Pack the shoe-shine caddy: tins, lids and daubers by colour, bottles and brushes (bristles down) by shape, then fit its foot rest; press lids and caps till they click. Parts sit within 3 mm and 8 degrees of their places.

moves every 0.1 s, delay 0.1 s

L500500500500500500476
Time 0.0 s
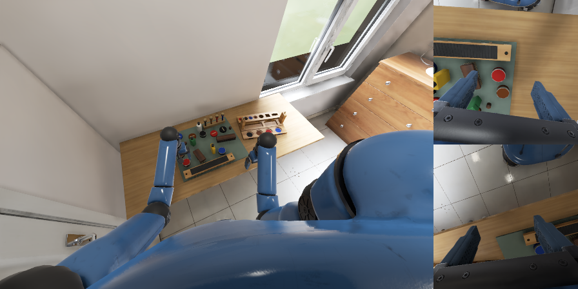C557 R552689340500600500404500472094e548655264 L448689348500600500404500472094e445646269

R495502491500498500500 L499492507500499500500
R486506477500495500500 L498481518500496500500
R480508465500493500500 L498494524500495500500
R478508456500491500500 L498524525500495500500
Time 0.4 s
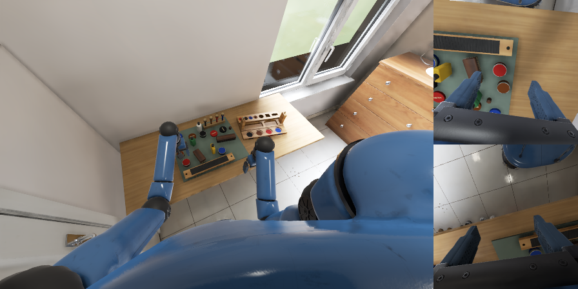C557 R547692331500600500406500466094e547655254 L447686354500600500405500467070e445642276

R480506451500489500500 L498542523500495500500
R483502449500489500500 L498544522501495500500
R489500450500492501500 L499538518501496500500
R497500454500495501500 L499528513
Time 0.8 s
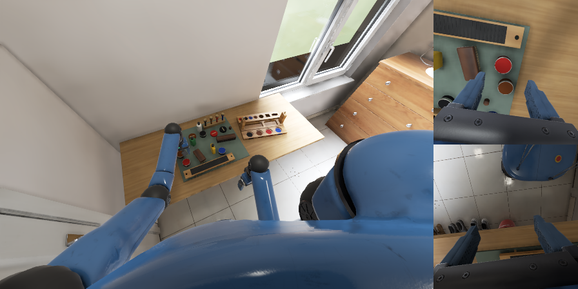C557 R540693309500600500412501452094e552650232 L447704364500600499408500461070e445636285

R502500463 L500517507501499500500
R503500474499499500500
R502500485 L500501500
R501500494
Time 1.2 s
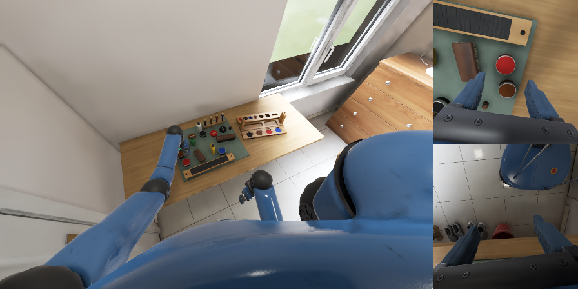C557 R541693298500600500413500450094e555645220 L446708366500600500408500460070e445635287

hold
hold
R500501501 L500501500
R500505500e500506500 L500506500e500505501
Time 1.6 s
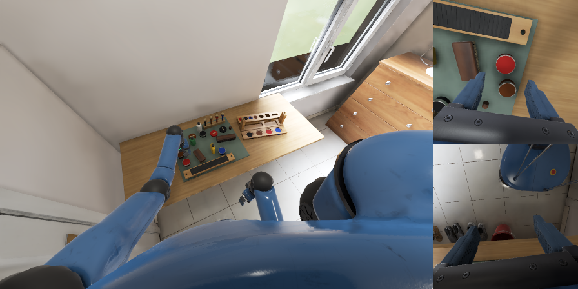C557 R541693297500600500413500450094e555645219 L446708365500600500408500460070e445635287

R500513500e500514499 L500513500e500513501
R500521500e500519499 L500520500e500519501
R500524500e500520499 L500524500e500519501
R500523500e500519499 L500523500e500519501
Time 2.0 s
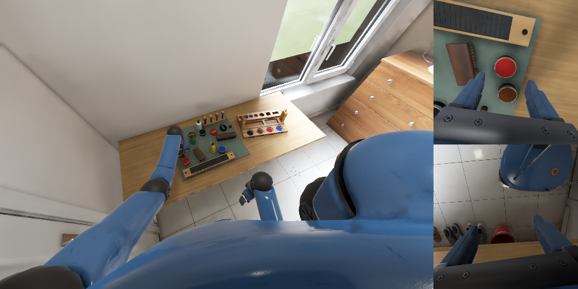C557 R541695297500600500413500450094e555645219 L446710366500600500408500460070e445634287

R500520500e500519499 L500519500e500519501
R500517500e500519499 L500516500e500519500
R500511500e500519500 L500511500e500520499
Le500512499
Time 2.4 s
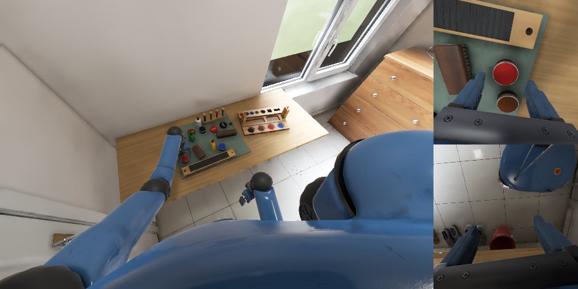C557 R541694297500600500413500450094e555645219 L446709366500600500408500460070e445635287

hold
hold
hold
hold
L501501500
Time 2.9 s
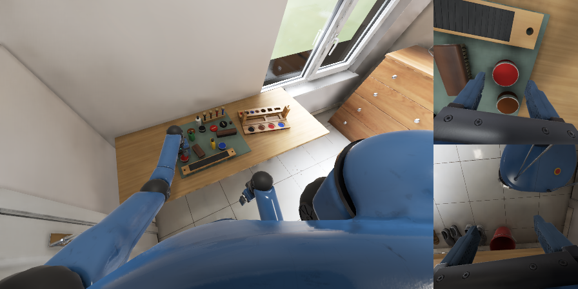C557 R541693297500600500413500450094e555645219 L446708366500600500408500460070e445635287

L501502500
L500503500
L500505500
hold
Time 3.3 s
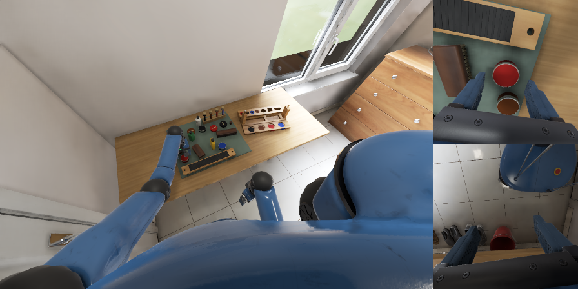C557 R541693297500600500413500450094e555645219 L446709366500600500408500460070e445634287

hold
hold
L500510500
L500520500
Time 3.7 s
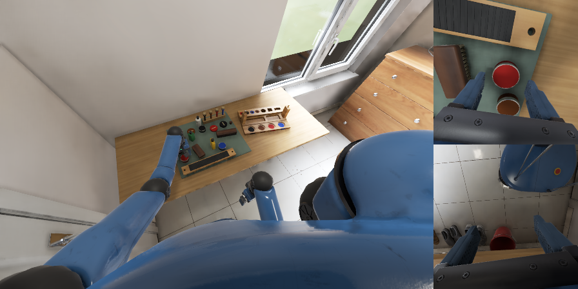C557 R541693297500600500413500450094e555645219 L446710366500600500408500460070e445634287

L500521501
L500516501
L500508500
hold
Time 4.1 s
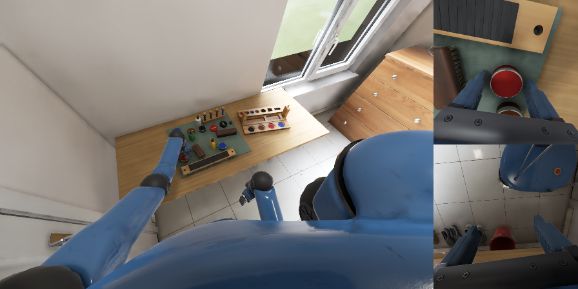C557 R541693297500600500413500450094e555645219 L446719366500600500408500460070e445631291

hold
L500500499500500500475
hold
L500500500
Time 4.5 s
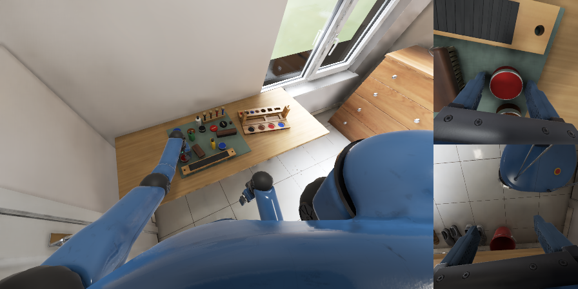C557 R541693297500600500413500450094e555645220 L446719366500600500408500460070e445631291

hold
hold
hold
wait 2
L499485496500500500490
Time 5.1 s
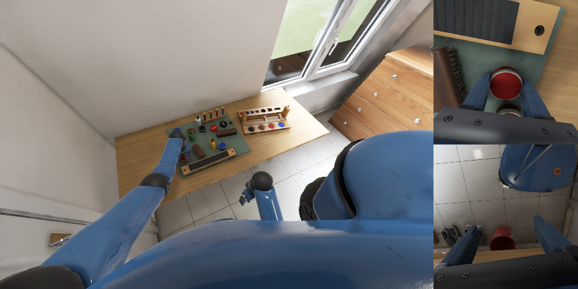C557 R541693297500600500413500450094e555645219 L446719366500600500408500460053e445631291

L499470490
L498463480500499500500
L497461472
L496460468499499500500
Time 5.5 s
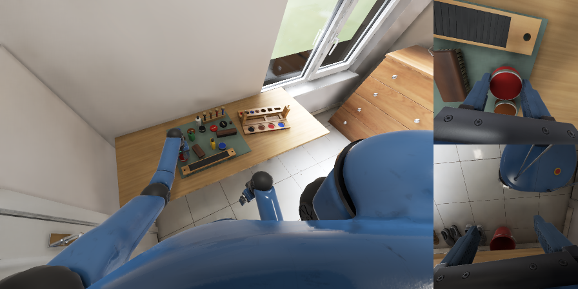C557 R541693297500600499413500450094e555645219 L446708361500600501409500459053e445638282

L497460468
R500500500 L497467467499499500500
L496478467
L497494474499499500500
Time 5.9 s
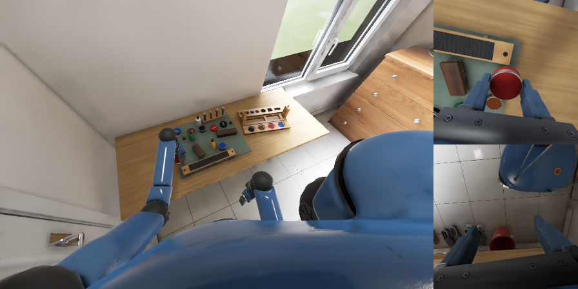C557 R541693297500600500413500450094e555645219 L444691346500600501409500458053e444648265

L498508483
L499510491
L499504497
L500501500
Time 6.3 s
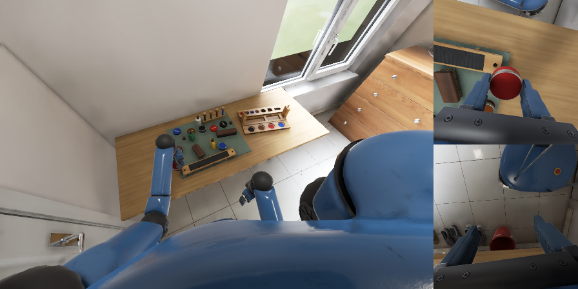C557 R541693297500600500413500450094e555645220 L444692340500600500409500458053e444649261

hold
hold
B501498499
B505493497
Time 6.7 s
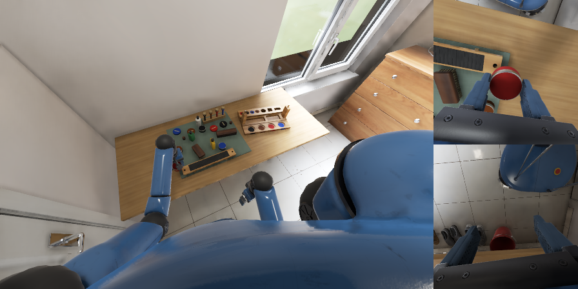C557 R541693297500600500413500450094e555645219 L444693339500600500409500458053e444649261

B509486494
B513479491
B516473488
B520468485
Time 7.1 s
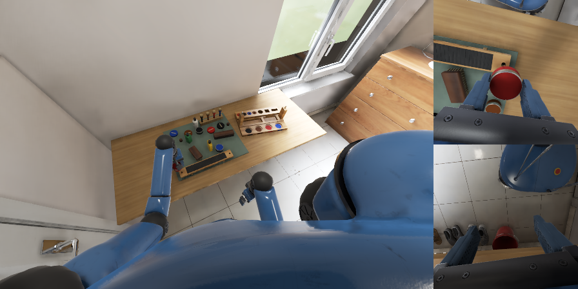C557 R541693297501600500413500450094e557645221 L444693340500600500409500458053e446649264

B523463483
B526459481
B528454479
B531450477
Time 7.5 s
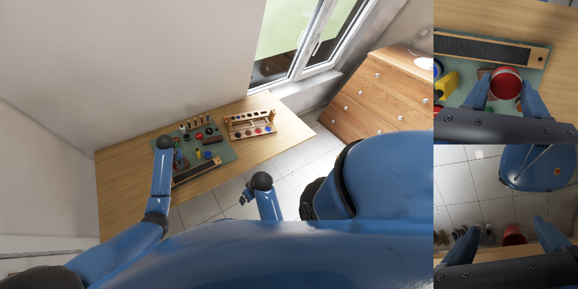C557 R541693297500600500413500450094e558645222 L444693340500600500409500458053e447649264

B533447476
B534444475
B535442474
B536441473
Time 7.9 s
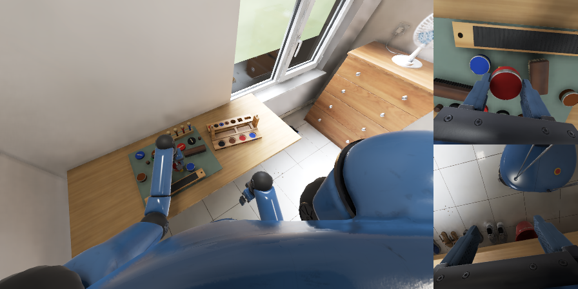C557 R541693297500600500413500450094e558645221 L444693339500600500409500458053e447649264

L500499499 B537440472
B537439472
B536440473
B535441474
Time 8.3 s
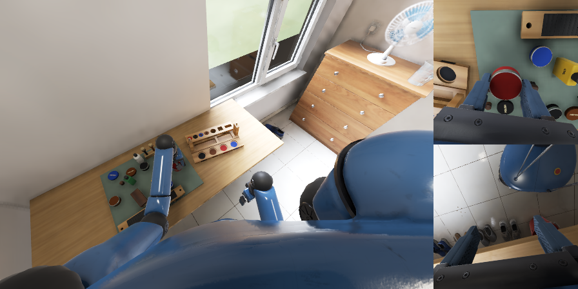C557 R541693297500600500413500450094e558645222 L444693339500600500409500458053e447649264

B535443474
B534446475
B531449477
B529453479
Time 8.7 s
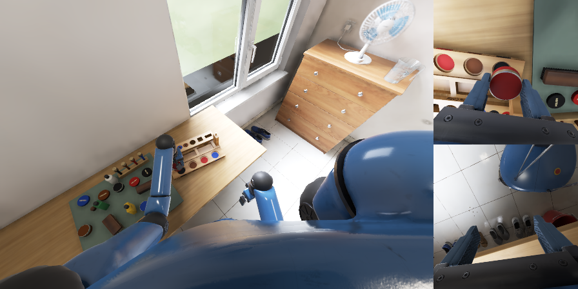C557 R541693297500600499413500450094e555645219 L443693339500600500409500458053e444649261

B527457480
B524462482
B520467485
B517472487
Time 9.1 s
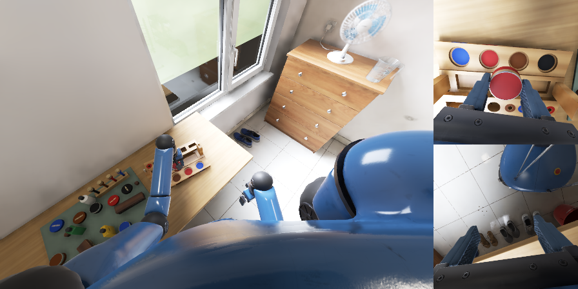C557 R541693297500600499413500450094e555645219 L443693339500600500409500458053e444649260

B514478490
B510484493
B506491495
B503496498
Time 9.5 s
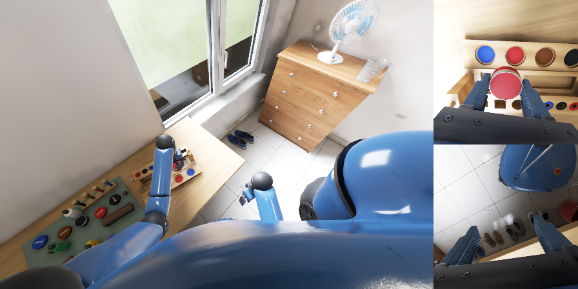C557 R540693297500600499413500450094e554645219 L443693339500600500409500458053e443649260

hold
hold
hold
hold
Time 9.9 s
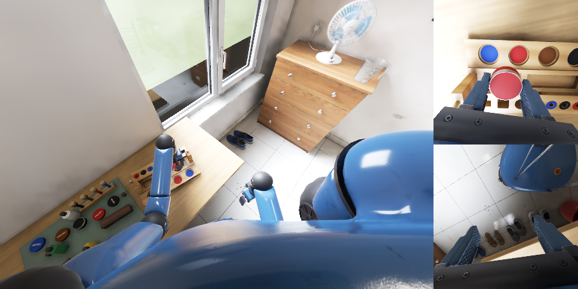C557 R541693297500600500413500450094e555645220 L444693339500600500409500458053e444649261

hold
hold
hold
hold
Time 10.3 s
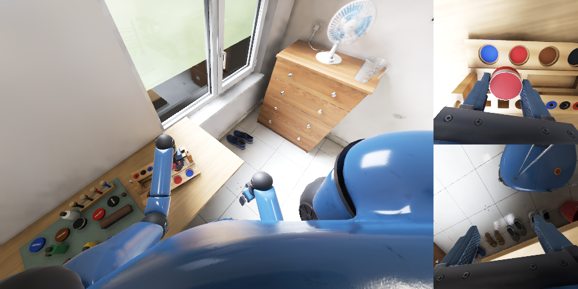C557 R541693297500600500413500450094e555645219 L444693339500600500409500458053e444649261

L497495493
L495494487500499500500
L495510485
L496529486
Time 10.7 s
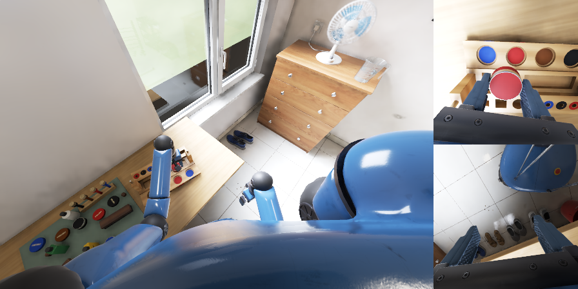C557 R541693297500600500413500450094e555645219 L442692336500600500410500457053e444651257

L496535488
L495533489501499500500
L496527491
L498520493
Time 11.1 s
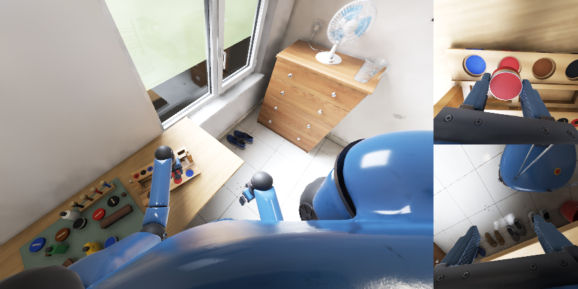C557 R541693297500600500413500450094e555645219 L441705331500600500410500456053e443652251

L499514496
L500511499
L500507501
L500503501
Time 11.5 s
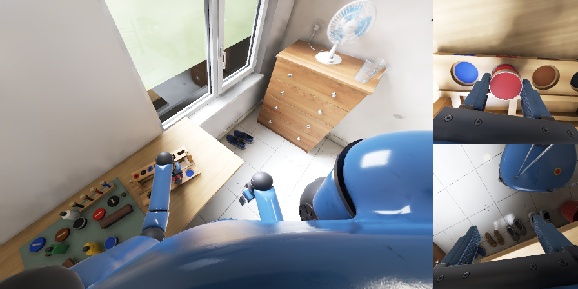C557 R541693297500600500413500450094e555645219 L440713329500600500410500456053e443653249

L500501500
hold
hold
hold
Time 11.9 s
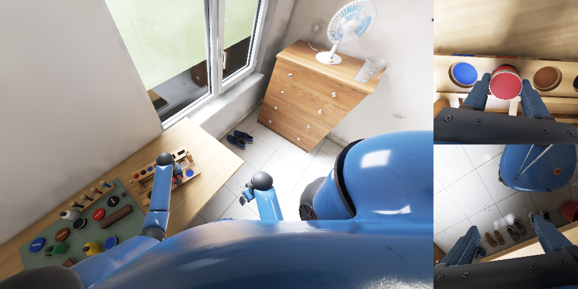C557 R541693297500600500413500450094e555645219 L440714329500600500410500456053e443653249

L500502500
L500504500499500500500
L500505500
L500505500
L500506500
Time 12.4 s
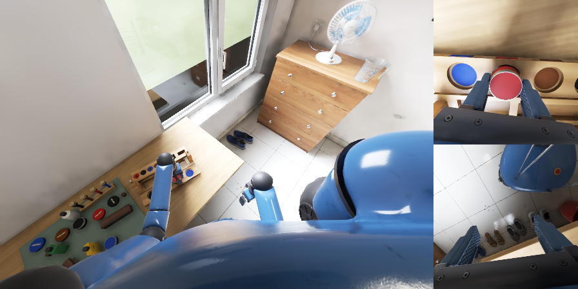C557 R541693297500600500413500450094e555645219 L440715329500600499410500456053e443653250

L500506500
L501504500
hold
L500500500
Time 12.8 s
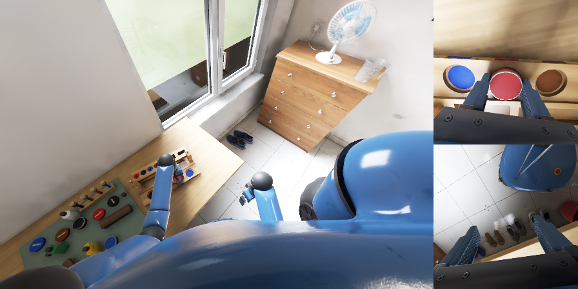C557 R541693297500600500413500450094e555645219 L440718329500600499410500456053e443653250

hold
L500500499500500500510
L500499499500500500506
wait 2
L500500500
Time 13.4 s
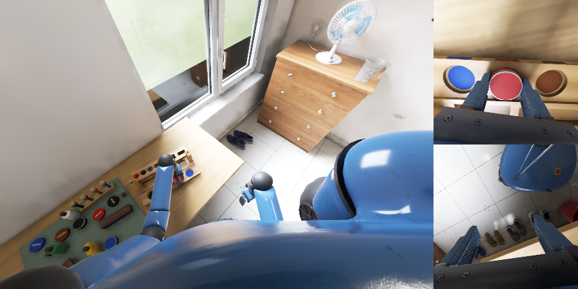C557 R541693297500600500413500450094e555645219 L440718329500600500410500456057e443653250

hold
L500498500
L500489500
L498479498500499500511
L489472490500497500500
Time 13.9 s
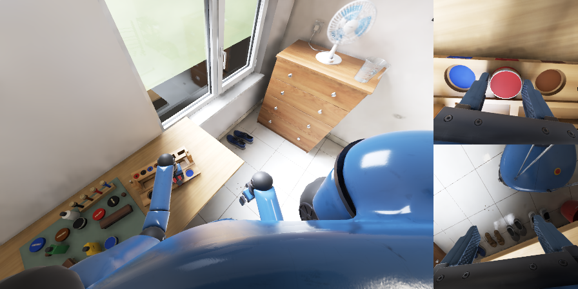C557 R541693297500600500413500450094e555645219 L440716329500600500410500456059e443653250

L479471480500494500500
L470479471500491500500
L464490465500489500500
L461495463500488500500
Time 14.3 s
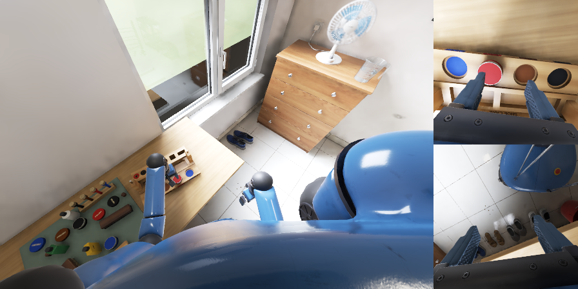C557 R541693297500600500413500450094e555645219 L432704321500600500414500449070e442654243

L461495464499488500500
L461494464499489501500
L460495465500489501500
L460495464500489500500
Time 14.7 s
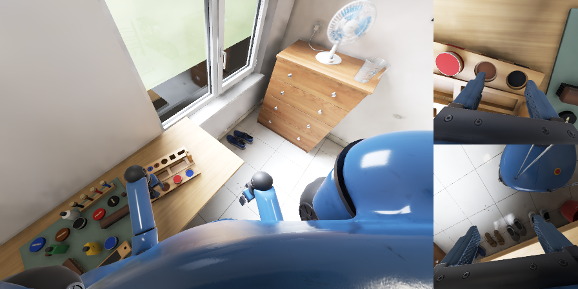C557 R541693297500600500413500450094e555645219 L413702304500600500426500433070e444655230

L461495464499490500500
L460495464499490501500
L460496464499490501500
L462496462499490501500
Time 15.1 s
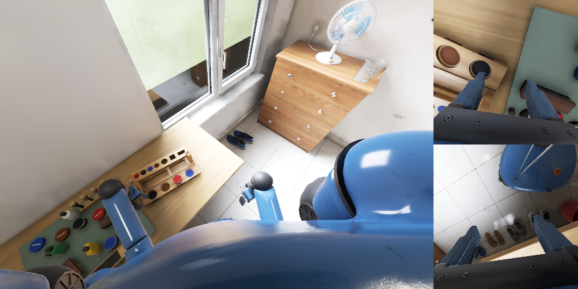C557 R541693297500600500413500450094e555645219 L398700290501600500436501423070e446655228

L464495461499490501500
L467495458500490500500
L469495456500490500500
L473495454499489501500
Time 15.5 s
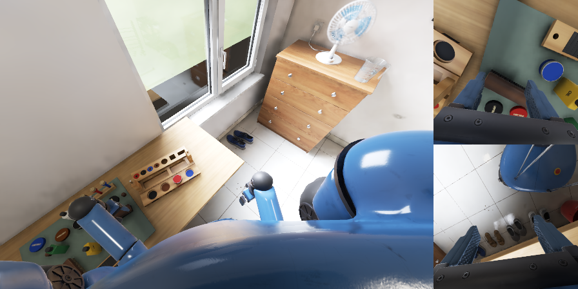C557 R541693297500600500413500450094e555645219 L382697273501600501448501415070e446655228

L477497453499489501500
L483510459499491501500
L488523469499493500500
L494528483499496500500
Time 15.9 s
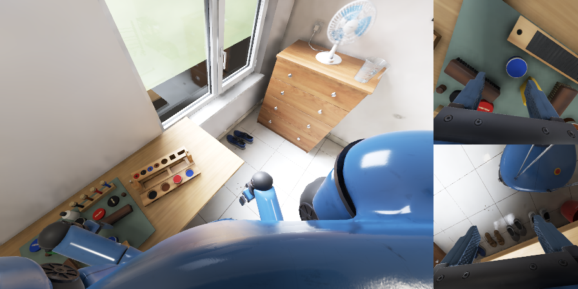C557 R541693297500600500413500450094e555645219 L373698254500600501461501408070e447655229

L498526494
L500518499
L500510500
hold
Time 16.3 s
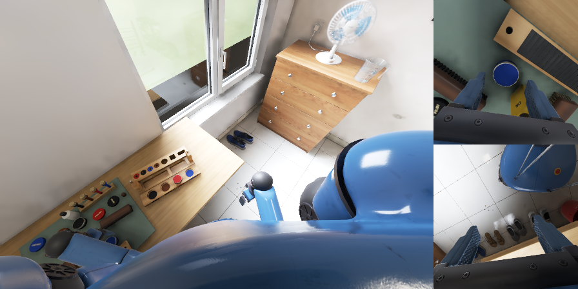C557 R541693297500600500413500450094e555645219 L371708249501600500465500406070e448655229

hold
hold
L500511500
L500521500
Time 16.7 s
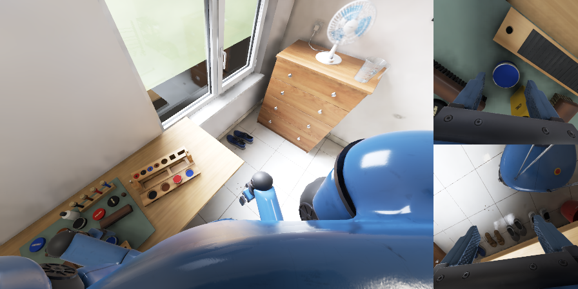C557 R541693297500600500413500450094e555645219 L371709250500600500465500406070e448655229

L500521500
L499516500
L500509500
hold
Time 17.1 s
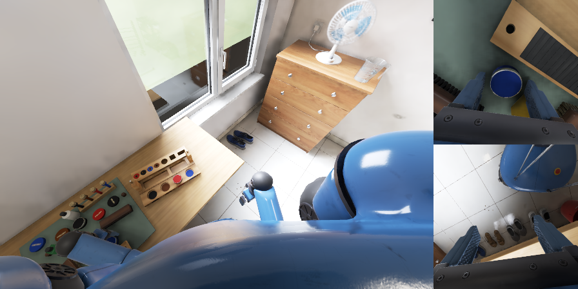C557 R541693297500600500413500450094e555645219 L371718249500600500465500406070e448655229

L500500500
L500500500500500500475
hold
L500499500
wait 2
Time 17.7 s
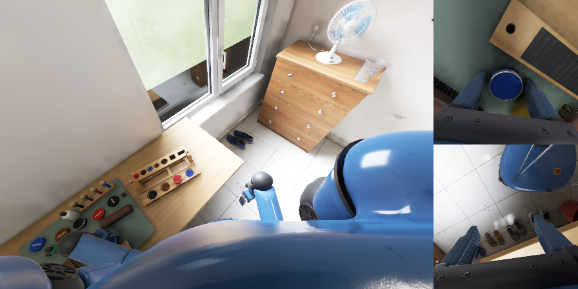C557 R541693297500600500413500450094e555645219 L371719249500600500465500406066e448655229

hold
hold
hold
hold
L500500500500500500490
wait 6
L500486500
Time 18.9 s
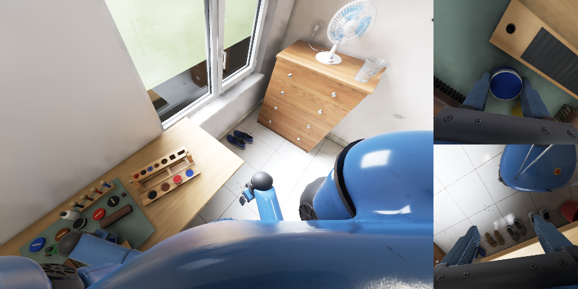C557 R541693297500600500413500450094e555645219 L371719249500600500465500406052e448655229

L500470500
L500460500
L501455502
L505459514500501500500
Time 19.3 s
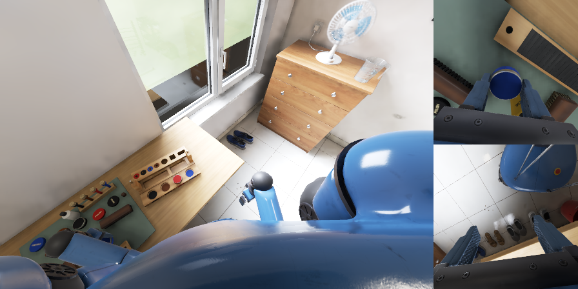C557 R541693297500600500413500450094e555645219 L371702250500600500465500406052e448655229

L509468528500503500500
L515485539500504500500
L521499545500504499500
L526505546500504499500
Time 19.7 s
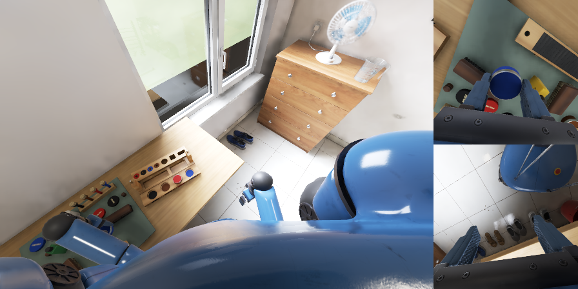C557 R541693297500600500413500450094e555645219 L376694263500600499461499408052e446655229

L529506545501504500500
L533506542501504500500
L536506539501504499500
L539506537501504499500
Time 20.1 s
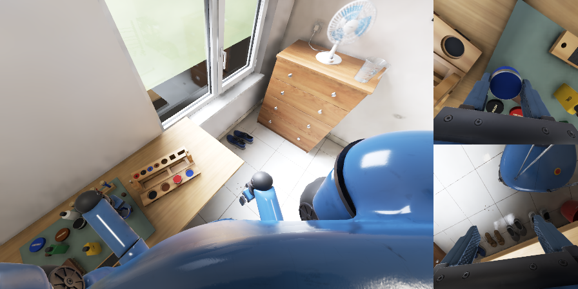C557 R541693297500600500413500450094e555645219 L389696282499600499455499411052e446655228

L540505536501504499500
L541505535500504499500
L541506535500504500500
L542506534501504500500
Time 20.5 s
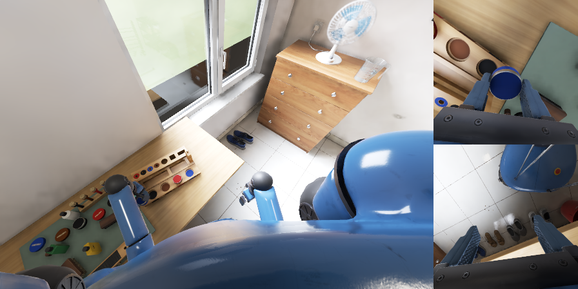C557 R541693297500600500413500450094e555645219 L409699299500600499449499414052e444655229

L542506534501504499500
L541506534500505499500
L541506535500505499500
L541506535501504499500
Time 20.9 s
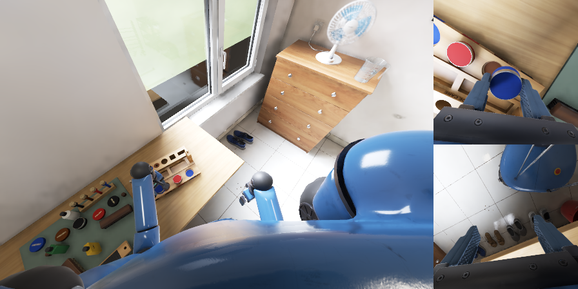C557 R541693297500600500413500450094e555645220 L425701312500600499444499417052e443655235

L541506535501504499500
L541506535500505499500
L540506535500505500500
L539506535500504500500
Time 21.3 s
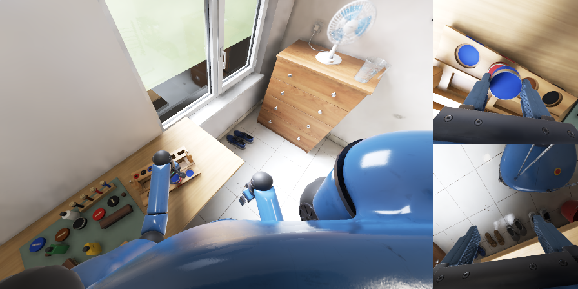C557 R541693297500600500413500450094e555645219 L442704327500600499439499421052e443653247

L536507533501504499500
L526512524501503499500
L516517514500502499500
L507516506
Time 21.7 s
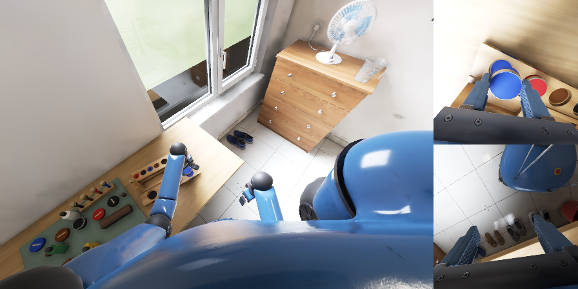C557 R541693297500600500413500450094e555645219 L456709340500600499434499424052e447649261

L501511502
L500507500501500500500
L500504499
hold
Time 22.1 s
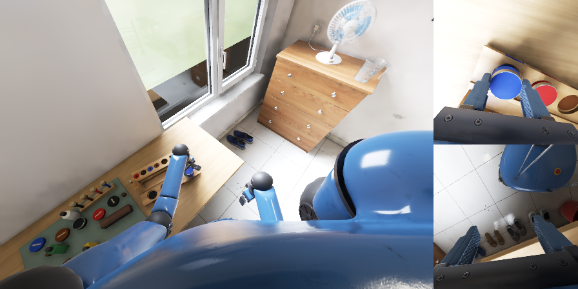C557 R541693297500600500413500450094e555645219 L457713341501600500434500425052e448649262

L500500500
hold
hold
L499502500
L499505500
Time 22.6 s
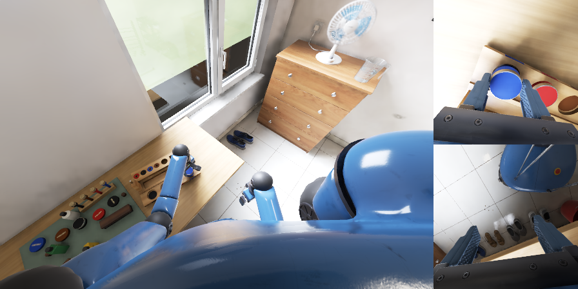C557 R541693297500600500413500450094e555645219 L457714341501600500434500425052e448649261

L500506500
L500506500
L500506500
L500506500
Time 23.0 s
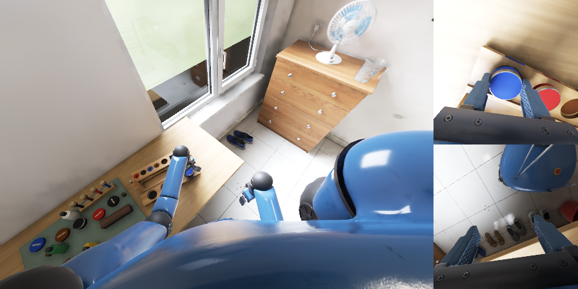C557 R541693297500600500413500450094e555645219 L457717341501600500434500425052e448649262

hold
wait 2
L500500500500500500510
L500500500500500501507
hold
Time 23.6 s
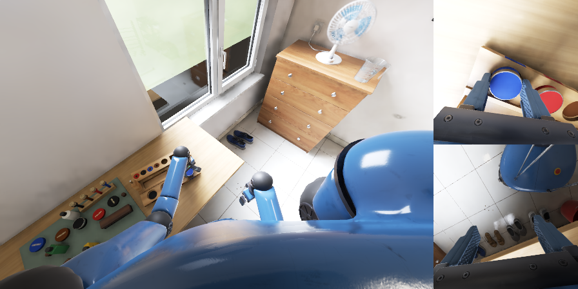C557 R541693297500600500413500450094e555645219 L457718341500600500434500425052e448649262

hold
hold
hold
L500492499
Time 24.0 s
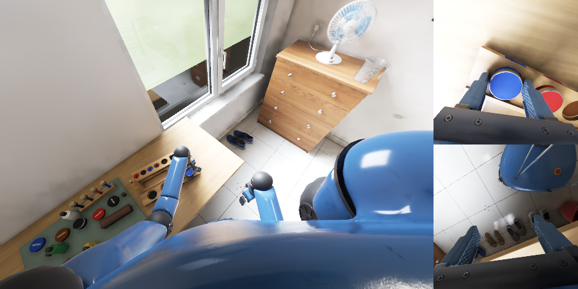C557 R541693297500600500413500450094e555645219 L457718341500600500434500425059e448649262

L500477499
L500466500500500500511
L500462500
L500466500
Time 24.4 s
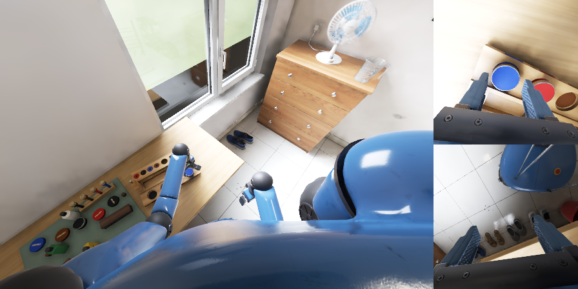C557 R541693297500600500413500450094e555645219 L457707341500600500434500425060e448649261

L500474500
L500484500
L500493500
hold
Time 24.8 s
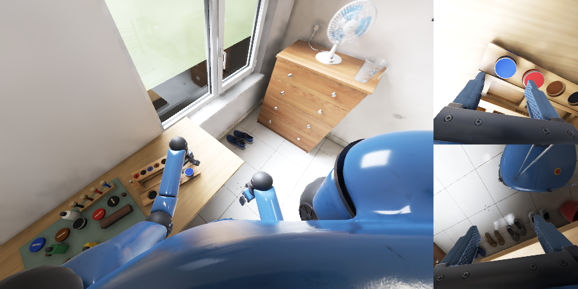C557 R541693297500600500413500450094e555645219 L457697340500600500434500425070e448649262

hold
hold
B499502500
B496507500
B493515500
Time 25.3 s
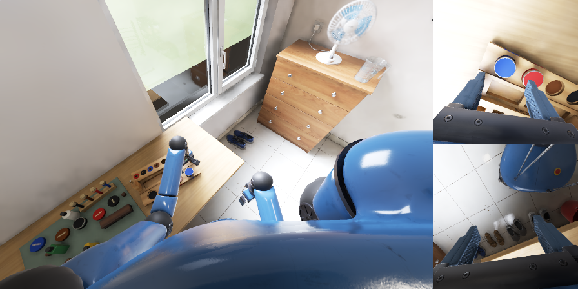C557 R541693297500600499413500450094e555645219 L456697340500600500434499425070e448649262

B489523500
B485529500
B482535500
B480539500
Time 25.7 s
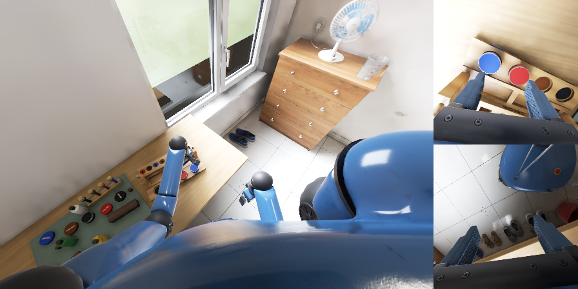C557 R541693297500600499413500450094e556645220 L456697340500600500434499425070e449649263

B478542500
B478543500
B478543500
B479542500
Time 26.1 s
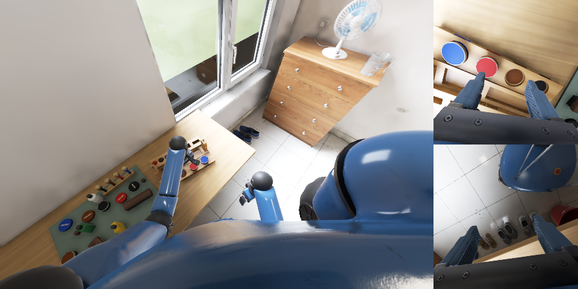C557 R541693297500600500413500450094e555645220 L457697341500600500434500425070e448649262

B480540500
B482536500
B484531500
B487524500
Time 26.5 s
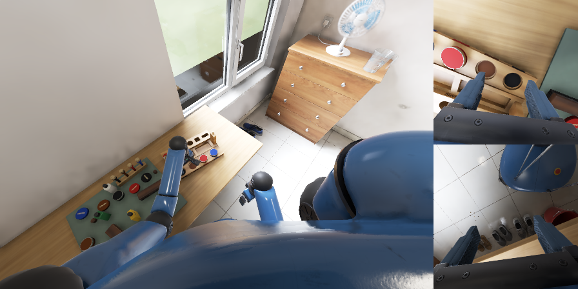C557 R541693297500600500413500450094e556645220 L457697341500600500434500425070e449649263

B491517500
B495510501
hold
hold
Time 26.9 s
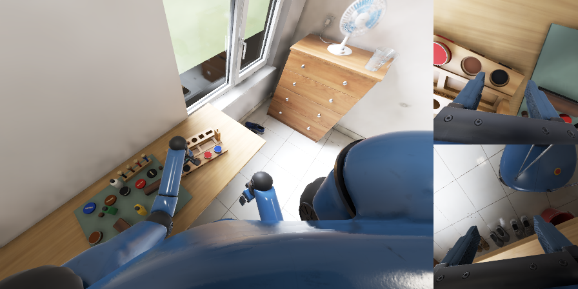C557 R541693297500600500413500450094e556645220 L457697341500600500434500425070e448649263

hold
hold
hold
hold
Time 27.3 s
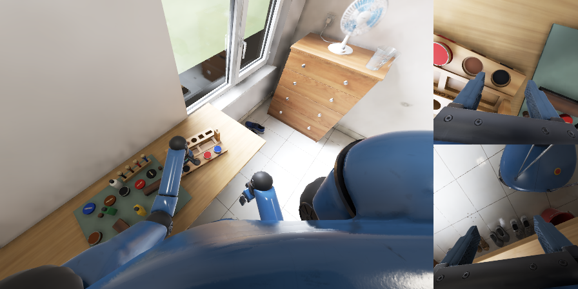C557 R541693297500600499413500450094e555645219 L456697340500600500434499425070e447649262

L492487493
L483476487
L472483478
L463496470
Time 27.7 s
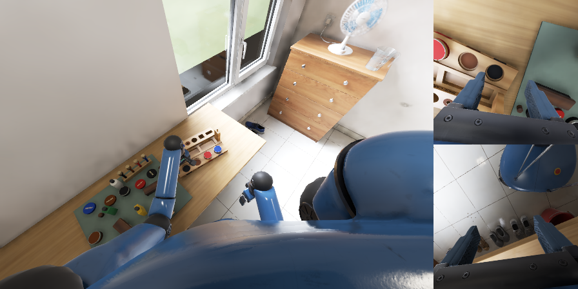C557 R541693297500600500413500450094e555645219 L451691337500600500434500425070e447650260

L458503466500501500500
L457504466
L457504466
L458504466
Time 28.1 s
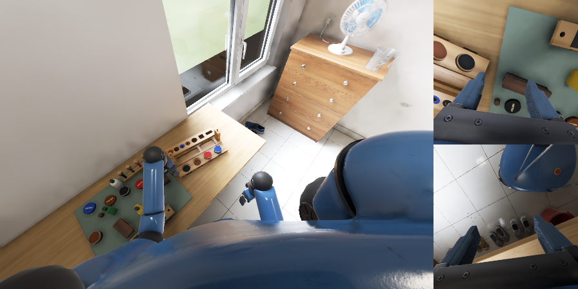C557 R541693297500600500413500450094e555645220 L431692320500600500434501425070e442654244

L458504467
L458504467
L457504466499501501500
L457504466
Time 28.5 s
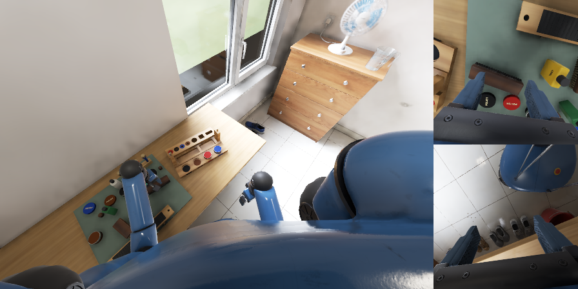C557 R541693297500600500413500450094e555645219 L412693305500600500433500426070e442655234

L457504467
L458505467500501500500
L457504467
L457504466
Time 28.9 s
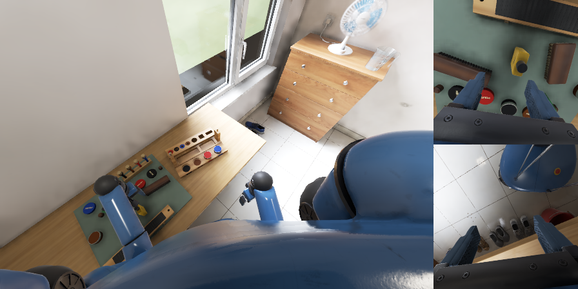C557 R541693297500600500413500450094e555645219 L394695291501600500432501426070e443655231

L457506466
L457507467
L457508467
L457509467499501501500
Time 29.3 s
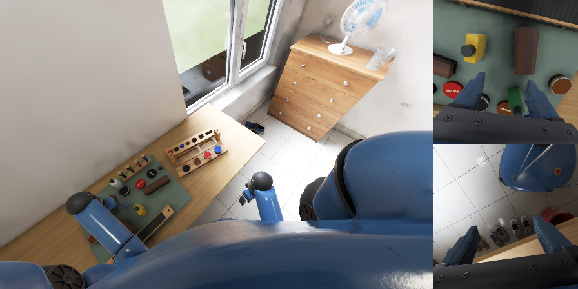C557 R541693297500600500413500450094e555645219 L376698276501600501432501426070e441655232

L457509467
L458509467
L459509468
L461510470
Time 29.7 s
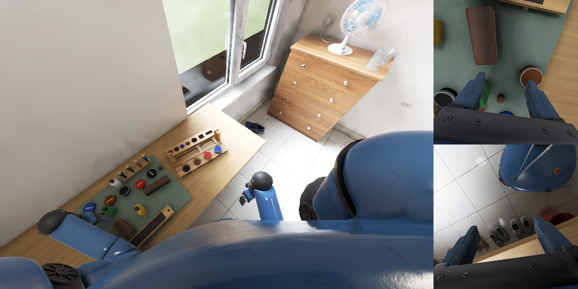C557 R541693297500600500413500450094e555645219 L360702263501600500432501427070e434654234

L470513478500501501500
L482516487
L491514494
L497508498
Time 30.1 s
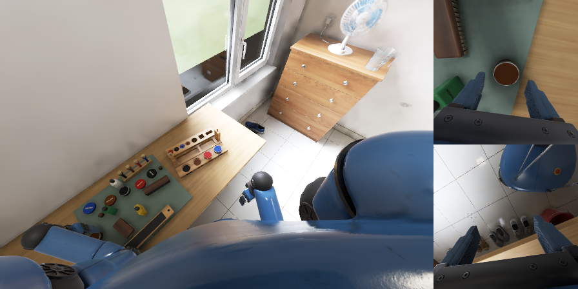C557 R541693297500600500413500450094e555645220 L349708255500600500431501428070e427653235

L500503500
hold
hold
hold
L501511501
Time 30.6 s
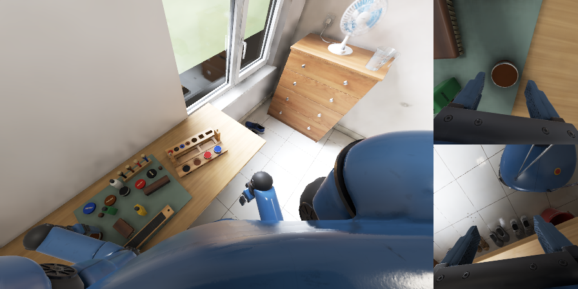C557 R541693297500600500413500450094e555645219 L349709254500600500431500428070e426653234

L502522502500499500500
L501522501
L500516500
L500509500500500500500
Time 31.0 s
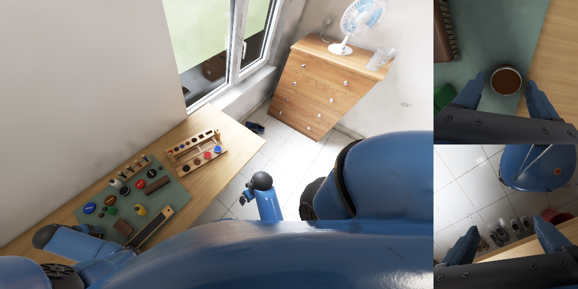C557 R541693297500600500413500450094e555645219 L349716255500600500432500427070e426653235

hold
hold
L500499500500500500475
hold
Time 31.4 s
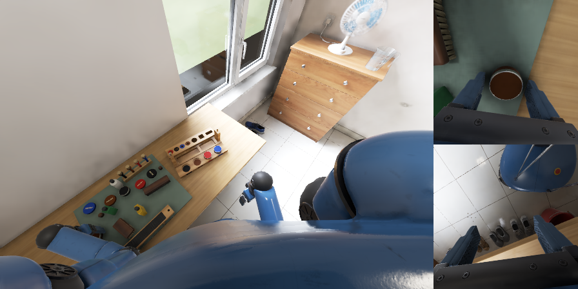C557 R541693297500600500413500450094e555645219 L349719255500600500432500427070e426653235

hold
hold
hold
hold
hold
L500500500500500500490
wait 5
L504485504
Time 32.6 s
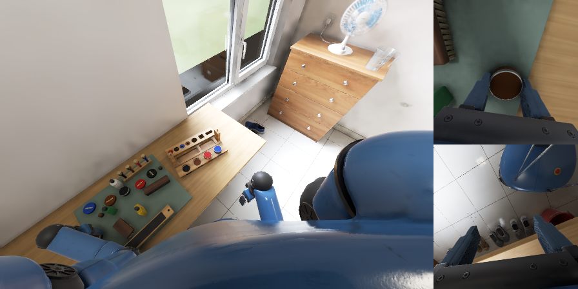C557 R541693297500600500413500450094e555645219 L349719255500600500432500427052e426653235

L510471509500501500500
L522470519
L533477529500502500500
L539481534
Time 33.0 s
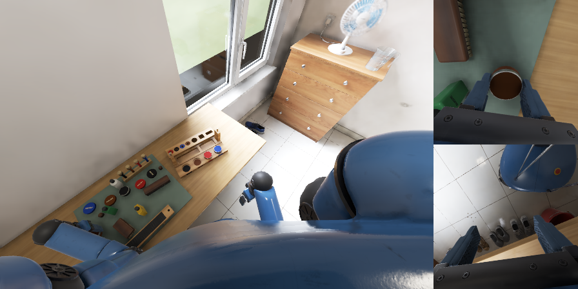C557 R541693297500600500413500450094e555645220 L354709259500600500431500427052e430654235

L539482534500502499500
L539482534500503499500
L539482534
L539482534501502499500
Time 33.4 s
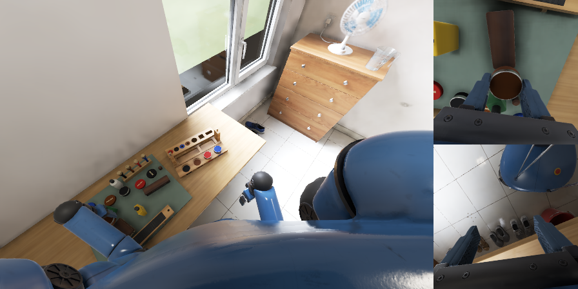C557 R541693297500600500413500450094e555645219 L373700276500600499428499430052e440655233

L539483535501502499500
L539487535500502499500
L540493536500502499500
L541499536501502499500
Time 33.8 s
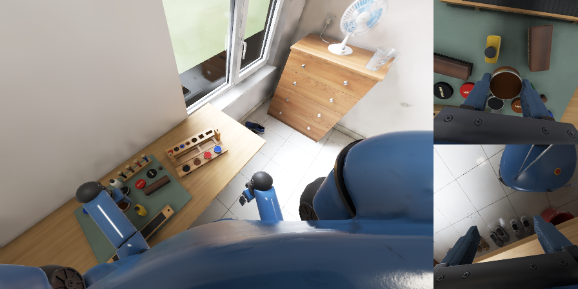C557 R541693297500600500413500450094e555645219 L390694291500600499426499432052e441655234

L541504537501503500500
L541506537
L540507537500502499500
L540507537500503499500
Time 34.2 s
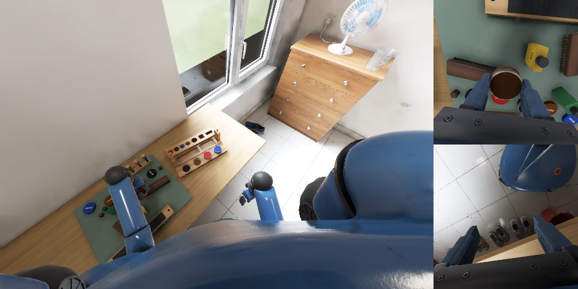C557 R541693297500600500413500450094e555645219 L406695305499600500424499435052e441655236

L541507537
L541508536501502499500
L541508536501502499500
L541507537501502500500
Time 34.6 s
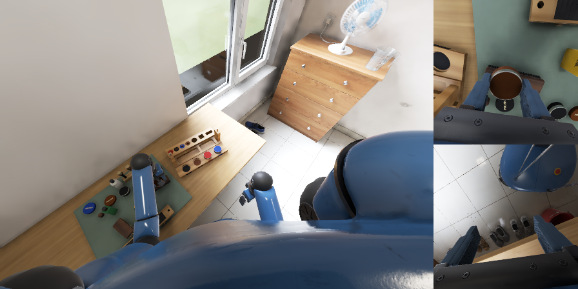C557 R541693297500600500413500450094e555645219 L426699323500600499422500438052e441653247

L541507537501503500500
L541507537
L541507537500502499500
L541507537500502499500
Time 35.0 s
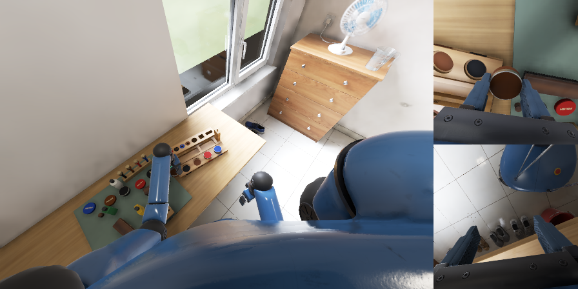C557 R541693297500600500413500450094e555645219 L443702338500600500420500440052e445649261

L541507537500502499500
L540507536501503500500
L537507533
L527512524
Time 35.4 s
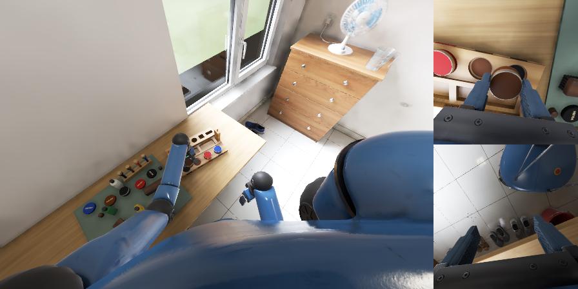C557 R541693297500600500413500450094e555645219 L461706354500600499418500443052e451641277

L517516515500501499500
L508515507
L502511503
L499507500
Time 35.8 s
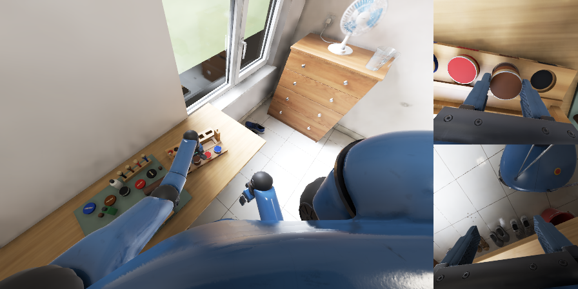C557 R541693297500600500413500450094e555645219 L467712360500600499417500444052e453637283

L499504500
hold
hold
hold
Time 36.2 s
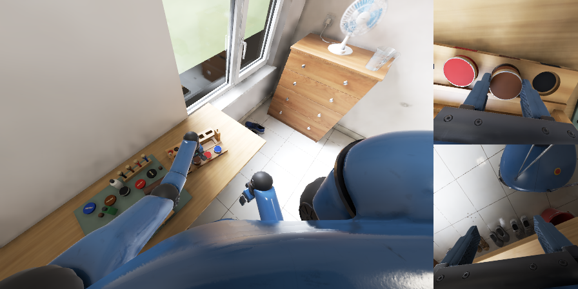C557 R541693297500600500413500450094e555645219 L467714360501600499417500444052e453637283

hold
L500502499
L500505499501500501500
L500506500
L500506500
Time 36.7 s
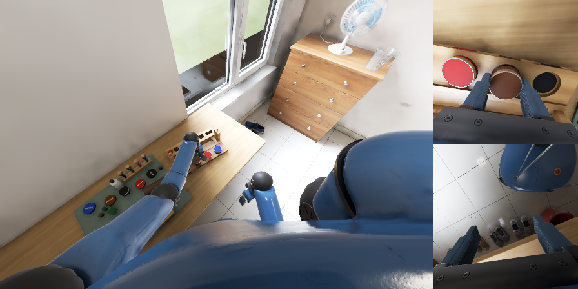C557 R541693297500600500413500450094e555645219 L467715360500600500417500444052e454637283

L500506500
L500506500
hold
hold
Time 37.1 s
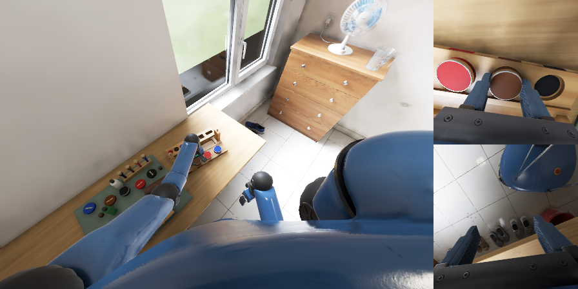C557 R541693297500600500413500450094e555645219 L467718360500600500417500444052e454636284

hold
hold
L501501500
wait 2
L501501500500500500510
L501501500500500500507
hold
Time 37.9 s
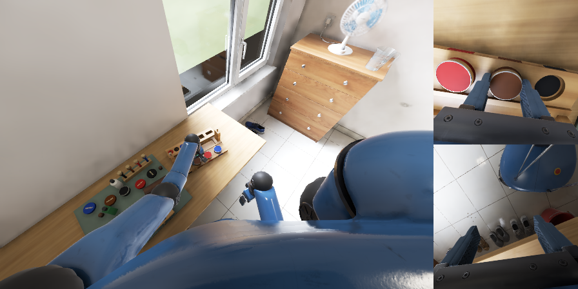C557 R541693297500600500413500450094e555645220 L467718360499600500417500444052e454636284

hold
hold
hold
L499493500
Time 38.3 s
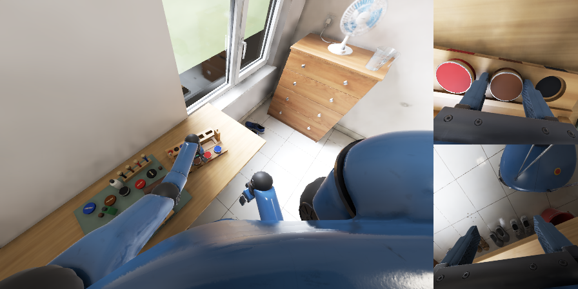C557 R541693297500600500413500450094e555645219 L467718360500600500417500444059e454636284

L499483500
L493474497500500500511
L480469490
L468469485
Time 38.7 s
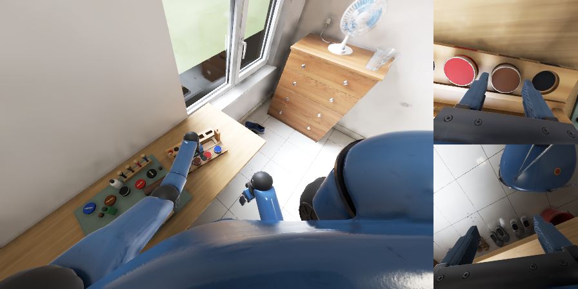C557 R541693297500600500413500450094e555645219 L466711359500600500417500444059e453638281

L459475481
L455479479
L455481478499501500500
L455481479
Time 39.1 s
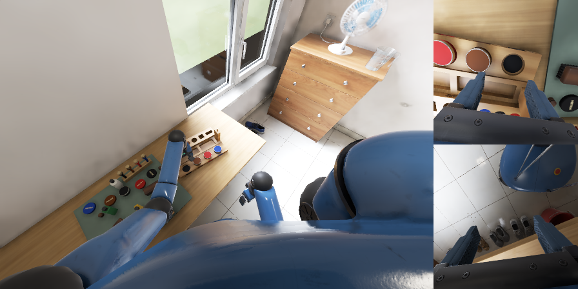C557 R541693297500600500413500450094e555645219 L448698351500600501417500445070e445646270

L454480479
L454486478
L452496477500501500500
L452504478
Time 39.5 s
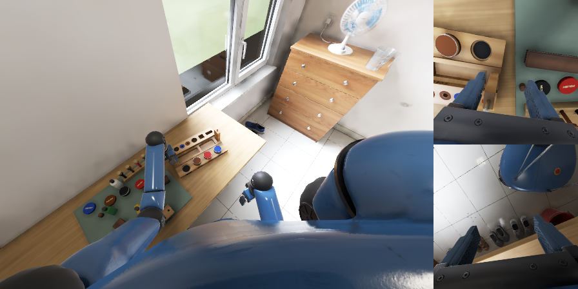C557 R541693297500600500413500450094e555645219 L428692341500600500416500445070e438649262

L452508478
L453510478
L453511478
L453511478
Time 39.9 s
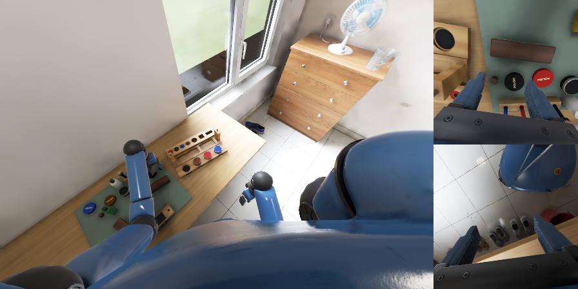C557 R541693297500600500413500450094e555645219 L407695331501600501416501446070e433650257

L453510477500501501500
L453510477
L453510478
L454510479
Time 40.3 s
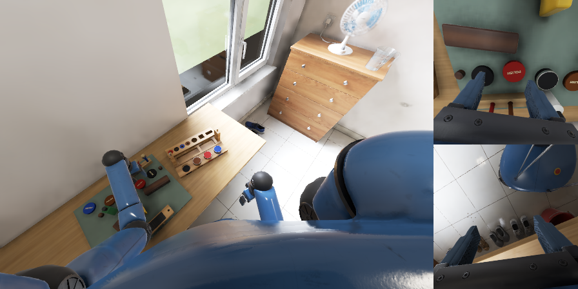C557 R541693297500600500413500450094e555645219 L388700322500600501415501447070e429650254

L455510480
L463512483499501500500
L475515488
L487515494500500501500
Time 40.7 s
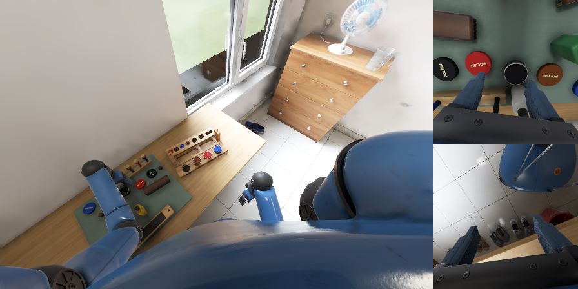C557 R541693297500600500413500450094e555645219 L370705314501600500415501447070e422649254

L495510498
L500505500
L501502500
hold
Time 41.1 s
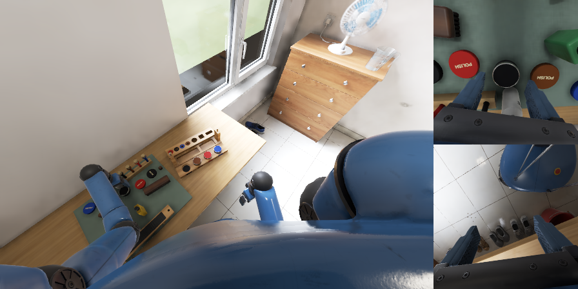C557 R541693297500600500413500450094e555645219 L366709312500600500415500447070e421648254

L500500500
hold
L500505500
L500515500
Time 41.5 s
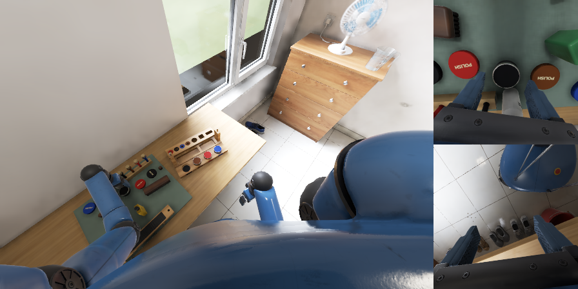C557 R541693297500600500413500450094e555645219 L366710312500600500415500447070e421648254

L500521500
L500519500
L500513500
hold
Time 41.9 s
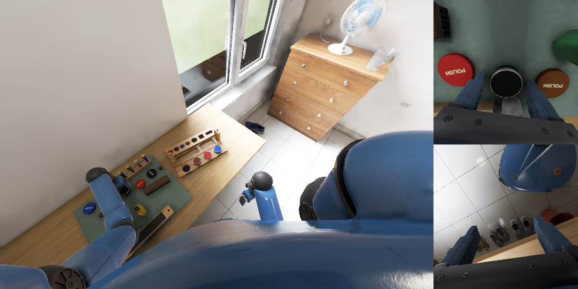C557 R541693297500600500413500450094e555645219 L366719312500600500415500447070e421648255

hold
L500499499500500500475
hold
L500500500
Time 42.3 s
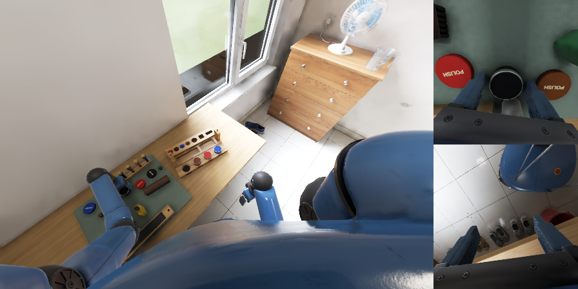C557 R541693297500600500413500450094e555645219 L366719312500600500415500447065e420648255

hold
hold
hold
hold
L500500500500500500490
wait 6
L500484500
L500467500
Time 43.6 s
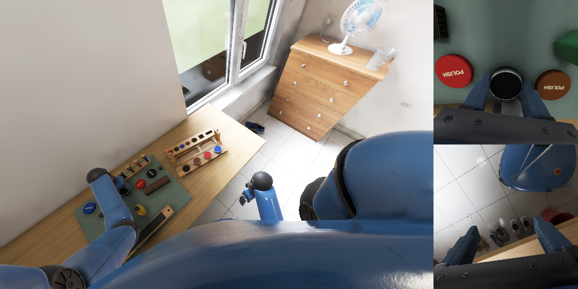C557 R541693297500600500413500450094e555645219 L366719312500600500415500447053e420648255

L500456500
L503451501
L512454505
L523463510
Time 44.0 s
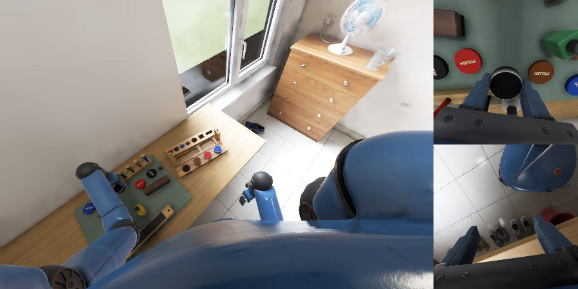C557 R541693297500600500413500450094e555645220 L367698312500600500415500447053e422649254

L536478516
L545491520
L548498520500499500500
L548499520
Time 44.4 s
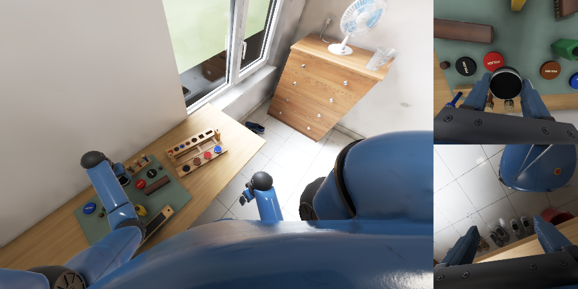C557 R541693297500600500413500450094e555645219 L381690319500600500415500447053e426649255

L548498521
L548498521
L548498520500499499500
L548498520
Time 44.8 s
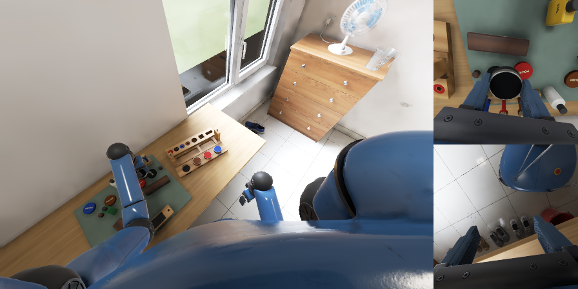C557 R541693297500600500413500450094e555645219 L405690329499600500416499446053e434650257

L548498521
L548497521
L547497521
L546501520500499500500
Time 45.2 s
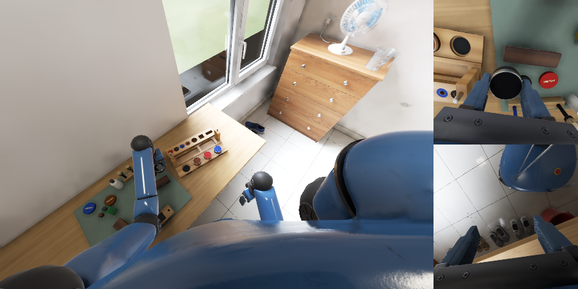C557 R541693297500600500413500450094e555645219 L423689337500600500416499446053e438649261

L540516517
L533531514
L529537512501500499500
L526536511
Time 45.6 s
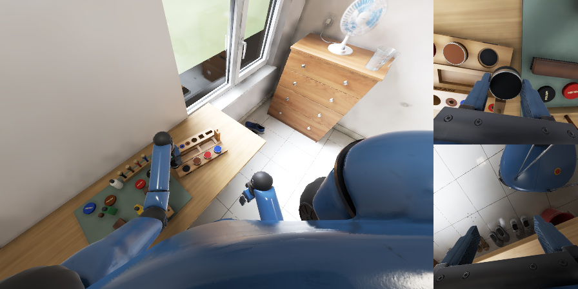C557 R541693297500600500413500450094e555645219 L443698345499600499417499445053e444647266

L520531509
L513525506
L506517503
L501511501
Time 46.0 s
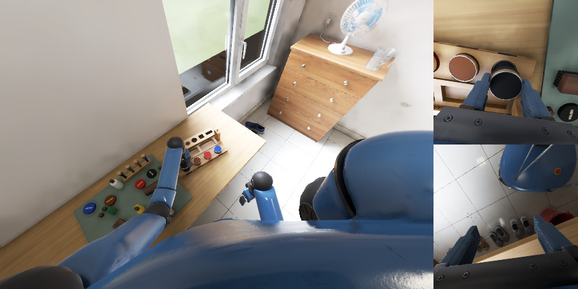C557 R541693297500600500413500450094e555645219 L450710348500600500417500445053e446646269

L499507500500499500500
L499504499
L500501500
hold
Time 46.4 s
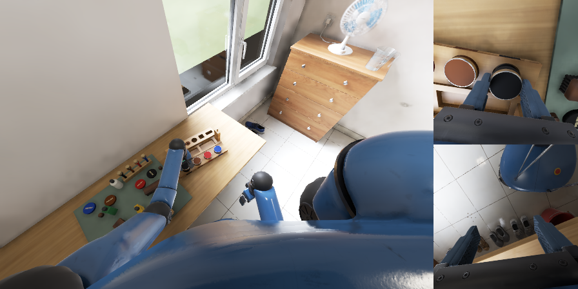C557 R541693297500600500413500450094e555645219 L451713349500600500417500444053e446646269

hold
hold
L500503499
L499506499
L499506500
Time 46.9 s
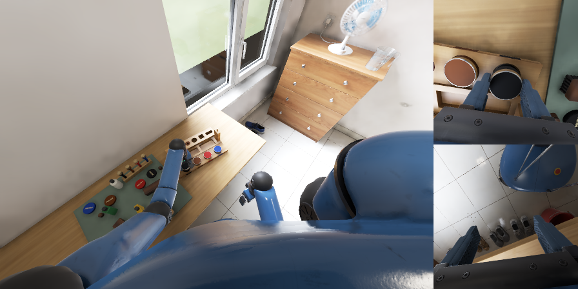C557 R541693297500600500413500450094e555645219 L451714349500600500417500444053e446646269

L500505500
L501506500
L500506500
L500503500501500500500
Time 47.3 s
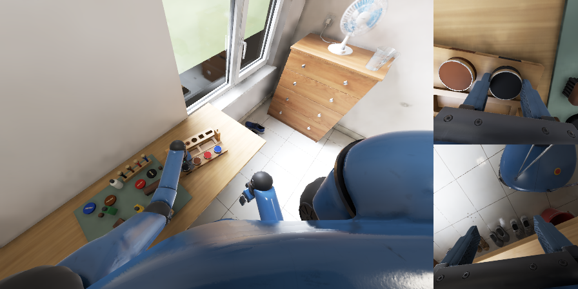C557 R541693297500600500413500450094e555645219 L451717349500600500417500444053e446645270

hold
hold
L500501500500500500510
L500501500500500500507
hold
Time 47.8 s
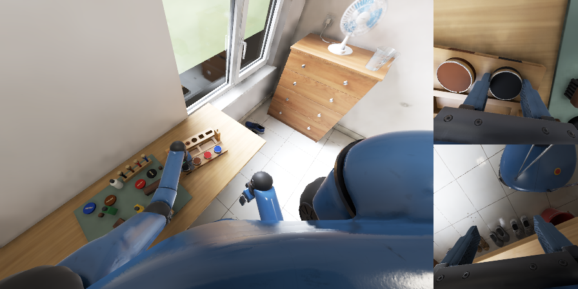C557 R541693297500600500413500450094e555645220 L451718349500600501417500444053e446646270

hold
hold
hold
L500498499
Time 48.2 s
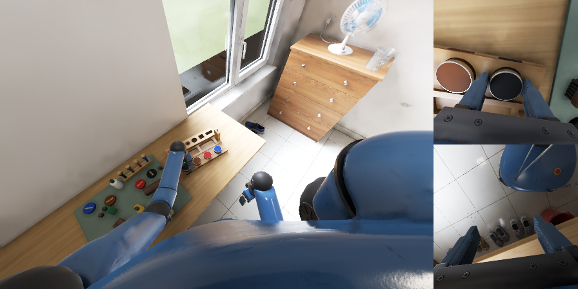C557 R541693297500600500413500450094e555645219 L451718349500600501417500444060e446646270

L500489499
L498479499500500500517
L487472494
L474472488499499500500
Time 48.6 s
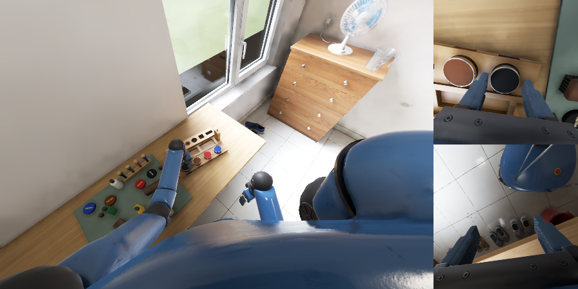C557 R541693297500600500413500450094e555645219 L450712348500600501417500444060e446646268

L462482482499497500500
L455494478500497500500
L453500477500497500500
L453501477500497500500
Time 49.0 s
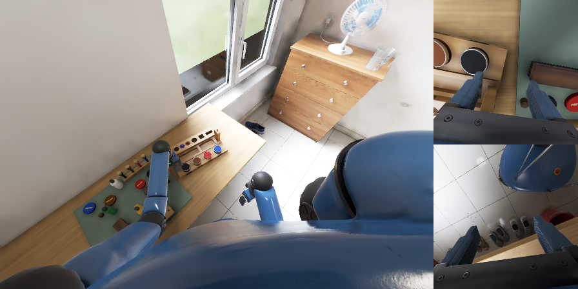C557 R541693297500600500413500450094e555645219 L430705339500600501419501441077e440650259

L453501478500497500500
L453501478499497500500
L453500478499497501500
L454500478500497501500
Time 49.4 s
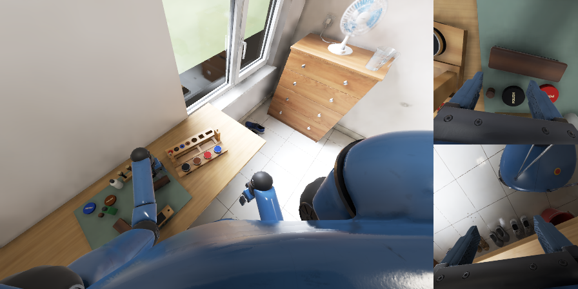C557 R541693297500600500413500450094e555645219 L409706329501600500422501437077e436651253

L453501477500497501500
L453500477500497500500
L454500478500497500500
L454500478500497501500
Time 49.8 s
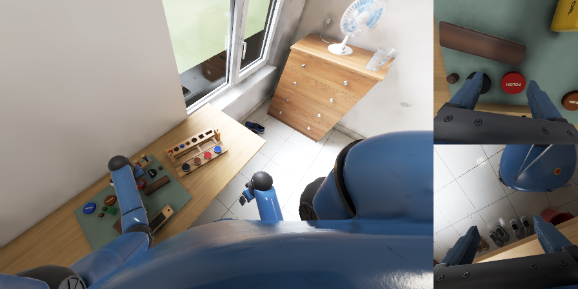C557 R541693297500600500413500450094e555645219 L389706319501600501425501434077e431651251

L453500478499497501500
L453500478499497501500
L453500478500497501500
L454500478500497500500
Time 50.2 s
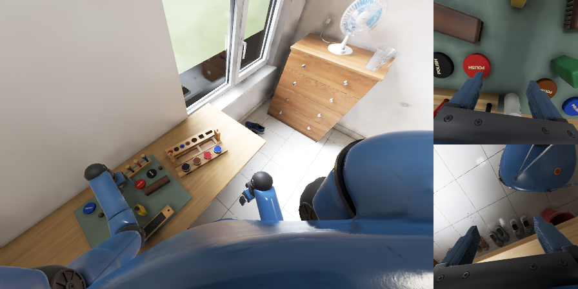C557 R541693297500600500413500450094e555645219 L368706309500600501428500430077e423650251

L456502478500497500500
L459504480500497501500
L470509486
L482514492
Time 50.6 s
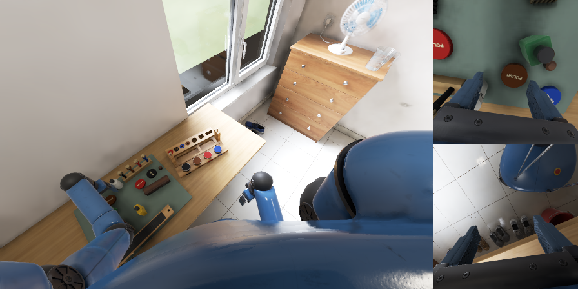C557 R541693297500600500413500450094e555645219 L351708301500600501431501428077e415647252

L492513496
L498508499
L500503500500499500500
hold
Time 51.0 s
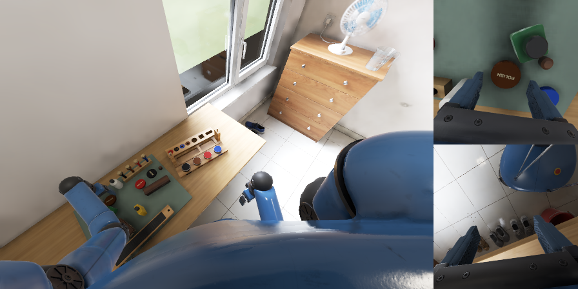C557 R541693297500600500413500450094e555645219 L349713299500600500431500427077e413646252

hold
L501510500
L501519500
L500519500
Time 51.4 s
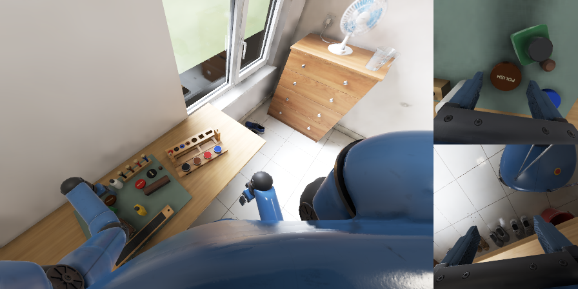C557 R541693297500600500413500450094e555645220 L349716299500600500431501427077e413646253

L500515500
L500509500
hold
hold
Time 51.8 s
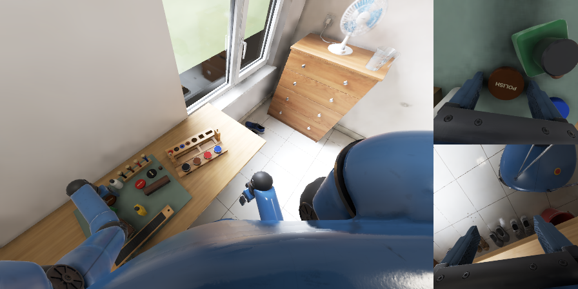C557 R541693297500600500413500450094e555645219 L349721300500600500431500427077e412646253

L501499500500500500475
hold
L500500500
hold
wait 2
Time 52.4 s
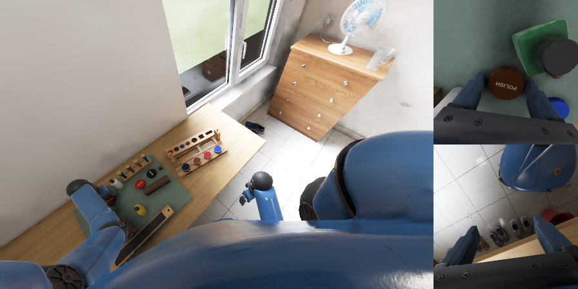C557 R541693297500600500413500450094e555645219 L349721300500600500431500427064e412646253

hold
hold
hold
L500500500500500500490
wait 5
L505484502
L513470506500499500500
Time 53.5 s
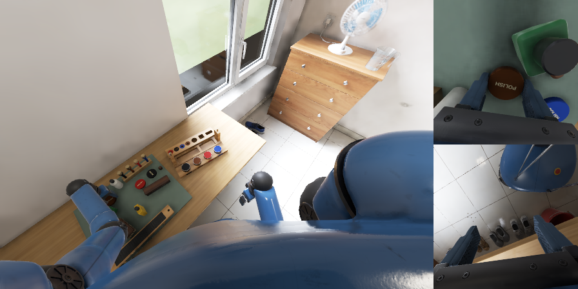C557 R541693297500600500413500450094e555645219 L350718300500600500432501427058e413646253

L527472514499497500500
L541481521499496500500
L548485524500495500500
L549486524500495500500
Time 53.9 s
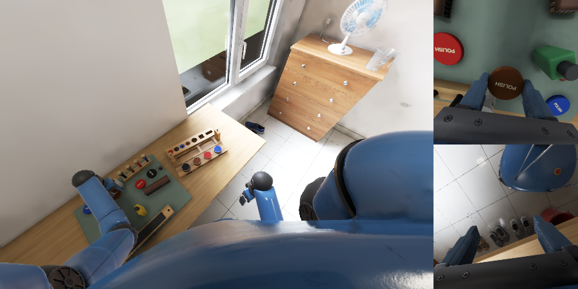C557 R541693297500600500413500450094e555645219 L365709308499600500436499423058e422649252

L548487524500495499500
L547487524500495499500
L547487524500495499500
L548486524500495499500
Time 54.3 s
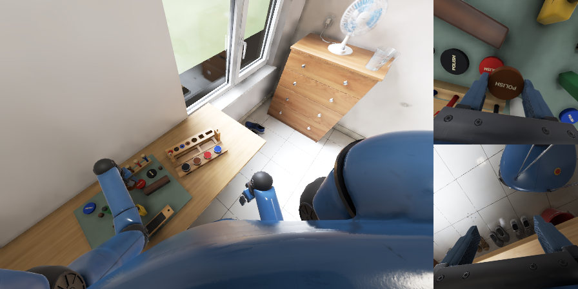C557 R541693297500600500413500450094e555645219 L384703317499600500441499419058e428651252

L548487524500495499500
L548487524501495500500
L548486524501495500500
L547487524500496499500
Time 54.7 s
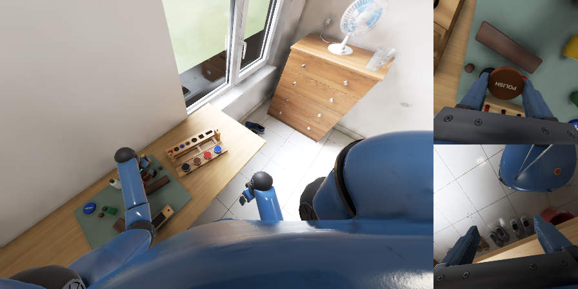C557 R541693297500600500413500450094e555645219 L405698328499600500448500415058e434651254

L547487524500496499500
L547487525500495499500
L548490524500495499500
L548493525500495500500
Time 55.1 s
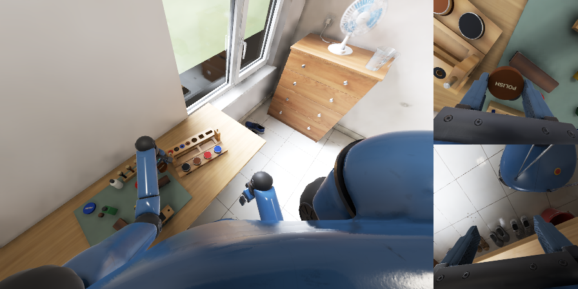C557 R541693297500600500413500450094e555645219 L426692339500600500454500411058e438649260

L548498524500495500500
L548503524501495499500
L545514523501495499500
L543523522500496500500
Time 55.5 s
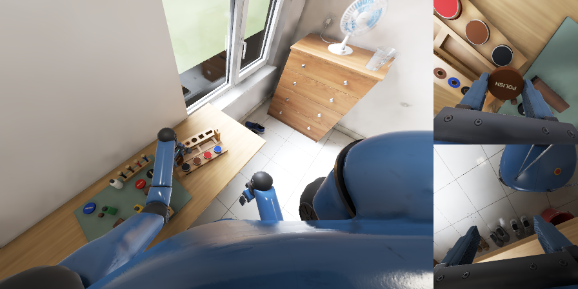C557 R541693297500600500413500450094e555645219 L449694351500600500462500408058e446645271

L540526521500496500500
L537526519501496499500
L529524514501497499500
L518520509
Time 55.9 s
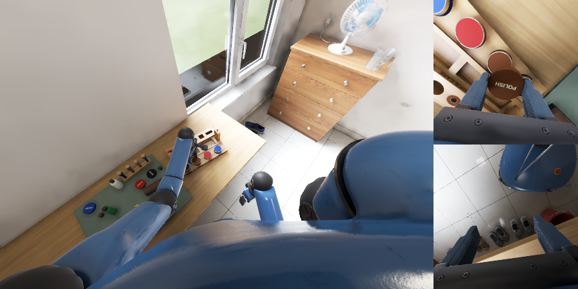C557 R541693297500600500413500450094e555645219 L465705358500600499467499406058e452639280

L508515505
L502511502
L500507500
L499504500
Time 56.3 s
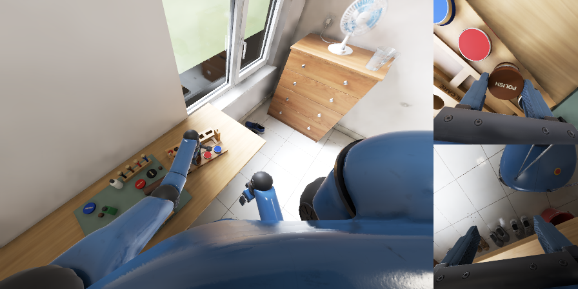C557 R541693297500600500413500450094e555645219 L467710360500600500467500406058e454637282

L500502500
hold
hold
L499500500500499500500
hold
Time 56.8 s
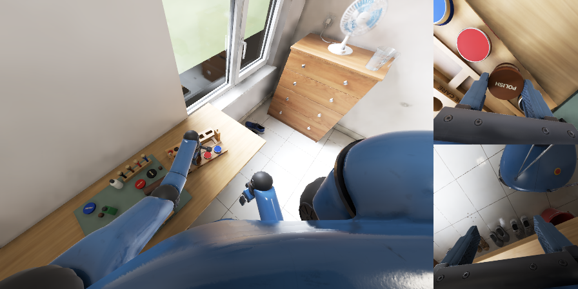C557 R541693297500600500413500450094e555645219 L467711360500600500467500406058e453637282

hold
L500504499
L500508499
L500508500
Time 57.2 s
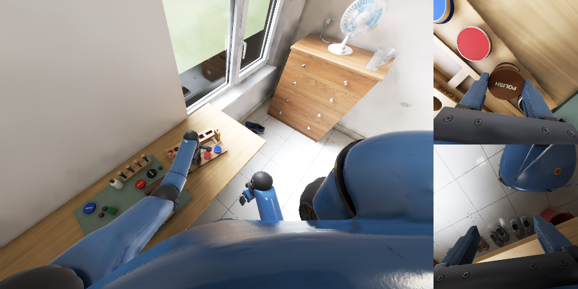C557 R541693297500600500413500450094e555645219 L467712360500600500468500405058e453637283

L500506500
L500506499
L500506500
hold
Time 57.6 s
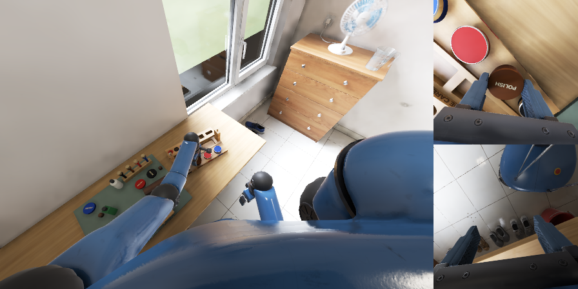C557 R541693297500600500413500450094e555645219 L467715360500600500468500405058e454637283

L500501500
hold
hold
L500500499500500500510
L500500499500500500507
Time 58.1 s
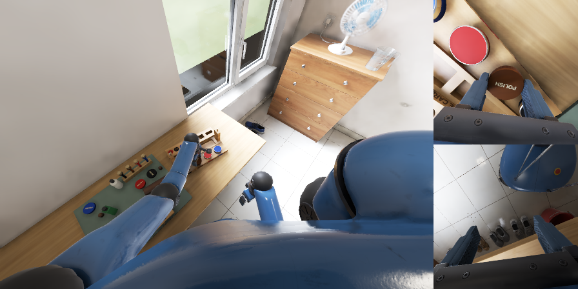C557 R541693297500600500413500450094e555645219 L467716360500600500468500405058e454637284

L500500500
hold
hold
hold
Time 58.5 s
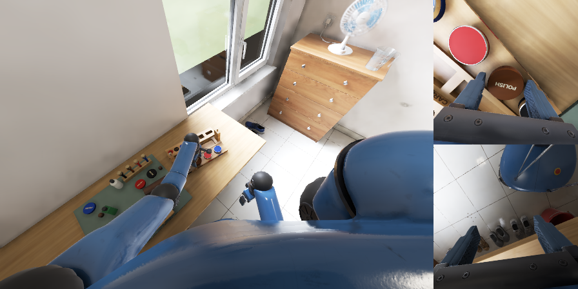C557 R541693297500600500413500450094e555645219 L467716360500600500468500405065e454637284

L500497500
L500492500
L500490500
L500492500
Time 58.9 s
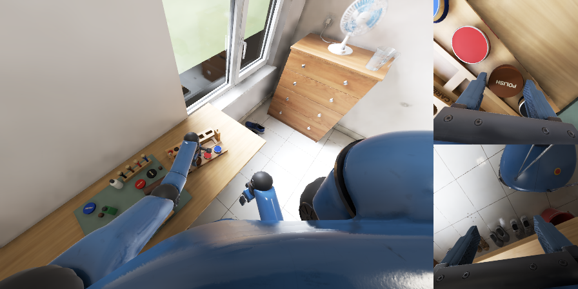C557 R541693297500600500413500450094e555645219 L467713360500600500468500405065e453637283

hold
L500499500
L500499500500500500465
hold
hold
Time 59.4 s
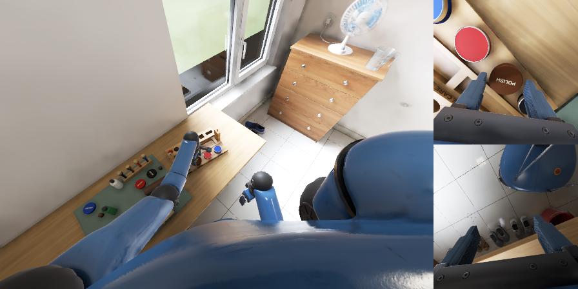C557 R541693297500600500413500450094e555645219 L467712360500600500468500405065e453637283

hold
hold
hold
L500500500
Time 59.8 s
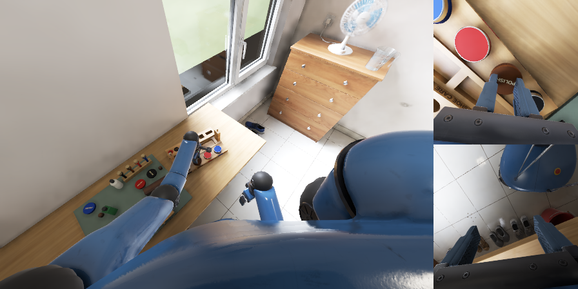C557 R541693297500600500413500450094e555645219 L467712360500600500468500405030e453637283

L500503500
L500505500
L500507500
L500509500
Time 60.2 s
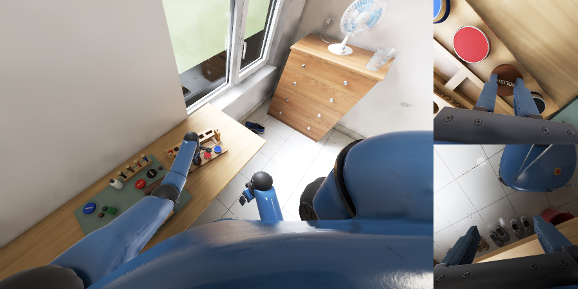C557 R541693297500600500413500450094e555645220 L467714360500600500468500405030e454637283

L500513499
L499517499
L500517499
hold
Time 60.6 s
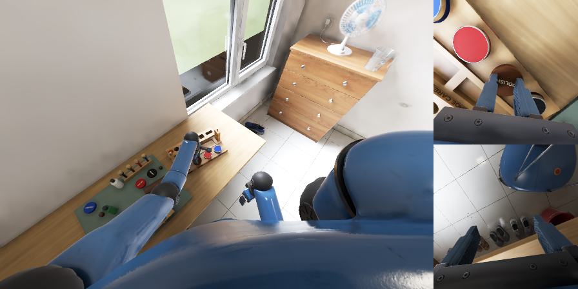C557 R541693298500600500413500450094e555645221 L467714362500600501468501405030e453636287

hold
L500511499
L500505499
L500496499
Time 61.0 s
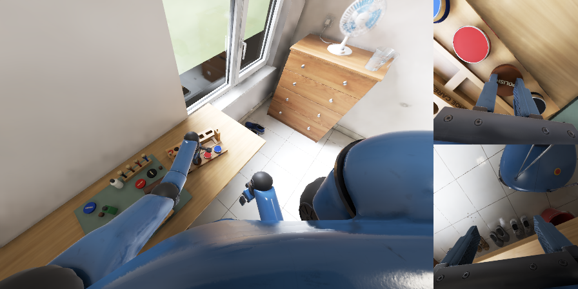C557 R541693297500600500413500450094e555645220 L467714361500600500468500405030e454637284

L498486498500500500540
L488472496500499500540
L475463492500497500540
L466464489500495500540
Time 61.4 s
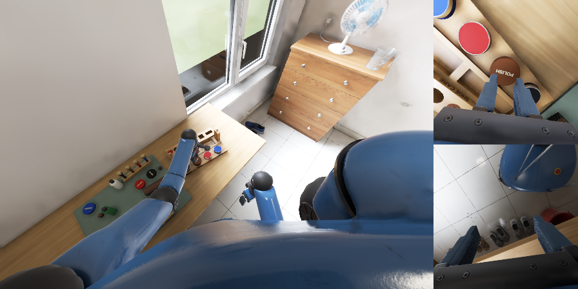C557 R541693297500600500413500450094e555645219 L462703358500600500470500405034e451640279

L462467489500494500540
L460469489500494500527
L460471489499494500500
L459475488499494500500
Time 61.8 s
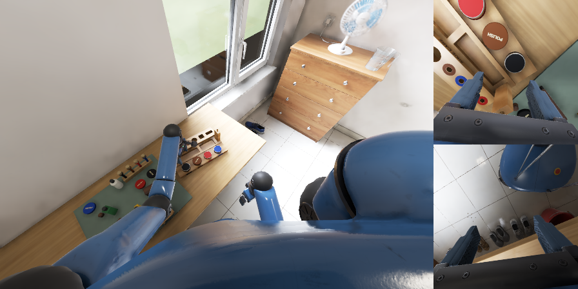C557 R541693297500600500413500450094e555645219 L445689353501600500479500402076e444643274

L457480487500493501500
L453488486500493501500
L452498486499493500500
L456514488499493500500
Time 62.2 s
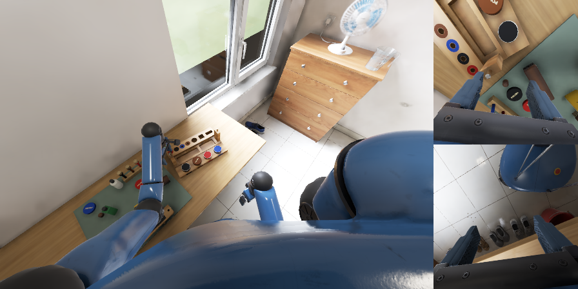C557 R541693297500600500413500450094e555645220 L425684348500600500489500401076e437645271

L461527489500494500500
L464534490500495501500
L465535490500495501500
L467534490500495501500
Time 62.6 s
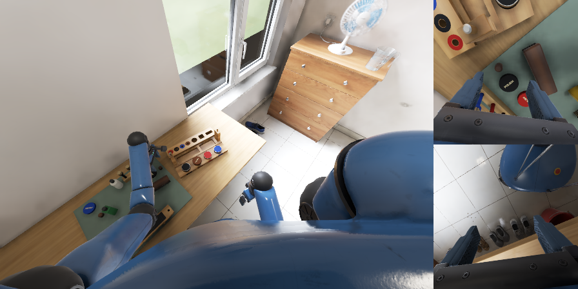C557 R541693297500600500413500450094e555645219 L410696343500600500496500400076e434646268

L470532491500496500500
L477528493500497500500
L484522496501498501500
L492514498501499501500
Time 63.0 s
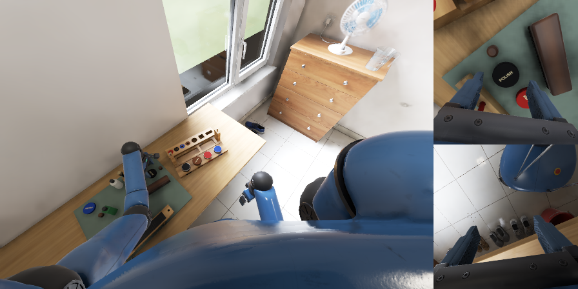C557 R541693297500600500413500450094e555645219 L398710340500600500502500400076e429646266

L498508499500499500500
hold
L501501500
hold
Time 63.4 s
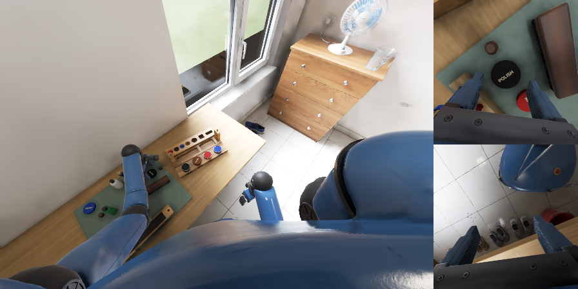C557 R541693297500600500413500450094e555645219 L397712340500600500503500400076e428646267

L500500500
L500501500
L500509500
L500518500
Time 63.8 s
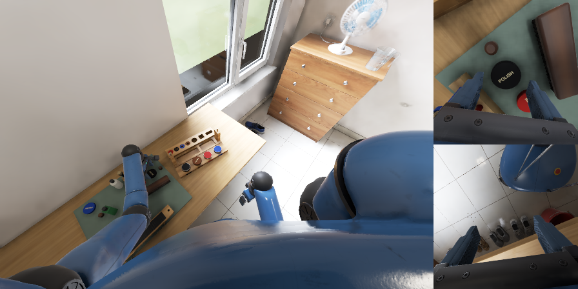C557 R541693297500600500413500450094e555645219 L397714340500600500503500400076e428646267

L500519500
L500514500
L500508500
hold
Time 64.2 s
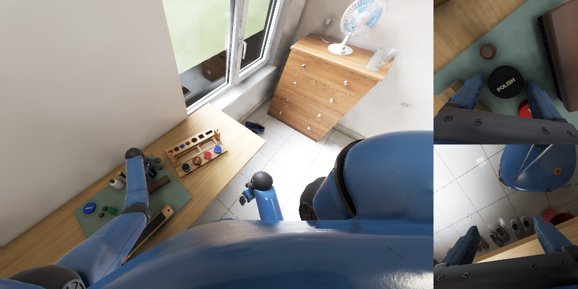C557 R541693297500600500413500450094e555645219 L398721339500600500503500400076e428645268

hold
L500499500500500500475
hold
hold
hold
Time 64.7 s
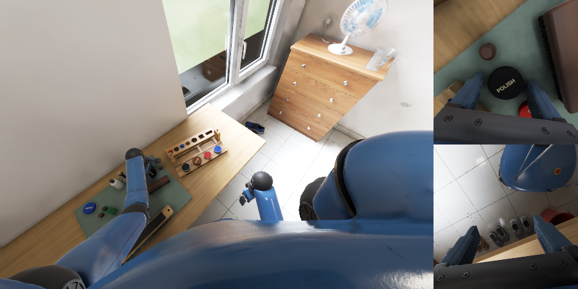C557 R541693297500600500413500450094e555645219 L397721340500600500503500400060e428645268

hold
hold
hold
L500500500500500500490
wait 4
L500493500
L502485500
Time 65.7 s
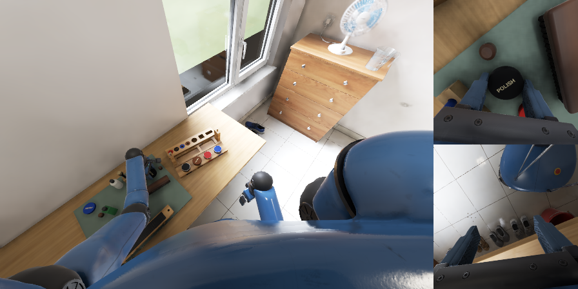C557 R541693297500600500413500450094e555645219 L397721340500600500503500400058e428645268

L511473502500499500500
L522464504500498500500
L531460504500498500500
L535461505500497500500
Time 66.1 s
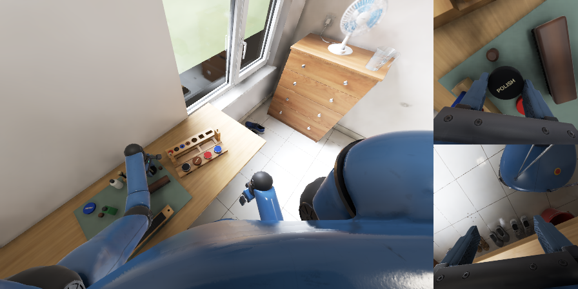C557 R541693297500600500413500450094e555645219 L404708341500600500505500400058e432647265

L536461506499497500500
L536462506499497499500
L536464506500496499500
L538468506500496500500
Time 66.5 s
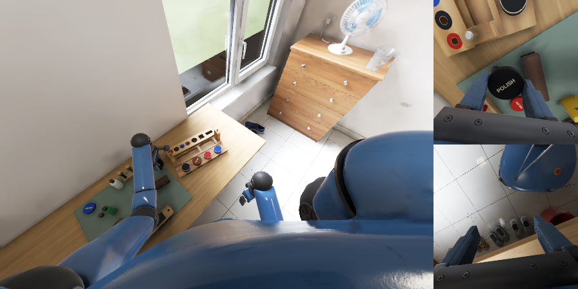C557 R541693297500600500413500450094e555645219 L417693343500600500509500400059e436647266

L544480507499496500500
L548496508499496499500
L543515508500497499500
L534531506500497500500
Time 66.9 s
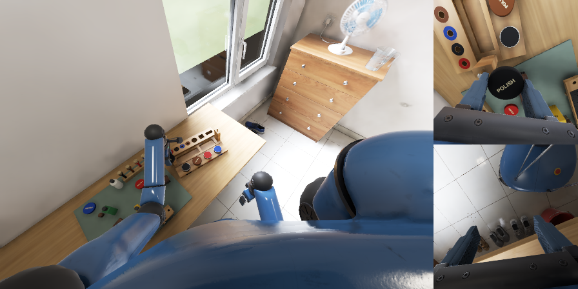C557 R541693297500600500413500450094e555645220 L436684346500600500515500401058e442646269

L525541504
L517543503501499499500
L512538501501499499500
L508529501
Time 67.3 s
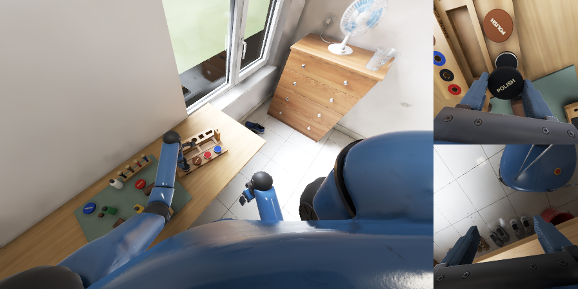C557 R541693297500600500413500450094e555645219 L448700348500600499518499402058e445646269

L504519501
L502512500
L500507500
L500504500500499500500
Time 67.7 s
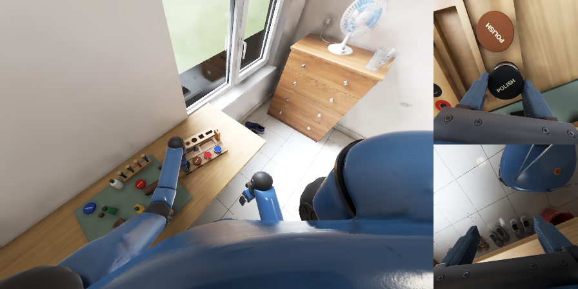C557 R541693297500600500413500450094e555645219 L451710349500600500519500402058e446646269

hold
L500500500
hold
hold
L499504499
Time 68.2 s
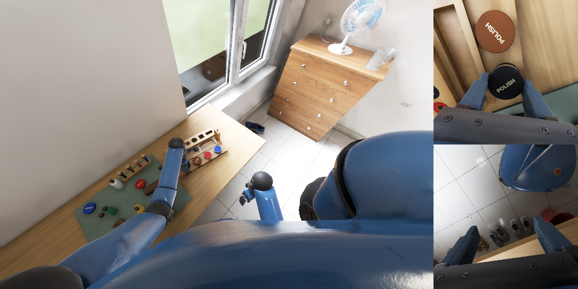C557 R541693297500600500413500450094e555645219 L451711349500600500520500402058e446646269

L499508499
L500509500
L500507500
L500506500
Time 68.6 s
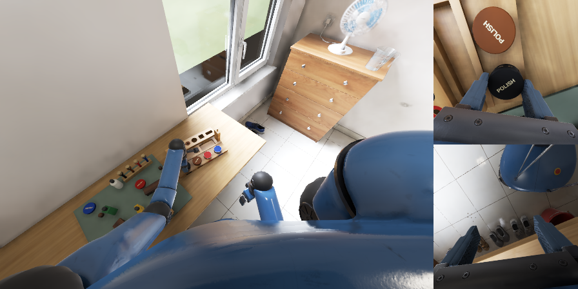C557 R541693297500600500413500450094e555645219 L451714349500600500520500402058e446646270

L500506500
L500503500
hold
hold
L500500500500500500510
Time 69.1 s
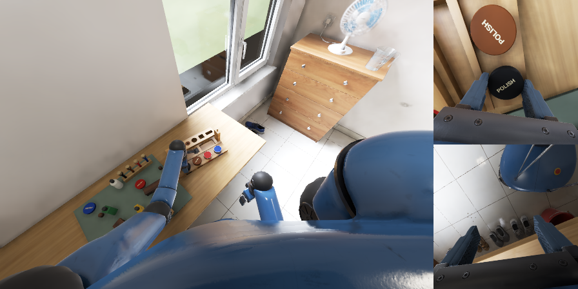C557 R541693297500600500413500450094e555645219 L451716349500600500520500402058e446646270

L500500500500500500507
hold
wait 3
L500497500
L500492500
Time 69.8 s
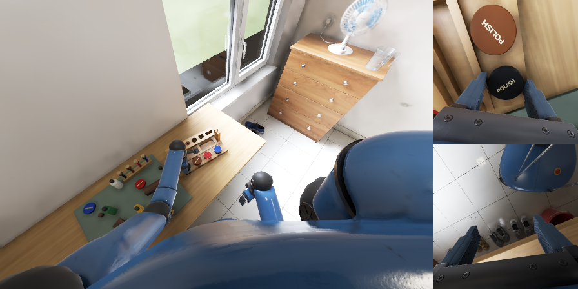C557 R541693297500600500413500450094e555645219 L451716349500600500520500402065e446646270

L500491499
L500493499
L500496500
hold
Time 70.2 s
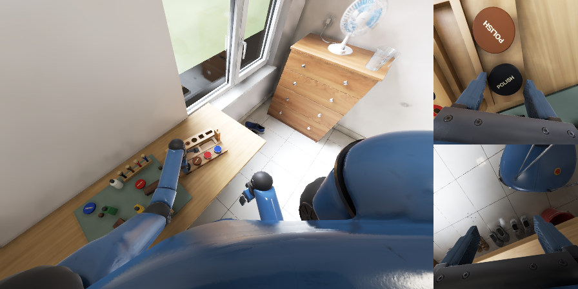C557 R541693297500600500413500450094e555645219 L451713349500600500520500402065e446646269

hold
L500500500500500500465
hold
hold
hold
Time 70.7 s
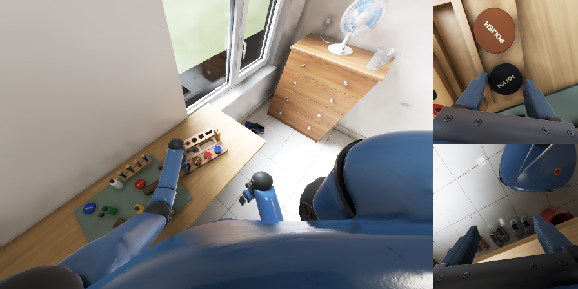C557 R541693297500600500413500450094e555645219 L451712349500600500520500402050e446646269

hold
hold
hold
L500502500
L500505500
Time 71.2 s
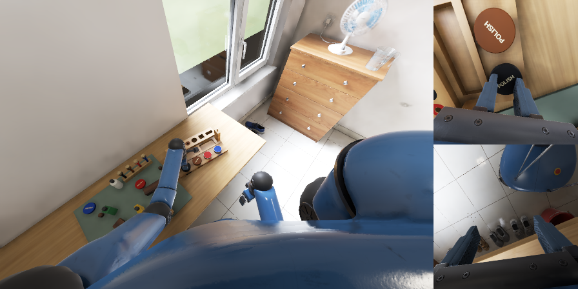C557 R541693297500600500413500450094e555645219 L451712349500600500520500402030e446646269

L500508500
L500509500
L500514500
L500517500
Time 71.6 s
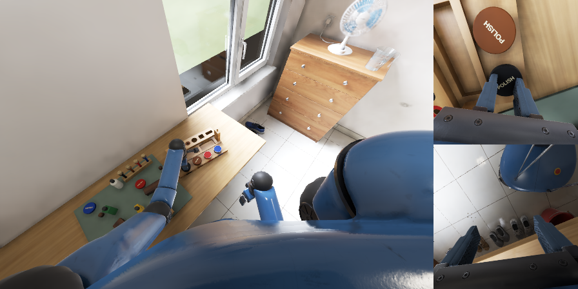C557 R541693298500600500413500450094e555645220 L450714350500600500520500402030e446646271

L500517500
hold
hold
L500511500
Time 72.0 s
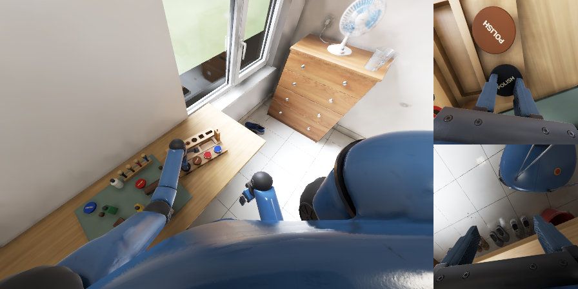C557 R541693298500600500413500450094e555645221 L450714350500600500520500402030e446645272

L500505500
L500498500
L499488500500500500540
L494469497501500500540
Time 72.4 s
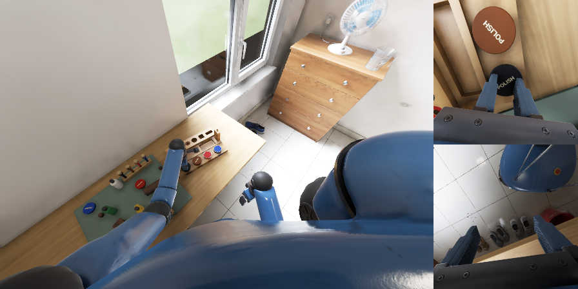C557 R541693297500600499413500450094e555645219 L451713348500600499520499402030e446646269

L487454493501501500540
L483449490500501500540
L479451490499500500533
L471464487
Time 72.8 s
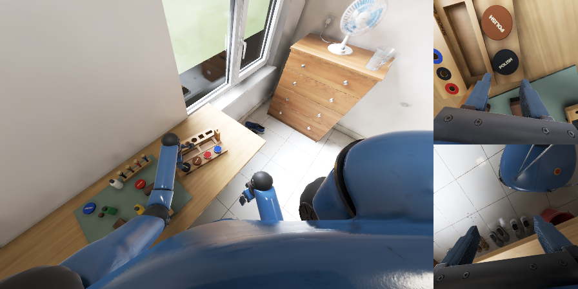C557 R541693297500600500413500450094e555645220 L445694346500600501519501402065e444647267

L462478483
L455492479
L452502477
L450506476500501501500
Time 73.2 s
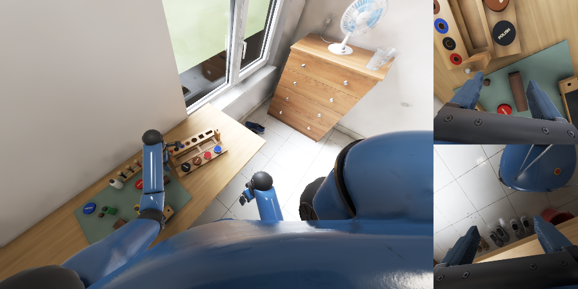C557 R541693297500600500413500450094e555645219 L428686338500600500519500402076e438649261

L450507476
L451507477
L451507478
L451506478
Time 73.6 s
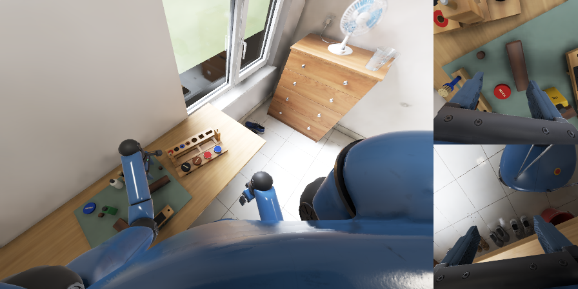C557 R541693297500600500413500450094e555645219 L406689328500600500518500402076e433651255

L451506477500501500500
L451507476
L451507477
L450506477
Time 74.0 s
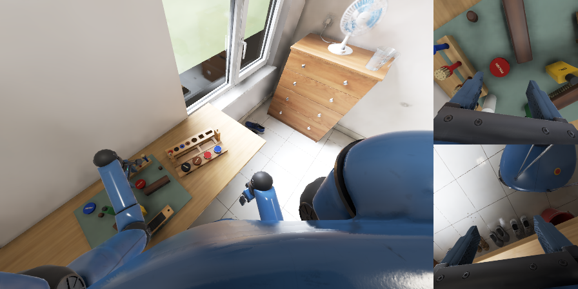C557 R541693297500600500413500450094e555645219 L387691318501600500517500402076e429651253

L450506477
L451506477
L451506478499501501500
L452508478
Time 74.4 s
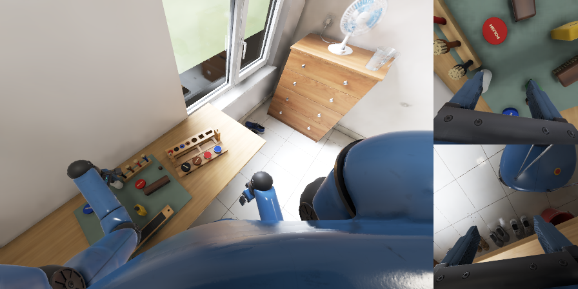C557 R541693297500600500413500450094e555645219 L362695307501600500517500401076e418648253

L452511478
L453515478
L454518478
L456519479
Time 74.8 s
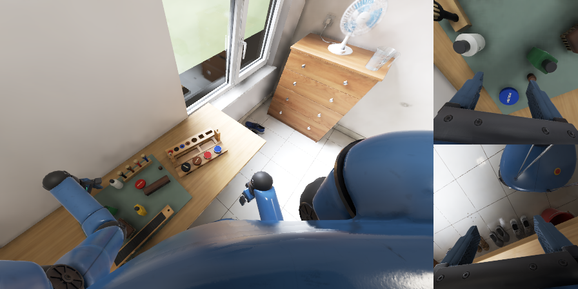C557 R541693297500600500413500450094e555645219 L341701297500600500516500401076e406643254

L459519481500501501500
L469519486
L480518492
L491514497
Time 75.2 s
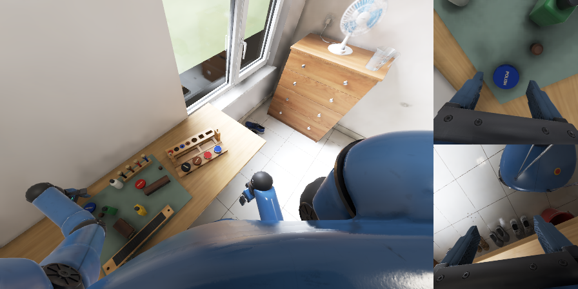C557 R541693297500600500413500450094e555645219 L326709289500600500516500401076e395636254

L498508500
L500503500
hold
hold
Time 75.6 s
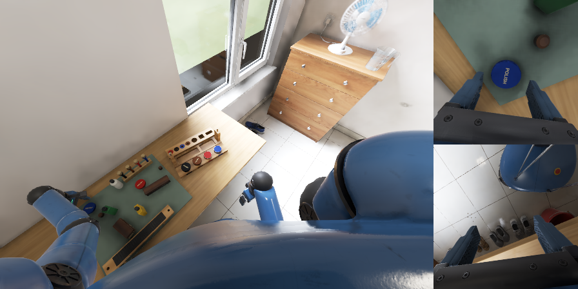C557 R541693297500600500413500450094e555645219 L324712289500600500516500401076e394636255

L501510500
L501519500
L500519500
L500515500
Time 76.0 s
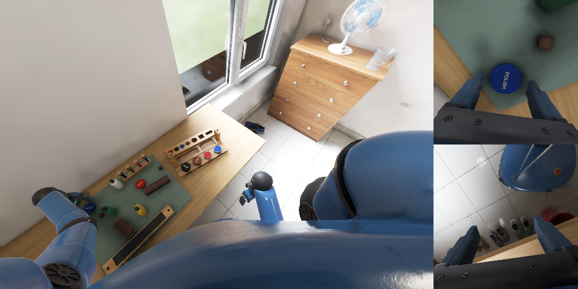C557 R541693297500600500413500450094e555645219 L324719289500600500516500401076e392634255

L500508500
hold
hold
L501500500501500500475
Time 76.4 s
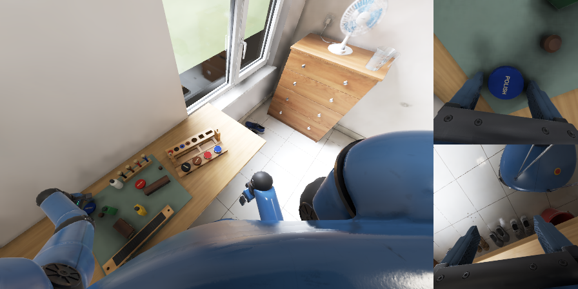C557 R541693297500600500413500450094e555645219 L324721289500600500516500401076e391633256

hold
L500500500
hold
hold
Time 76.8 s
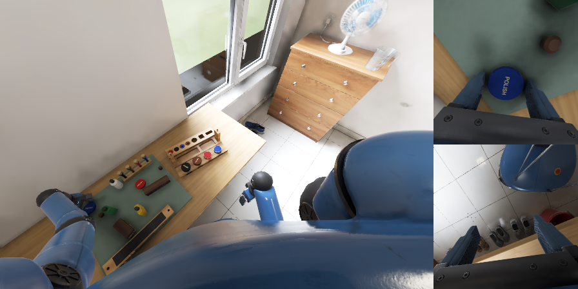C557 R541693297500600500413500450094e555645219 L324721289500600501516501401063e392634256

hold
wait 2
L504485502500500500490
L511471504
L524467508
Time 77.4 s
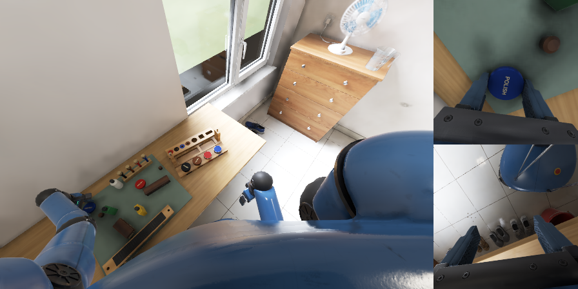C557 R541693297500600500413500450094e555645219 L326717290499600501516501401058e397637254

L535469512499501499500
L541470515
L541470515500501499500
L541471515500501499500
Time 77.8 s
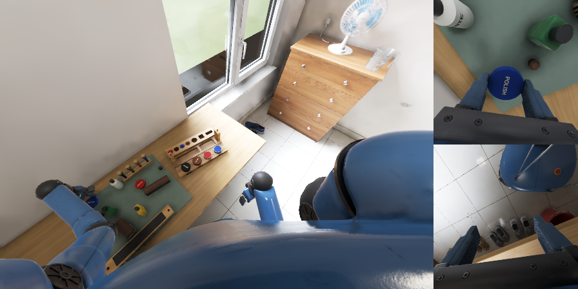C557 R541693297500600500413500450094e555645219 L340703295500600500515500401058e410645252

L540473515500501499500
L539480514500501500500
L536489513
L526501509500501499500
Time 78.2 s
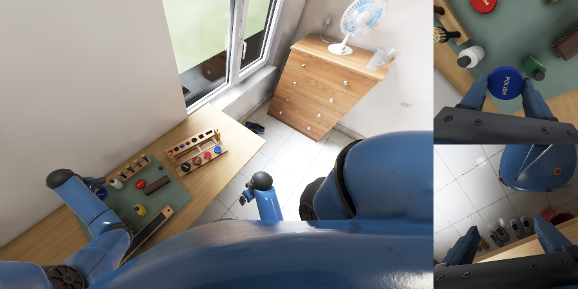C557 R541693297500600500413500450094e555645219 L355693301499600500513500401058e417648251

L514510505
L506510502
hold
hold
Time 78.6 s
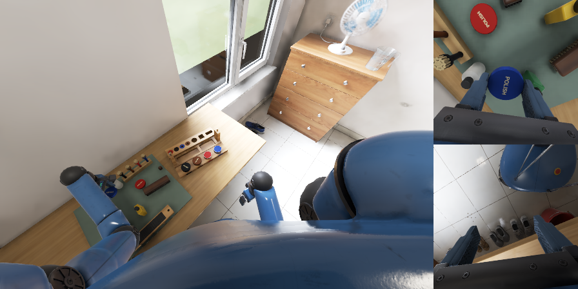C557 R541693297500600500413500450094e555645219 L363695303500600500512500401058e421650250

hold
hold
hold
L500499501
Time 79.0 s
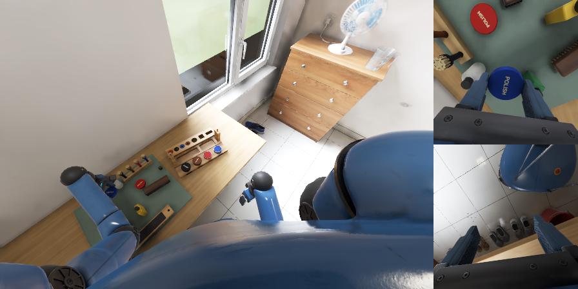C557 R541693297500600500413500450094e555645219 L363696303500600500512500401058e421650250

hold
hold
hold
R500497500 L500497500
R500491500e500491500 L500490500e500491500
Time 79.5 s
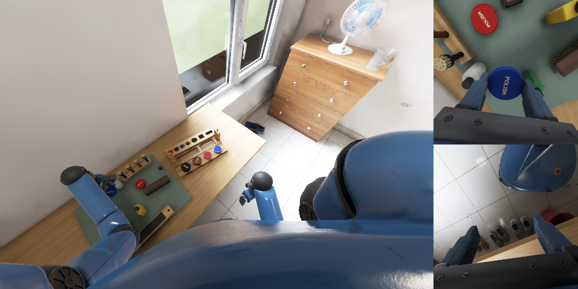C557 R541693297500600500413500450094e555645219 L363695304500600500512500401058e421649250

R500483500e500482500 L500483500e500482500
R500479500e500478500 L500479500e500478500
R500481500e500479500 L501481499e501479500
R500486500e500484500 L500486499e501485500
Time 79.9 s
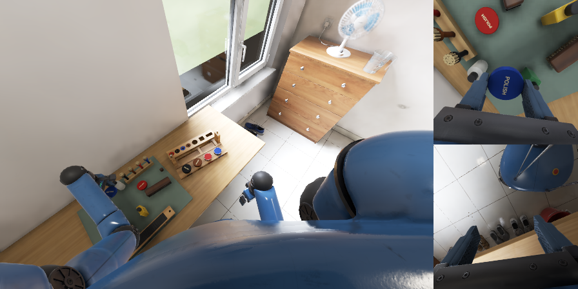C557 R541693297500600500413500450094e555646220 L363695304500600500512500401058e421651250

L500494500
hold
R500499500
hold
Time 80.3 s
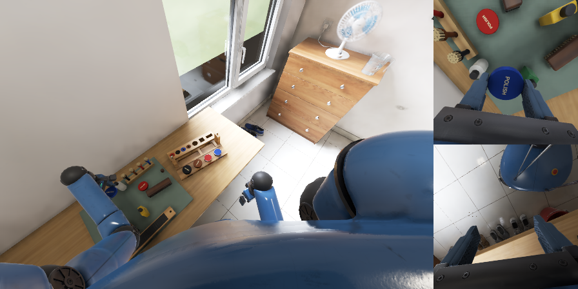C557 R541693297500600500413500450094e555645219 L363695303500600500512500401058e422650250

hold
B501498499
B505493495
B512483487
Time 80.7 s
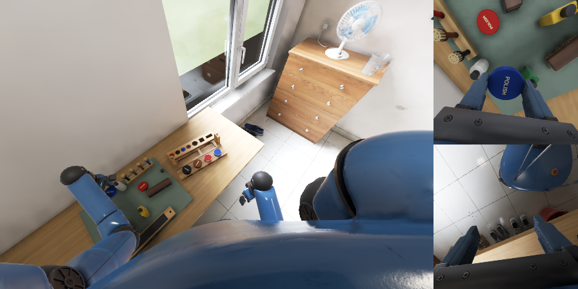C557 R541693297500600500413500450094e555645220 L363695304500600500512500401058e422650250

B520471478
B527461470
B532455465
B534451462
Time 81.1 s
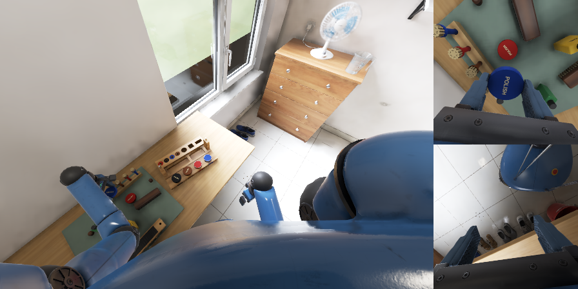C557 R541693297500600500413500450094e556645220 L363695304500600501512500401058e422650251

B534450461
B532452463
B529458466
B524465472
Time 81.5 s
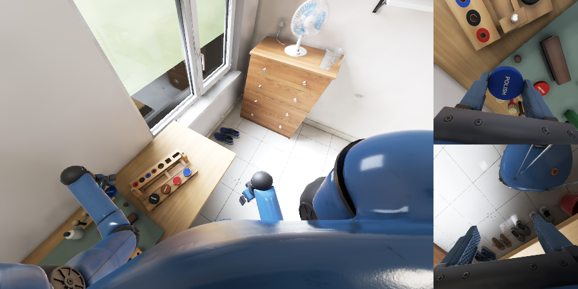C557 R541693297500600499413500450094e553645217 L363695303500600500512500401058e419649246

B517475479
B510485488
hold
hold
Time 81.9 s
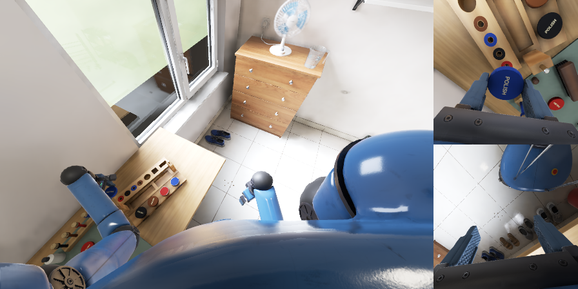C557 R540693296500600499413499450094e554645218 L362695303500600500512500401058e420649249

hold
hold
hold
hold
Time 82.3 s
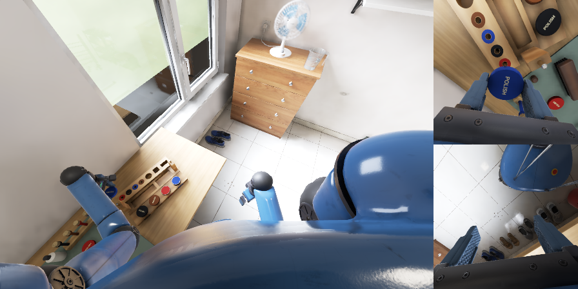C557 R541693298501600500413500450094e556645221 L364695304500600501512501401058e422650251

L511486505 B500500500
L521477507
L533490511500501500500
L544509515500502499500
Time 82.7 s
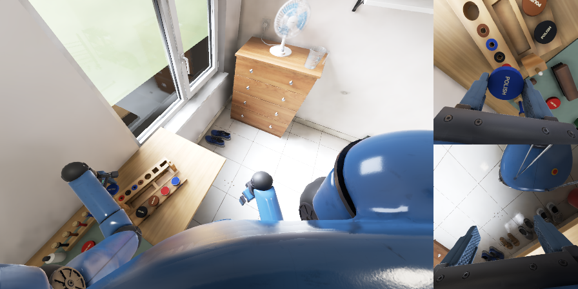C557 R541693297500600500413500450094e555645219 L369689306499600500512501401058e423650250

L550518518
L550519519500501500500
L549519519500502500500
L548519518
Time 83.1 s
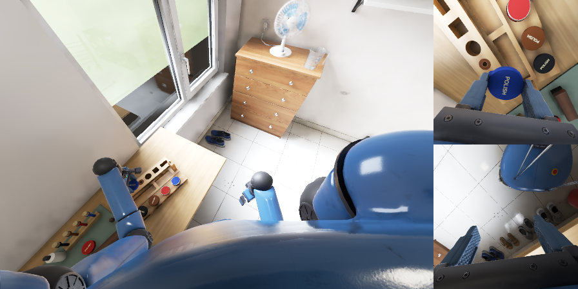C557 R541693297500600500413500450094e555645219 L390697314499600500510500400058e432652248

L549519517500501500500
L549519517500502500500
L548519518
L548519519501501499500
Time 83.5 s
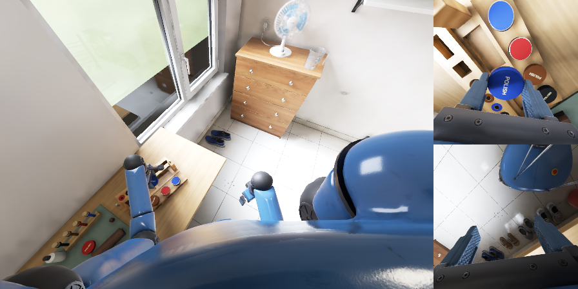C557 R541693297500600500413500450094e555645220 L412706322499600499507499400058e438653247

L548519519501501499500
L544519517500502499500
L533518512
L521518508
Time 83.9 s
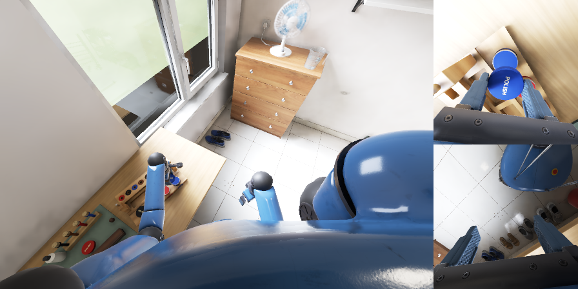C557 R541693297500600500413500450094e555645219 L432714329499600499505499400058e441653250

L510515504
L502511501
L500507500
L500504500
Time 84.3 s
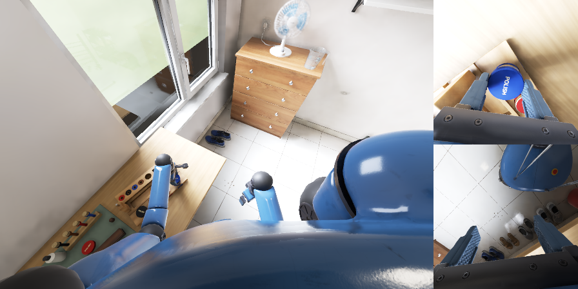C557 R541693297500600500413500450094e555645220 L436720331500600499505499400058e442652252

hold
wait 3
L499500500
L499500499
hold
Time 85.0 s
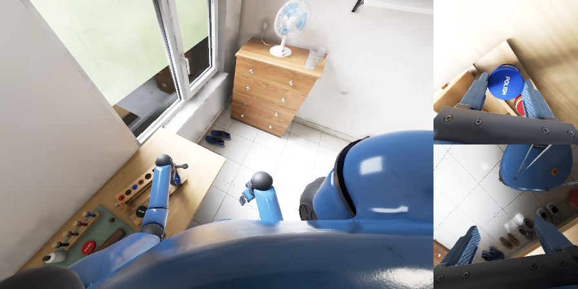C557 R541693297500600500413500450094e555645219 L436721331500600500505500400058e442652252

hold
hold
L499502499500500501500
L499504498
L499505498
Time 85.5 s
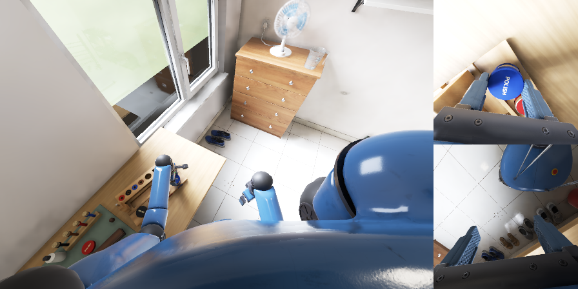C557 R541693297500600500413500450094e555645220 L435721330499600500505500400058e442652252

L500505499501500500500
L500505500
L500505500
L500506500
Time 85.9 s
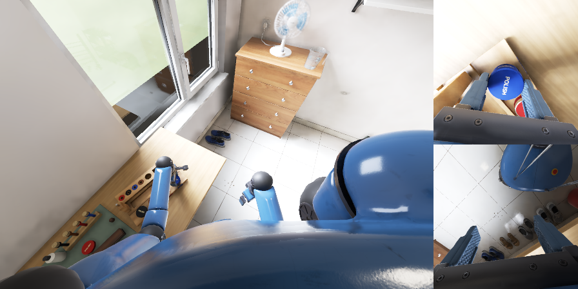C557 R541693297500600500413500450094e555645220 L435724330499600500505501400058e442652251

L500506500
L500504500
hold
hold
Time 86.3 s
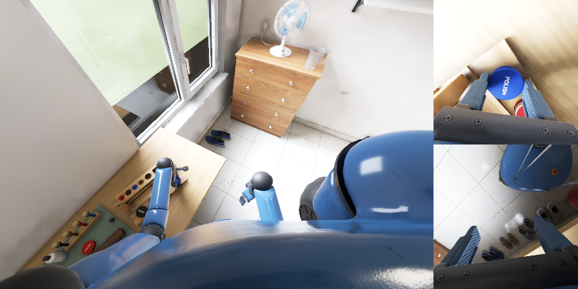C557 R541693297500600500413500450094e555645220 L435726330499600501505501400058e442652251

L500500500500500500510
L500500500500500500507
hold
hold
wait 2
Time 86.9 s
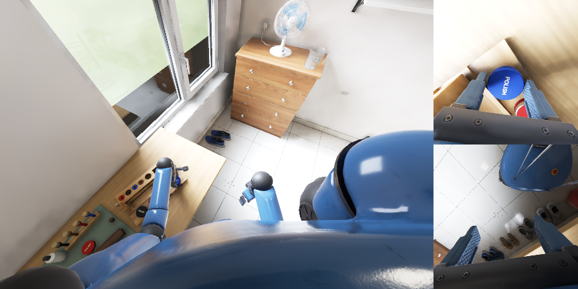C557 R541693297500600500413500450094e555645219 L435726330499600501505501400065e442652251

L500499500
L500494500
L500490499
L500491499
L500494500
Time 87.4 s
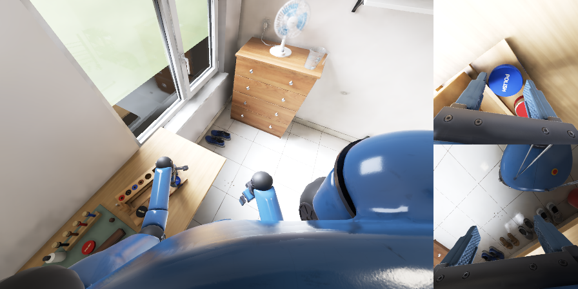C557 R541693297500600500413500450094e555645220 L435723330499600501505501400065e442652251

hold
hold
L500500500500500500465
hold
hold
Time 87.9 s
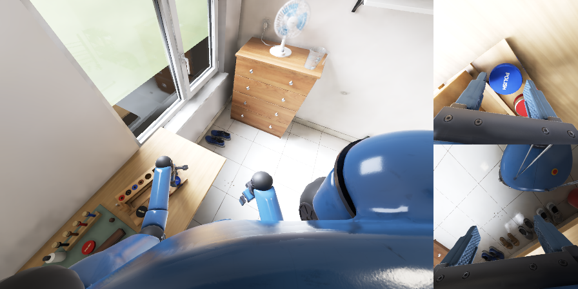C557 R541693297500600500413500450094e555645219 L435722330499600501505501400064e442652251

hold
hold
hold
hold
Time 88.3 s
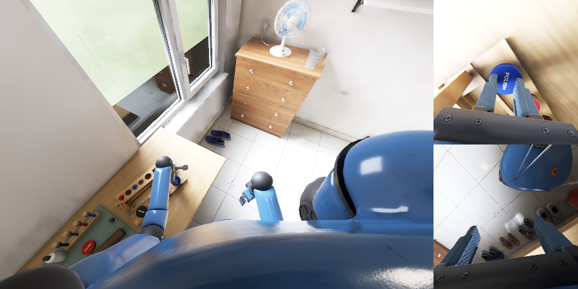C557 R541693297500600500413500450094e555645219 L435722330499600501505501400030e442652251

L500502500
L500505500
L500508500
L500510500
L500513499
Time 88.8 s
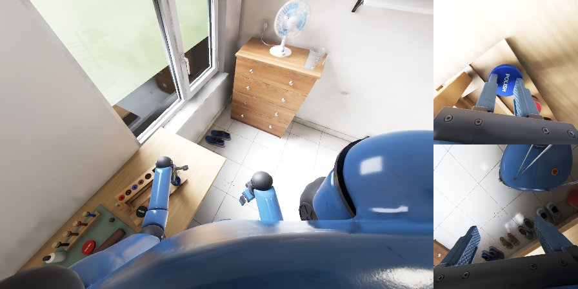C557 R541693297500600500413500450094e555645220 L435724330499600501505501400030e442652252

L499516500
L499516500
hold
hold
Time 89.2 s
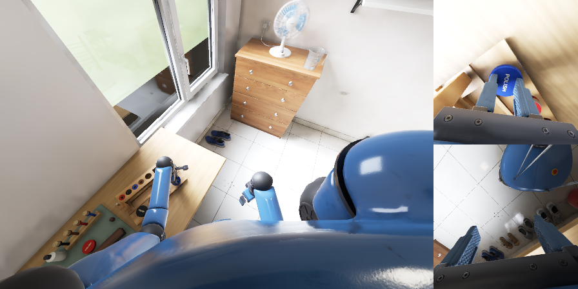C557 R540693298500600500413500450094e554645221 L435724332499600501505501400030e441652254

L499511499
L499505499
L499498500
L500488500500500500540
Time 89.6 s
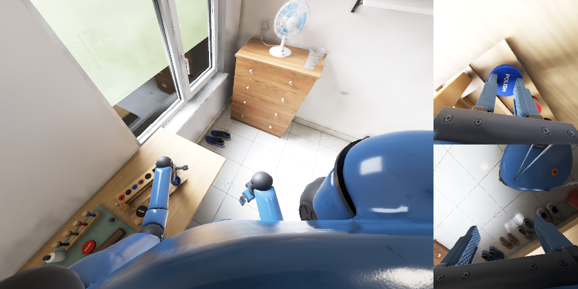C557 R541693297500600500413500450094e555645220 L435724330500600500505500400030e442652251

L500471500500500500540
L500458499500500500540
L500454499500500500540
L499455498500500500529
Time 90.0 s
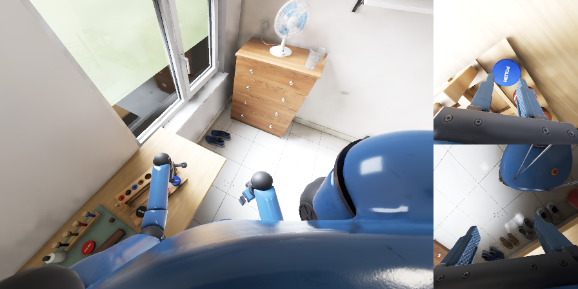C557 R541693297500600500413500450094e555645220 L435710330500600500505500400054e442652250

L489461491500502500500
L478469481499504500500
L468482473499505500500
L463494467500506500500
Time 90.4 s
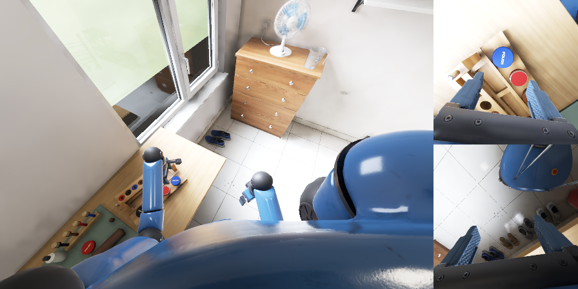C557 R541693297500600499413500450094e555645219 L429695324500600501501501400076e441653245

L461500465500506500500
L461501465499506500500
L460501466499507501500
L460501466500507501500
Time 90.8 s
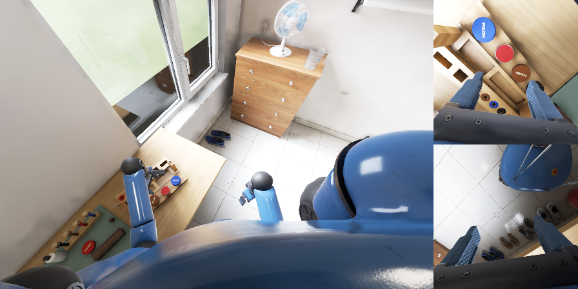C557 R541693297500600500413500450094e555645220 L414694311500600501493501400076e441654239

L460501466500506501500
L461501466499506501500
L460500466499507500500
L460500465500507500500
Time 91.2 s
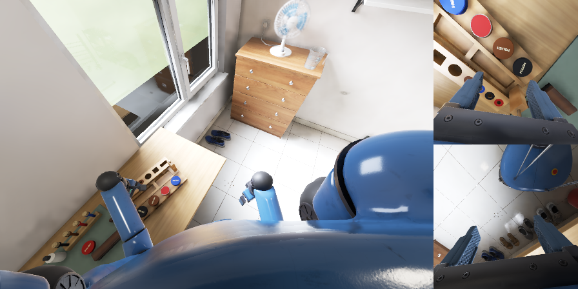C557 R541693297500600500413500450094e555645219 L397695296500600500483500401076e442655233

L460501466500506501500
L460501466499506501500
L460502466499507501500
L461505466500507501500
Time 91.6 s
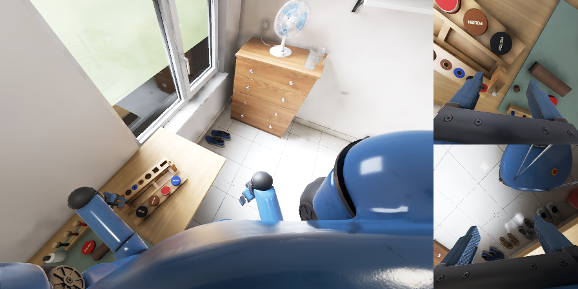C557 R541693297500600500413500450094e555645220 L377695279500600500472501404076e439655233

L462512468500506501500
L464520469499506500500
L464524470499506500500
L465525470500505501500
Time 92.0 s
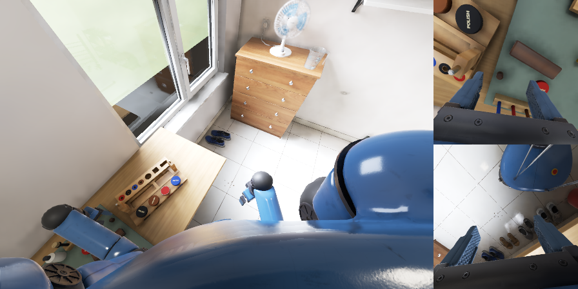C557 R541693297500600500413500450094e555645220 L363700267500600501464501407076e435654234

L464525470500505501500
L465524470499506501500
L466523470499506501500
L469522473500505501500
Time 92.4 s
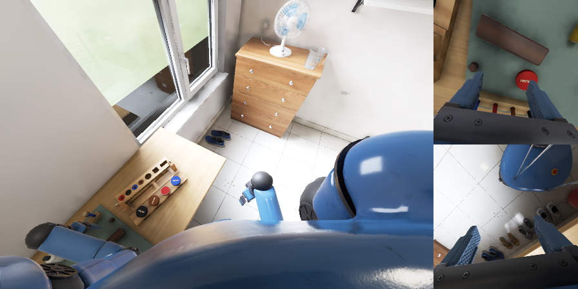C557 R541693297500600500413500450094e555645220 L346712252500600500456500410076e423652234

L476521480500504501500
L485519487
L493514493500501500500
L497508498
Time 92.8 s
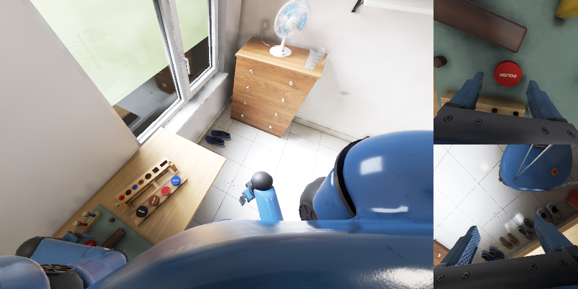C557 R541693297500600500413500450094e555645220 L338720245500600501452500412076e417650234

hold
hold
L500500500
hold
L500502500
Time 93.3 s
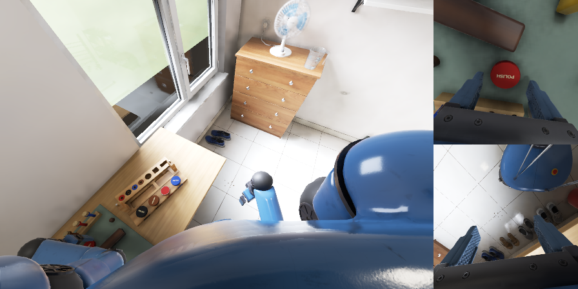C557 R541693297500600500413500450094e555645220 L337722244500600501451501413076e415650234

L501510501499500500500
L501518501
L500519501
L499515500
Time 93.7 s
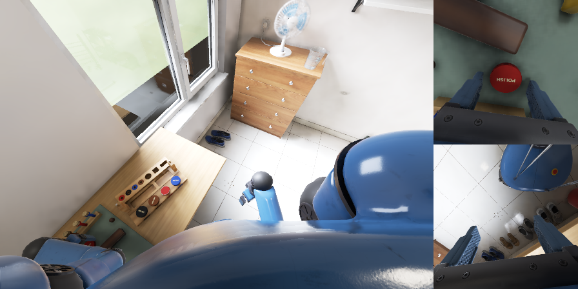C557 R541693297500600500413500450094e555645220 L337728245500600500451500413076e414649234

L500508500
hold
hold
L500500500500500500475
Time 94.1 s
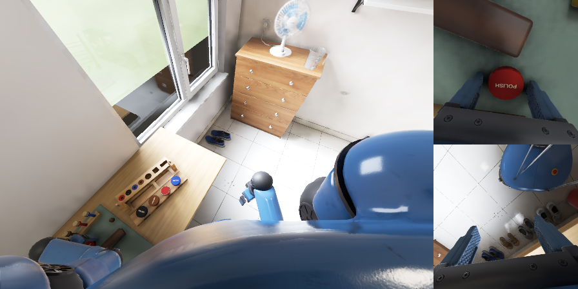C557 R541693297500600500413500450094e555645220 L337731245500600500451500413076e413649234

L500500500
hold
hold
hold
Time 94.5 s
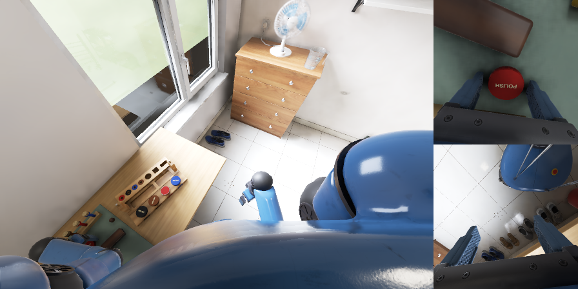C557 R541693297500600500413500450094e555645219 L337731245500600500451500413072e413649234

hold
hold
hold
L504485503500501500490
L510471508500502500500
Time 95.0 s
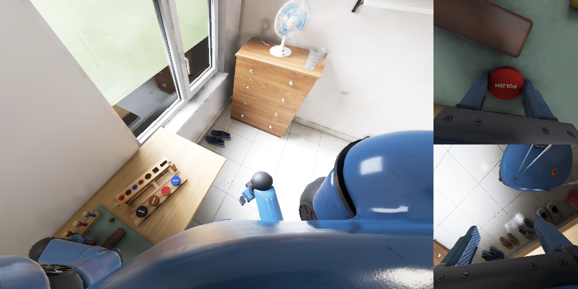C557 R541693297500600500413500450094e555645220 L338729245500600500451500413058e415650234

L521468517500504500500
L531471525500506500500
L536473529500507500500
L536474530500508499500
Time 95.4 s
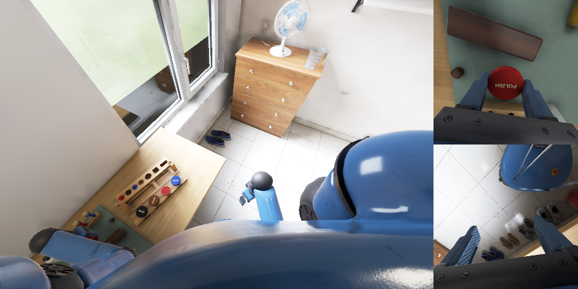C557 R541693297500600500413500450094e555645220 L347717253499600500445499416058e424652234

L536474530500508499500
L536474530501507499500
L536474530501508499500
L536474530500508500500
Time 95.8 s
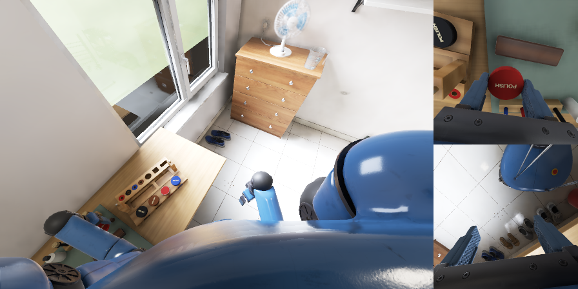C557 R541693297500600500413500450094e555645220 L365704268500600500435500424058e437654233

L536474530500507500500
L537477530500507499500
L538488532500508499500
L539501533500509499500
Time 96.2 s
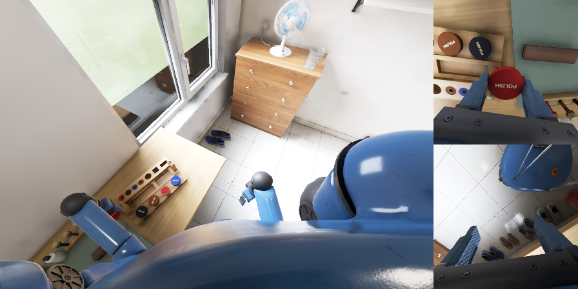C557 R541693297500600500413500450094e555645220 L381695281499600499427499432058e441655232

L539512532501509499500
L538519532501508500500
L538521532501508500500
L539521532501508499500
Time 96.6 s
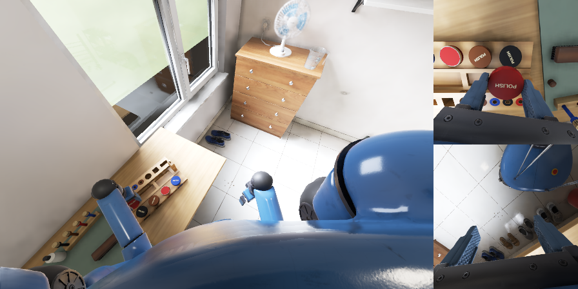C557 R541693297500600500413500450094e555645220 L396701293499600500419499441058e443655231

L539521531500508499500
L538521531500508500500
L537520531501507500500
L534519529501507499500
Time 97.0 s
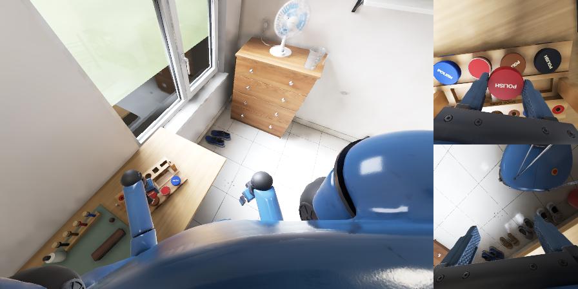C557 R541693297500600500413500450094e555645220 L414711308499600500412499452058e443655234

L526519521501505499500
L516519514501503500500
L508516507500502500500
L503511502
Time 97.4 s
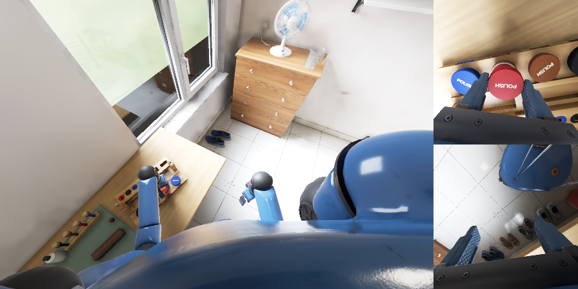C557 R541693297500600500413500450094e555645219 L422718315499600500410499457058e442654237

L500507500
L499504500
hold
L500500500
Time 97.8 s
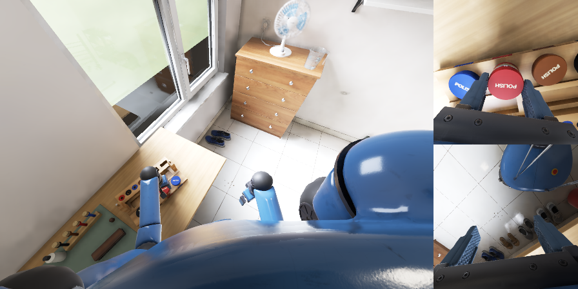C557 R541693297500600500413500450094e555645219 L422721315499600500410500457058e442654238

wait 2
L500504500
L501509500
L501509500
L500506500
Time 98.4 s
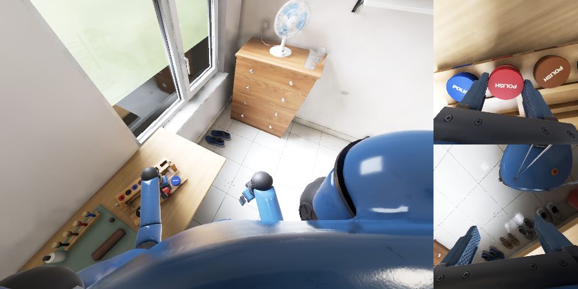C557 R541693297500600500413500450094e555645220 L422724315500600500410499457058e442654238

L500506500
L500506500
L500504500
hold
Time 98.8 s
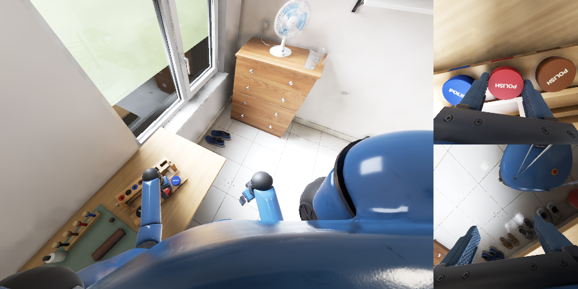C557 R541693297500600500413500450094e555645220 L422726315500600500410500457058e442654239

hold
L500501499500500500510
L500501499500500500507
hold
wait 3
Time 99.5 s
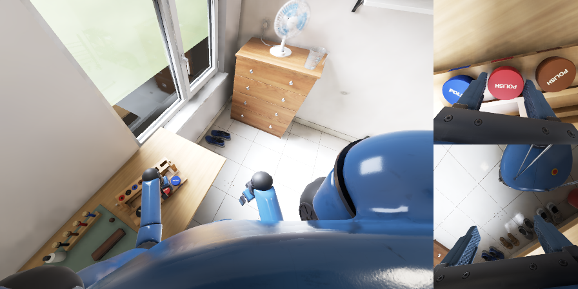C557 R541693297500600500413500450094e555645220 L422726315500600500410500457065e442654239

L500497500
L500492500
L500490500
L500492500
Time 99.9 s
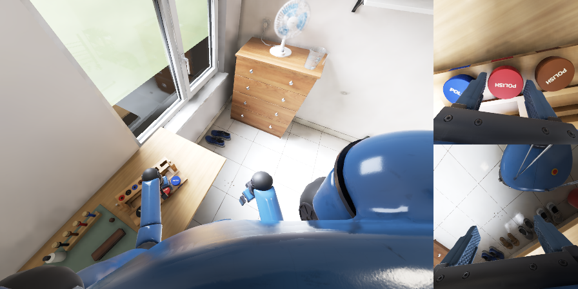C557 R541693297500600500413500450094e555645219 L422725315500600500410500457065e442654238

L500496500
hold
L500499500
L500499500500500500465
hold
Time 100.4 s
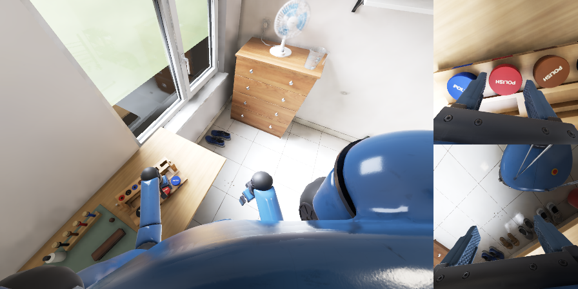C557 R541693297500600500413500450094e555645220 L422723315500600500410500457065e442654238

hold
hold
hold
hold
hold
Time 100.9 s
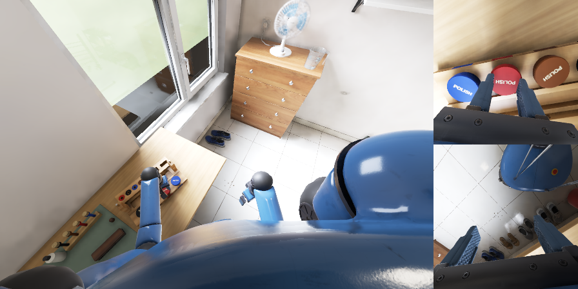C557 R541693297500600500413500450094e555645219 L422723315500600500410500457030e442654238

hold
L500501500
L500504500
L500507500
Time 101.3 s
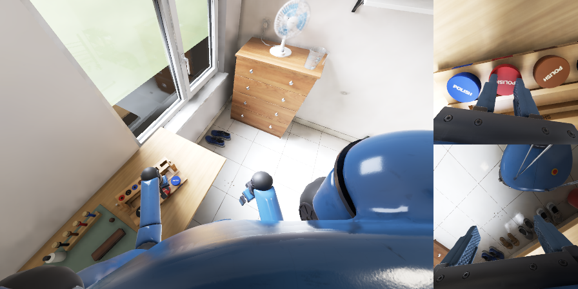C557 R541693297500600500413500450094e555645220 L422723315500600500410500457030e442654238

L500509500
L500512500
L500515500
L500517500
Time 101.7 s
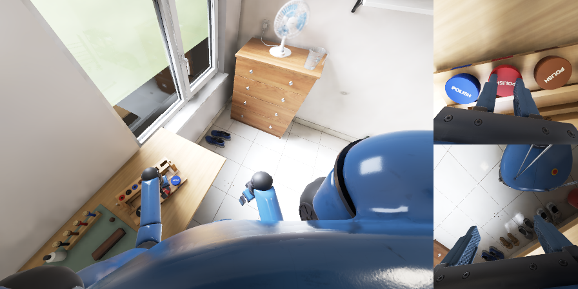C557 R540693298500600500413500450094e554645221 L421724316499600500410500457030e441654240

hold
hold
L500512499
L500505499
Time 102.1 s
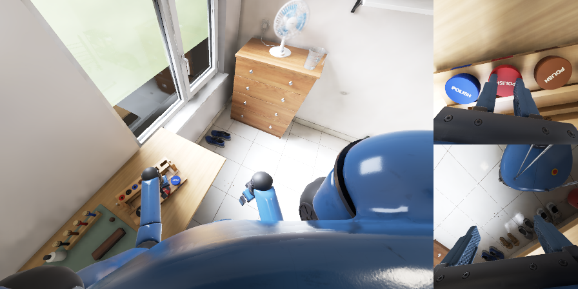C557 R540693298500600500413500450094e554645221 L421724316499600500410499457030e441654240

L500497500
L498486499500500499510
L488472492500501500500
L476465483500502500500
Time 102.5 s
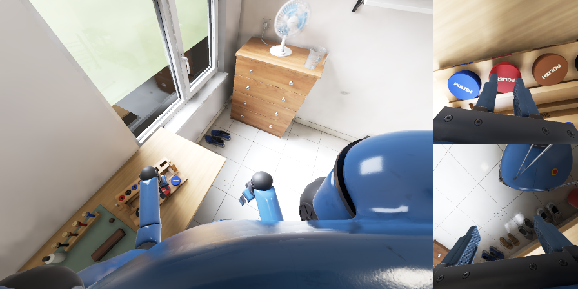C557 R541693297500600499413500450094e555645219 L420718313500600500409500458030e442654236

L466467477500503500500
L460472475500503500500
L458475474500503500500
L458475474500503500500
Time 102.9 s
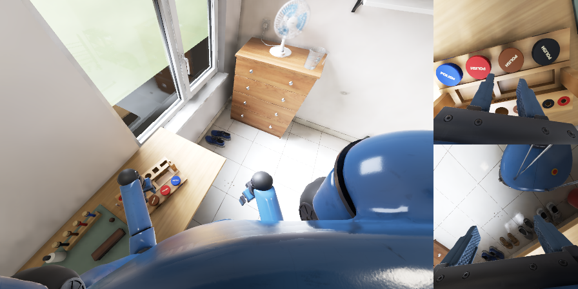C557 R541693297500600500413500450094e555645220 L404705304500600501408501462040e442655234

L458474474499503501500
L458476474499503501500
L456483473499504500500
L454490472500504500500
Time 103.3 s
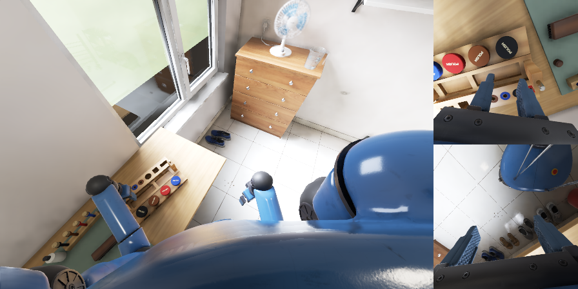C557 R541693297500600500413500450094e555645220 L385695292501600500406501467040e438654236

L453496471500503501500
L452499470499503501500
L452500470499504501500
L452500471499504501500
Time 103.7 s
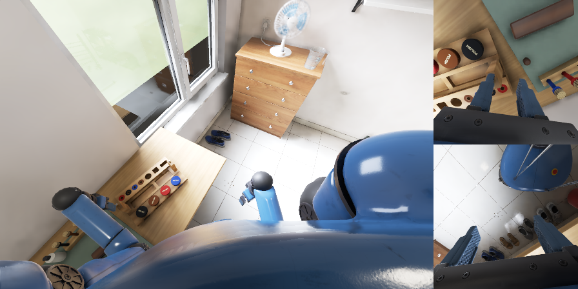C557 R541693297500600500413500450094e555645219 L365694279500600501404500472040e431653238

L453500471500504500500
L452500470500504500500
L452500470499504501500
L453499471499504501500
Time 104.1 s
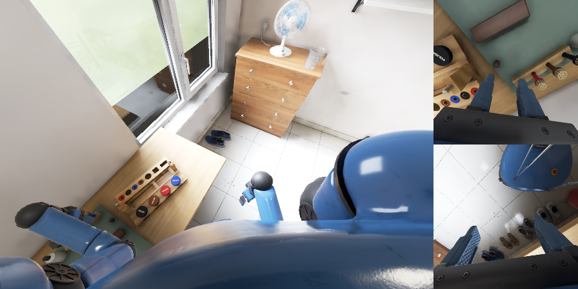C557 R541693297500600500413500450094e555645220 L344694266501600500403501477040e418650239

L453499471500503501500
L453499471500503501500
L454500472500504500500
L457502474500503500500
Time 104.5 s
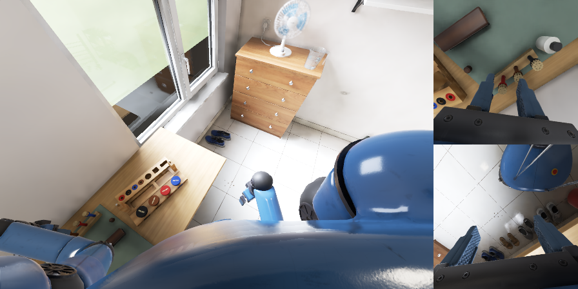C557 R541693297500600500413500450094e555645220 L324694254501600501401501483040e401644238

L468509480499502501500
L481515488499502501500
L492514495
L498508499
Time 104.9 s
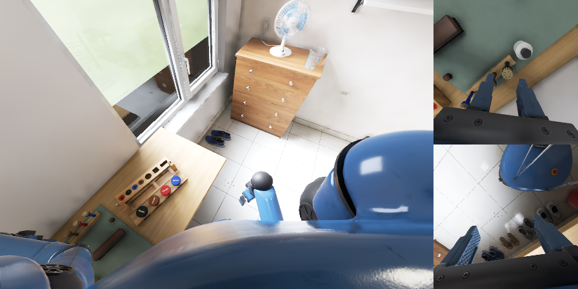C557 R541693297500600500413500450094e555645220 L314699248501600500401501485040e394639237

L500504500
hold
hold
hold
L501514500
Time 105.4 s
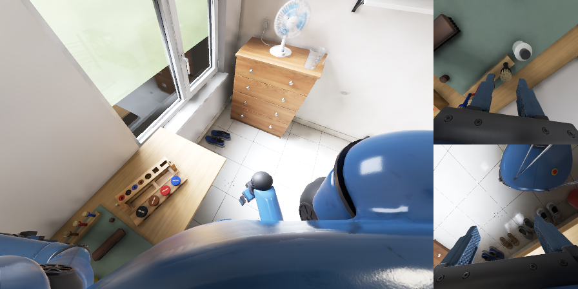C557 R541693297500600500413500450094e555645220 L314700248500600500401500485040e393639237

L501527500
L500528500
L499521500
L500511500
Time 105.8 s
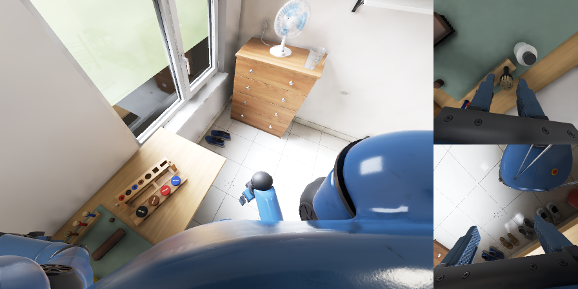C557 R541693297500600500413500450094e555645219 L314710247500600500401500485040e392638237

hold
hold
L500500500500500500475
L500500500
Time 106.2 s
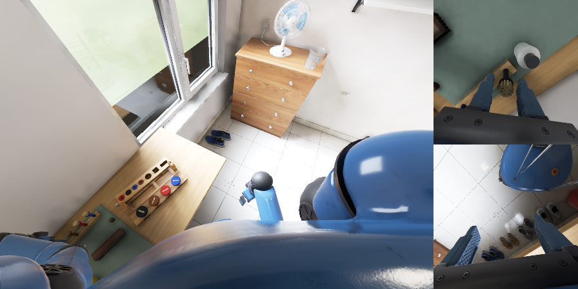C557 R541693297500600500413500450094e555645220 L314712248500600500401500485040e392638237

hold
hold
hold
hold
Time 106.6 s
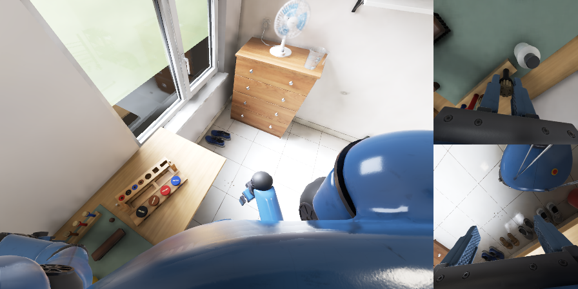C557 R541693297500600500413500450094e555645220 L314712248500600500401500485023e392638237

hold
L500500500500500500490
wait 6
L500492500
L500482500
L500475500
L501469500
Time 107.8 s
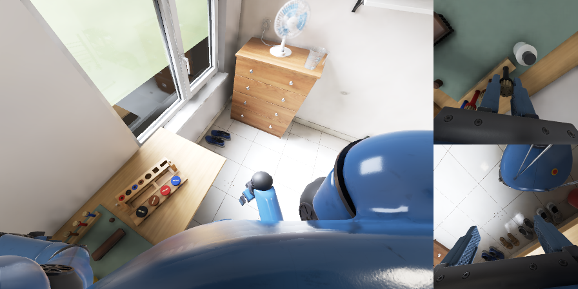C557 R541693297500600500413500450094e555645220 L314707248500600500401500485023e393638237

L504459504
L509452510
L515457517
L520467523500499500500
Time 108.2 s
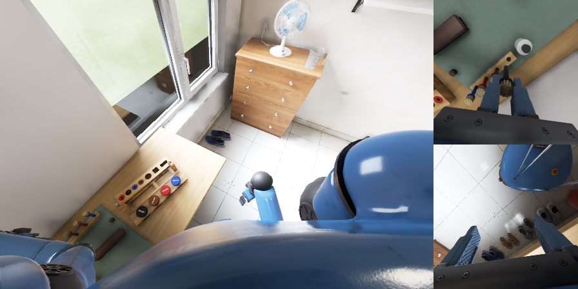C557 R541693297500600500413500450094e555645220 L318687252500600500401500485023e396640238

L527483532
L533495539
L537500542
L537501542
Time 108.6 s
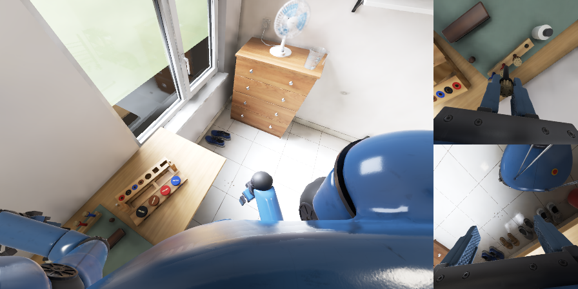C557 R541693297500600500413500450094e555645220 L331682267499600500401499484023e405645243

L536503541501499499500
L536506541
L535511541
L534515540500499500500
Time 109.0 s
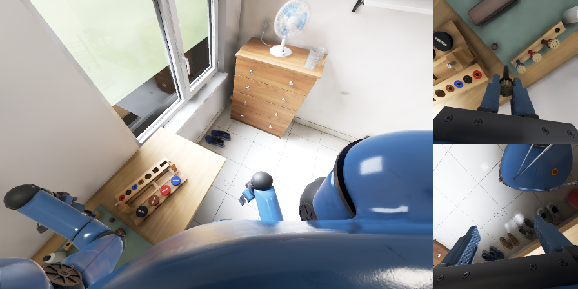C557 R541693297500600500413500450094e555645220 L347685286500600500401500483023e414648247

L534515540
L535515539
L534515538
L531515536
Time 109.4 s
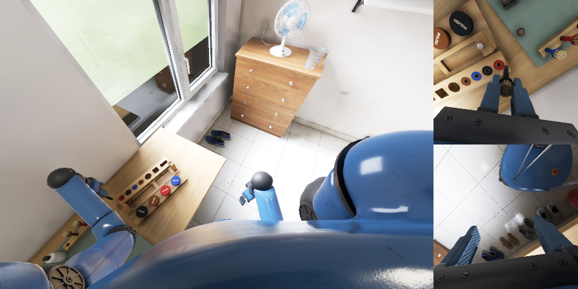C557 R541693297500600500413500450094e555645219 L360691301499600500402499483023e419649250

L523516527
L514518517500499499500
L507516507
L501511502501500500500
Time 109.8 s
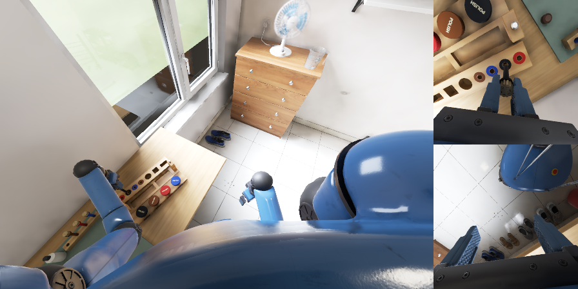C557 R541693297500600500413500450094e555645219 L369699311500600499402500482023e423649253

L500507500
L500504499
hold
hold
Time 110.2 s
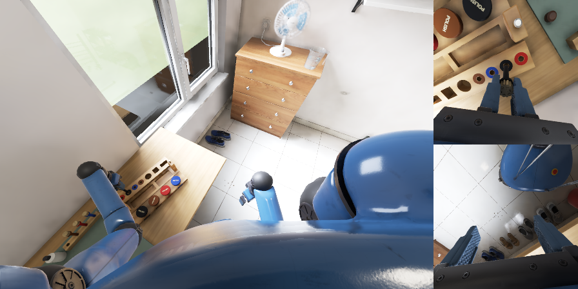C557 R541693297500600500413500450094e555645220 L369702311500600500402500482023e423649253

hold
L500502500
L500505500
L500506500
L500506501
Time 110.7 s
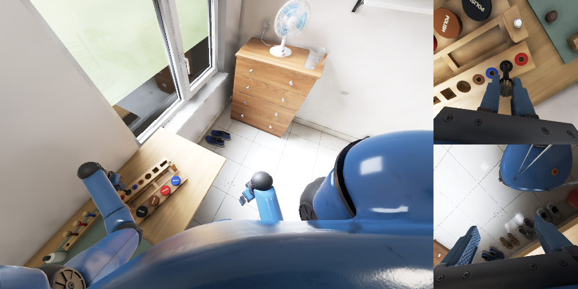C557 R541693297500600500413500450094e555645220 L369703311500600500402500482023e423649253

L500505500
L500505500
hold
hold
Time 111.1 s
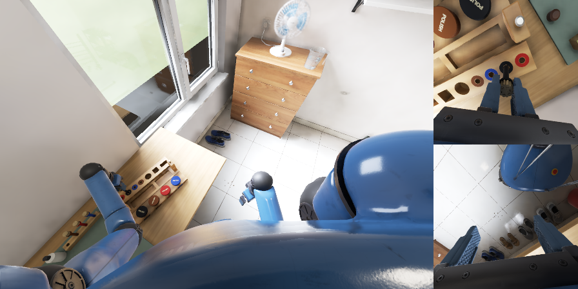C557 R541693297500600500413500450094e555645219 L369705311500600500402500482023e423649253

hold
L500509500
L500517500
L500515500
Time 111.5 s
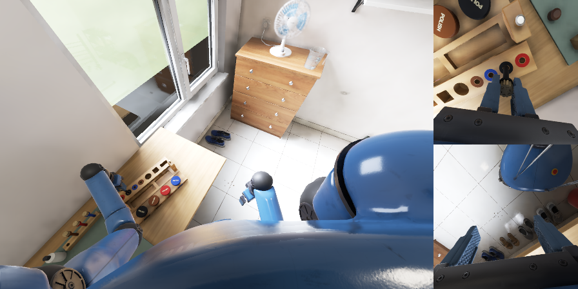C557 R541693297500600500413500450094e555645220 L369708311500600500402500482023e423649253

L500507500
L500502500
hold
hold
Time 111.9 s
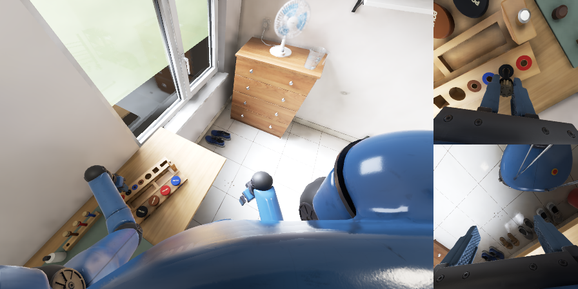C557 R541693297500600500413500450094e555645220 L369711312500600500402500482023e423649253

L500501499500500499510
L500501500500500499507
hold
hold
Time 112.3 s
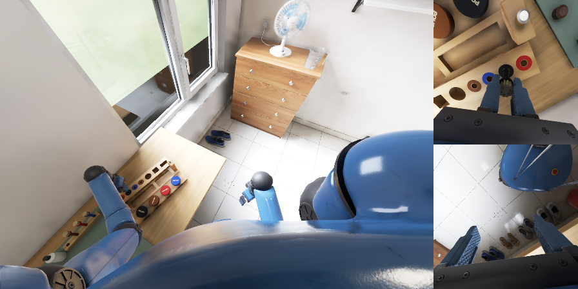C557 R541693297500600500413500450094e555645220 L369711312500600500402501482023e423649253

hold
hold
L500490500
L500475499
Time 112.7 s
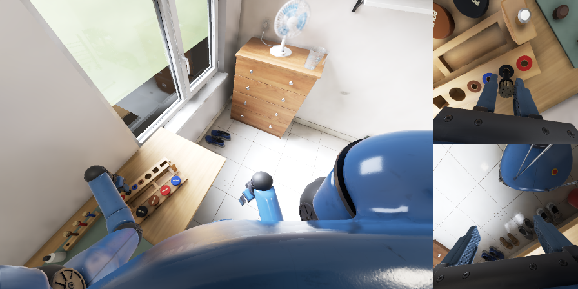C557 R541693297500600500413500450094e555645219 L369711311501600500402501482030e423649253

L494466493500502500511
L483465483500505500500
L472474473500508500500
L464488466499510500500
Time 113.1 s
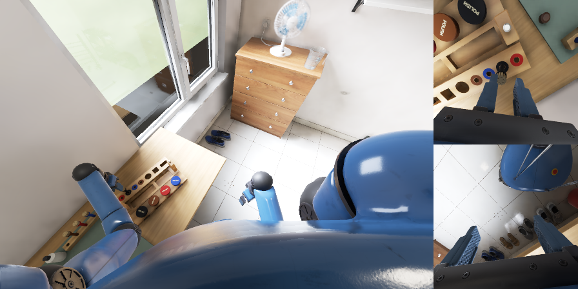C557 R541693297500600500413500450094e555645219 L364697306500600501401500487040e420649251

L461496462499511500500
L460497461500511500500
L460497461500511501500
L461498462500511501500
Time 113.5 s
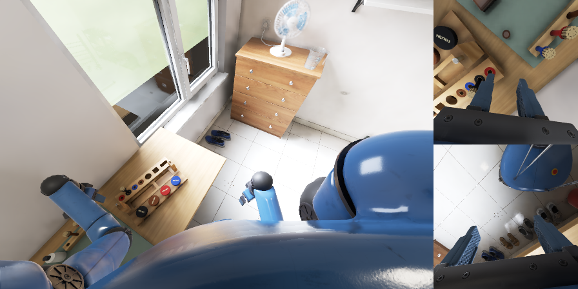C557 R541693297500600500413500450094e555645220 L349695292501600500400501502041e415648249

L462498463500511501500
L462499463499511501500
L468504469499509500500
L479512479500506500500
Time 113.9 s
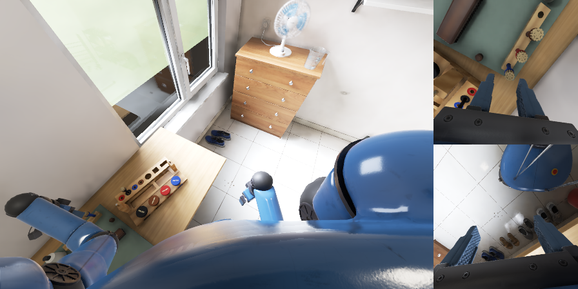C557 R541693297500600500413500450094e555645220 L330695273500600500402500520041e403644245

L489515489
L496511496
L499506500
hold
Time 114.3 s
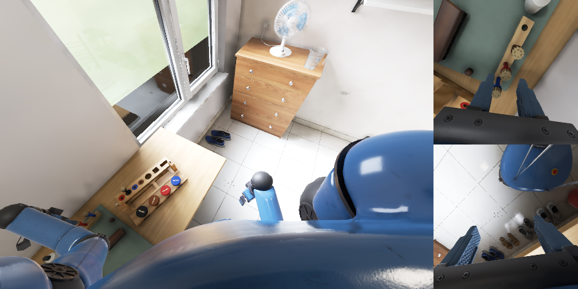C557 R541693297500600500413500450094e555645220 L326700269500600500403500524041e402643244

hold
hold
hold
L501514500500501500500
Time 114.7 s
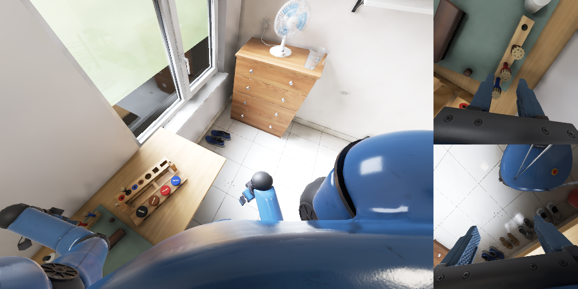C557 R541693297500600500413500450094e555645220 L326700269500600500403500524041e402643244

L501527500
L501528500
L500521500
L500512500
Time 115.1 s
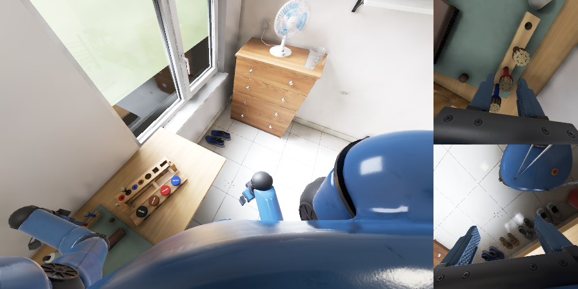C557 R541693297500600500413500450094e555645219 L326711269500600500403500525041e401643244

hold
hold
L501499500500500500475
hold
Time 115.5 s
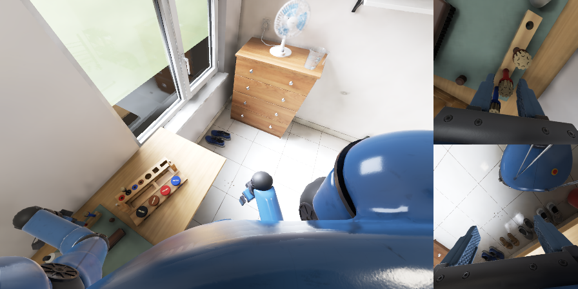C557 R541693297500600500413500450094e555645220 L326712269500600500403500525041e401643244

L500500500
hold
hold
hold
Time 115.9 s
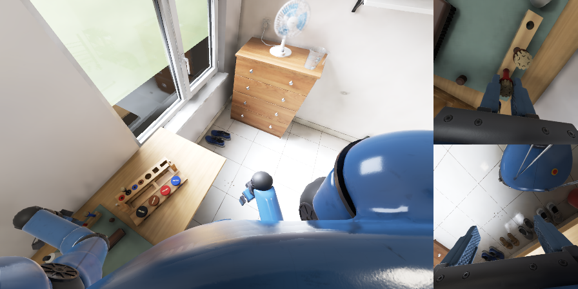C557 R541693297500600500413500450094e555645220 L326712269500600500403500525023e401643244

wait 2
L500483500500500500490
L501465500
L504456503
L508455507
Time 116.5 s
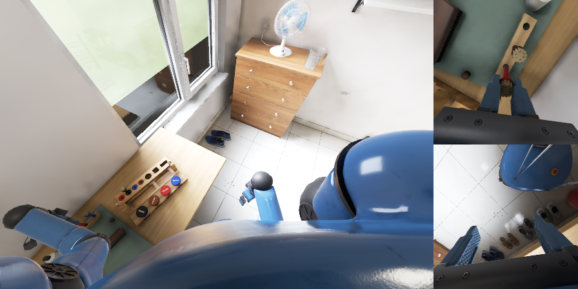C557 R541693297500600500413500450094e555645220 L327700270500600500403500524023e403644244

L511454511500501500500
L514459514
L523475522500502499500
L532493530500503499500
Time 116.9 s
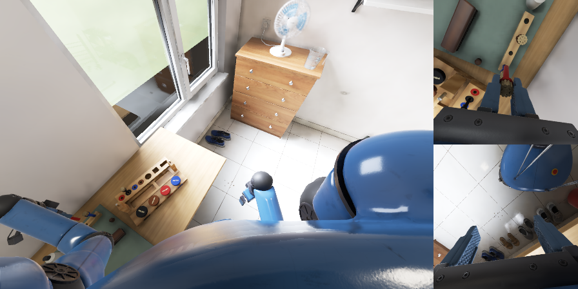C557 R541693297500600500413500450094e555645220 L334684277500600500404499526022e405645246

L535506533500503499500
L534513533500502500500
L533517532500502500500
L533518531500503500500
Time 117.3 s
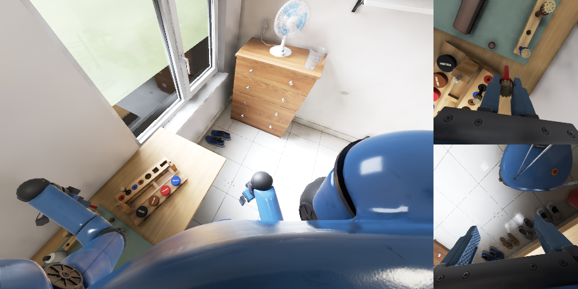C557 R541693297500600500413500450094e555645219 L347687289500600500404500529022e412647248

L531517530501503500500
L529516527501502499500
L521516520
L513517512500501500500
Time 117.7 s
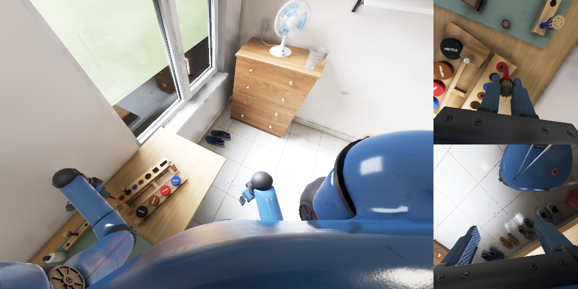C557 R541693297500600500413500450094e555645220 L360695302500600500406500533022e419649250

L506515505
L502511501
L500506500
L500503500
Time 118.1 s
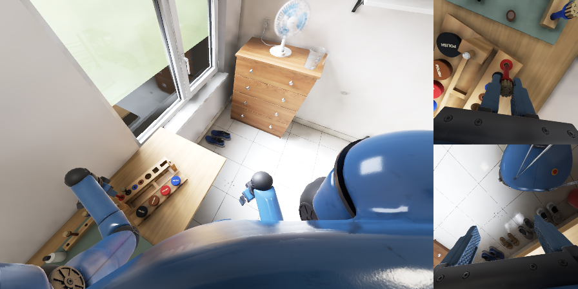C557 R541693297500600500413500450094e555645220 L362701304500600500406500533022e422650250

L500501500
hold
hold
L500503500
L499506500500500499500
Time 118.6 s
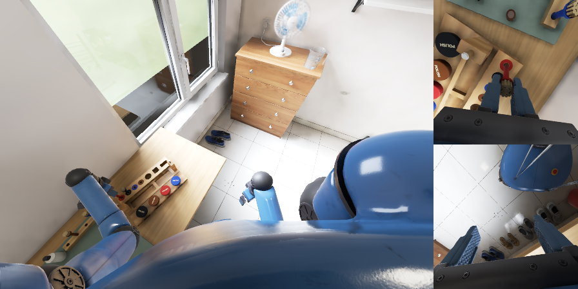C557 R541693297500600500413500450094e555645219 L362702304500600500406500533022e421650250

L500506499
L500505500
L500506500
L500505500
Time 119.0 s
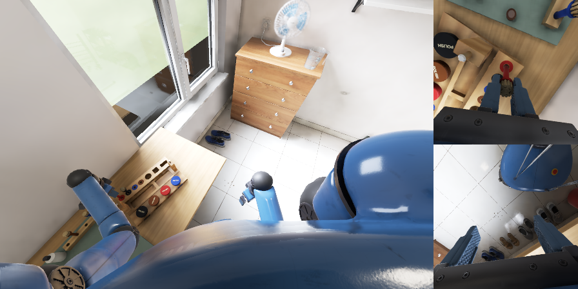C557 R541693297500600500413500450094e555645220 L362704304501600500406501533022e421649250

hold
hold
hold
L500509500
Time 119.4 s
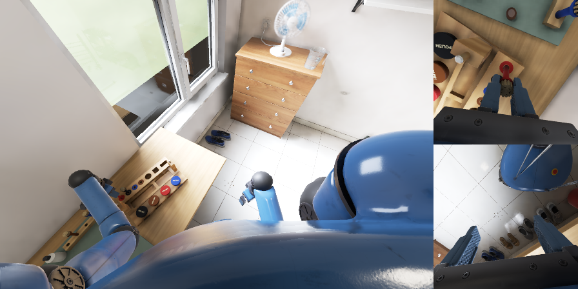C557 R541693297500600500413500450094e555645220 L362705304501600500406501533022e421649250

L500518500
L500515500
L500507500
hold
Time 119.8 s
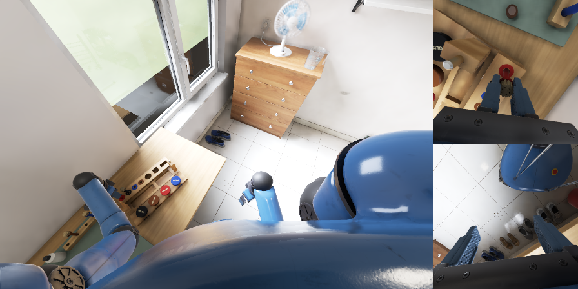C557 R541693297500600500413500450094e555645219 L362711304501600500406501533022e421649250

hold
hold
hold
hold
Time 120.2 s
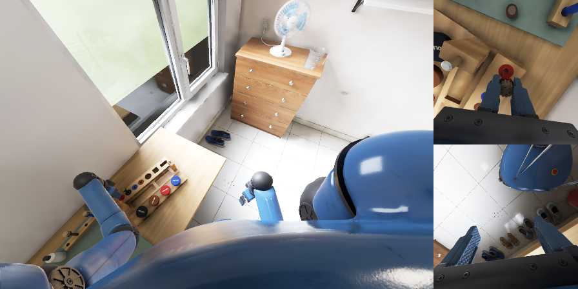C557 R541693297500600500413500450094e555645220 L362711304501600500406501533022e421649250

L500500500500500500510
L500500499500500500507
hold
L500500500
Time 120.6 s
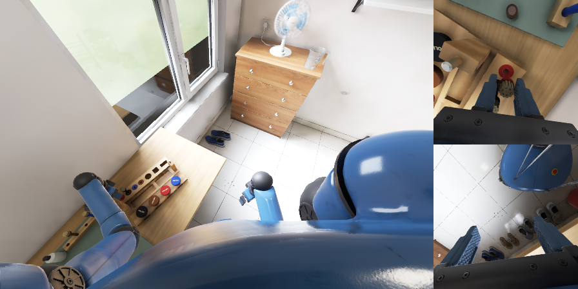C557 R541693297500600500413500450094e555645220 L362711303501600500406501533030e421650250

hold
L500491500
L500477500500500500511
L495467495
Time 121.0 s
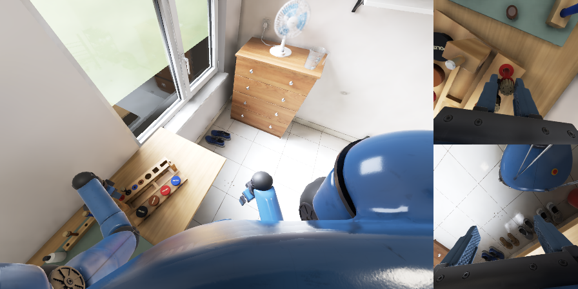C557 R541693297500600500413500450094e555645219 L362707303501600500406501533029e422650250

L488464487
L479473477500499500500
L471487469500498500500
L467496465499498500500
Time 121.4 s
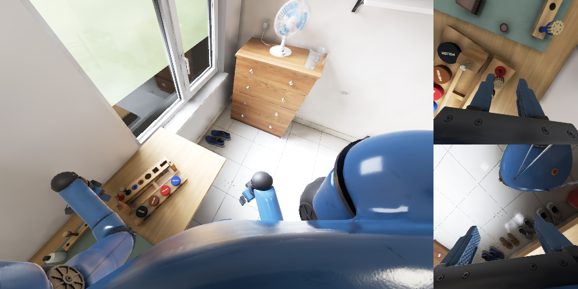C557 R541693297500600500413500450094e555645219 L355696296500600501405500532040e419649249

L466499464499498500500
L466498464500498500500
L467498464500497500500
L467498464
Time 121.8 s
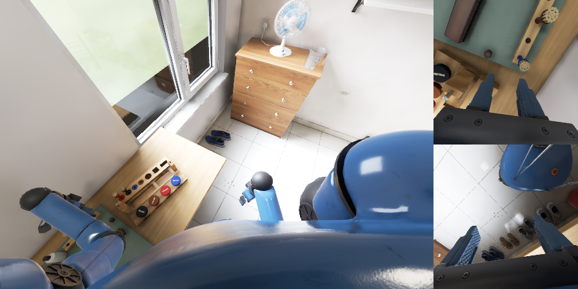C557 R541693297500600500413500450094e555645219 L339695278501600501404501529040e410647245

L467497464499498501500
L467498466500498501500
L469501467500498501500
L476506474
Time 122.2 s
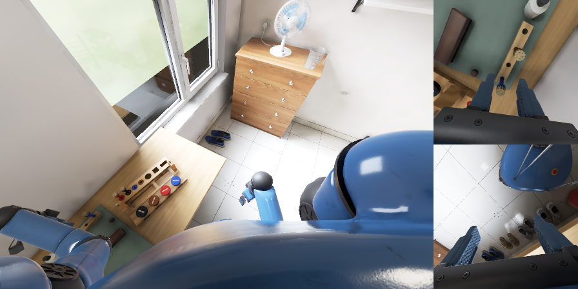C557 R541693297500600500413500450094e555645220 L326694265501600501404500526040e403644243

L485512483499499500500
L492514492
L497510498
L500505500
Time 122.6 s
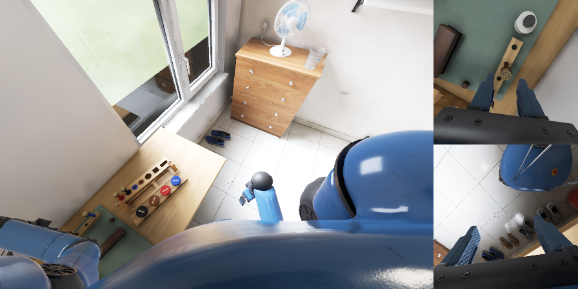C557 R541693297500600500413500450094e555645220 L320700258501600500403501525040e398641241

hold
hold
L500502500
L500514500
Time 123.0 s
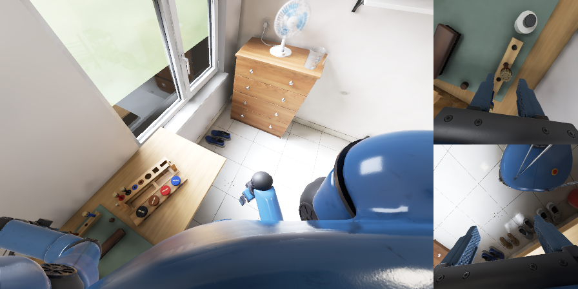C557 R541693297500600500413500450094e555645220 L320700258500600500403500525040e398641241

L500526500
L501528500
L500521500500499501500
L500511500
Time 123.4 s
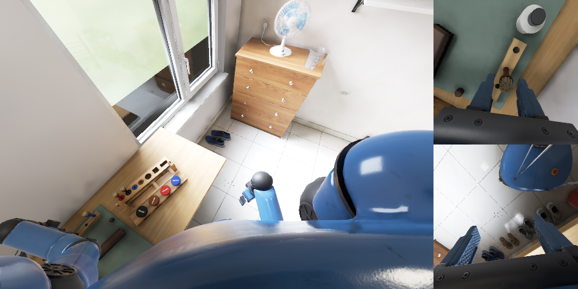C557 R541693297500600500413500450094e555645219 L320711258500600500403500524040e397641241

hold
hold
L500499500501500500475
L500500500
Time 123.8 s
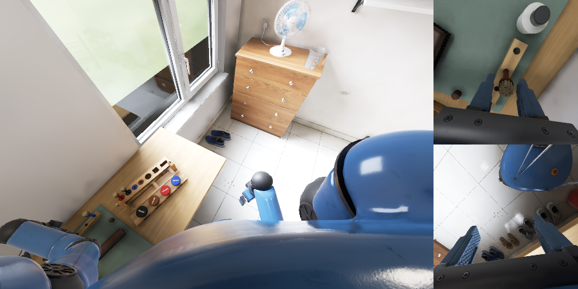C557 R541693297500600500413500450094e555645220 L320712258500600500403500524040e397641241

hold
hold
hold
hold
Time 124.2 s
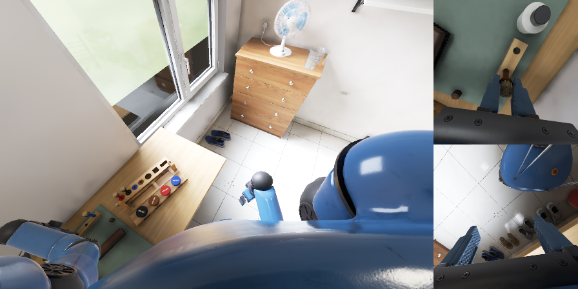C557 R541693297500600500413500450094e555645220 L320712258500600500403500524023e397641241

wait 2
L500491500500500500490
L500482500
L500475500
L502470501
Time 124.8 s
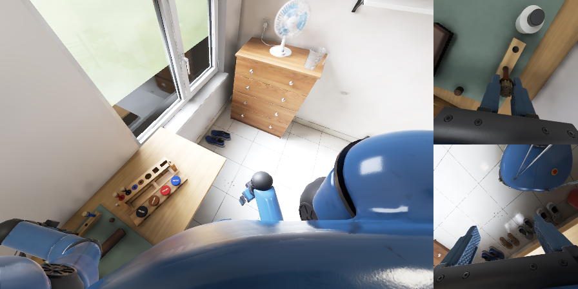C557 R541693297500600500413500450094e555645220 L320707258500600501403500524023e398641240

L509465509
L518462519
L524462526
L528466530
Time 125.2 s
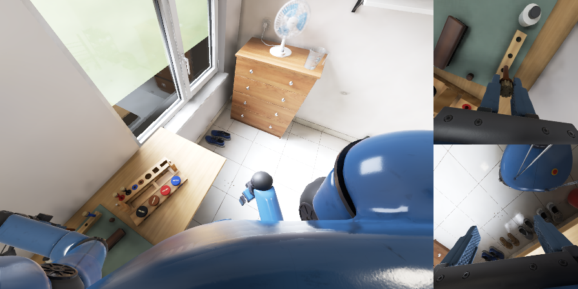C557 R541693297500600500413500450094e555645220 L327689265499600500403499524022e403644243

L531476533
L533487536500499499500
L535494538
L536497539
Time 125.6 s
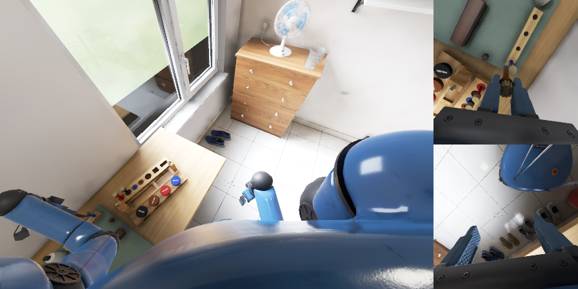C557 R541693297500600500413500450094e555645220 L341682281500600500403500523022e410646247

L536499539501500500500
L535499539501499501500
L535499539502499502500
L536499539
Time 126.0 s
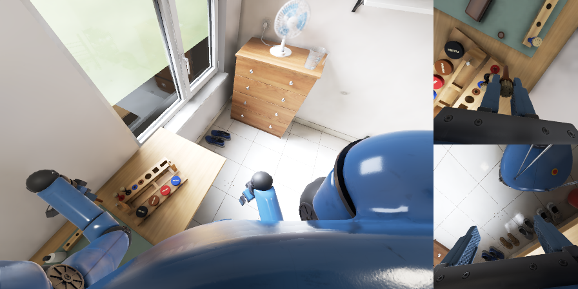C557 R541693297500600500413500450094e555645220 L354681296498600501403498522022e416648250

L536500539
L535501538500500498500
L534507536499499498500
L531515533499499498500
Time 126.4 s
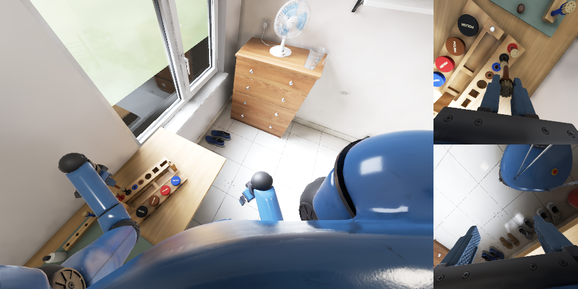C557 R541693297500600500413500450094e555645220 L372683315499600501402498522022e422648256

L527525528
L522532523
L516531517
L510524511
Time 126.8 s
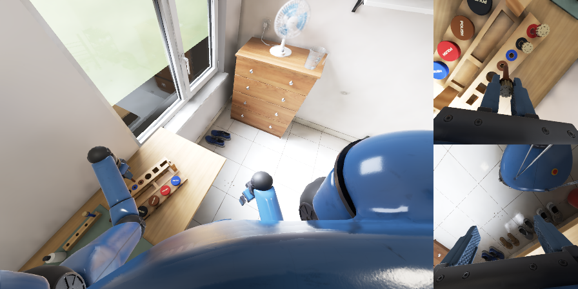C557 R541693297500600500413500450094e555645219 L381694325500600500402500521022e425648259

L505517505
L502511501
L500507500
L499504500
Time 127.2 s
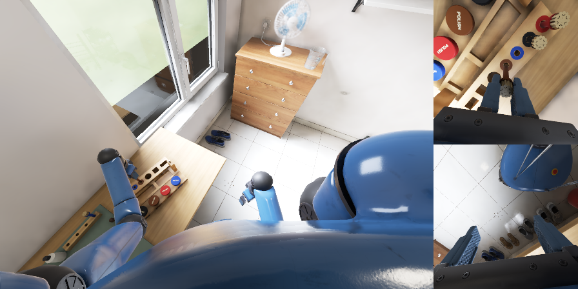C557 R541693297500600500413500450094e555645219 L383701327500600500402500521022e426648259

hold
hold
hold
L501503499
L501505499
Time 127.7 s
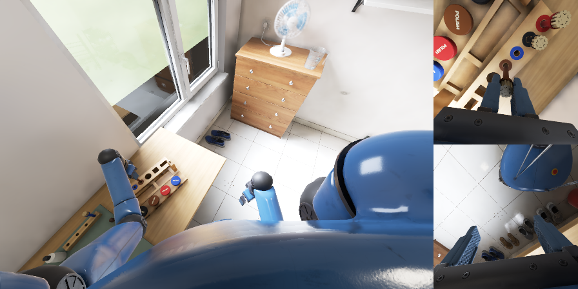C557 R541693297500600500413500450094e555645219 L383702327500600501402500521022e426648259

L500506500
L499506500
L500505500
L500505500
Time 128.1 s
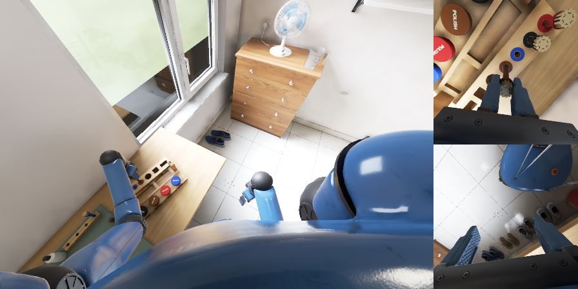C557 R541693297500600500413500450094e555645219 L383704327500600501402500521022e426648259

hold
L500500500
hold
hold
L500509500
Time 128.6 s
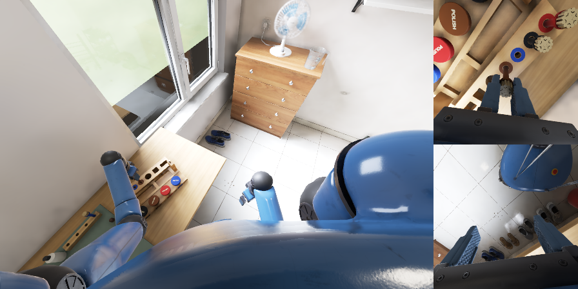C557 R541693297500600500413500450094e555645220 L383705327500600501402500521022e426648259

L500518500
L500515500
L500507500
hold
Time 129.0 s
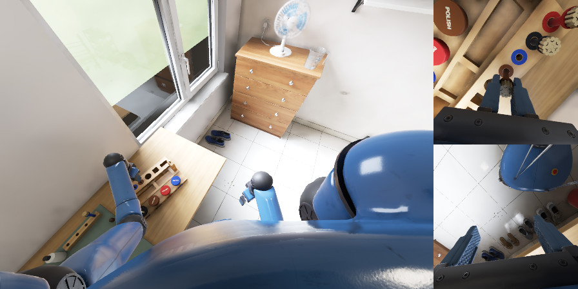C557 R541693297500600500413500450094e555645219 L383711327500600500402500521022e426648259

hold
L500500499500500500510
L500500500500500500507
hold
hold
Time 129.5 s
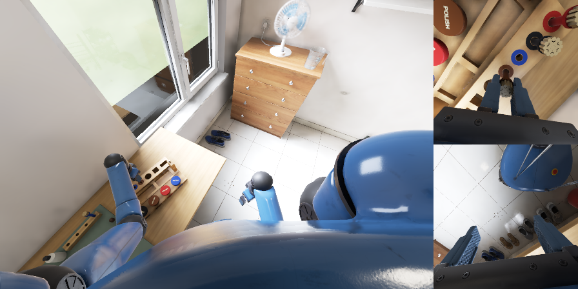C557 R541693297500600500413500450094e555645220 L383711327500600501402500521022e426648259

hold
hold
L500497500
L500483499
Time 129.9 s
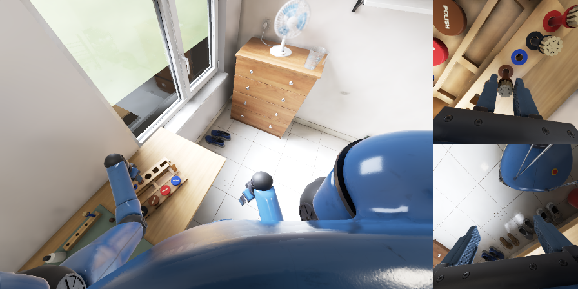C557 R541693297500600500413500450094e555645219 L383711327500600501402500521029e426648259

L498469498500500500511
L489465490
L478469480
L469481471
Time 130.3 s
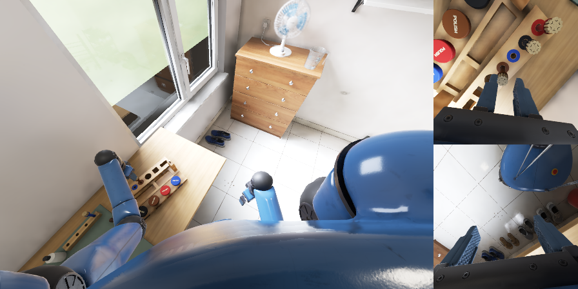C557 R541693297500600500413500450094e555645219 L380699324500600501402499521029e425648258

L463493466
L460498464499501500500
L460498464
L461498464
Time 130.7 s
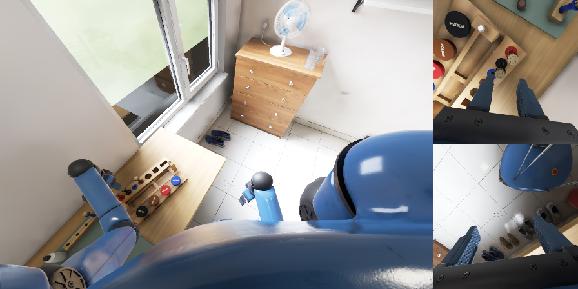C557 R541693297500600500413500450094e555645220 L362695307500600500403500522040e419648253

L462498464500501500500
L461498465
L461498465
L462499465499501501500
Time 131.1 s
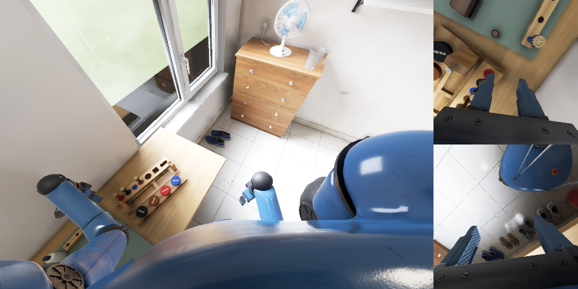C557 R541693297500600500413500450094e555645220 L346694293501600501403500523040e414647250

L465501468
L474508477
L485515486
L493513493
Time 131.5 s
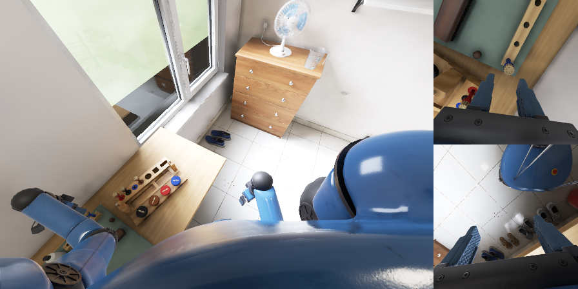C557 R541693297500600500413500450094e555645220 L333698280500600500403500524040e406644248

L498508499
hold
L501501500
hold
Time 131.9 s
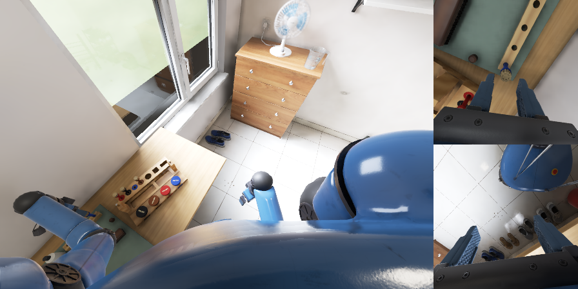C557 R541693297500600500413500450094e555645219 L332700280500600500403500524040e405644247

hold
L500514500
L500528501
L500528501
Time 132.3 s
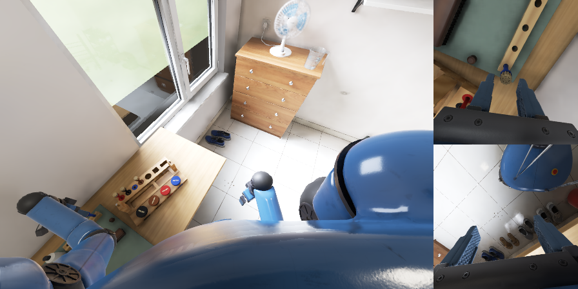C557 R541693297500600500413500450094e555645220 L332706280500600500403500524040e405644247

L500521500
L500511500
L500503500
hold
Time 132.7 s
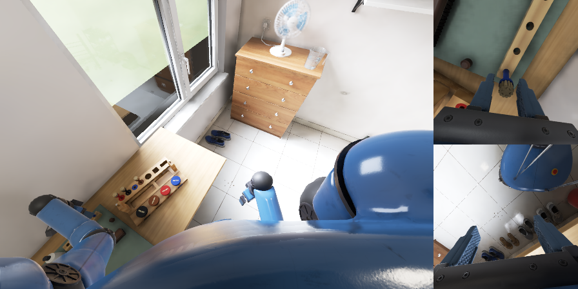C557 R541693297500600500413500450094e555645219 L332712280500600500403500524040e405644248

L500499500500500500475
hold
hold
hold
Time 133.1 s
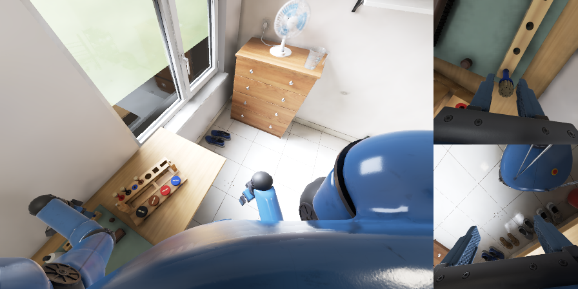C557 R541693297500600500413500450094e555645219 L332712280500600500403500524028e405644248

hold
hold
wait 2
L500491500500500500490
L500480500
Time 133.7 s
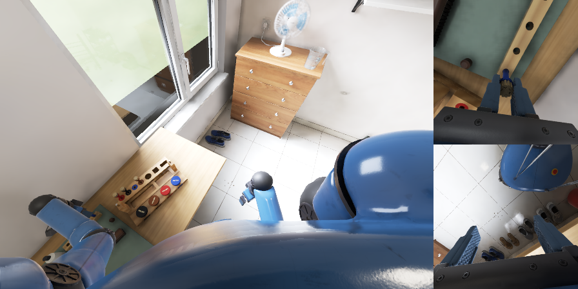C557 R541693297500600500413500450094e555645220 L332712280500600500403500524023e405644248

L501472500
L503468501
L510465508
L519466517500501499500
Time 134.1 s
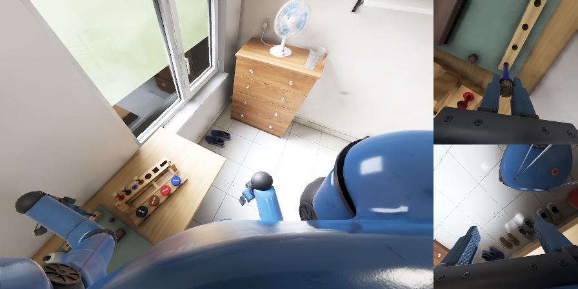C557 R541693297500600500413500450094e555645220 L334697282499600500403499524022e406645248

L527471524500502499500
L532475528500503500500
L534477529
L534479529501502500500
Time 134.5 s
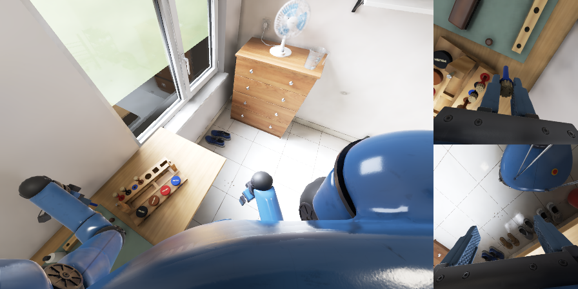C557 R541693297500600500413500450094e555645219 L347685293499600500404499527022e412646251

L533484531502502501500
L534490532502502501500
L536496532501503501500
L537499532501503500500
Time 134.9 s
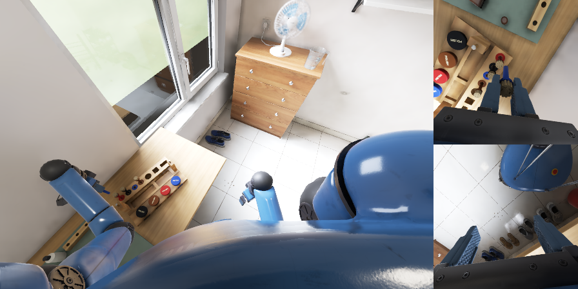C557 R541693297500600500413500450094e555645220 L362680307497600502405497531022e419648254

L535503531500502499500
L531509527500502499500
L520523517499501498500
L509536507498500498500
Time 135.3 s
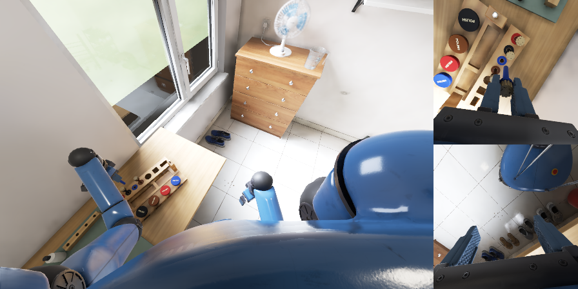C557 R541693297500600500413500450094e555645219 L374683318498600502406498533022e422648257

L503538502
L501532501
L501521501
L501512501500501500500
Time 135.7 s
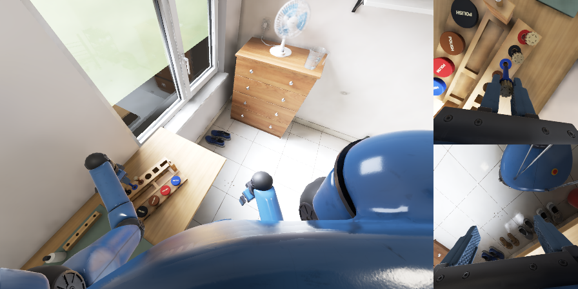C557 R541693297500600500413500450094e555645220 L376699319500600500406500533022e425649256

L500507500
L500504500
hold
hold
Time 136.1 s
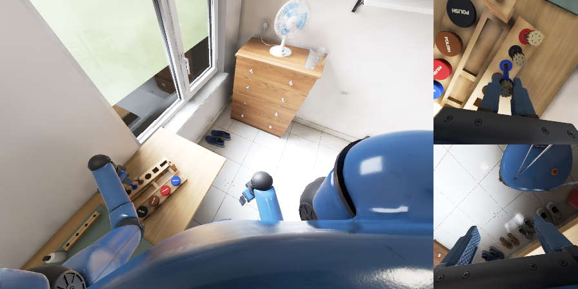C557 R541693297500600500413500450094e555645219 L376701319500600500406500534022e424649256

hold
L500502499
L500505499
L500506500
L499506500
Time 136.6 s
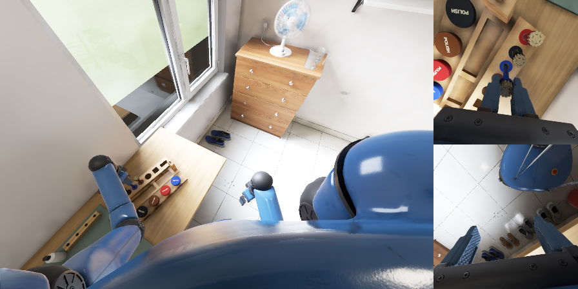C557 R541693297500600500413500450094e555645219 L376703319500600500406500534022e425649256

L499505500
L500505500
hold
hold
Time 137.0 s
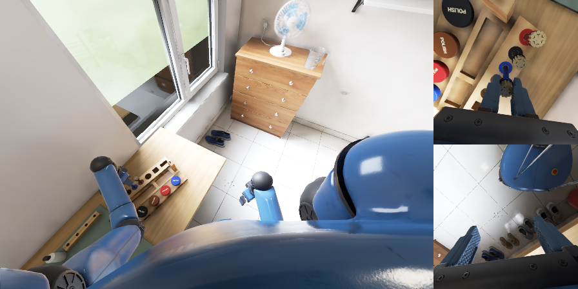C557 R541693297500600500413500450094e555645220 L376705319500600500406500534022e425649256

hold
L500509500
L500518500
L500515500
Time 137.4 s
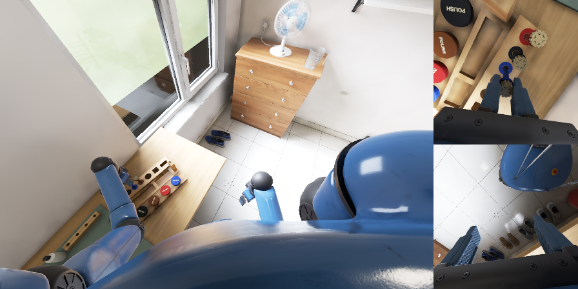C557 R541693297500600500413500450094e555645220 L376708319500600499406500534022e424649256

L500507500
hold
hold
L500500499500500499510
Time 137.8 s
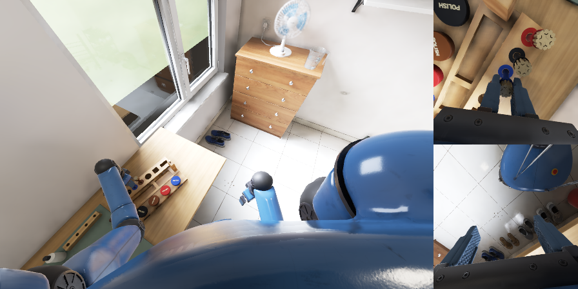C557 R541693297500600500413500450094e555645219 L376711319500600500406500534022e425649256

L500500500500500499507
L500500500
hold
L500497500
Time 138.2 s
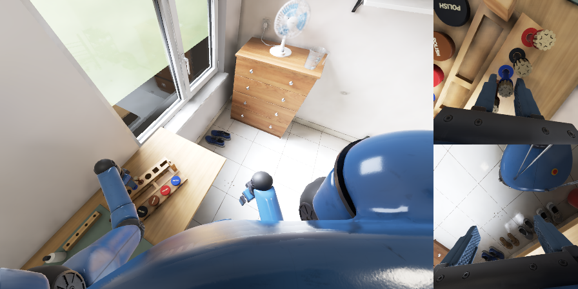C557 R541693297500600500413500450094e555645219 L376711319501600500406501534030e424649256

L500483500
L499469498500499500525
L490466487
L480470475500498500500
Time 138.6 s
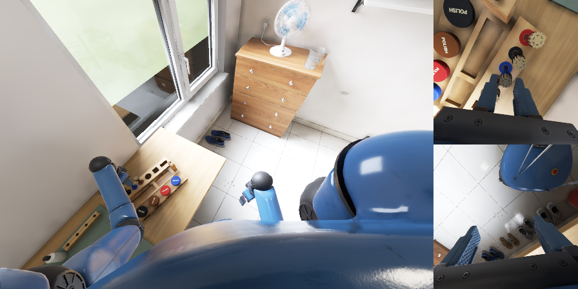C557 R541693297500600500413500450094e555645219 L375702318500600500406500533030e424649255

L472482465500497500500
L468494460500497500500
L466500457500497500500
L465501457500497500500
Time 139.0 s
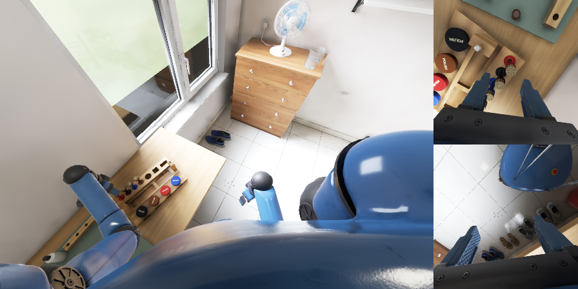C557 R541693297500600500413500450094e555645220 L363696302501600500404500529054e422650251

L465500458499497500500
L466500458499496501500
L465500457500496501500
L465500457500497500500
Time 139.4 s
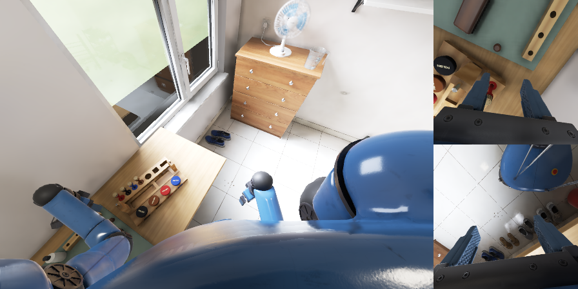C557 R541693297500600500413500450094e555645219 L346696281500600501403500524054e416649244

L466500458499497500500
L466500458499497501500
L466500458500497501500
L465499457500496500500
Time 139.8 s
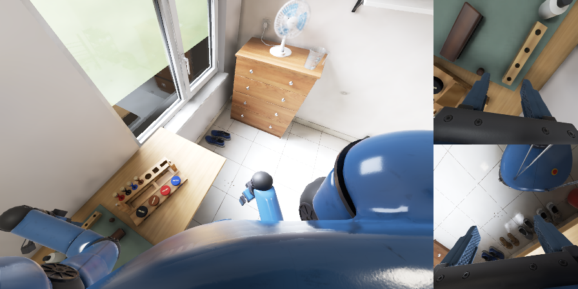C557 R541693297500600500413500450094e555645220 L332696265500600500402500520054e409647242

L465500457499496500500
L466500458499497501500
L467501459500497501500
L470502462500497501500
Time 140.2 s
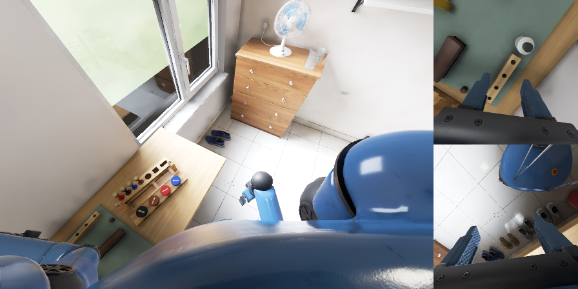C557 R541693297500600500413500450094e555645220 L316697244500600500401500514054e395640235

L478508472
L486515483500499500500
L493514493
L498508498
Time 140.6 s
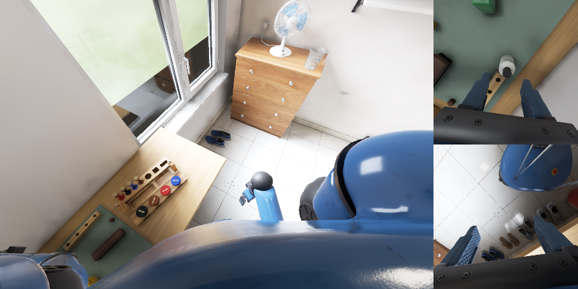C557 R541693297500600500413500450094e555645220 L309701235501600501401501512054e388636232

hold
L501501501
hold
hold
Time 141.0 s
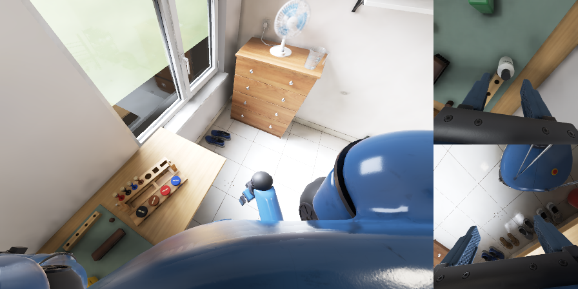C557 R541693297500600500413500450094e555645219 L308703235500600501401500512054e388635232

L500512500
L500525500499499500500
L500531500
L500531500
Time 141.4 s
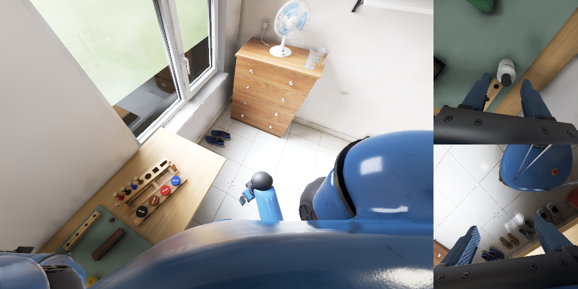C557 R541693297500600500413500450094e555645220 L308712235501600500401501511054e386633232

L500525500
L500517500
L500508500
hold
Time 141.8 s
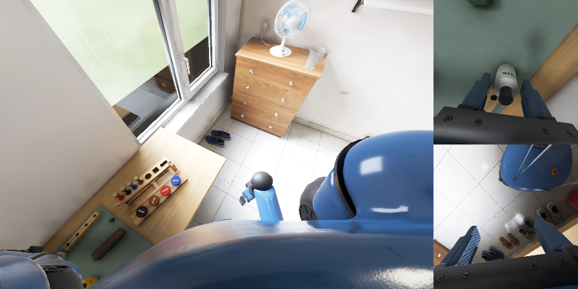C557 R541693297500600500413500450094e555645220 L309720235501600500401501511054e382630232

hold
L500500500500500500475
L500500500
hold
hold
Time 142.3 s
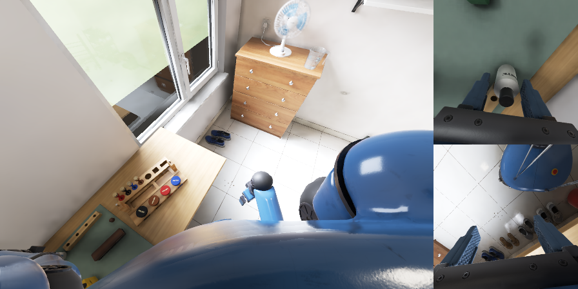C557 R541693297500600500413500450094e555645220 L308720235500600500401500511046e382630232

hold
hold
hold
hold
L500491500500500500490
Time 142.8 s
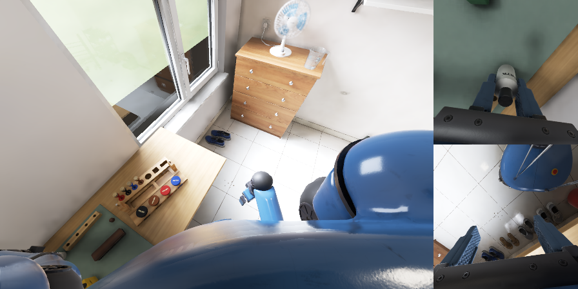C557 R541693297500600500413500450094e555645220 L309720235500600500401500511036e382630232

L500482500
L500475500
L502470502
L511467512
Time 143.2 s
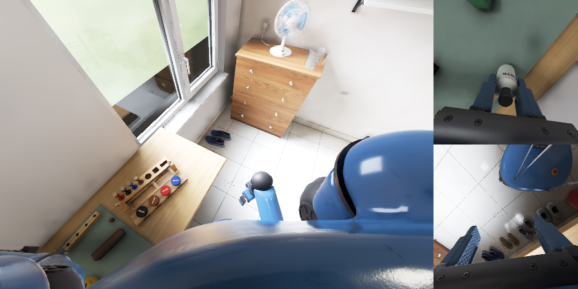C557 R541693297500600500413500450094e555645220 L308712235500600500401500511035e385633232

L521469524
L529477535500500500500
L533485541
L535490543
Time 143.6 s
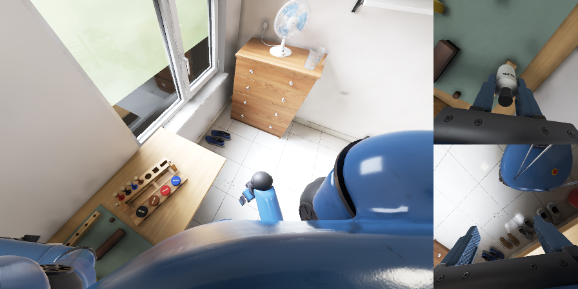C557 R541693297500600500413500450094e555645220 L320699249499600500401499511035e399643237

L536491543
L536492543
L535491543
L535491543501499499500
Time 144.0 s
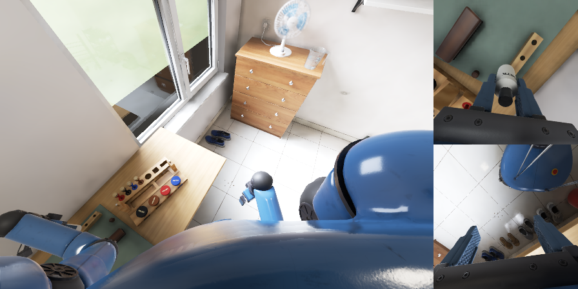C557 R541693297500600500413500450094e555645220 L334696265499600499401500511035e408647241

L535491543
L536491543
L535490543500500500500
L535492543
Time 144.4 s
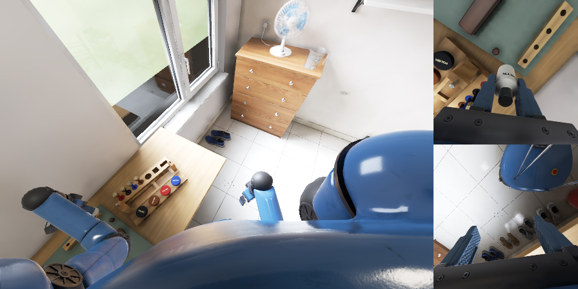C557 R541693297500600500413500450094e555645220 L351691286500600500400500510035e418649246

L535494543
L535496543
L535499543500499499500
L536500543
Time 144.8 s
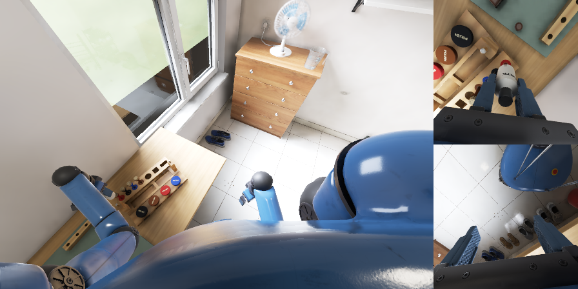C557 R541693297500600500413500450094e555645220 L366689305500600499400500509035e422649251

L536500543
L535499543501500500500
L535499543
L535499543
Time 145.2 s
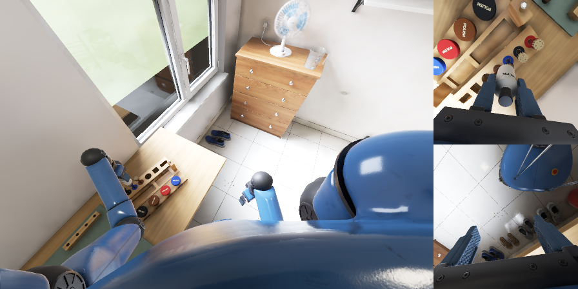C557 R541693297500600500413500450094e555645219 L382689324500600500400500509035e425648259

L533504540500499500500
L522522527
L510540512
L502540502
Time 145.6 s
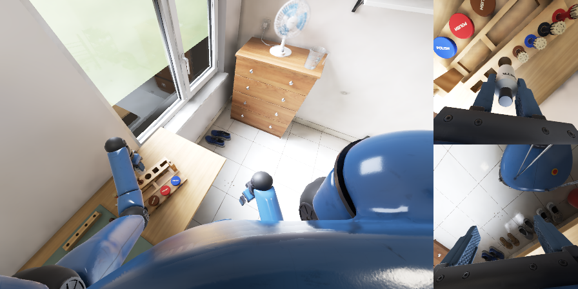C557 R541693297500600500413500450094e555645219 L392699336500600499400500508035e427646265

L499529499
L499518498
L500512499
L500507500
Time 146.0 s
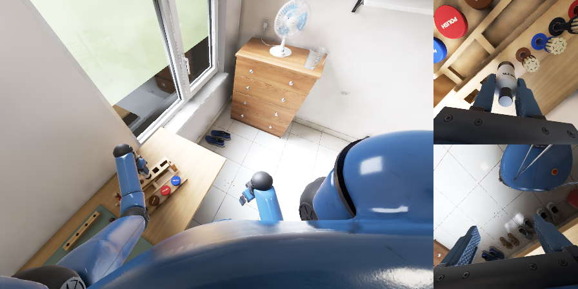C557 R541693297500600500413500450094e555645220 L392708336500600500400500508035e427646265

L500504500
hold
hold
hold
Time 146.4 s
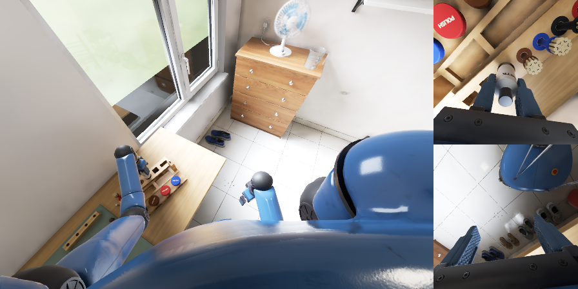C557 R541693297500600500413500450094e555645219 L392709336500600499400500508035e427646265

L500502499
L500505499
L500506500500500499500
L500505500
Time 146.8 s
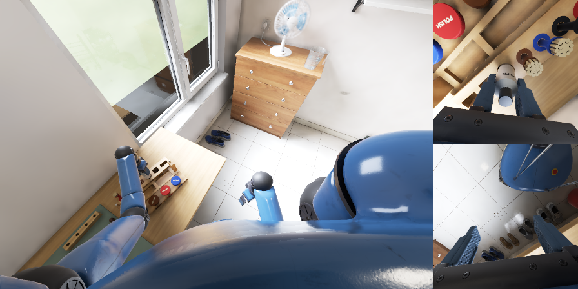C557 R541693297500600500413500450094e555645220 L392711336500600499400500508035e427646265

L499505500
L500505500
L500502500
hold
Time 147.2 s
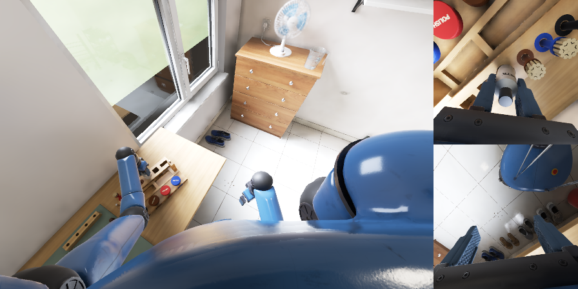C557 R541693297500600500413500450094e555645219 L392713336501600500400501508035e427646265

hold
L500509499
L500518499
L500515500
L500507501
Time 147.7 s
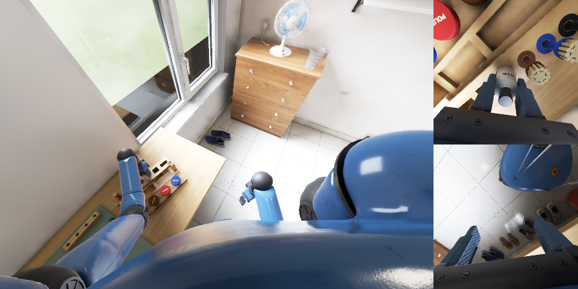C557 R541693297500600500413500450094e555645220 L392717336501600499400501508035e426646266

hold
hold
hold
hold
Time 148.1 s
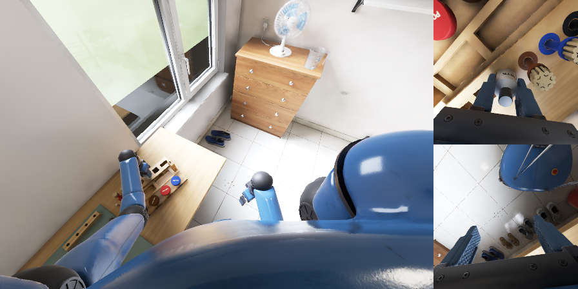C557 R541693297500600500413500450094e555645220 L392719336501600500400501508035e426645266

L500500500500500500510
L500500500500500500508
hold
hold
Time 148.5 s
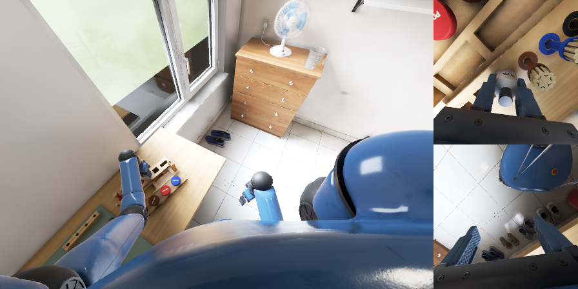C557 R541693297500600500413500450094e555645220 L392719336501600499400501508035e426645266

hold
hold
L500497500
L500488500
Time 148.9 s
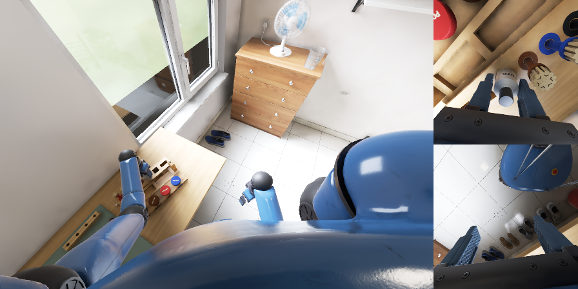C557 R541693297500600500413500450094e555645219 L392719336501600499400501508043e426645266

L500478500
L501469499
L499465496500500500506
L492465485
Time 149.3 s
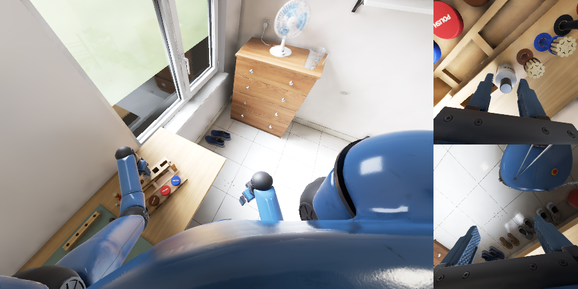C557 R541693297500600500413500450094e555645219 L392710336500600500400500508043e427646265

L485470472500499500500
L480481461
L476491454500499500500
L475496452
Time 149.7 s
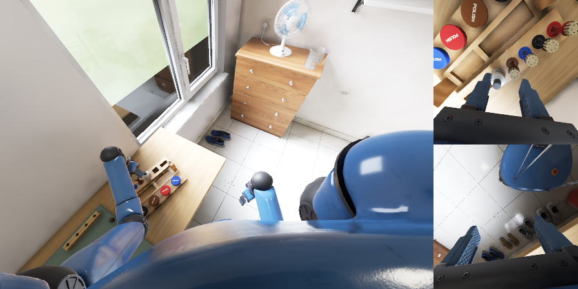C557 R541693297500600500413500450094e555645219 L386698325500600500400500507049e427649257

L475496453499499500500
L475496452499498500500
L475496452
L475498452
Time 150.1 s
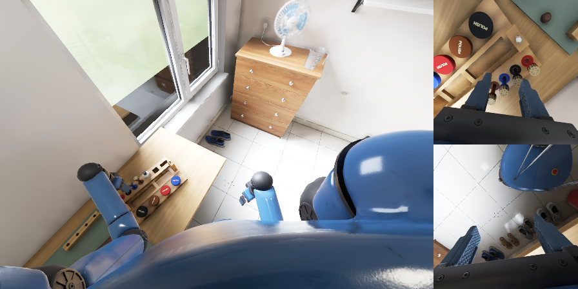C557 R541693297500600500413500450094e555645220 L375696305500600500400500505049e428652247

L475499453499499500500
L475500453
L475500453500499501500
L475501452500498501500
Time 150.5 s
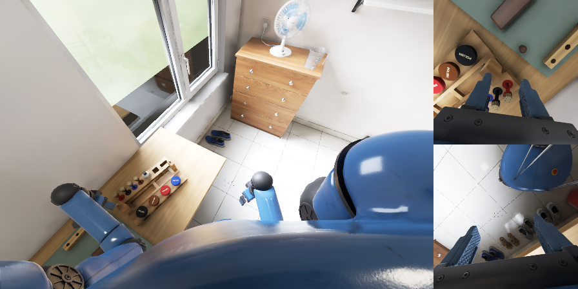C557 R541693297500600500413500450094e555645220 L364695284501600500400501504049e429653240

L475501452
L475501453499499500500
L475500453499499500500
L475500453
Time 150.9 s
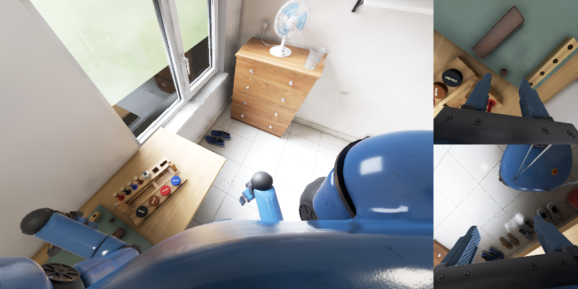C557 R541693297500600500413500450094e555645220 L353695263501600501400501502049e427653236

L474501452499499501500
L474501452499498501500
L475501453
L475500453500499500500
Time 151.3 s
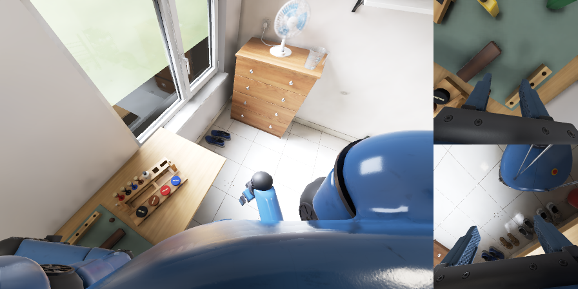C557 R541693297500600500413500450094e555645220 L341696239500600500400500499049e418651231

L475500453500499500500
L475500453
L475501453499498501500
L476501455
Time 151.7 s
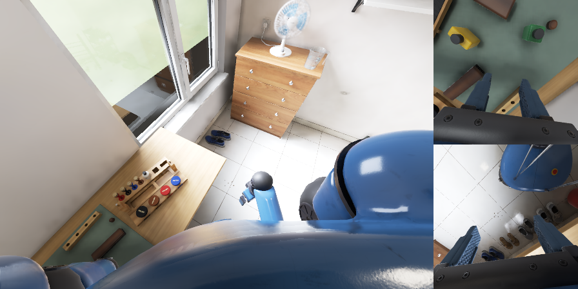C557 R541693297500600500413500450094e555645220 L332696221501600501400501498049e410648227

L478503459
L484510470500499500500
L491515482
L496513493
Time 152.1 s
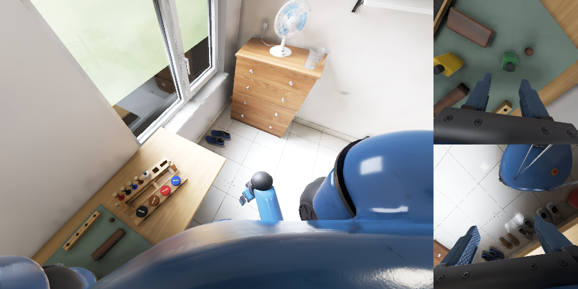C557 R541693297500600500413500450094e555645220 L322700203501600501400501496049e400642220

L499508499
hold
hold
hold
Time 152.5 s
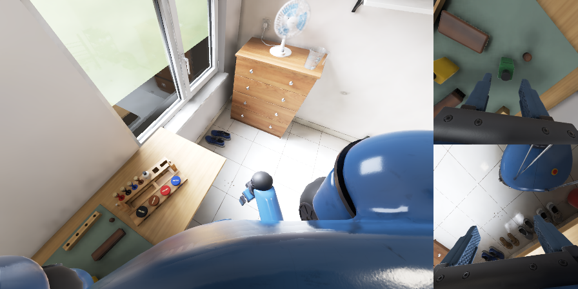C557 R541693297500600500413500450094e555645219 L322703201500600500400500496049e399642219

hold
L500512500
L500525500
L500531500
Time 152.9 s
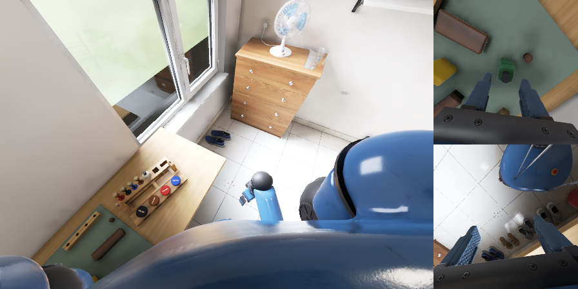C557 R541693297500600500413500450094e555645220 L322706201500600500400500496049e399642219

L500530500
L500524500
L500517500
L500508500
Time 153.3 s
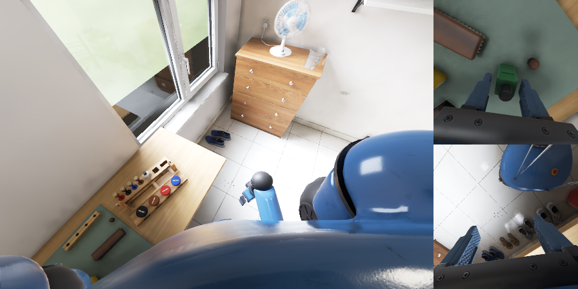C557 R541693297500600500413500450094e555645220 L322719201501600500400501496049e397641219

hold
hold
L501500500499501500475
hold
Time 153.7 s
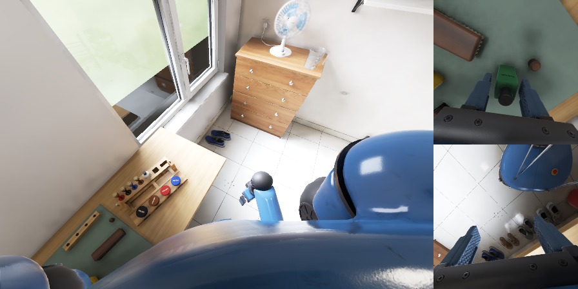C557 R541693297500600500413500450094e555645220 L322720201500600500400500497049e397641219

L500500500500500500500
hold
hold
hold
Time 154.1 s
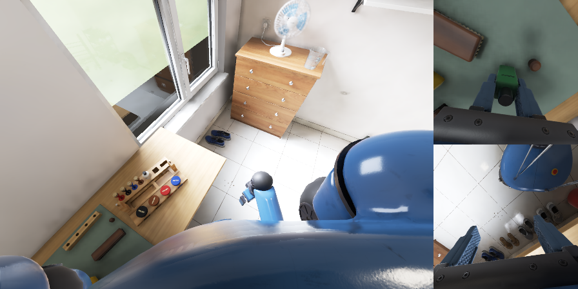C557 R541693297500600500413500450094e555645220 L322719201500600500400500497032e397641219

hold
hold
L500500500500500500500
L500500500500500500490
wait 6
L500494500
L501486502
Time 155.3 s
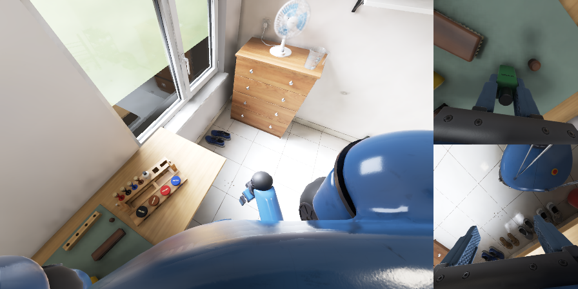C557 R541693297500600500413500450094e555645220 L322719201500600500400500497031e397641219

L507476512500502500500
L514470525500504500500
L520473536500505500500
L524480543500506500500
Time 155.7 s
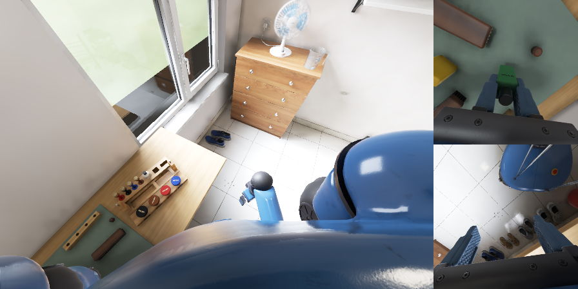C557 R541693297500600500413500450094e555645220 L326709209499600500400499500031e403645222

L526484546500507499500
L526484546501507499500
L525484546501507500500
L525484546500507500500
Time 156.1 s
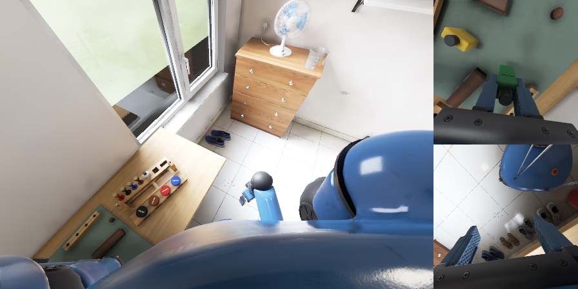C557 R541693297500600500413500450094e555645220 L338700231499600500401499512031e418651230

L525484546500508499500
L525484546501508499500
L525484546501507500500
L525484546500507500500
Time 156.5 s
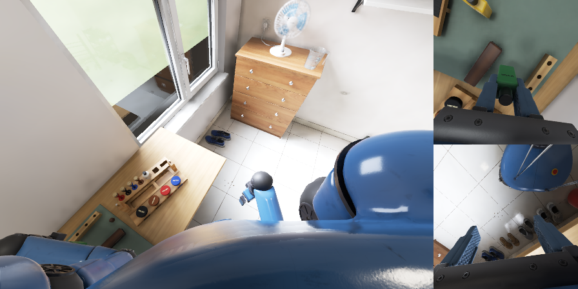C557 R541693297500600500413500450094e555645219 L347694249500600500402500522031e423652233

L525484546501507500500
L525484546502507501500
L525484546502507503500
L524484547503507505500
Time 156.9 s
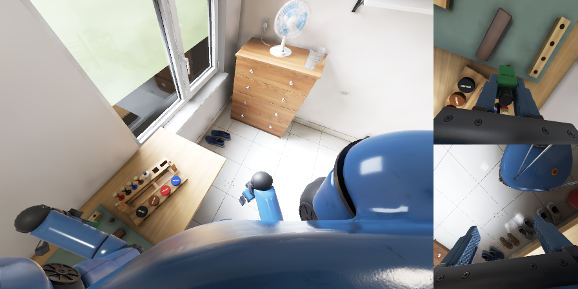C557 R541693297500600500413500450094e555645220 L360686271497600501406497533031e430653237

L524486548503507504500
L525489548503507502500
L525494548502507500500
L526500548501507499500
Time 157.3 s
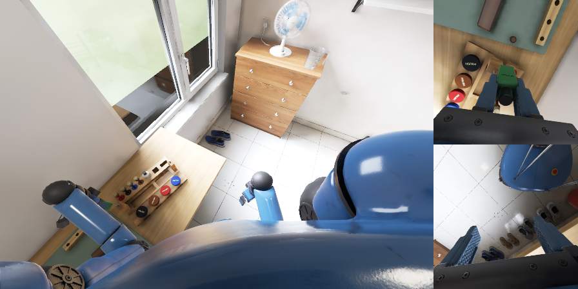C557 R541693297500600500413500450094e555645220 L369682289493600505409491541031e431653240

L526505548499507497500
L526509547497507496500
L527511547497508496500
L527511547497508497500
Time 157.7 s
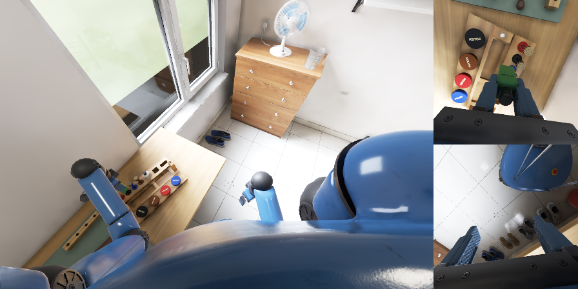C557 R541693297500600500413500450094e555645220 L381684310497600502414497551031e429652248

L526510547498507498500
L526510547500507499500
L526511547501507500500
L525512545501507500500
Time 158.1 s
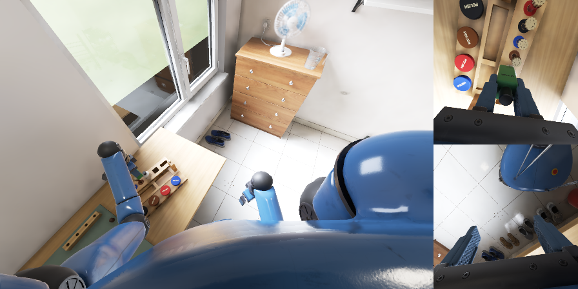C557 R541693297500600500413500450094e555645219 L394690333500600499421500561031e428647263

L520520538500506500500
L515529529500504500500
L509532518501502500500
L505529509501501500500
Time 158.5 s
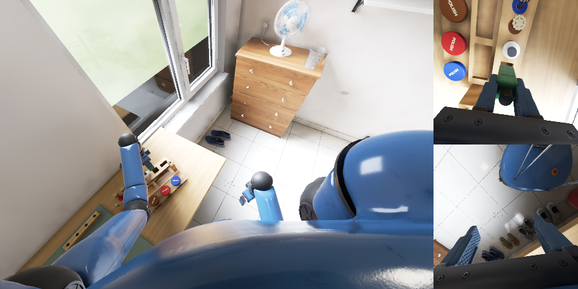C557 R541693297500600500413500450094e555645219 L400700345500600499425501566031e429644270

L502521503501501500500
L500513501
L500507500
L500503500
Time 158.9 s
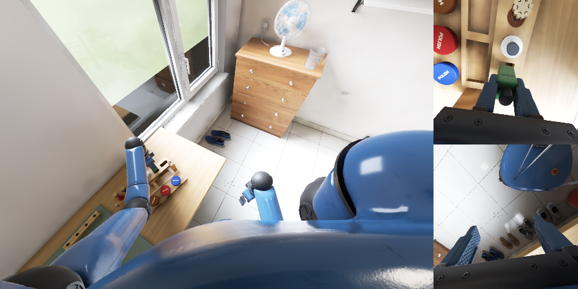C557 R541693297500600500413500450094e555645220 L401708347500600500426500567031e429643272

hold
hold
L500500499
hold
hold
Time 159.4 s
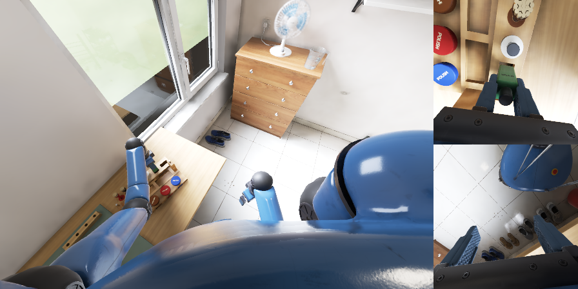C557 R541693297500600500413500450094e555645219 L401709346500600500426500567031e429643272

hold
L500502500
L499505500
L499506500
L500505500
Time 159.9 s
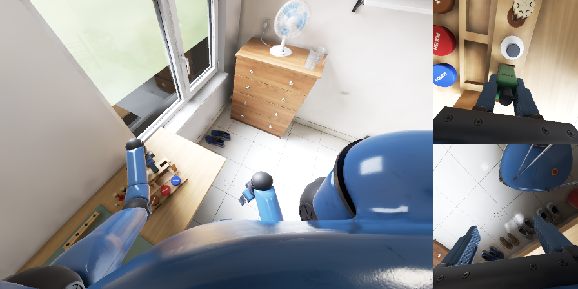C557 R541693297500600500413500450094e555645219 L401710346500600500426500567031e429643272

L500505500
L500505500
hold
hold
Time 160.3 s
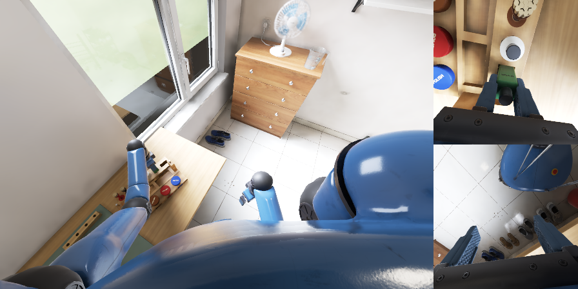C557 R541693297500600500413500450094e555645219 L401713347500600500426500567031e428643272

hold
L501509499
L501518499
L500515500
L499506501501500500500
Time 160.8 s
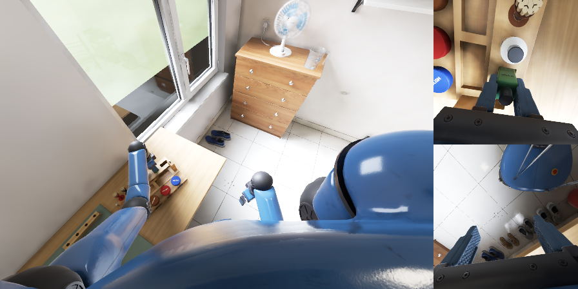C557 R541693297500600500413500450094e555645220 L401717346500600500426500567031e428642273

hold
hold
hold
L501500500
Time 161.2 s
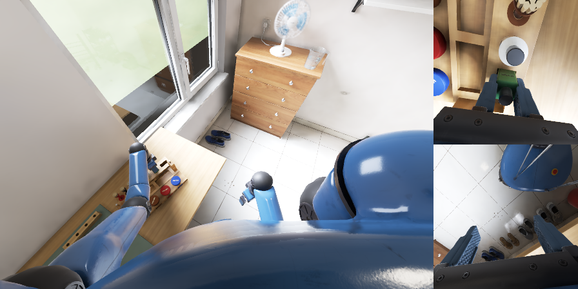C557 R541693297500600500413500450094e555645219 L401718347500600501426499567031e428642273

L500500500500500500510
L500500500500500500507
hold
hold
L500498500
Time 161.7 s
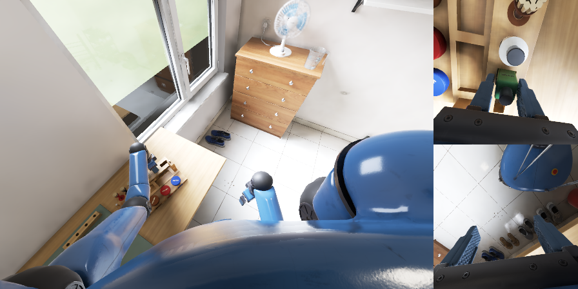C557 R541693297500600500413500450094e555645219 L401718347500600500426499567038e428642273

L500489500
L500479500
L501471500
L500466496500499500500
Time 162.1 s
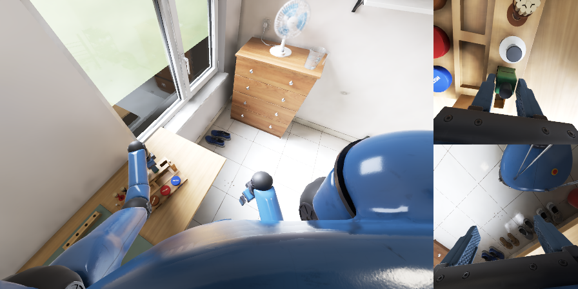C557 R541693297500600500413500450094e555645219 L401714347500600501426499567038e429643272

L495466483500494500500
L490470469499488500500
L487482457499484500500
L484492451500482500500
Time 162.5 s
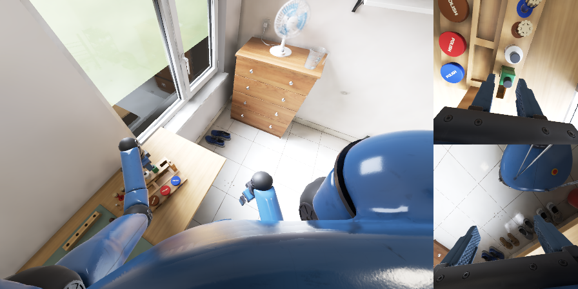C557 R541693297500600500413500450094e555645219 L399699340499600501420499560038e429646265

L483497448500481499500
L484497448499481499500
L484497449499481500500
L484497449499481500500
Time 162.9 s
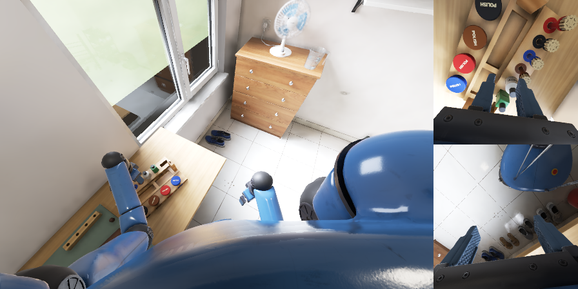C557 R541693297500600500413500450094e555645220 L392696318500600501407500536038e432652250

L484498448499481500500
L484498449499481500500
L484498449499481500500
L484499449500481500500
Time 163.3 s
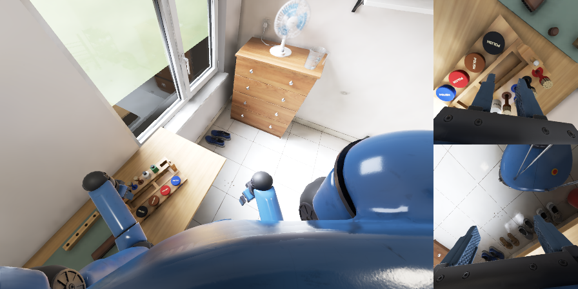C557 R541693297500600500413500450094e555645220 L384695293500600500400500504038e439654235

L483501449500481500500
L483502449499481500500
L483501448499481501500
L483501448499481501500
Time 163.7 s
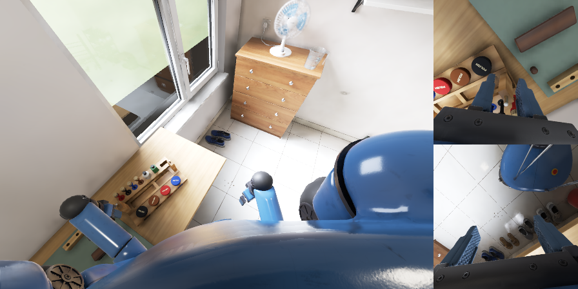C557 R541693297500600500413500450094e555645220 L377695270500600501403501475038e445655230

L483501448499481500500
L484502448499481500500
L485502448499481500500
L485502448499481500500
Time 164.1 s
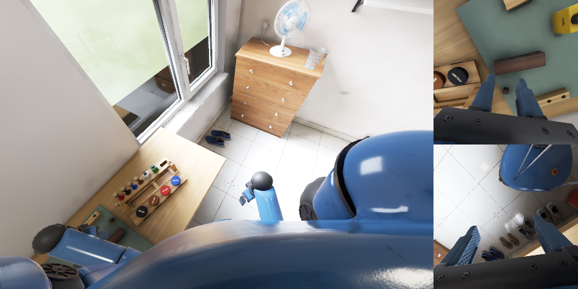C557 R541693297500600500413500450094e555645220 L370696247500600500414500449038e446655230

L485501448499481500500
L485501448499481500500
L485502449499482501500
L487505454499483501500
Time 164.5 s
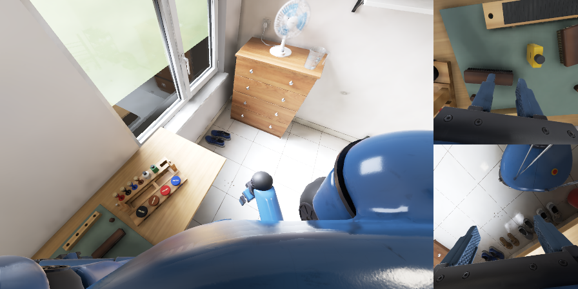C557 R541693297500600500413500450094e555645220 L364696225500600500433501426038e441655230

L490511466500487500500
L493516478500492500500
L496513490
L499508497
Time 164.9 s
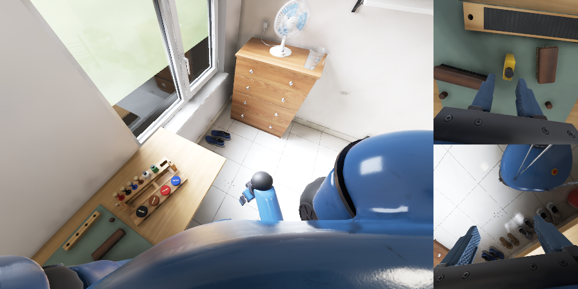C557 R541693297500600500413500450094e555645220 L361701212500600501446501416038e438655229

L500504500499500500500
hold
hold
L500502500
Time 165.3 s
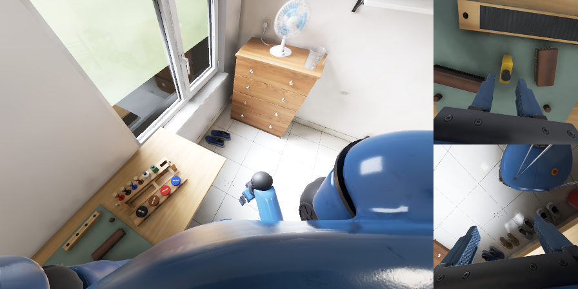C557 R541693297500600500413500450094e555645219 L361703212500600500446500416038e438655228

L499512500
L499524500
L500530501
L500530501
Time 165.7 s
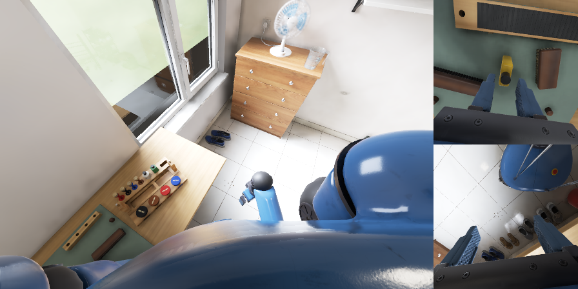C557 R541693297500600500413500450094e555645220 L360710212500600500446500416038e438655229

L500524500
L500516499
L500508500
hold
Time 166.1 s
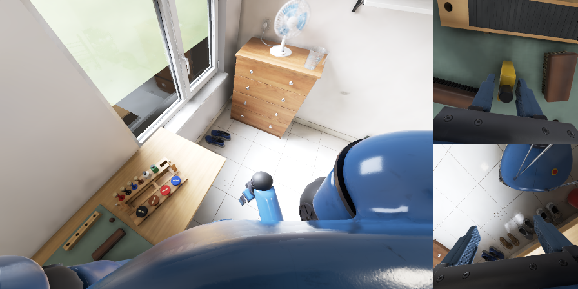C557 R541693297500600500413500450094e555645220 L360719212500600500446500416038e438655229

L500500500
L500500500500500500475
hold
hold
hold
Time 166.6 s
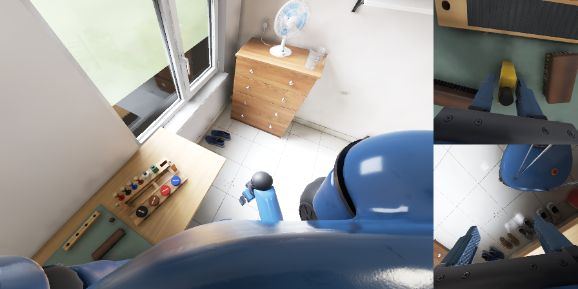C557 R541693297500600500413500450094e555645220 L360720212500600500446500416032e438655229

hold
hold
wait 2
L500492500
L501482502500501500500
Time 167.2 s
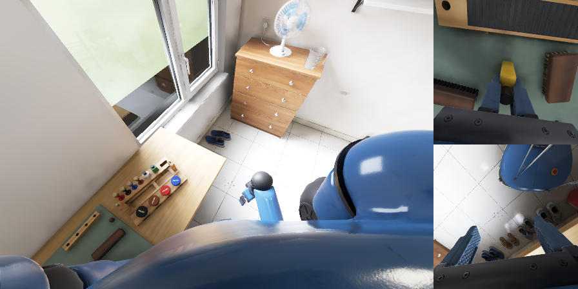C557 R541693297500600500413500450094e555645220 L360719212500600500446500416021e438655229

L504472515500505500500
L509467529500510500500
L512470540500513500500
L514475547500516500500
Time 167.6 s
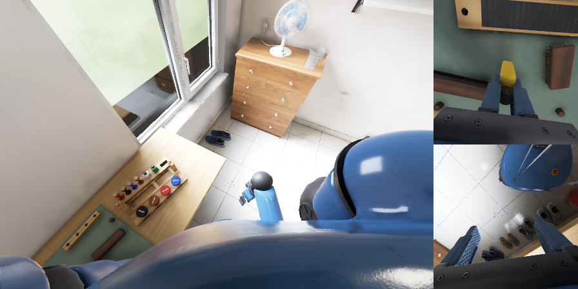C557 R541693297500600500413500450094e555645220 L363707221500600499437499422021e443655230

L514478550501517499500
L514479550501517499500
L514479550501516500500
L514479550501516500500
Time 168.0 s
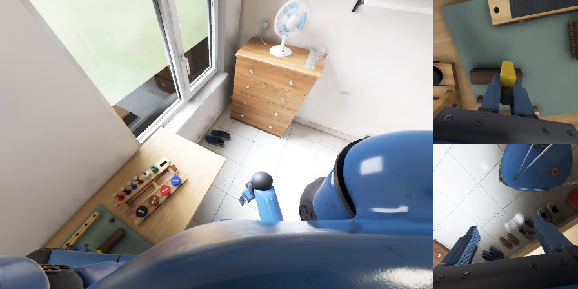C557 R541693297500600500413500450094e555645219 L368698239500600499422499438021e446655230

L516479549501516500500
L517479549501516502500
L517479549503516504500
L516480548504516505500
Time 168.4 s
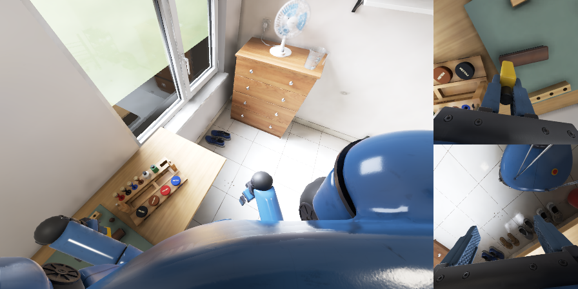C557 R541693297500600500413500450094e555645220 L375689261498600500409498458021e446655229

L516484548504516504500
L517488548503516503500
L518496550502516501500
L519503551500517498500
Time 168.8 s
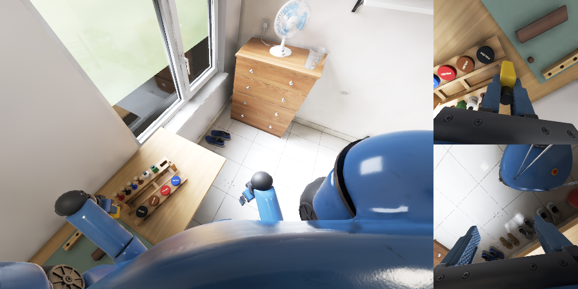C557 R541693297500600500413500450094e555645220 L382682282492600506402493481021e443655231

L520506551498517497500
L520507551497517498500
L520507550497518498500
L520507549497518497500
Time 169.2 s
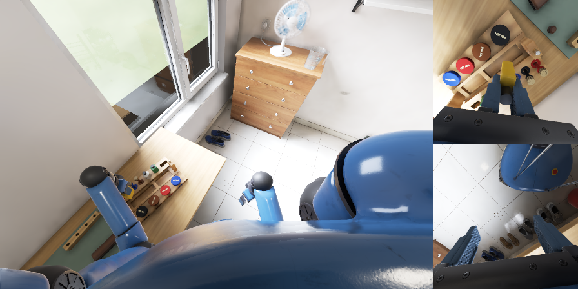C557 R541693297500600500413500450094e555645220 L391684304496600504400496506021e437654240

L519507550497517497500
L519506551498517499500
L519506552499518500500
L519507553500519499500
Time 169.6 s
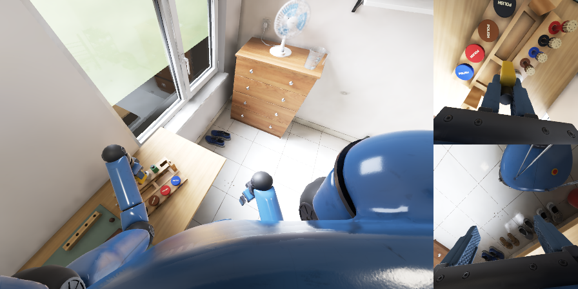C557 R541693297500600500413500450094e555645219 L401688328499600500407500536021e432649260

L519507553501518499500
L519508552501517500500
L516516544501515500500
L512526535501512500500
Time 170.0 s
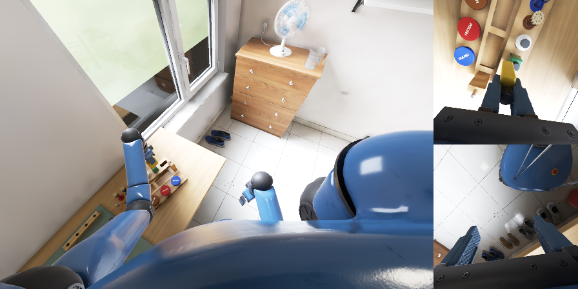C557 R541693297500600500413500450094e555645219 L409692350500600499419500559021e431641276

L507533522501508500500
L503533510501504500500
L501526503
L500515501
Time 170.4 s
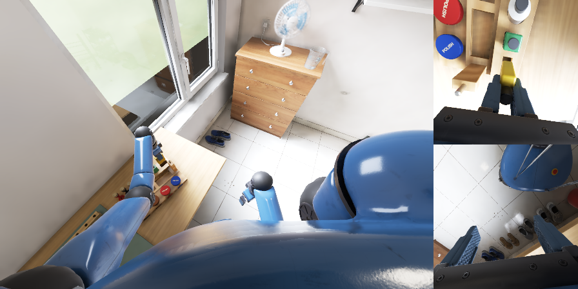C557 R541693297500600500413500450094e555645219 L412705358500600499426500567021e431637282

L499507500
L499503500
L500502500
hold
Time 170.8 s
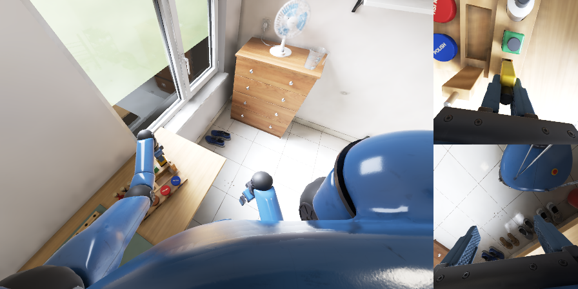C557 R541693297500600500413500450094e555645219 L412708359500600500426500567021e431637282

hold
L500499499
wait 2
L500502500
L501505500
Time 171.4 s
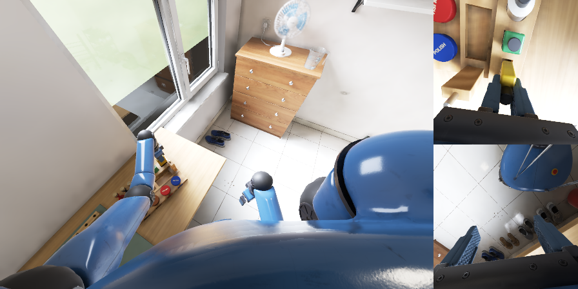C557 R541693297500600500413500450094e555645220 L412709359500600500426500567021e431637282

L501506499
L500505500
L500505500
L500504500
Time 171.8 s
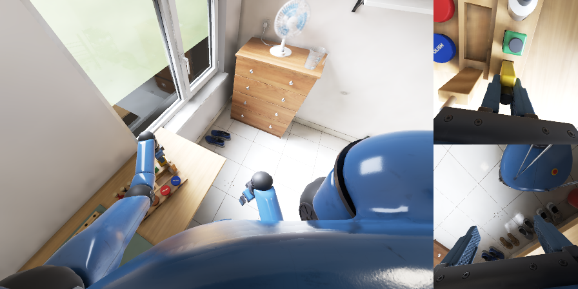C557 R541693297500600500413500450094e555645219 L412711359500600500426500567021e431637283

L500503500
hold
hold
hold
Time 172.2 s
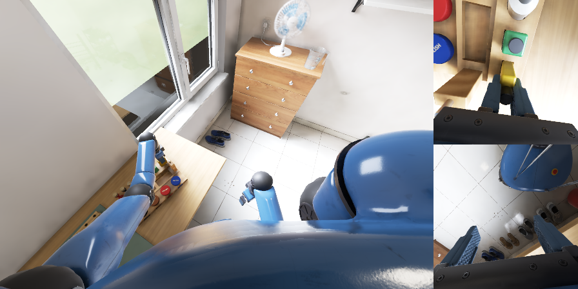C557 R541693297500600500413500450094e555645219 L412713359500600500426500567021e431637283

L500509499
L500517499
L500514500
L500506501
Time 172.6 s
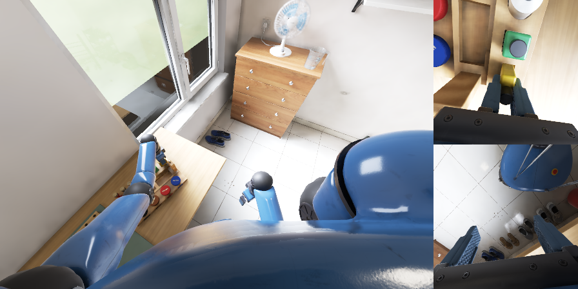C557 R541693297500600500413500450094e555645220 L412717358500600500426500567021e431636284

L500502500
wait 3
L500500500500500500510
L500500500500500500506
hold
hold
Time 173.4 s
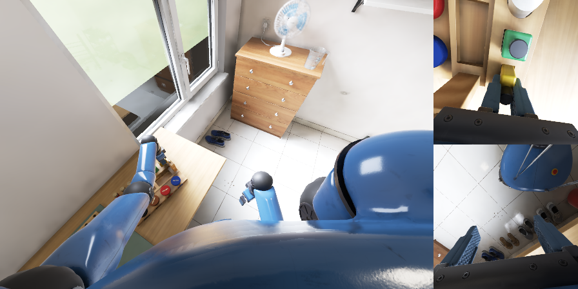C557 R541693297500600500413500450094e555645220 L412718359500600500426500567021e430635285

hold
hold
L500498500
L500486500
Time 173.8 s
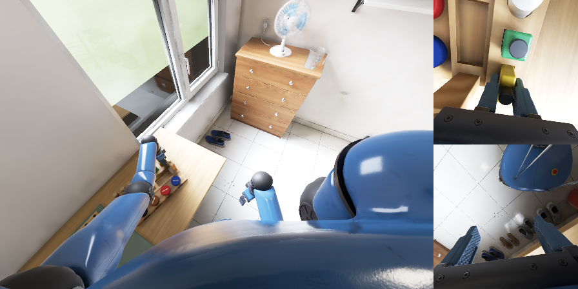C557 R541693297500600500413500450094e555645219 L412718359500600500426500567027e430635285

L500473500
L500466500
L501467499500500500531
L501474499
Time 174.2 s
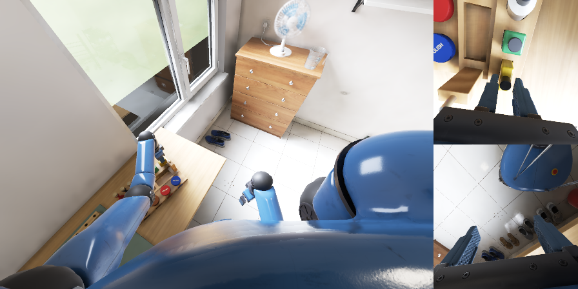C557 R541693297500600500413500450094e555645219 L412709359500600500426500567027e431637282

L500483500
L500492500
hold
L500500500
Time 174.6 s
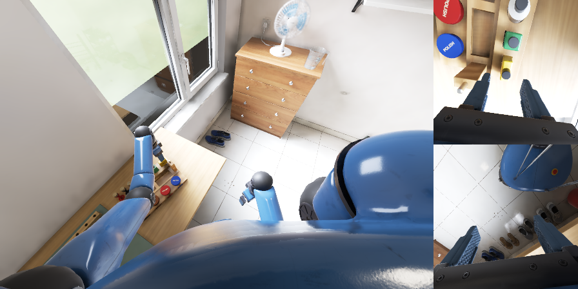C557 R541693297500600500413500450094e555645220 L412701358500600500426500567058e431638281

hold
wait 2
B500499503
B501498513
B503496528
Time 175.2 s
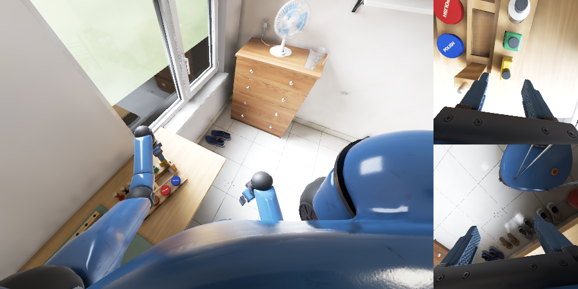C557 R541693297500600500413500450094e555645220 L412701358500600500426500567058e431638280

B504493542
B505491553
B507490562
B508490569
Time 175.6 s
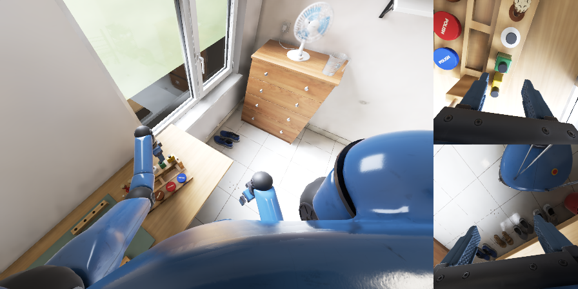C557 R541693297500600500413500450094e556645222 L412701358500600500426500567058e431638280

B507489572
B507489571
B507489567
B506490561
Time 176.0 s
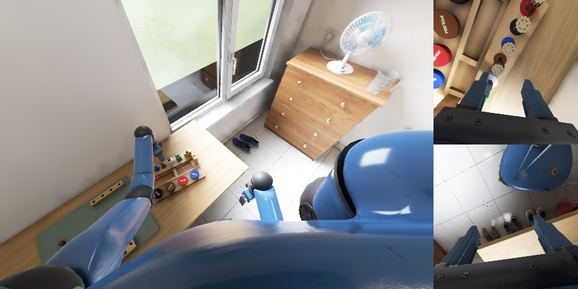C557 R541693297500600500413500450094e556645221 L412701358500600500426500567058e431638279

B505492552
B504494540
B503496527
B501498512
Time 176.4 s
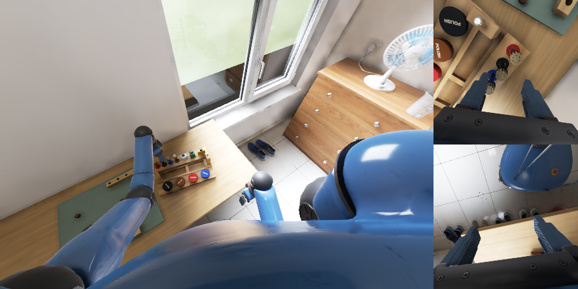C557 R541693297500600499413500450094e555645220 L412701358500600500426500567058e431638280

hold
hold
hold
hold
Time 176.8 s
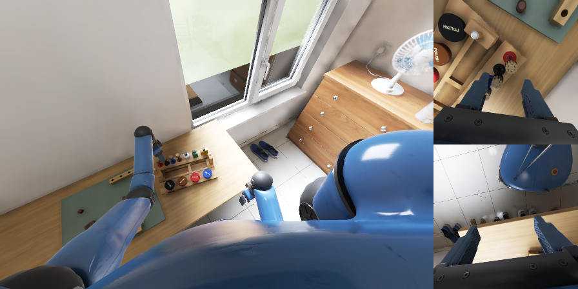C557 R541693297500600500413500450094e555645220 L412701358500600500426500567058e431638281

hold
L495487492500502500500
L488476482500505500500
L481484470500508500500
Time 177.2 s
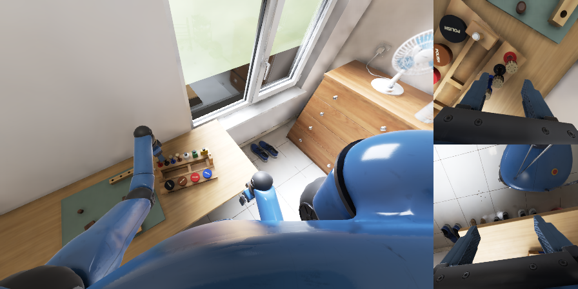C557 R541693297500600499413500450094e555645219 L411697356500600500427500569058e431640277

L475497460500510500500
L472507455500511500500
L471512456499511500500
L472516458499511500500
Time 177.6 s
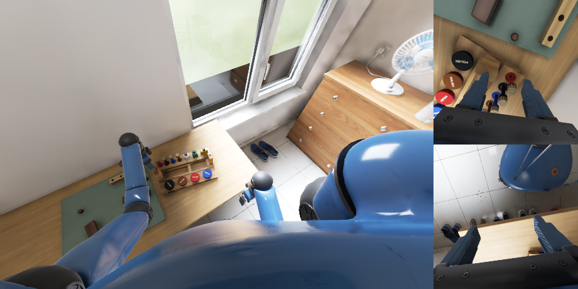C557 R541693297500600500413500450094e555645220 L400696339500600501438499579058e429647264

L473519459499511500500
L474521459500511501500
L474521459500511501500
L475520460500510500500
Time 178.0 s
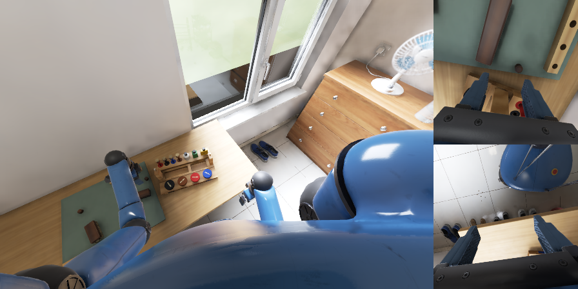C557 R541693297500600500413500450094e555645219 L389704323500600500451500587058e430650254

L476519463499509500500
L482519472499507501500
L489518483500505501500
L495514492
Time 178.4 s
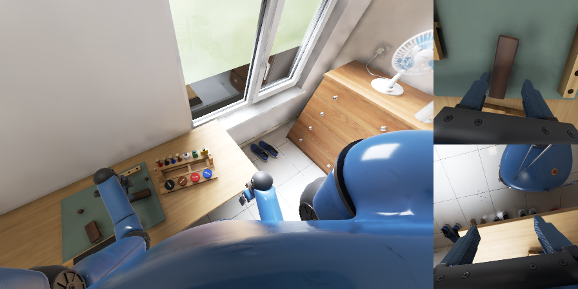C557 R541693297500600500413500450094e555645220 L379713307500600500464500593058e431652246

L499509498
hold
hold
hold
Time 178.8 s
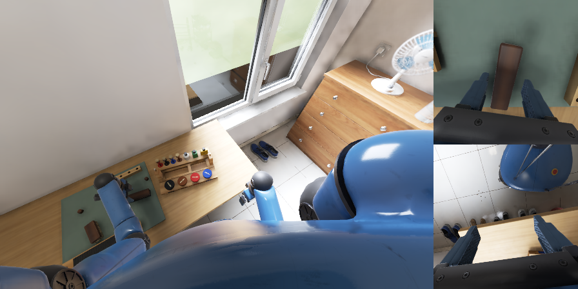C557 R541693297500600500413500450094e555645219 L378717305500600500465500594058e431652245

L500511500
L501522500
L501522500
L500516500
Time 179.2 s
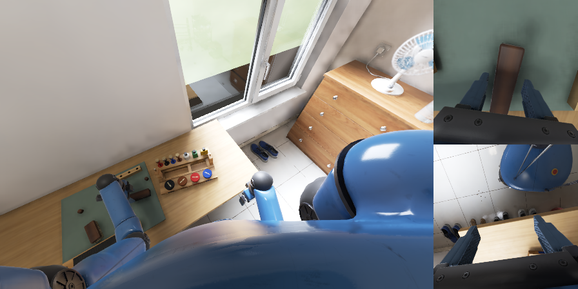C557 R541693297500600500413500450094e555645220 L378723305500600500465500594058e430652246

L500509500
hold
hold
L500499500500500500475
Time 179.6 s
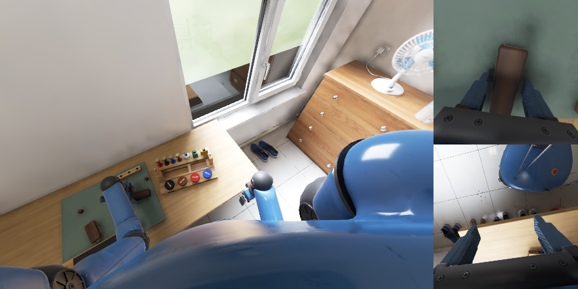C557 R541693297500600500413500450094e555645219 L378726305500600500465500594058e430652246

hold
hold
hold
hold
hold
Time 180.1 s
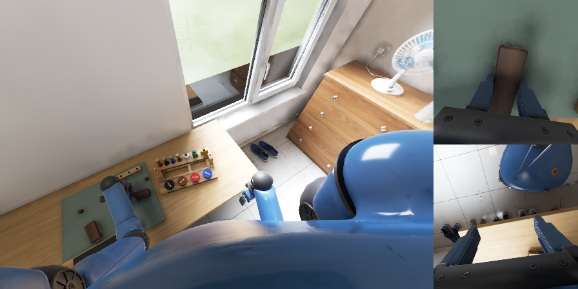C557 R541693297500600500413500450094e555645220 L378726305500600500465500594041e430652246

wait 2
L500489500
L501477501
L508466505
L515458510
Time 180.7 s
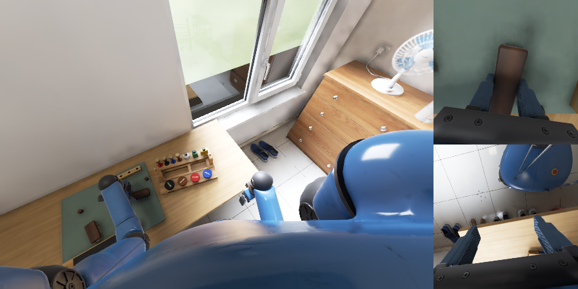C557 R541693297500600500413500450094e555645219 L378721306500600500465500594041e431652246

L520456514
L521457516
L522458517500501499500
L524460517
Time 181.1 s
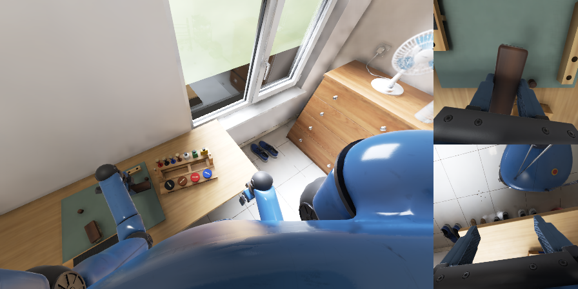C557 R541693297500600500413500450094e555645220 L386703311499600500465500594041e432653246

L529467521
L534475525500501500500
L538485528
L540493529500501499500
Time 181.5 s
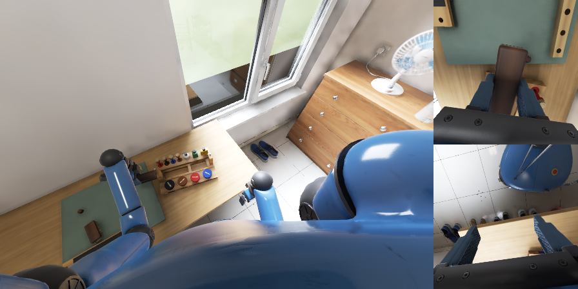C557 R541693297500600500413500450094e555645220 L401687322499600500467500594041e434651253

L541497530500501499500
L541499529500501500500
L541499529500501500500
L539502528500501499500
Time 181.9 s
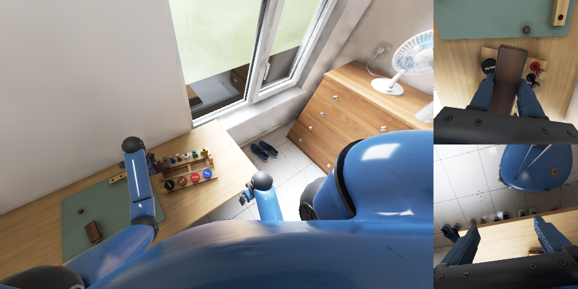C557 R541693297500600500413500450094e555645219 L419686335499600499468500595041e437649261

L531514523
L521528516501501500500
L511538508
L503542502
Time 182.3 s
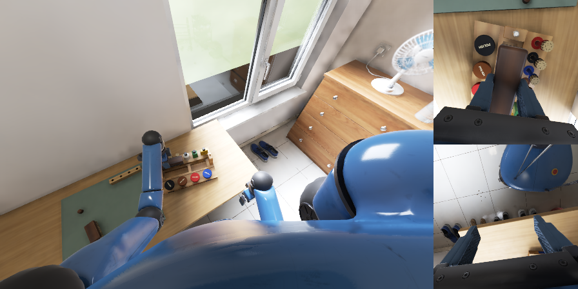C557 R541693297500600500413500450094e555645219 L431695344499600499469500595041e440647265

L499541499
L498537499
L499529499
L500522499
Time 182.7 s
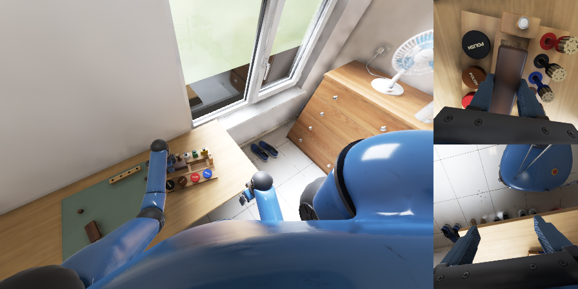C557 R541693297500600500413500450094e555645220 L431710344500600500469500595041e440648265

L500515500
L500510500
L500506500
L500504500
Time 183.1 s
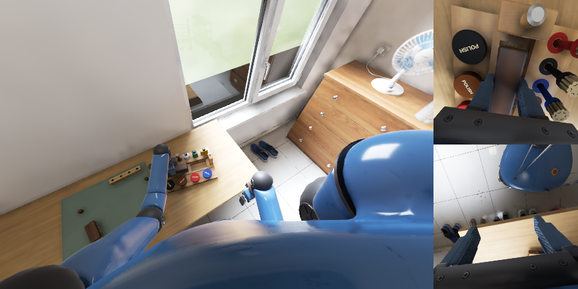C557 R541693297500600500413500450094e555645219 L431719344500600500469500595041e440647265

hold
hold
hold
L500502499
L500505499
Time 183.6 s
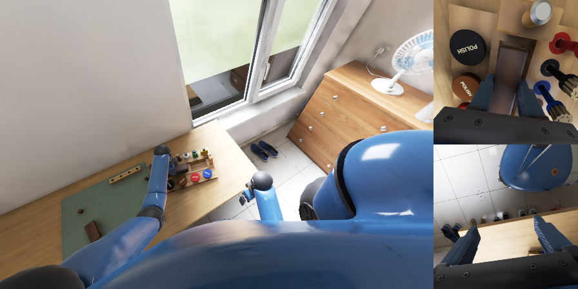C557 R541693297500600500413500450094e555645219 L431719344500600500469500595041e440647265

L500506500
L500506501
L500507500
L500508499
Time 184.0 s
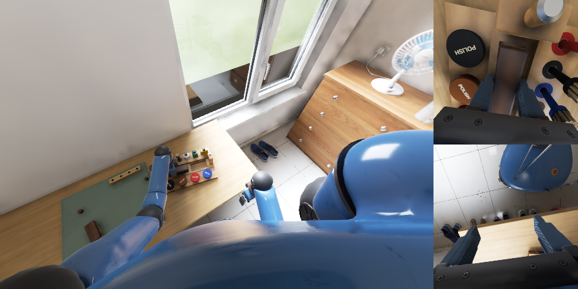C557 R541693297500600500413500450094e555645219 L431722344500600500469500595041e440647266

L500506500
L500504500
L500502500
hold
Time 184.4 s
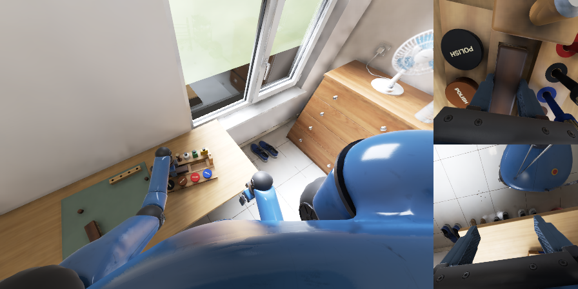C557 R541693297500600500413500450094e555645219 L431725344500600500469500595041e440647267

hold
L500500499500500500510
L500500499500500500506
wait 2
L500500500
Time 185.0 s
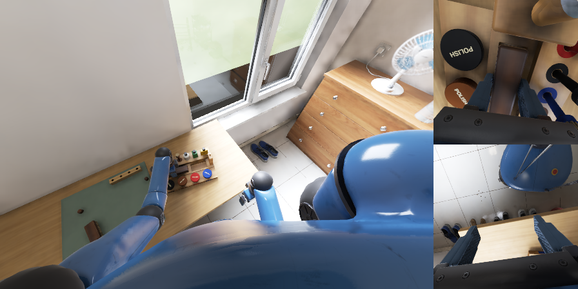C557 R541693297500600500413500450094e555645219 L431725344500600500469500595051e440647267

hold
L500493500
L500480500
L500468500500500500517
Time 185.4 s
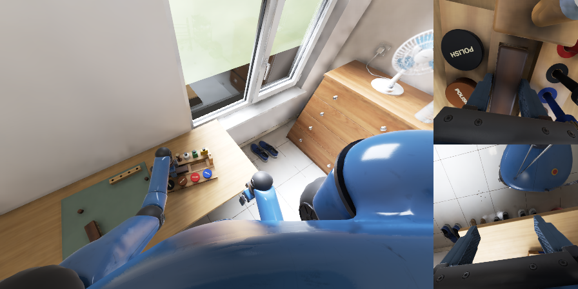C557 R541693297500600500413500450094e555645219 L431724344500600500469500595047e440647266

L500459500
L495456495500497500500
L485458487499491500500
L476463480499485500500
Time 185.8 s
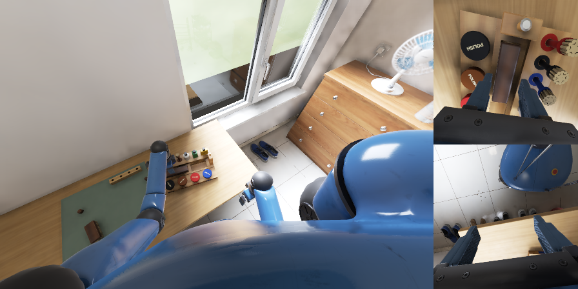C557 R541693297500600500413500450094e555645219 L429705342500600500466500594054e439649262

L472470476500482500500
L470481473500481500500
L470492473499481500500
L470500473499481500500
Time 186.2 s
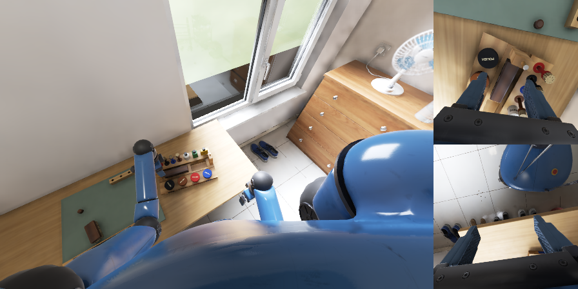C557 R541693297500600500413500450094e555645220 L417694332500600500442500582064e437651255

L470504473500481500500
L470505474500481500500
L470506474499481500500
L470507473499482500500
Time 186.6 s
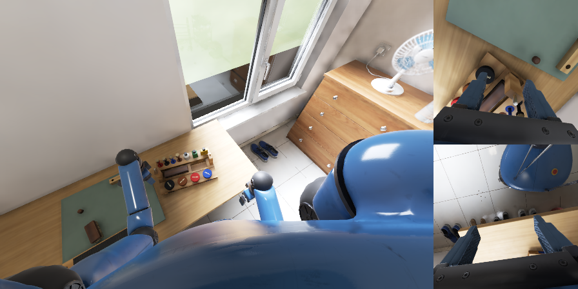C557 R541693297500600500413500450094e555645219 L404696320500600500421500561064e436653248

L470507474500482500500
L470507474500481501500
L471507473500481501500
L470506474500482500500
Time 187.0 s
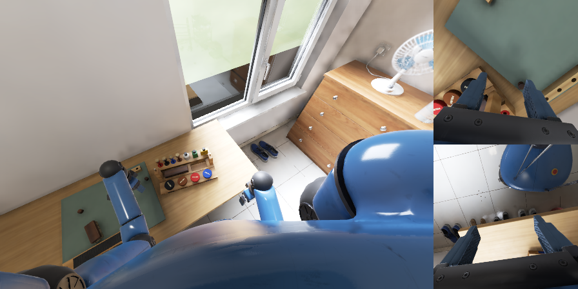C557 R541693297500600500413500450094e555645219 L391699308500600500407500537064e435653242

L470507474500482500500
L471507474499481501500
L471507474499481501500
L470506474500482500500
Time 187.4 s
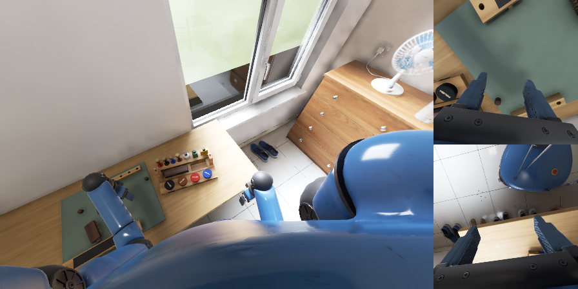C557 R541693297500600500413500450094e555645220 L378702296500600500400500509064e433654240

L470507473500482500500
L470507474500481500500
L470507474500481501500
L470506474499482501500
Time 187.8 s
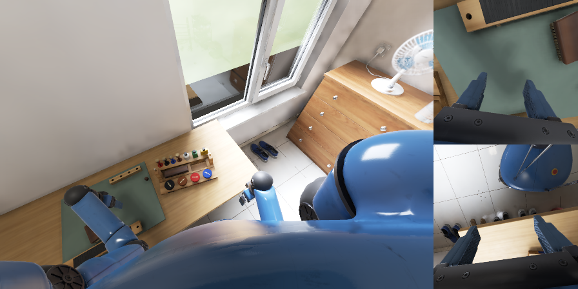C557 R541693297500600500413500450094e555645220 L364705285501600501402501480064e429653240

L471506474499482500500
L471506474500481500500
L470507474500481501500
L471507474500482501500
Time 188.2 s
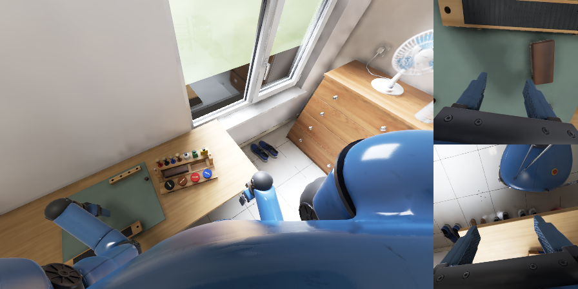C557 R541693297500600500413500450094e555645219 L353708275501600500410501456064e424652239

L472506475500483500500
L476509479499485500500
L483515484499489500500
L490515491500494501500
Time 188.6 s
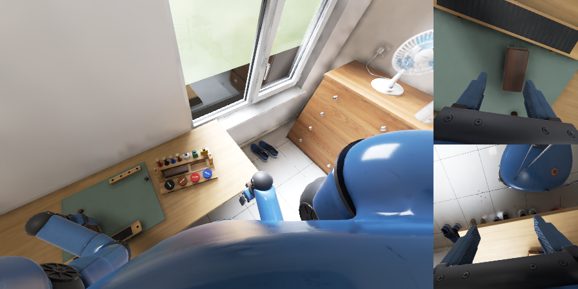C557 R541693297500600500413500450094e555645220 L341711264501600500424501435064e417650239

L496510497500498501500
L499505500
L500502500
hold
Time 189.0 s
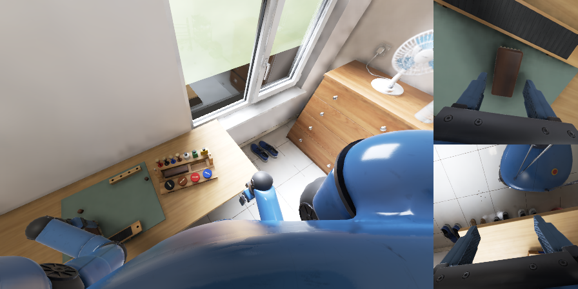C557 R541693297500600500413500450094e555645220 L338717262500600500428500431064e414649239

hold
L501510500500499500500
L501520500
L500521500
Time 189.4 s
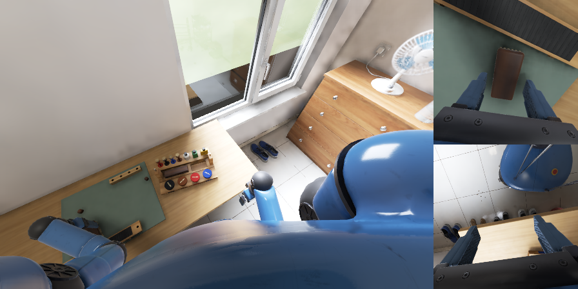C557 R541693297500600500413500450094e555645220 L338720262500600500428500430064e414649239

L500516500
L500509500
hold
hold
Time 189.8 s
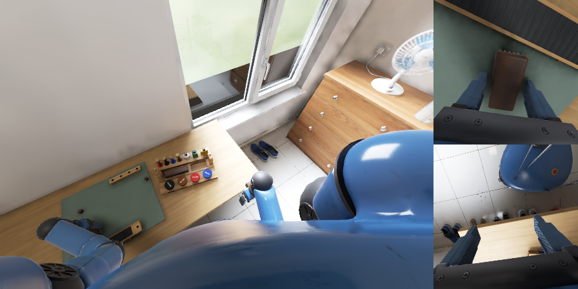C557 R541693297500600500413500450094e555645220 L338726262500600500428500430064e413649239

L501499500500500500475
hold
L500500500
hold
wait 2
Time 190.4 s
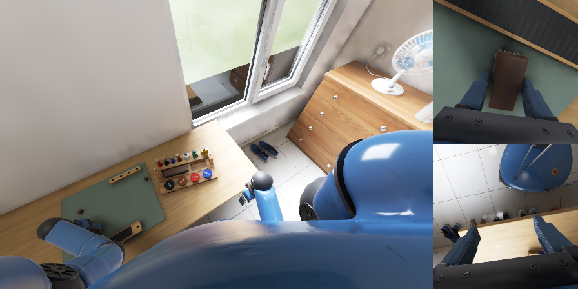C557 R541693297500600500413500450094e555645220 L338726262500600500428500430052e413649239

hold
hold
hold
L500499500500500500490
hold
L500500500
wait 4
L504485503500502500500
L511471507500504500500
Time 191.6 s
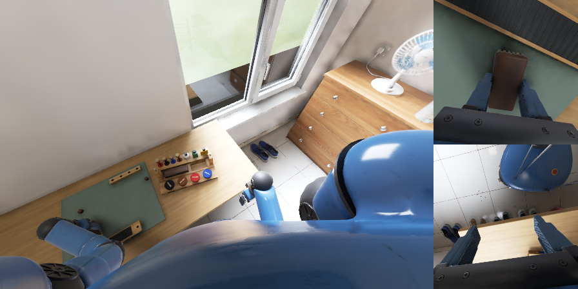C557 R541693297500600500413500450094e555645220 L339725262500600500428500430047e414649239

L524472517500510500500
L536480526500516500500
L542485529500518500500
L542487530500519499500
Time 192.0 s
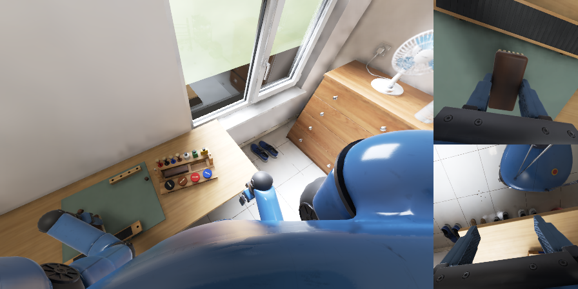C557 R541693297500600500413500450094e555645220 L350714270499600500417499444047e426652238

L541488530500519499500
L541488530500518499500
L542488530500518499500
L542488530501519499500
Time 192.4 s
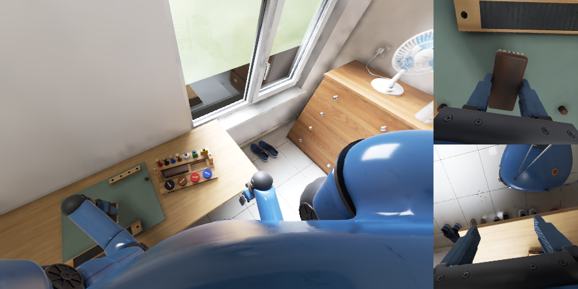C557 R541693297500600500413500450094e555645220 L369709283500600499405500469047e435654237

L542488530501519500500
L542487530500519500500
L542487530500519499500
L541488531500518499500
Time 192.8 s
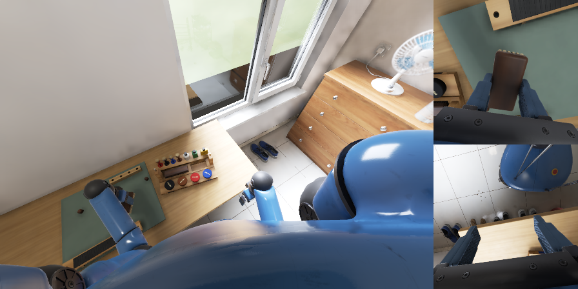C557 R541693297500600500413500450094e555645220 L387703296499600500400499498047e439654236

L541488530500518499500
L541487530500519499500
L542488531501519499500
L542490531501518500500
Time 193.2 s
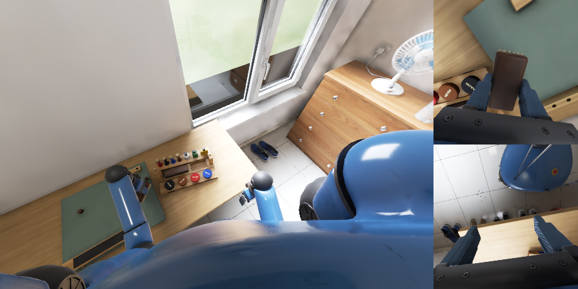C557 R541693297500600500413500450094e555645220 L405698309500600499403500525047e440654240

L542496531500518500500
L542504530500519499500
L541509531500519499500
L541512531500519499500
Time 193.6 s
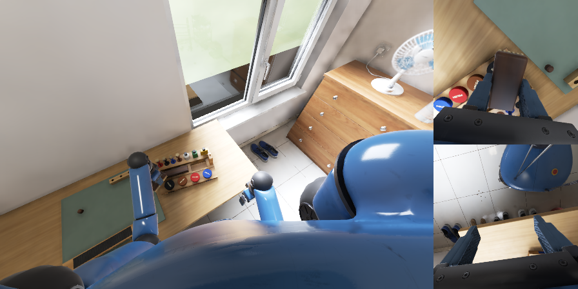C557 R541693297500600500413500450094e555645220 L421697321500600499412500548047e440653245

L542512531501518499500
L542512531501518500500
L542512530501519500500
L541513530500519499500
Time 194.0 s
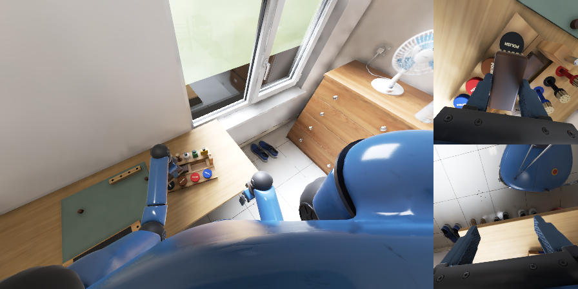C557 R541693297500600500413500450094e555645219 L439702334500600499429500571047e443651255

L541513531500518499500
L542512531501518500500
L540512529501518500500
L537513527500516500500
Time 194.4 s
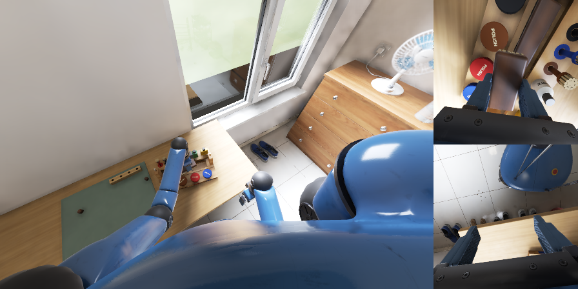C557 R541693297500600500413500450094e555645219 L457708347500600499452500588047e449646268

L526516519500511499500
L514518510501507499500
L505516504
L500511501
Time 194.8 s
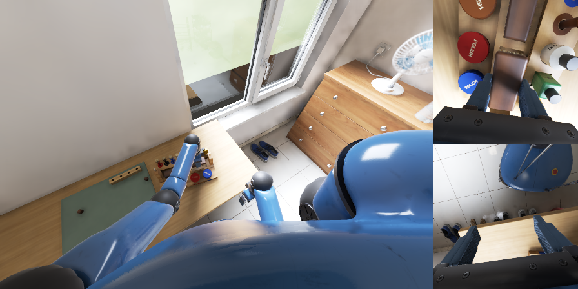C557 R541693297500600500413500450094e555645219 L469715356500600499469501595047e454640279

L499506500
L500504500
hold
hold
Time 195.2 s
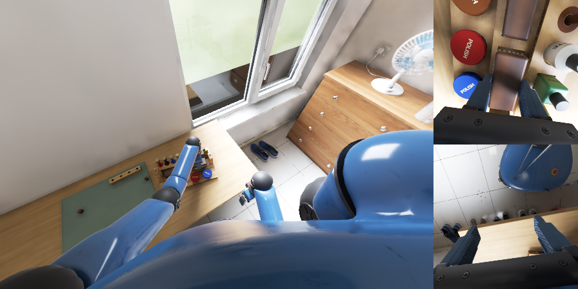C557 R541693297500600500413500450094e555645220 L469719356500600500469500595047e454639281

hold
hold
L499503500
L499505500
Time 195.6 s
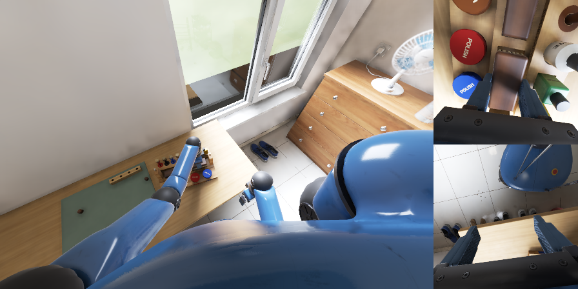C557 R541693297500600500413500450094e555645220 L469719356500600500469500595047e454638281

L499506500
L500506500
L500507500
L500507500
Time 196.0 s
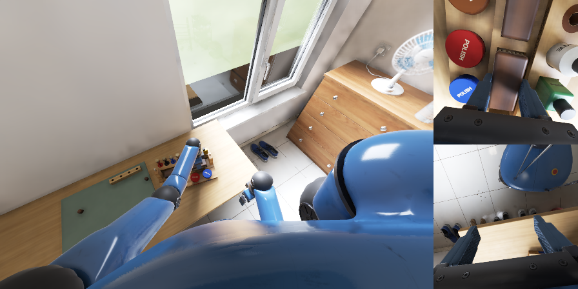C557 R541693297500600500413500450094e555645219 L469722356500600500469500595047e454638282

L500506500
L500504500
L500502499
hold
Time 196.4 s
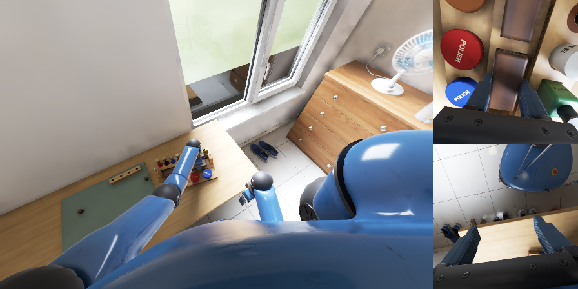C557 R541693297500600500413500450094e555645219 L469725356500600500469500595047e455637283

hold
L500500500
hold
hold
L500500500500500500510
L500500500500500500504
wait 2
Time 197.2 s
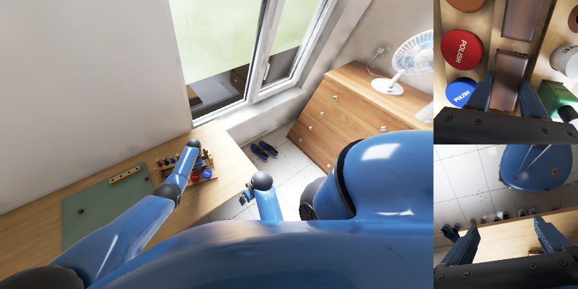C557 R541693297500600500413500450094e555645220 L469725356500600500469500595047e455637283

hold
hold
L500498500
L500488500
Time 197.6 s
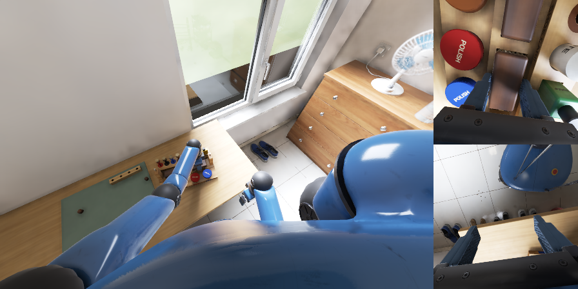C557 R541693297500600500413500450094e555645219 L469724356500600500469500595051e455637283

L500477500500500500519
L500467500
L498462498
L488463489
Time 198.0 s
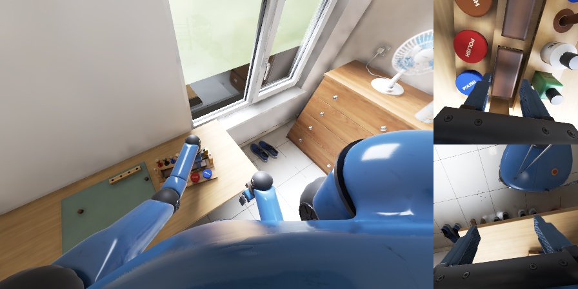C557 R541693297500600500413500450094e555645220 L469711356500600500469500595061e454640278

L477469478500499500500
L468482469500498500500
L462494464499497500500
L460500462499497500500
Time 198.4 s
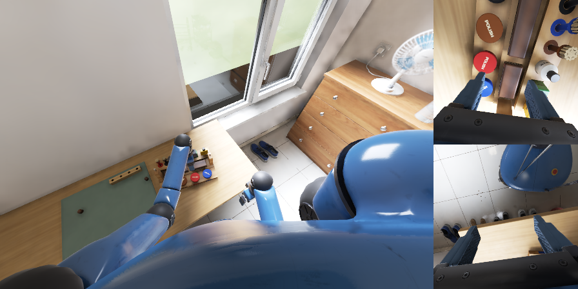C557 R541693297500600500413500450094e555645219 L458702346500600501467500594070e449646268

L460500462499498501500
L460500462500498501500
L460500463500498500500
L460500463499497500500
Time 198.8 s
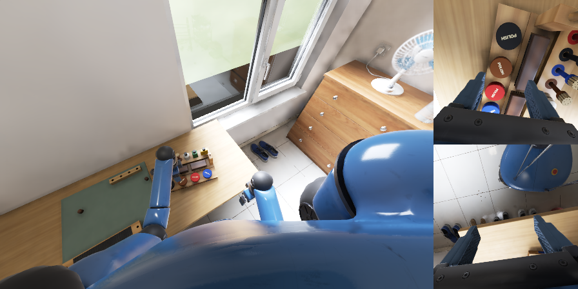C557 R541693297500600500413500450094e555645219 L438702327500600500463500593070e443653248

L459500463
L459500463500498501500
L459500463500497501500
L459499463
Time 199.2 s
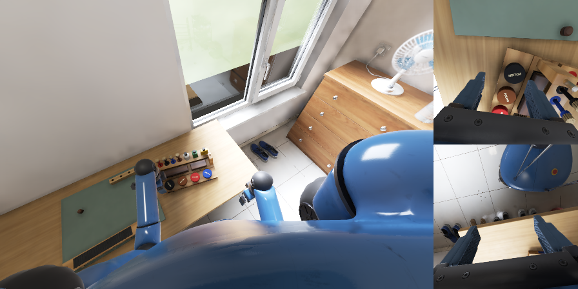C557 R541693297500600500413500450094e555645220 L423702313500600500460500592070e442654238

L459499463499498500500
L460500463499497500500
L459500464
L459500464500498501500
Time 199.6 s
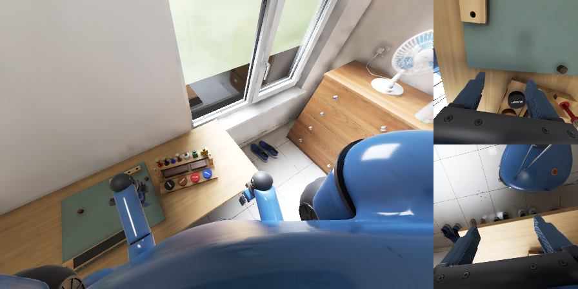C557 R541693297500600500413500450094e555645220 L405702297501600500457500590070e444655229

L459500463500498501500
L461500461499498501500
L462499460499497501500
L463499459
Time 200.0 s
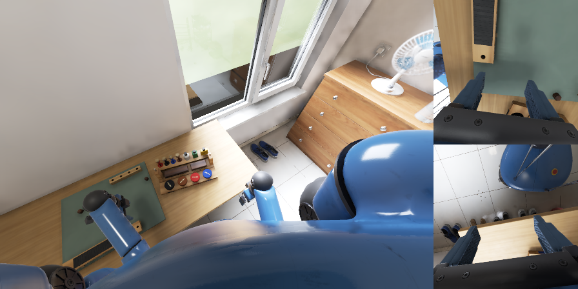C557 R541693297500600500413500450094e555645220 L386701278501600500453500588070e447655228

L463500458500498501500
L464500458499498501500
L464500458499498500500
L465501459499497500500
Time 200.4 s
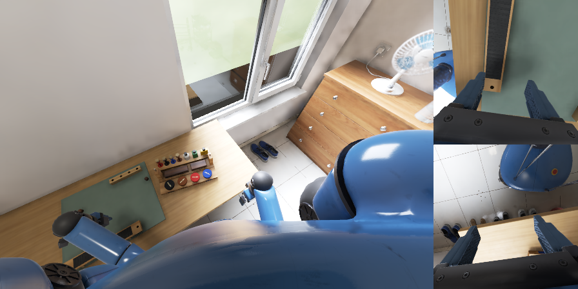C557 R541693297500600500413500450094e555645220 L371701259501600500451500587070e444655230

L467502462
L475509472499499501500
L484516482500499501500
L492514492
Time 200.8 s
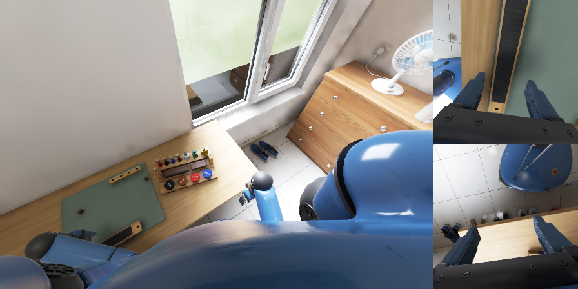C557 R541693297500600500413500450094e555645220 L361704247500600500449500586070e439655231

L497508498
L500504500499500500500
hold
hold
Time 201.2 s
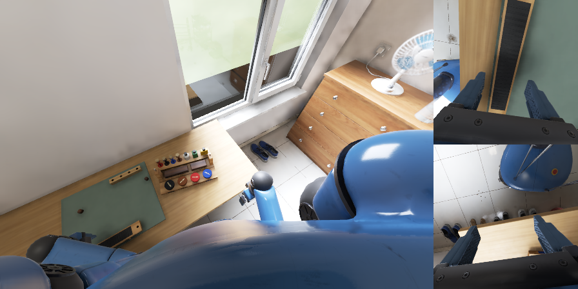C557 R541693297500600500413500450094e555645219 L359708246500600500448500586070e438655231

hold
L500515500
L500531500
L500539500
L500539500
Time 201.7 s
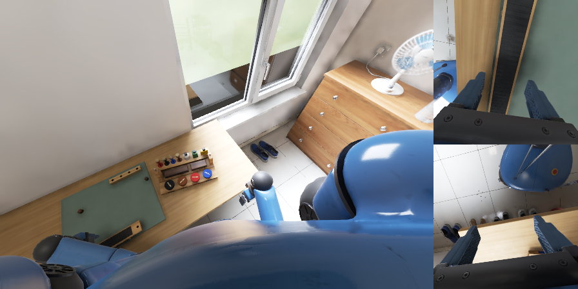C557 R541693297500600500413500450094e555645220 L359716246500600500448500586070e437655231

L500532500
L500522500
L500511500
hold
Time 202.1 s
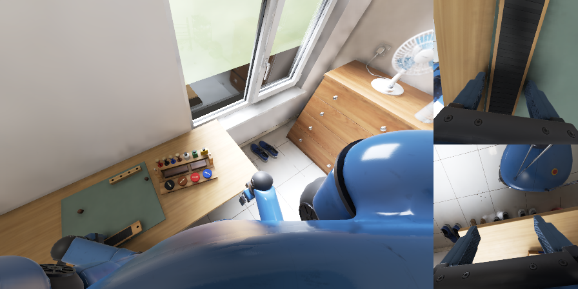C557 R541693297500600500413500450094e555645220 L360729246500600500448500586070e436654231

hold
L500499500500500500475
hold
hold
hold
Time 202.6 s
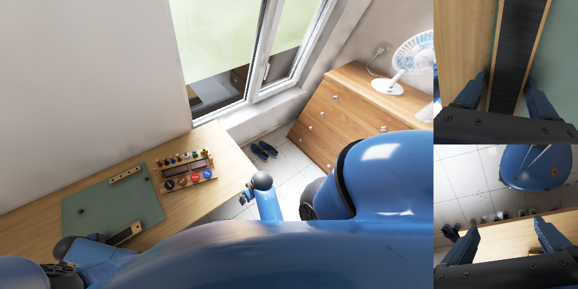C557 R541693297500600500413500450094e555645220 L359729246500600500448500586057e436654231

hold
hold
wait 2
L503485503
L507472509
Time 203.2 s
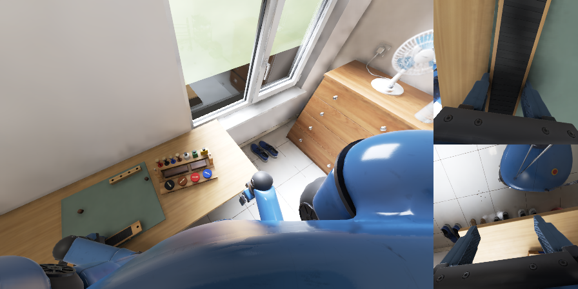C557 R541693297500600500413500450094e555645220 L360729246500600500448500586054e436654231

L517473521500501500500
L527479532500502500500
L532483538500503500500
L533486539501503500500
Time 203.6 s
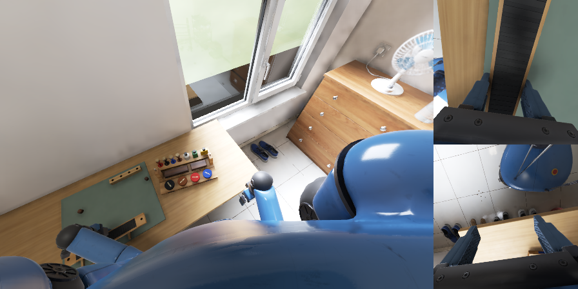C557 R541693297500600500413500450094e555645220 L370717259500600499451501587054e444655230

L532488539501502499500
L532488539501502499500
L532487539500503500500
L532487539500503500500
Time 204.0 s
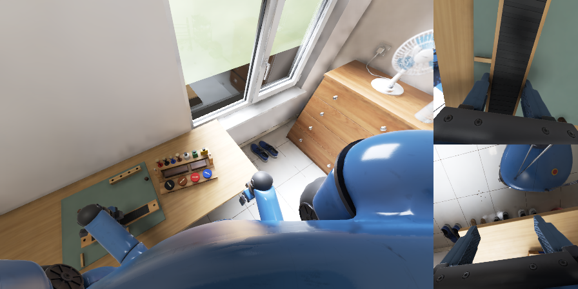C557 R541693297500600500413500450094e555645220 L384712276499600499454500589054e448655227

L533487539501502499500
L534487539501502499500
L534487538500503499500
L533487538
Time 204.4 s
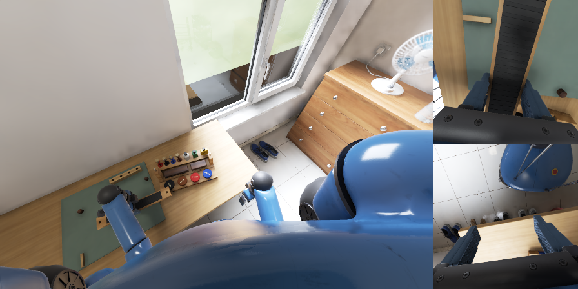C557 R541693297500600500413500450094e555645220 L399706293500600499457500590054e445655228

L534487538501502500500
L534486539501503500500
L534486538500503499500
L534487538500502499500
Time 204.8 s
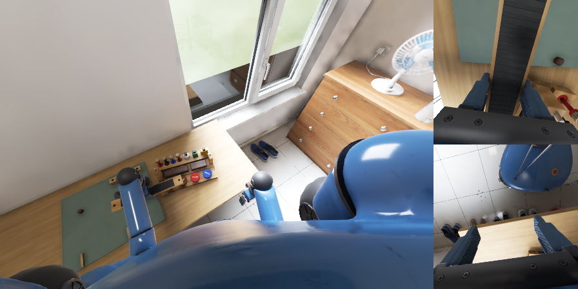C557 R541693297500600500413500450094e555645220 L412701307499600500460500592054e443655233

L534487539501502499500
L534486539501503499500
L533486538500503500500
L533486538500502500500
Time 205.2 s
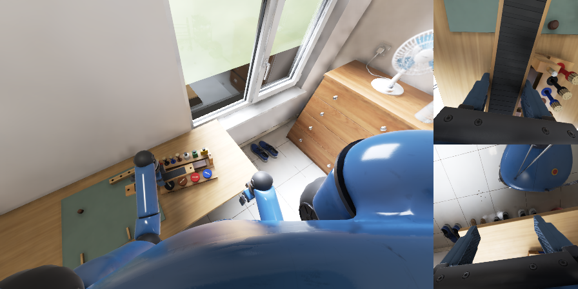C557 R541693297500600500413500450094e555645219 L426696323500600500464500593054e441653245

L534486538500502499500
L534486538501503499500
L532489537501503500500
L530494533500502500500
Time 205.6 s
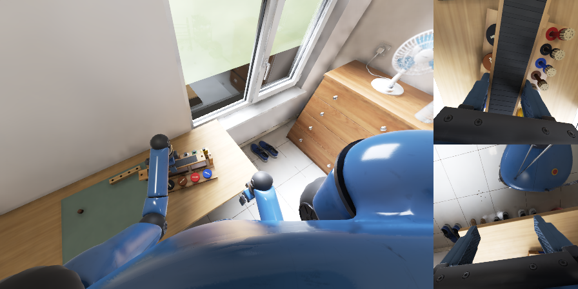C557 R541693297500600500413500450094e555645219 L443690342500600500467500595054e444648264

L522504524
L513513515501501500500
L506515507
L501511501
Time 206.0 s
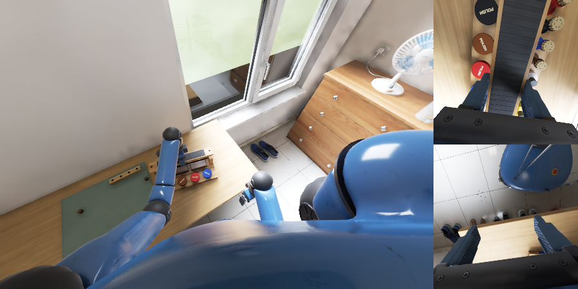C557 R541693297500600500413500450094e555645219 L450694350500600500469500595054e446645270

L499506499
L500503499
L500501500
hold
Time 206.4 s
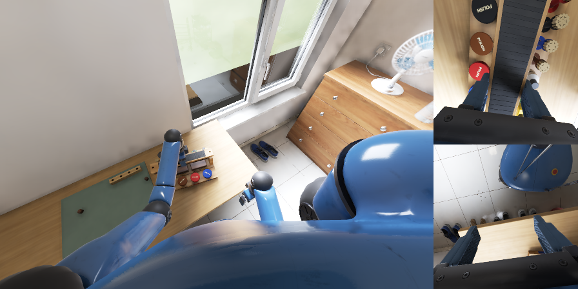C557 R541693297500600500413500450094e555645220 L450696350500600500469500595054e446645270

L500499500
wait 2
L500501500
L500503500
L500504500
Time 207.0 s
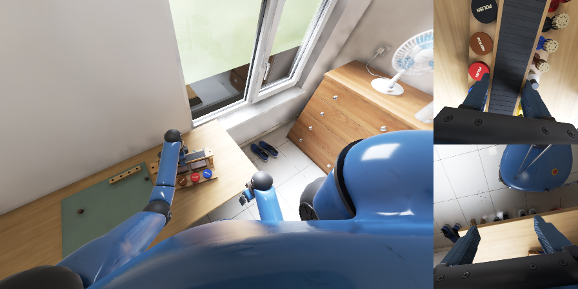C557 R541693297500600500413500450094e555645219 L450697350500600500469500595054e446645270

L500504500
L500505500
L500504499
L500502499
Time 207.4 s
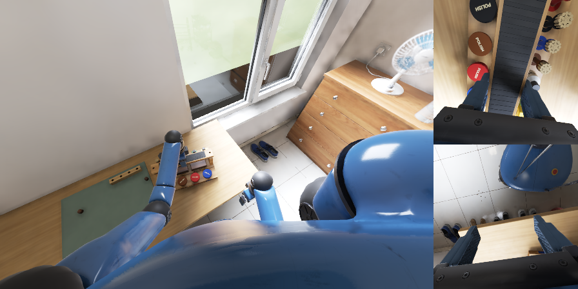C557 R541693297500600500413500450094e555645219 L450699350500600500469500595054e446645270

hold
hold
hold
L500506500
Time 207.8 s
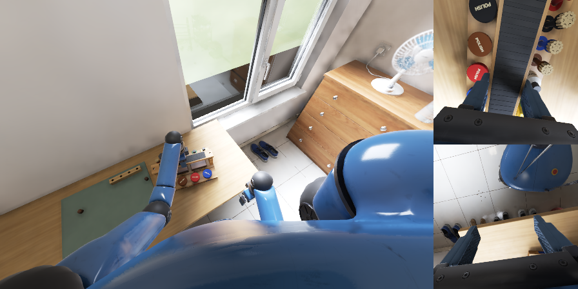C557 R541693297500600500413500450094e555645219 L450700350500600500469500595054e446645270

L500512500
L500511500
L500505500
L500502500
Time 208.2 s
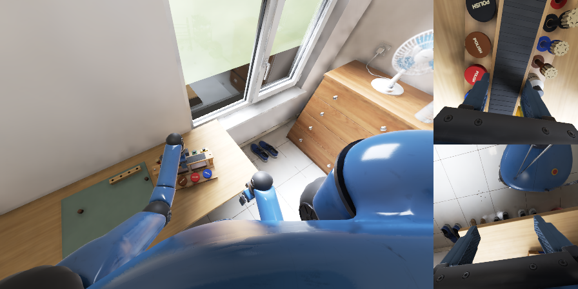C557 R541693297500600500413500450094e555645219 L450704350500600500469500595054e446645270

hold
hold
L500500499500500500510
L500500499500500500505
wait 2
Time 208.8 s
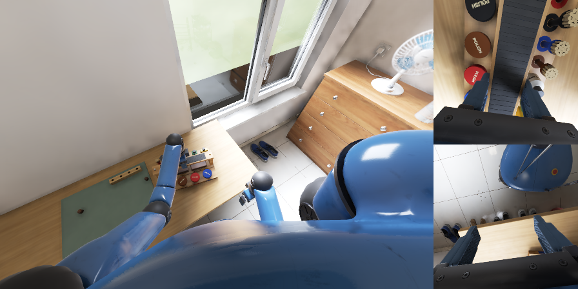C557 R541693297500600500413500450094e555645219 L450704350500600500469500595054e446645270

hold
hold
L500492500
L500478500
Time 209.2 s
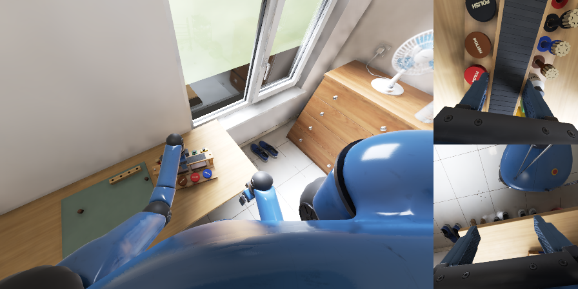C557 R541693297500600500413500450094e555645220 L450704350500600500469500595059e446646270

L492469499500499500480
L479468495500498500500
L466477491499497500500
L457492489499496500500
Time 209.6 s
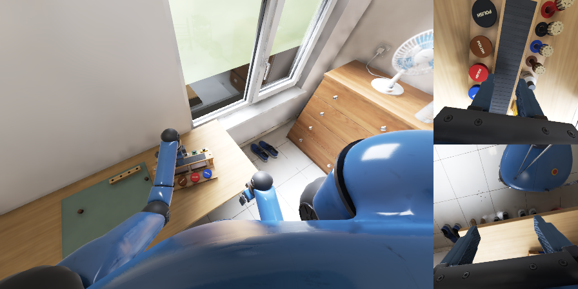C557 R541693297500600500413500450094e555645219 L443691348500600501467499594039e443646269

L452502488500495500500
L450505488500495500500
L451505488500495500500
L451505488500494500500
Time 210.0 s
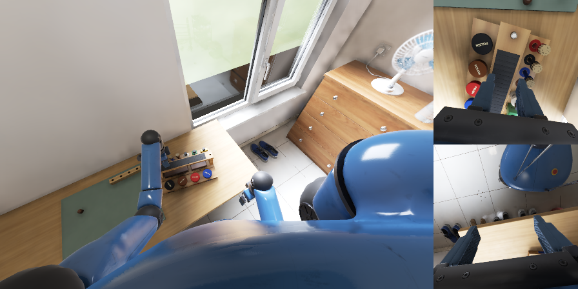C557 R541693297500600500413500450094e555645220 L422692343500600500460500592039e436647266

L451506488500495501500
L452507488500495501500
L457516489500495500500
L466530492500496500500
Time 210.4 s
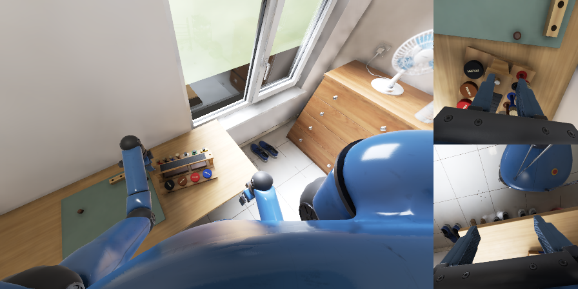C557 R541693297500600500413500450094e555645220 L401695338501600500453500588039e429647264

L474539494
L479541495500498501500
L484537496500498501500
L488529497
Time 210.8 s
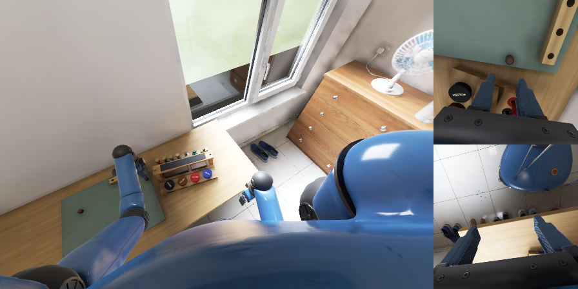C557 R541693297500600500413500450094e555645219 L390712335501600500449501586039e426646265

L493520498
L497512499
L499506500
L500502500500499500500
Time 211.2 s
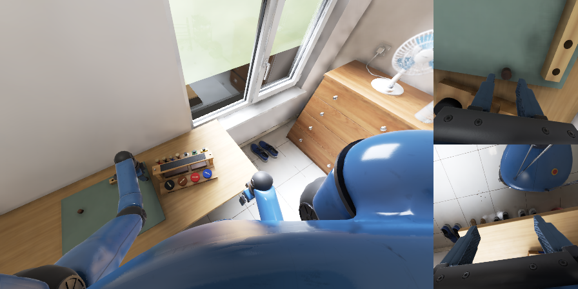C557 R541693297500600500413500450094e555645219 L387720334500600500449500586039e425645266

hold
hold
L501512501
L501523501
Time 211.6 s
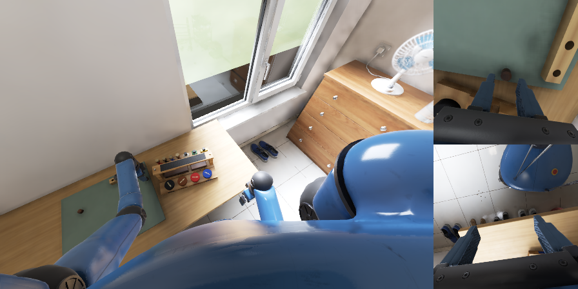C557 R541693297500600500413500450094e555645219 L387720334500600500448501586039e424645266

L501524500
L500518500
L500510500
hold
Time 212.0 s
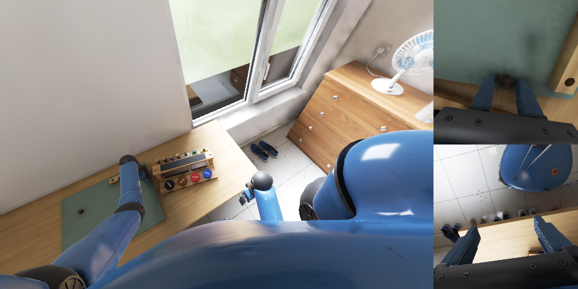C557 R541693297500600500413500450094e555645219 L387730335501600500448501586039e423643269

hold
L500499500501500501475
L500500500
L500500500500500500500
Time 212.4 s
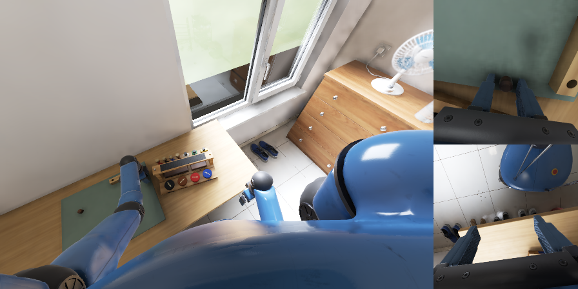C557 R541693297500600500413500450094e555645220 L387731335500600500448500586039e423643269

hold
hold
hold
hold
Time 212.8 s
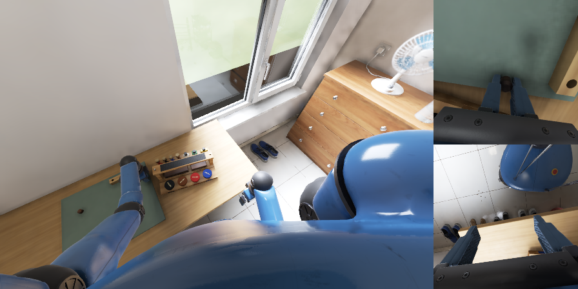C557 R541693297500600500413500450094e555645219 L387731335500600500448500586021e423643269

hold
L500491500
L501481500500500500490
L507468501
L513457503500499500500
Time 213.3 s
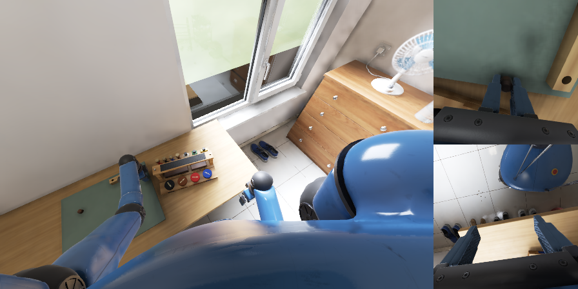C557 R541693297500600500413500450094e555645219 L387727335500600500448500586021e424644267

L516451504
L517450504499499499500
L518451505499498499500
L521456507499498500500
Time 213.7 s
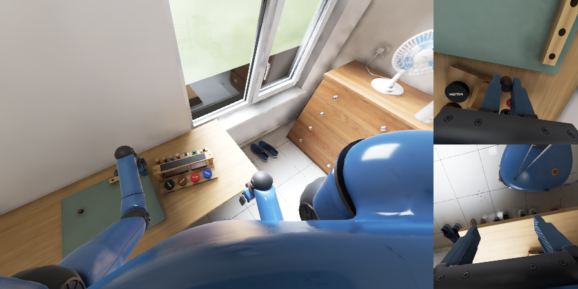C557 R541693297500600500413500450094e555645220 L394706336500600501447499585021e428647264

L532468509500497500500
L543481512500496499500
L549490513499496499500
L551494514500496500500
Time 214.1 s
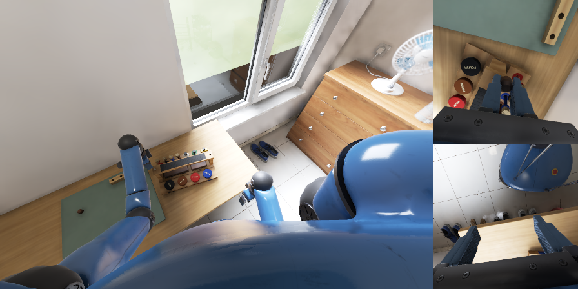C557 R541693297500600500413500450094e555645220 L407692340500600500443500582021e433647265

L551495514500496500500
L550495514500496499500
L549495514500496499500
L550495514500496500500
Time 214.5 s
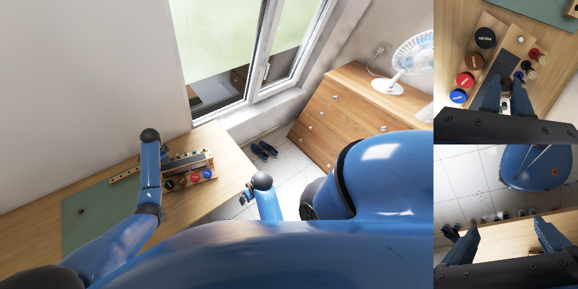C557 R541693297500600500413500450094e555645220 L429689346500600500438500579021e439646268

L550495513500496500500
L550495514501496499500
L550496514500496499500
L550495514500496500500
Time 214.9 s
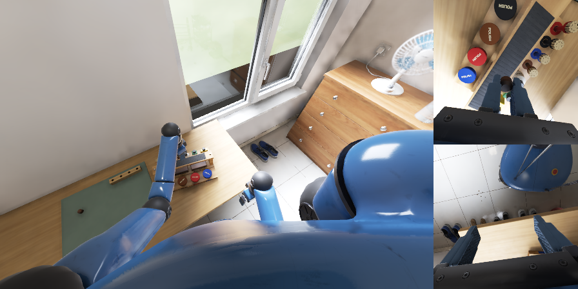C557 R541693297500600500413500450094e555645220 L454687353500600500433500574021e449642276

L550494513500496500500
L549495513500496499500
L548497513500496499500
L544500512501496500500
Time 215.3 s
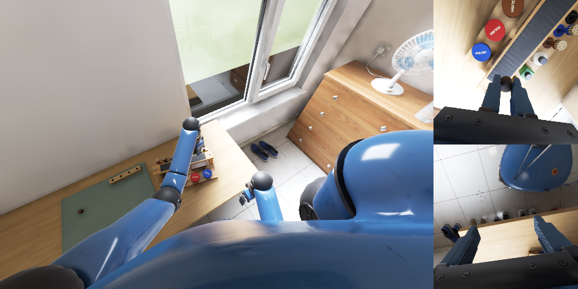C557 R541693297500600500413500450094e555645219 L476685359500600499428500570021e458636284

L533507509501497500500
L520514505
L508515502500499499500
L501511501
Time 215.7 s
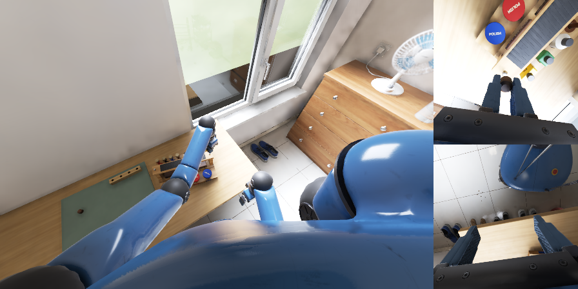C557 R541693297500600500413500450094e555645219 L489689363499600500426500567021e463632287

L499507500
L499504500
L500502500
hold
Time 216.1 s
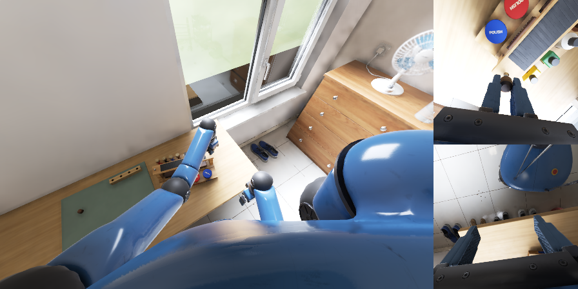C557 R541693297500600500413500450094e555645219 L489692363500600500425500567021e464632287

hold
hold
L499505499
L499511499
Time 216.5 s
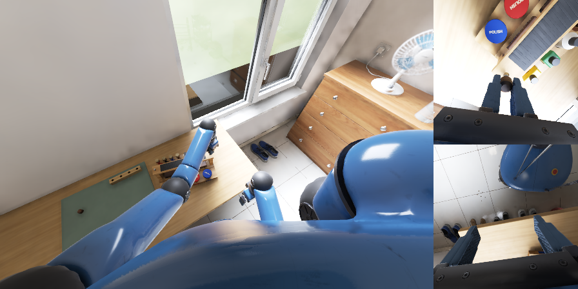C557 R541693297500600500413500450094e555645219 L489692363500600500425500567021e463632287

L500511500
L500507500
L500507500
L500508500
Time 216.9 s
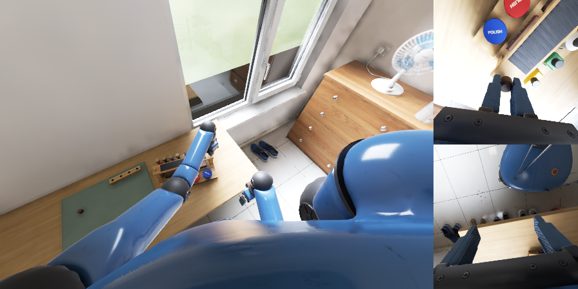C557 R541693297500600500413500450094e555645219 L489696363500600500425500567021e463632287

L500505500
hold
hold
L500500499500500500510
L500500499500500500507
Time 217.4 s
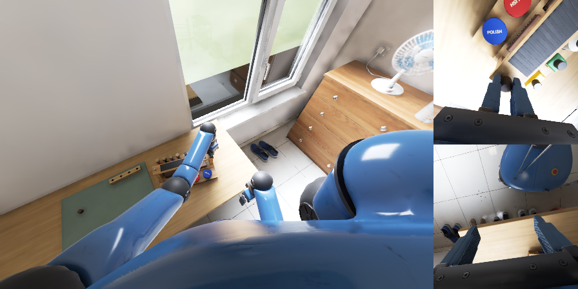C557 R541693297500600500413500450094e555645219 L489699363500600500425500567021e463632287

hold
hold
hold
hold
L500495500
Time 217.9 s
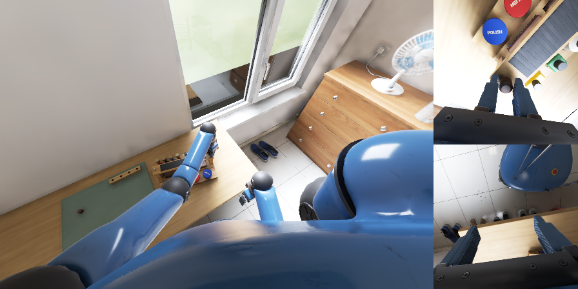C557 R541693297500600500413500450094e555645219 L489699363500600500425500567028e463632287

L500488501
L500486500
L500489500
L500494500
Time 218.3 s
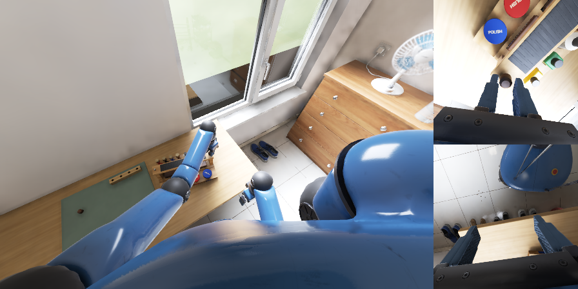C557 R541693297500600500413500450094e555645219 L489695363500600500425500567028e463632287

L500497500
hold
hold
L500500500500500500473
hold
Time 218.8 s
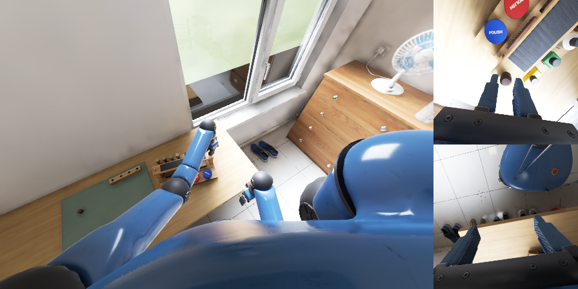C557 R541693297500600500413500450094e555645219 L489693363500600500425500567028e463632287

hold
hold
hold
hold
hold
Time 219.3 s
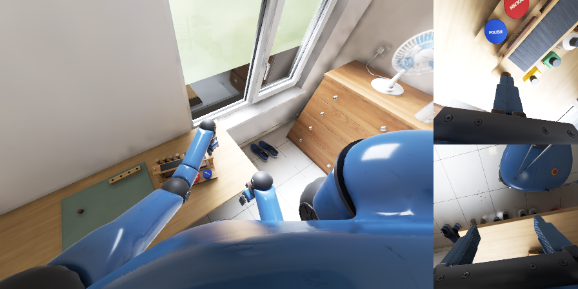C557 R541693297500600500413500450094e555645219 L489693363500600500425500567000e463632287

hold
L500501500
L500503500
L500506500
L500509500
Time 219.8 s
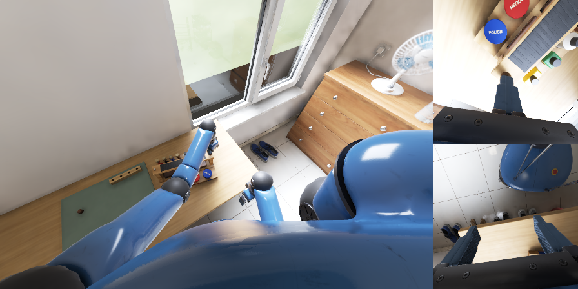C557 R541693297500600500413500450094e555645220 L489694363500600500425500567000e463632287

L500511500
L500514500
L500517500
hold
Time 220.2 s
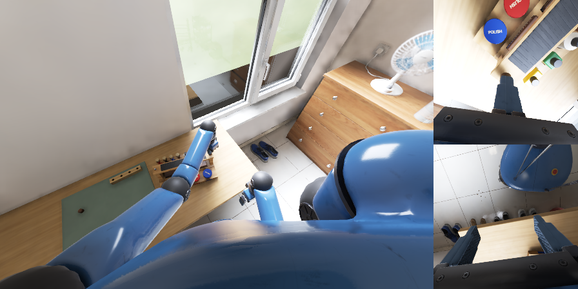C557 R541693298500600500413500450094e555645221 L489695365500600501425499567000e464631290

hold
L500511499
L500505499
L500498500
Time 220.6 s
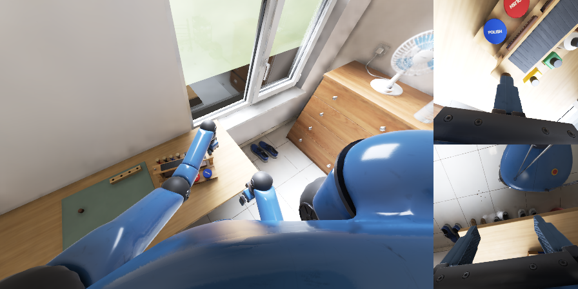C557 R541693298500600500413500450094e555645221 L489695364500600501425499567000e464631289

L498489499500500500538
L485478494
L470474488
L457485483500499500500
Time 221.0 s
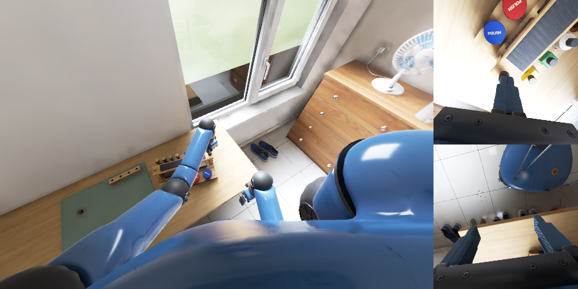C557 R541693297500600499413500450094e555645219 L486690361500600500425500567006e462634285

L449499482
L447507481499499500500
L448507482
L448506482500499500500
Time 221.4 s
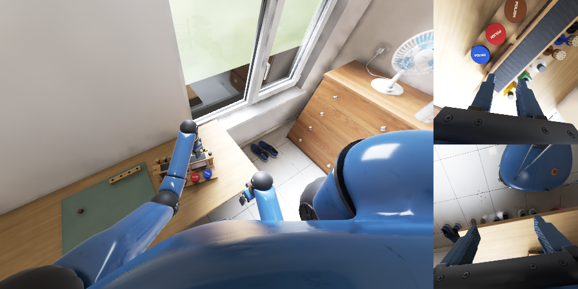C557 R541693297500600500413500450094e555645220 L466688354500600500425500566038e452642277

L448506481500498500500
L448506480
L448506481500499501500
L448507482500499501500
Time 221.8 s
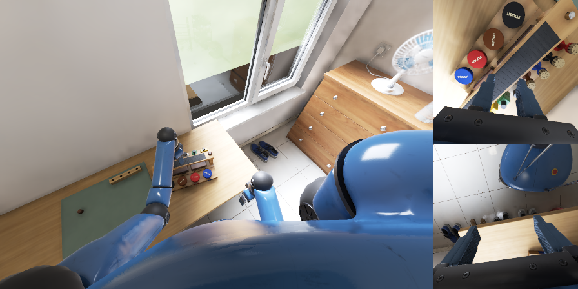C557 R541693297500600500413500450094e555645220 L443690346501600500423501564038e443647268

L448507482
L448506482500499500500
L449506482500498501500
L449508481
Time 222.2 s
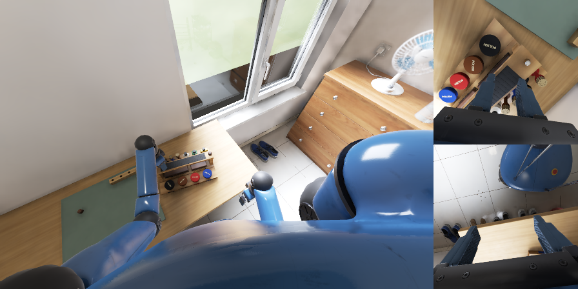C557 R541693297500600500413500450094e555645219 L417693337501600500422500563038e435649260

L450511481
L450516483500499500500
L451520483
L452521483500499501500
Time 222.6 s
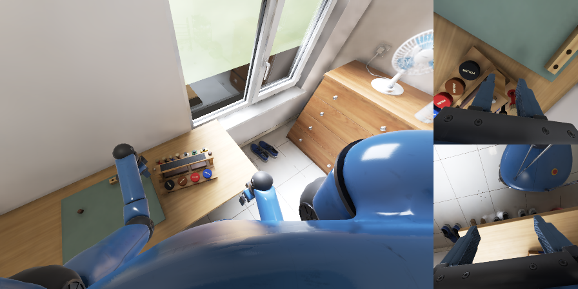C557 R541693297500600500413500450094e555645220 L397698330501600500421500562038e431649258

L452521483500499501500
L452520483500499501500
L452520483500499501500
L455520484500499500500
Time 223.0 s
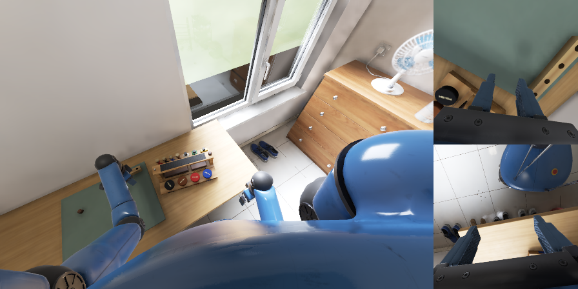C557 R541693297500600500413500450094e555645219 L373709321500600500420500561038e421647258

L459518486500499500500
L471517490500499501500
L483516495
L493509498
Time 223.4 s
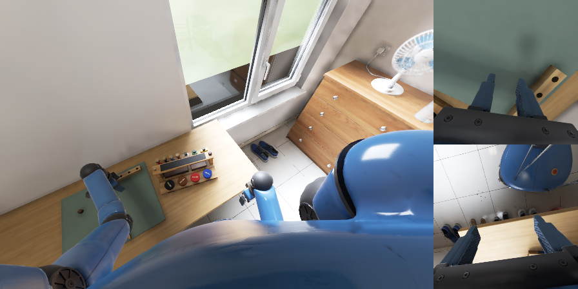C557 R541693297500600500413500450094e555645219 L358717315501600500420500559038e413644260

hold
hold
hold
hold
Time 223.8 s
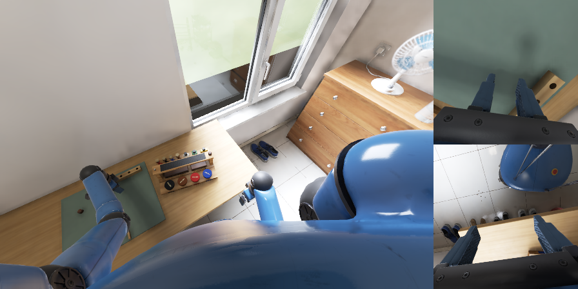C557 R541693297500600500413500450094e555645220 L357719315500600500420500559038e413644260

B499504500
B497511500
B495520500
B493527500
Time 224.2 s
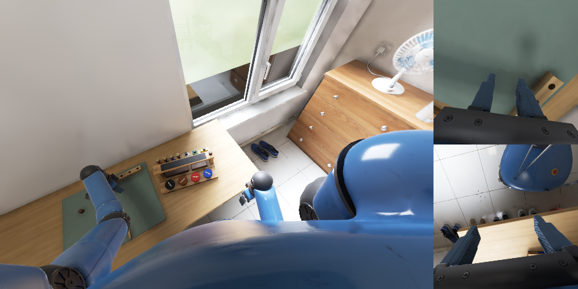C557 R540693297500600499413500450094e554645219 L356718315500600500420500559038e412644260

L497502498 B491533500
B489538501
B488542501
B488544500
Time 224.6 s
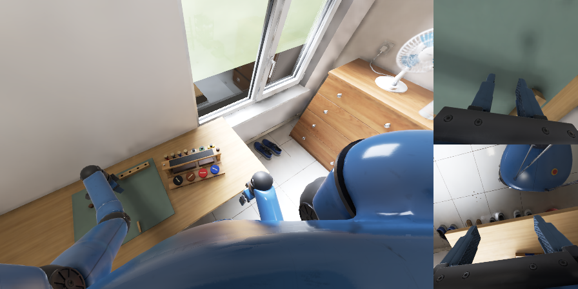C557 R541693297500600500413500450094e553645218 L357719315500600500420500559038e411644259

B488545500
B488545500
B488543501
B489541501
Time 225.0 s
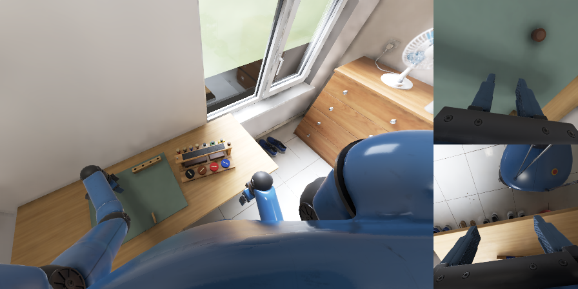C557 R541693297500600500413500450094e555645220 L357719315500600500420500559038e413644260

B490537500
B492532500
B493525500
B495518500
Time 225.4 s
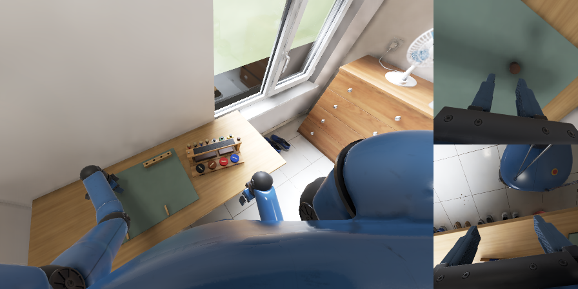C557 R541693297501600500413500450094e555645219 L357719316500600500420500559038e413644260

B497511500
hold
hold
L503499507 B500500500
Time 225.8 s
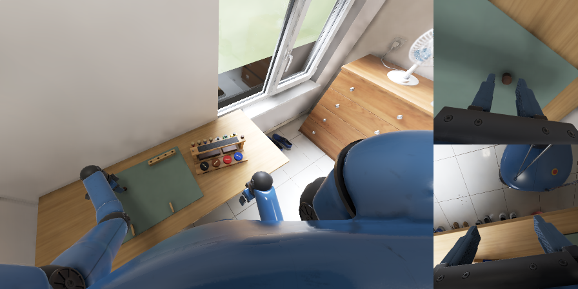C557 R541693297500600500413500450094e556645220 L357719315500600500420500559038e414644261

L504500511
L502502507
L500505501
L500504500
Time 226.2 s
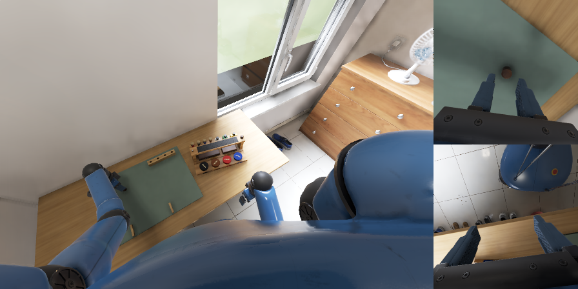C557 R541693297500600500413500450094e555645219 L358719318500600500420500559038e412643262

hold
hold
hold
hold
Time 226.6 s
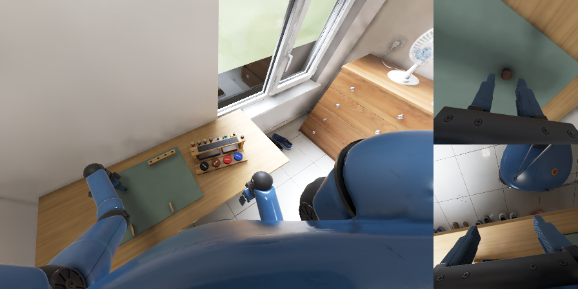C557 R541693297500600500413500450094e555645220 L358720318500600500420500559038e412643263

L499512500
L499524500499501500500
L499525500
L500519500
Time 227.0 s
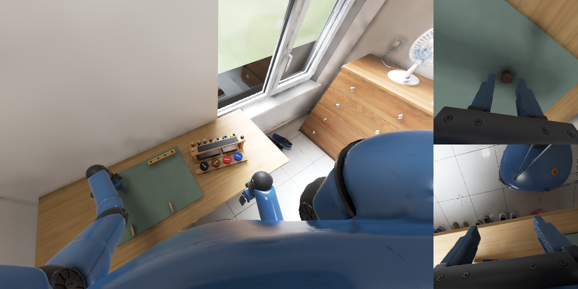C557 R541693297500600500413500450094e555645220 L358727318500600499420501560038e410640266

L500510500
hold
hold
L500499500501500500475
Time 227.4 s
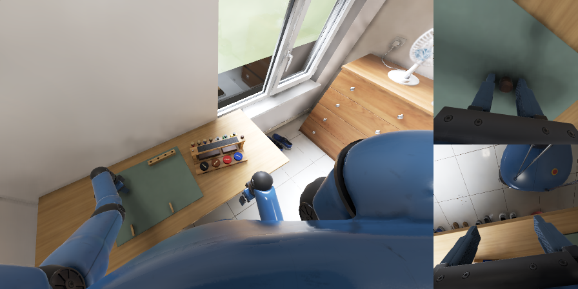C557 R541693297500600500413500450094e555645219 L358731318500600499420500560038e409639266

hold
hold
hold
hold
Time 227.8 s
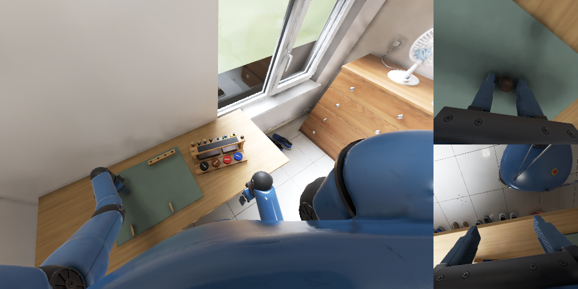C557 R541693297500600500413500450094e555645220 L358731319500600500420500560038e409639266

hold
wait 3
L500500500500500500490
hold
hold
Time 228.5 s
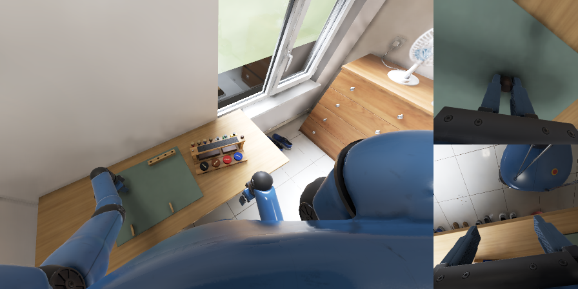C557 R541693297500600500413500450094e555645220 L358731318500600500420500560021e409639266

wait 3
L505485502
L512471505
L526471512
L539477518499501500500
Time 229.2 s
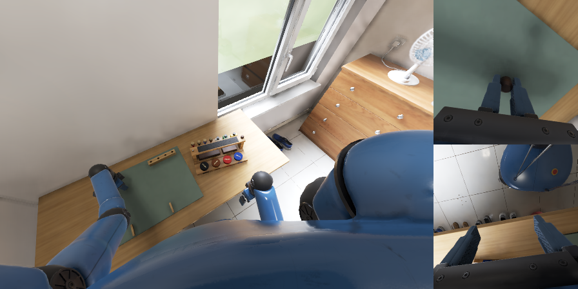C557 R541693297500600500413500450094e555645220 L364722321500600500420500560021e415643263

L545481521499502500500
L546483522
L546483522500501499500
L545483521500501499500
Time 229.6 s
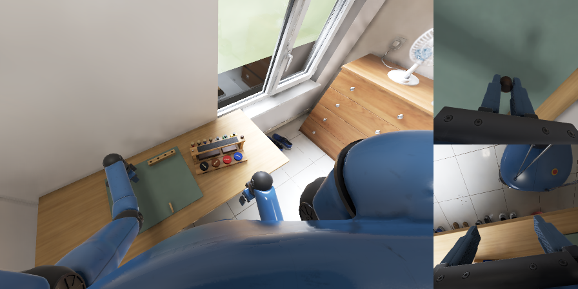C557 R541693297500600500413500450094e555645219 L383714331499600499421500562021e424646263

L545482522
L545482522500501500500
L545482522500502500500
L545482522
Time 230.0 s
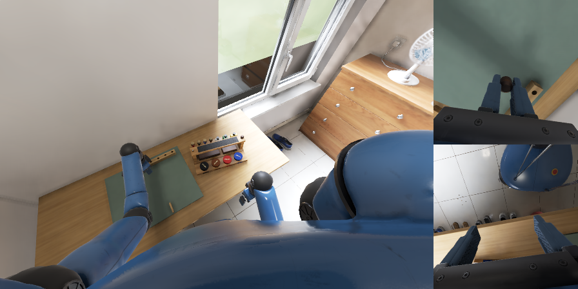C557 R541693297500600500413500450094e555645220 L403706340499600499422500563021e431646266

L545482522500501499500
L545482521500502499500
L545482521
L545482522
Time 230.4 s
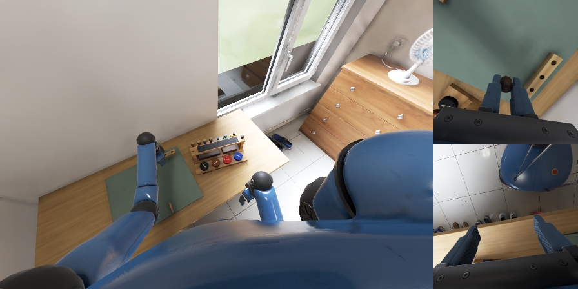C557 R541693297500600500413500450094e555645219 L421699349499600499424500565021e435645270

L545483521501501500500
L545482521501502500500
L545482522
L545483522500501499500
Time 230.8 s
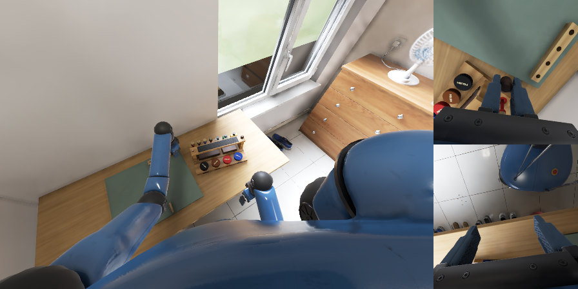C557 R541693297500600500413500450094e555645220 L440691358499600500425499566021e442641278

L543486521500501499500
L540490519500501499500
L530502514500501500500
L519513508
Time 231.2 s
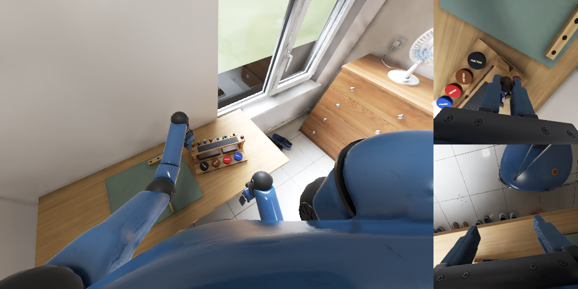C557 R541693297500600500413500450094e555645219 L459686367500600500426500567021e449634287

L508515504
L502511502
L499507500
L499504499
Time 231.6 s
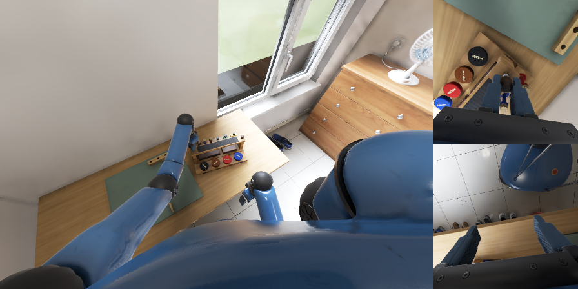C557 R541693297500600500413500450094e555645219 L462692369500600500426500567021e452632290

hold
hold
hold
L500506500
L500512500
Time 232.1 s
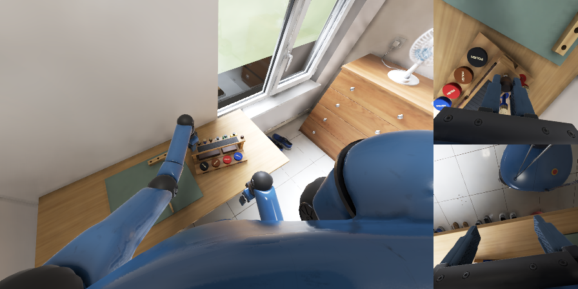C557 R541693297500600500413500450094e555645219 L462692369500600500426500567021e452632290

L500511500500500499500
L500507500
L500507500
L500508500
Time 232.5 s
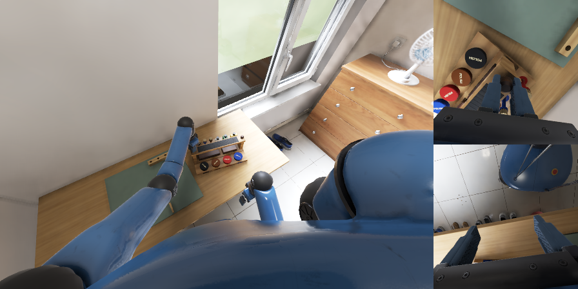C557 R541693297500600500413500450094e555645219 L462697369500600500426501567021e452632290

L500505500
hold
hold
L500501499500500500510
L500501499500500500506
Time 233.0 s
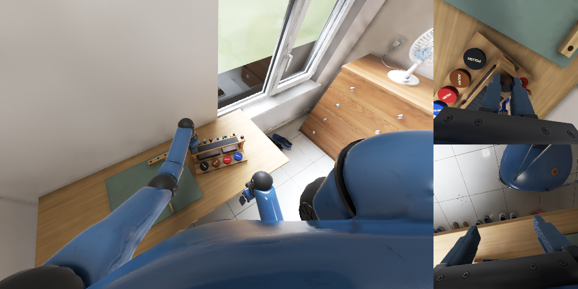C557 R541693297500600500413500450094e555645220 L462699369500600500426500567021e452632290

hold
hold
hold
hold
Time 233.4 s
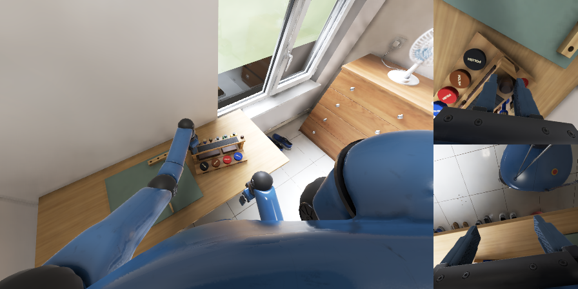C557 R541693297500600500413500450094e555645219 L462699369500600500426500567027e452632290

L500494500
L500487500
L500485500
L500489500
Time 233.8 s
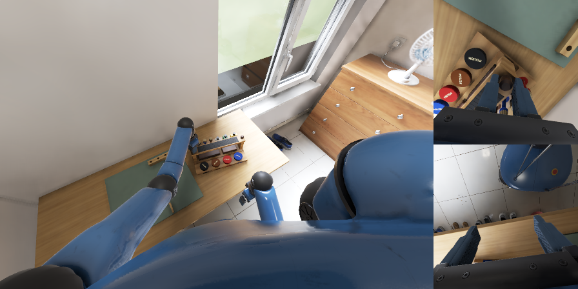C557 R541693297500600500413500450094e555645219 L462696369500600500426500567027e452632290

L500494500
hold
L500499500
L500499500500500500473
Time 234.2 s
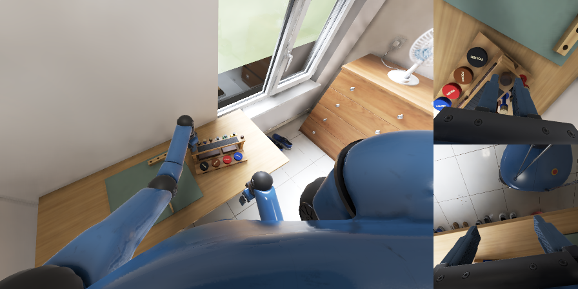C557 R541693297500600500413500450094e555645219 L462693369500600500426500567027e452632290

hold
hold
hold
hold
hold
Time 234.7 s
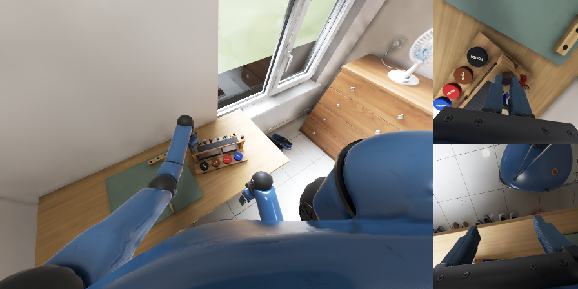C557 R541693297500600500413500450094e555645220 L462693369500600500426500567001e452632290

L500500500
L500503500
L500505500
L500507500
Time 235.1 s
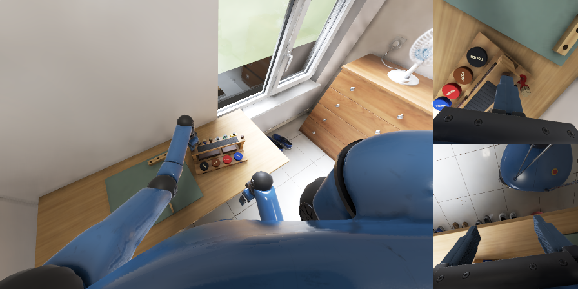C557 R541693297500600500413500450094e555645220 L462694369500600500426500567000e452632290

L500509500
L500514500
L500517500
hold
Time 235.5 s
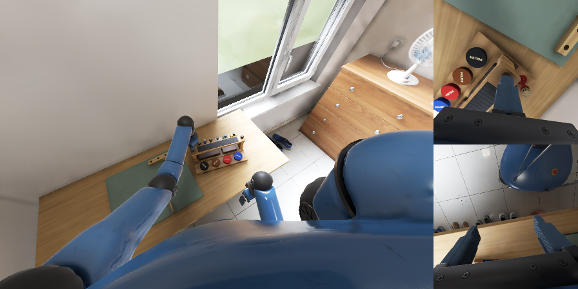C557 R541693298500600500413500450094e555645221 L462695371500600501426500567000e452631292

hold
hold
hold
L500511500
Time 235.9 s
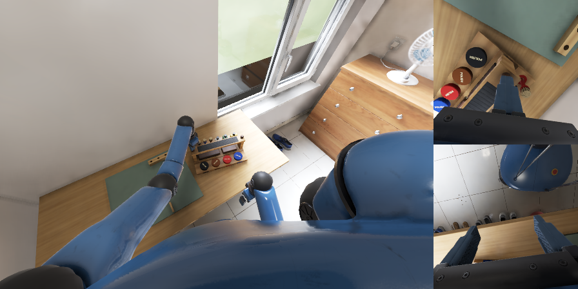C557 R541693298500600500413500450094e555645221 L462695371500600500426500567000e452631292

L500505500
L500498500
L500490498500500500540
L499475486500500500540
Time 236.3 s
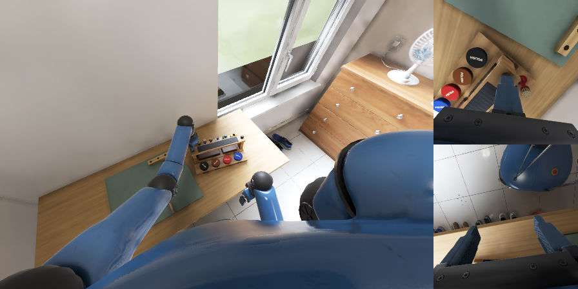C557 R541693297500600499413500450094e555645219 L462694368500600500426500567000e452632289

L497465472501500500540
L495465462501500500540
L494471458501500500540
L494480460503500500540
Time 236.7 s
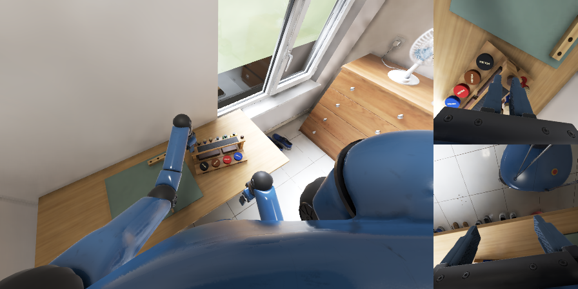C557 R541693297500600500413500450094e555645220 L461682359500600501426499567025e451639281

L495490464505500499540
L497503474
L498511484499500500500
L499509492
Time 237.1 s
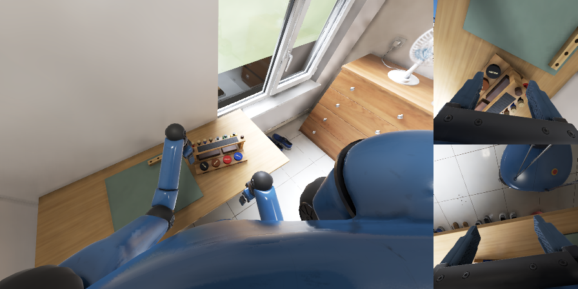C557 R541693297500600500413500450094e555645220 L459678343501600506426497567079e449648265

hold
L500501500499500500500
hold
hold
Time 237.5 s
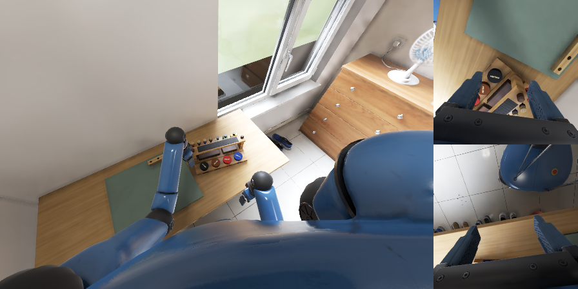C557 R541693297500600500413500450094e555645219 L459680342501600505426497567079e449648264

hold
hold
hold
hold
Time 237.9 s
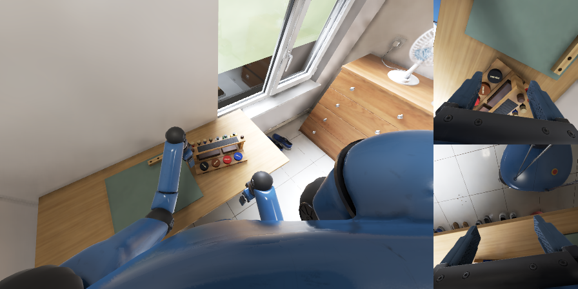C557 R541693297500600500413500450094e555645220 L459680342501600505426498567079e449648265

hold
hold
hold
hold
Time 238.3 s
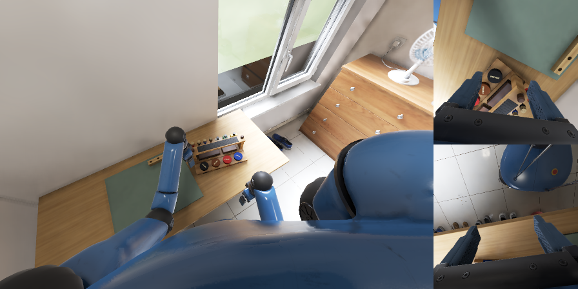C557 R541693297500600500413500450094e555645219 L459680342501600505426498567079e449648264

done
